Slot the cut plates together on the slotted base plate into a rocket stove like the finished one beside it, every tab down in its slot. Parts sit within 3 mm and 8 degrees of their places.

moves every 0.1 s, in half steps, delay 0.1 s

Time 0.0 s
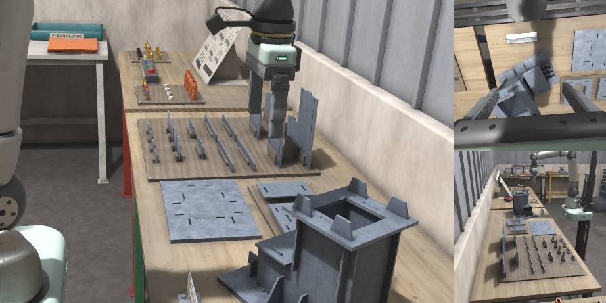C521 R521568457500600500479500598110e432503443

hold
R500494500
R500480500e500482500
R500464500e500464500
R500454500e500456500
R500454500e500458500
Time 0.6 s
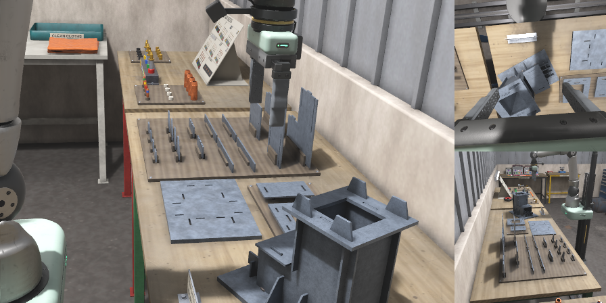C521 R521562457500600500479500598110e432499443

R500458500e500458500
R500470500e500458500
hold
hold
hold
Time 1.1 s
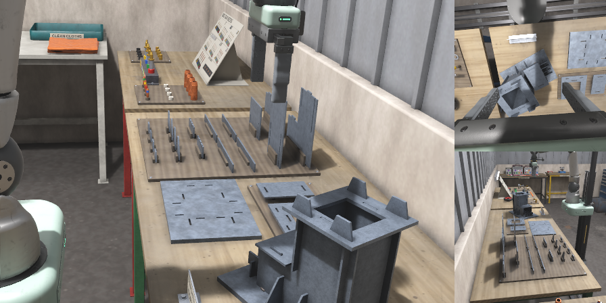C521 R521555457500600500479500598110e432489443

hold
R500498500
hold
B500503500
B500510500
B500517500
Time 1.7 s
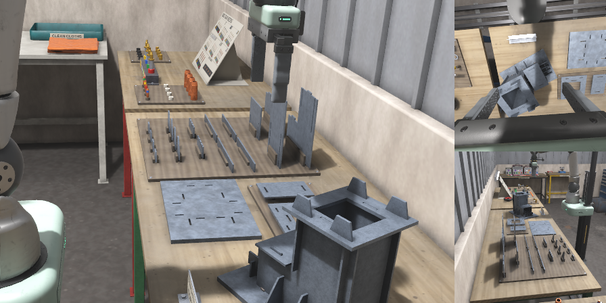C521 R521554457500600500479500598110e432489444

B500524500
B500530500
B500536500
B501541500
B501547500
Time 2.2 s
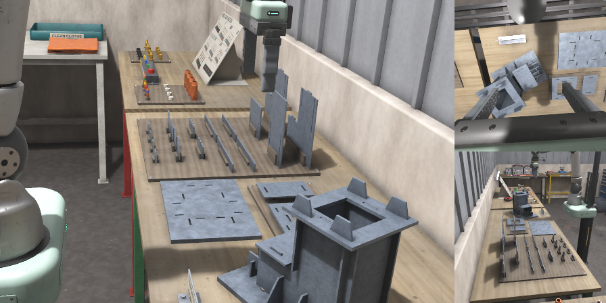C521 R518554473500600500479500598110e429489457

B500552500
B500557500
B500561501
B500564501
B501566500
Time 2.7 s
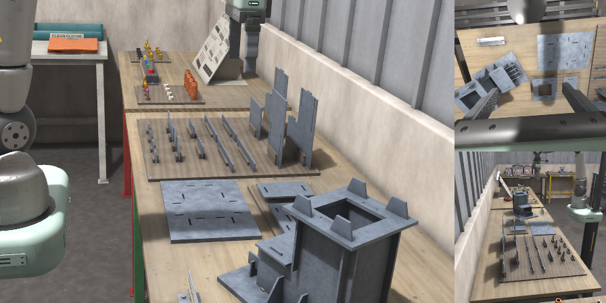C521 R511554504500600500479500598110e423489486

B501569500
B500571500
B500572500
B501572500
B501571500
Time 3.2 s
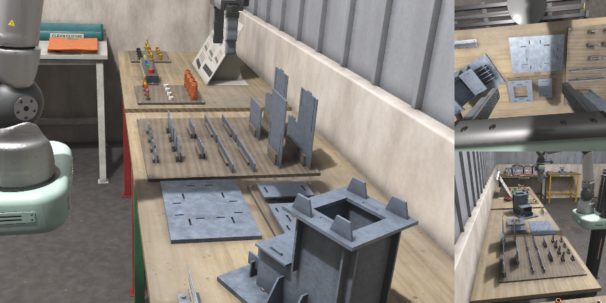C521 R503554541500600500479500598110e415489524

B500570500
B500569500
B501566501
B501564501
B500560500
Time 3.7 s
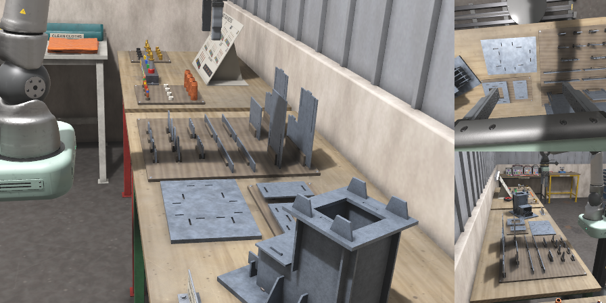C521 R496554579500600500479500598110e407489561

B500556500
B501551500
B501546500
B500541500
B500535500
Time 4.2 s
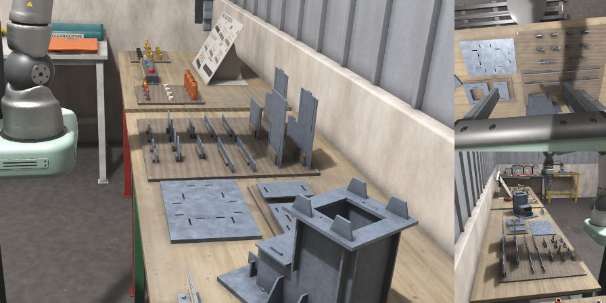C521 R490554607500600500479500598110e401489591

B500528500
B500522500
B501516500
B500509500
hold
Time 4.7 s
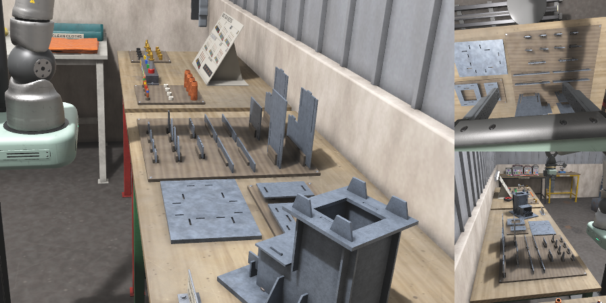C521 R487554619500600500479500598110e398489605

hold
hold
hold
hold
hold
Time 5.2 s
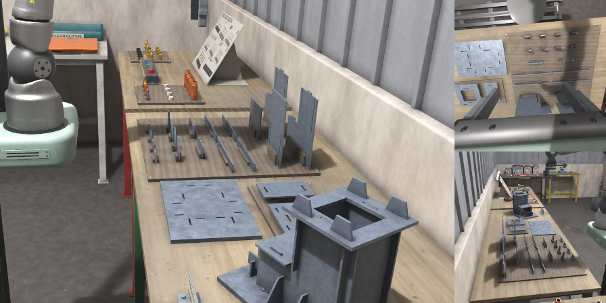C521 R487554620500600500479500598110e398489605

R502504502500498500460
R502512504500496500460
R502530506500486500460
R504548506500476500460
R504558506500468500460
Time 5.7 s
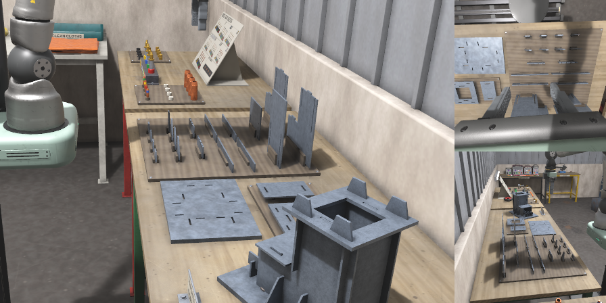C521 R487559621500600500471500596052e399489606

R503562508500464500483
R503562508500464500500
R504562506500464500500
R504564506500462500500
R503564508500462500500
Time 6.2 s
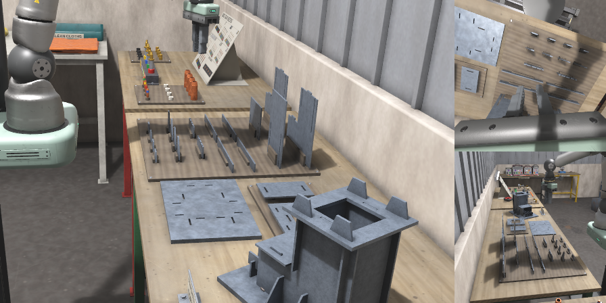C521 R488576623500600500441500581020e403490610

R503562508500464500500
R504562506500464498500
R504562506500464498500
R503562508500464500500
R503562508500464500500
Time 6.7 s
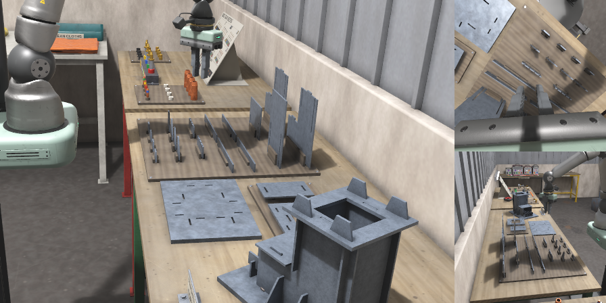C521 R489592624500600500418500558020e409493614

R504562506500464500500
R503562508500464500500
R503562508500464500500
R504562506500462500500e533518518
R504562506500462500500e535520518
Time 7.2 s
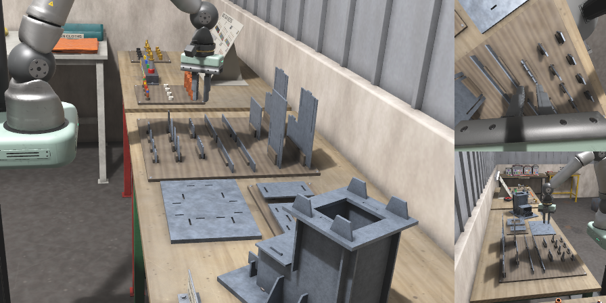C521 R490611627500600500403500523020e418497618

R504562506500464500500e537520515
R502562506502464500500e537522509
R502562506502464500500
R502560504500468500500
R502552504500478498500
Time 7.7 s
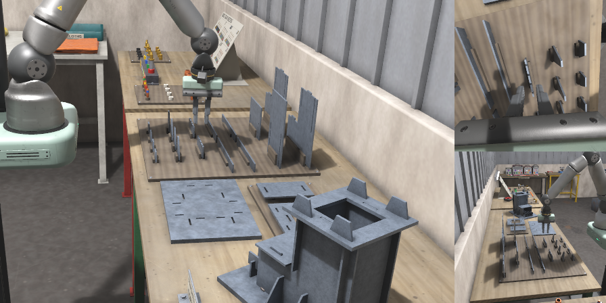C521 R491628628499600500401499488020e429503622

R502544504500486498500
R500524500
R500508500
hold
hold
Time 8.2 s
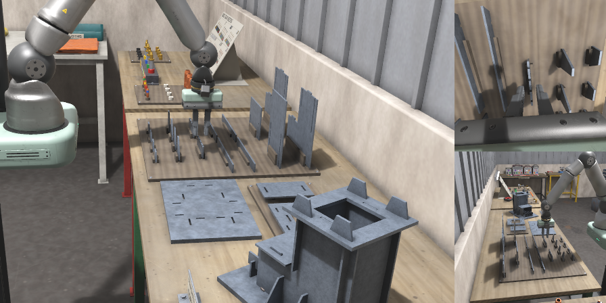C521 R491636629500600500402500479020e435507623

R500520500
R500540500
R500548500
R500542500
R500524500
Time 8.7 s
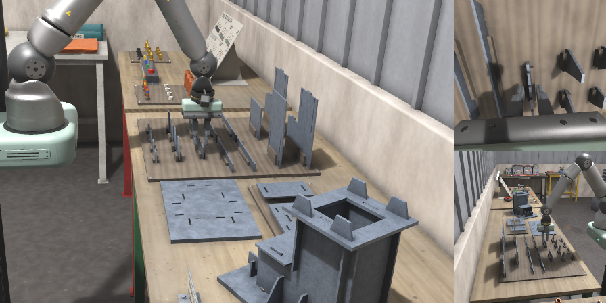C521 R491644629500600500402500480020e439511624

hold
hold
R500500500500500500480
hold
hold
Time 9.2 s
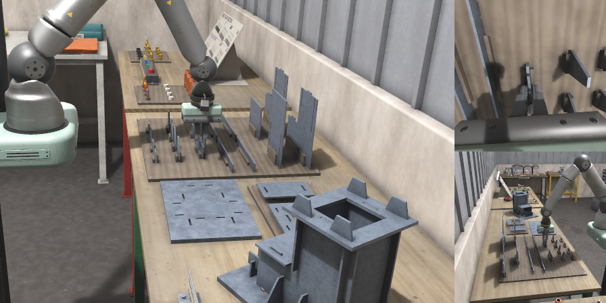C521 R491646629500600500402500480003e441512624

hold
hold
hold
R500482500
R500466498
R501462484500504500500
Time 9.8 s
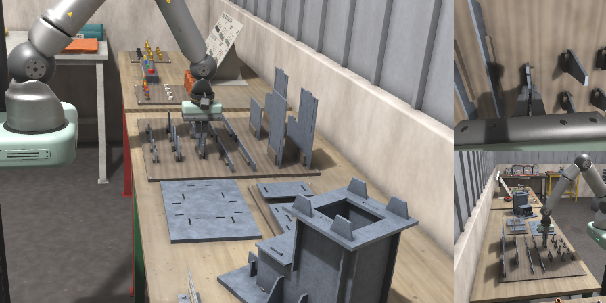C521 R491644629500600500402500480003e440511624

R504468466500510500500
R508478446500520500500
R507488430500530500500e501494480
R509496426500536500500
R509498426500536500500
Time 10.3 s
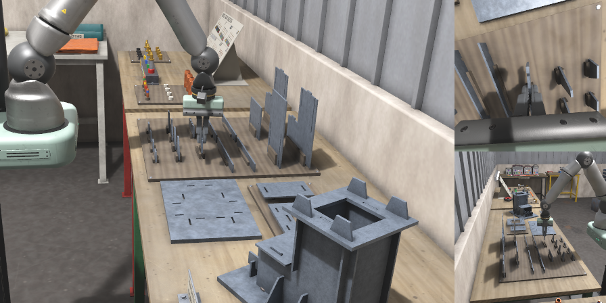C521 R493638616500600500400500497003e437507619

R507498424500536500500
R505498424500536500500
R505500426500536500500
R507500426500536500500
R507498426498536500500
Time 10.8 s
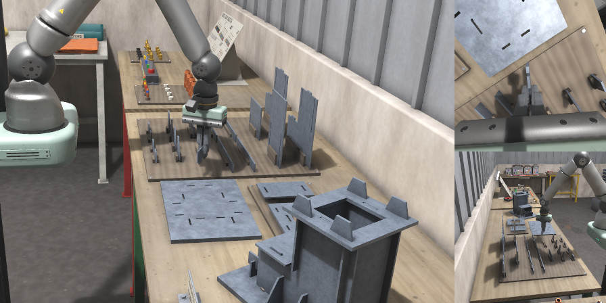C521 R495637595500600500405500532003e440508612

R507498426498538500500e515510483
R505500426500538500500e517512481
R507500426500536500500e518512477
R507498424500536500500e518514475
R507500424500536500500
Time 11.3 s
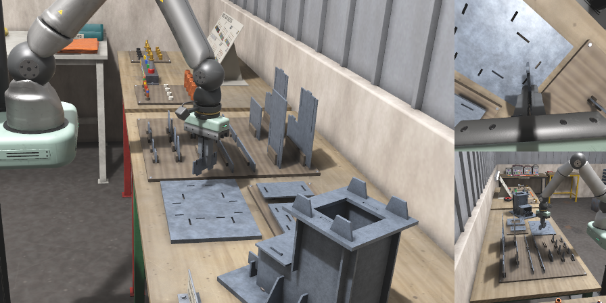C521 R496637575500600500422500563003e444510606

R507500426500536500500
R507502426500536500500
R509504426500536500500
R509504426500536500500
R509506426500538500500
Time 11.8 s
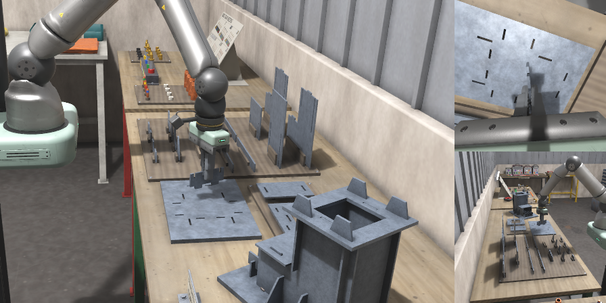C521 R498638554500600500448500586003e450515598

R509508426498538500500e528530476
R511512429498536500500e528534474
R511516431500532500500e526536470
R508522444500522498500
R505524462500510498500
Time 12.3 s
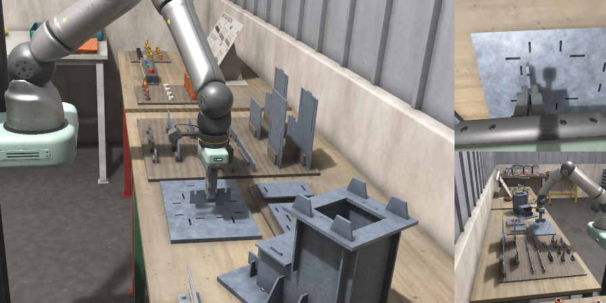C521 R501641535500600500479500598003e457524590

R503516482500504500500
hold
hold
hold
hold
R500504500
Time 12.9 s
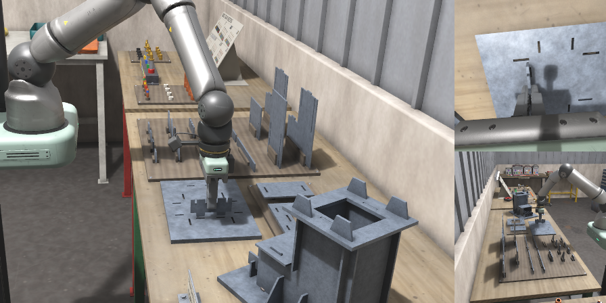C521 R502644531500600500482500598003e459527586

R500508500
R500510500
R500510502
R500506504
R500504506
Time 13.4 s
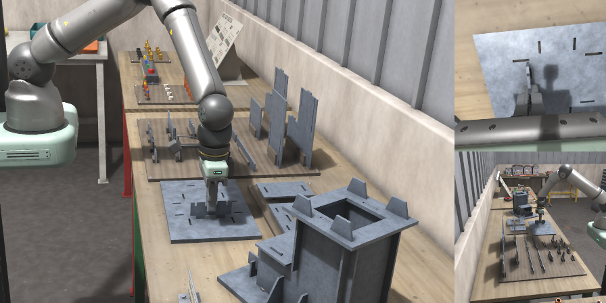C521 R502646531500600500482500598004e460528585

R497504508
R497506510
R500506502
R500508500
R500512498
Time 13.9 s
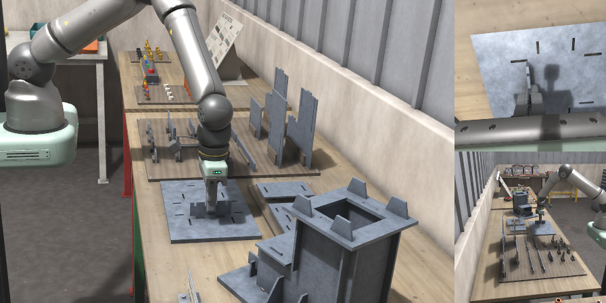C521 R501647532500600499482501598003e460528586

R500510500
R500504500
hold
hold
R500502500500500500517
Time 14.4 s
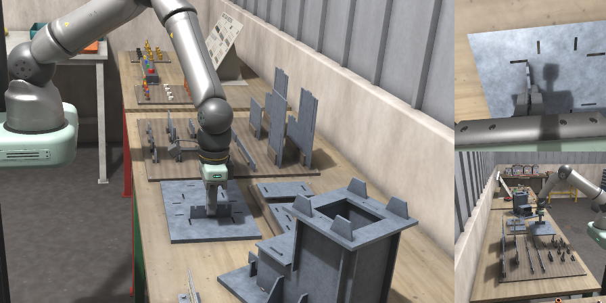C521 R502648532500600500482500598003e461529585

R500500500
hold
hold
R500498500
R500496500
R500488500
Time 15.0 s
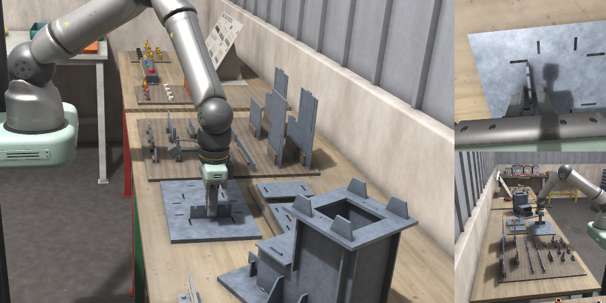C521 R502648532500600500482500598020e461529585

R500472500
R498462506
R497462518
R495468542500492500500
R489478571500482500500e479466547
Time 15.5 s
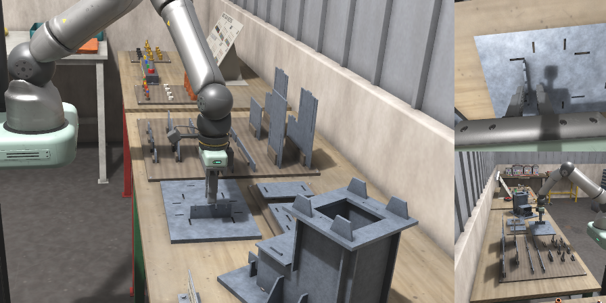C521 R501640535500600500481500598020e457524588

R486488591500472500500
R487494597500468500500
R485496599500466502500
R487496601500464502500
R487496601500464500500
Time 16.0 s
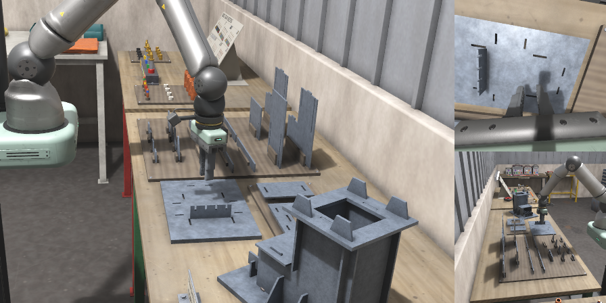C521 R498637560500600500454500589020e450515600

R487496601500464500500
R487496601500464500500e471482544
R489496601500464500500e473486544
R487496599500466500500e471486540
R487494599500466500500e471488536
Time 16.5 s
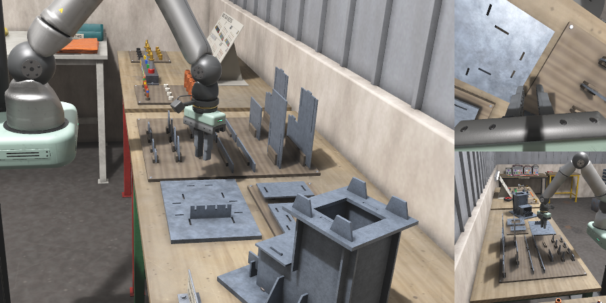C521 R494636588500600500427501568020e442509612

R487494601502464502500e474488534
R485494599502464502500e476490534
R485494599500464500500
R487494601500464500500
R487494601500466500500
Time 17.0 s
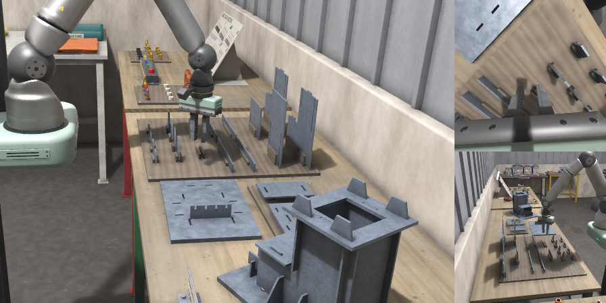C521 R491635613500600500410500543020e434506622

R487492599500466500500
R485492599500464500500
R485494601502464500500
R485496601502464500500e483506537
R485496599500464500500
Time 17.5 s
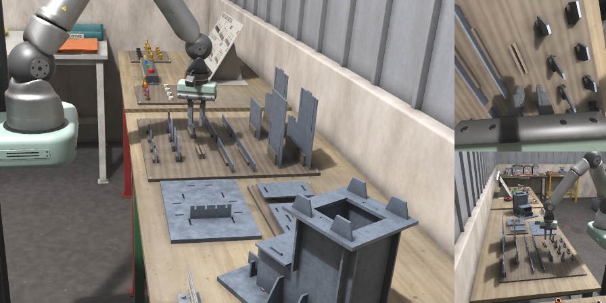C521 R487633643500600500400500507020e429506630

R485500599500466500500
R485506597500470500500
R486510581500478500500
R490518555502488500500
R496516530502496500500
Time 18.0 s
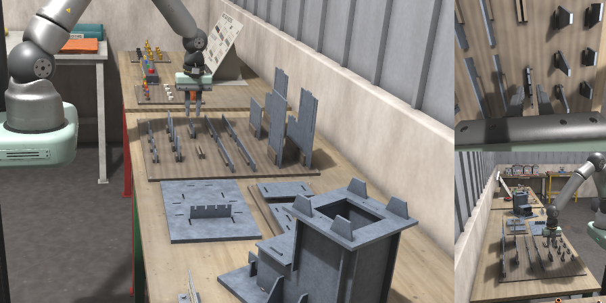C521 R483634668500600499402500480020e426509641

R499508510
hold
hold
hold
hold
R500522500
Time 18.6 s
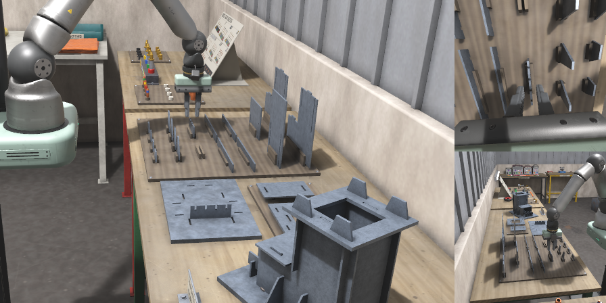C521 R483636671500600500402500479020e427511643

R500544500
R500550500
R500542500
R500526500
hold
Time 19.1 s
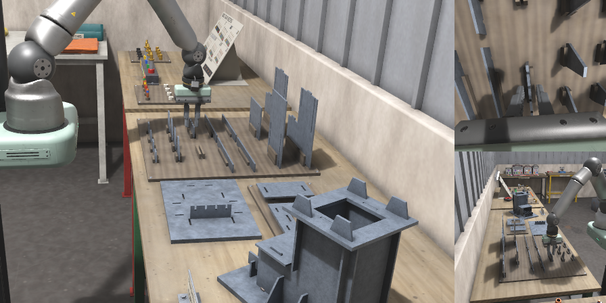C521 R483644671500600500402500479020e432516646

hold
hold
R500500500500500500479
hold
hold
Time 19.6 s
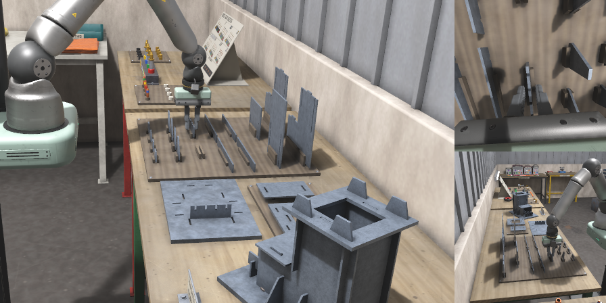C521 R483646671500600500402500480003e432517646

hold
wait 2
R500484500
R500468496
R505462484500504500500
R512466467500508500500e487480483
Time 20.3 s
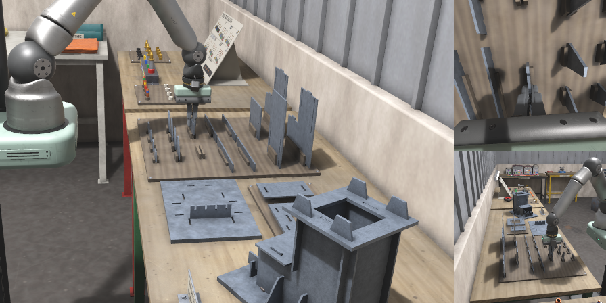C521 R483643670500600500402500479004e431515645

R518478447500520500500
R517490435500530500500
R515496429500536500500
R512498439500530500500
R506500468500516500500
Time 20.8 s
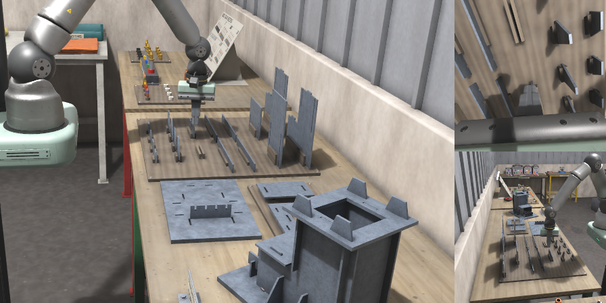C521 R486638656500600500400500501000e430510638

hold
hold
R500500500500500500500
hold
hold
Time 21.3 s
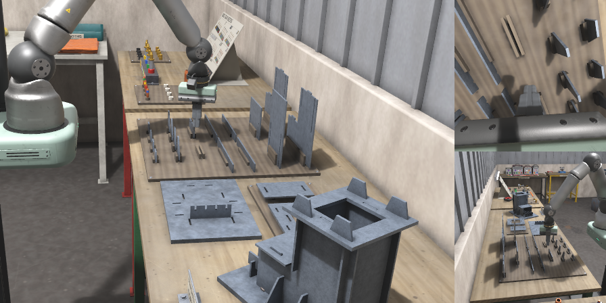C521 R487638652500600500400500508000e431510637

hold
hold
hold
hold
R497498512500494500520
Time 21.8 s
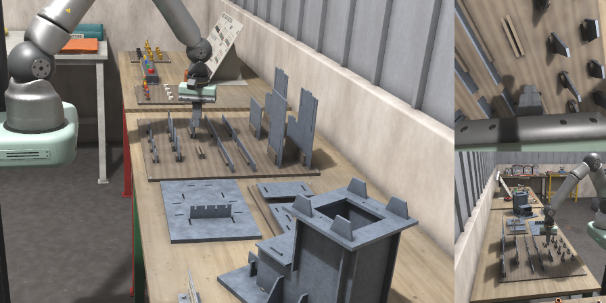C521 R487638652500600501400500508000e431510637

R494498526500488500500
R489496541500482500500
R486494553500478500500
R486494557500476500500
R486494555500476500500
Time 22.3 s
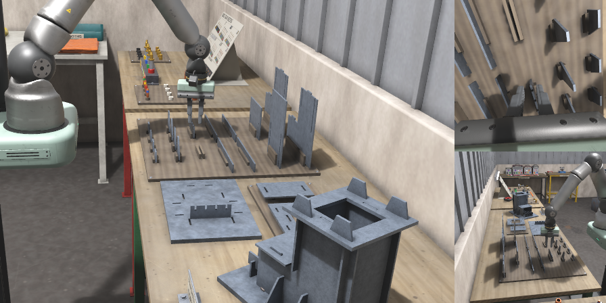C521 R485637660500600501400500495020e429510639

R489496545500480500500
R492498532500486500500
R495498516
R498498506500498500500
hold
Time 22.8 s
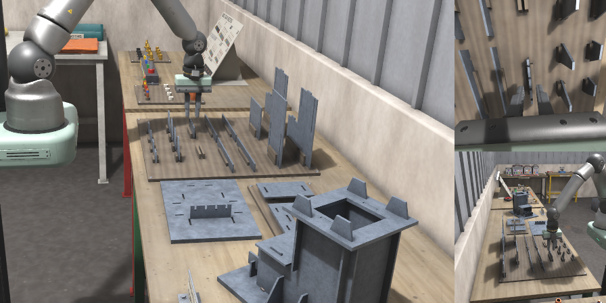C521 R483636671500600500402500480020e428511642

hold
hold
R500522496
R503542492
R502550494
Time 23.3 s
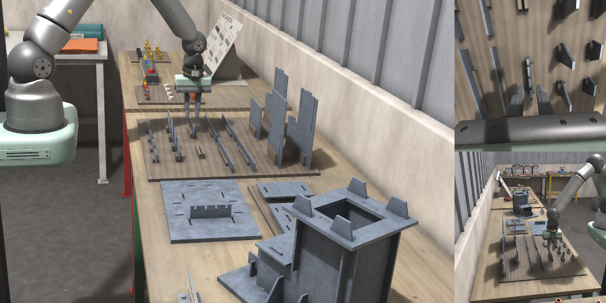C521 R483637670500600500402500480020e428512643

R500544498
R500526500
hold
hold
hold
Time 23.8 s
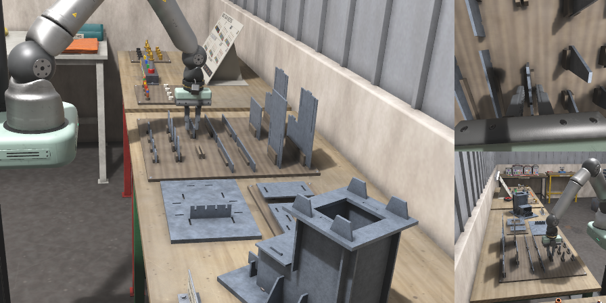C521 R483646670500600500402500480020e433516645

hold
R500500500500500500480
hold
hold
hold
hold
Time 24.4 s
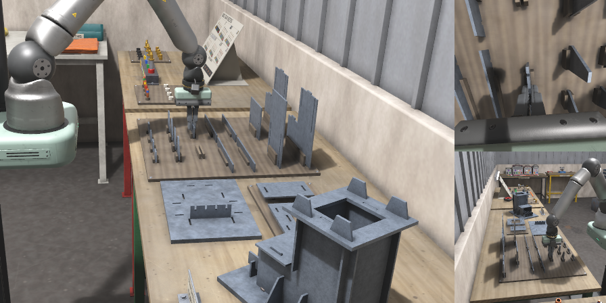C521 R483646670500600500402500480003e433516645

hold
R500484500e488492501
R500466498
R505462484500502500500
R512468467500508500500
R516478449500520500500
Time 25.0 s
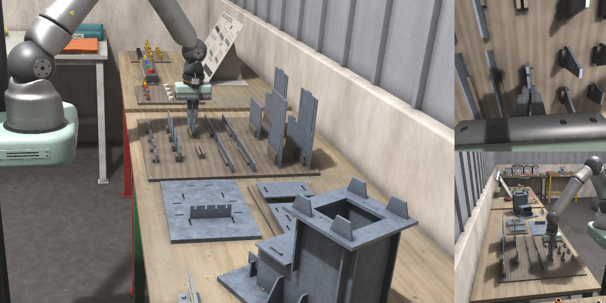C521 R483642669500600500402500480003e430513643

R517488435500530500500
R517494429500536500500
R515498427500538500500
R511500427498536500500
R509500426498536500500
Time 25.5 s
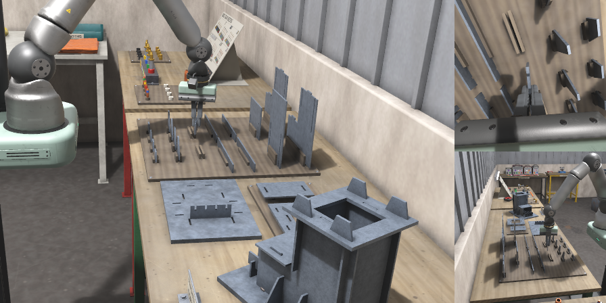C521 R487638651500600501400500508003e431510636

R507498426500536500500e505494482
R505498426500536500500
R505498428500538500500
R503500428500536500500
R503500426500536500500
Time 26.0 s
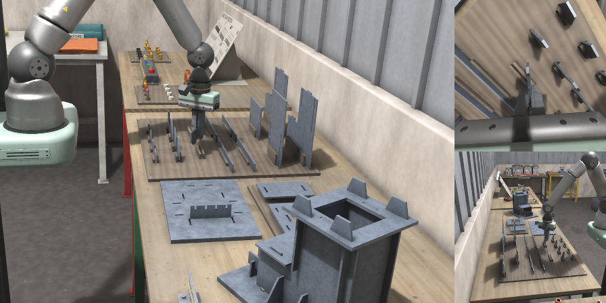C521 R489637631500600500409500542003e433508630

R503500426500536500500
R501498428500536500500
R501498428500536500500
R501500426500536500500
R503500426500538500500e513506485
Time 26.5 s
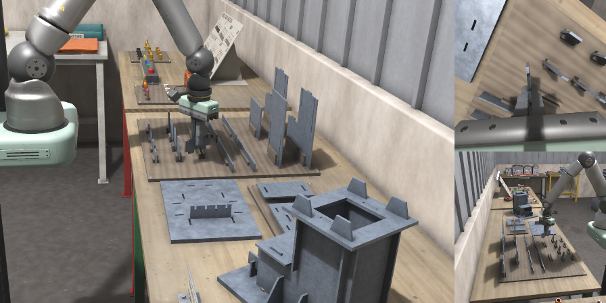C521 R490637613500600500426500568003e436507623

R505502426498538500500e515508485
R505504428498536500500e519510479
R507506426500536500500e524512478
R509506428500536500500
R511512431500534500500
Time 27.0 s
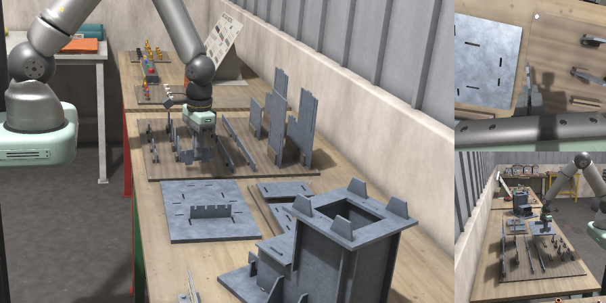C521 R491638592500600500455500589003e441509617

R513518433500532500500
R510524447500522500500
R508526466500512500500
R505516484
hold
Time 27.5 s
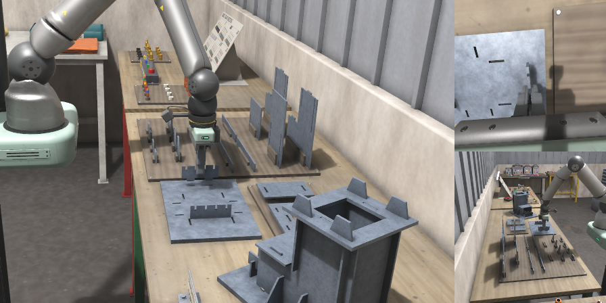C521 R494644575500600500481500598003e449515610

hold
hold
R500500500
R498504500
R500510500
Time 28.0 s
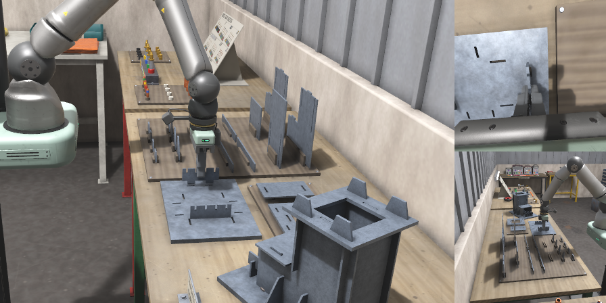C521 R494644574500600500481500598003e449515610

R500512500
R500510502
R500506504
R500506506
R497506510
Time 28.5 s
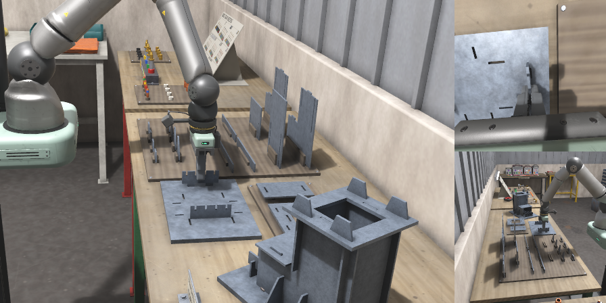C521 R494646574500600500481500598003e450516610

R497506510
R500508504
R500508500
R500508498
R500508500
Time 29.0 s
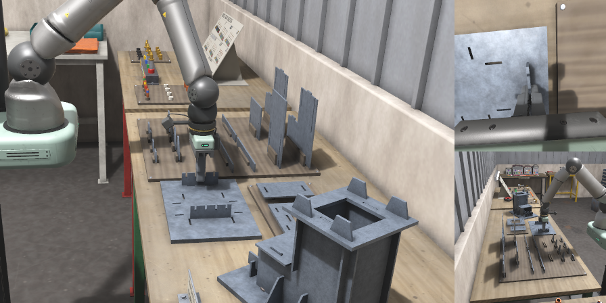C521 R494648575500600500481500598003e451517610

R500504500
hold
hold
R500500500
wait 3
R500500500500500500514
hold
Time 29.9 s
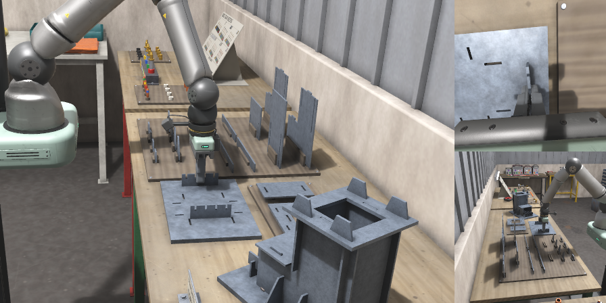C521 R494649575500600500481500598003e451517609

R500502500
hold
R500500500
R500496500
R500490500
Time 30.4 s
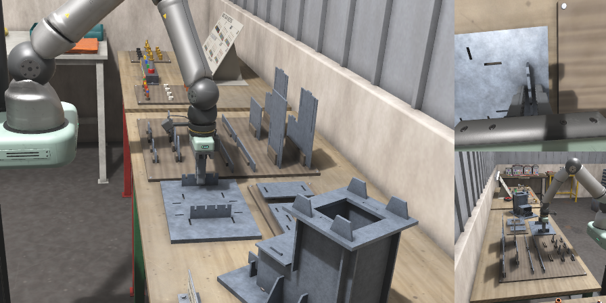C521 R494649575500600500481500598017e452517609

R500474500
R502462502500498500500
R505458508500494500500
R513464517500486500500
R520476523500476500500
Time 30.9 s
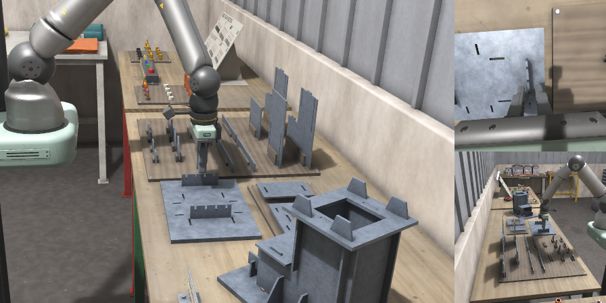C521 R495640576500600500478500598017e447513611

R524488530500468500500
R526494532500464500500
R526494534500464500500
R526494534500464500500
R526494534500464500500
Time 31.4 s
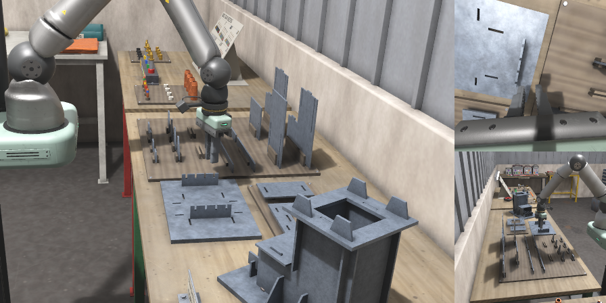C521 R501637585500600500449500586017e446512612

R526496534500464500500
R526496534500464500500e505506512
R526496534500464500500
R526496534500464500500
R526496532500466500500
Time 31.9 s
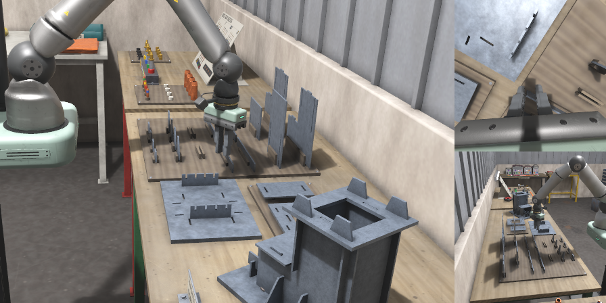C521 R508636594500600500423500563017e447514615

R526494532500466500500
R526494534500464500500
R526494534500464498500
R526496534500464500500
R526496534500464500500
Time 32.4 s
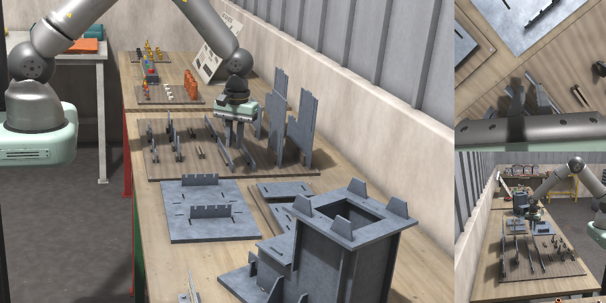C521 R516634603500600500406500534017e448516616

R528498534500464500500
R526498534500464500500
R526502534500466500500
R526506534500466500500
R524510532500466500500e515520509
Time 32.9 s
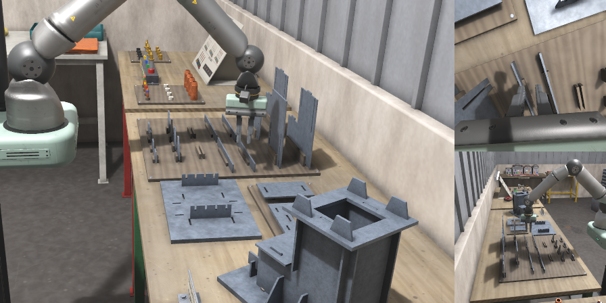C521 R523634613500600500400500500017e452519617

R520516527502470500500e516520507
R515524517502478500500e516522503
R509524509500488498500
R504514504
R500504502500498500500
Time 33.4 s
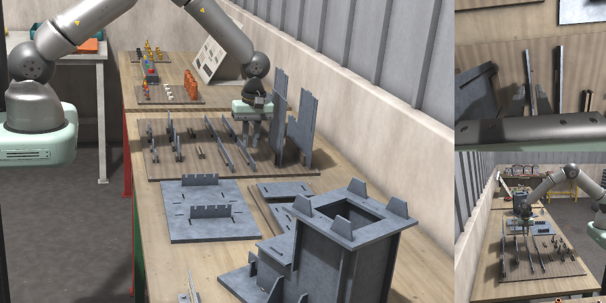C521 R527639618500600500402500480017e456525618

hold
hold
R497506514
R494516528
R492526536
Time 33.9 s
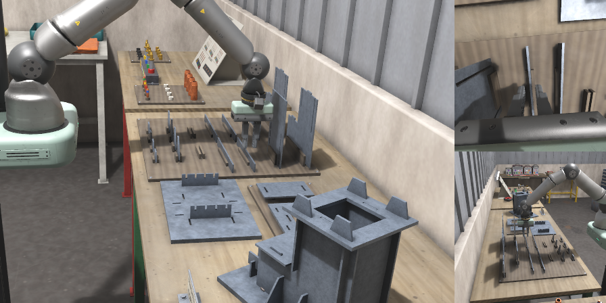C521 R527640620500600500402500479017e456525619

R492532536
R494532528
R497528518
R497516508
hold
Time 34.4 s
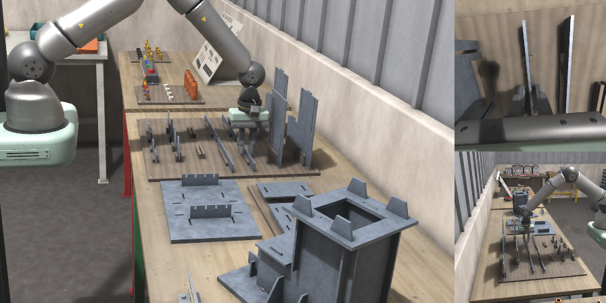C521 R525648627500600500402500479017e458529623

hold
hold
R500500500500500500482
hold
hold
hold
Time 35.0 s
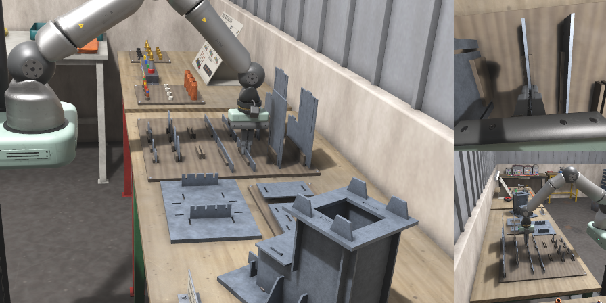C521 R525648627500600500402500479003e458529623

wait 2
R500484500
R500470496
R496464478
R489468455
R483474431
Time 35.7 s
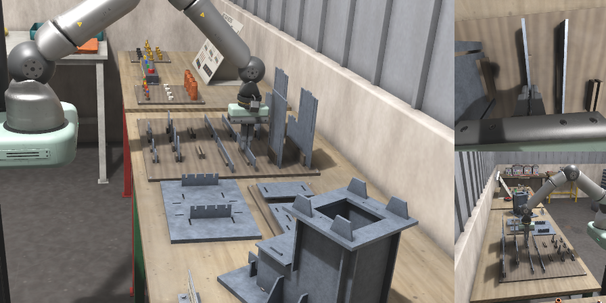C521 R524643625500600500402500479003e456526622

R478482412500502500500
R475486404
R475486404e489476457
R475484404e487478459
R473484404
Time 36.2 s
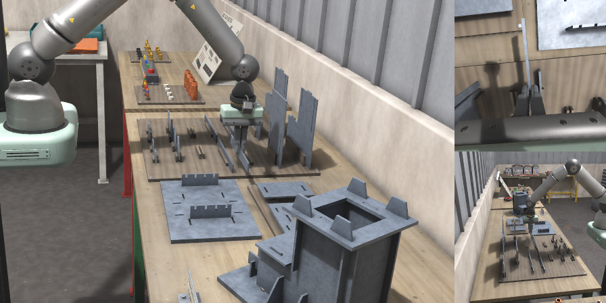C521 R519638602500600500402500480003e452518610

R473484404500502500500
R473484404
R473486404
R475490404
R476498406
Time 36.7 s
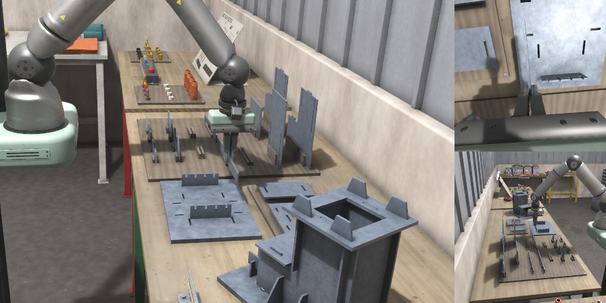C521 R511634576500600500402500481003e448513596

R478506412500502500500
R484518437
R492522465e513514487
R497514486e510510499
R498504496
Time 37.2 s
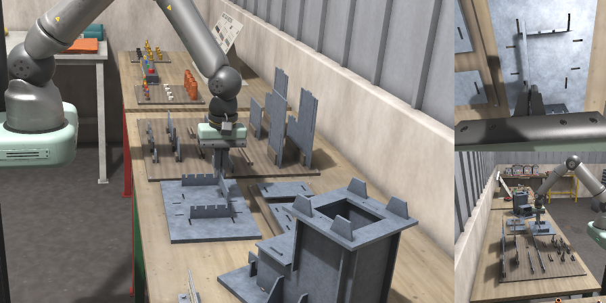C521 R506637556500600501402500482003e449515586

hold
hold
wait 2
R500502500
R500506500
R500510500
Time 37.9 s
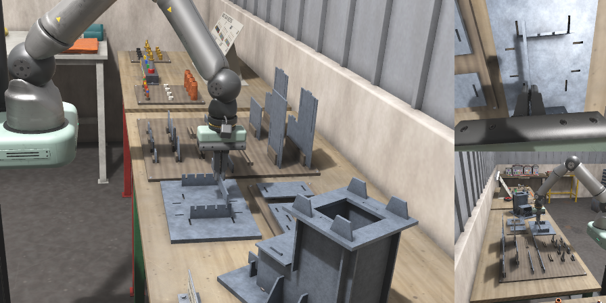C521 R506638556500600500402500481003e449515586

R500510500
R502508500
R504504502
R506504502
R506504502
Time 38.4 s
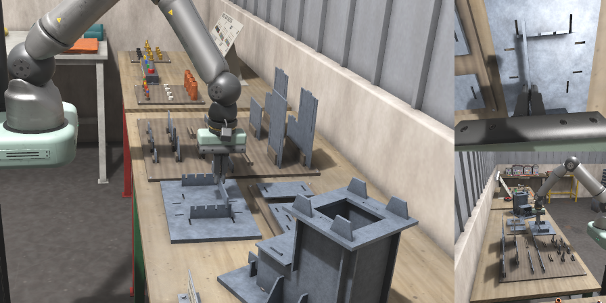C521 R506640556500600500402500482003e450516585

R504506500
R500504500
R498506500
R498508500
R498508498
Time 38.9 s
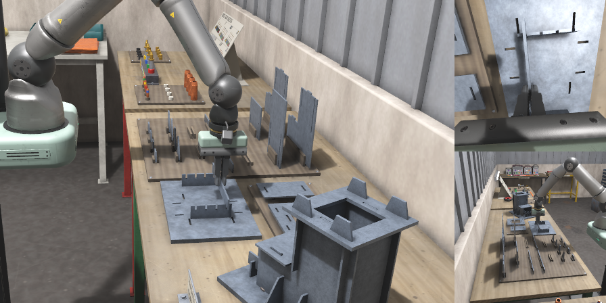C521 R507642556500600500402500481003e451517585

R500506498
R500504498
R500504496
R501504492
R501504490
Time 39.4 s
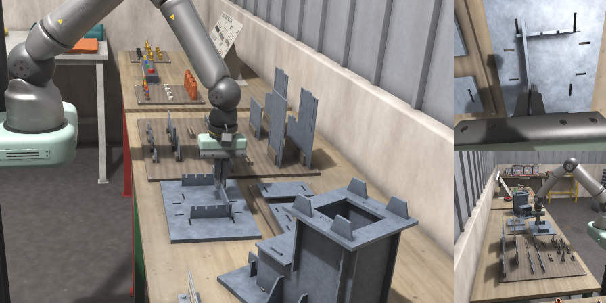C521 R506643555500600500402500482003e452518585

hold
R500502500
R500502502
R500504504
hold
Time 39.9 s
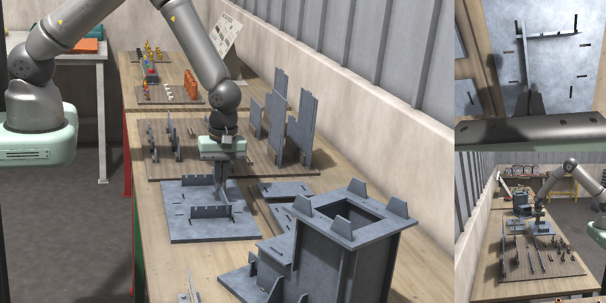C521 R507644555500600500402500481003e452519584

R500502502
hold
hold
R500500500
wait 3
R500500500500500500514
hold
R500502502
hold
hold
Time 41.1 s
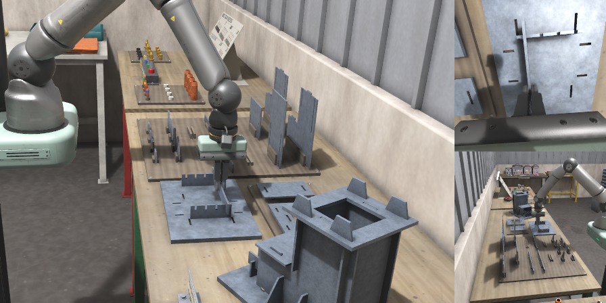C521 R506644555500600500402500482003e452519584

hold
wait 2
R500498500
hold
R500492500
R500478500
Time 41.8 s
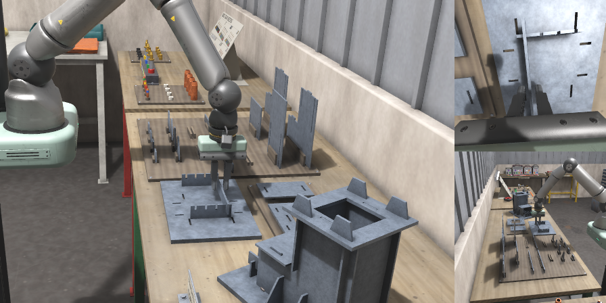C521 R506644555500600500402500482017e452519584

R500468506
R500468526
R500476552
R501486578
R504494594
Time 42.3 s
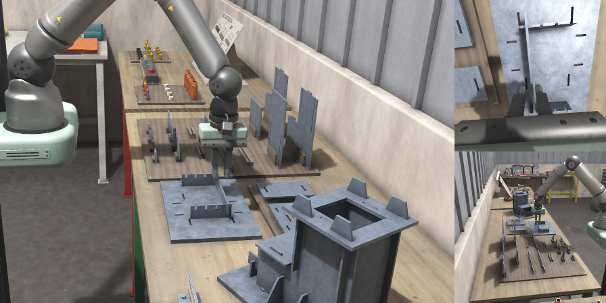C521 R507637561500600500402500482017e448514588

R505498601
R507500601e498498558
R507502603500498500500
R507502603
R509502601
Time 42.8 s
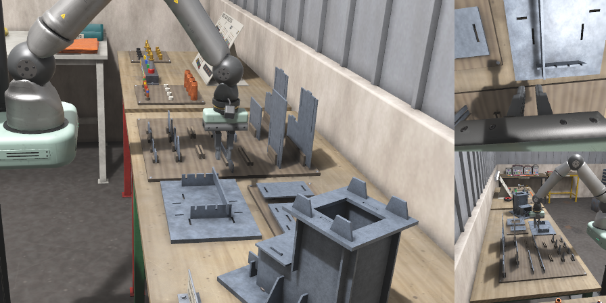C521 R508636588500600500402500481017e447512603

R509502601
R509500603
R511498601
R511498601e498514554
R509500601e496516556
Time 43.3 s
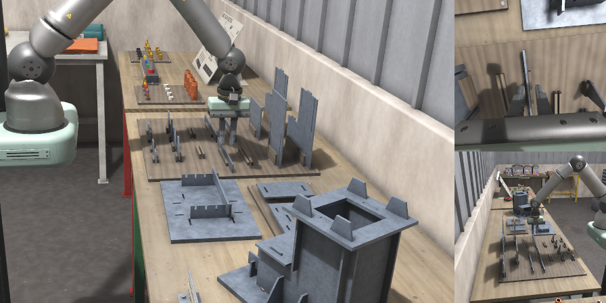C521 R511636616500600500402500481017e446514616

R507498601500498500500e496516552
R509496601
R509498601
R507498603
R507498603
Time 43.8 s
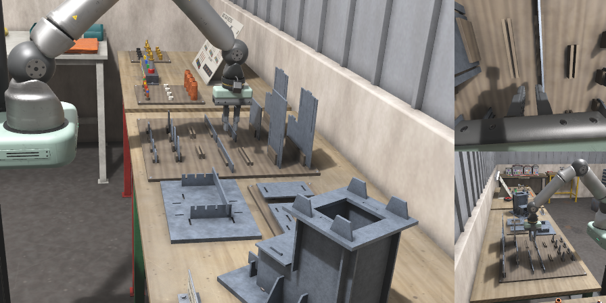C521 R513636644500600500402500480017e446519631

R505500601
R503506596
R504510586e499534546
R502518560
R500520534
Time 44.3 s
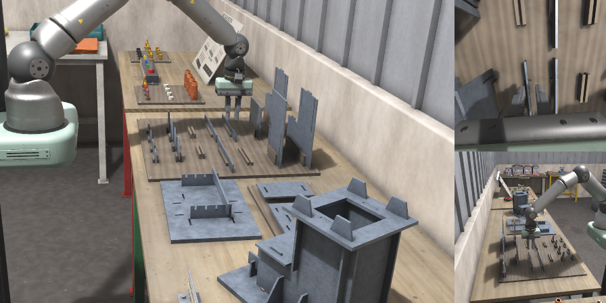C521 R515637671500600500402500480017e445527643

R499512514
hold
R500500500
hold
hold
R497506512
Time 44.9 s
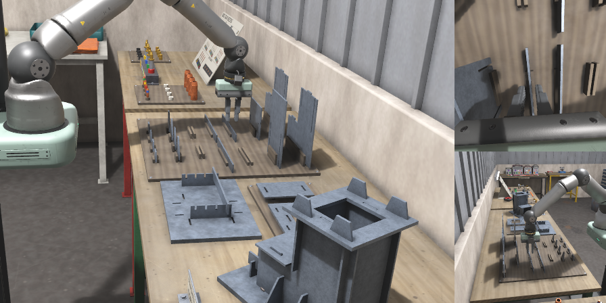C521 R515639675500600500402500480017e446530646

R494516526
R494526536
R494532536
R494532528
R497528518
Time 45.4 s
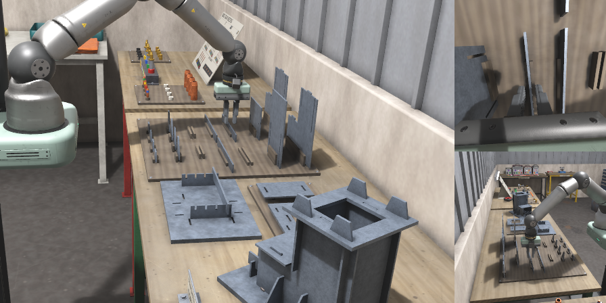C521 R513644682500600500402500480017e446534650

R497516508
hold
hold
hold
R502500500500498500483
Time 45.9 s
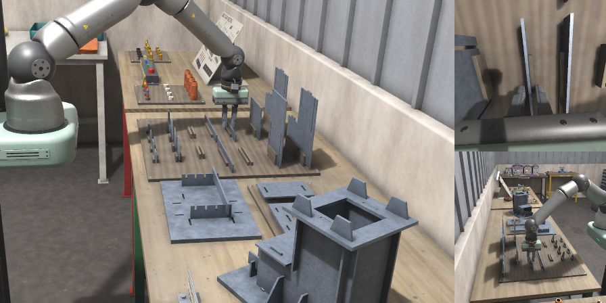C521 R513648685500600500402500480017e447537652

hold
R500500500
hold
hold
hold
R500484500
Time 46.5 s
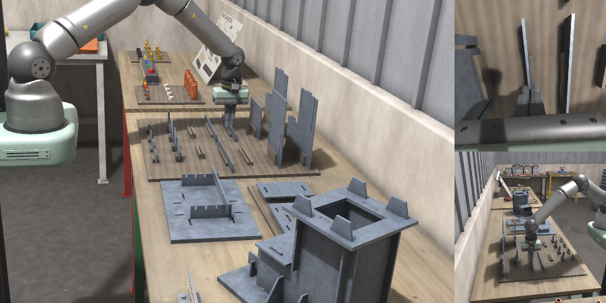C521 R513648685500600500402500479003e447537652

R500468494
R498464470
R498470442
R498476418
R493484399500502502500e495456456
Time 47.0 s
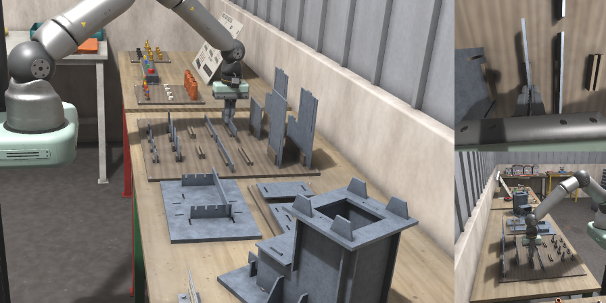C521 R513643680500600500402500479003e446530647

R491488391
R489490391
R489490391
R489490391
R487490393
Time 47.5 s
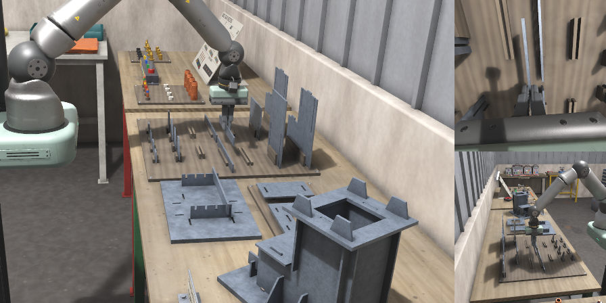C521 R510639649500600500402500480003e445519633

R487490393e493474451
R487488393500502500500
R487488393
R485490391
R485490391
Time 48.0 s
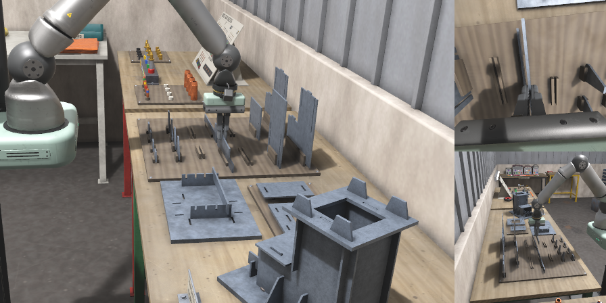C521 R507636619500600500402500480003e444512618

R487490393
R487490393
R489492391e497492454
R489494391
R489496391498502500500
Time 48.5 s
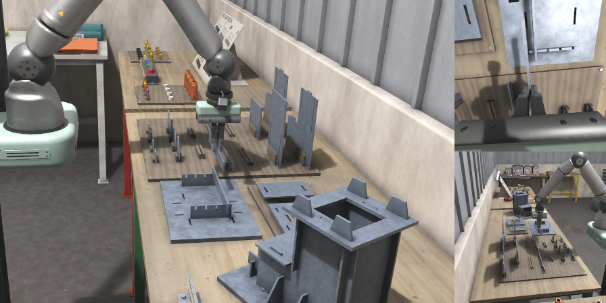C521 R503633590500600500402500480003e443509603

R491498393
R493504395
R495512401
R497520426
R497524456
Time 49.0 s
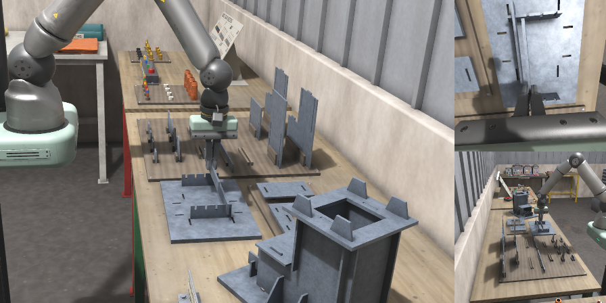C521 R501634561500600500402500481003e444510588

R499516482
hold
R500498500
hold
hold
R500504500
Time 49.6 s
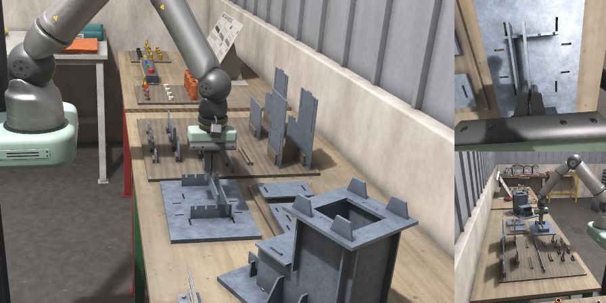C521 R500638555500600499402500481003e446513585

R500508500
R500510500
R500508500e508506503
R502506500e506504504
R506504502e506504502
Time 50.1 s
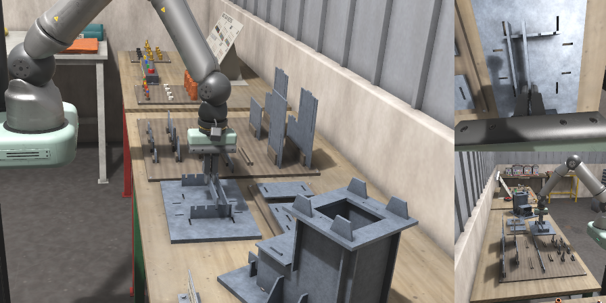C521 R500640555500600500402500481003e447514584

R508504503e506506500
R506504502e504506500
R502504500500500498500e502502500
R500506500
R500510500
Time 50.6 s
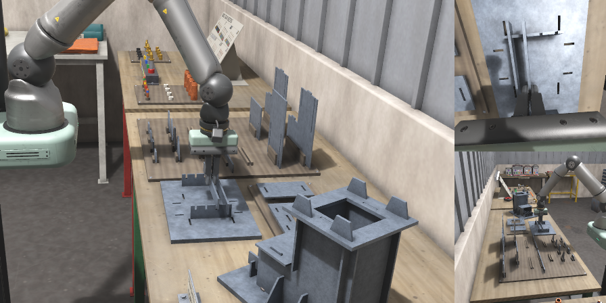C521 R501640555499600499402499481003e448515585

R500510502
R500506500
R500504498
R500502496
R501502492
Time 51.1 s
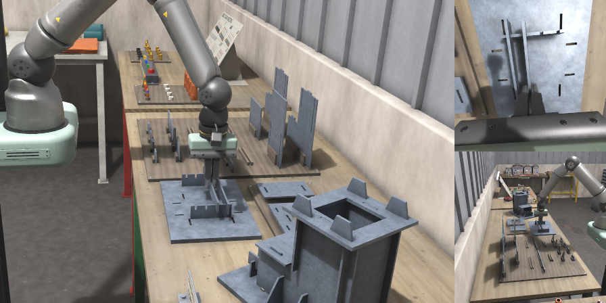C521 R501643555500600500402500481003e449516584

R501504490
R501504492
R500502498
R500502502
R500504504
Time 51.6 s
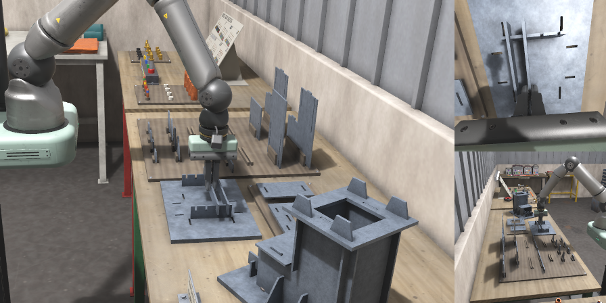C521 R501643554500600500402500481003e450516583

hold
hold
R500502500500500500514
hold
R500498500
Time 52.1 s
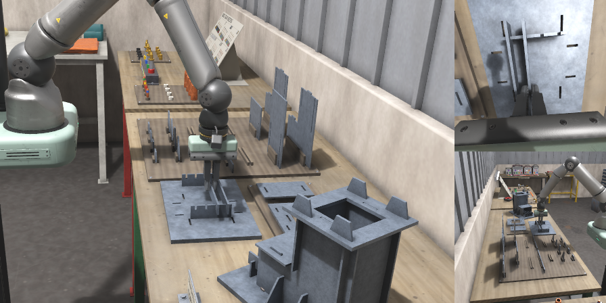C521 R501644554500600500402500481017e450516584

R500492502
R500482500
R500470502
R503468518
R505474542
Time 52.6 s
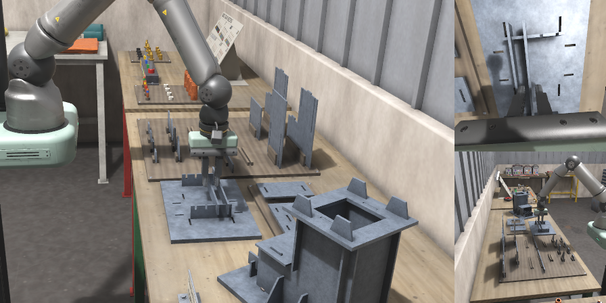C521 R501640554500600500402500481017e448514584

R509484569
R514492587500498500500
R517500595
R519502598e504502554
R519500598e504504556
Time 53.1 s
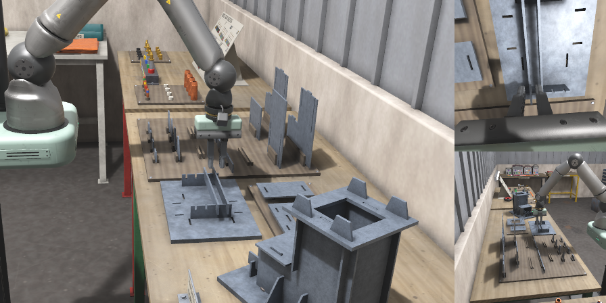C521 R504636573500600500402500481017e446511595

R521498598e502506552
R521496596502498500500e501506548
R519496596e501506546
R515502595
R514508587
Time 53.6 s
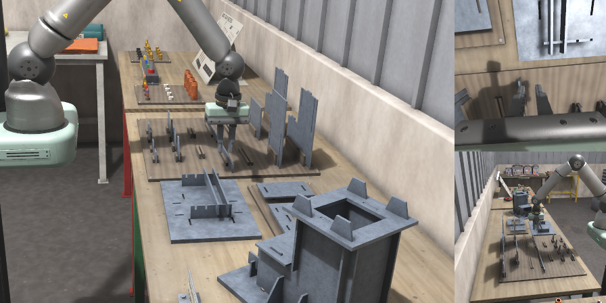C521 R510636600500600500402500480017e447513609

R510516563
R506520536500498500500
R501514514
R500506504500500500500
hold
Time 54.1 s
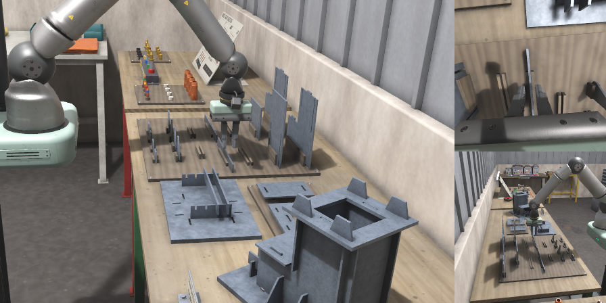C521 R512639615500600500402500479017e449516616

hold
R497506512
R494514526
R494526536
R494534536
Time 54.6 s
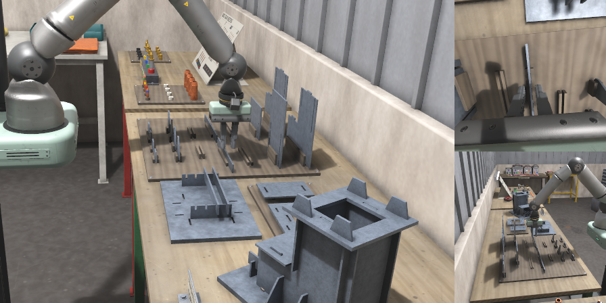C521 R511641617500600500402500479017e449517618

R494532528
R495526520
R497516510
hold
hold
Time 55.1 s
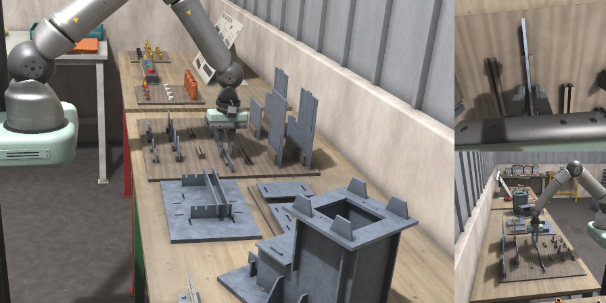C521 R510648624500600500402500479017e451521622

hold
R500500500500500500483
hold
hold
hold
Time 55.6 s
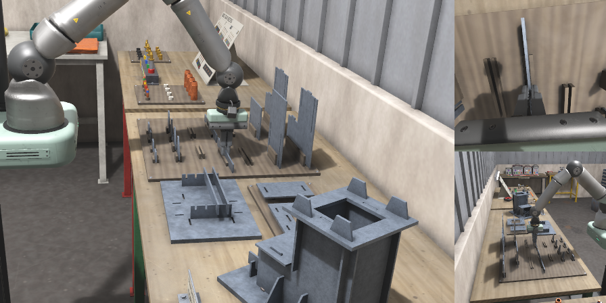C521 R510648624500600500402500479003e451521622

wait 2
R500484500
R500468496
R498460478
R493460455
R491464431e482474467
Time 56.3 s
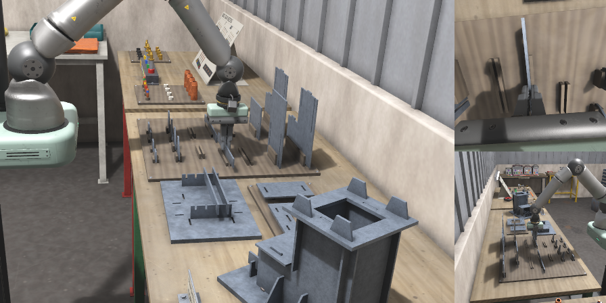C521 R510644623500600500402500479003e449517620

R486470413e483474461
R481476404500502500500
R477478404
R476482406
R476484406
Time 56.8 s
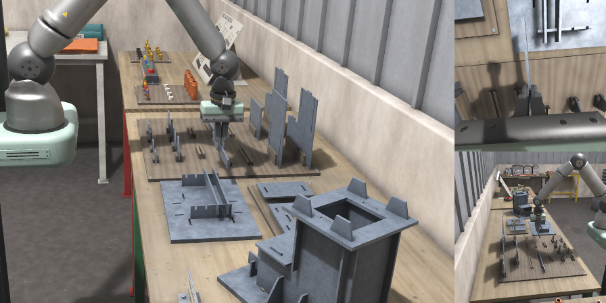C521 R505635599500600500402500480003e444510608

R475488404
R475490404500502500500
R475496404
R477500404
R480508408e505508460
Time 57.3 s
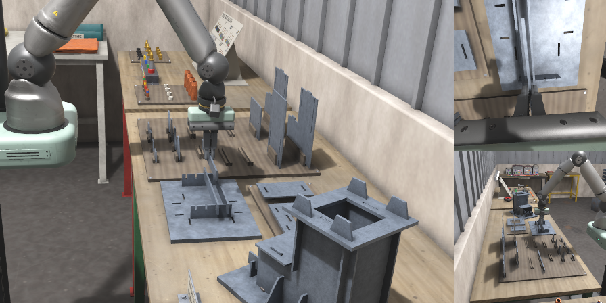C521 R498633573500600500402500481003e441507594

R484516415
R490522439498502500500
R494524466
R497516488
hold
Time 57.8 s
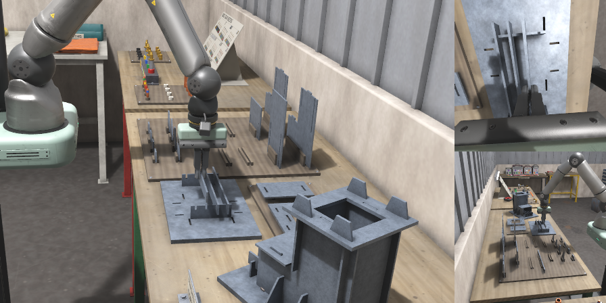C521 R494637554500600500402500482003e443510585

hold
hold
R500500500
R500504500
R502508500
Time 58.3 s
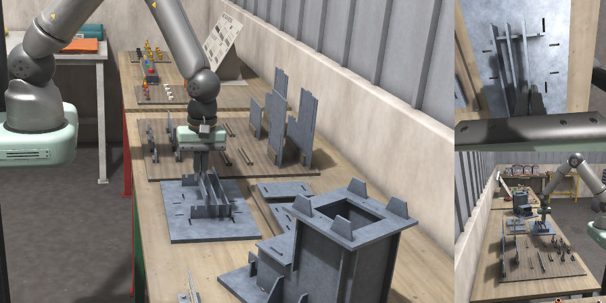C521 R494638553500600500402500482003e444511584

R502508500
R500508500
R502504500
R504502502
R508504503
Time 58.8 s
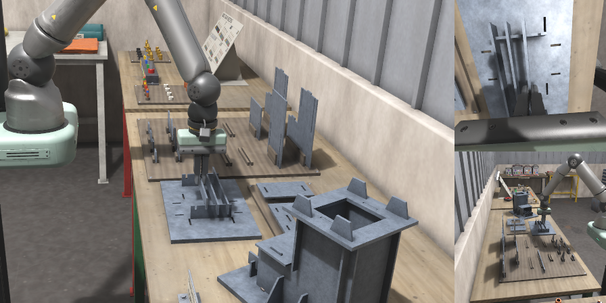C521 R494640554500600500402500482003e445512584

hold
R504504500
R500506500
R500508500
R500508500
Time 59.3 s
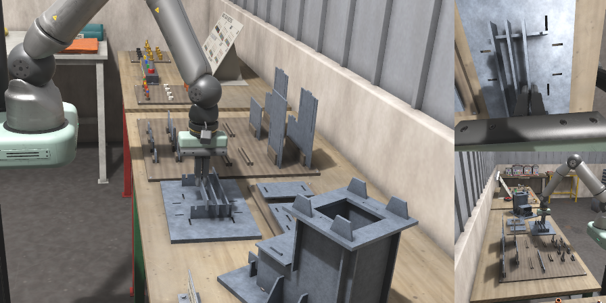C521 R495642554500600500402500482003e446513584

R500508500
R500506498
R500502496
R501502492
R503502490
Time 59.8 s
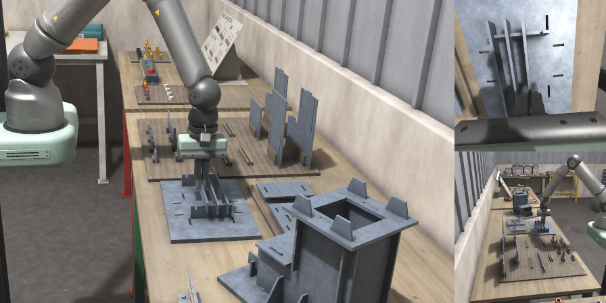C521 R495643553500600500402500482003e447513583

R503502490
R500502496
R500502502
R500504504
R500502504500500500500
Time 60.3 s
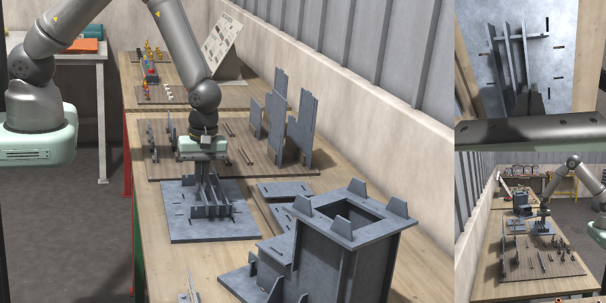C521 R495644553500600500402500482003e447514582

hold
hold
R500502500500500500514
R500500500
hold
hold
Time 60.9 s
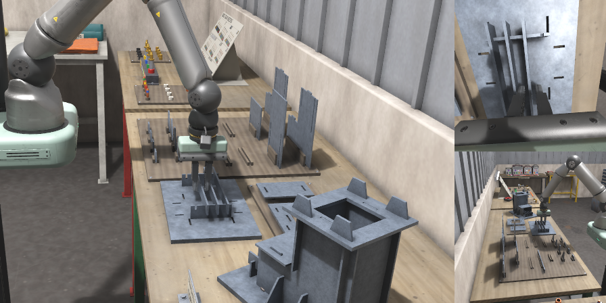C521 R495644553500600500402500482017e447514583

hold
R500498500
R500486502
R500472502
R499466516
R499470542
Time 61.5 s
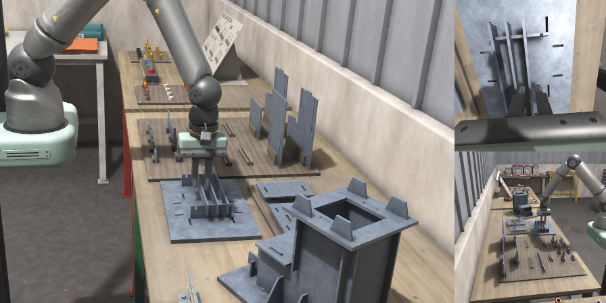C521 R495641553500600500402500482017e445512583

R499480570
R500490594e490486553
R503496606e492490560
R502500610500498500500e494494558
R505502609e494496556
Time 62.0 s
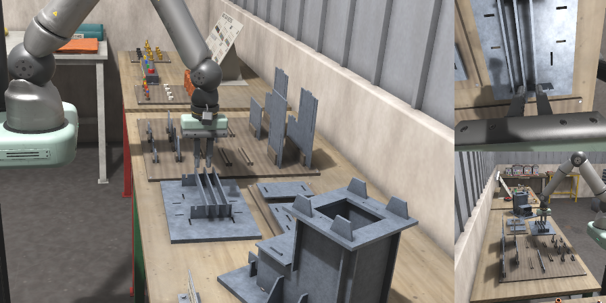C521 R495636574500600500402500482017e441508595

R507502609e496498554
R507502609e496502554
R507500609e494504556
R506500611502498500500e494506556
R506498611
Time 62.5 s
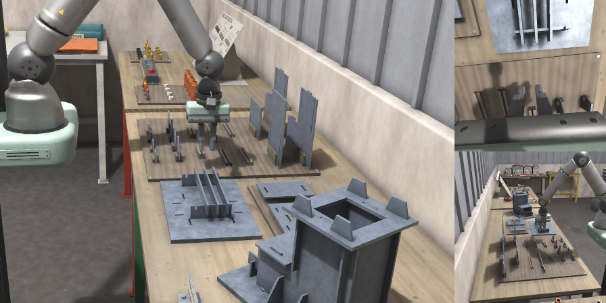C521 R497636603500600499402500481017e440507611

R507498609
R507498609
R507498609
R507496609
R505496609
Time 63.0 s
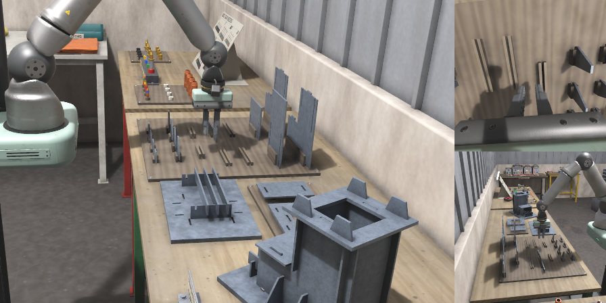C521 R499636634500600500402500480017e438510625

R505498609e492522556
R503500608500498500500e494526558
R501506606e496528554
R500512586
R500520558
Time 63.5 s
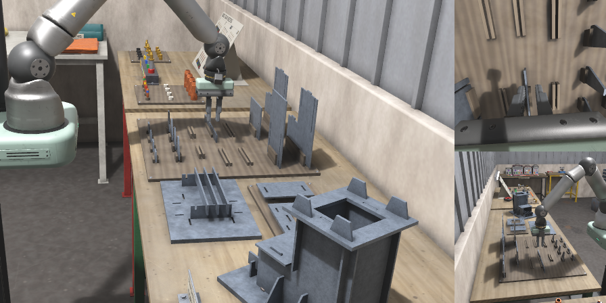C521 R500636663500600500402500479017e437516640

R500518532
R501510512
R500502502
hold
hold
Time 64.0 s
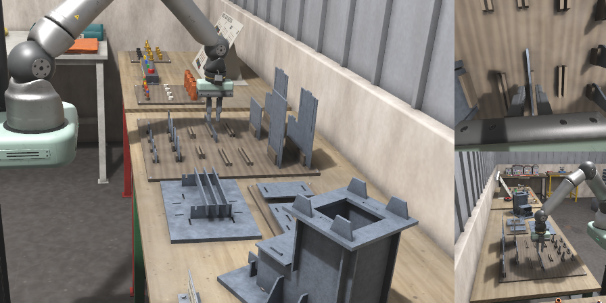C521 R500639672500600500402500479017e438520645

R497508514
R494516528
R492526536
R494532536
R494534528
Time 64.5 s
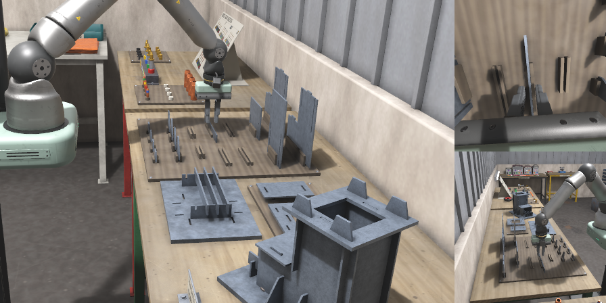C521 R498643678500600500402500479017e438523648

R497530518
R497516508
hold
hold
hold
R500500500500500500483
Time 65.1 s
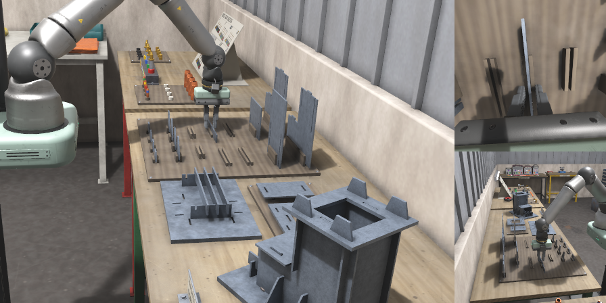C521 R498648681500600500402500479017e439527651

hold
hold
hold
hold
hold
R500484500
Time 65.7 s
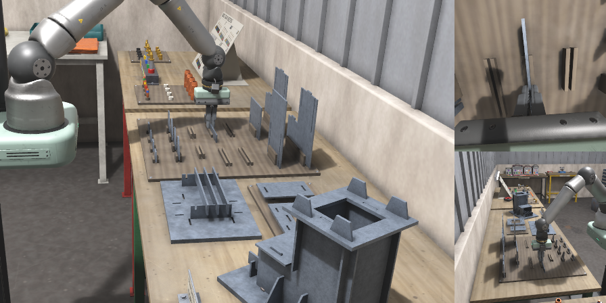C521 R498648681500600500402500479003e439527651

R500468494
R498462472
R498466444
R498470418e491460457
R495476399e493460451
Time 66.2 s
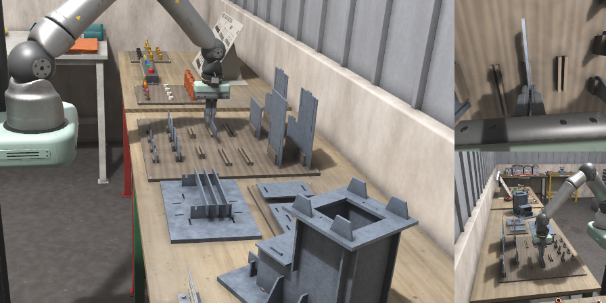C521 R497641675500600500402500479003e437521646

R493482393e496462448
R493484393500502500500
R493486393
R493486393
R491488393
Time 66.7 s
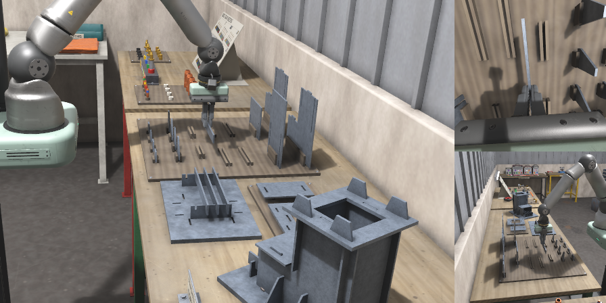C521 R496636646500600500402500480003e436511631

R489488393
R491490393
R491490391e497486454
R491492391
R491492393
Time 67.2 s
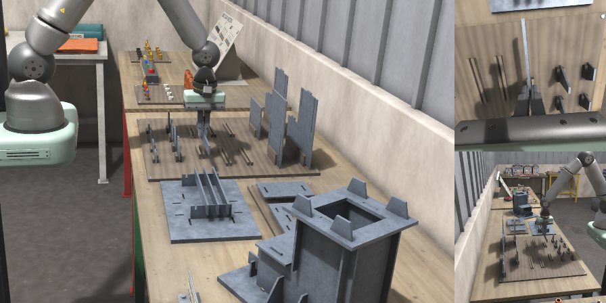C521 R493634617500600500402500480003e435505616

R491494391500502500500
R491496393
R491496393
R491498393
R493502391
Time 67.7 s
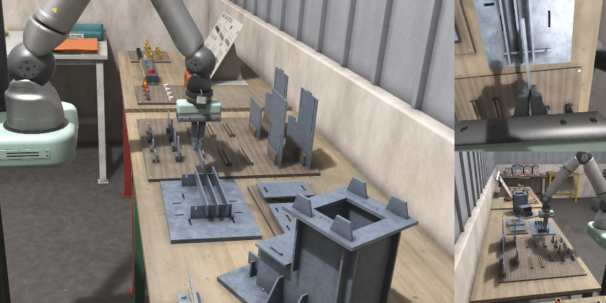C521 R490632587500600501402500481003e435503601

R493506393e513512457
R495510395e517516457
R495514403498502500500e519518451
R497520426e519518459
R499522456
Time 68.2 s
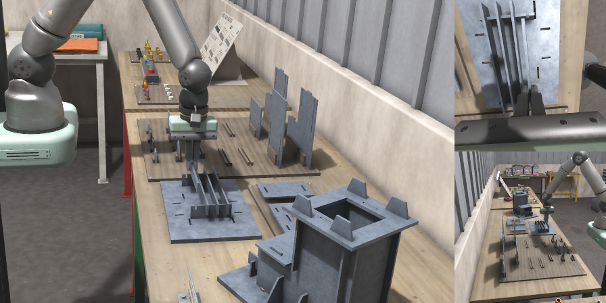C521 R489634561500600501402500481003e439506588

R499514482
R498504494
hold
hold
R500500500
R500504500
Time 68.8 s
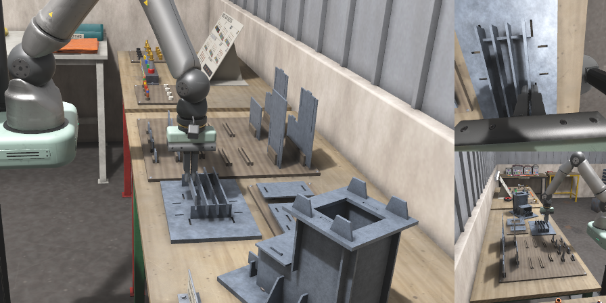C521 R488638552500600500402500482003e441508584

R500508500
R500510502
R500508502
R504506500
R506504500
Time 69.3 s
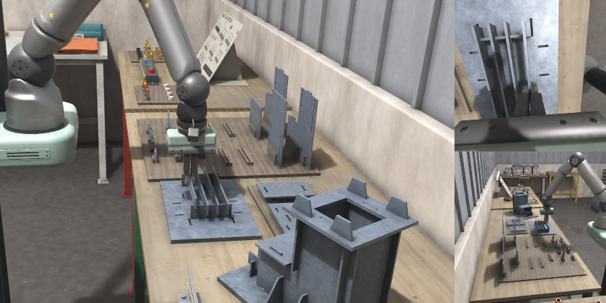C521 R488640552500600500402500482003e442509583

R508506503
R506506502
R502504500
R500504500
R500508500
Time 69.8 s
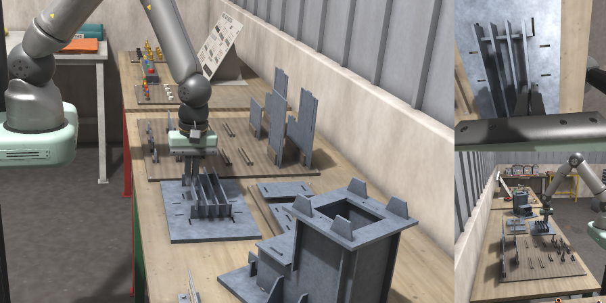C521 R489641553500600500402500482003e443510583

R500510500
R500508500
R500504498
R500504496
R501504492
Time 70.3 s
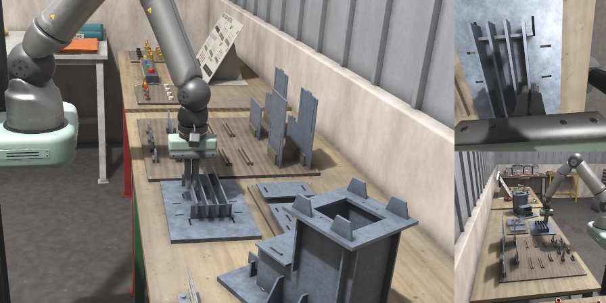C521 R489643552500600500402500482003e444511583

R501504488
R501504490
R500504498
R500502502
R500502504
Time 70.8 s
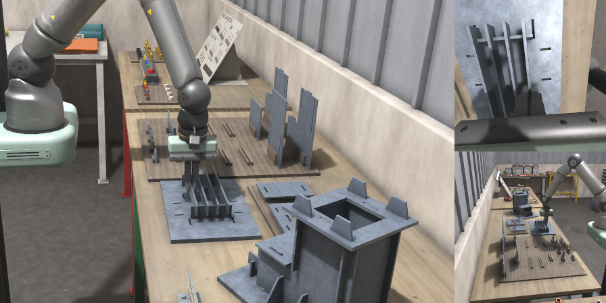C521 R489644551500600500402500482003e445512581

R500502504
hold
hold
R500502500500500500517
hold
R500500500
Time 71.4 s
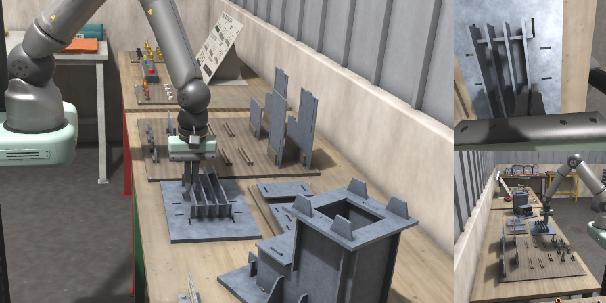C521 R489644552500600500402500482009e445512582

R500494500
R500480500
R500466504
R494462524
R489468549
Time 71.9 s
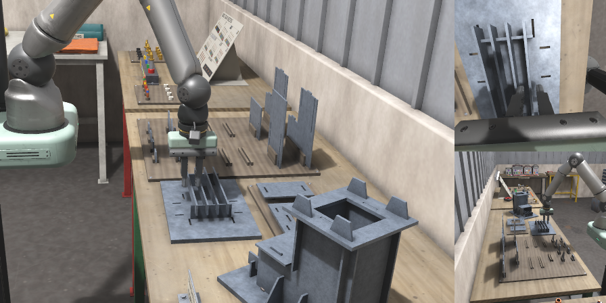C521 R489640552500600500402500482020e442510583

R485476575
R484480593500498500500
R481480601e470476556
R481480601e468478556
R481480601500498502500e465480550
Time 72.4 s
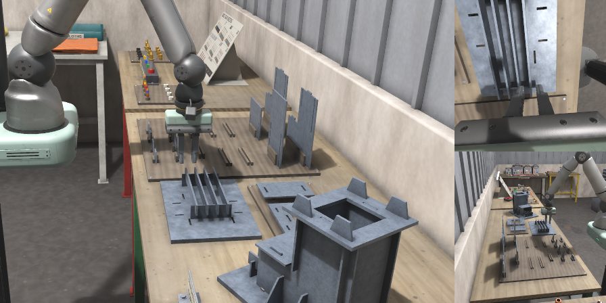C521 R485633573501600500402501481020e434502595

R479480601e463482544
R479482601e465484542
R479486601e467486538
R479492599502498500500e475492536
R480500591
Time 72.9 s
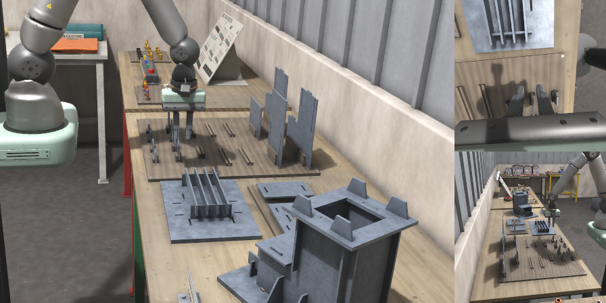C521 R479628601500600500402500480020e425498607

R485512569
R493520542
R497514520
hold
hold
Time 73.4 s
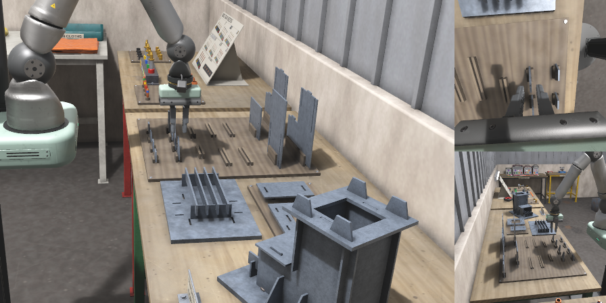C521 R476630617500600500402500479020e424498614

hold
R500514498
R500528500
R502540500
R500546500
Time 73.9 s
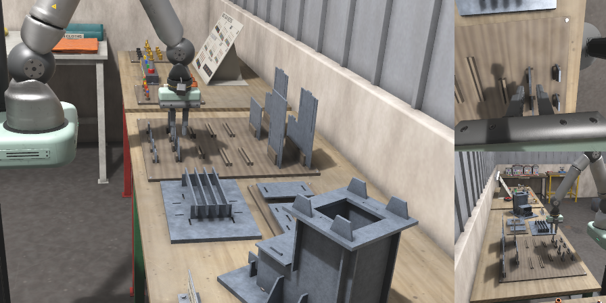C521 R476633617500600500402500479020e426499614

R498540500
R500530500
R500516500
hold
hold
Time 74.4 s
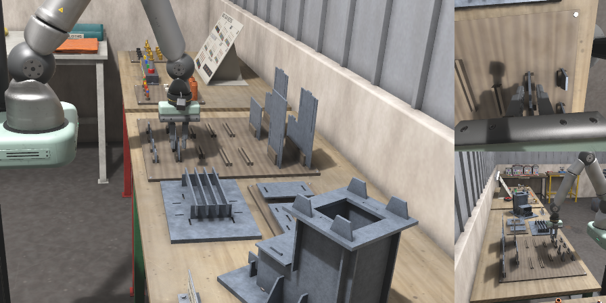C521 R476642617500600500402500479020e434504615

hold
R500500500500500500480
hold
hold
hold
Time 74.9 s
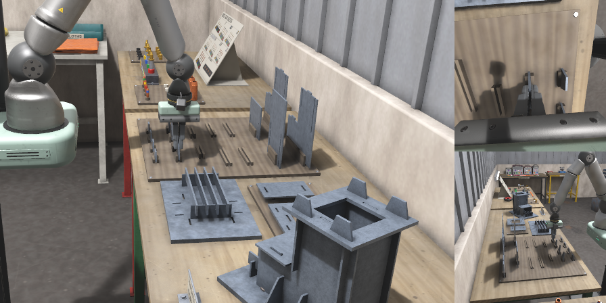C521 R476642617500600500402500479003e434504615

hold
hold
R502482500
R502464498
R501460488500502500500
R502464474500506500500
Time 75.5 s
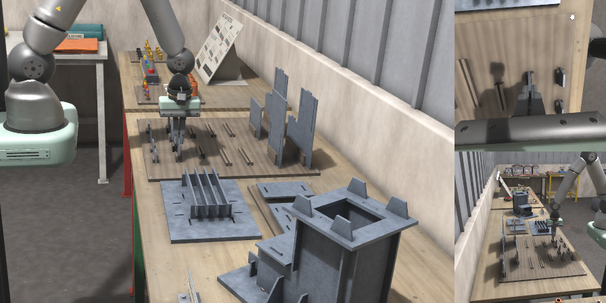C521 R476638616500600500402500479003e431502615

R503472456500518500500
R502482442500530500500
R502488438500536500500
R502490436498536500500
R502492436498536500500
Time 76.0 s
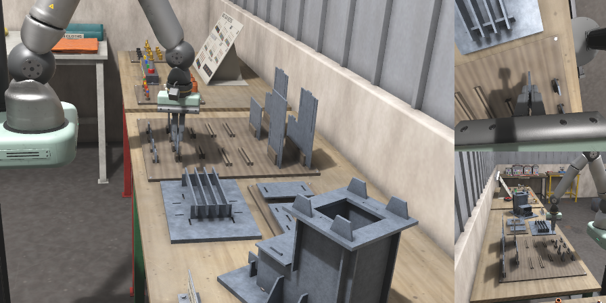C521 R477632602500600501400500503003e426498609

R502494436500538500500e503500488
R501496434500538500500
R500496436500536500500
R500498436500536500500
R500500436500536500500
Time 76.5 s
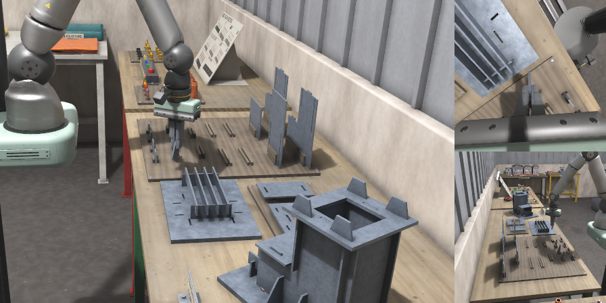C521 R477630585500600501407500537003e427498605

R501500434498536500500
R503500434498538500500
R506502436500538500500
R508504436500536500500
R510504437500536500500
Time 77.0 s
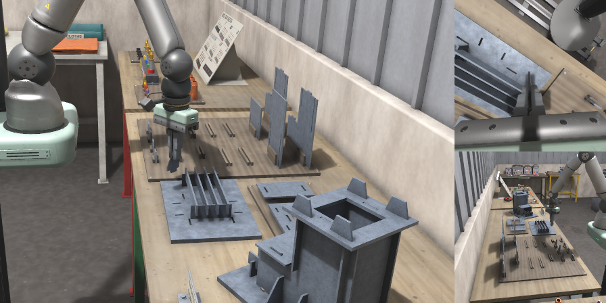C521 R478631567500600500426500567003e431500599

R510504437500536500500e531520486
R514506437500536500500
R514508439500536500500
R514510439500536500500
R514514437498536498500
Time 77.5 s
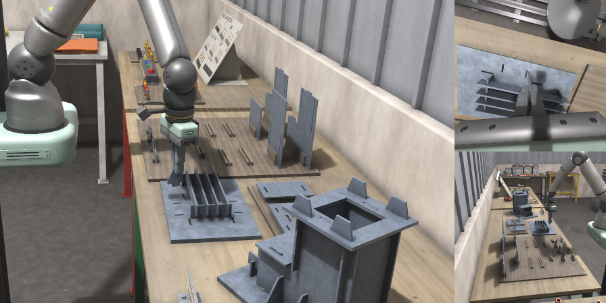C521 R481632549500600500453500588003e439506594

R514518441498536500500
R514524447500534500500
R511530459500524500500
R506532472500512500500
R503520488500504498500
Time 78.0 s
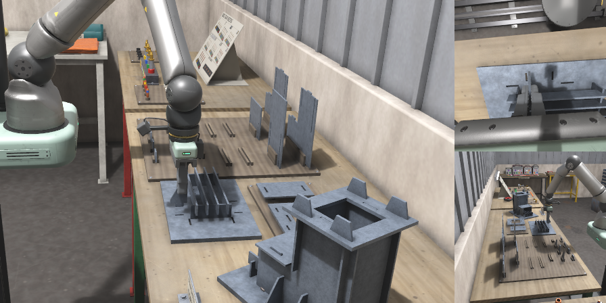C521 R485639535500600500480500598003e448514588

hold
hold
hold
hold
R500504500
R500510500500502502500
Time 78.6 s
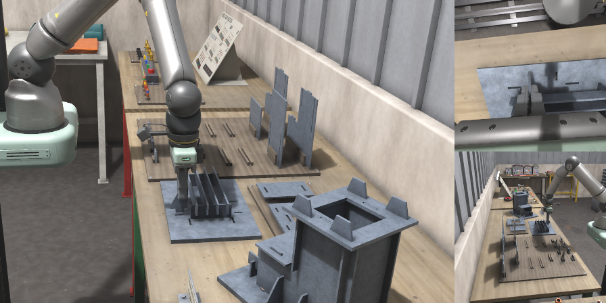C521 R485641535501600500481500598003e450516586

R500512500
R500510500500500500500
R500506496
R500506494
R501506492
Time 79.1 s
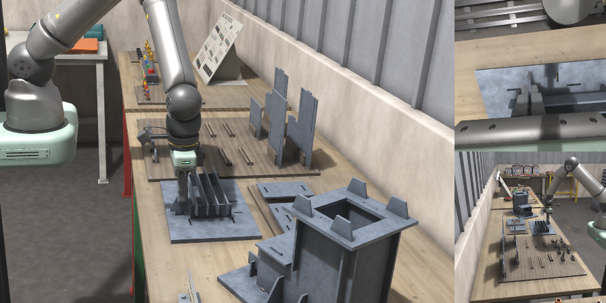C521 R485642534500600500482500598003e451517585

R501508492
R502504498
R500504500
R500508502
R500508502
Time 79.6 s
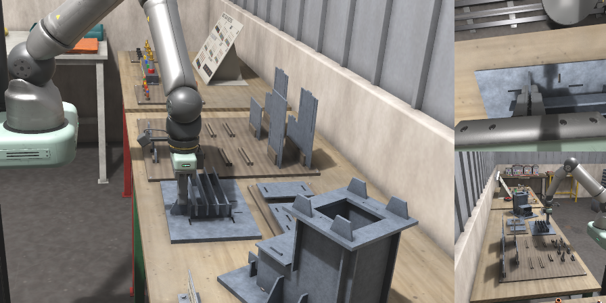C521 R485644534500600500482500598003e451518584

R500506500
hold
hold
R500500500
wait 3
R500500500500500500517
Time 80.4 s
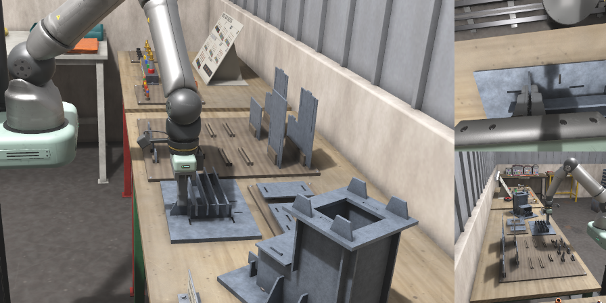C521 R485645534500600500482500598003e452518584

hold
R500502500
hold
R500500500
R500496500
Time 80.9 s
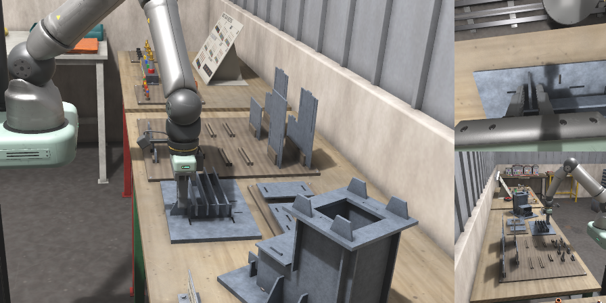C521 R485645534500600500482500598020e452518584

R500490500
R500476500
R500460502
R500452504
R497456516500496500500
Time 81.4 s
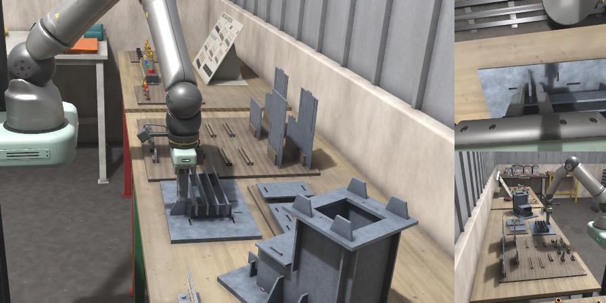C521 R485640534501600500482500598020e449515586

R495468542500486500500
R492480564500478500500
R491488574500470500500
R491494574500466502500
R491496574500464502500
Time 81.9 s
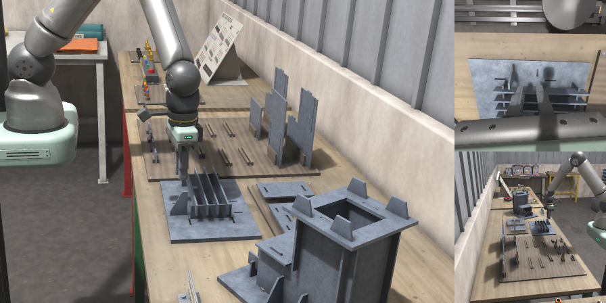C521 R483632546501600500467500594020e441507593

R491498576500464500500e476482530
R491498576500464500500e476484530
R491496574500464500500e476484526
R493496574502466500500e474484524
R493496576502466500500
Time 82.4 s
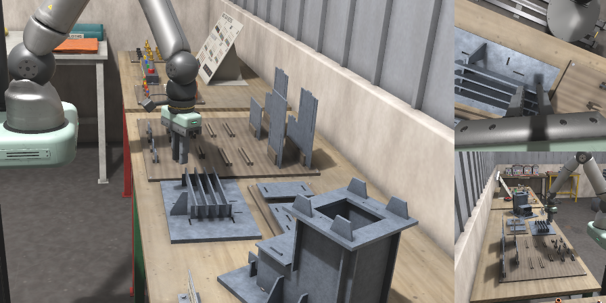C521 R481631567500600500437501577020e434502601

R493496574500464500500
R491494574500464500500
R491492576500466500500
R491494576500466502500
R493494574500464500500
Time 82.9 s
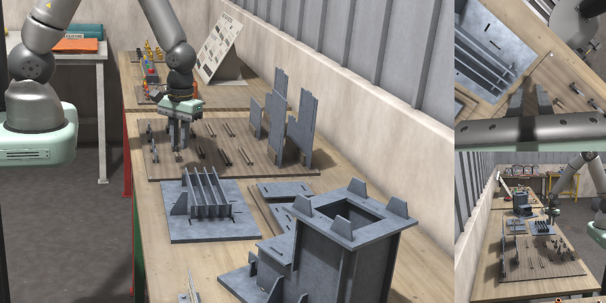C521 R479629588500600500415500552020e427499607

R491494574500464500500
R489494573500464500500
R491494574502466500500
R491494574502466500500
R491494574500464500500
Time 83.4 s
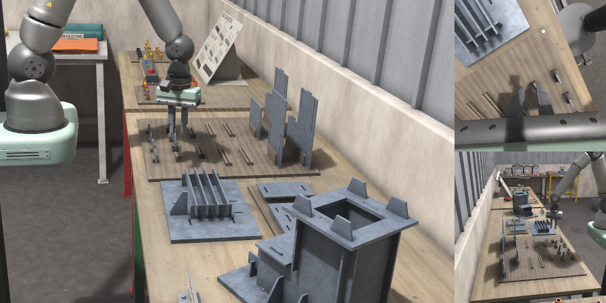C521 R476628608500600500402500521020e422497612

R489496575500464500500
R489500575500466500500e492502528
R489504573500468500500e496504530
R489508567500472500500e502506526
R493516550502482500500e509510521
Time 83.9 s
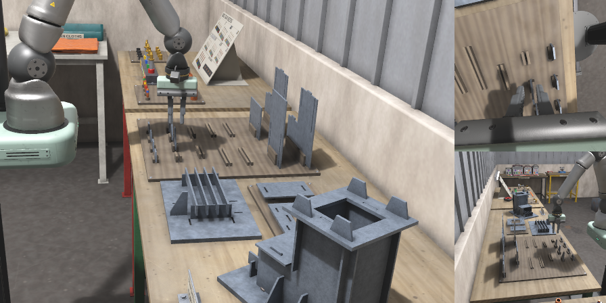C521 R474627627500600500400500491020e419497618

R496518532502492500500
R497510514
hold
hold
hold
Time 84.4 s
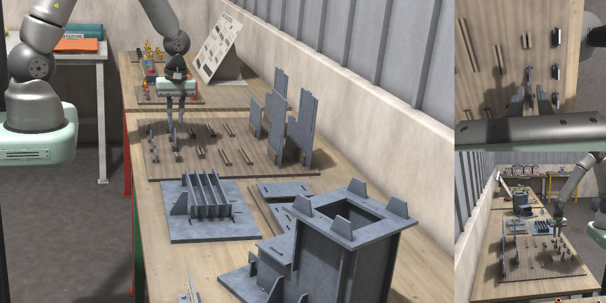C521 R472630636500600500402500479020e421498622

R500514500
R500530500
R502542500
R500544500
R500538500
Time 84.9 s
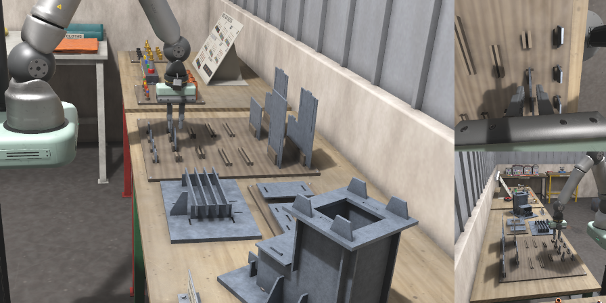C521 R472636636500600500402500479020e425501624

R500530500
R500516500
hold
hold
R500500500500500500480
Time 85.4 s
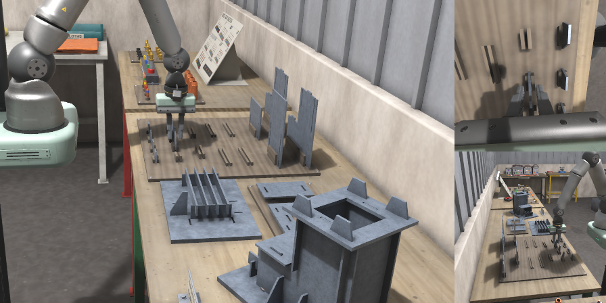C521 R472642636500600500402500479020e430504625

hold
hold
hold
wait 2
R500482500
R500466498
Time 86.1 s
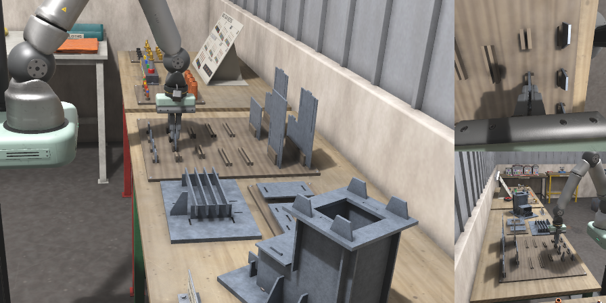C521 R472642636500600500402500479003e430504625

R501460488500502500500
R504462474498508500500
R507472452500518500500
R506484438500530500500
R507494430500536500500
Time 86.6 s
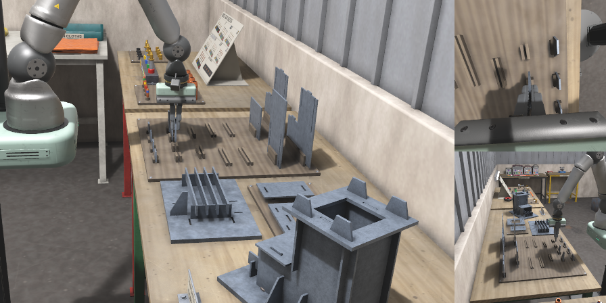C521 R473633629500600500401500489003e423499620

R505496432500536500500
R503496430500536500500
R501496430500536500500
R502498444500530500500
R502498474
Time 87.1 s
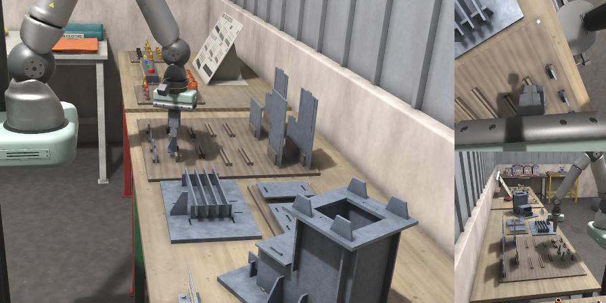C521 R474632610501600501403500523000e423498613

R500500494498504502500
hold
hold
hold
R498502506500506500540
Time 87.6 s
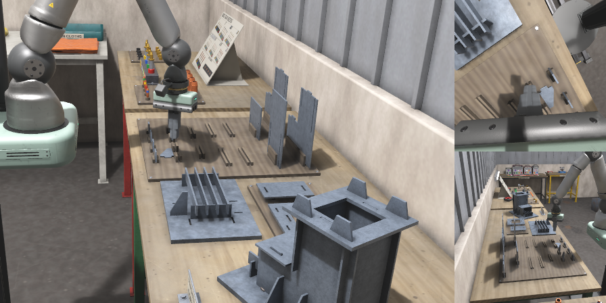C521 R474632608500600500404500527000e424498613

R495506512500512500540
R493508516500520500540
R493510518500530500534
R493512522500534500500
R492512524500536500500
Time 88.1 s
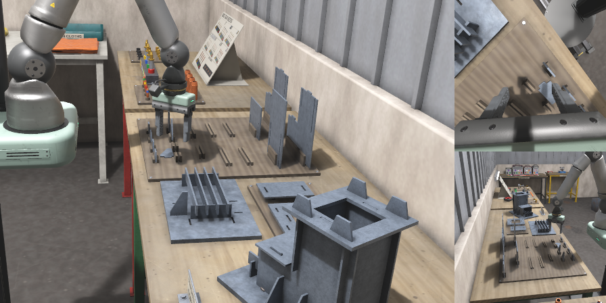C521 R472634612500600500411500545074e424498615

R492510524500538500500
R492510524500538500500
R492510524500536500500
R492510524500536500500
R492508524500536500500
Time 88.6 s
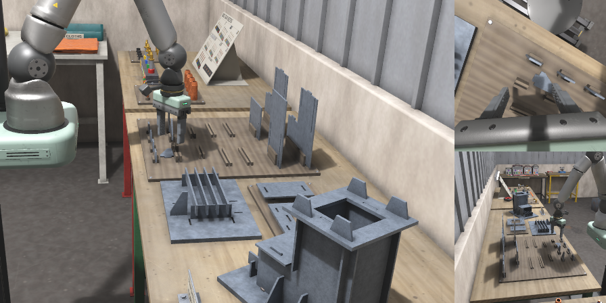C521 R470636618500600500432500573074e424500621

R492508524500536500500
R492510524500536500500
R493512522500536500500
R493514522500536500500
R493514520500534500500
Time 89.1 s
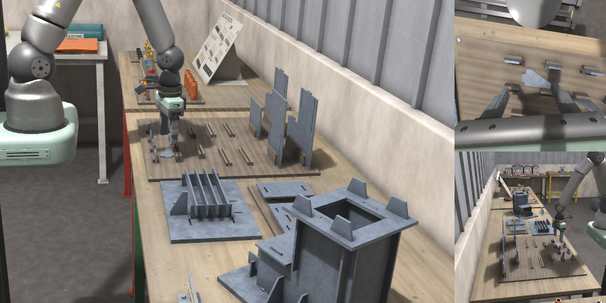C521 R468639624500600500461500592074e424502628

R495516514500526500500e504512524
R497516508500518500500
R500510504
hold
hold
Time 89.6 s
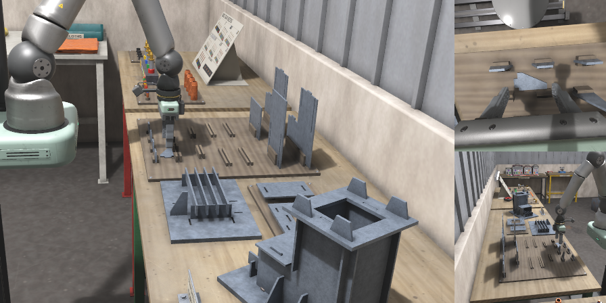C521 R467643627500600500478500598074e425504633

R500510500500500500500
R500522500
R502526500500502500500
R500524500
R500522500
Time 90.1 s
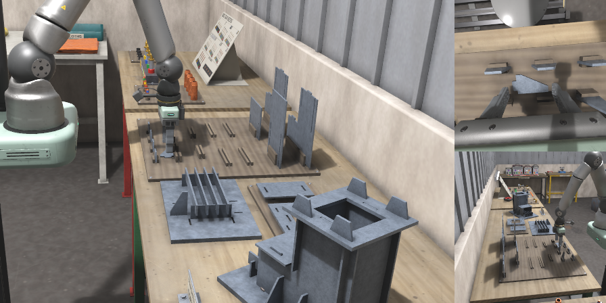C521 R468647627500600500479500598074e428506633

R500520500
R500516500
R500512500
hold
hold
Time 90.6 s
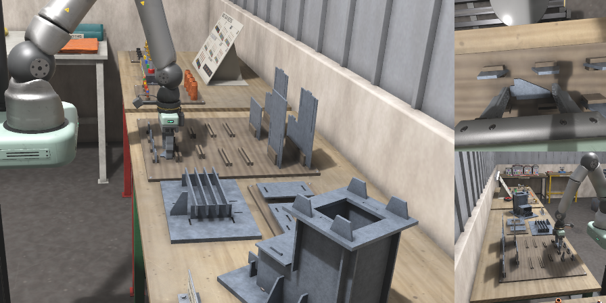C521 R468652627500600500479500598074e433509633

R500500500500500500460
R500500500500500500460
R500500500500500500460
R498500500500500500490
R498500500500500500490
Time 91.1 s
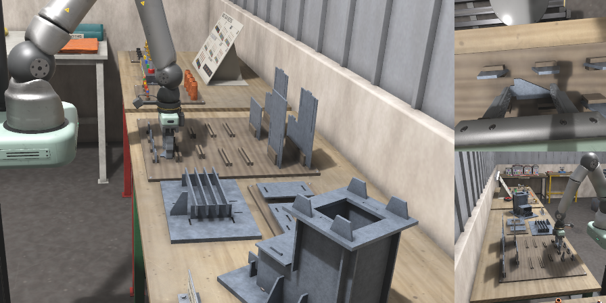C521 R468652627500600500479500598068e433509633

R500500500500500500490
hold
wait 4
R500488500
R500474500
R501466492
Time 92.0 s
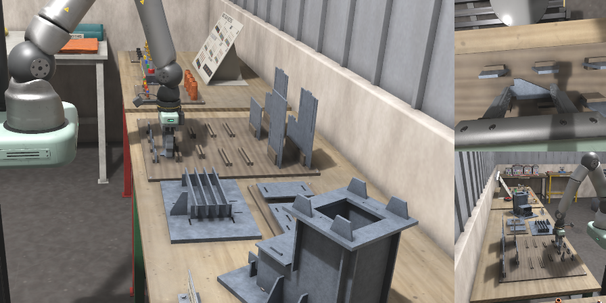C521 R468650627500600500479500598068e432509633

R503464480500498500500
R509466453500490500500
R513468427500480500500
R512474409500472500500
R509478400500468500500e506486442
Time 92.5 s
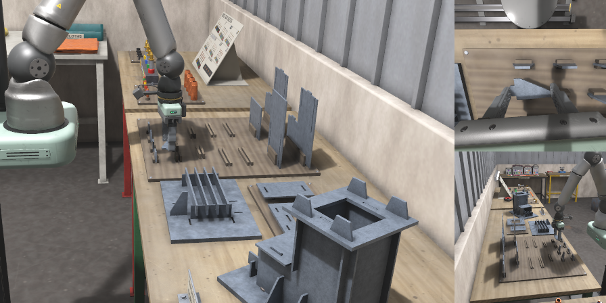C521 R470641615500600500468500595068e427503626

R505480398500466500500
R503482398498464500500
R501484398498464500500
R501486398500464500500
R497488398500464502500
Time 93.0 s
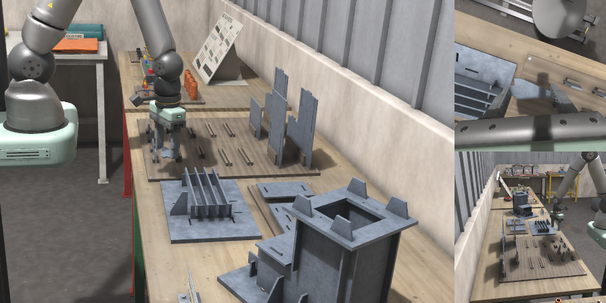C521 R470636587500600500439500579068e428499608

R497488396498466500500
R497490398498466500500
R495492397500464500500
R497494398500464500500e508508446
R497494396500466500500e508512448
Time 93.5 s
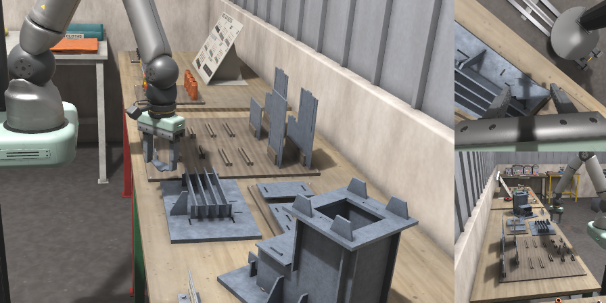C521 R469633558500600500416500554068e429499592

R497498398500466500500e508514444
R497500398500464500500
R499502396500464500500
R501504396500464500500
R501508398498464500500
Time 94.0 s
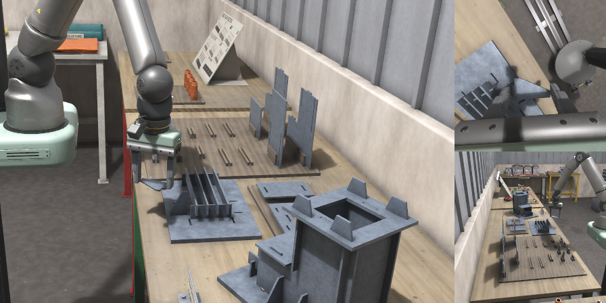C521 R469633530499600501403499524068e431504575

R503512400498466498500
R505518400500466498500
R505526400500466500500
R506538408500468500500e517552435
R507548422500472500500e511554435
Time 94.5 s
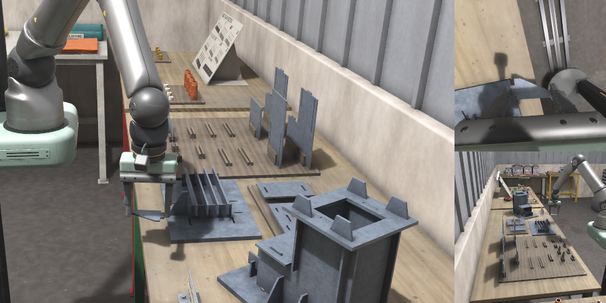C521 R469637505499600500400499494068e433513556

R506548448498484500500e500542444
R502538474498494498500e500528464
R500520494e503514486
Re500504498
R500500502
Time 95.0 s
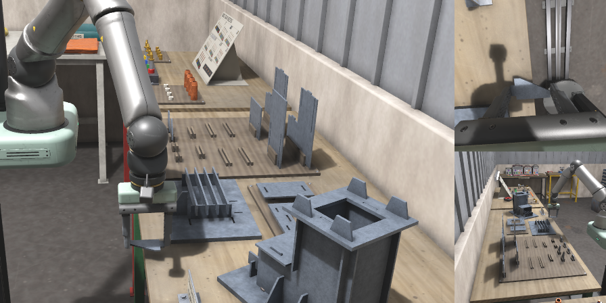C521 R470648492500600500402500480068e435523544

hold
hold
R500500500
R500506500500498500500
R498516500498496502500
R498522500e501510488
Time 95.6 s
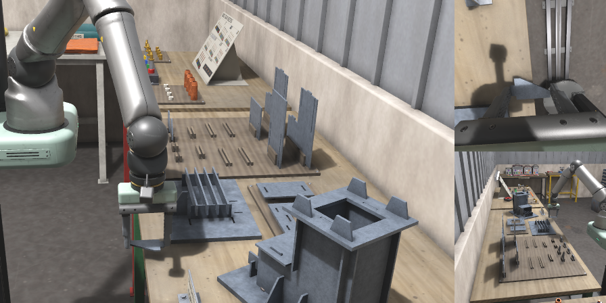C521 R470648493500600500402500480068e435524544

R500522502498498500500e495510484
R500518500e497510488
R500514500
R500508500
R500504500
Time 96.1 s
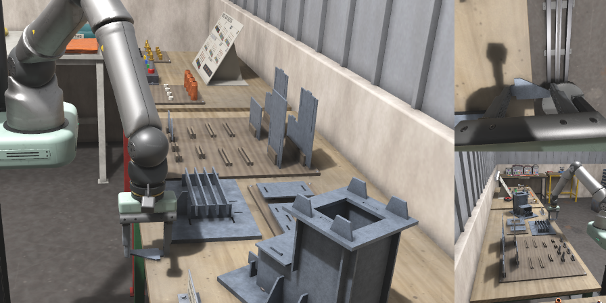C521 R470653493499600499403499478068e435527541

R500504500
hold
R500502500
hold
hold
R500502500500500500510
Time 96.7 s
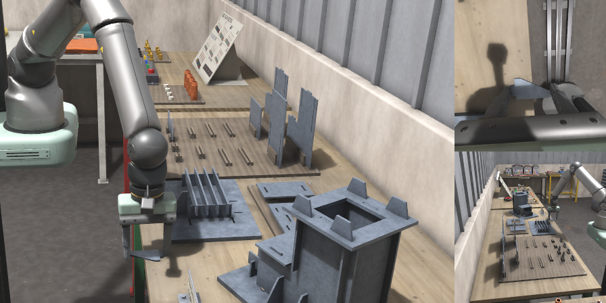C521 R470654493500600498402499478068e435527541

R500500500500500500506
hold
R500496500
R500484500
R500476500
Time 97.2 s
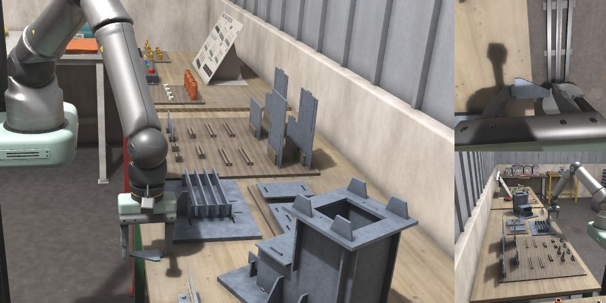C521 R470653493500600498403499478074e435527541

R500482500
hold
hold
hold
R500498502502510500460
R500496502504518498460
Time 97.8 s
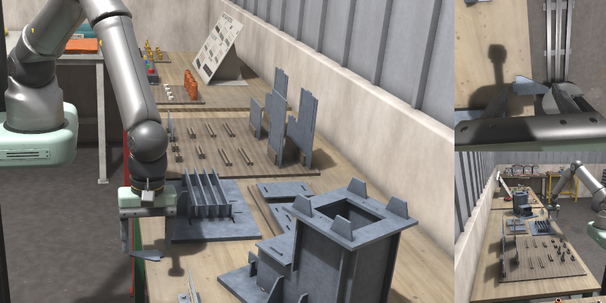C521 R470650493500600498403499478074e434524542

R498496500502524498467
R498494498500530500500
R500494500500534500500
R496494500500536500500
R494494500500538500500
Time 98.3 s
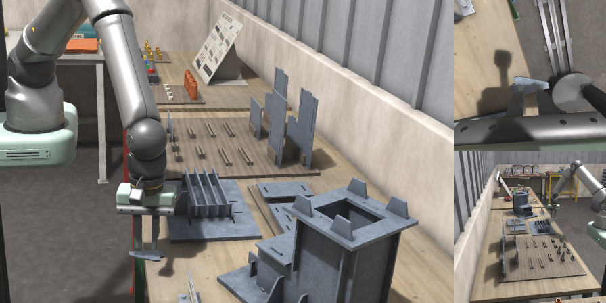C521 R470649493500600500400500502020e434524543

R496494500500538500500
R494496500500536500500
R492496499500536500500
R494496500500538500500
R494496498500538500500
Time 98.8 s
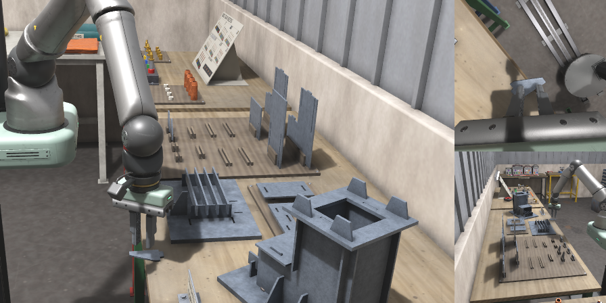C521 R468647493500600500407500537020e436523546

R492496497500536500500
R494498498500536500500e513502513
R494498500500538500500
R494498500500538502500
R492498497500536500500
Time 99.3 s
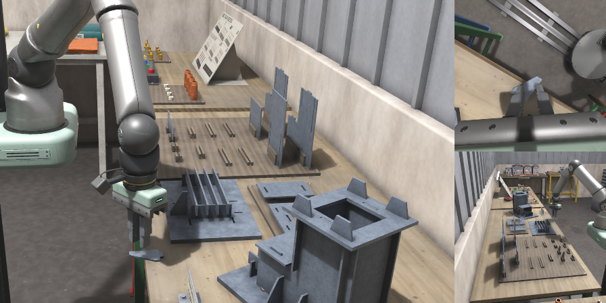C521 R467647492500600500426500568020e438523549

R492498497500536500500
R492498497500538500500
R494500500502538500500
R492500499502536500500
R492500499500536500500
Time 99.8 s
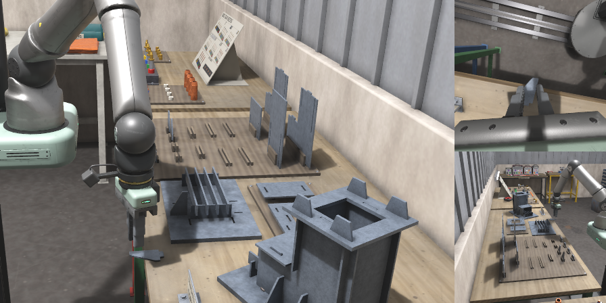C521 R465646492500600500455500589020e440523551

R492500499500538500500
R492500497500538500500
R492500497500536500500
R494500500500536500500
R494500500500538500500
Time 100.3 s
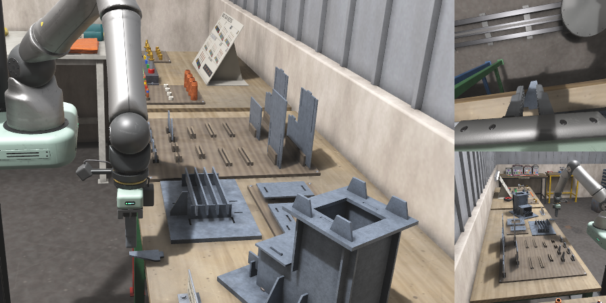C521 R462646491500600500489500599020e442524552

R494500498500536496500
R494500498503534490500e496498496
R496500498505534486500
R498500500507532484500
R498500500507532482500
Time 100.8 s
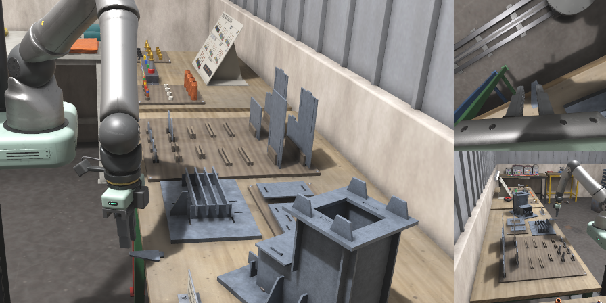C521 R461646491505600501520498598020e442523552

R498500500509532483500
R500500502511532483500
R498500500511532483500
R498500500511532485500
R498500500513530485500
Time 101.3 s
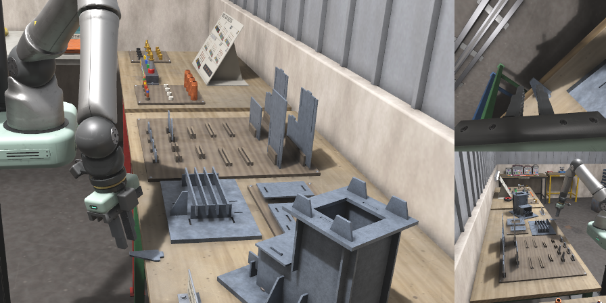C521 R460646491524597505550483585020e434521546

R498500500513530485500
R496500498515530485500
R498500500517530483500
R498502500517530483500
R498500500517530485500
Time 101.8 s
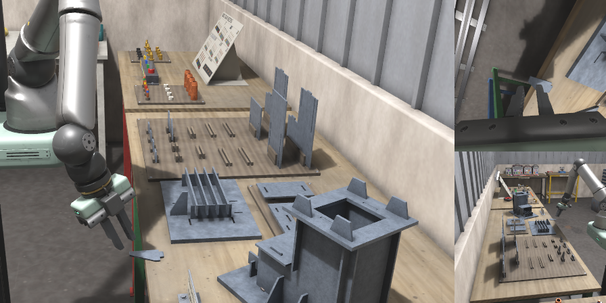C521 R460646491538592508567466566020e428521541

R498500500519528487500
R498500500521528485500
R498500500521528485500
R498500500521526485500
R498502500521524483500
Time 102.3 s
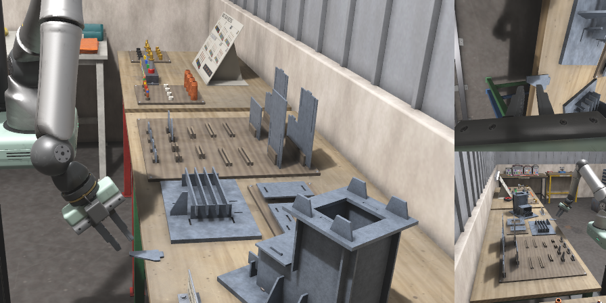C521 R459646491555583512576445535020e422523535

R496502500521520479500
R496500500518512473500
R496500500510504467500
R496500498506500464500
R496500500509500463500
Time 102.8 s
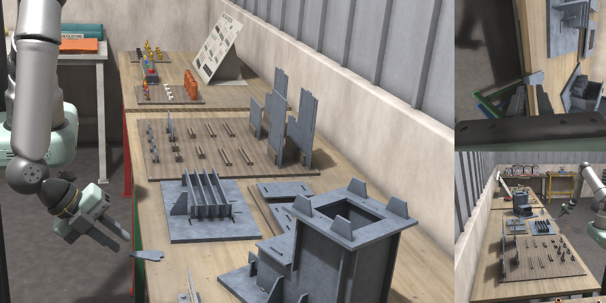C521 R459646491573566515565425513020e414529526

R496502500509500463500
R494502498509500463500
R494502500509500463500
R494502500507500462500
R496502500506500464500
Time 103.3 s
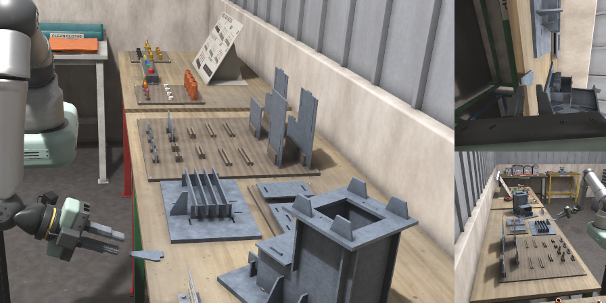C521 R457647490592535519534406507020e402542514

R496504500508500464500
R494510500508500464500
R494516500506500470500e482574477
R504526500503500482500
R514534503
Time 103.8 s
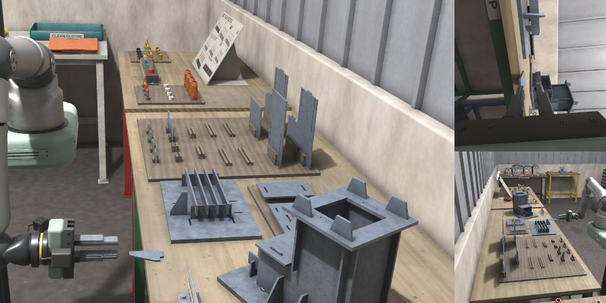C521 R456649490598503521503400501020e394561506

R510524503
R504508502
hold
hold
R508500501
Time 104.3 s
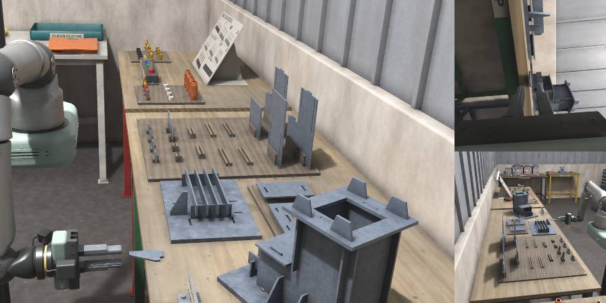C521 R458654491598500521500400500020e395567505

R516500503
R520500505
R520500503
R520500503
R520500503
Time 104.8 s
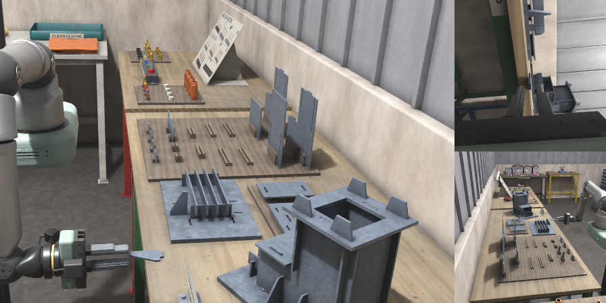C521 R462654492598500521500400500020e397567505

R520500505500498500500
R520502505
R520502503
R518500503
hold
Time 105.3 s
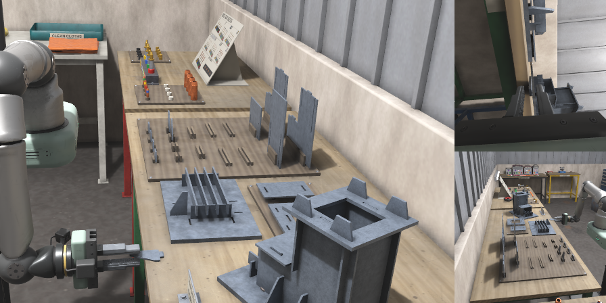C521 R467654493598500522500400500020e399568505

R504500500
hold
hold
R500498500500500500480
hold
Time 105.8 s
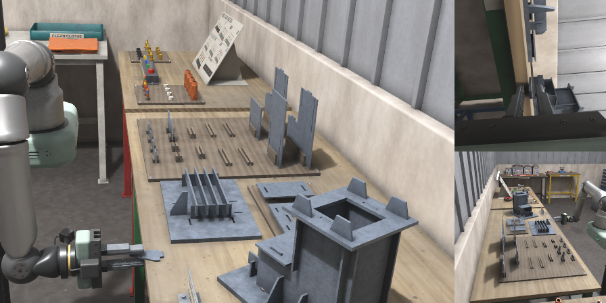C521 R469654493598500522500400500020e400568505

R500500500
hold
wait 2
R500484500500500502500
R502468500500500506500
R502466502497500516500
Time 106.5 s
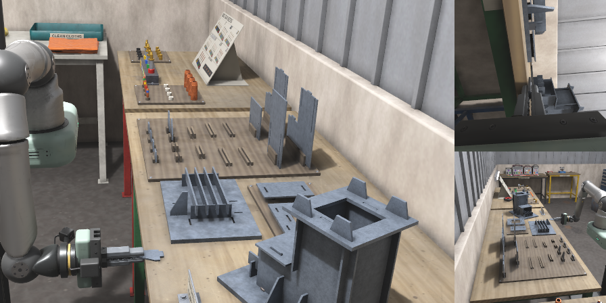C521 R469652493598500521500400500003e400566506

R502476502494500526500
R502480500492500532500
R504480500492498536500
R504480500494498536500
R506480500492500536500
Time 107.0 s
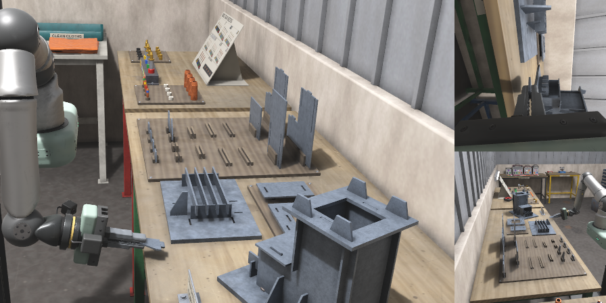C521 R469645493594525521525403505003e405546513

R506482500492500536500
R506482502492500536500
R506484502492500536500
R506484502492500536500
R506484500494500536500
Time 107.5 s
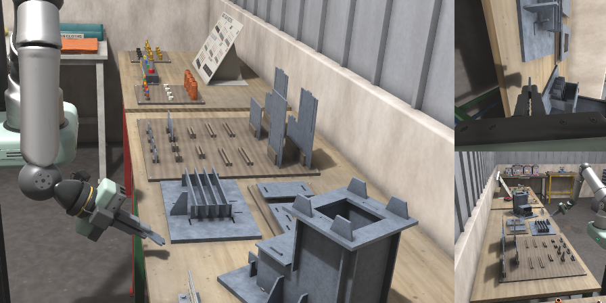C521 R471641494580557518555418512003e414528526

R506486500494500536500
R508486501492500536500
R508488503492500534500
R508490503492500534500
R510490501492500536500
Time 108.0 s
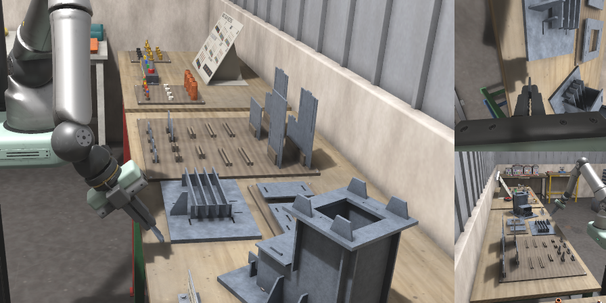C521 R472637494557581513579441517003e424518541

R512490503492500536500
R512492503492500536500
R510494503492500536500
R512496503492500536500
R514496503494500536500
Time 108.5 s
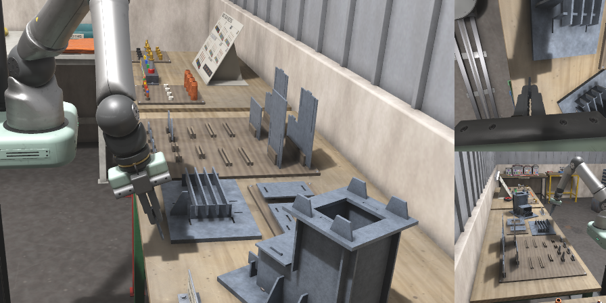C521 R475634494527596506594472521003e437517555

R514498503494500532500
R510500503494500526500
R506500500495500518500
R504500500
R500500500500500502500
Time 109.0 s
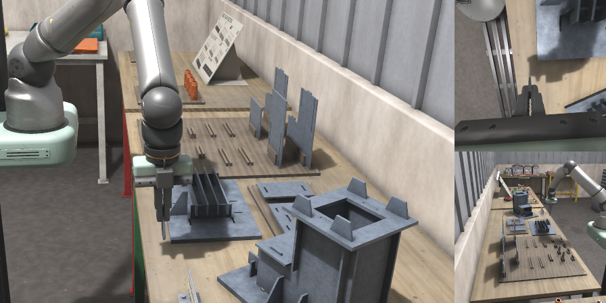C521 R478634495501600500598499522003e450524564

hold
R500500500
R502498502
R507488511500496500500
R513480519500492500500
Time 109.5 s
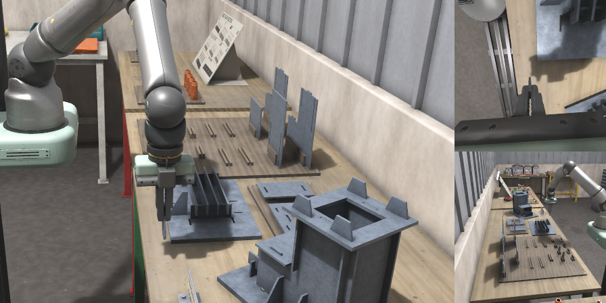C521 R478633495500600500598500522003e450524564

R520480529500482500500
R525486538500472500500
R529492542500466500500
R533494542500464500500
R533494540500464500500
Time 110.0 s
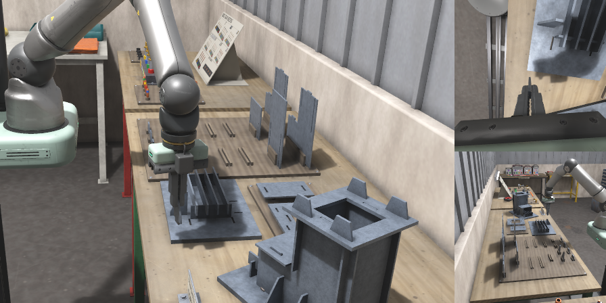C521 R485629505500600500590500544003e449520570

R535494541500464500500
R535494539500466500500
R537496539500466500500
R537496539502464500500
R538494537500464500500e507502517
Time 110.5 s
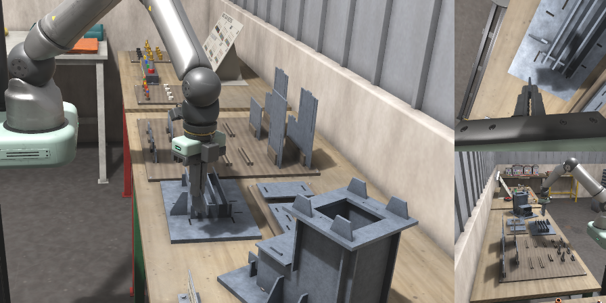C521 R495628515500600500570500571003e449518574

R538494537500466500500e507502519
R538494537500466500500e505502514
R538494535500466500500
R538494537500464500500
R540494537500464500500
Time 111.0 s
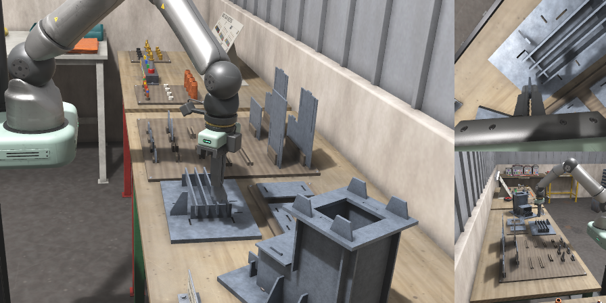C521 R504627524500600500546500589003e451519578

R538494537500466500500
R538498537500466498500
R535502539502464498500
R528516534500464500500
R518532529500466500500
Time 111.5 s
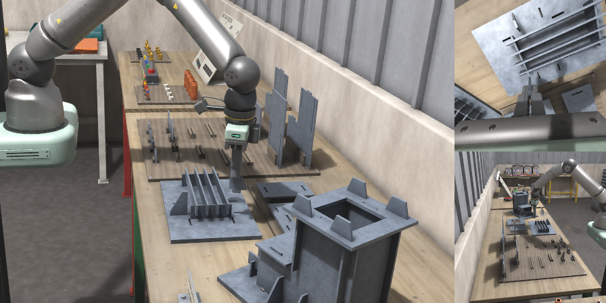C521 R516626536500600500510500600003e453520581

R509544521500466500500
R501548510500468500500
R500544504500478500500
R500538502500488500500
R498522500
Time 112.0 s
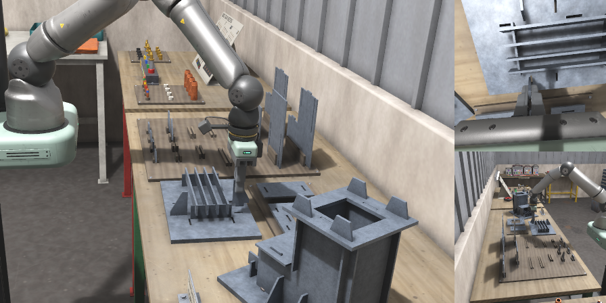C521 R517638539500600500483500599003e456525579

hold
R500498500
hold
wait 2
R500502500
R500506500
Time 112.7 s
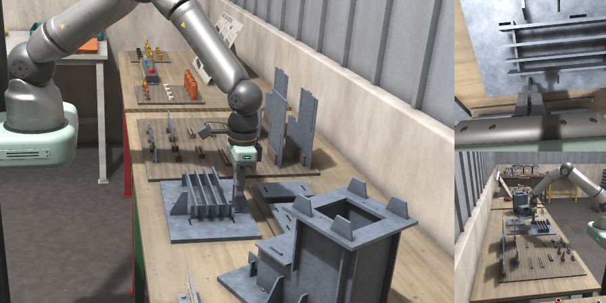C521 R517640539500600500482500598003e457526578

R500508500
R500508500
R500508502
R500504504
R499504508
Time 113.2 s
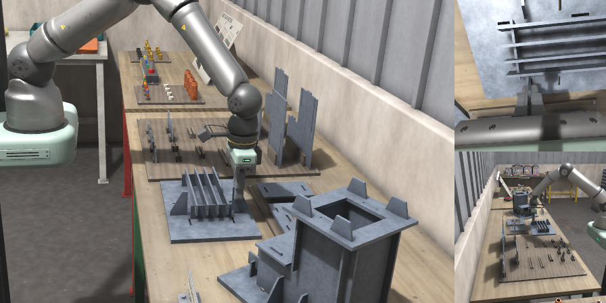C521 R517642539500600500482500598003e458527578

R499504510
R500506506
R500506500
R500508498
R500510498
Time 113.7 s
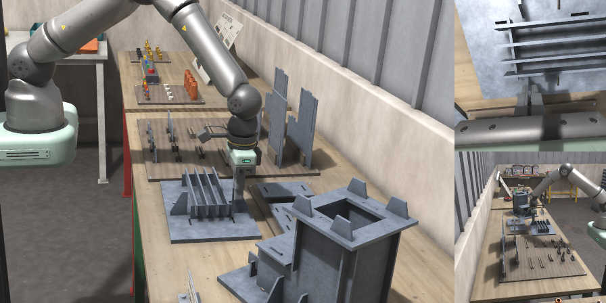C521 R517643540500600500482500598003e458527579

hold
R500502500
hold
hold
R500500500500500500517
hold
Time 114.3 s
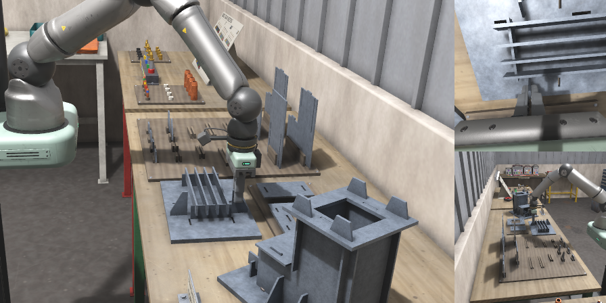C521 R517644540500600500482500598004e458528578

hold
hold
R500498500
R500496500
R500486500
R500472500
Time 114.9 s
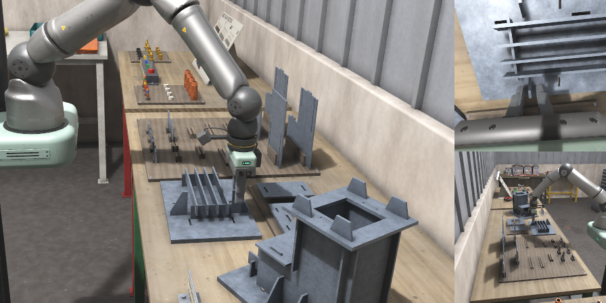C521 R517643540500600500482500598020e458528578

R500458502
R498452506
R490458523500494500500
R478470551500486500500
R471484572500478500500
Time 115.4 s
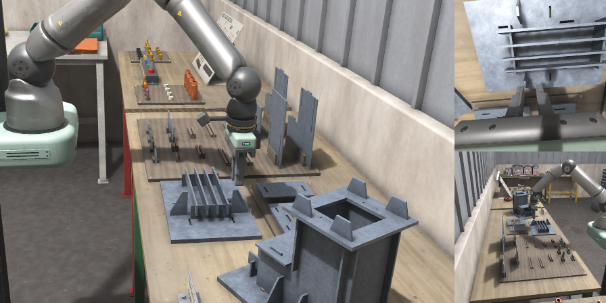C521 R516632544500600500479500598020e454521581

R468492582500470500500
R464496584500464502500e471466540
R464496586500464502500e471468538
R464496586500464500500e470470532
R462498584502464500500e470472530
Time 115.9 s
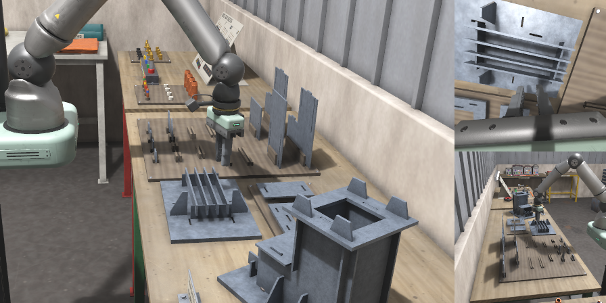C521 R506630567500600500451500587020e446511591

R462498586502464500500e470474528
R464498586500464500500
R462496584500464500500
R462496586500464500500
R462496584500464500500
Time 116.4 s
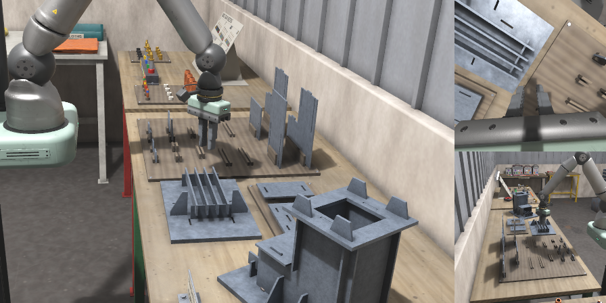C521 R496630590500600500424500565020e437504598

R462496584500464502500
R462496586500464502500
R462496584500464500500
R462494584502464500500
R462494584502466500500
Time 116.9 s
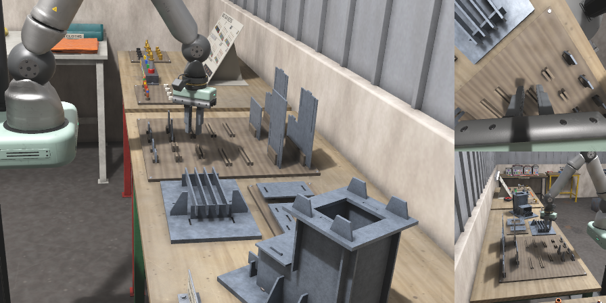C521 R486628613500600500406500535020e430500606

R464494586500464500500
R462494586500464500500
R462494586500464500500
R464496584500464500500
R466498586500466502500
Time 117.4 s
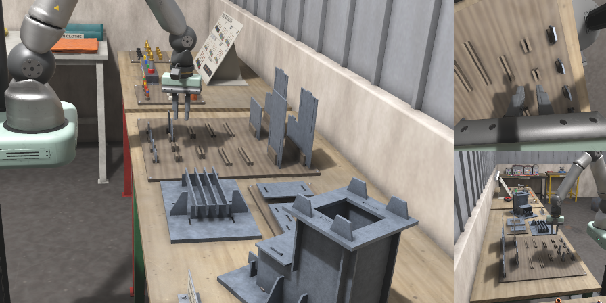C521 R475627637500600500400500501020e424498612

R466502586502468502500
R471510572502474500500
R481520549500486500500
R490518527
R497508510
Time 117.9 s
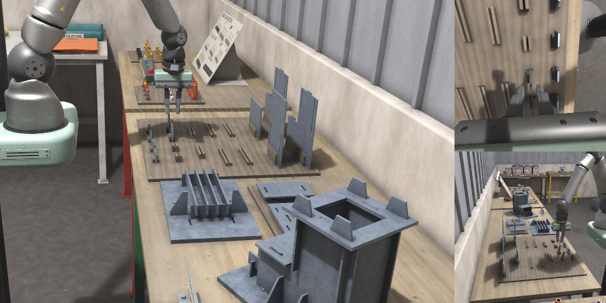C521 R468630655500600500402500479020e424499620

hold
R500500500
hold
R500508500
R500522500
R500536500
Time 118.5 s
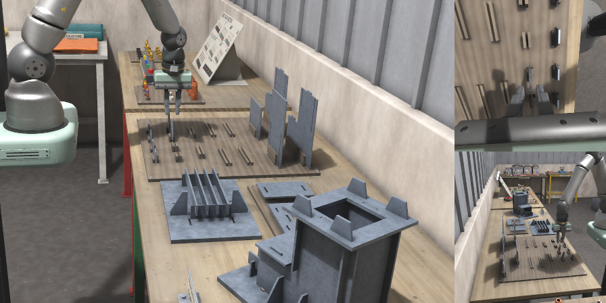C521 R468630656500600500402500479020e425500621

R500544500
R500544500
R500536500
R500522500
R500510500
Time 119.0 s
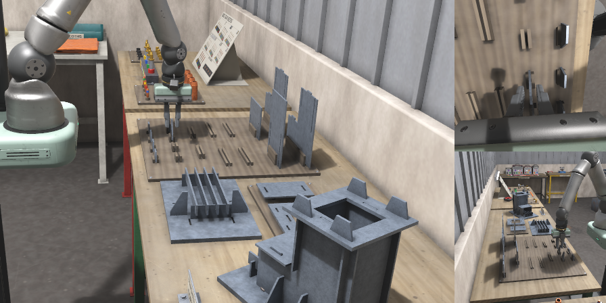C521 R468641656500600500402500479020e432505625

hold
hold
R500500500500500500480
hold
hold
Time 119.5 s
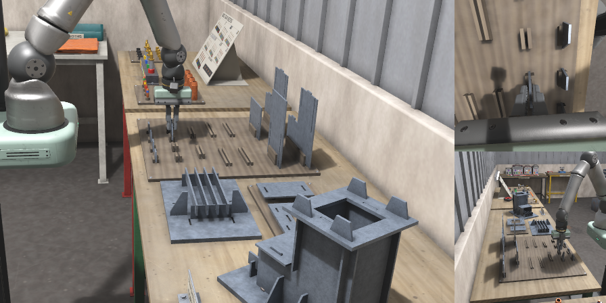C521 R468642656500600500402500479003e433506626

hold
hold
hold
R500482500
R500464498
R503458486500502498500
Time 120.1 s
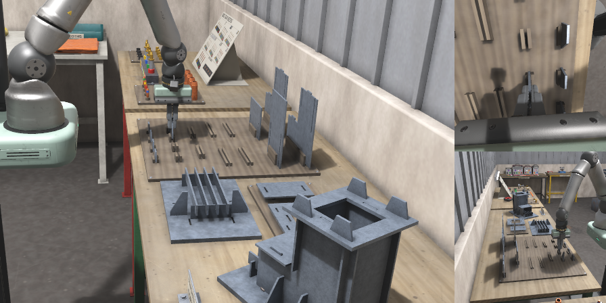C521 R468641656499600500402499479003e432505625

R506464468500506500500
R508474444500518500500e478480470
R509484424500530500500e480482469
R508490416500534500500e486486467
R506494414500536500500
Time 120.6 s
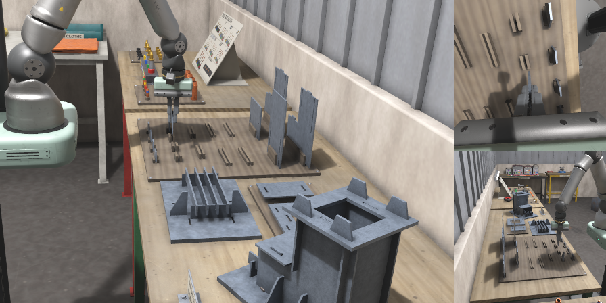C521 R470632642500600500400500496003e425500618

R504496416500538500500
R504496416500538500500
R504496416500536500500
R504496414498536502500
R506494414498538500500
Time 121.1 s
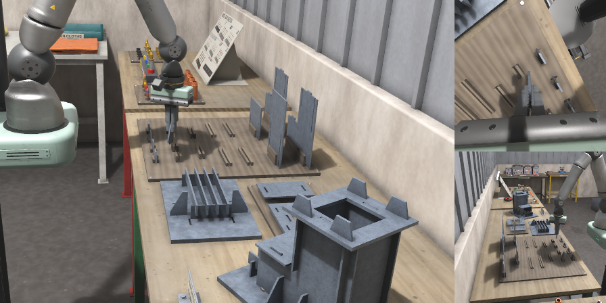C521 R471631619500600501405500530003e423497608

R506494416500538500500
R506496416500538500500
R510496416500536500500
R512496417500536500500
R512498415498538500500
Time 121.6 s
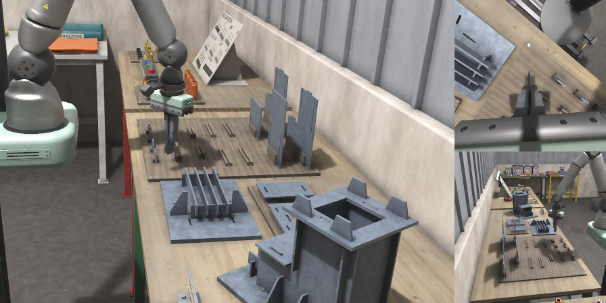C521 R473630596500600501421500562003e422496601

R512500417498538500500
R514500417500536500500
R516502415500536500500
R518506417500538500500
R518510419500538500500
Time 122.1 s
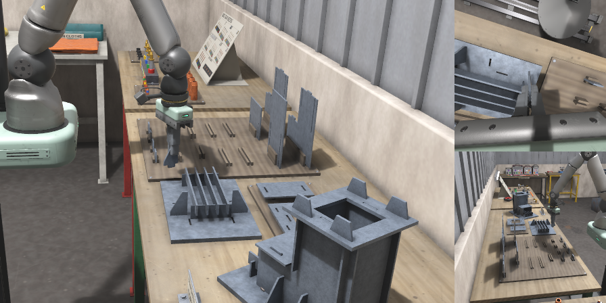C521 R476630572500600500448500586003e426498593

R518514419498536500500
R519522421498536500500
R521532429500534500500e546534473
R516538449500522500500
R508536472500510500500
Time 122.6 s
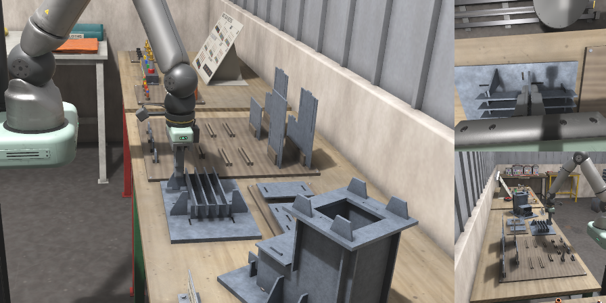C521 R481637552500600500479499598003e436505585

R501522490
R500508498
hold
hold
hold
R500502500
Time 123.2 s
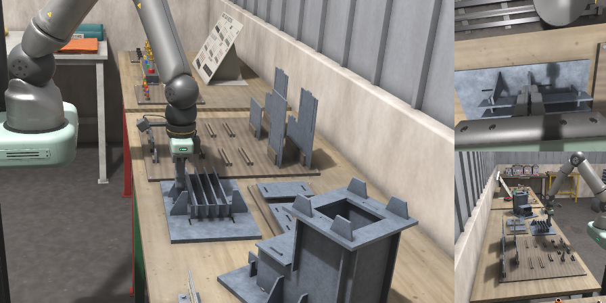C521 R482641549500600500482500598003e441509582

R500508500
R500510500
R500510500
R500506496
R500504494
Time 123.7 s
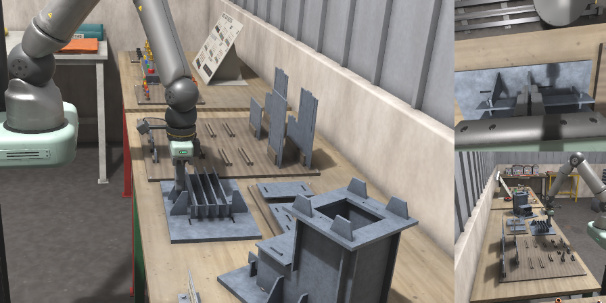C521 R482642549500600500481500598003e442509581

R503506492
R503506492
R500506496
R500506500
R500508502
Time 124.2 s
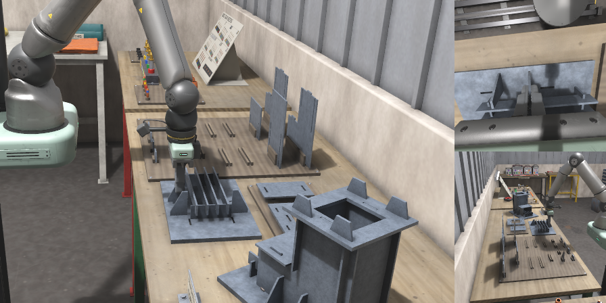C521 R482644549500600501482499598003e442510580

R500508500
R500504500
hold
hold
R500502500500500500517
hold
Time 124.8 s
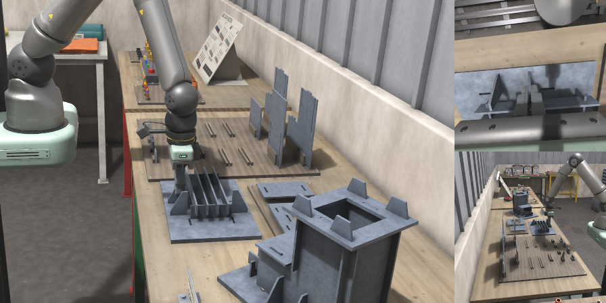C521 R482645549500600500482500598003e443511580

R500500500
hold
R500498500
R500496500
R500486500
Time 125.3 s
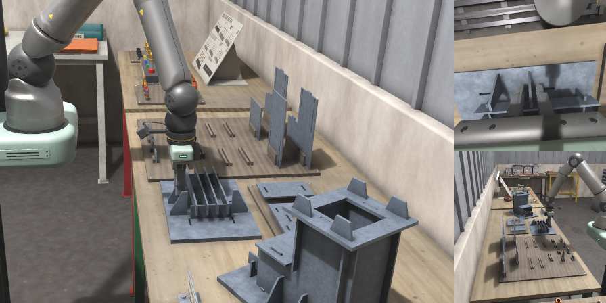C521 R482645549500600500482500598020e443511580

R500470500
R500456504
R499450508
R494458530500506500500
R490474563500516500500
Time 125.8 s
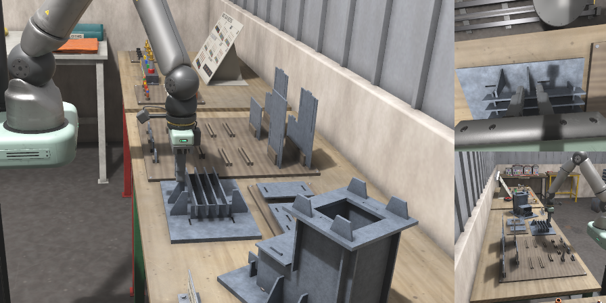C521 R482635550500600500482500598020e438506583

R488484589500526500500
R485490597500534500500
R483496599500536500500
R485498601500538502500
R487496601500538502500
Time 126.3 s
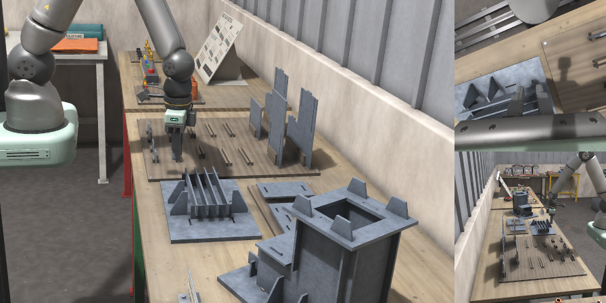C521 R478631575500600500510500599020e430500597

R485496601500538500500
R485496601500538500500
R487496601502538500500
R487496601502538500500e474498556
R485494599500538500500
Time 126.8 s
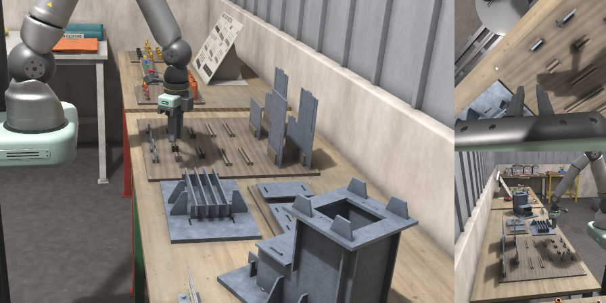C521 R475630603500600500545500589020e424498612

R487494601500538500500
R487494601500538500500
R485494601500538500500
R485492601502538500500
R485492599502538500500
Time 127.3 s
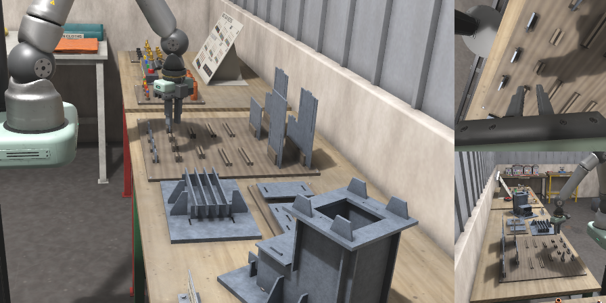C521 R471628631500600500574500568020e416498627

R485494599500538500500
R485496603500538500500
R485496601500538500500
R483498599502538500500
R483504599502536500500
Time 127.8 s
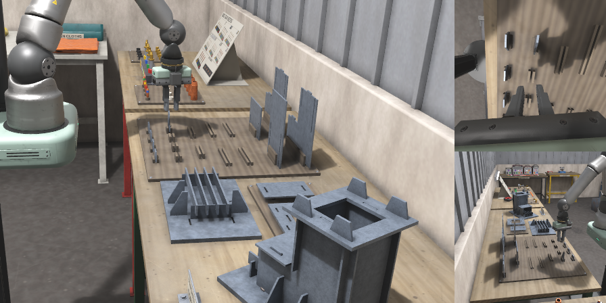C521 R467627659500600500593500537020e408501641

R486510585500528500500
R490518559500514500500
R494516532
R499508512
hold
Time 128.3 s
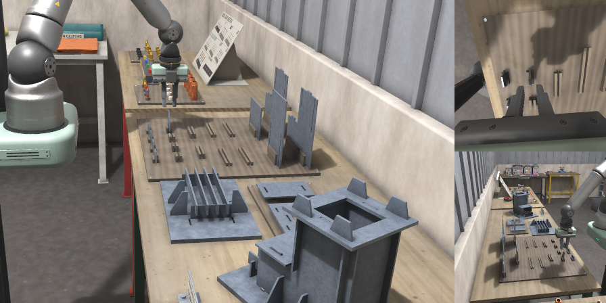C521 R464630675500600500598500521020e405507652

R500500500
hold
R500508500
R500520500
R500534500500502500500
R500544498
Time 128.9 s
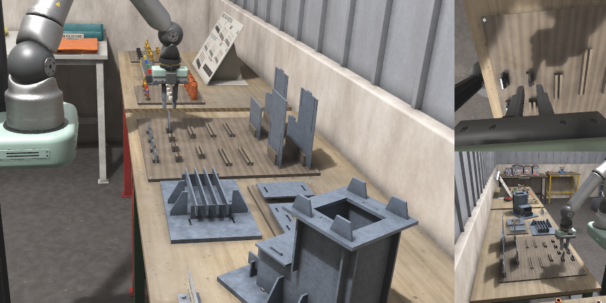C521 R464632676500600500598500521020e406508653

R500542498
R500536500
R500522500
hold
hold
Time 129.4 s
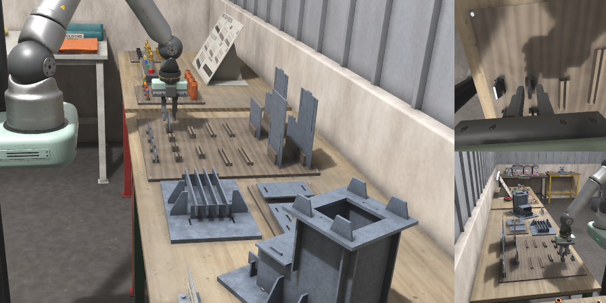C521 R464642675500600500598500520020e410513657

R500500500
hold
R500500500500500500480
hold
hold
hold
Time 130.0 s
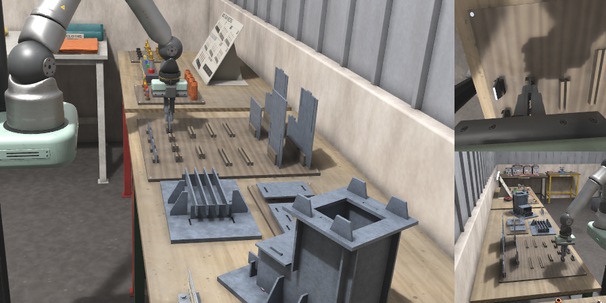C521 R464642676500600500598500521003e410513657

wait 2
R500482500
R500466498
R507462488
R516468473500496500500
R532476448500486500500
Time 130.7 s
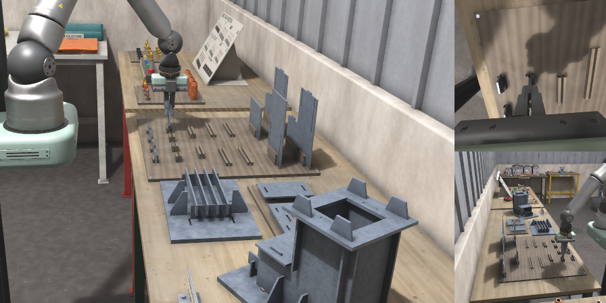C521 R464636674500600500598500521003e408510654

R547486425500474500500e532488466
R556494414500468500500
R556498412500464500500
R556498412500462500500
R556498412498462500500
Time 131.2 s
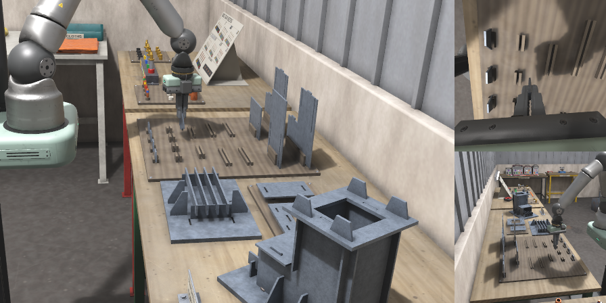C521 R477633655500600500590500543003e417506644

R556500412498464500500
R556502410500464500500
R554500410500462500500
R552500409500462500500
R552500409500462498500
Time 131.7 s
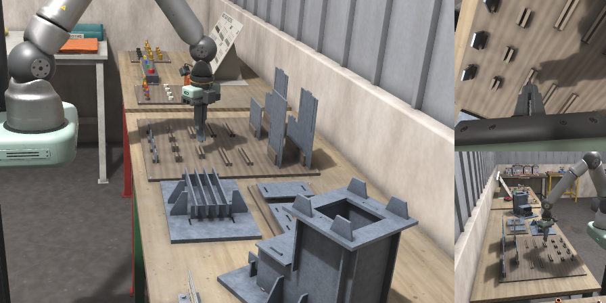C521 R492633630500600500569500572003e431507631

R548500407500462500500
R545500405500462500500
R545500405500464500500
R541500403500464500500
R535500402500462500500
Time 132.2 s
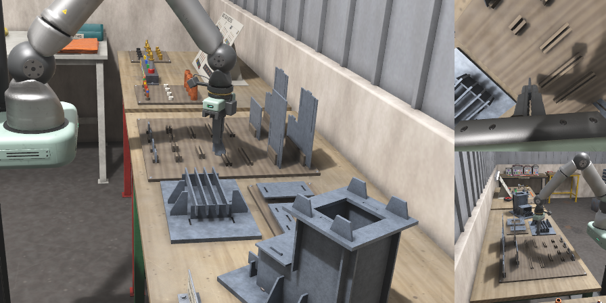C521 R505633604500600500539500592003e442510616

R531502400500462498500
R525504399500464498500
R521506397498462500500e524518444
R517508397498462500500e522520443
R511516399500466500500e520522437
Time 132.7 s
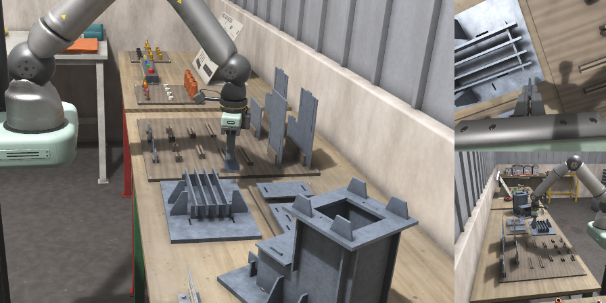C521 R512634579500600500509500600003e450514599

R507520404500470500500e516524437
R503524430500480500500e513522453
R499526458500490498500e512520471
R499516480
hold
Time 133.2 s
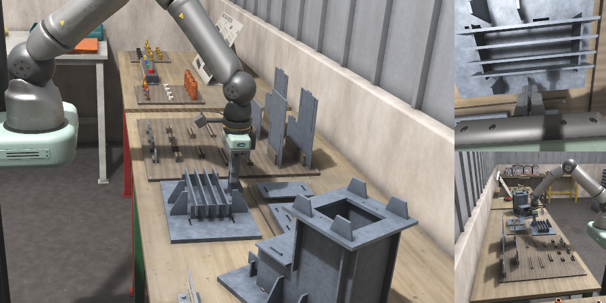C521 R514640555500600500482500598003e454520585

hold
hold
hold
hold
R500504500
R500510500500500502500
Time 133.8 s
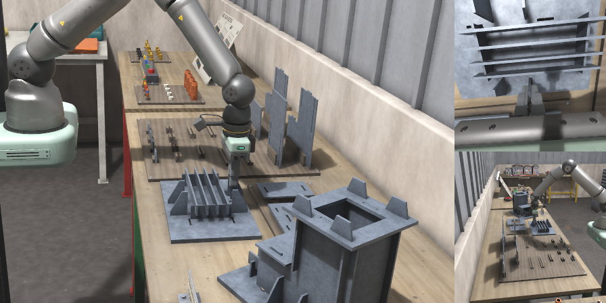C521 R514640554500600500482500598003e454521584

R500512500
R500510500
R500506504
R498506506
R497506508
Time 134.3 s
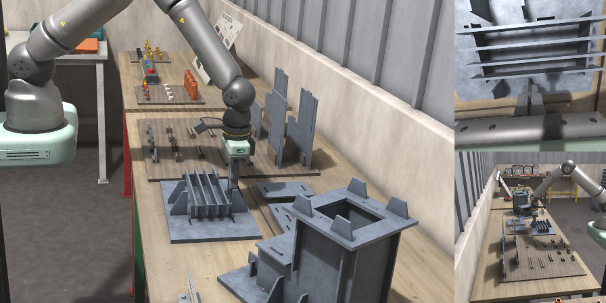C521 R514642554500600500482500598003e455522584

R497506510
R500508504
R500508500
R500508498
R500508498
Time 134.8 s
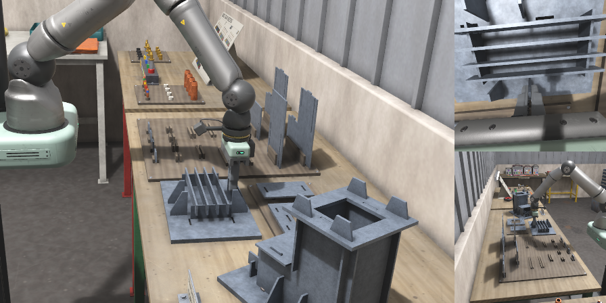C521 R514644555500600500482500598003e456523585

R500506500
hold
hold
R500500500
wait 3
R500500500500500500525
hold
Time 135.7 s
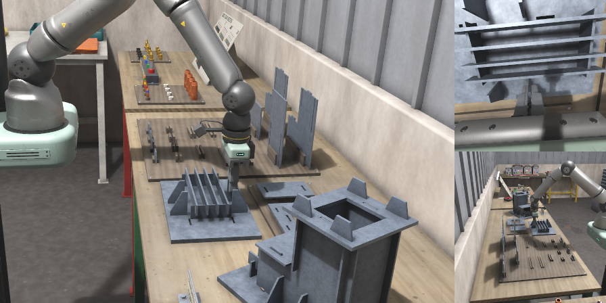C521 R514644555500600500482500598003e456523584

hold
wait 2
R500498500
R500490500
R500474500
R500458502
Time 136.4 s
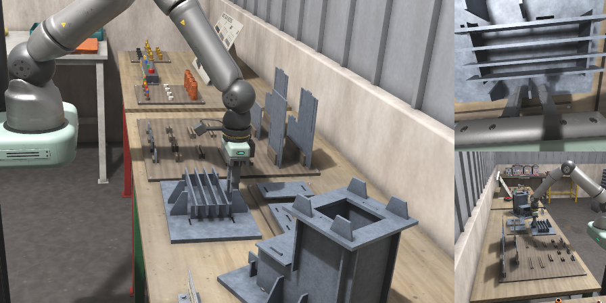C521 R514643555500600500482500598028e456523584

R504444504
R511440515500508500500
R526440532500520498500
R535444549500530496500
R536448553500534498500
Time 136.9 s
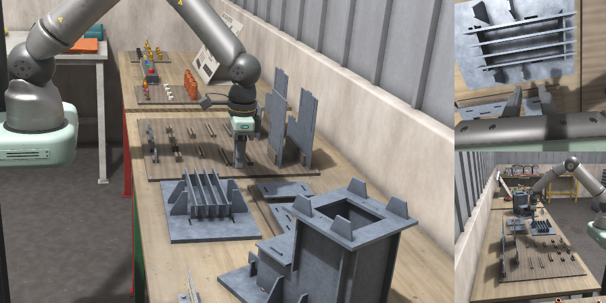C521 R518627560501600500492500600028e451516589

R536452555502536498500
R536456555502538496500
R536456557502536496500
R536456557502536496500
R536460559502536498500
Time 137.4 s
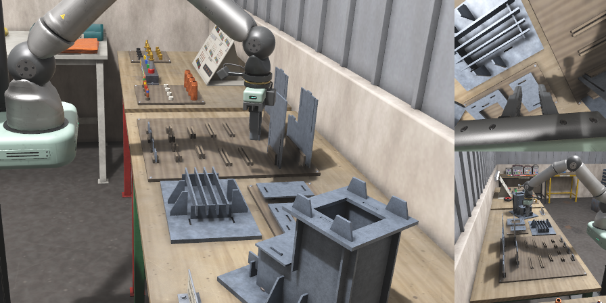C521 R528614575504600501526498597028e449514599

R536462559502536498500
R536462559502536498500
R536462559502536496500
R538466561504536496500
R540468561504538496500
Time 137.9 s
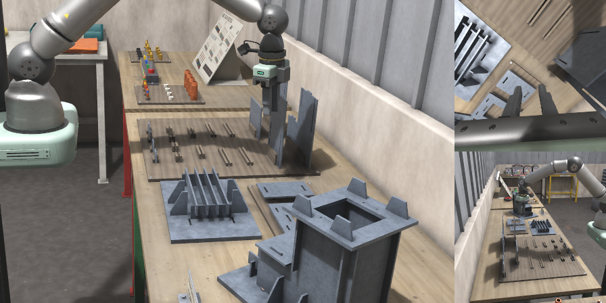C521 R538604591507600501557495582028e450516608

R542470561504538498500
R542470563504536498500
R542474563504536496500
R542476563504536496500
R544478563504536496500
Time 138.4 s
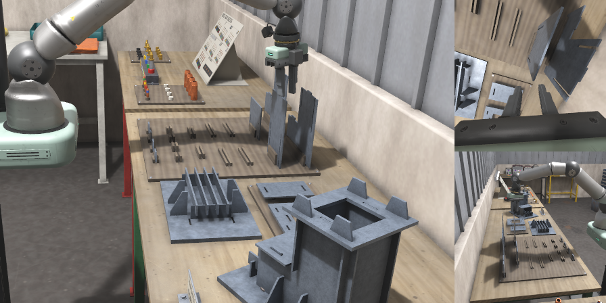C521 R548596607509600502580491560028e454522616

R548484563504536496500
R548488563504536496500
R548492563504534498500
R544500559506530498500
R535514543504518498500
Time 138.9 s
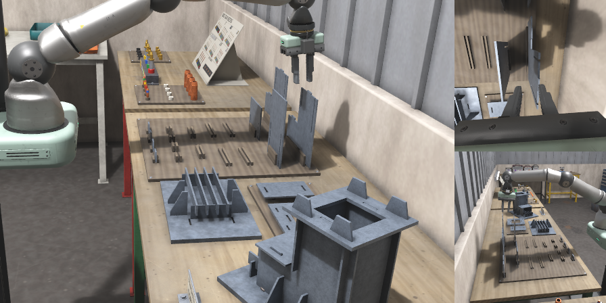C521 R562592626513599502596487526028e463537620

R522516526502508498500
R511510513
hold
hold
hold
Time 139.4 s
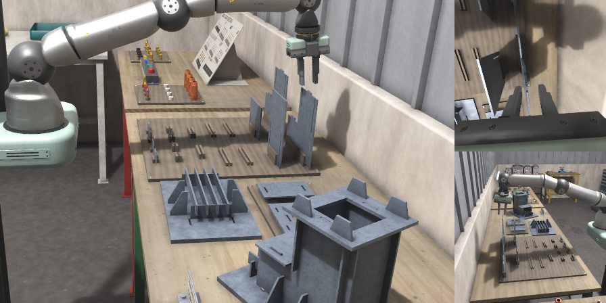C521 R566594631514599502597486520028e469548619

R500512500500500502500
R500526500500500504500
R502538500500500504500
R500540500500500504500
R498538500500500504500
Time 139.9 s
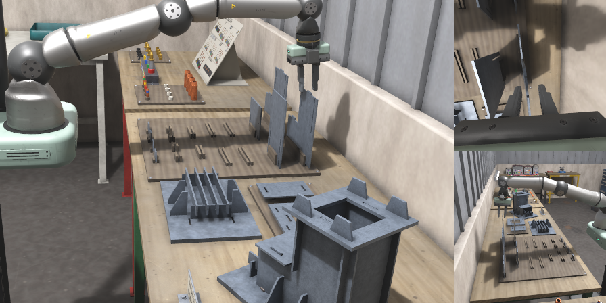C521 R566600631511599502597489520028e470551619

R500528500500500504500
R500512500
hold
R500500500
hold
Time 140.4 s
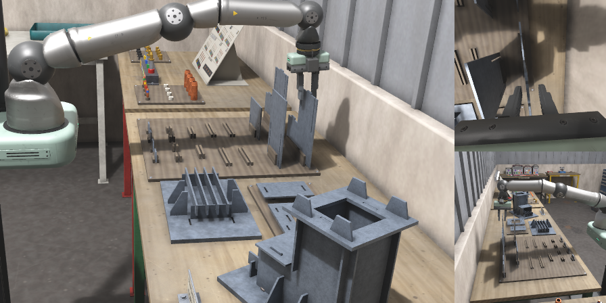C521 R566605631509600502598491520028e472555619

R500502500500500500472
hold
hold
hold
hold
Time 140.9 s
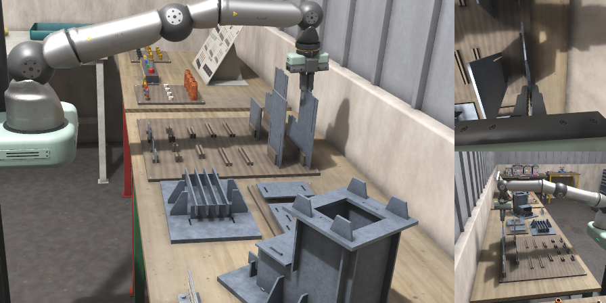C521 R565605631507600502598493520005e472555619

R508498501500500496500
hold
hold
R508488503
R506478500
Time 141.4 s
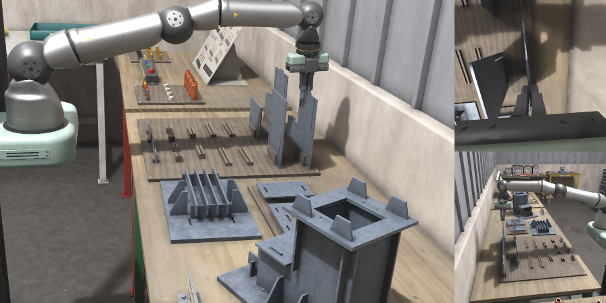C521 R565605630506600502598494520005e472556618

R506466500
R504454500
R502454502
R498450502500500494500
R494454500
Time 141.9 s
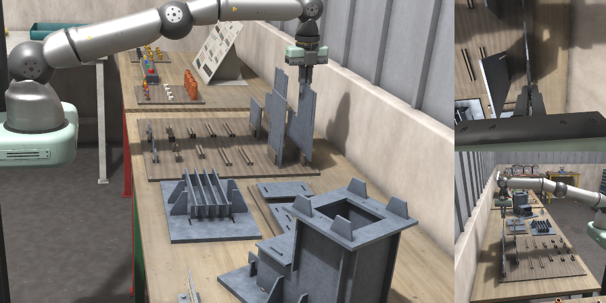C521 R563600630505600501598495520004e471553618

R492460497502500494500
R494462498
R499464492500500498500
R510472471500500494500
R516476447501500492500
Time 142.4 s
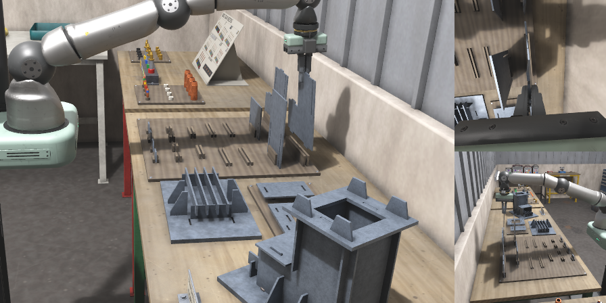C521 R563592629508600502598492520004e469547618

R513478425501500492500
R512486407
R505486396498500498500
R499490394
R489490395
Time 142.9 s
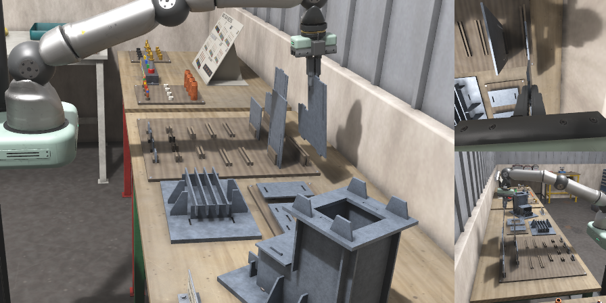C521 R566589605512599502597488521004e469543609

R479490394500502502500
R469488396500502506500e494482464
R463490399499500508500
R454486405498500506500
R444484406498502506500
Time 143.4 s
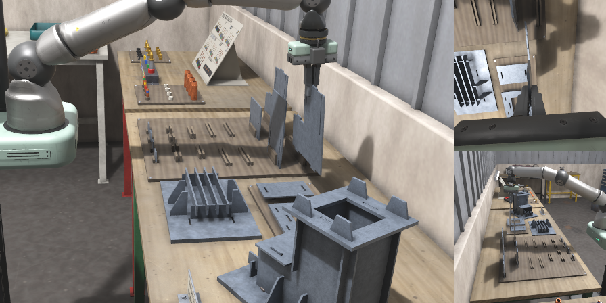C521 R559588577507600501598493520004e467538598

R436486411500502504500
R432486417502502504500
R425484425
R419484430498500504500
R412486438
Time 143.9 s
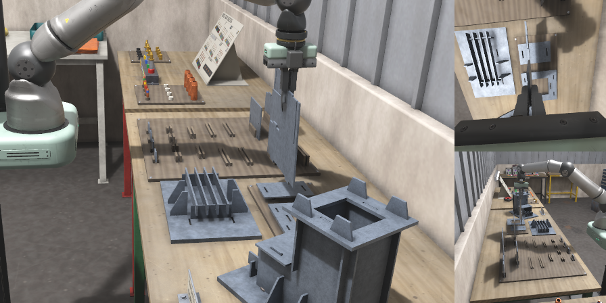C521 R540587554503600501598497519004e458524593

R407486448500502504500
R409490458
R416496466
R435506480500500502500
R455512491
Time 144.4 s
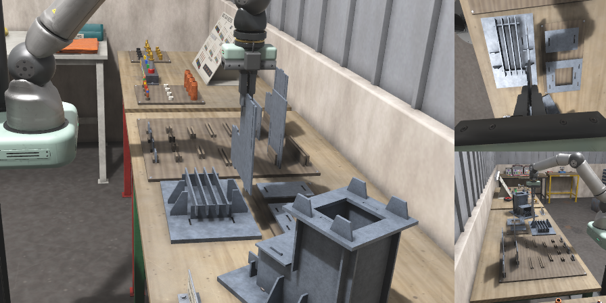C521 R516586541501600500598499518004e444510592

R478520498
R492522499
R498524500
R500518500
R498508502
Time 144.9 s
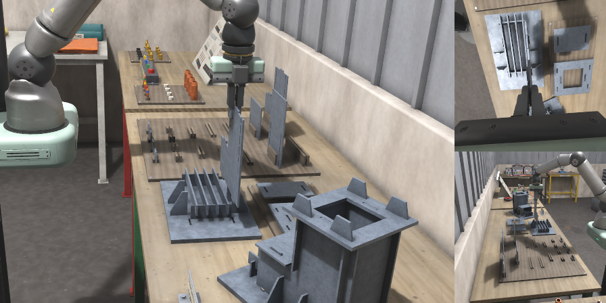C521 R512594540500600500598500519004e442508592

hold
R500492500
hold
hold
R502496502
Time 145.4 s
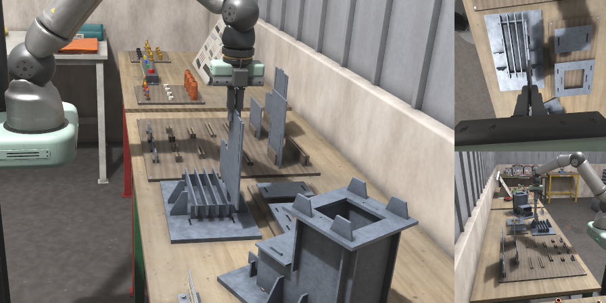C521 R512595540500600500598500519004e443509592

R506498504
R506500504
R504500502
R502502500
R500504500
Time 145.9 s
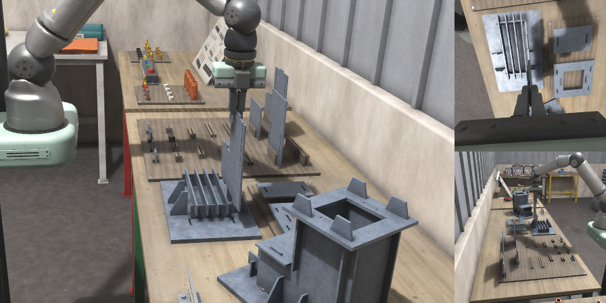C521 R513596541500600500598500519004e444510592

R500506500
R500504502
R500504500
R500504500e508506505
R500504500e508506505
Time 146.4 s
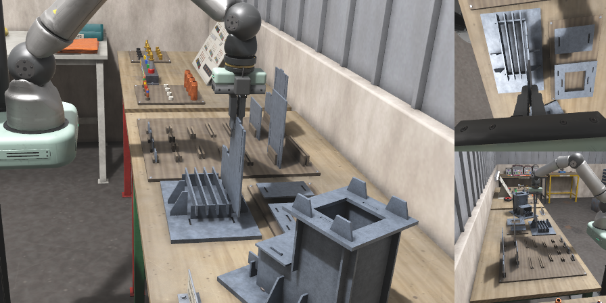C521 R513599541500600500598500519004e445510592

R500504502e504502500
R498504500
R498504500
R498504500
R498506500
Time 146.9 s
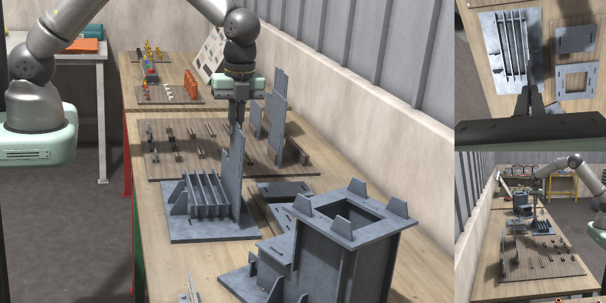C521 R513603541500600500598500519004e446511593

R498506500
R500504500
R498500500
R494498500
R496500500
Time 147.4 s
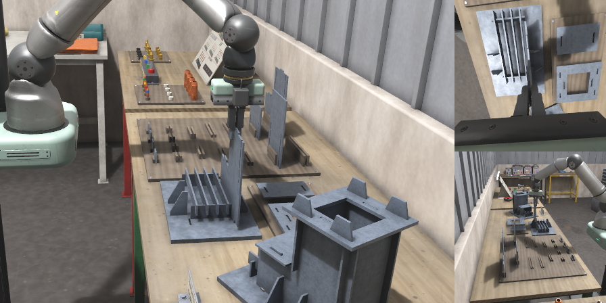C521 R513605541500600500598500519004e447512593

R500502502
R502504500
R500502500
hold
R498496502
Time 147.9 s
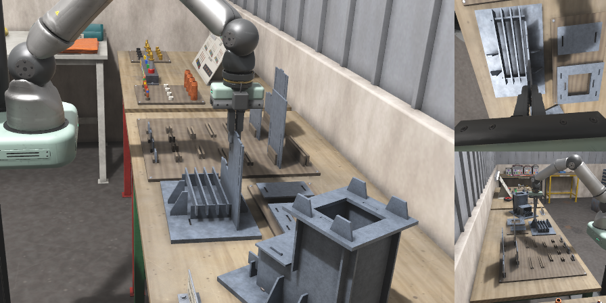C521 R513608541500600500598500519004e447513592

hold
hold
R500502502500500500524
R500500502
hold
hold
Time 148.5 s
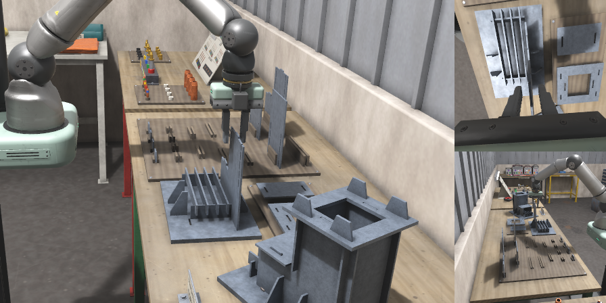C521 R513607541500600501598499519028e447513592

hold
R500498500
R500486500
R500468500
R500458502
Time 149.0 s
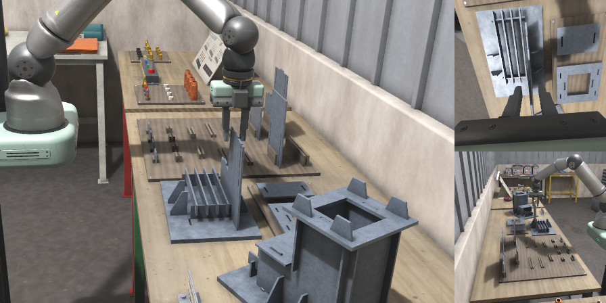C521 R513605541500600500598500519028e447512593

R501454508
R506462530502500502500
R512474565506500502500
R518486591510498501500
R521492604514498501500
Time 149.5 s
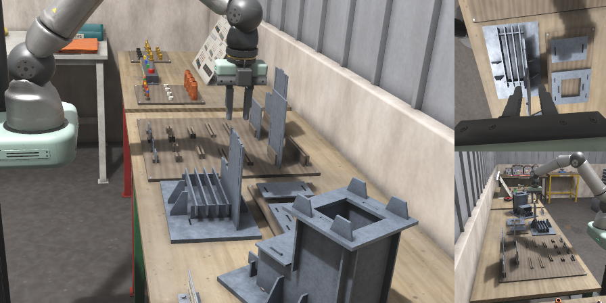C521 R514596548500600502598500519028e443509596

R523496608518498501500
R525498610518500501500
R525498610518500501500
R525498610518498501500
R527498608518498501500
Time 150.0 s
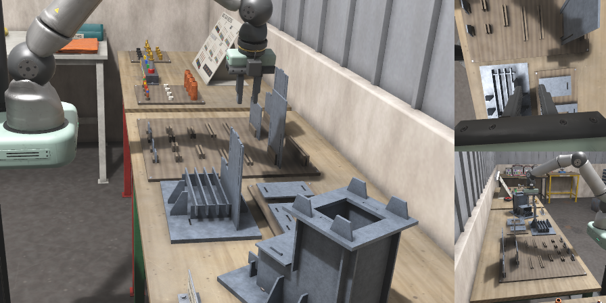C521 R521595581499598519598498520028e442508602

R526496610518498501500
R527496608518498501500
R525498608518498501500
R527496608520500501500
R529494608520500501500
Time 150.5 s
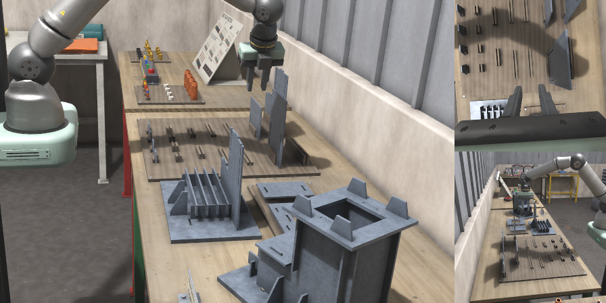C521 R528594611497594535598496521028e445511607

R529496608518498501500e520524527
R527494608518498499500
R527494608518498499500
R529494606518500501500
R529494608518500501500
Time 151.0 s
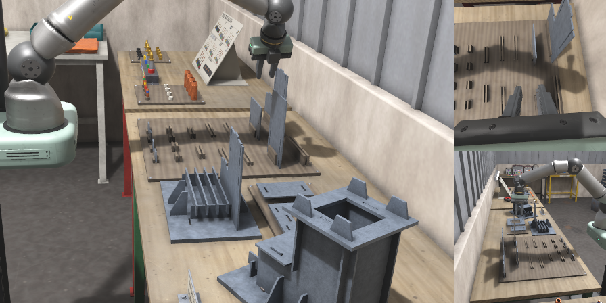C521 R536592641495586550597493521028e451518614

R527492608518498499500
R527492606518498499500
R529494606518500501500
R529494608518500501500
R527494608518500499500
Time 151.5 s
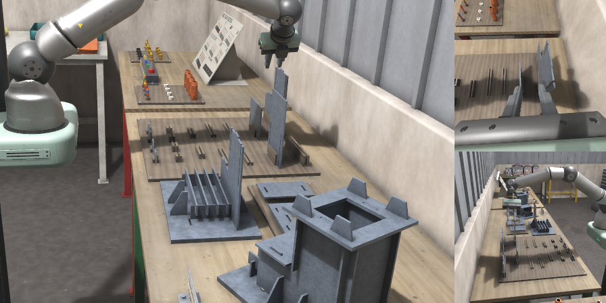C521 R543591667494578562597491521028e458529620

R527496606518500499500
R527500604516500499500
R522510586512500501500
R514518559508500501500
R508516531
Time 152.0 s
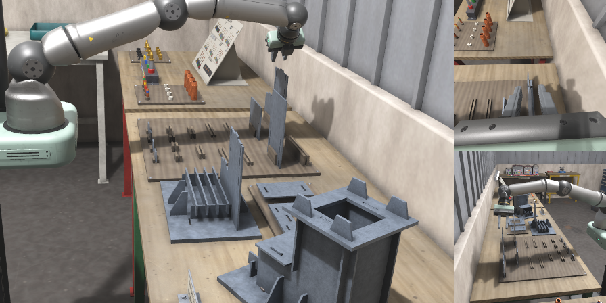C521 R550591697493568573597489520028e467549627

hold
R502500502
hold
hold
R504514500498500500500
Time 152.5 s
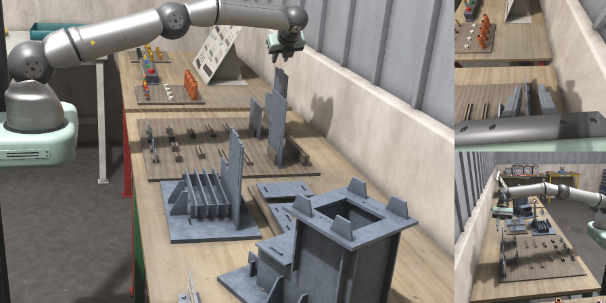C521 R551593699493567574597488520028e469555629

R508528501496500500500
R508540499496500502500
R504542498496500502500
R502538498496500500500
R500530500
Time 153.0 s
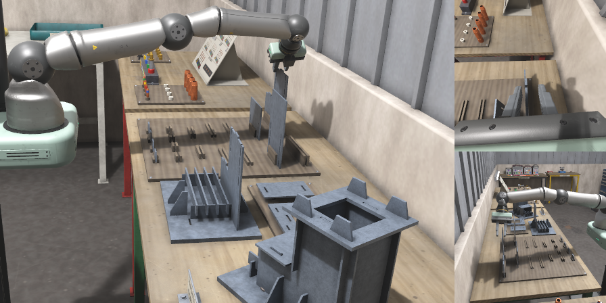C521 R553601699493570572597489520028e471563629

R500514500498500500500
hold
hold
hold
R500500500500500500472
hold
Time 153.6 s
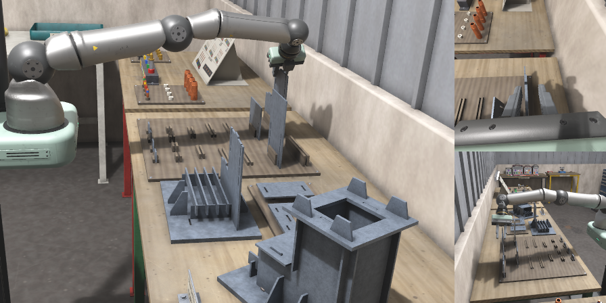C521 R553604699493570571597489521028e471564630

hold
hold
hold
hold
hold
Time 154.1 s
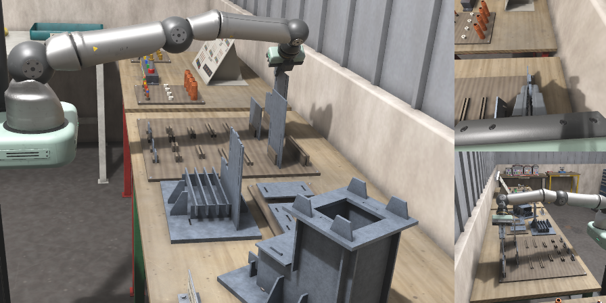C521 R551604699490571570597492521006e471565630

hold
R510488503
R508478503
R508466503
R506454500
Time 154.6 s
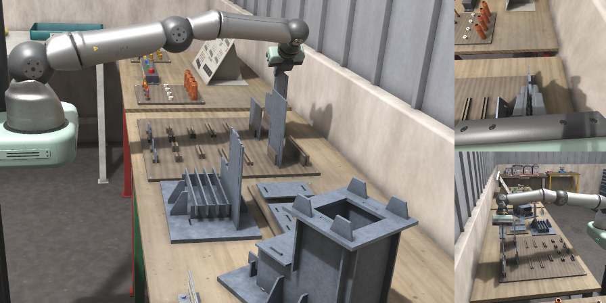C521 R551604699489571570597493522005e471564630

R502454500502502496500
R498456500
R496460498502502496500
R492460497502502498500
R494454498
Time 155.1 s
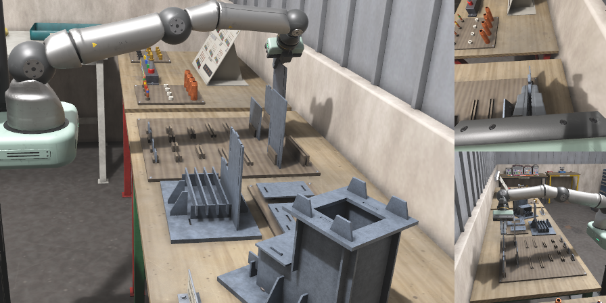C521 R549597698489571569598495521004e469558630

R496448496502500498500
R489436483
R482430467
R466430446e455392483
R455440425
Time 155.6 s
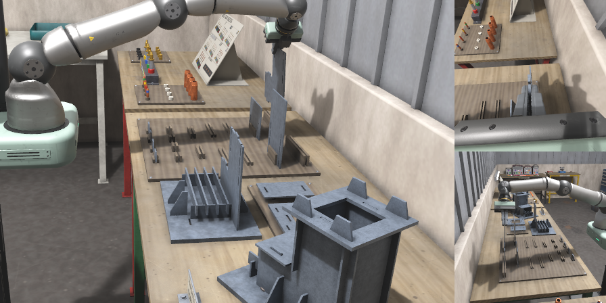C521 R547584695490571570598494520004e466546628

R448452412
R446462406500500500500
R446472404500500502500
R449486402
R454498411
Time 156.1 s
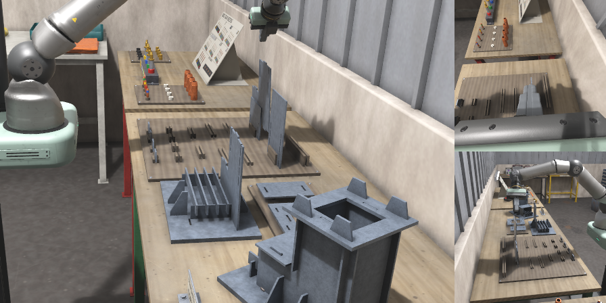C521 R533572672490570571598494519000e450518618

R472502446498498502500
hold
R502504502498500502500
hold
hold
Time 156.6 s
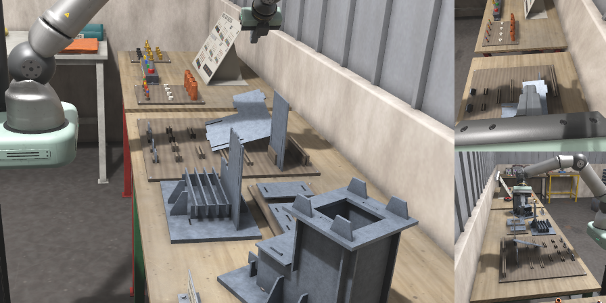C521 R526571660489570570598495520000e444511613

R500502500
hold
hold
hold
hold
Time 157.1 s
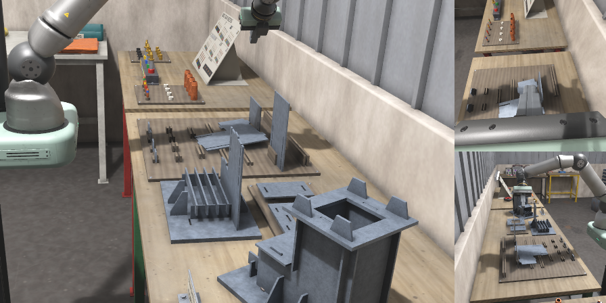C521 R526571660489571570598496520000e444511613

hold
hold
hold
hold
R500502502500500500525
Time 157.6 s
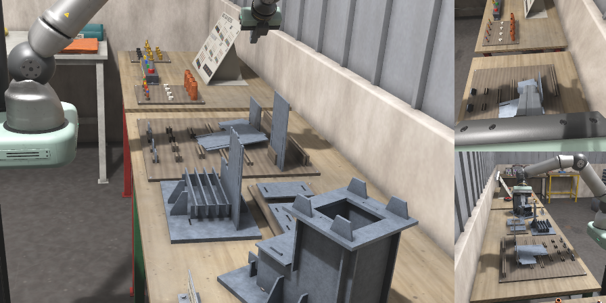C521 R526571660489571570598496520000e444511613

R497514510498498498500
R495526520494496494500
R494532522487490487500
R495534520481486481500
R495538518479482479500
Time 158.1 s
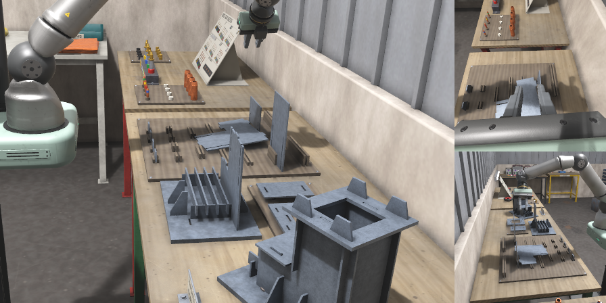C521 R525576663490574566597492524025e444511616

R495538518479482479500
R497538518477482478500
R495536518477480478500
R495536518477480480500
R497536518475480482500
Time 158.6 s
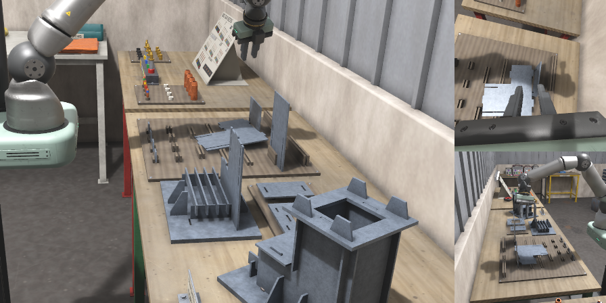C521 R524586668497587548588480543025e441511623

R497536518475478482500
R495536518477478482500
R495536516477478484500
R495536518475478486500
R497536518473478488500
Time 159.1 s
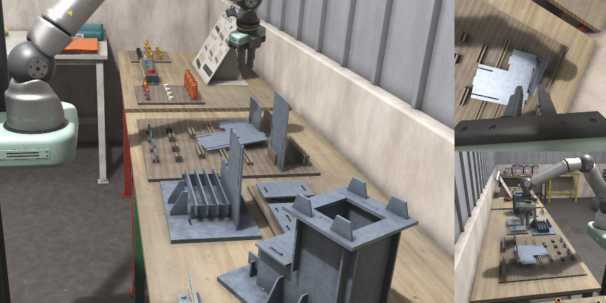C521 R523596673504596528573478565025e438513632

R495534518475478488500
R497534516475478488500
R497534516473478490500
R495534518472476492500
R495534518474476492500
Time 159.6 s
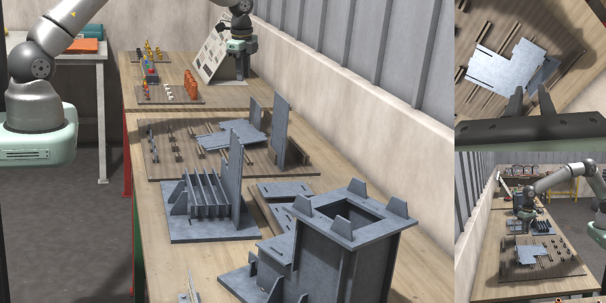C521 R522606678511599504555490583025e437518643

R495532516474478492500
R497532518472478494500
R497532518470478496500
R495532518472478498500
R495532516472478498500
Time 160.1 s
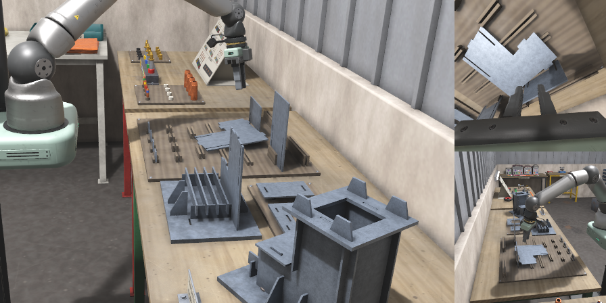C521 R521615683518597482535511593025e435526654

R495532516472478498500
R495532520470478500500
R495532518470480500500
R495532518470480502500
R495530518470480504500
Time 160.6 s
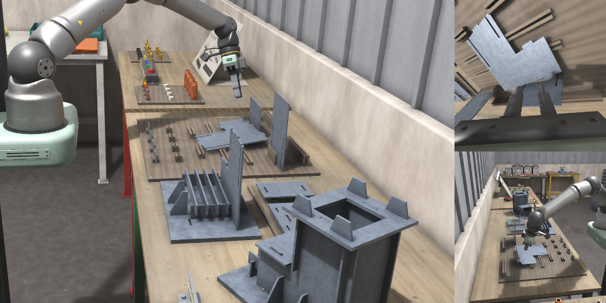C521 R519624687524589460516537592025e434539666

R495530518470480504500
R495530520470482504500
R495530520470482506500
R497530518470482506500
R497530520470484506500
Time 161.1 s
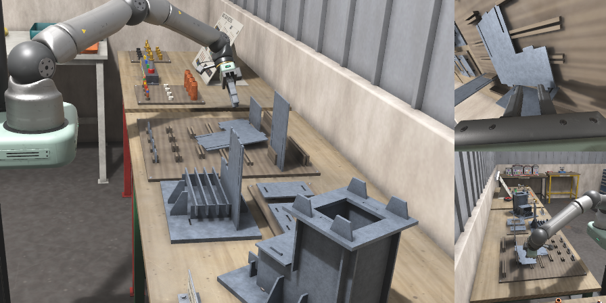C521 R518631692529577443500560580025e434557674

R495530520471486508500
R495532518479490507500
R495530514490494503500
R497520508496498502500
hold
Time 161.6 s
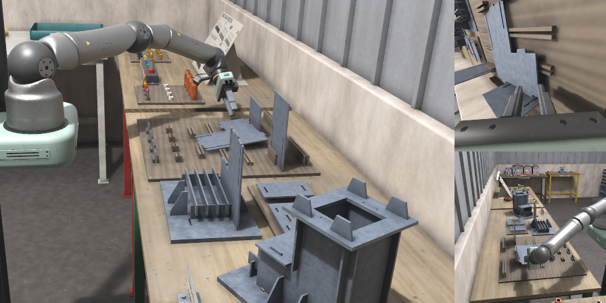C521 R517640697533563430486577563025e436577677

hold
hold
R502504494
R507508488
R507512486500500498500
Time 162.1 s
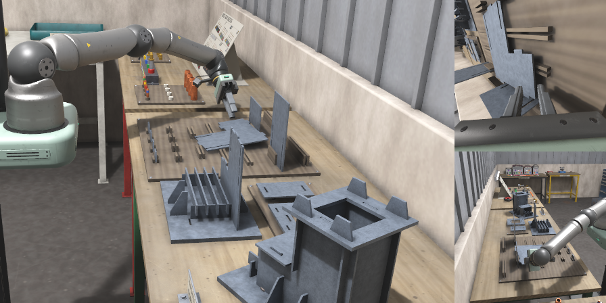C521 R517642697532563430486577562025e437579677

R507512486
R507512486
R507512486
R507514486
R507510488
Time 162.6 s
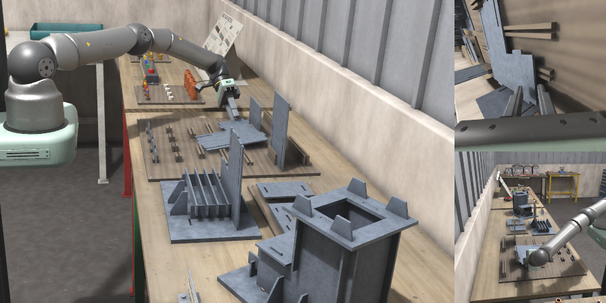C521 R519645693533563430486577562025e437578676

R505506492
hold
hold
R500502500500500500475
hold
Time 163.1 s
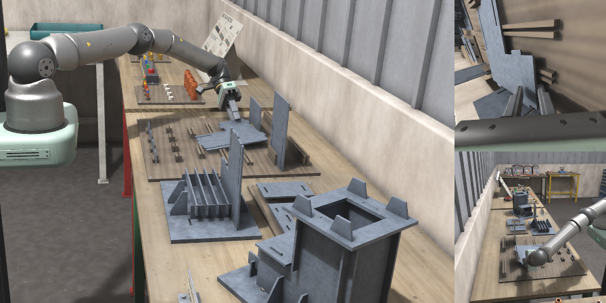C521 R520646692533563430486577562025e438578676

R500500500
hold
hold
hold
R500486500
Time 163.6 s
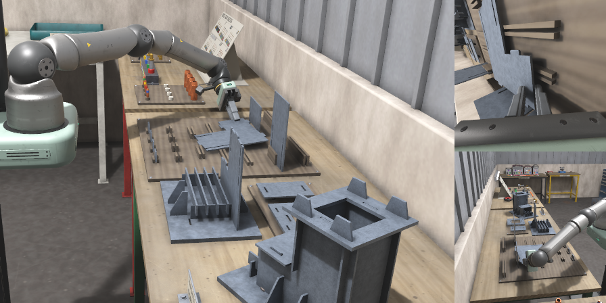C521 R519646692533561428486578561016e438579676

R498470498
R496458496
R496454496
R499452492
R499452490
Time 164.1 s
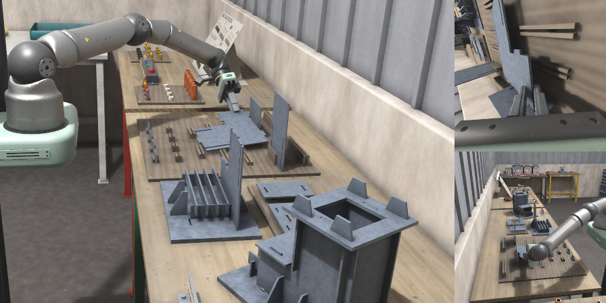C521 R519637690533562428485578561012e436570677

R501452488504502500500
R503454486
R505456482504502500500
R505456480502502502500
R508458476
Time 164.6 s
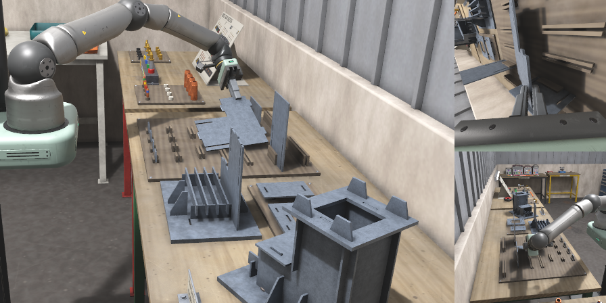C521 R519624686532562428484578560007e434559675

R508460474504502502500
R508464474506502502500
R510468475506502504500
R510474477510502507500
R509476479514502507500
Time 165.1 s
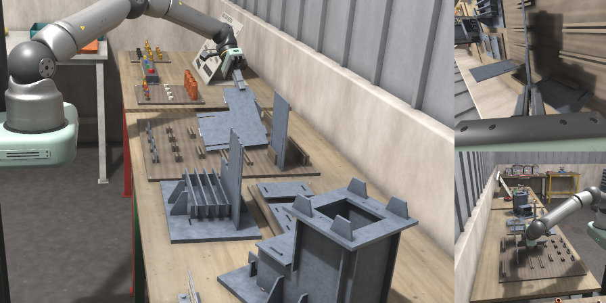C521 R522615680530565430481576562004e434549672

R507480480514502507500
R507482480514500507500
R507480480514500507500
R509480481514500507500
R509482481514502507500
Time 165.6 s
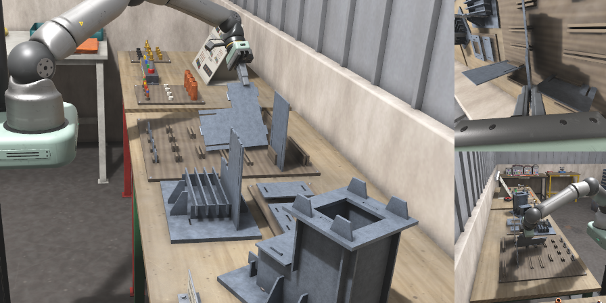C521 R524610675526575439476566572004e436539664

R509482479514502507500
R509482479514500507500
R509484479514500507500
R509484479514502507500
R509484479514502507500
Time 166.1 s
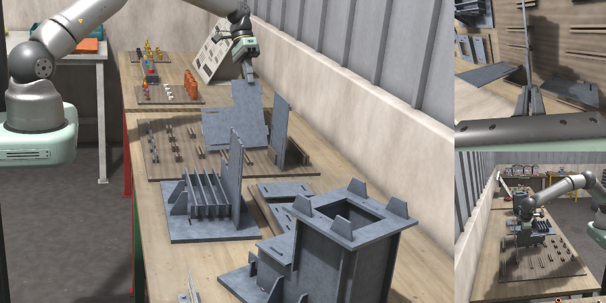C521 R528606668519585452472552581004e439532656

R509486479514500507500
R510486477513498509500
R510488475513498509500
R510488475514500507500
R510490475514500507500
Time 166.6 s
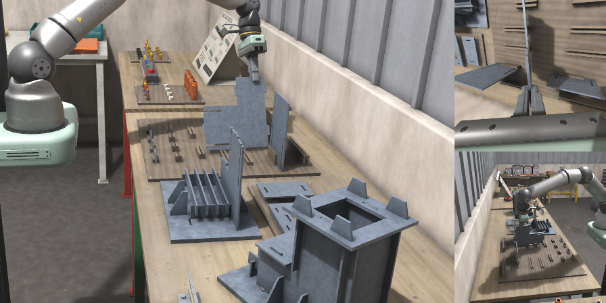C521 R530603662514593465468538587004e442527647

R510490475514500507500
R510492475514500507500
R510492473514500507500
R510494473514500507500
R510496473514500505500
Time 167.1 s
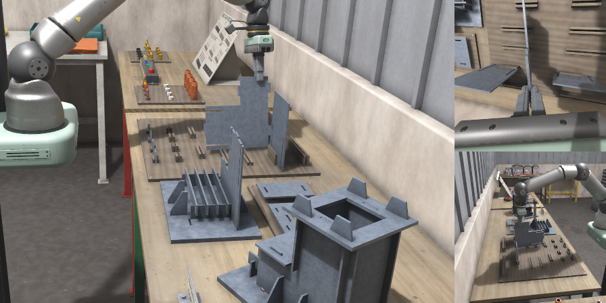C521 R533600655508597479467523591004e445523638

R508496472514500505500
R510498473514500507500
R510498473514500507500
R510498473514500507500
R508500474514500505500
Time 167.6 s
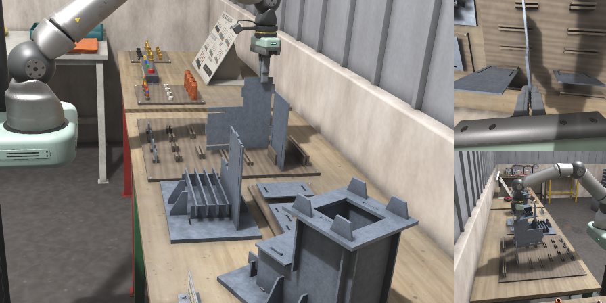C521 R536599648502600493466507594004e449521629

R507500478510500505500
R503500488504500502500
hold
hold
hold
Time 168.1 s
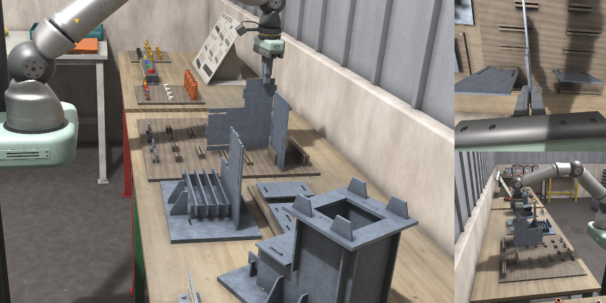C521 R537599644500600500465500594004e451521624

R500502500500500500510
R500502500500500500508
hold
hold
hold
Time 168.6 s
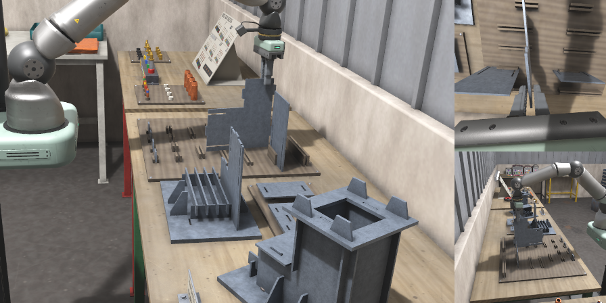C521 R537599644500600500466500594012e451521624

hold
R486506495e488490505
R471512488
R459510485
R455506483
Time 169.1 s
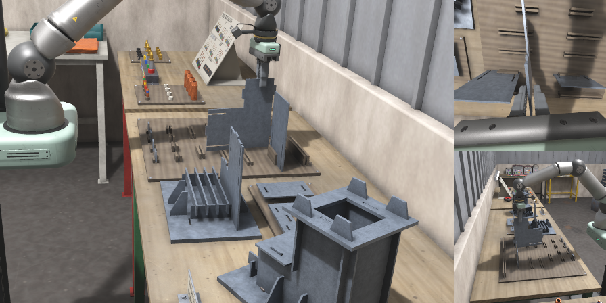C521 R533601643500600500466500594012e448519624

R457504483
R463502485
R478500493
R492500499
hold
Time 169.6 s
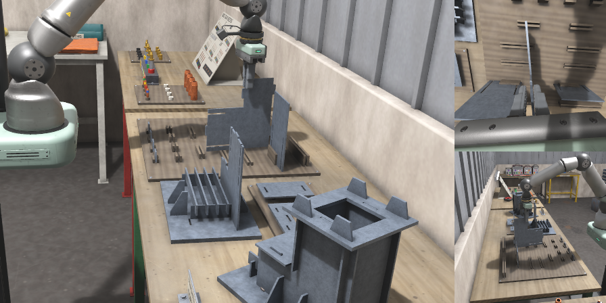C521 R524602639501600500466500594012e441511622

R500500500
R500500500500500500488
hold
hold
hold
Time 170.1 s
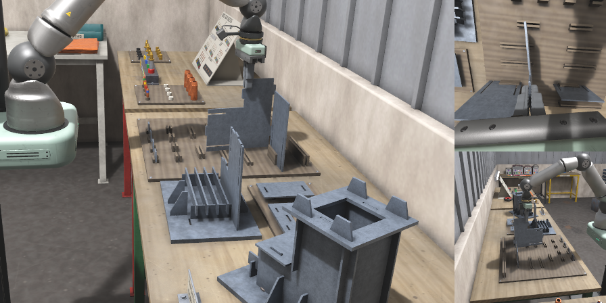C521 R524602639500600500466500594004e441511622

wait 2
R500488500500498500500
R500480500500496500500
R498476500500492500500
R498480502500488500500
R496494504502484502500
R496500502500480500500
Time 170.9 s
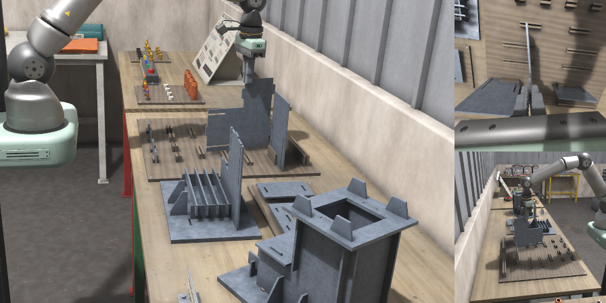C521 R523598640501600500460501592005e440510621

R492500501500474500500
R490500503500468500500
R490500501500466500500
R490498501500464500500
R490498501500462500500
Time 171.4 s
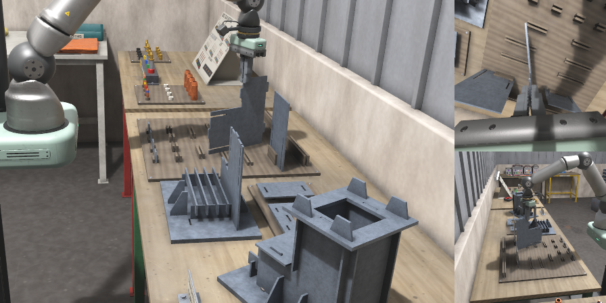C521 R521598641500600500438500578004e439509620

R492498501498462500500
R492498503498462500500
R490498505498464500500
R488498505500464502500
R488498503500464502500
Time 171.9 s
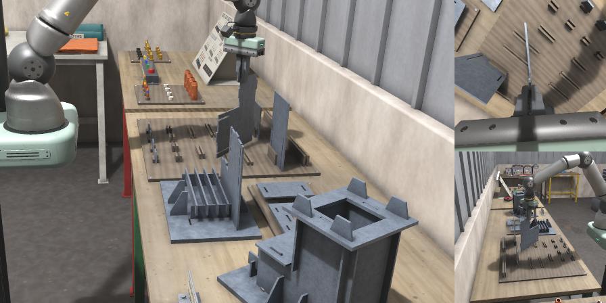C521 R519598642501600500414501551004e437507617

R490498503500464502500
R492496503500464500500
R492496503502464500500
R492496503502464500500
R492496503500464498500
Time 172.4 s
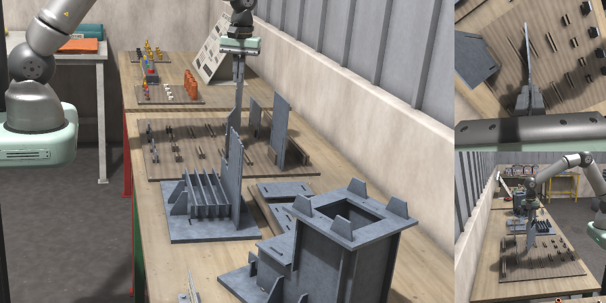C521 R516599643499600500402499519004e437506615

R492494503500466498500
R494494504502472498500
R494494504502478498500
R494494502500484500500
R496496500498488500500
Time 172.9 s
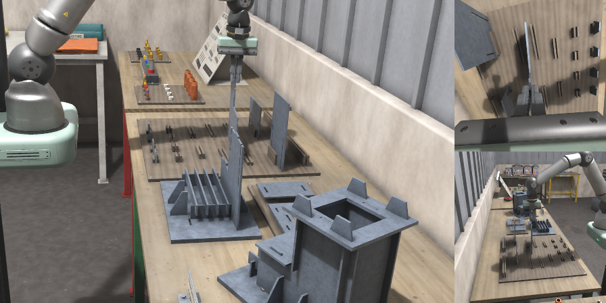C521 R514599644500600501401500489004e436505613

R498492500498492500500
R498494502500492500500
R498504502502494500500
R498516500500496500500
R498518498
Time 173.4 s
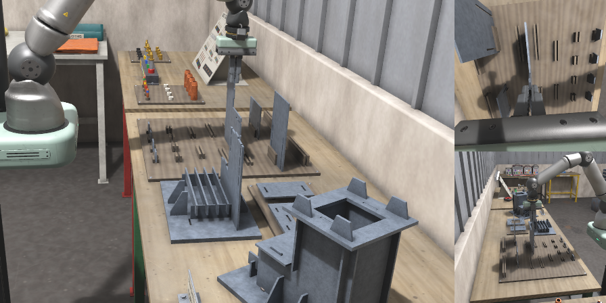C521 R514600644500600501402500480004e436505613

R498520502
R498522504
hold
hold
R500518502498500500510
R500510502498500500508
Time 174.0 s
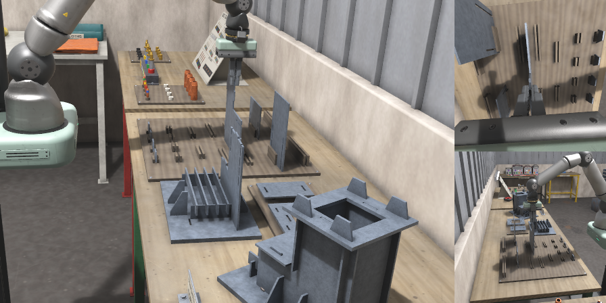C521 R514601643500600501402501480004e437506613

R500508502
R500498498
R500498498500500500500
hold
hold
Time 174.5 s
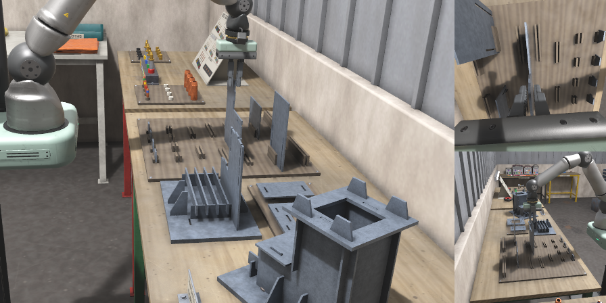C521 R514602644500600500402500479012e437506613

hold
R498510498504500500500
R498518498508500503500
R500516498514500503500
R500512502518500503500
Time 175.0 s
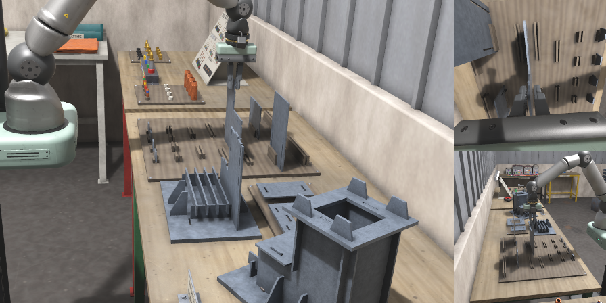C521 R514605643499600504402500479012e438506612

R498508502522500506500
R500508502524500506500
R500510502524500506500
R500510502522500506500
R500510502522500504500
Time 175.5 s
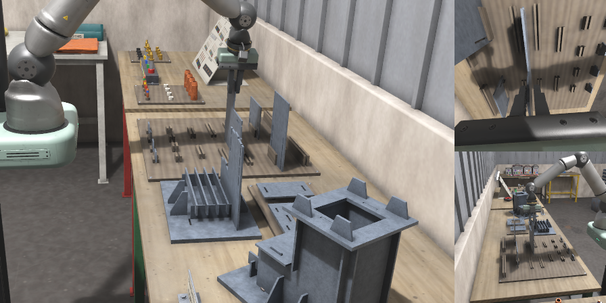C521 R514607644495597525402500480012e441507605

R500508502524500504500
R500508502524500506500
R500512502524500506500e516512475
R500512502524500504500
R500512500522500504500
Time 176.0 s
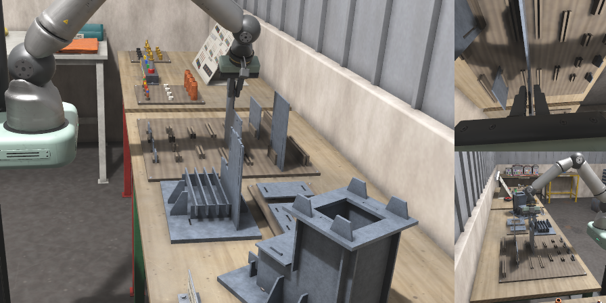C521 R514610645491589545402500480012e445510597

R500512500522500506500
R500514502524500506500
R498520502524500506500
R500526498522500506500
R502538494518500503500
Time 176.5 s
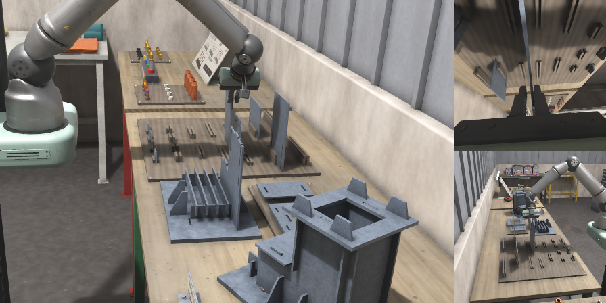C521 R513614645487577563402500480012e450516588

R503546486514500503500
R506542468508500503500
R511532453
R512524441
R512518437
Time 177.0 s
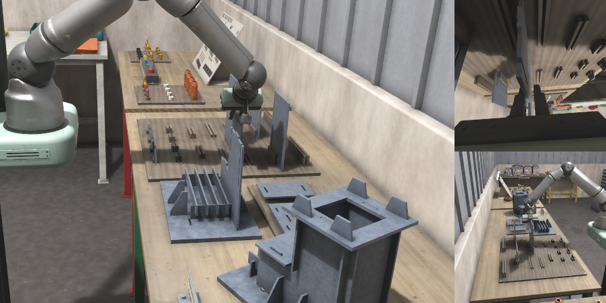C521 R515624637485571569402500479012e456525579

R513518435
R512520439
R512522449
R509522461
R506514478
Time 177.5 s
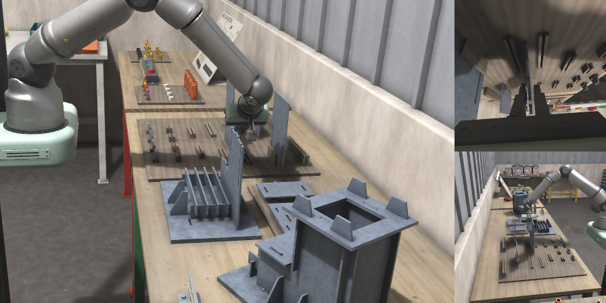C521 R518630621485571569402500480012e458530572

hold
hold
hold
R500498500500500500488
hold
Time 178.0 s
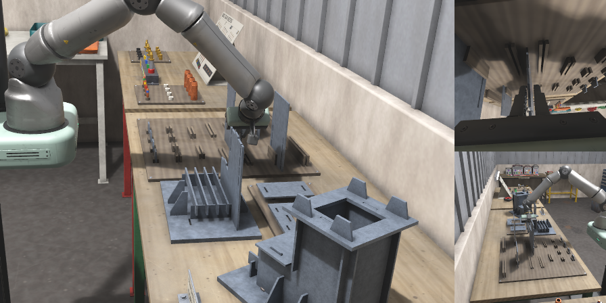C521 R519631619485571569402500480009e458532570

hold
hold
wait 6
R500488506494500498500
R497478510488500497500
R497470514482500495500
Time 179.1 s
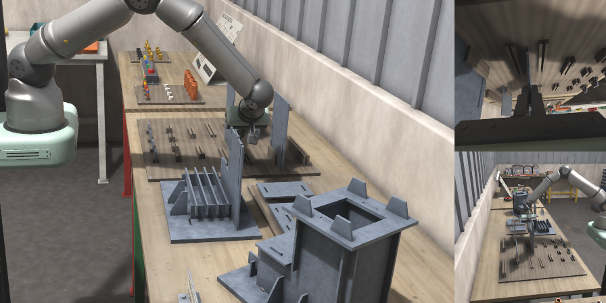C521 R519630619486572568402500480004e458530571

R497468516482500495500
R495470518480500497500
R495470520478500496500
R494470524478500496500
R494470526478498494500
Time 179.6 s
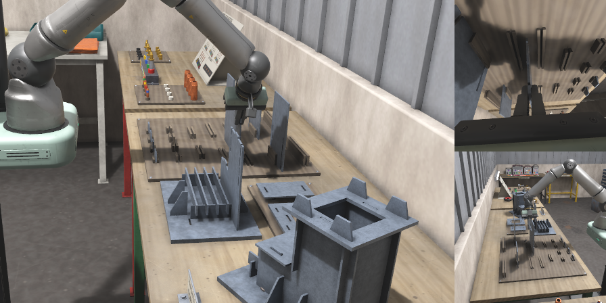C521 R518622624489583554402500480004e452519582

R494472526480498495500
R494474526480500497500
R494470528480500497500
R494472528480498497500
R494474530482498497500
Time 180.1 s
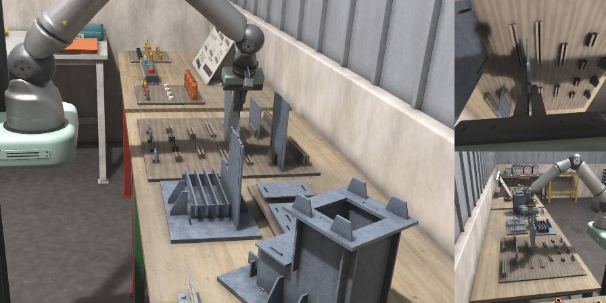C521 R517615630493593537402500480004e446511594

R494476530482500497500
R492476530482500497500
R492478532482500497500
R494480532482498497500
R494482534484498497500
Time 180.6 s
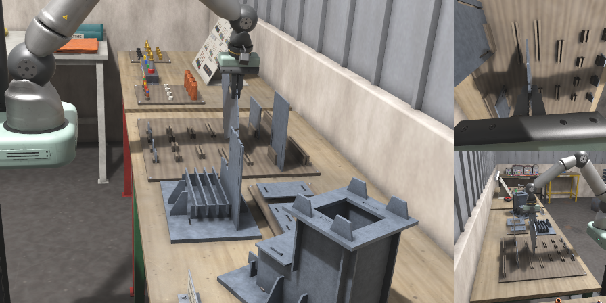C521 R515608638497599515402500480004e440507606

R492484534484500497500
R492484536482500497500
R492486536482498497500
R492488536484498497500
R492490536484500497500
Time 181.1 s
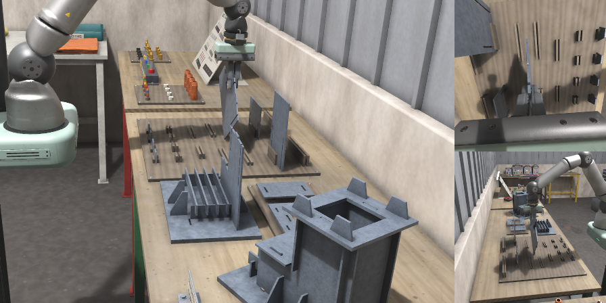C521 R513604647501600495402500480004e437507617

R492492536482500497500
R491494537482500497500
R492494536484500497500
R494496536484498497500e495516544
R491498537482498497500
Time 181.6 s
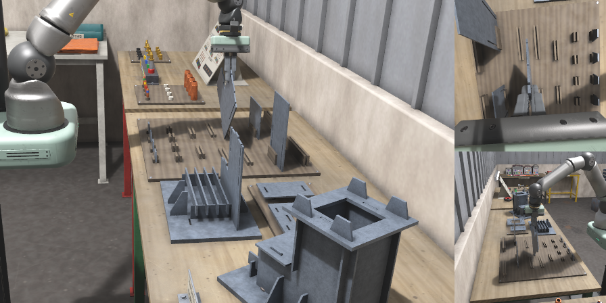C521 R511602657505597476402500480004e436510628

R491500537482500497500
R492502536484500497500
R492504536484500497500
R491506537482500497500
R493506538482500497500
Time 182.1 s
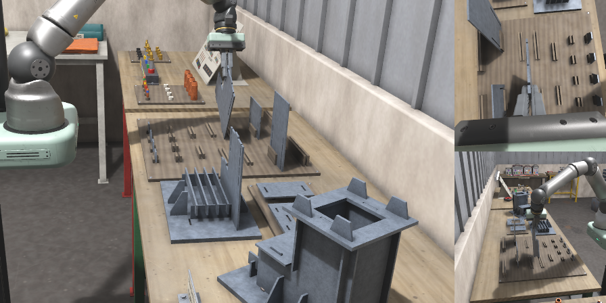C521 R509601667509590458402500480004e435516641

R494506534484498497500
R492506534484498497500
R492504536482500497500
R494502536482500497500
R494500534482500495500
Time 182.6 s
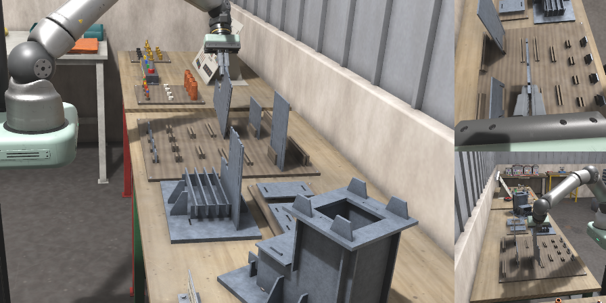C521 R507603677512580441402500480004e436527654

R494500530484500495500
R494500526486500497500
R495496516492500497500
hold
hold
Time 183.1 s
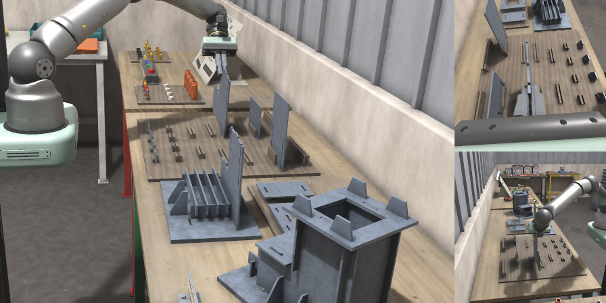C521 R505604684514571431402500480004e436537662

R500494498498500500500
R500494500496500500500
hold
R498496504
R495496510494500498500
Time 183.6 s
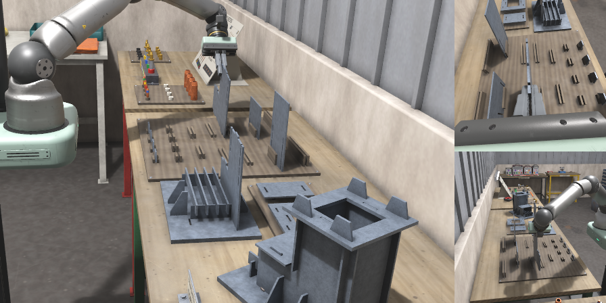C521 R505604684514571431402500480004e436537663

R495498516490500497500
R495502518490500497500
R495502516490500497500
R497500514490500497500
R497500514488500499500
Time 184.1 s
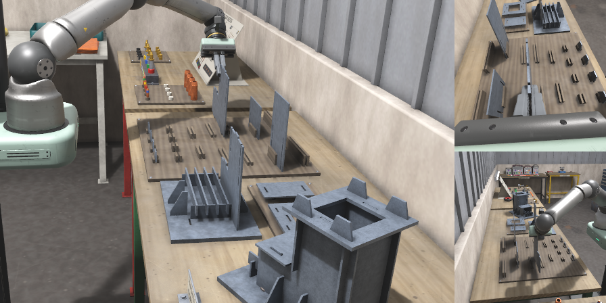C521 R504605687516566427402501480004e436543667

R497502516488500497500
R497502516488500497500
R495502514490500497500
R497500508492500497500
hold
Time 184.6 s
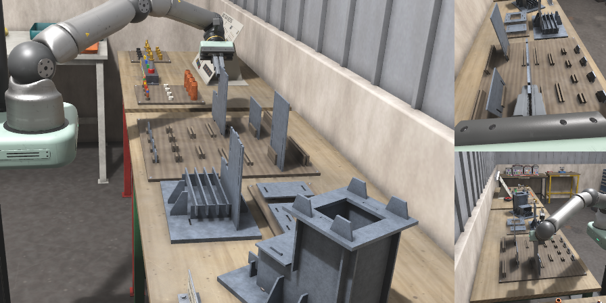C521 R504607692516559421402500480004e436553671

R500496500
hold
hold
R500502498500500500510
R500502498500500500508
R500504500
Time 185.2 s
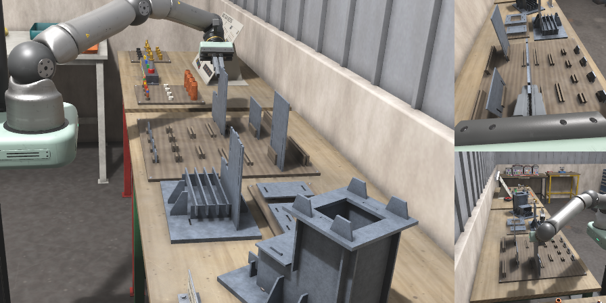C521 R504607692516558420402500480004e436554672

hold
hold
hold
hold
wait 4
R500502500
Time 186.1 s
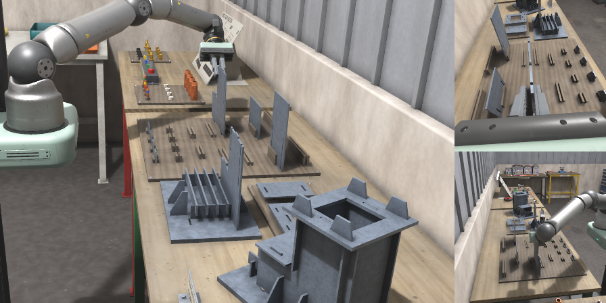C521 R504607692516558420402500480012e436555672

hold
hold
hold
R500500498506500500500
R500500496512500503500
R500498496518500503500
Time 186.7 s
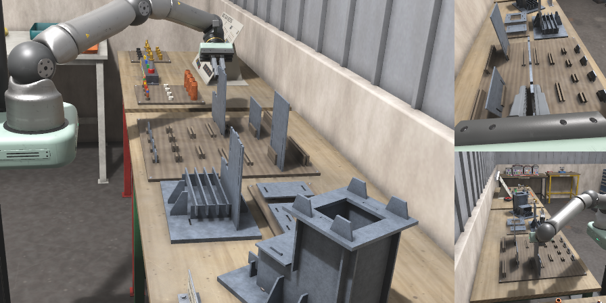C521 R504608692516559421402500480012e436553671

R500502496522500506500
R500500494522500506500
R500500494522500504500
R500500496522500504500
R502500494522500506500
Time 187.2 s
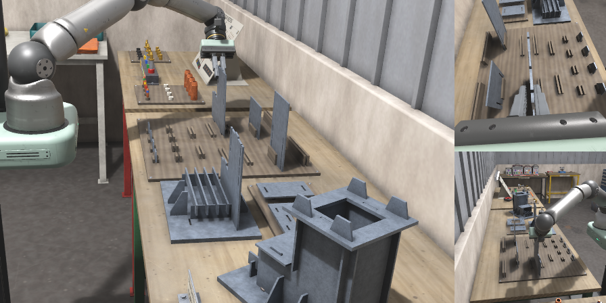C521 R504608690514573434402500480012e437541665

R502500494522500506500
R500502494522500506500
R500502494522500504500
R502500494522500504500
R500500496522500506500
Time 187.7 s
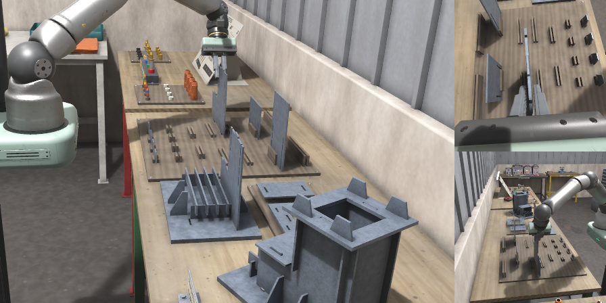C521 R504608689511586450402500480012e437531657

R502500494522500506500
R502502496522500506500
R500500498522500504500
R500500498522500504500
R500500498522500506500
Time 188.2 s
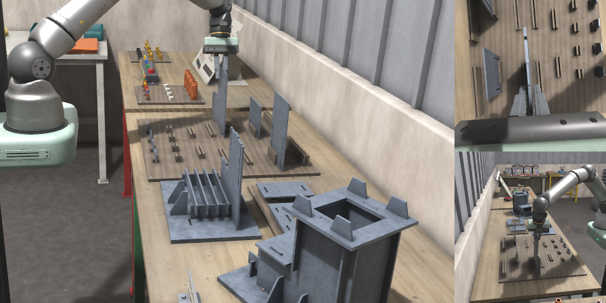C521 R505609688507594467402500480012e438523648

R500502500524500506500
R500502500522500506500
R500500500522500504500
R500502500522500504500
R500500500518500503500
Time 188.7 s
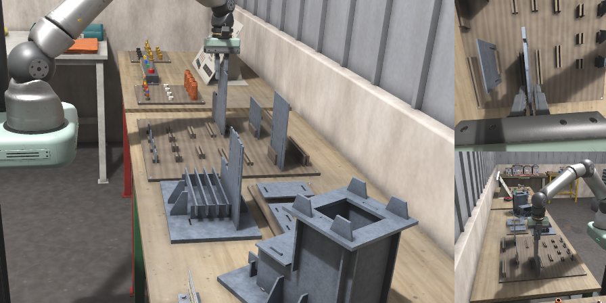C521 R505609688503599489402500480012e439518639

R500500500514500503500
R500500500508500503500
hold
hold
hold
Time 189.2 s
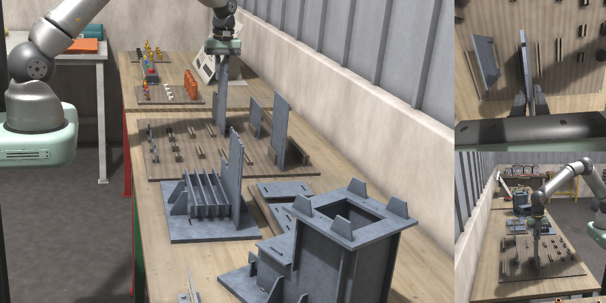C521 R504609688500600500402500480012e440516634

R500500500500500500488
hold
R500500500
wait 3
R500490500
R500478500
R500460498
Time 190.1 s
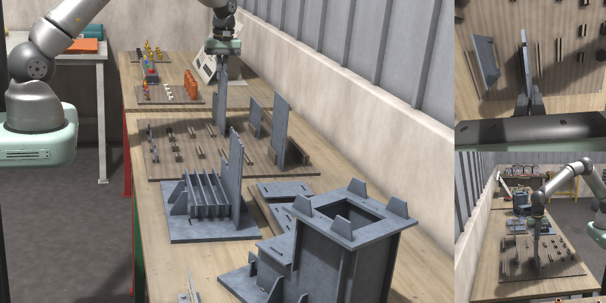C521 R504609688500600500402500480004e440516634

R502448496
R503440492
R503444488
R503454488
R503470490
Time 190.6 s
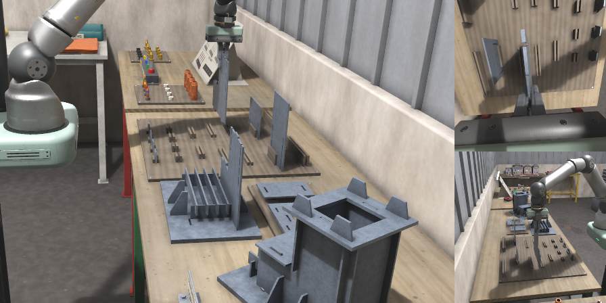C521 R505597686500600499402500480004e437512632

R500482496
hold
hold
hold
R499486488
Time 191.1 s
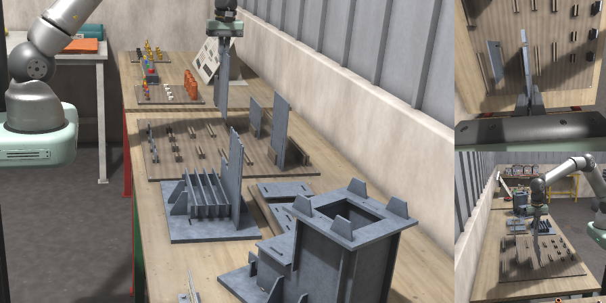C521 R505594685500600500402500480004e437511631

R498478476
R497476456
R496482436
R494486415
R491488403
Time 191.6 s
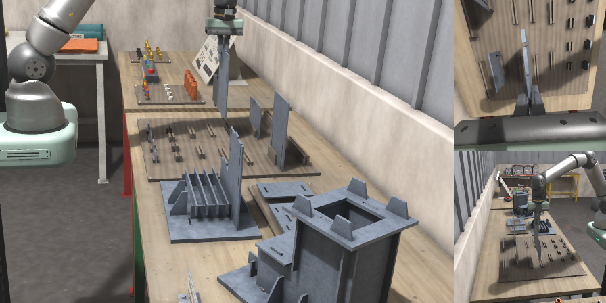C521 R505591673500600500402500480004e434507625

R489490397
R489492395
R489492395
R489492397
R487492397
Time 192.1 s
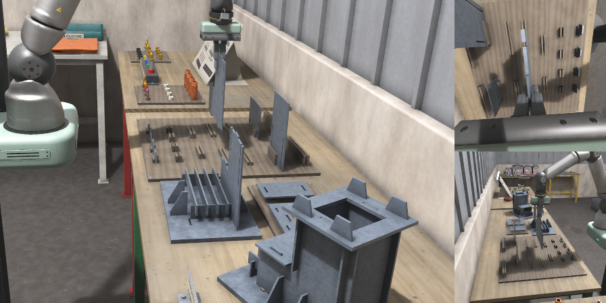C521 R502591648500600500402500480004e425499612

R487494397500502500500
R485492397
R485492397
R487492399
R487492397
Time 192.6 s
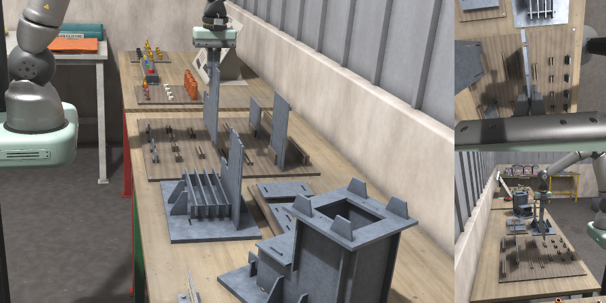C521 R498590617500600500402500481004e417494603

R487490397
R485490397
R485490397
R487490397
R487490397
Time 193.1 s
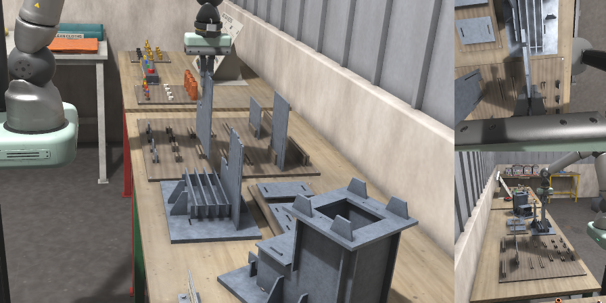C521 R494590588500600500402500481004e413492596

R487490399498502500500
R487490397
R489490397
R491492397
R491492399
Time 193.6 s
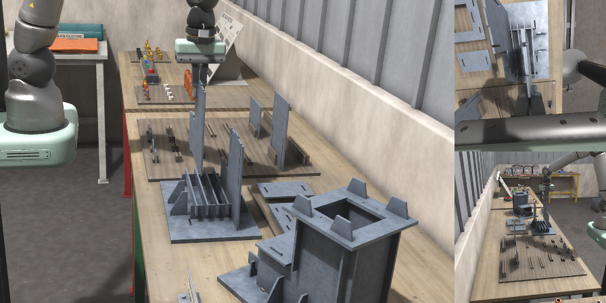C521 R491589560500600500402500481004e413493590

R492496405
R494502415
R496510438
R497514460
R499518482
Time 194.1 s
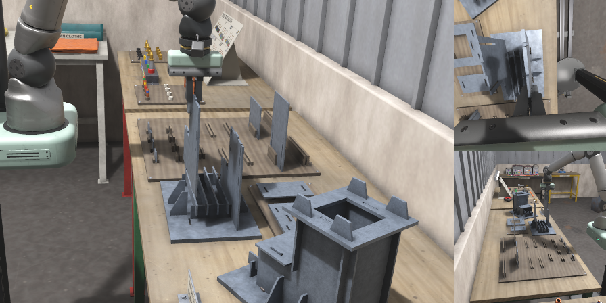C521 R489591538500600499402500481004e418496582

R498522494
R498522502
R500516502
R500508500
hold
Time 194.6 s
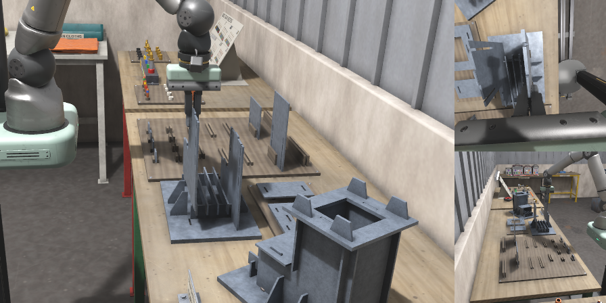C521 R489598536500600499402500481004e421497580

hold
R498492502
hold
R496496502
R494500502
R492500501
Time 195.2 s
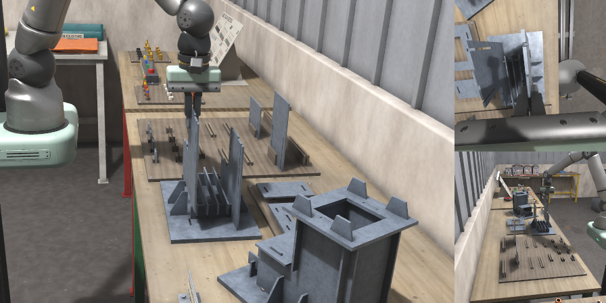C521 R489599536500600499402500481004e421497580

R494500500e504500504
R496502500
R498504502
R498504500
R498504500
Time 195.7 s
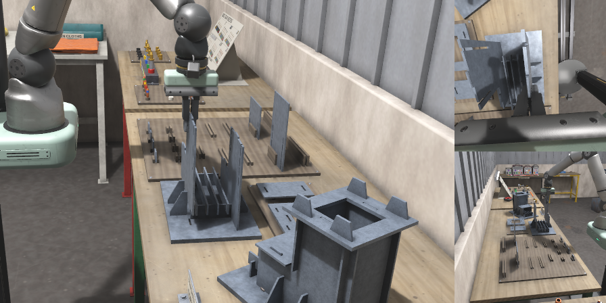C521 R488601537501600499402500481004e421497580

R498504500
R498504500
R498504500
R500504500
R500504500
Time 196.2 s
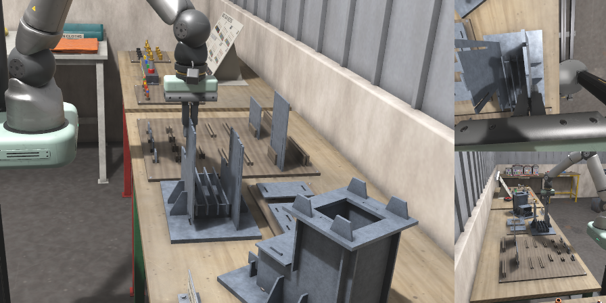C521 R488604537501600499402501481004e423498580

R500506500
R498506502
R498504502
R500504500
R500504500
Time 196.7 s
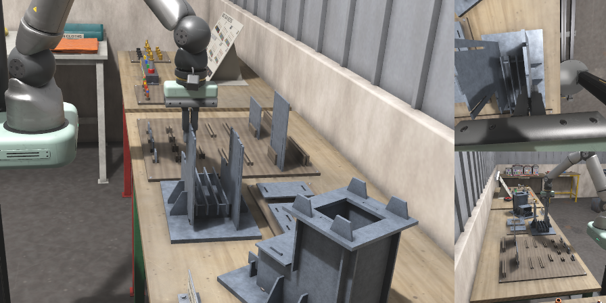C521 R488607537500600499402500481004e424499579

R502502500
R504500502
R502500502
R498502500
R496504500
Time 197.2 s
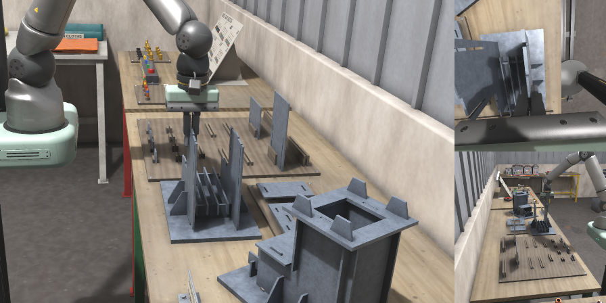C521 R488609537500600499402500481004e426500578

R498504500502500500500
hold
R500496502
hold
hold
R500502502500500500518
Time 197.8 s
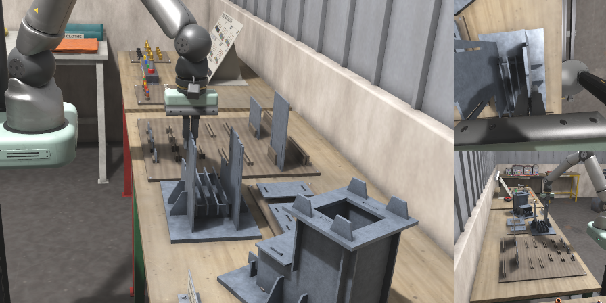C521 R488611536500600500402500481004e426500578

hold
R498500502
hold
hold
R500498500
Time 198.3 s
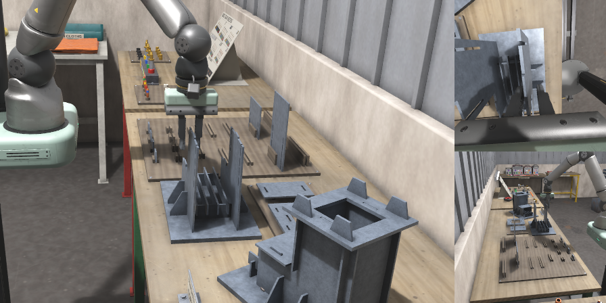C521 R488611537500600500402500481022e426500578

R500490500
R500472500
R500456500
R500444500
R506442506
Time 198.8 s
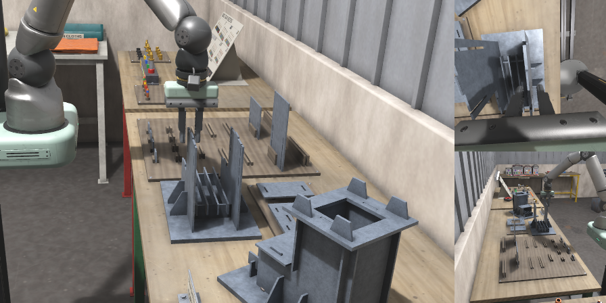C521 R488606537500600500402500481022e424499579

R516456527
R533474550
R549488574
R556496586
R558500590
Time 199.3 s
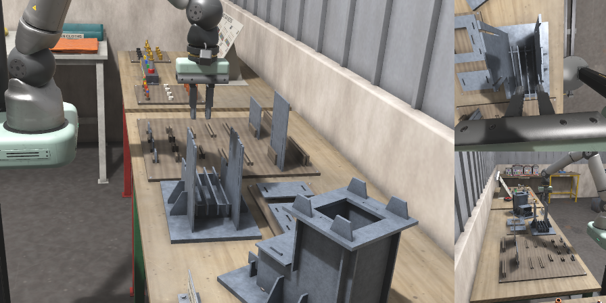C521 R495596547500600500402500481022e422497584

R558502592
R560500592
R560500592500498500500
R560500592
R560500592
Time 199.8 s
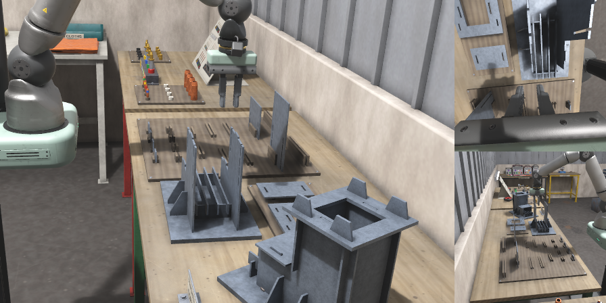C521 R511595572500600499402500481022e430500590

R560498592
R560496592
R558496592e541530539
R558496592502498498500e543534541
R560498592
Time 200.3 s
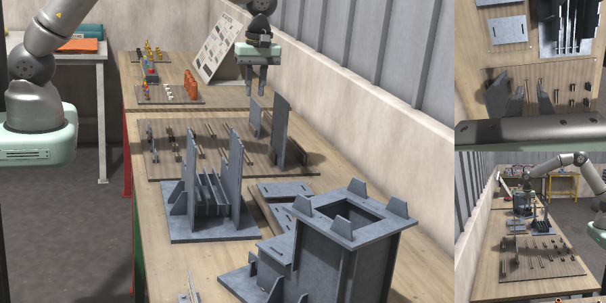C521 R528595597500600499402500481022e442508599

R560498590
R558502588500500500500
R551508578
R534520554
R518522529
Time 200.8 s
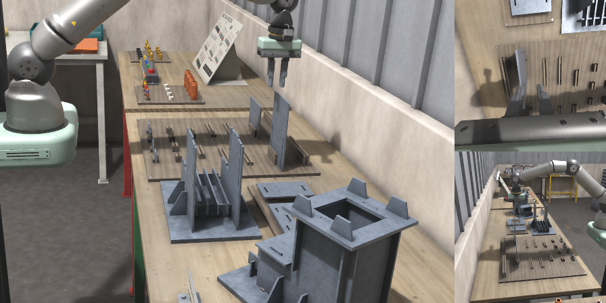C521 R543595621500600500402500480022e455521610

R507512511
hold
hold
R501500486
R504500470500502500500
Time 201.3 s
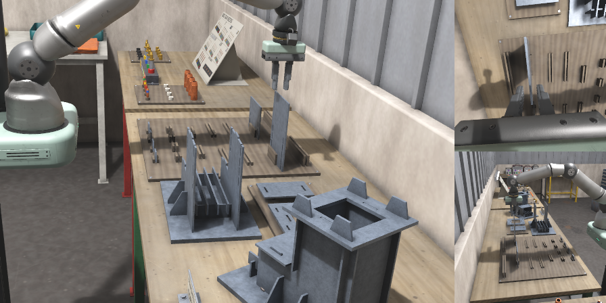C521 R546598625500600500402500480022e457525611

R507500452500504500500
R508500444500504500500
R507500452500504500500
R504500466
R503500482
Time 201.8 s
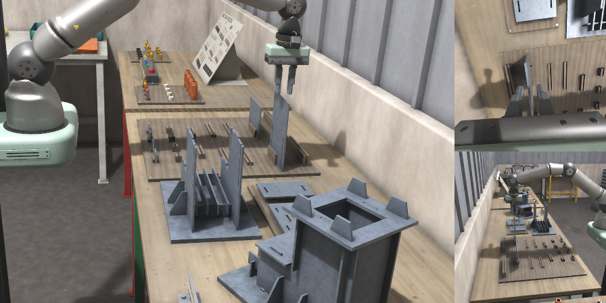C521 R547598614500600500401500483022e458525606

hold
hold
hold
R497500516500498500500
R496500532500496500500
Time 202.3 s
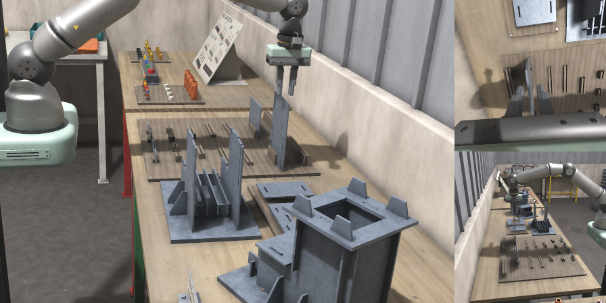C521 R548598612500600500401500483022e458525605

R495500540500496500500
R498500536500496500500
R498500522
hold
hold
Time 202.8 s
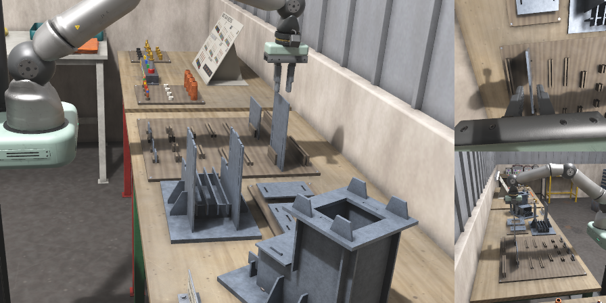C521 R547598620500600500402500480022e458525609

R500518500
R500536500
R500550500
R500554500
R500548500
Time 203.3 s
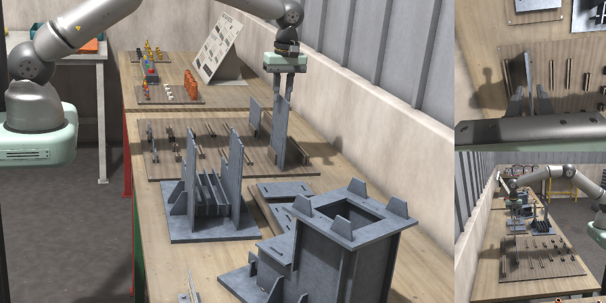C521 R547605620500600500402500480022e459526609

R502536500
R500520500
R500508500
hold
hold
R500500500500500500478
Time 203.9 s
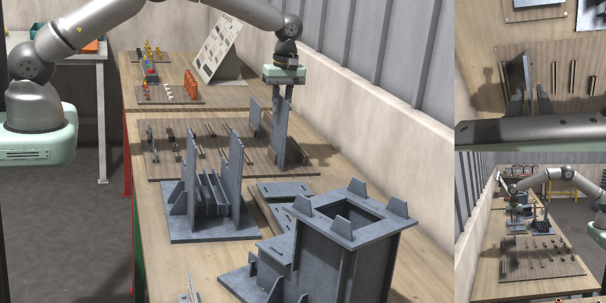C521 R547613620500600500402500480022e461529609

hold
hold
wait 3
R500486500
R500470500
R500452500
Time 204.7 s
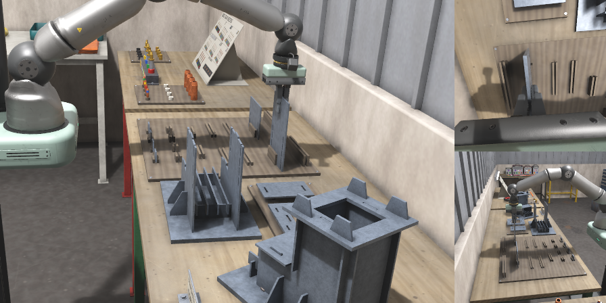C521 R547613620500600500402500480004e461529609

R500438500
R500432498
R498428494500504500500
R493420485500514500500
R490410475500526498500
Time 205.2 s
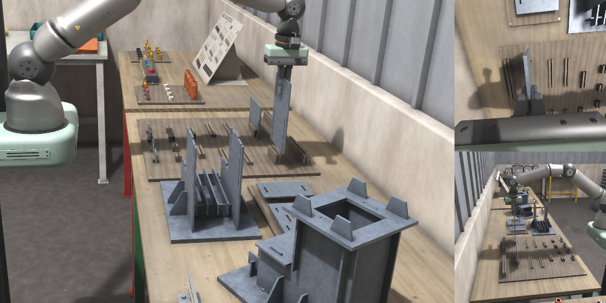C521 R547598619500600500402500481004e458525608

R485408461500532498500
R477416448500536500500
R474426436500536500500
R469432430500536500500
R467440424500536500500
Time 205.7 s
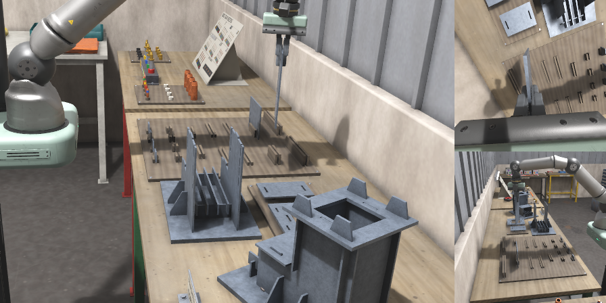C521 R542576608500600500401500511004e452517604

R465450421500536500500
R464456417500536500500
R462460413498536500500e469474482
R464464411498536500500
R462468413500536500500
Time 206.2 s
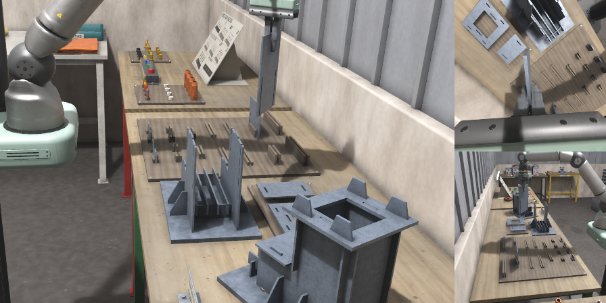C521 R532563585500600500410500544004e443508597

R460474409500536500500
R462476409500536500500
R462478411500536500500
R462482409500536500500
R462484409498534500500
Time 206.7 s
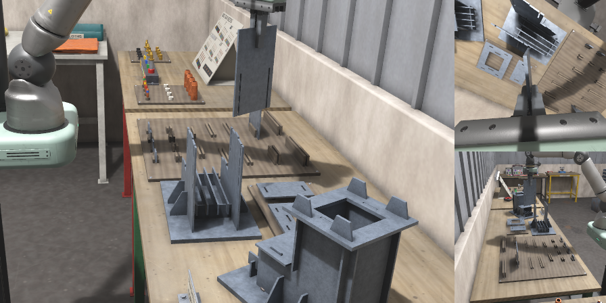C521 R523558563500600501428500570004e436504590

R464486409498534500500
R464490409500536500500
R464494407500536500500
R466496407500536500500
R466500409498534500500
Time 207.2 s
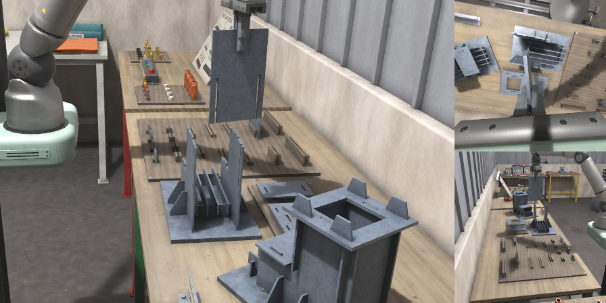C521 R512555536500600500459500591004e434504582

R472508418498528500500
R479512432500520500500
R485516455500512500500
R490518475
R496508494
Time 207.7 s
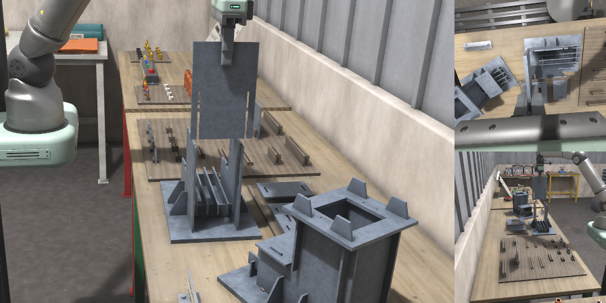C521 R505558516500600500481500598004e436507574

hold
R500494500
hold
R498498500502500500500
R498512496504500500500
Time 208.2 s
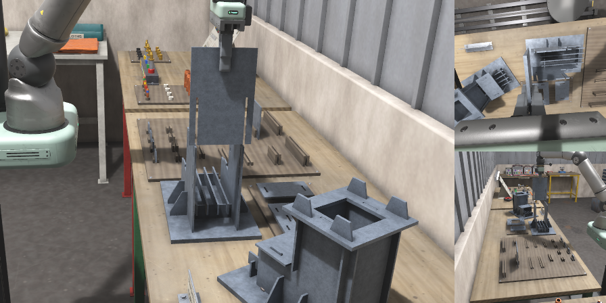C521 R505561514500600500481500598004e436507573

R500524494506500502500
R500524500506500502500
R499518508
R497514508
R500518504
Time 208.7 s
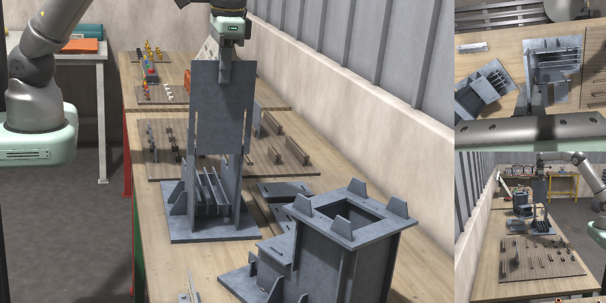C521 R505567514499600503482497598004e437509572

R502522502
R502522502
R502522502
R502522502
R502522500
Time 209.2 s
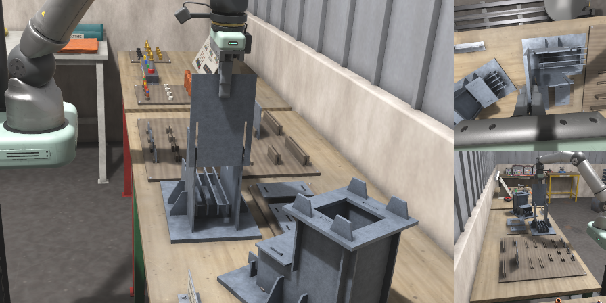C521 R505574515499600504481496598004e438509572

R502520502e508504507
R502522502
R502520502
R498518500
R496516502
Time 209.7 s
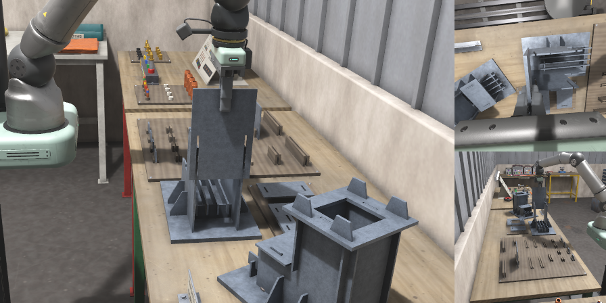C521 R506581515499600504481496598004e440510573

R494514504
R493512508498500500500
R493510518492500497500
R492512526490500497500
R495508520
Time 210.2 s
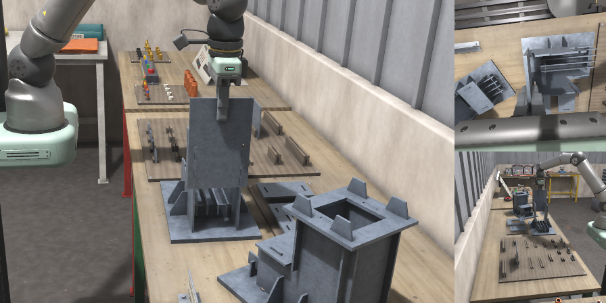C521 R504587518501600499481501598004e438509575

R497504508
R500500504
R497500508
R497500510
R497500510
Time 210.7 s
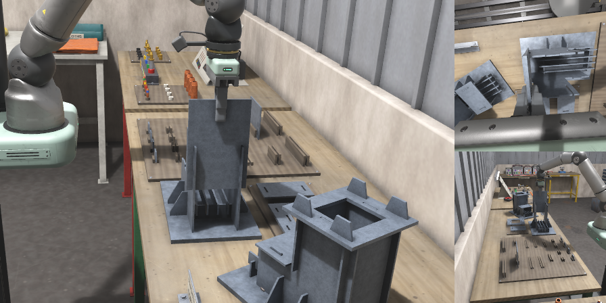C521 R504588520501600498481502598004e437507578

R500502502
R500502498
R500502498
hold
hold
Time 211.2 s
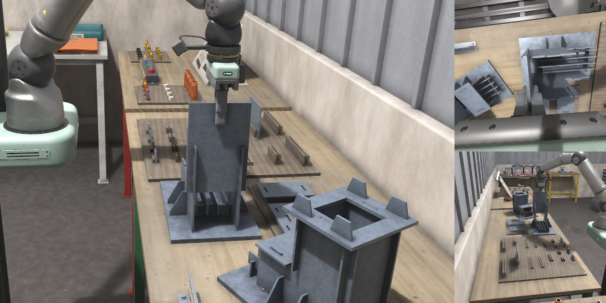C521 R504590520501600499481501598004e437507578

hold
R500494500
hold
R500492500
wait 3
R500514500
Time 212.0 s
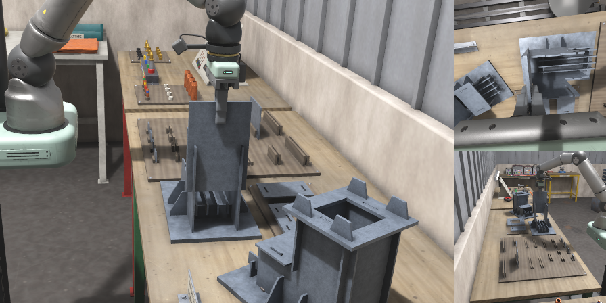C521 R504589520500600499481501598004e437507578

R500534498502500500500
R500552498
R500562500502500502500
R498564500
R500558500
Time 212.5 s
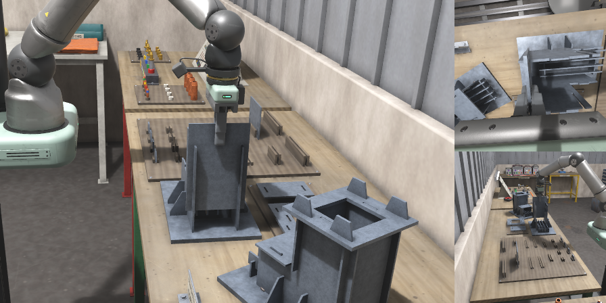C521 R504603520500600500481500598004e441510576

R498540500
R498526500
R498512500
R500506500
R500500500
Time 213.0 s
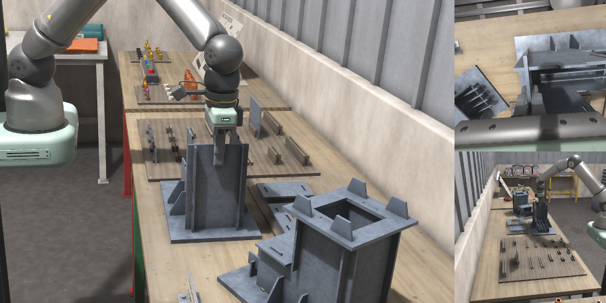C521 R504613520500600500481500598004e444513574

hold
hold
R500500500500500500540
R500500500500500500540
R498498502500500500540
R498494502500500500540
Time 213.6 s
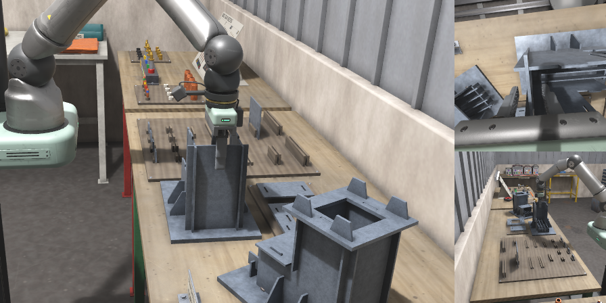C521 R504613520500600500481500598044e444514574

R500480500500500500540
R500464500500500500521
R500450500
R502440500
R512434503
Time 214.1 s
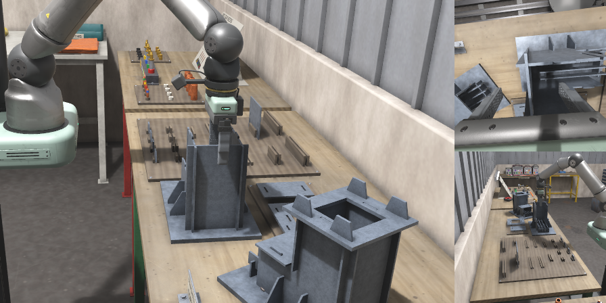C521 R504605520500600500481500598098e442511575

R526436508
R547460519
R566490531
R571522547e545536515
R566544557e545536523
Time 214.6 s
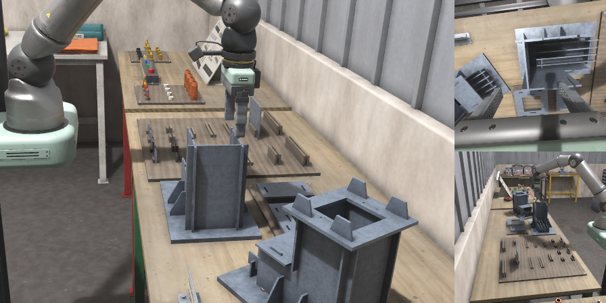C521 R514593524500600500481500598098e444512577

R558556564500498500500
R550562566
R543564567
R539566567
R539568567
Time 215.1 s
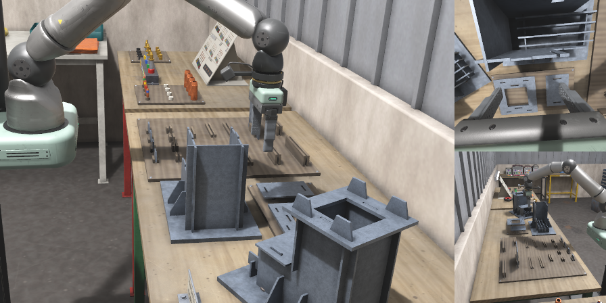C521 R529608541500600500481500598098e454521583

R539568567
R541566567500498498500
R544566563
R544568557
R543566551
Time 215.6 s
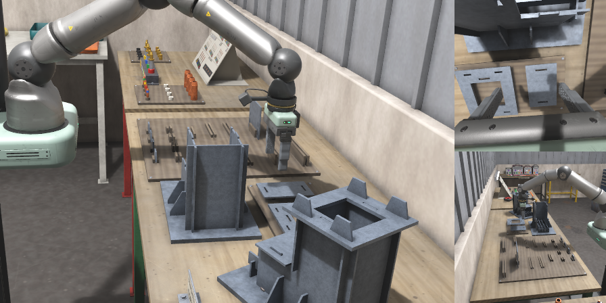C521 R540626559500600500480500598098e463532590

R532554532500500500500
R519540515
R508522505
hold
hold
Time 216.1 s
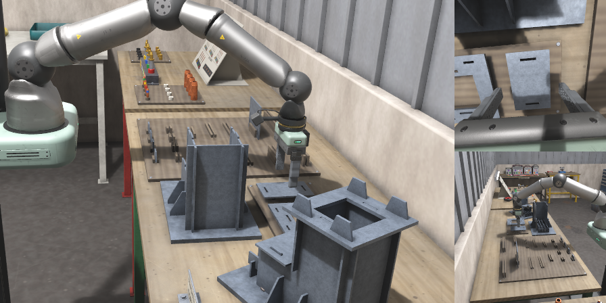C521 R548640567500600500480500598098e470543592

R500520500
R502540500
R500548500
R500540500
R500524502
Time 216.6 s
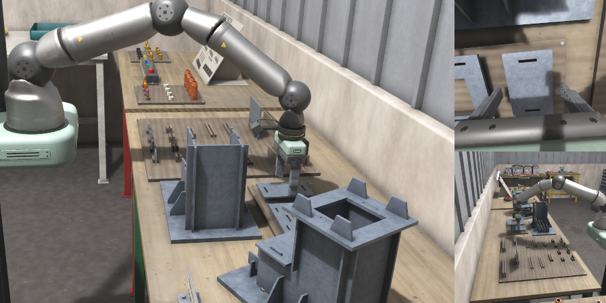C521 R548645567500600500480500598098e471547592

hold
hold
hold
R500500498500500500460
R500500498500500500460
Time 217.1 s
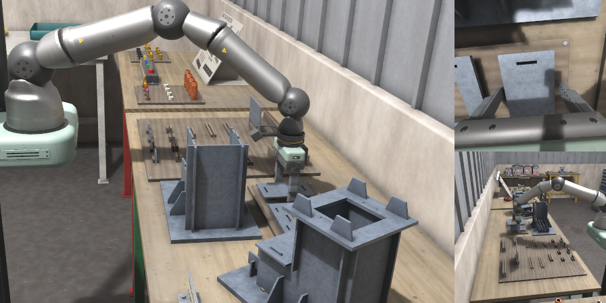C521 R548649567500600500480500598098e472549592

R500500500500500500460
R500500500500500500490
R500500500500500500490
R500500500500500500490
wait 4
R500482500
R496460500
R482434501
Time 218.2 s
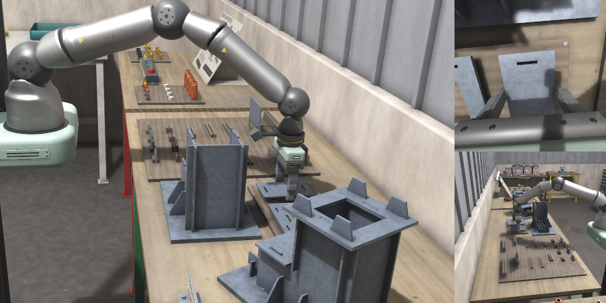C521 R548649567500600500480500598082e471548592

R466418504e467428518
R443420510
R425434517
R412450524
R406462526
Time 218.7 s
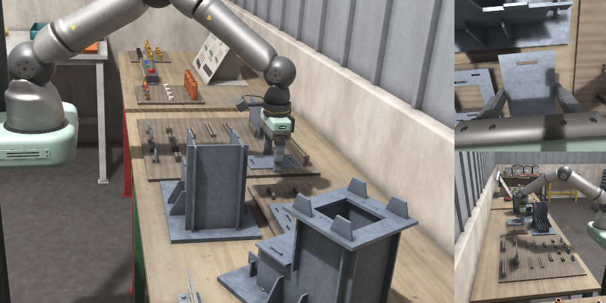C521 R536630569501600500480500598082e461528596

R402470521500502502500
R401474513
R402480493
R406488471
R423502447
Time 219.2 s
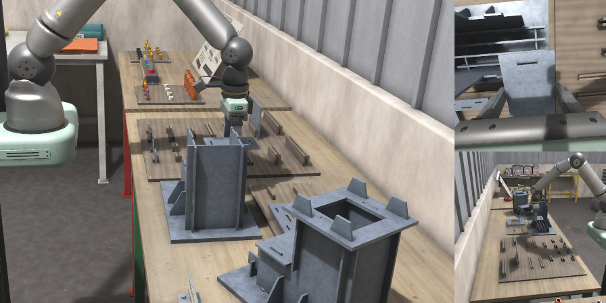C521 R512623574500600500481500598082e443509600

R444512434500502500500
R468522444
R484524465
R497516486
hold
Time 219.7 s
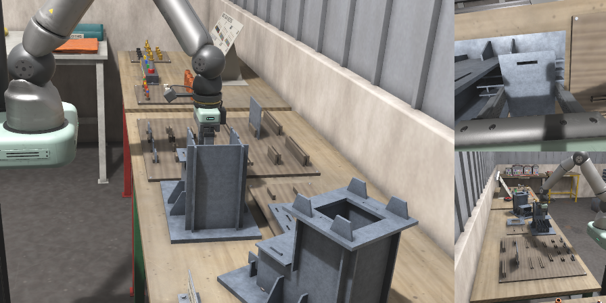C521 R496626560500600500482500598082e439506593

R500498500
hold
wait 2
R500500500
R500504498
R500508496
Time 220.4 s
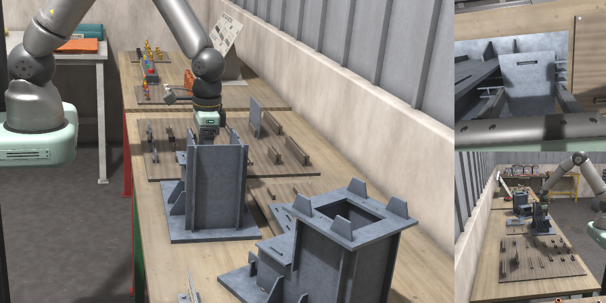C521 R496627559500600500481500598082e439506592

R500508496
R500506498
R504506500
R506506500
R508508501
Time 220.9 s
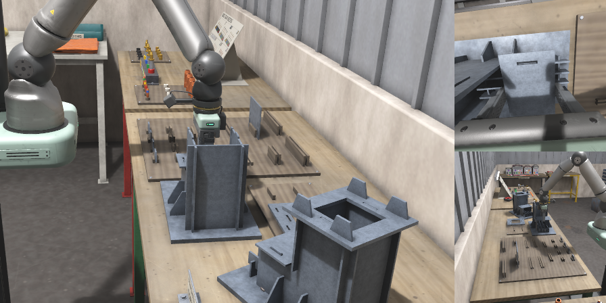C521 R496629558500600500481500598082e441507592

hold
R500500500
R498502500
R496502500
R498502500
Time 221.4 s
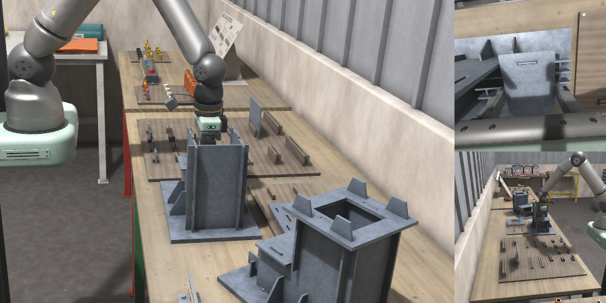C521 R497630558500600500482500598082e442508592

hold
hold
hold
R498502500500500500512
hold
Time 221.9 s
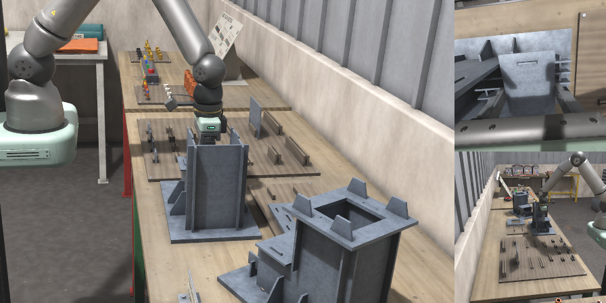C521 R497631558500600500481500598082e442508591

R500500500
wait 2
R500498500
R500490500
R500476500
R501468510500502500500
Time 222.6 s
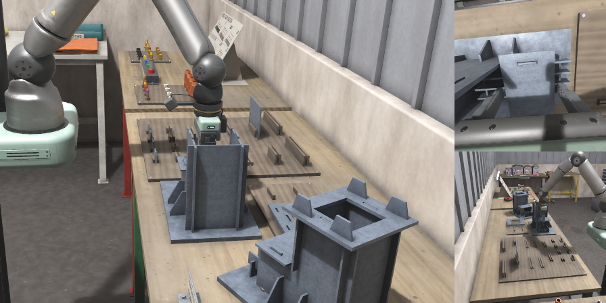C521 R497630558500600500481500598094e441508592

R506470536500506500500
R510478563500512500500
R516486583500524500500e494496554
R520492594500534502500
R523494598500536502500
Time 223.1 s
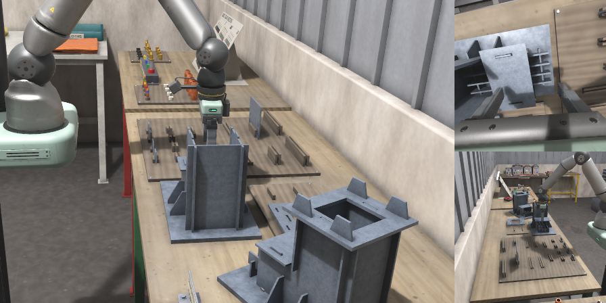C521 R499623571500600500492500600094e437504600

R526496594500536500500
R528498592500536498500
R530496594500536500500
R530494594500536500500
R532496594502536500500
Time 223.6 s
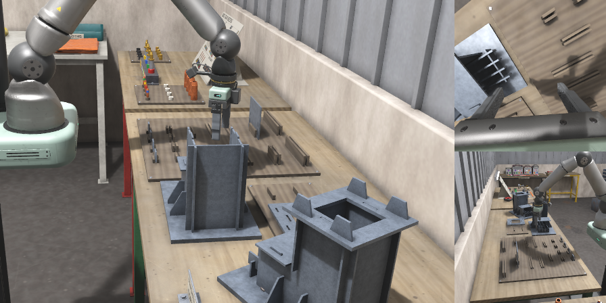C521 R506622597500600500526500596094e438507615

R532496594502536500500
R532496592500536500500
R532494592500536500500
R532492592500536500500
R532492592500536498500
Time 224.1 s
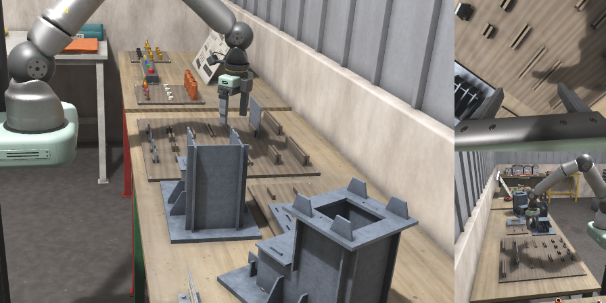C521 R514620620500600500555500584094e440512629

R532494592500536498500
R532494592500536500500
R532494592500536500500
R530494592500536500500e509544549
R530494594502536498500e511548547
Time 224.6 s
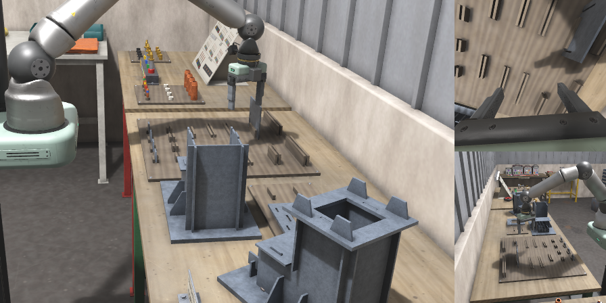C521 R524618648500600499582501557094e442522642

R530496594502536498500
R526498594500534500500
R524502592500532500500
R520510584500526500500
R514516559502516500500
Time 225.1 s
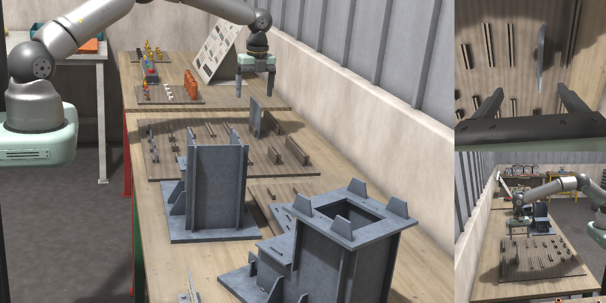C521 R531617674500600500596500528094e446537653

R510518535
R505510514500502498500
R502502504500500498500
hold
hold
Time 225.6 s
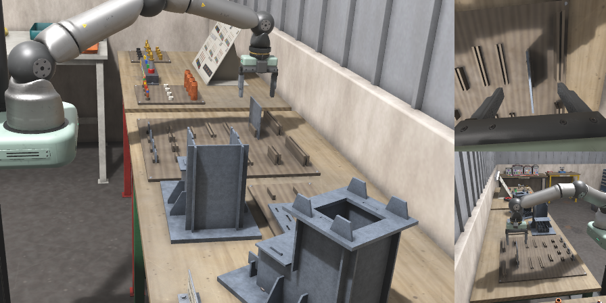C521 R534620683500600500598500520094e449545655

hold
R500516500500500500460
R500534500500500500460
R500548500500500500460
R500550500500500500468
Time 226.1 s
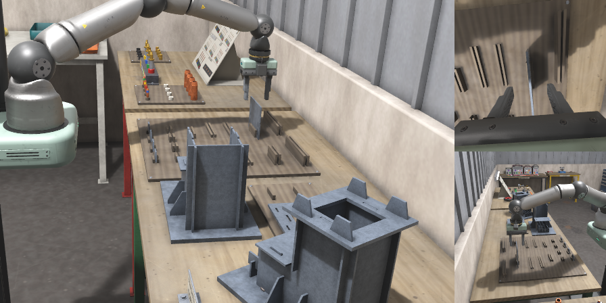C521 R534624683500600500598500520054e450546656

R500544500
R500536500
R500520500
R500506500
hold
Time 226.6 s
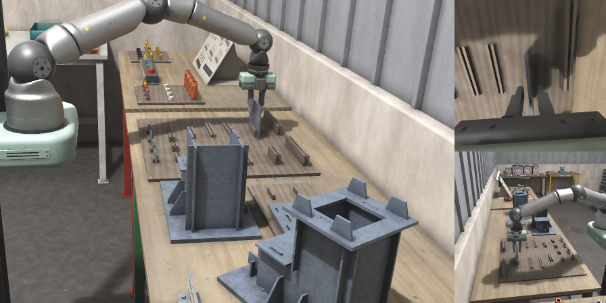C521 R534634683500600500598500520022e451550657

hold
R500500500500500500478
hold
hold
hold
hold
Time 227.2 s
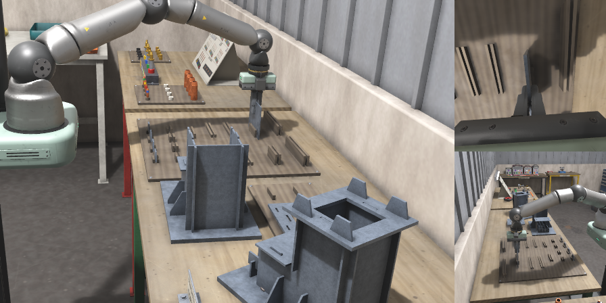C521 R534634683500600500598500520004e451550657

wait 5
R500484500
R498466500
R498450498
R497444490
R491450461500492500500
R485456433500484500500
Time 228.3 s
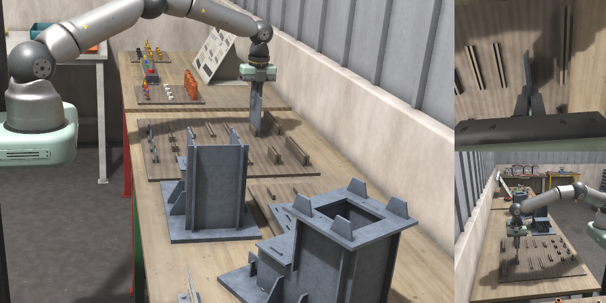C521 R533626682500600500598500520004e449545655

R478464410500476500500e474432474
R475466402500468500500
R473466400500466502500
R475466398500464502500
R475468396498464500500
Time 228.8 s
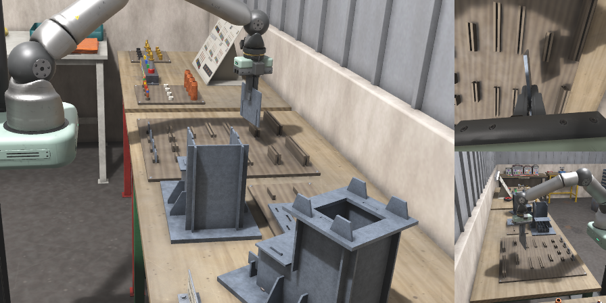C521 R527616659500600501590500544004e443527647

R473468398498464500500
R473466400500464500500
R475466400500466500500
R475464400500466500500
R475464400500464502500
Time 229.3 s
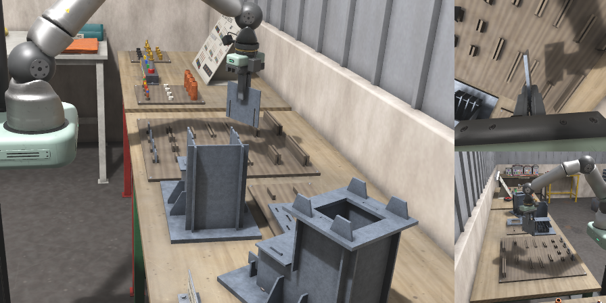C521 R520608631500600500570500571004e437512632

R475464400500464502500
R473464400500464500500e477468452
R473462400500464500500
R473460402500464500500
R475460402500464500500
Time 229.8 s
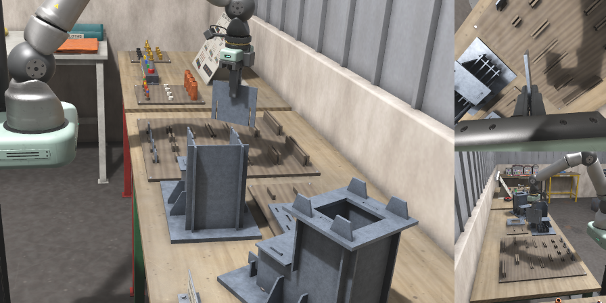C521 R513598603500600500542500591004e431503617

R473460402500464500500
R475460402500466500500
R475460402498466500500
R473460402498464500500
R473462402500464500500
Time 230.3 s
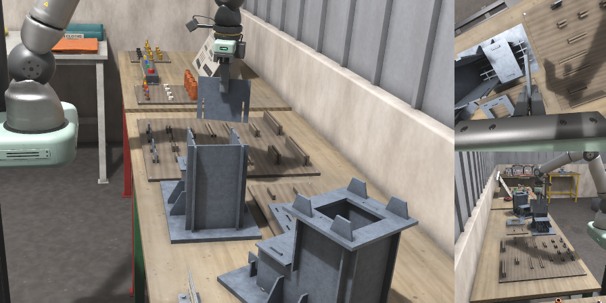C521 R505588576500600500509500600004e426498604

R475466402500468500500
R476474410500472500500
R482490435500482500500
R489506459
R495508482
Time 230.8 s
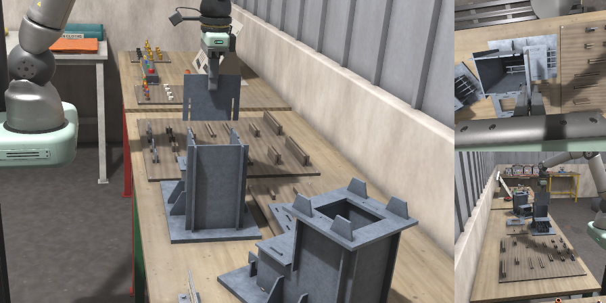C521 R499581552500600501482499598004e424497595

hold
hold
hold
R500506502496500500500
R500512502492500497500
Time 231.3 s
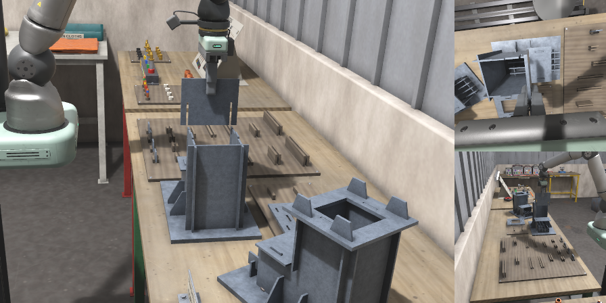C521 R498583549500600500482500598004e424497595

R500514498
R500512494
R502514494
R502514498
R502516498498500500500
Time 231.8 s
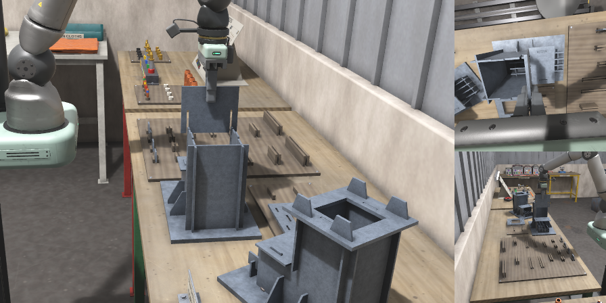C521 R498587549501600498481502598004e425497595

R502516498
R502516498
R502514498
R502514500
R502514500
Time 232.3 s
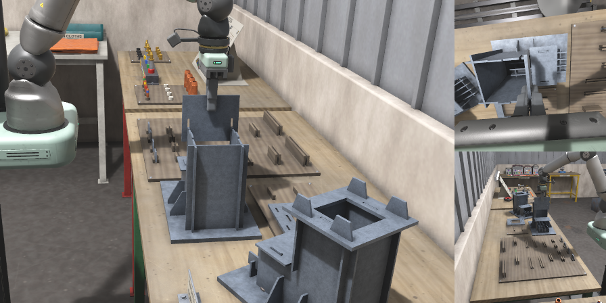C521 R499592549501600497481503598004e427498595

R500512498
R498510496502500500500e512506501
R499510484510500503500
R504508476516500503500
R503506480512500501500
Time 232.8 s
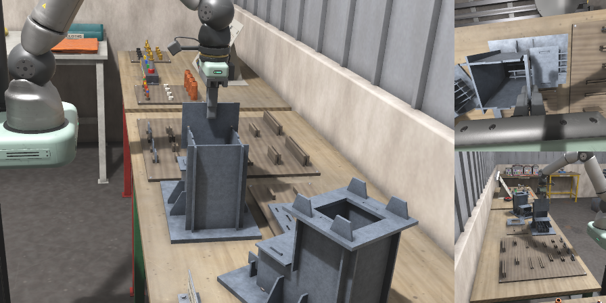C521 R499596546499600502481498598004e431500594

R500506494
R500504498
R500504494
R503504492
R502504494
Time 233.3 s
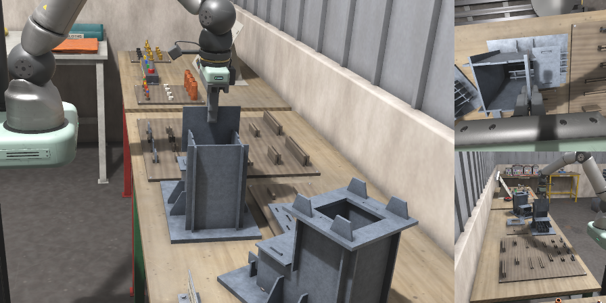C521 R500597544499600506481494598004e434502591

R500502496
R498504500496500500500
R498504500
hold
hold
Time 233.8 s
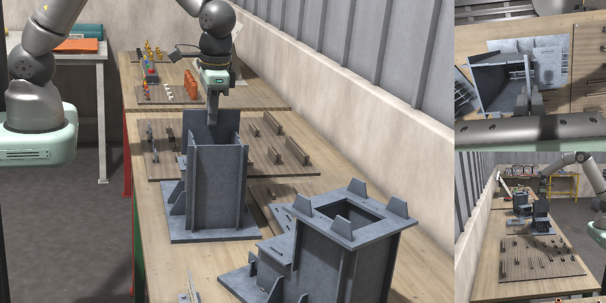C521 R499599544499600504481496598004e434503591

R500510500496500500500
R500526500492500497500
R500538500
R498540500496500500500
R498534500
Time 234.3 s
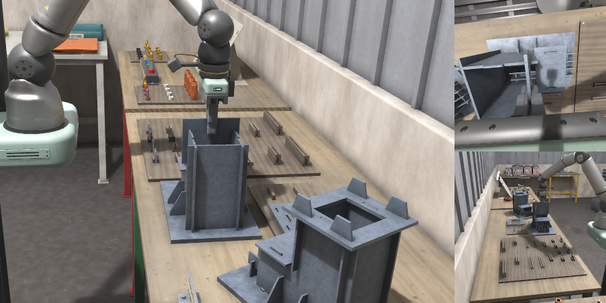C521 R499605544500600501481499598004e435503592

R500522500
R500514500
R500508500
R500502500
hold
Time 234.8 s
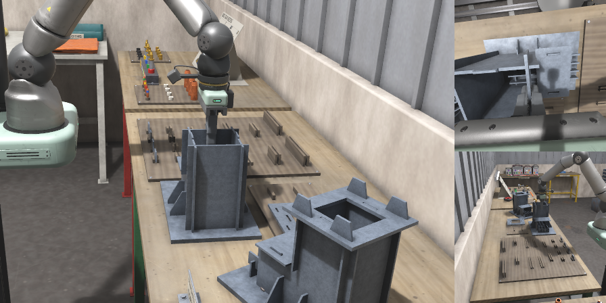C521 R499610544500600500481500598004e438505591

hold
R500502500500500500540
R500502500500500500540
R500498500500500500530
R500492500
R500478500
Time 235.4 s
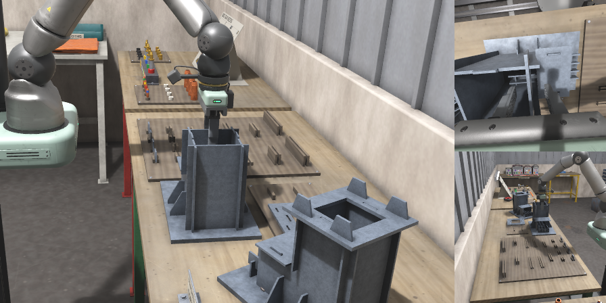C521 R499611544500600500481500598048e438505591

R500462500
R500446500
R506440498
R530450494
R559468488500500498500
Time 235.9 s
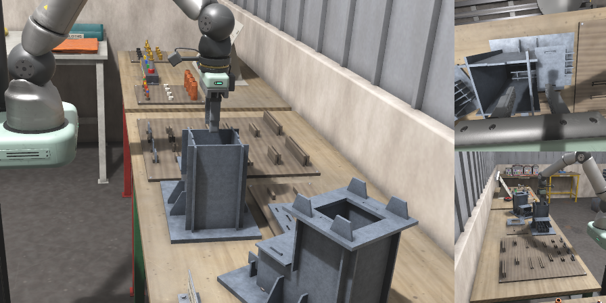C521 R500599544500600500481500598051e433502592

R585494482502500496500
R600512479
R604526477500498496500
R602534479500498494500e574576475
R596540477
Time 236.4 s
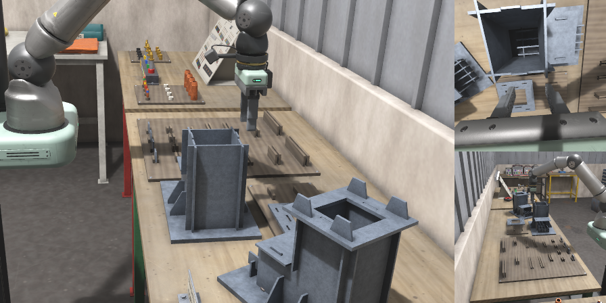C521 R523598539502600501481500598051e448514587

R594550474500500496500
R588560474500500494500
R582568476500500494500
R574580479500498494500
R561590482500498494500
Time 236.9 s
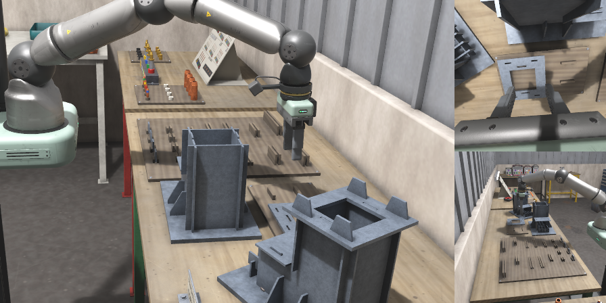C521 R547612533506600501480500598051e466541576

R545594487500500494500
R533594490500500494500
R519578493
R508554497
R502526500500500498500
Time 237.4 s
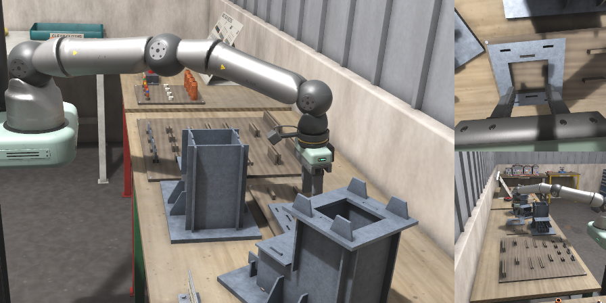C521 R558636529509600502479500598051e472567567

hold
hold
hold
R500512502
R500526500
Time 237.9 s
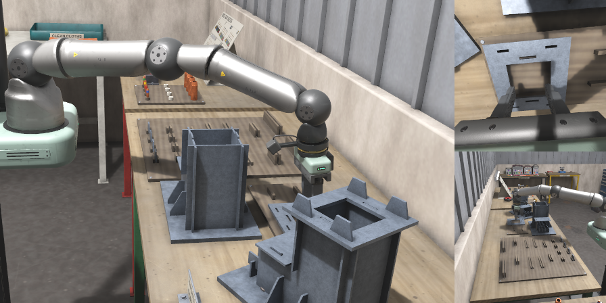C521 R559640529510599502479500598051e472568567

R502538500
R500542500
R500536500
R500526500
R500514498
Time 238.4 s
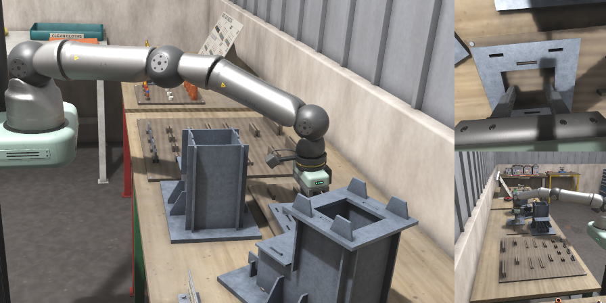C521 R559649530510599502479500598051e473573567

R500504500
hold
hold
R500498500500500500526
hold
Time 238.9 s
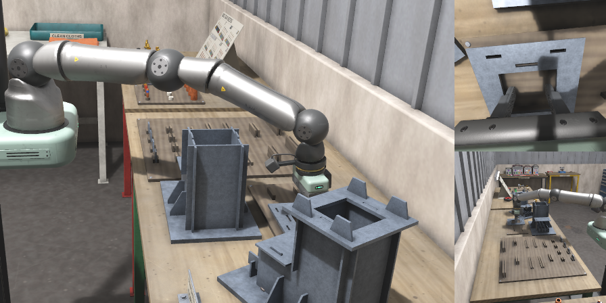C521 R559650530510599502479500598051e473575567

R500496500
R500494500
R500482500
R500468500
R500446502
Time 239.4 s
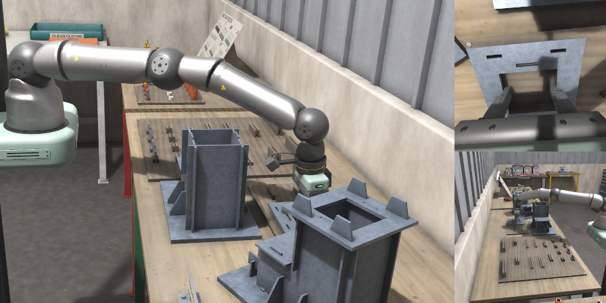C521 R559649529510599502480500598067e473574567

R496430504
R491414509
R487404517
R482400523
R474402526500502500500e479410541
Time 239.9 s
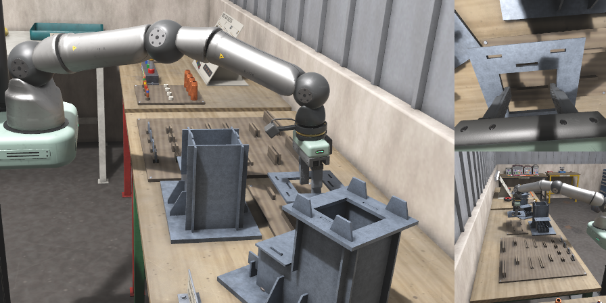C521 R557628532510599502479500598067e471559570

R462406529
R452410531
R440418524
R429428517
R420440504
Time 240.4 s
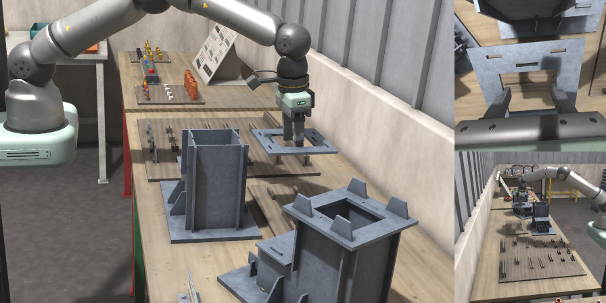C521 R544606539511599502480500598067e462532581

R411452488
R407466476500502500500
R406474471
R404484469
R408492472
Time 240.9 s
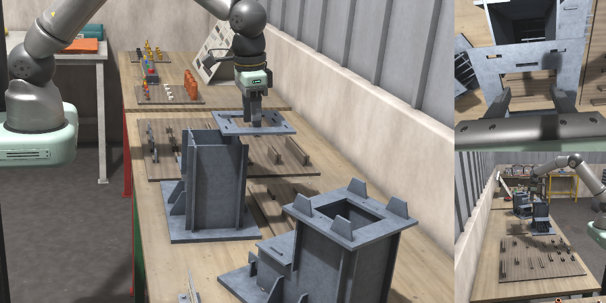C521 R520596535511599502481500598067e445512585

R419504480e458468505
R434512491
R458518501
R478518500
R492510499
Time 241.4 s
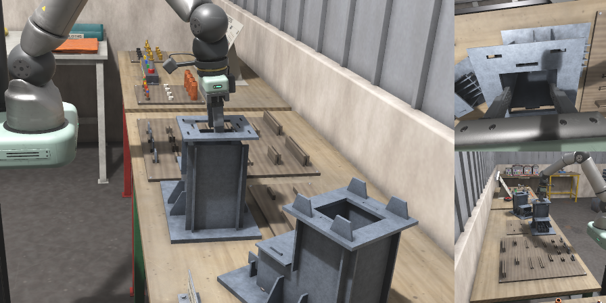C521 R502600532511599502481500598067e434503585

R498500500
hold
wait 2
R500496500
R500498500
R500502500
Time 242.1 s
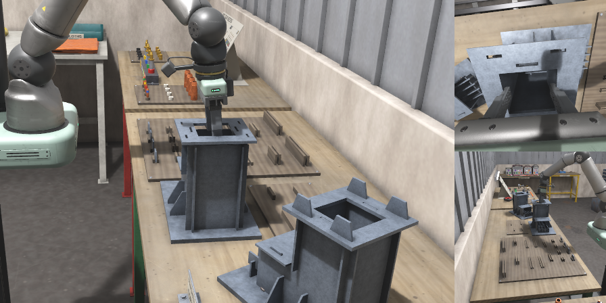C521 R502601532511599502481500598067e434504585

R500504500
R500504500
R502502502
R504502502
R508502503
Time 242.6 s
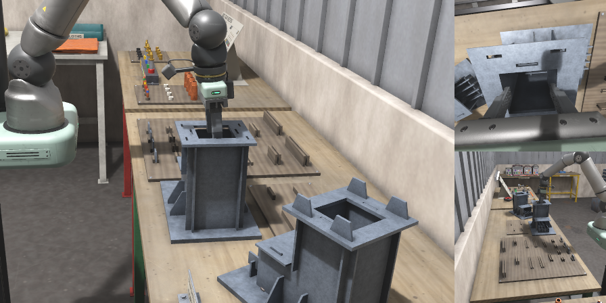C521 R502602532510599502481500598067e435504585

R506504502
R502506500
R496500500
R496498500
R498500500
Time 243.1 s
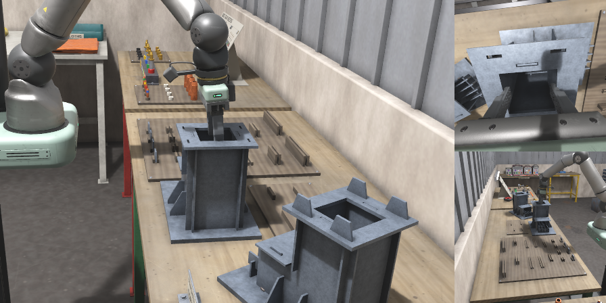C521 R502604532511599502481500598067e436505585

hold
hold
R500500500500500500460
R500498500500500500490
R500496500500500500490
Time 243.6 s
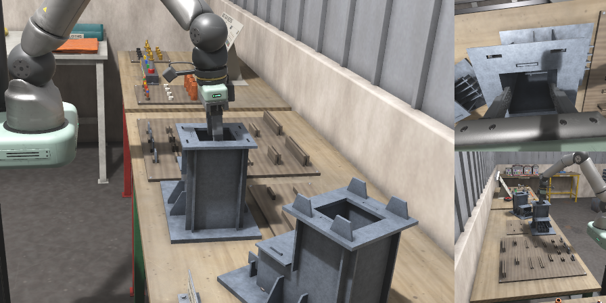C521 R502604532510599502481500598065e436505585

R500492500500500500486
R500480500
R498466504500502500500
R489462519500506500500
R479466537502510500500
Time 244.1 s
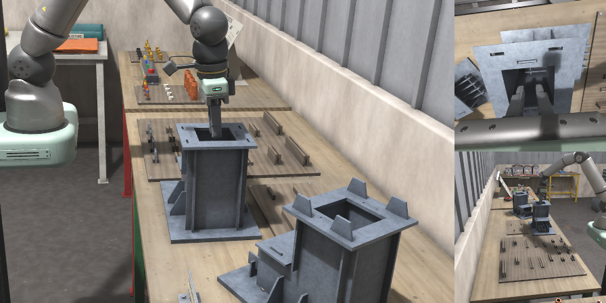C521 R502601532510599502481500598020e434503586

R468480556502520502500
R459492565502532504500
R457500571504536504500
R457506571504536504500
R459510569502534504500
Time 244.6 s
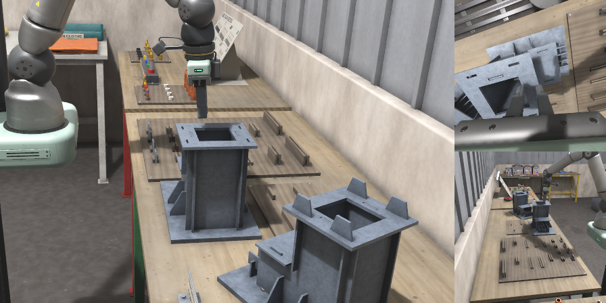C521 R493595548509600502504498600020e422496594

R459510573502534502500
R459512571504536502500
R459514569504536504500
R461518569502536504500
R461518571502536504500
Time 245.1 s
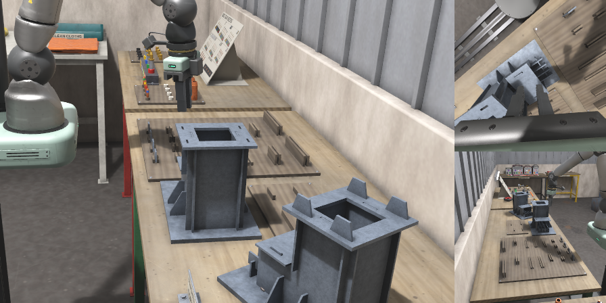C521 R482598567507600501537496593020e409491599

R463520572502536502500
R465524570502536502500
R465528570502536502500
R465532568502536504500
R467536568502536504500
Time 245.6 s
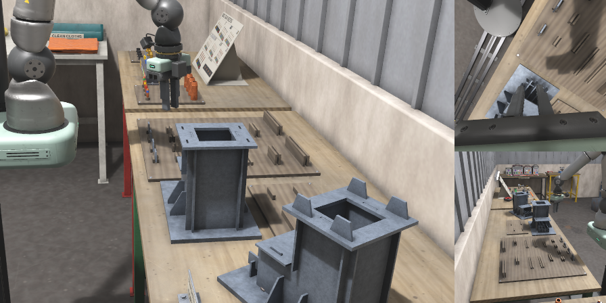C521 R472604586505600500566497575020e400489600

R470540564502536502500
R472546562502536502500
R474552556502536502500
R478560551502536502500
R481566543500534502500e549518551
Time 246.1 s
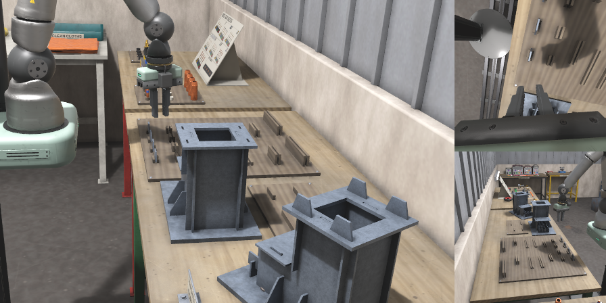C521 R464616604502600500587498548020e403490605

R486572533500534504500e558526556
R492574524500532502500e565530549
R495564512502520500500e560528530
R496546506502508500500e545522515
R498524502e524512504
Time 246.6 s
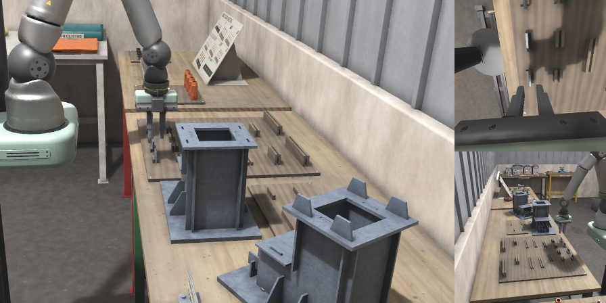C521 R461635612500600500598500522020e418497618

hold
R502498500500500500500
hold
R500500500
R500504500
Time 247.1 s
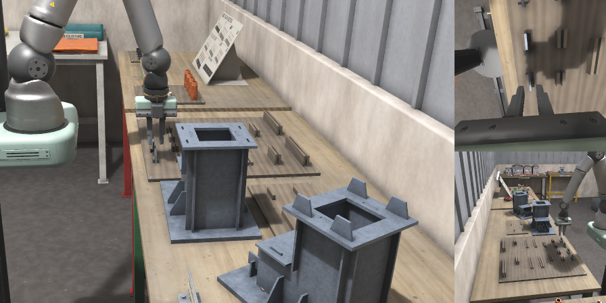C521 R460638612500600500598500521020e421498619

R500520500
R502536500
R500542500
R500538500
R500522500
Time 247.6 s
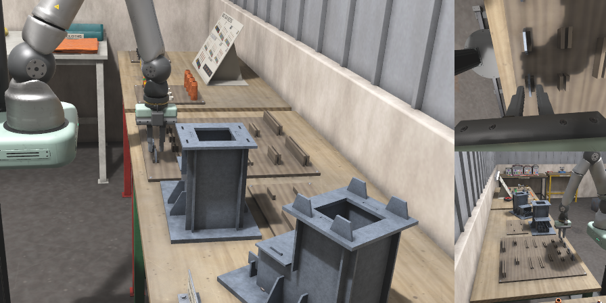C521 R461645612500600500598500521020e428502619

hold
hold
hold
R500500500500500500480
hold
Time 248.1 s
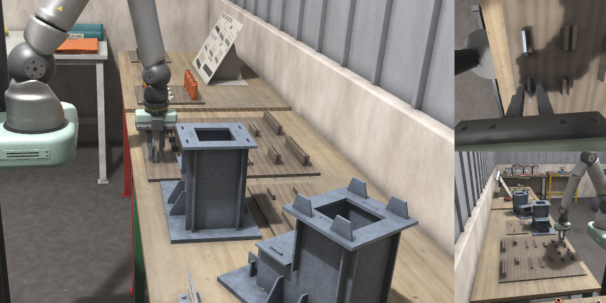C521 R461648612500600500598500521020e432503619

hold
hold
hold
hold
R500482500
R500462498
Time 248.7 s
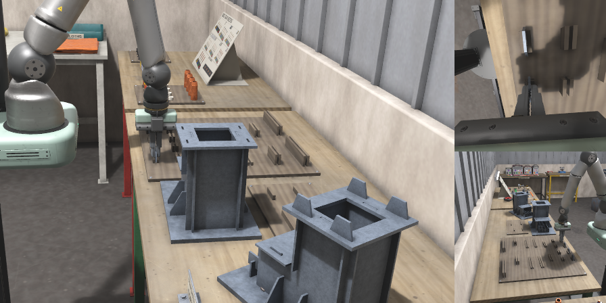C521 R461647612500600500598500521003e432503619

R502436498
R507418492
R513406485
R522402473
R533408460
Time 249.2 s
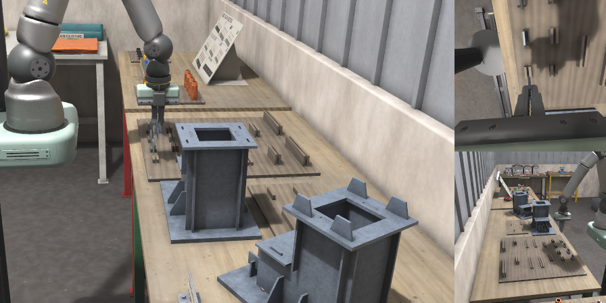C521 R463626610500600500598500521003e413494616

R541416451500502500500
R550426441
R553436433
R557448426
R558456422
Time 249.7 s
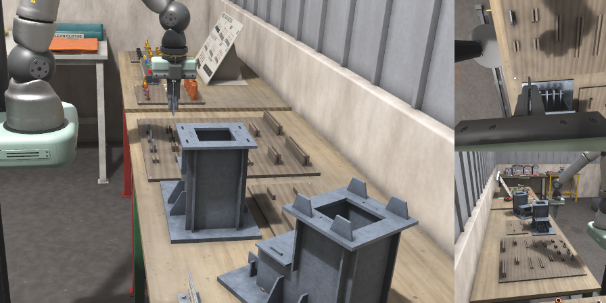C521 R475605594500600501598500520003e405490607

R558462418
R560466416
R560472414
R558476414
R556478414498502500500
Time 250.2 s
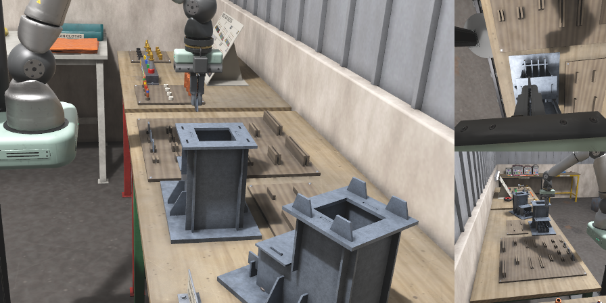C521 R491596571500600501598500520003e417494606

R556478412
R556482410
R554484408
R554488408
R554490410
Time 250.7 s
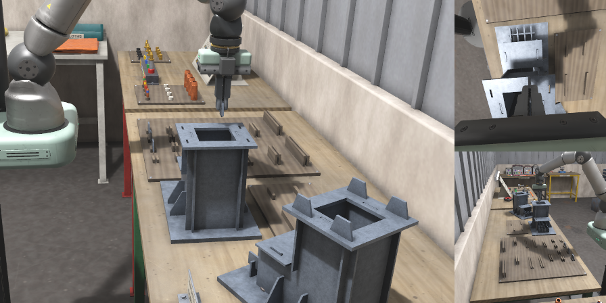C521 R506591546500600500598500519003e436503599

R554498412
R550508417500502498500
R536522440
R520526465
R509516487
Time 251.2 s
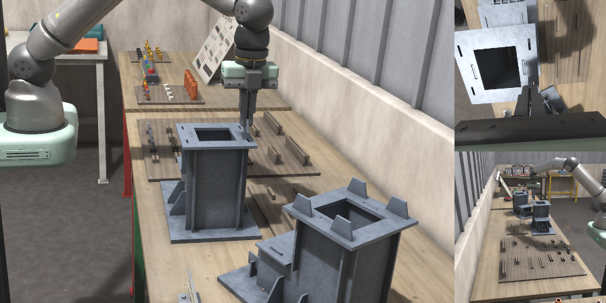C521 R518593526500600500598500518003e451517585

R502506496
hold
hold
hold
R500504500
R498508500
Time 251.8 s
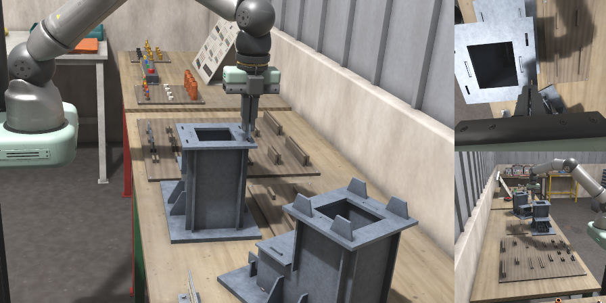C521 R519594525500600500598500518003e452519584

R498510500
R500510500
R504508502
R506504502
R508506503
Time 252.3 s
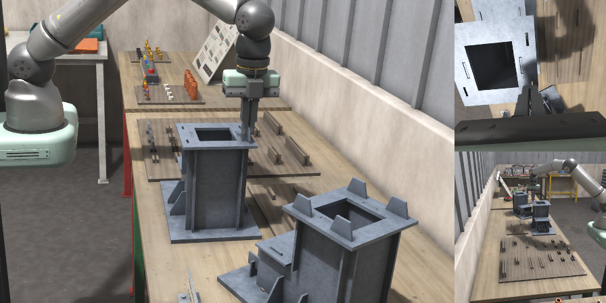C521 R519596525500600500598500518003e453519584

R508506501
R502504500
R496504500
R496504500
R498504500
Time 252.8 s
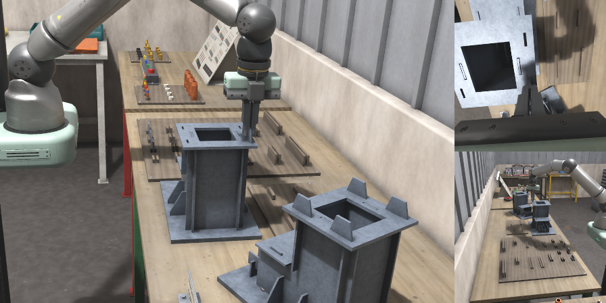C521 R520597525500600500598500518003e453520584

hold
R500502500
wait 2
R500502500500500500517
R500500500
R500498500
R500492500
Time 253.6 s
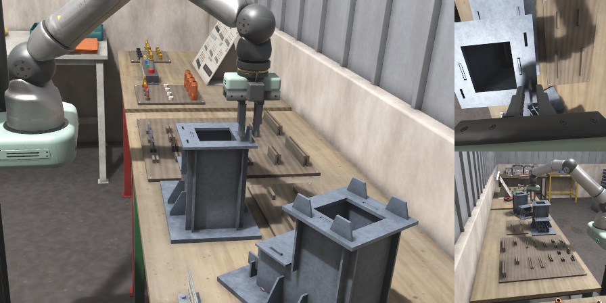C521 R520598525500600500598500518020e453520583

R500478500
R500464502
R493454514
R484454531
R468472558
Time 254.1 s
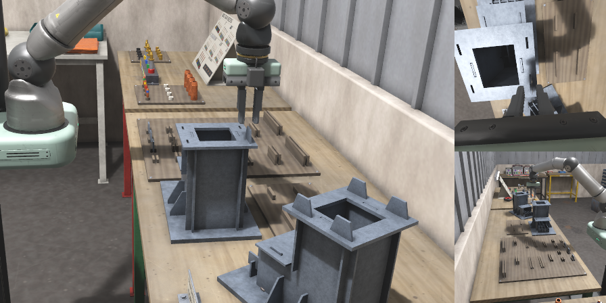C521 R519589527501600500598499518020e451517584

R456498579e456452559
R452518587
R450530587500498502500
R448536585
R448540585
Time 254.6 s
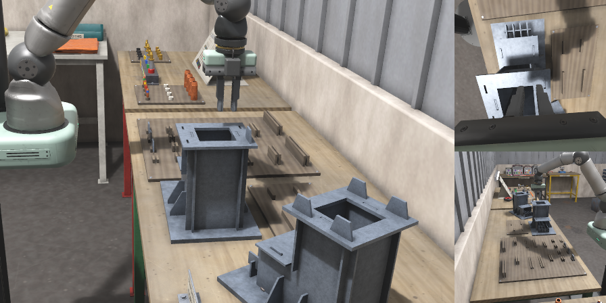C521 R506592549500600500598500519020e438505598

R448542583
R448542581
R450544581
R448544581
R448544581
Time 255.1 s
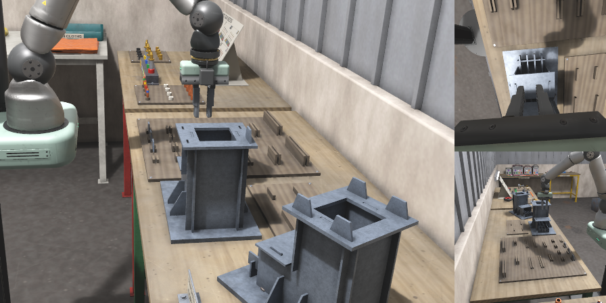C521 R492604571500600500598500519020e425498607

R448544581500498500500
R448546581
R448544581
R448544581
R450542581502500500500
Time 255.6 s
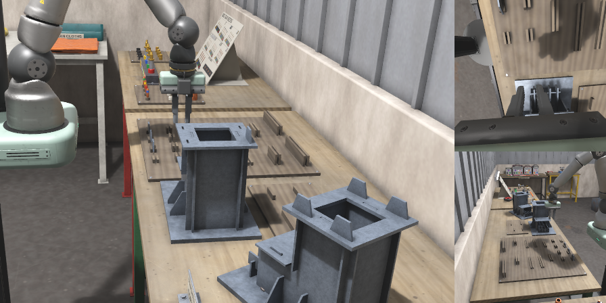C521 R479615591500600499598500520020e416494612

R450542583
R450542583
R450542585
R450542583
R454544581
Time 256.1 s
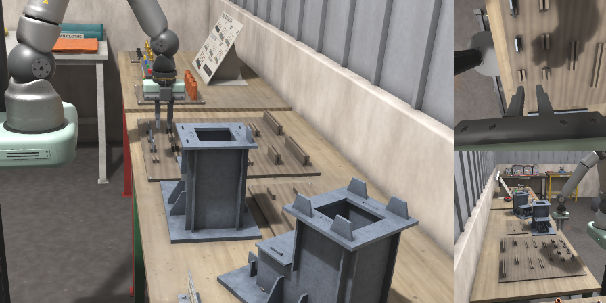C521 R466627614500600500598500520020e413495619

R459544575500498500500
R470540556
R484532533
R493518514
hold
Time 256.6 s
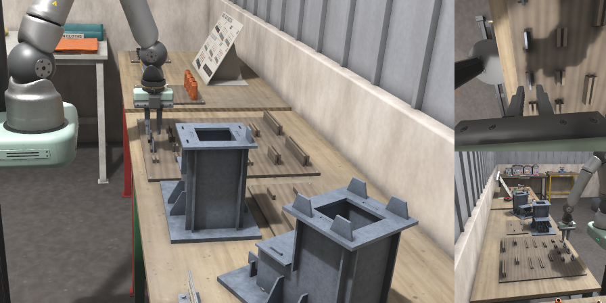C521 R456638632500600499598500521020e415499629

hold
hold
R502518500
R502536500
R502542500
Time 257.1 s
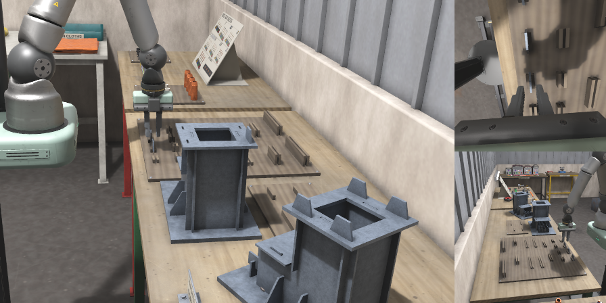C521 R456641632500600500598500521020e417500630

R500536500
R500522500
hold
R500500500
hold
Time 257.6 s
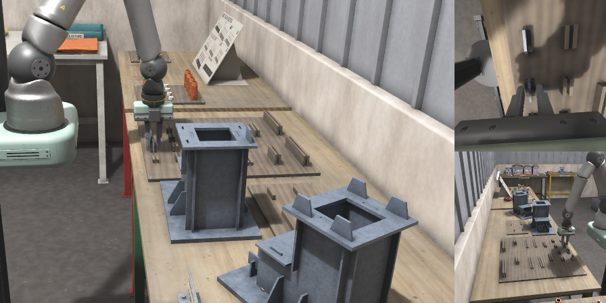C521 R456648632500600500598500521020e425504631

R500500500500500500480
hold
hold
hold
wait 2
R500484500
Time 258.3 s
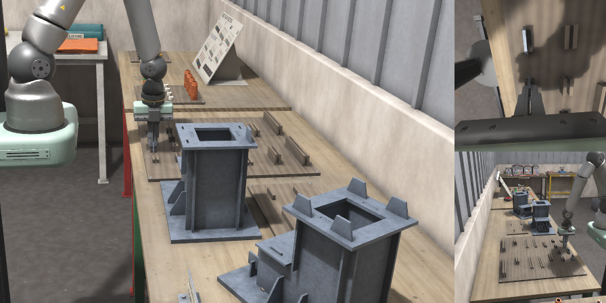C521 R456648632500600500598500521003e425504631

R502468498
R509458483
R520456465
R534454444
R543452429
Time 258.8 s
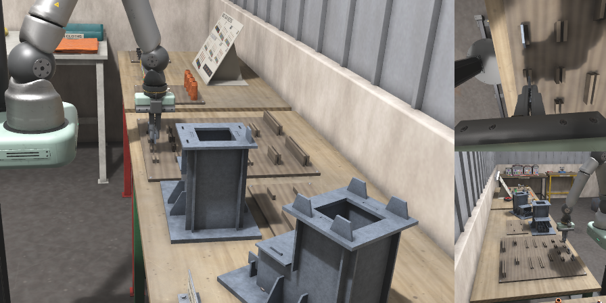C521 R459639628500600500598500521003e418499628

R549452423500502500500e494488468
R549454425
R551454427
R553452427
R553450427
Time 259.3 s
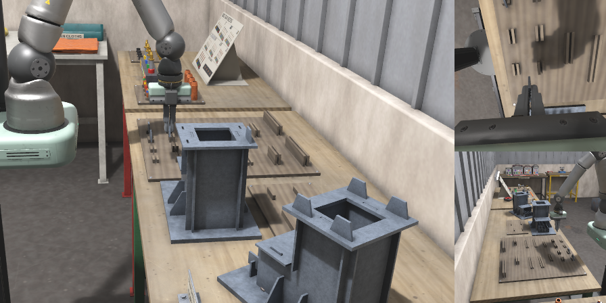C521 R471626608500600500598500520003e417496618

R553450429
R553450429
R553450429
R553448431
R553448431500502500500
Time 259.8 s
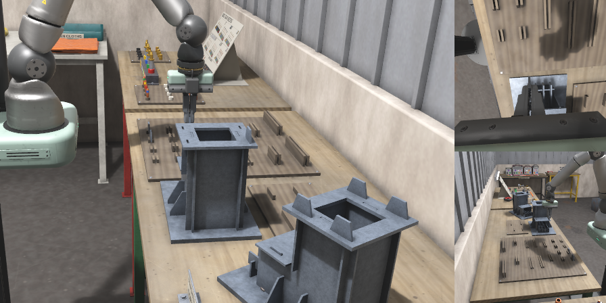C521 R486612588500600500598500520003e420496612

R553450429
R553450429
R553450429
R551454427
R551458423
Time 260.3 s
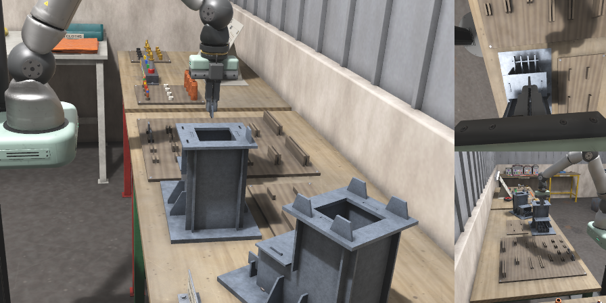C521 R500598569500600500598500519003e429499606

R552464421
R549480425
R541498433
R527516454
R514526477
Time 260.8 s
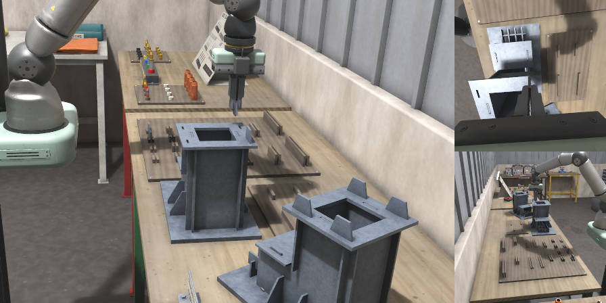C521 R513591548500600500598500519003e442508598

R505518492498502500500
R500506498
hold
hold
R500502500
R500506500
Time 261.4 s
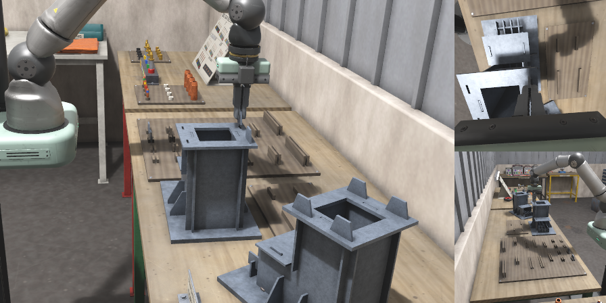C521 R515594545500600500598500518003e445510596

R500510500
R500512500
R502510502
R504506502
R506506502
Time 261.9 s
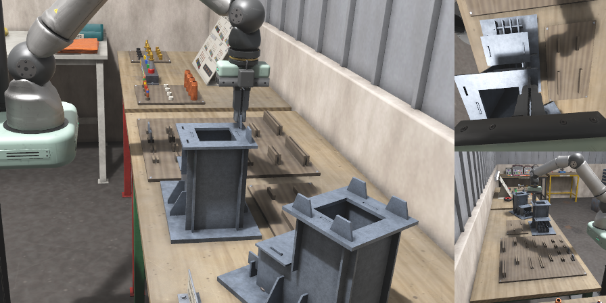C521 R515596545500600500598500518003e445511596

R508506503
R506508502
R500508500
R496504500
R498502500
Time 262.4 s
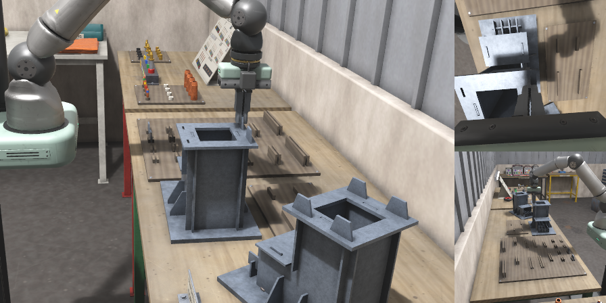C521 R516597545499600500598501518003e446512596

R500504500
hold
hold
R500500500
hold
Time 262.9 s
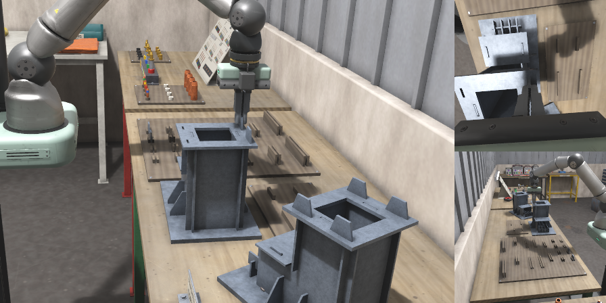C521 R516598545500600500598500518003e446511596

hold
hold
R500500500500500500517
hold
R500502500
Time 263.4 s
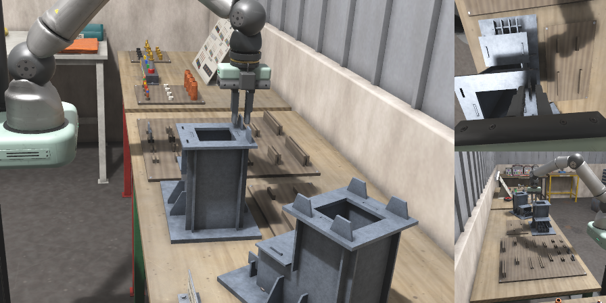C521 R516598545500600500598500518020e446511596

hold
hold
R498498500
R498492500
R500476500
R500464502
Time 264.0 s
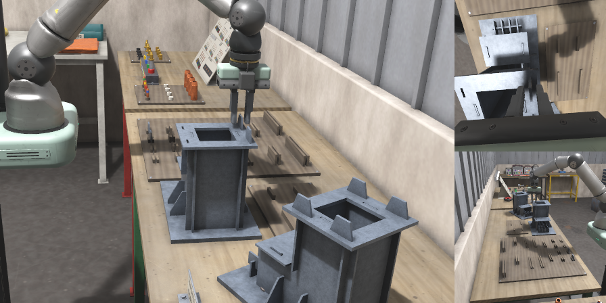C521 R516597545500600500598500518020e446511596

R493458516
R482464533
R468486558
R456508579
R450524587500498500500
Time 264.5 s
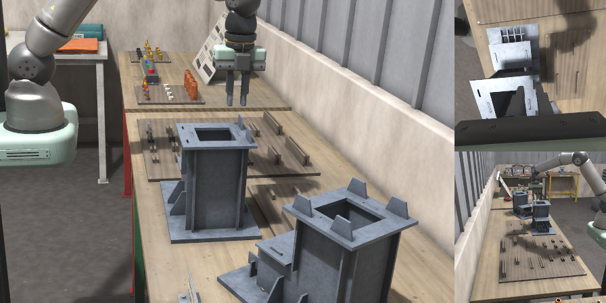C521 R513589550500600500598500518020e439505600

R450532585
R450538583
R448540585
R448540583
R448542581
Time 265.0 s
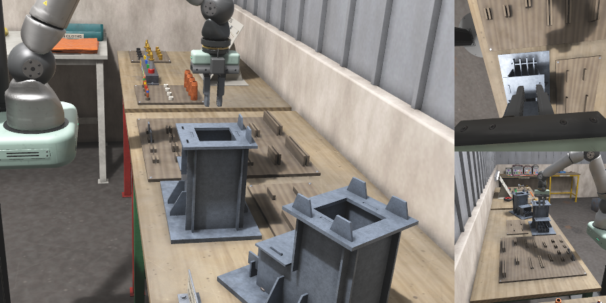C521 R500597574500600500598500519020e424497608

R448544581
R448542581
R448542581
R448542579502498500500
R448542579
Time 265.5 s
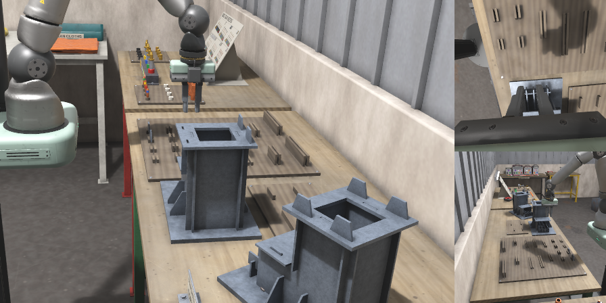C521 R484610598500600500598500519020e415494612

R448540581
R448540581
R448540583
R448540581
R448540583
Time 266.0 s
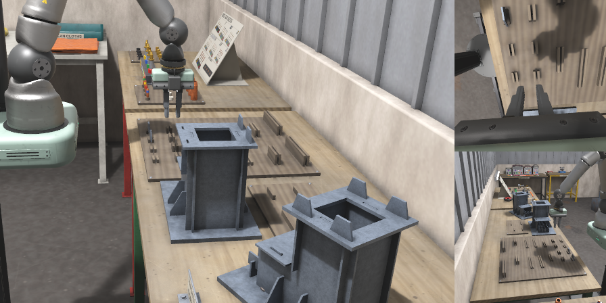C521 R470621621500600500598500520020e411494618

R450540583
R452540583500498500500
R454540581
R459540573
R472538552
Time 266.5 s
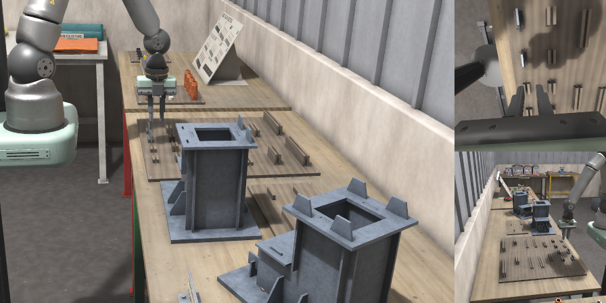C521 R456632643500600500598500521020e410497630

R484530531
R493516514
hold
hold
hold
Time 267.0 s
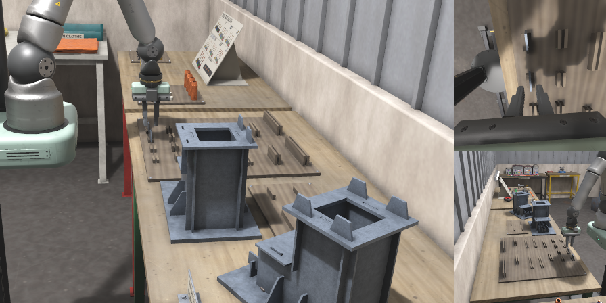C521 R452639651500600500598500521020e411500637

R500518500
R500538500
R502542500
R500536500
R500522500
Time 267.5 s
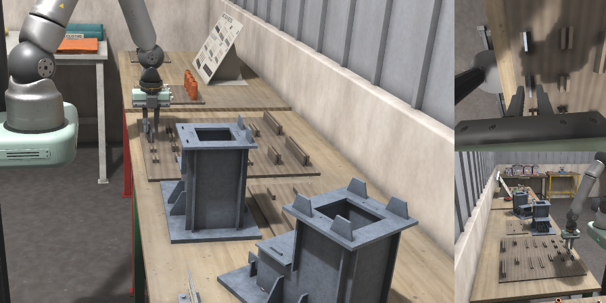C521 R452645651500600500598500521020e416504640

hold
hold
hold
R500500500500500500480
hold
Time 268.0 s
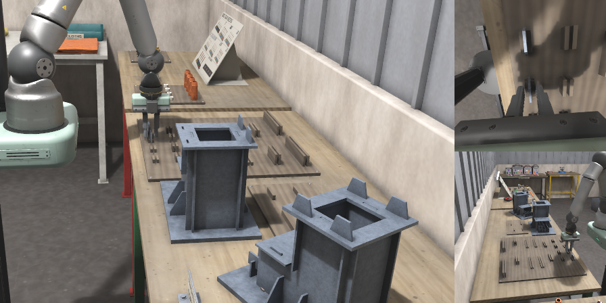C521 R452648652500600500598500521020e419505641

hold
hold
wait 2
R500482498
R500464494
R506454476
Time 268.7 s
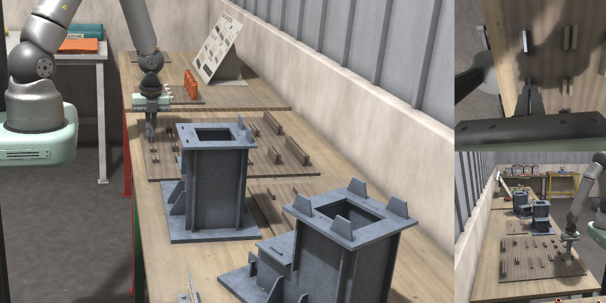C521 R452646651500600500598500521003e418505640

R513450453
R521448429
R522448413
R524450407
R524452407
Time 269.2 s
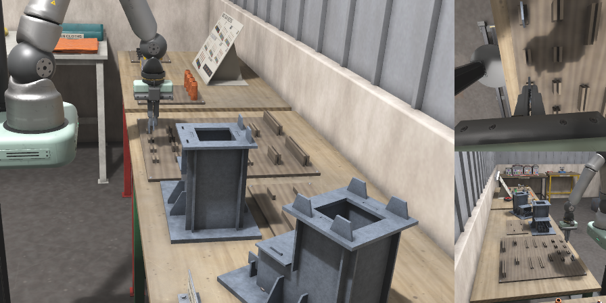C521 R456633637500600501598500521003e411496627

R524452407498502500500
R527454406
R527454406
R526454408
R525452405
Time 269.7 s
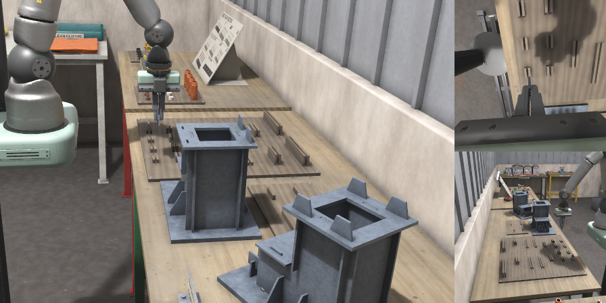C521 R463619611500600500598500520003e405491611

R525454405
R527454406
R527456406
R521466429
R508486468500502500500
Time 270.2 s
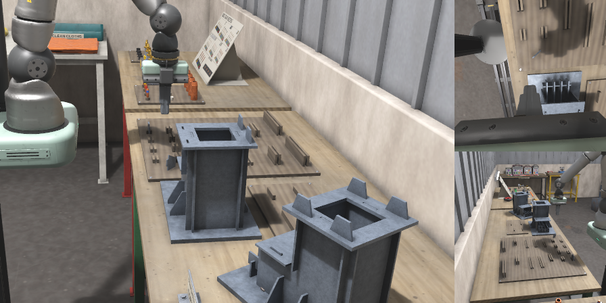C521 R470606585500600500598500520000e403489603

R502498496
hold
R500502500500500500540
R499512508500504500540
R501526518500508500536
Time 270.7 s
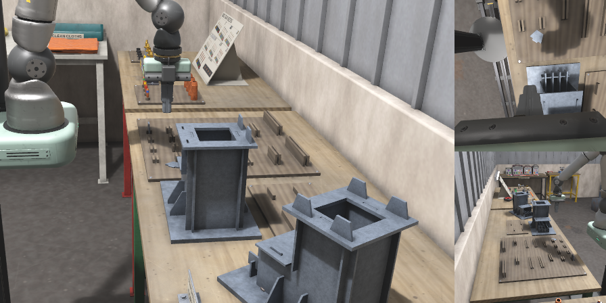C521 R471605581500600500598500519012e403490602

R504544530500518500500
R503558538500528500500
R503566544500534500500
R505568546500536500500
R505570546500536500500
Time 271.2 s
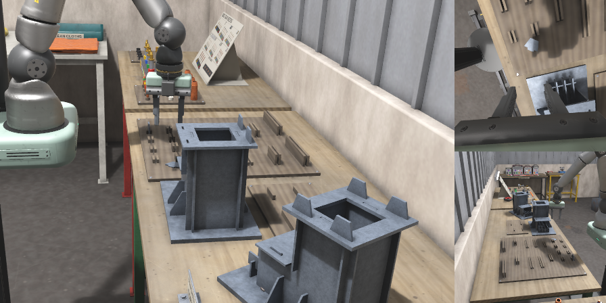C521 R472617589500600500600500499048e413493609

R505570544500536500500
R503570544500536500500
R503568542500534500500
R504558530500526498500
R503542518500516498500
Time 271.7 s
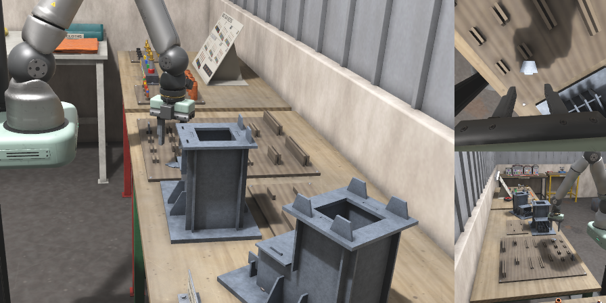C521 R473637601499600500594500466048e428502620

R499524508
hold
hold
hold
R500510500502502500500
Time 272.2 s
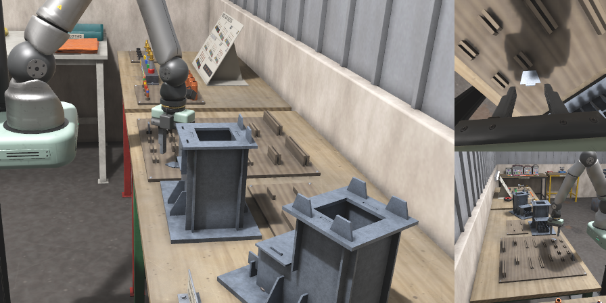C521 R473643604500600500591500459048e433505622

R500520500
R500524498500502500500
R500524500
R500522500
R500520500
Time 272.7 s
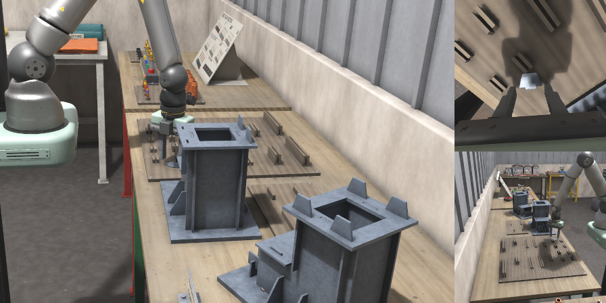C521 R473648604500600500591500457048e437508621

R500516500
R502512500
R500506500
hold
hold
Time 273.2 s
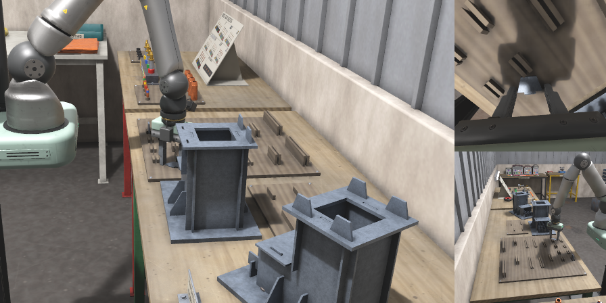C521 R473652604500600500591500458048e441510620

hold
R500500500500500500460
R500500500500500500460
R500500500500500500490
R500500500500500500490
R500500500500500500490
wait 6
R500486500
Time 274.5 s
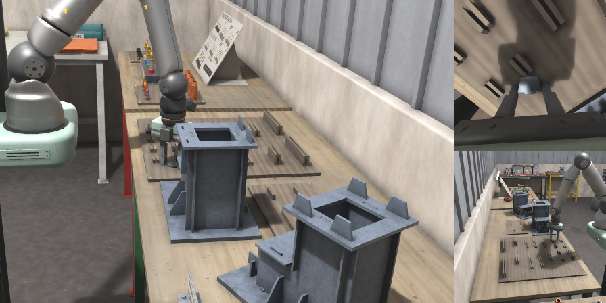C521 R473651604500600500591500458042e440510620

R500474498500498500500
R498476496500492500500
R496484494500488500500
R497490492500482500500
R497492492500476500500
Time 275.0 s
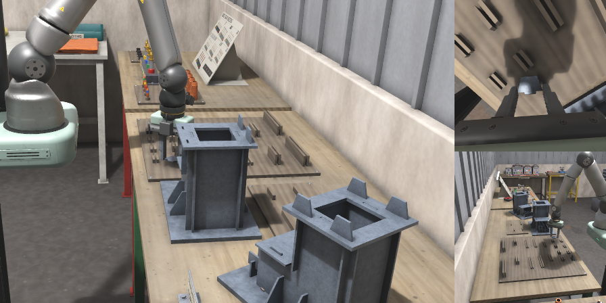C521 R473647603500600500593500464042e437507620

R495496490500470500500
R495496488500466500500
R497496490500466500500
R497498490500466500500
R497500490500464500500
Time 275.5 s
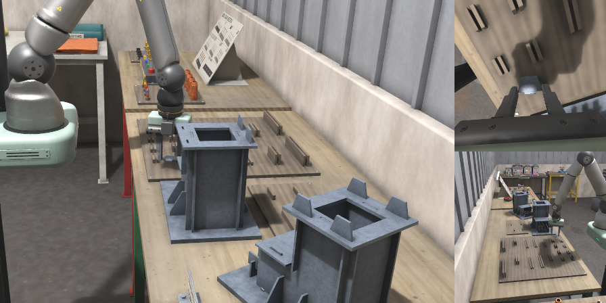C521 R471645600500600500600500493042e436505615

R497500490500464500500
R495498492500464500500
R495498490500464500500
R497500490500464500500
R497500490500464500500
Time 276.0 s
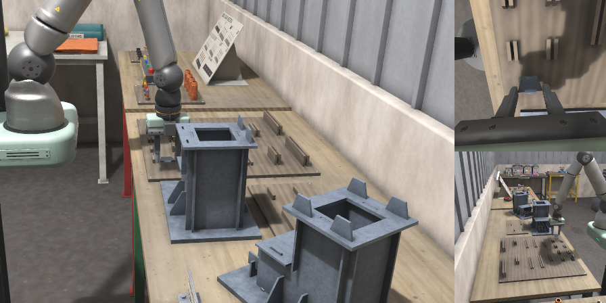C521 R470645597500600501596500528042e435504610

R495500490500464500500
R495500488500464500500
R495500486500464500500
R493500485500466500500
R493500487500466500500
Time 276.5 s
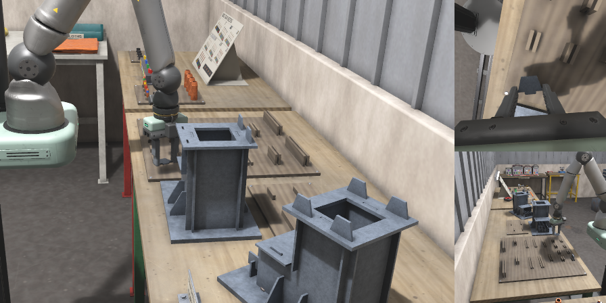C521 R469645594500600501581500559042e435503604

R493500487500464500500
R491500485500464500500
R491500483500464500500
R491500483500464500500
R491498483500464500500
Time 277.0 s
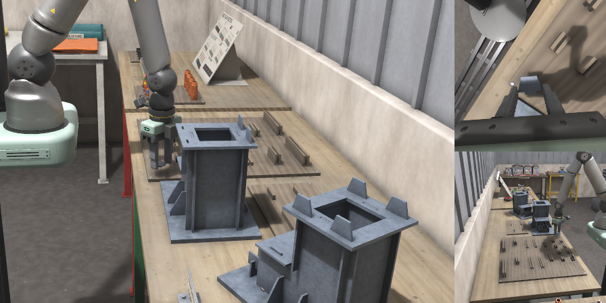C521 R467645590500600501556499583042e435502598

R491498481500464500500
R491500479500464500500
R490500477500466500500
R490500475500466500500
R490502469500464500500
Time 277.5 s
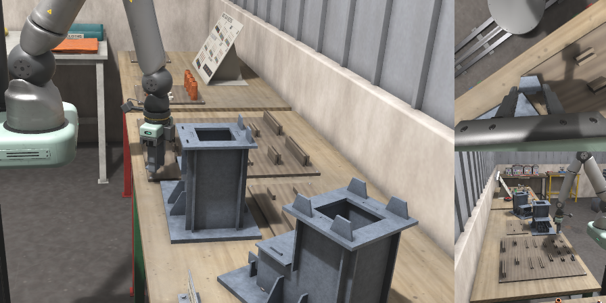C521 R464645584500600501526499597042e433502592

R490502465498464500500
R491502461500464500500
R491502455500466500500
R494504435500470500500
R498506420500474500500
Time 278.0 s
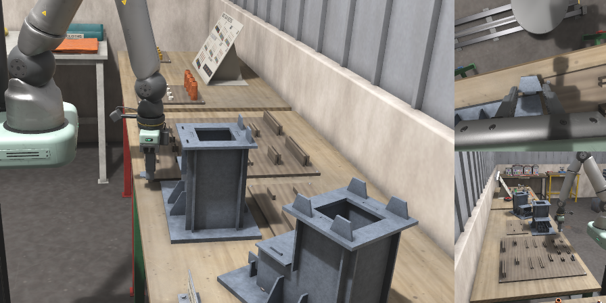C521 R462646573500600500492500600042e431502582

R504506406500482500500
R511506399498490500500
R515504397
R519504397500498500500
R521504397
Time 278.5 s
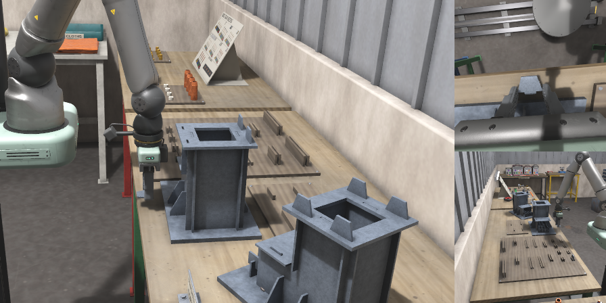C521 R464647546500600500480500598042e430506566

R521504397
R523504397
R523504397
R523504397
R521504397
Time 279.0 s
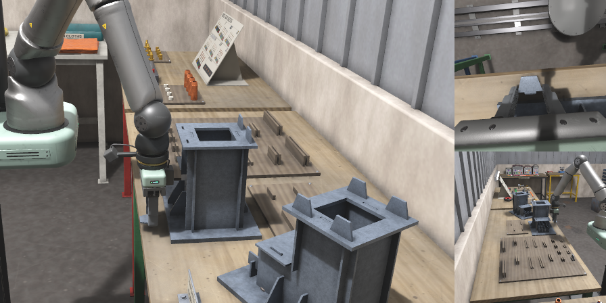C521 R470648518500600501479499598042e429514550

R519504397
R517504397
R515506399
R511506405
R507506424
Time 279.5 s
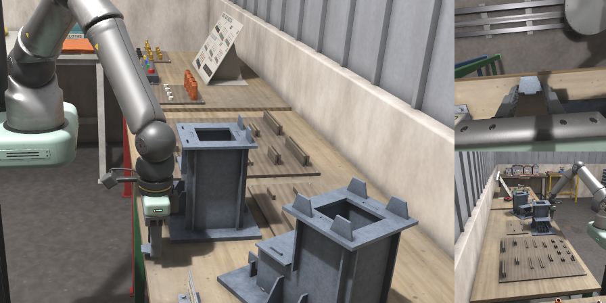C521 R474650490500600501479499598042e429526536

R504504448
R504502474
hold
hold
hold
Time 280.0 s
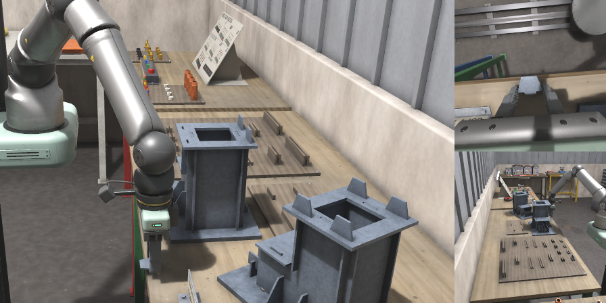C521 R475651480500600500479500598042e428533530

R500508500
R500516500
R500516500
R500510500
R500506502
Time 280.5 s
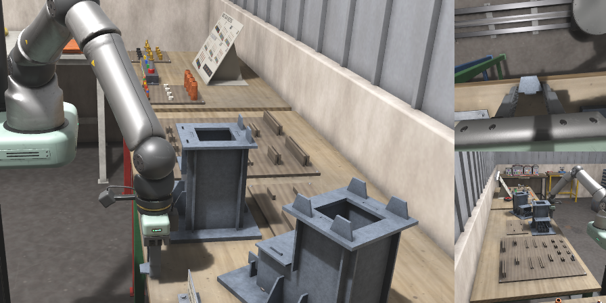C521 R475653480500600500479500598042e429535530

R500504500
hold
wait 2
R500500500500500502510
R500500500500500502506
R500498502
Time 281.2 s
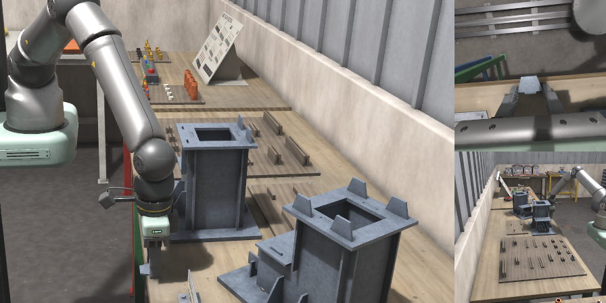C521 R475654480500600500479500598042e429535530

R498496500
R500484500
R500476500
R500482500
R500494500
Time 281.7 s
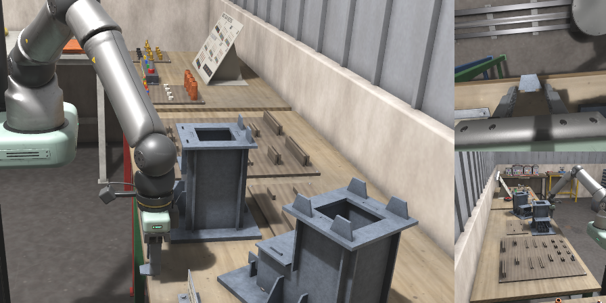C521 R475651480499600500479500598048e429533531

hold
hold
R500498500500508498472
R500496500500516498500
R496492500500524500500
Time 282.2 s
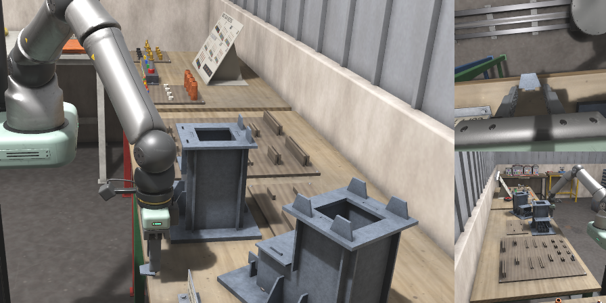C521 R475650481500600500482500598027e429532531

R494488500500530500500
R492488497500534500500
R490490497500536500500
R490494497500538500500
R488494497500536498500
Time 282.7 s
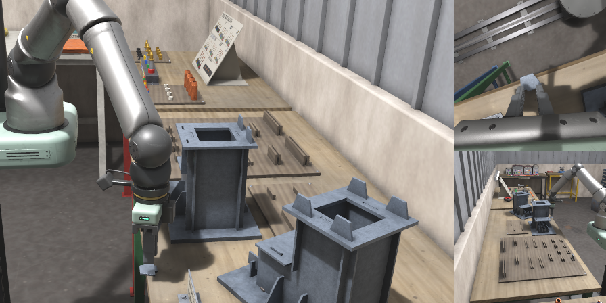C521 R473647480500600500510500599020e429530533

R490494497502534494500
R490496497503534488500
R492498499505530482500
R494498500507528478500
R496498500510528477500
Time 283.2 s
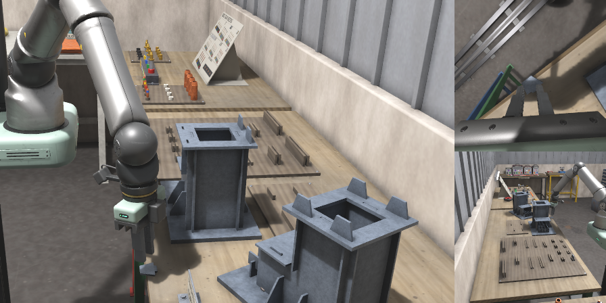C521 R471646480509600502541495591020e425527533

R496498498512528477500
R496498498511526479500
R494498500511526479500
R496498502513526479500
R494498498516526477500
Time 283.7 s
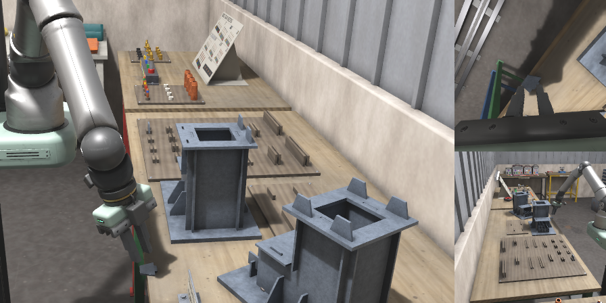C521 R469646479530595506560476576020e413526527

R496500498518524477500
R494500498517524479500
R496500500517524479500
R496500500519524479500
R494500500521524479500
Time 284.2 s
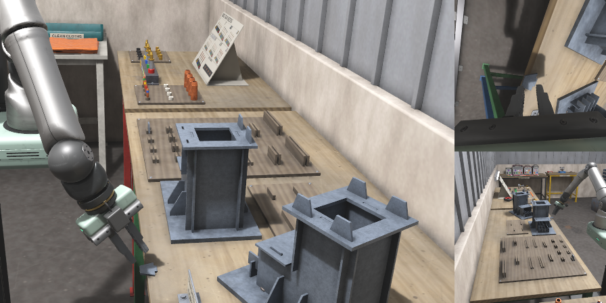C521 R468645479551585511569452554020e399529521

R494500500521522479500
R494500498521522479500
R494502500523520480500
R496502500523518480500
R496500498523516480500
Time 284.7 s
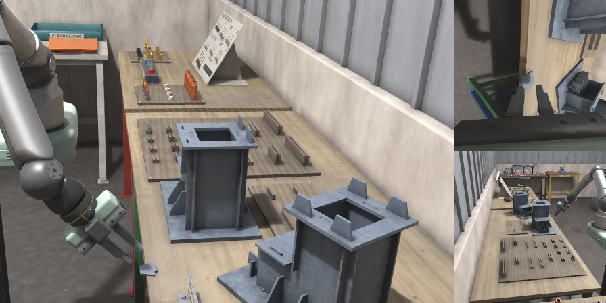C521 R467645479569571514566430527020e385536515

R494502500520510473500
R492502499514506467500
R492502497508502464500
R494502498506500464500
R494504500509500463500
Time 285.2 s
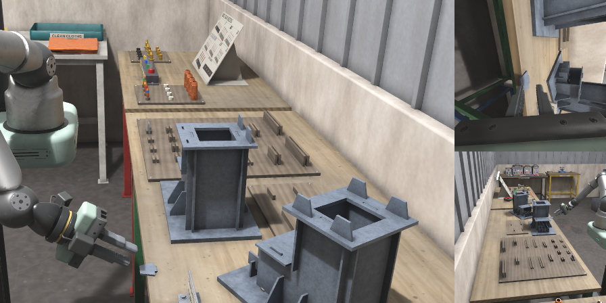C521 R465646478586548518547412509020e370551509

R492506497509500463500
R494506500506500464500
R496506500506500464500
R494512500508500466500
R496520500506500470500
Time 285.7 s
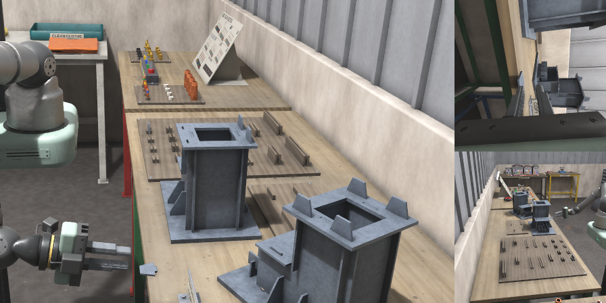C521 R463647478597515520514401503020e358573506

R506528502503500482500
R512532503
R512522503
hold
hold
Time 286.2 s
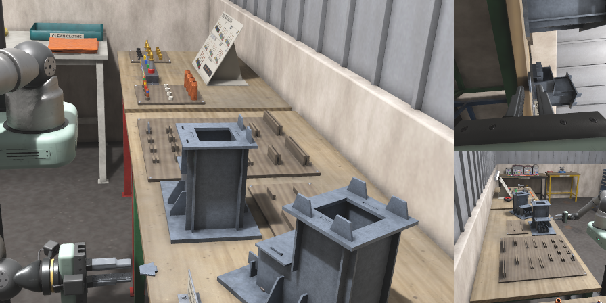C521 R465654478598500520500400500020e359588506

hold
R508500501
R516500503
R520500503
R520500503
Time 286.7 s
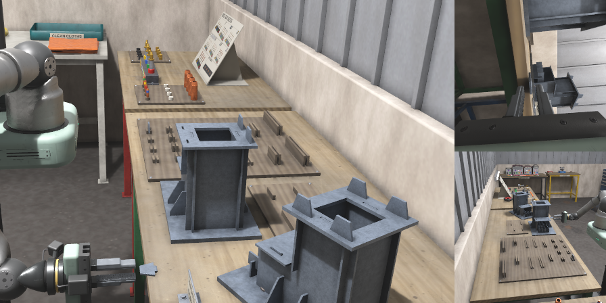C521 R467654479598500520500400500020e360588506

R520500503
R520500503
R512500503
hold
hold
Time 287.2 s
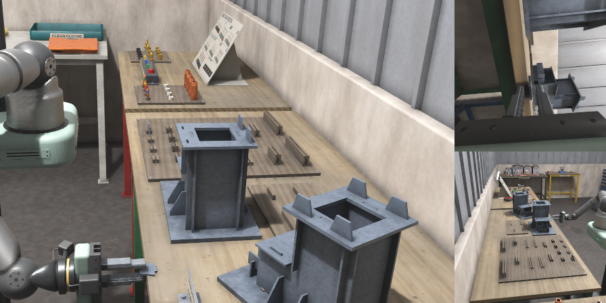C521 R471654480598500520500400500020e363589505

hold
R500500500500500500480
hold
hold
R500500500
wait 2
R500490500500500504500
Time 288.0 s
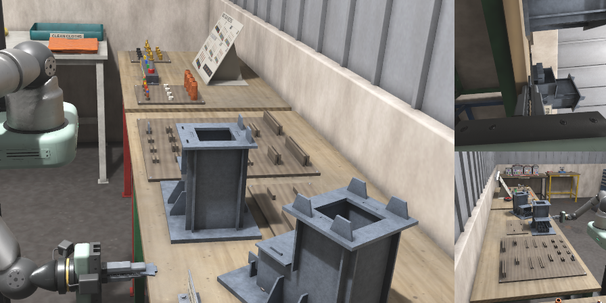C521 R471654480598500520500400500003e362589505

R500480500497500512500
R502476500494500522500
R506478500494500530500
R510480503494500532500
R512484503494500534500
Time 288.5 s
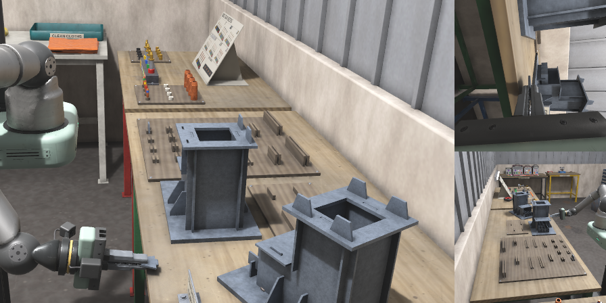C521 R472649480596519520518402504003e363575505

R516488503494500536500
R518490503492500536500
R516490505492500536500
R516490505494500534500
R516490503494500534500
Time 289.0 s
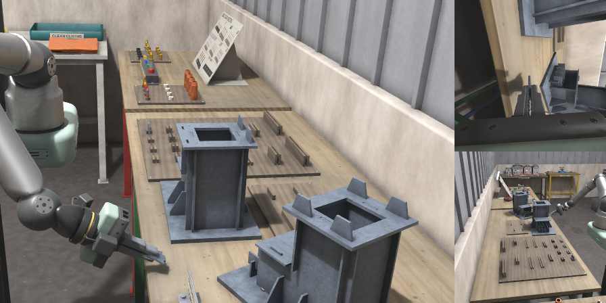C521 R476645481585550517549413510003e376552508

R514490503494500536500
R514490503494500536500
R516490503492498536500
R514490503492498536500
R514490503492500534500
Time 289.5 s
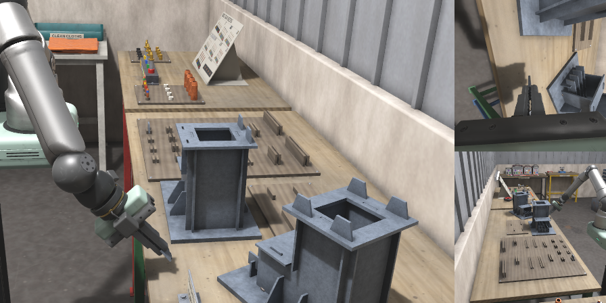C521 R480643481564576513574435515003e397534517

R512490503494500534500
R512490503494500536500
R512490503492500536500
R512488503492500536500
R510488501494500536500
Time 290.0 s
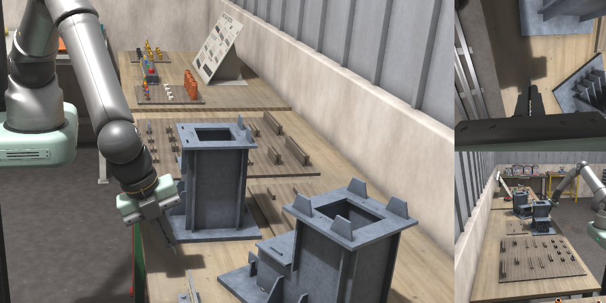C521 R483640482536593508591463519003e420526531

R512488503494500534500
R510488503492500534500
R508488503492500532500
R506490500494500526500
R504492500497500518500
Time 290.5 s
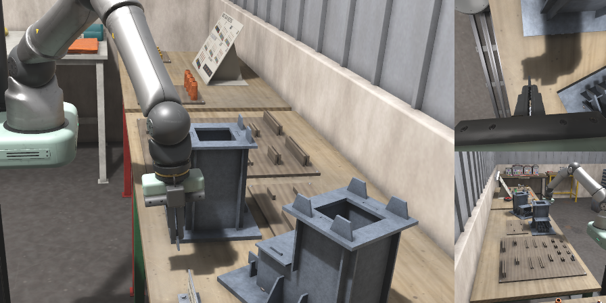C521 R486636483506600501598494520003e438528544

hold
hold
R500500498500500500500
R500500500
R500498500
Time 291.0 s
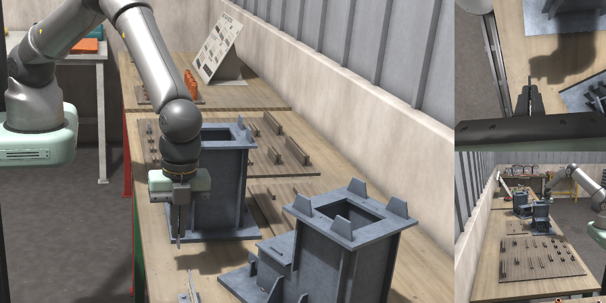C521 R486636483500600500598500520003e442529546

R498482500
R498460498
R496432500
R496412504
R497402512
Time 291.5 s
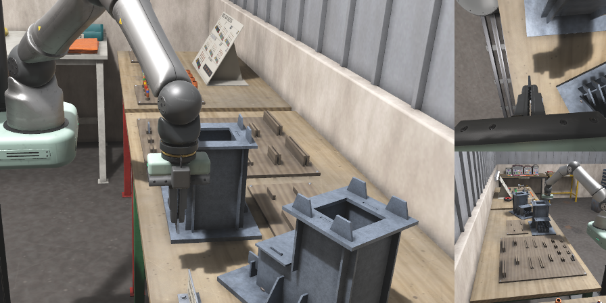C521 R486625483500600500598500520003e440525548

R499400518500502500500
R498402528
R499404540
R502414554
R505424567
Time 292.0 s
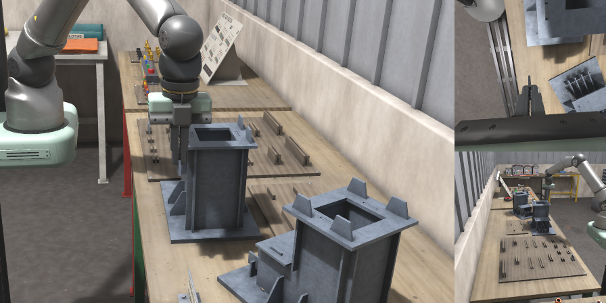C521 R486598490501600500598499519003e433513557

R504440580
R504458588
R504486590
R504512582502502502500
R502530554
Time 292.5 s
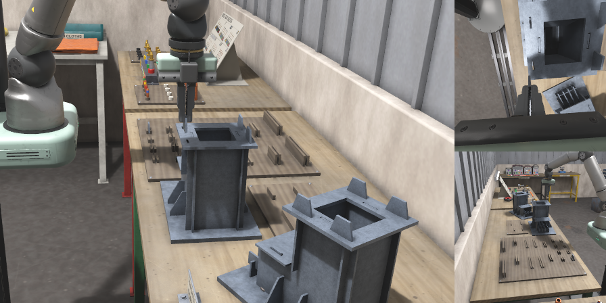C521 R487587513500600500598500519003e425501572

R500534526
R499522508
R502508502
hold
hold
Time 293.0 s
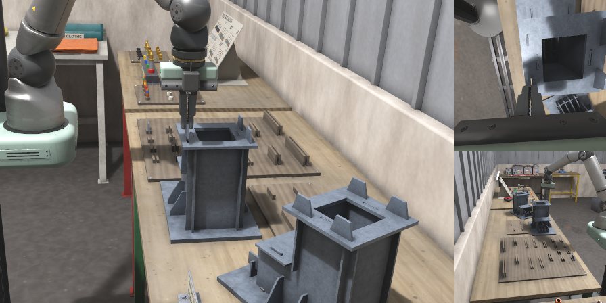C521 R487593519500600500598500518003e425500575

hold
R500504500
R500510500
R500512500
R500510500
R504506500
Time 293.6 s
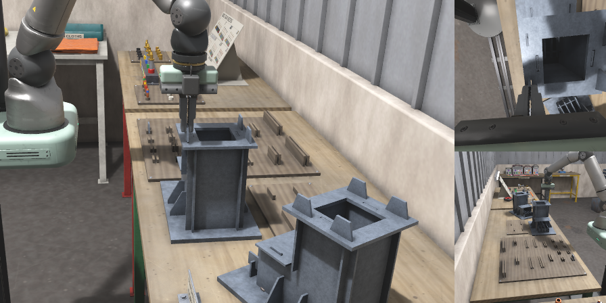C521 R487595519500600501598500518003e426501575

R506504500
R508504501
R506506500
R502506500
R498504500500500498500
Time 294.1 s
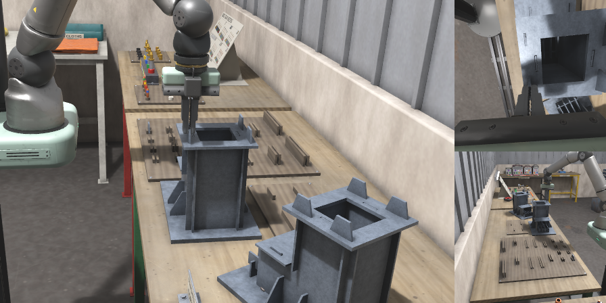C521 R488595519499600501598501518003e427501575

R496504500
R498504500
R500502500
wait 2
R500502500500500500517
R500500500
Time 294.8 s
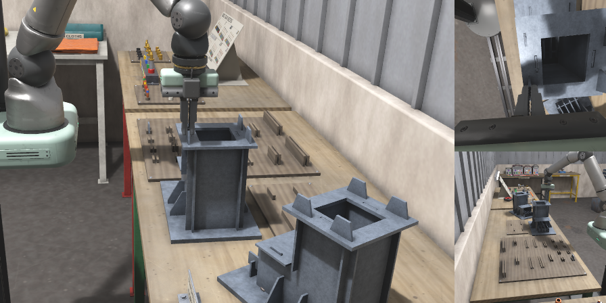C521 R488596519500600500598500518003e427501575

R500498500
R500492500
R500478500
R500464502
R495466518
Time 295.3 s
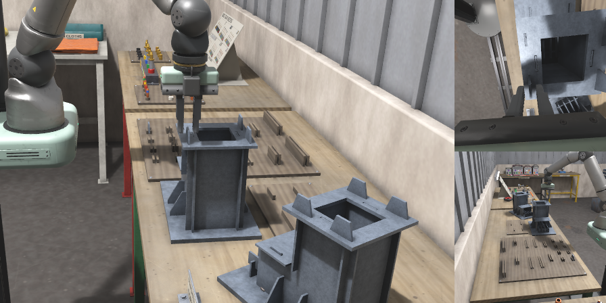C521 R488595519500600500598500518020e426501575

R487480539
R481500569
R476516591
R473526600
R471530600
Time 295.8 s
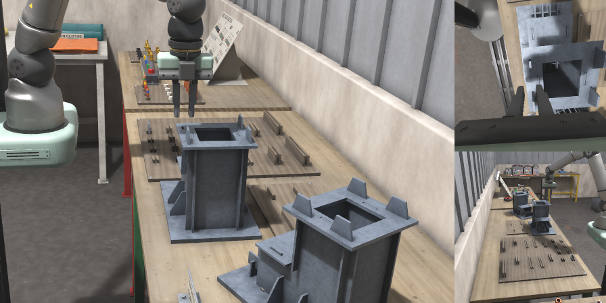C521 R484591533500600500598500518020e418495583

R473532600
R473532602
R473532600500498500500
R473532600
R473532600
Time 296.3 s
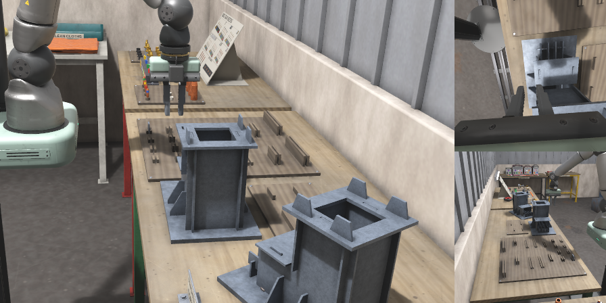C521 R477599558500600500598500518020e407491592

R473532600
R473532602
R473530602
R473530600
R473532600
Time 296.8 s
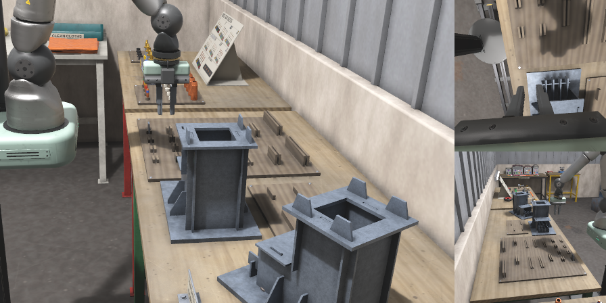C521 R469608589501600500598499519020e402489597

R475532601
R475530601502498502500
R473530602
R473532602
R473532600
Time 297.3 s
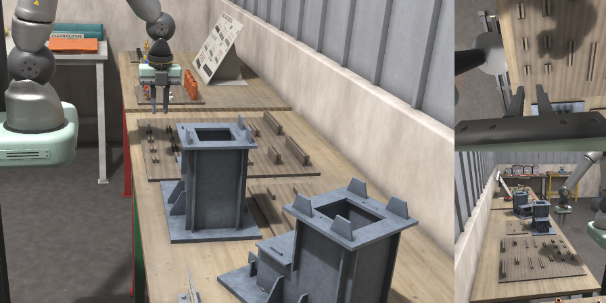C521 R462617616500600500598500520020e404490603

R475532601e530512532
R475532603e532514536
R473532600e531516546
R475534601e530518554
R475534601e530524560
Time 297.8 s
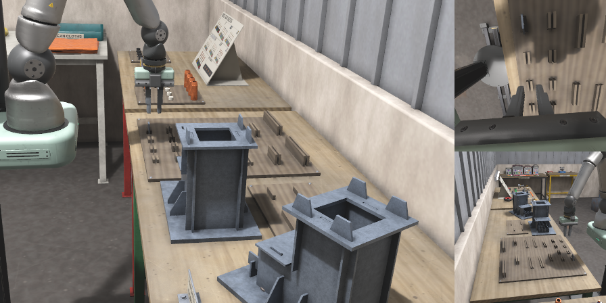C521 R455626644500600500598500520020e412493614

R475538597500498500500e526528564
R476540591e524530566
R483538567
R491530539
R497518516
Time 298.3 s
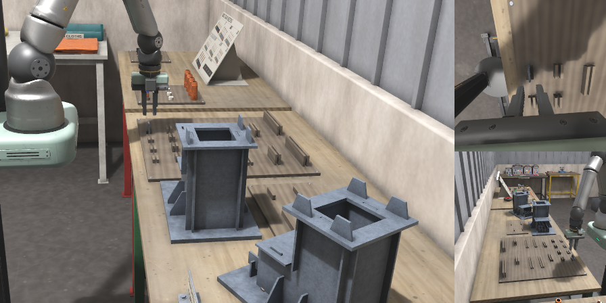C521 R449636669500600499598500521020e420501631

hold
hold
hold
R500518500
R500536500
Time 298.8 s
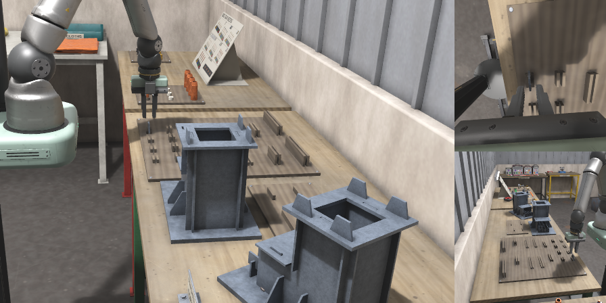C521 R448639671500600500598500521020e421502633

R500542500
R500536500500500498500
R500522500
hold
hold
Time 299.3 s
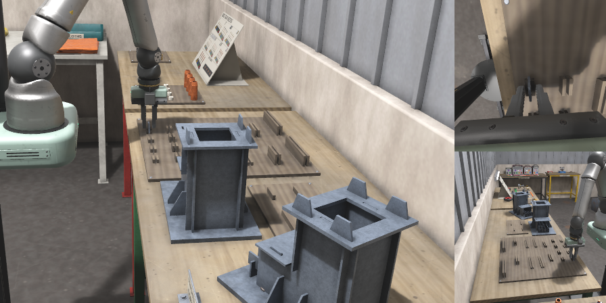C521 R448648671500600500598500521020e425507639

hold
R500500500500500500480
hold
hold
hold
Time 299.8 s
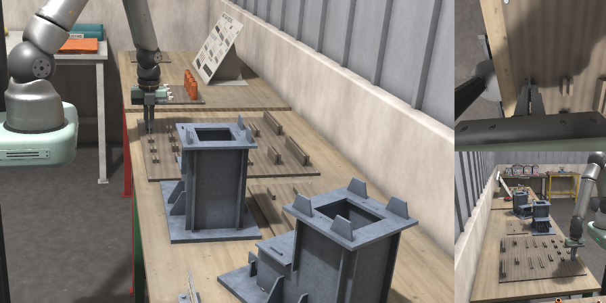C521 R448648671500600500598500521003e425507639

hold
hold
R500484500
R502466498
R507458480
R515458459
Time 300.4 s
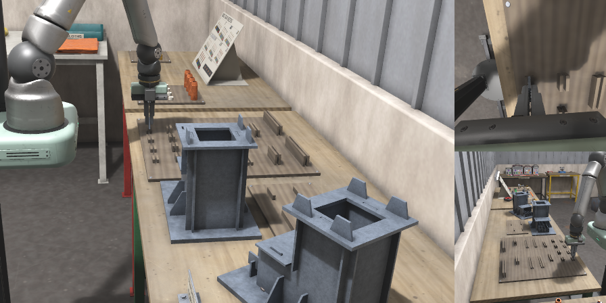C521 R449643670501600500598499521003e423505637

R523458433
R526460416
R526460410
R526460408
R525460405
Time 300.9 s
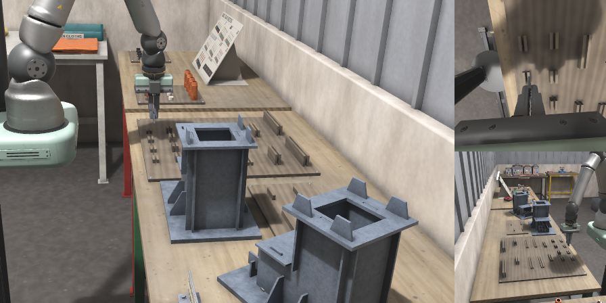C521 R455632650500600500598499521003e418497621

R523460405500502500500
R520460407
R520460407
R520460407
R520458407
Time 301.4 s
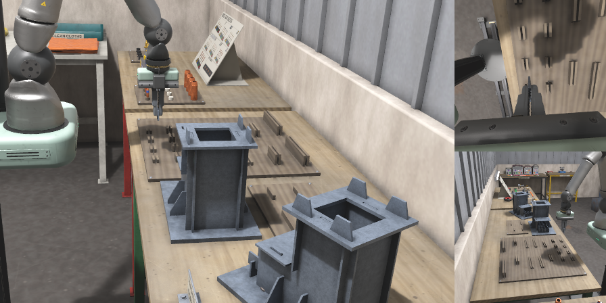C521 R461620624501600501598499520003e408491606

R520458407
R520458407
R520458407498502502500
R522458407
R522460407
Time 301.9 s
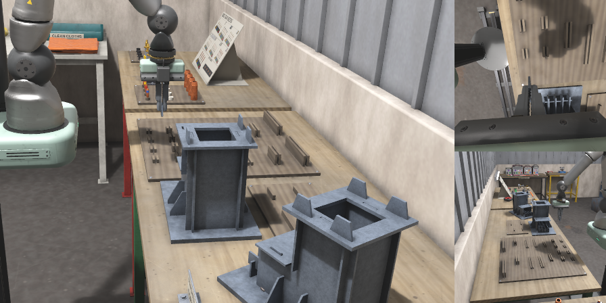C521 R466609598500600501598500519003e400489599

R522462407
R523462405
R525462405
R527464406
R527468406
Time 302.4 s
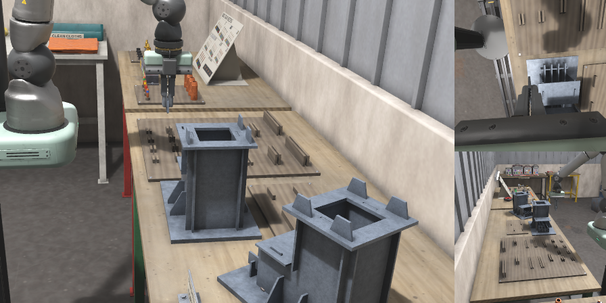C521 R473598572500600500598500519003e400489595

R529470406
R531474406
R533484406e540514467
R530494412
R522508435
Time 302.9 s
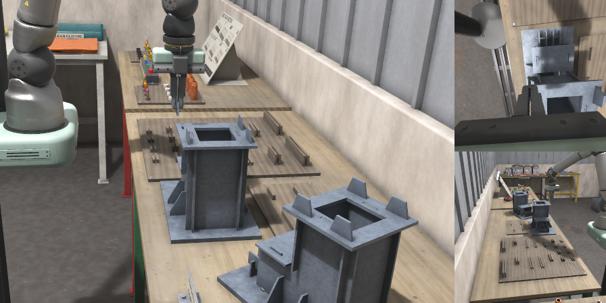C521 R481592546500600500598500519003e410492588

R515518463
R507514484
R502506496
hold
hold
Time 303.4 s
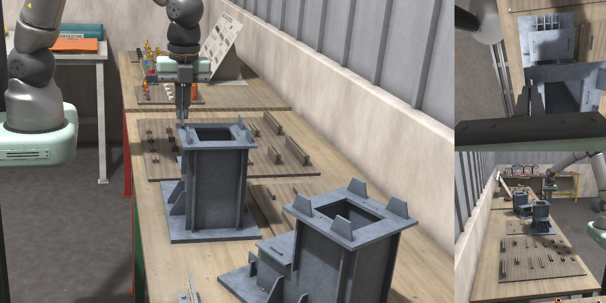C521 R483594539500600500598500519003e416494584

hold
R500504502
R500508502
R500510500
R500510500
R504508500
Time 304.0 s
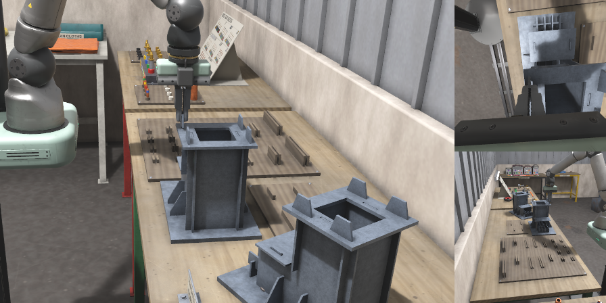C521 R483596539500600500598500519003e416495583

R506504500
R508504501
R508506503
R502506502
R496504500
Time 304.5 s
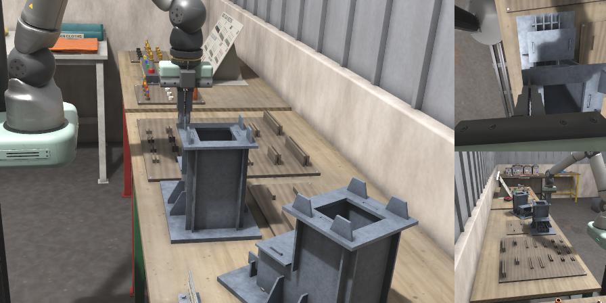C521 R484597539499600500598501519003e418495583

R496504500
R498504500
hold
hold
R500502500500502500537
R500500500
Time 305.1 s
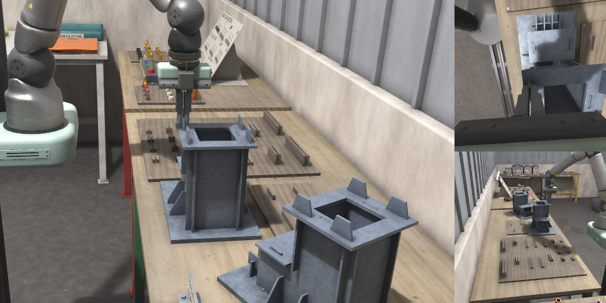C521 R484598539500600500598500519003e418495583

R500500500500500500500
hold
R500498500
R500496500
R500488500
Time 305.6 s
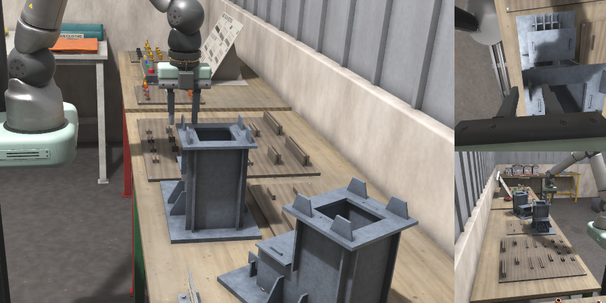C521 R484597539500600500598500519040e418495583

R500474500
R500454502
R500434506
R497420514
R494420526
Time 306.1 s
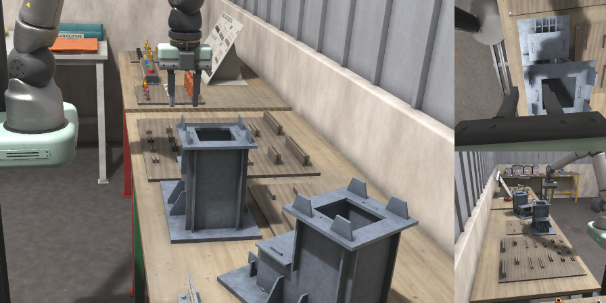C521 R484585540500600500598500519040e413493585

R494434530
R496454528
R497474518
R497490508
hold
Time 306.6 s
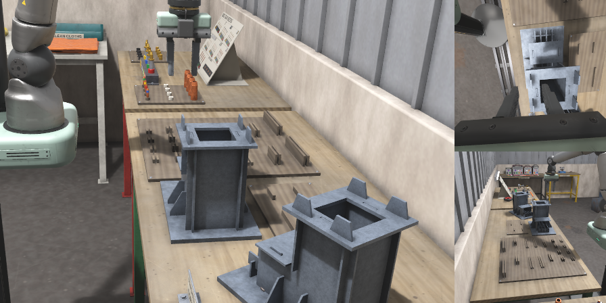C521 R482572546500600500598500519040e406491589

hold
hold
hold
hold
hold
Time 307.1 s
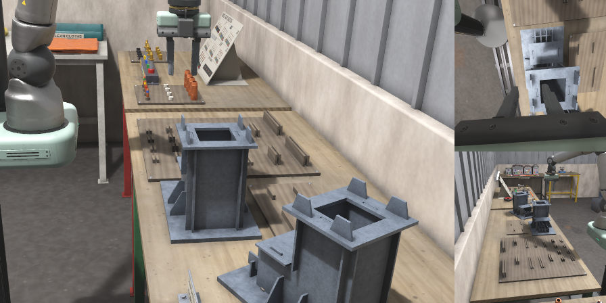C521 R482572547500600500598500519040e406491589

hold
hold
hold
hold
hold
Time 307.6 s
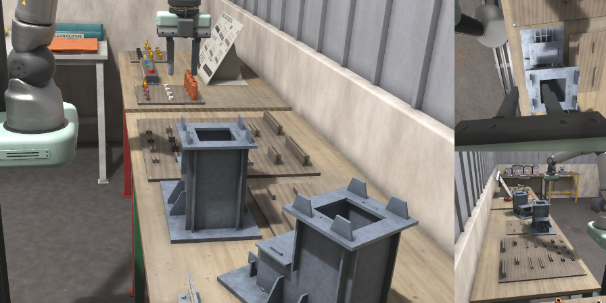C521 R482572547500600500598500519040e406491589

done
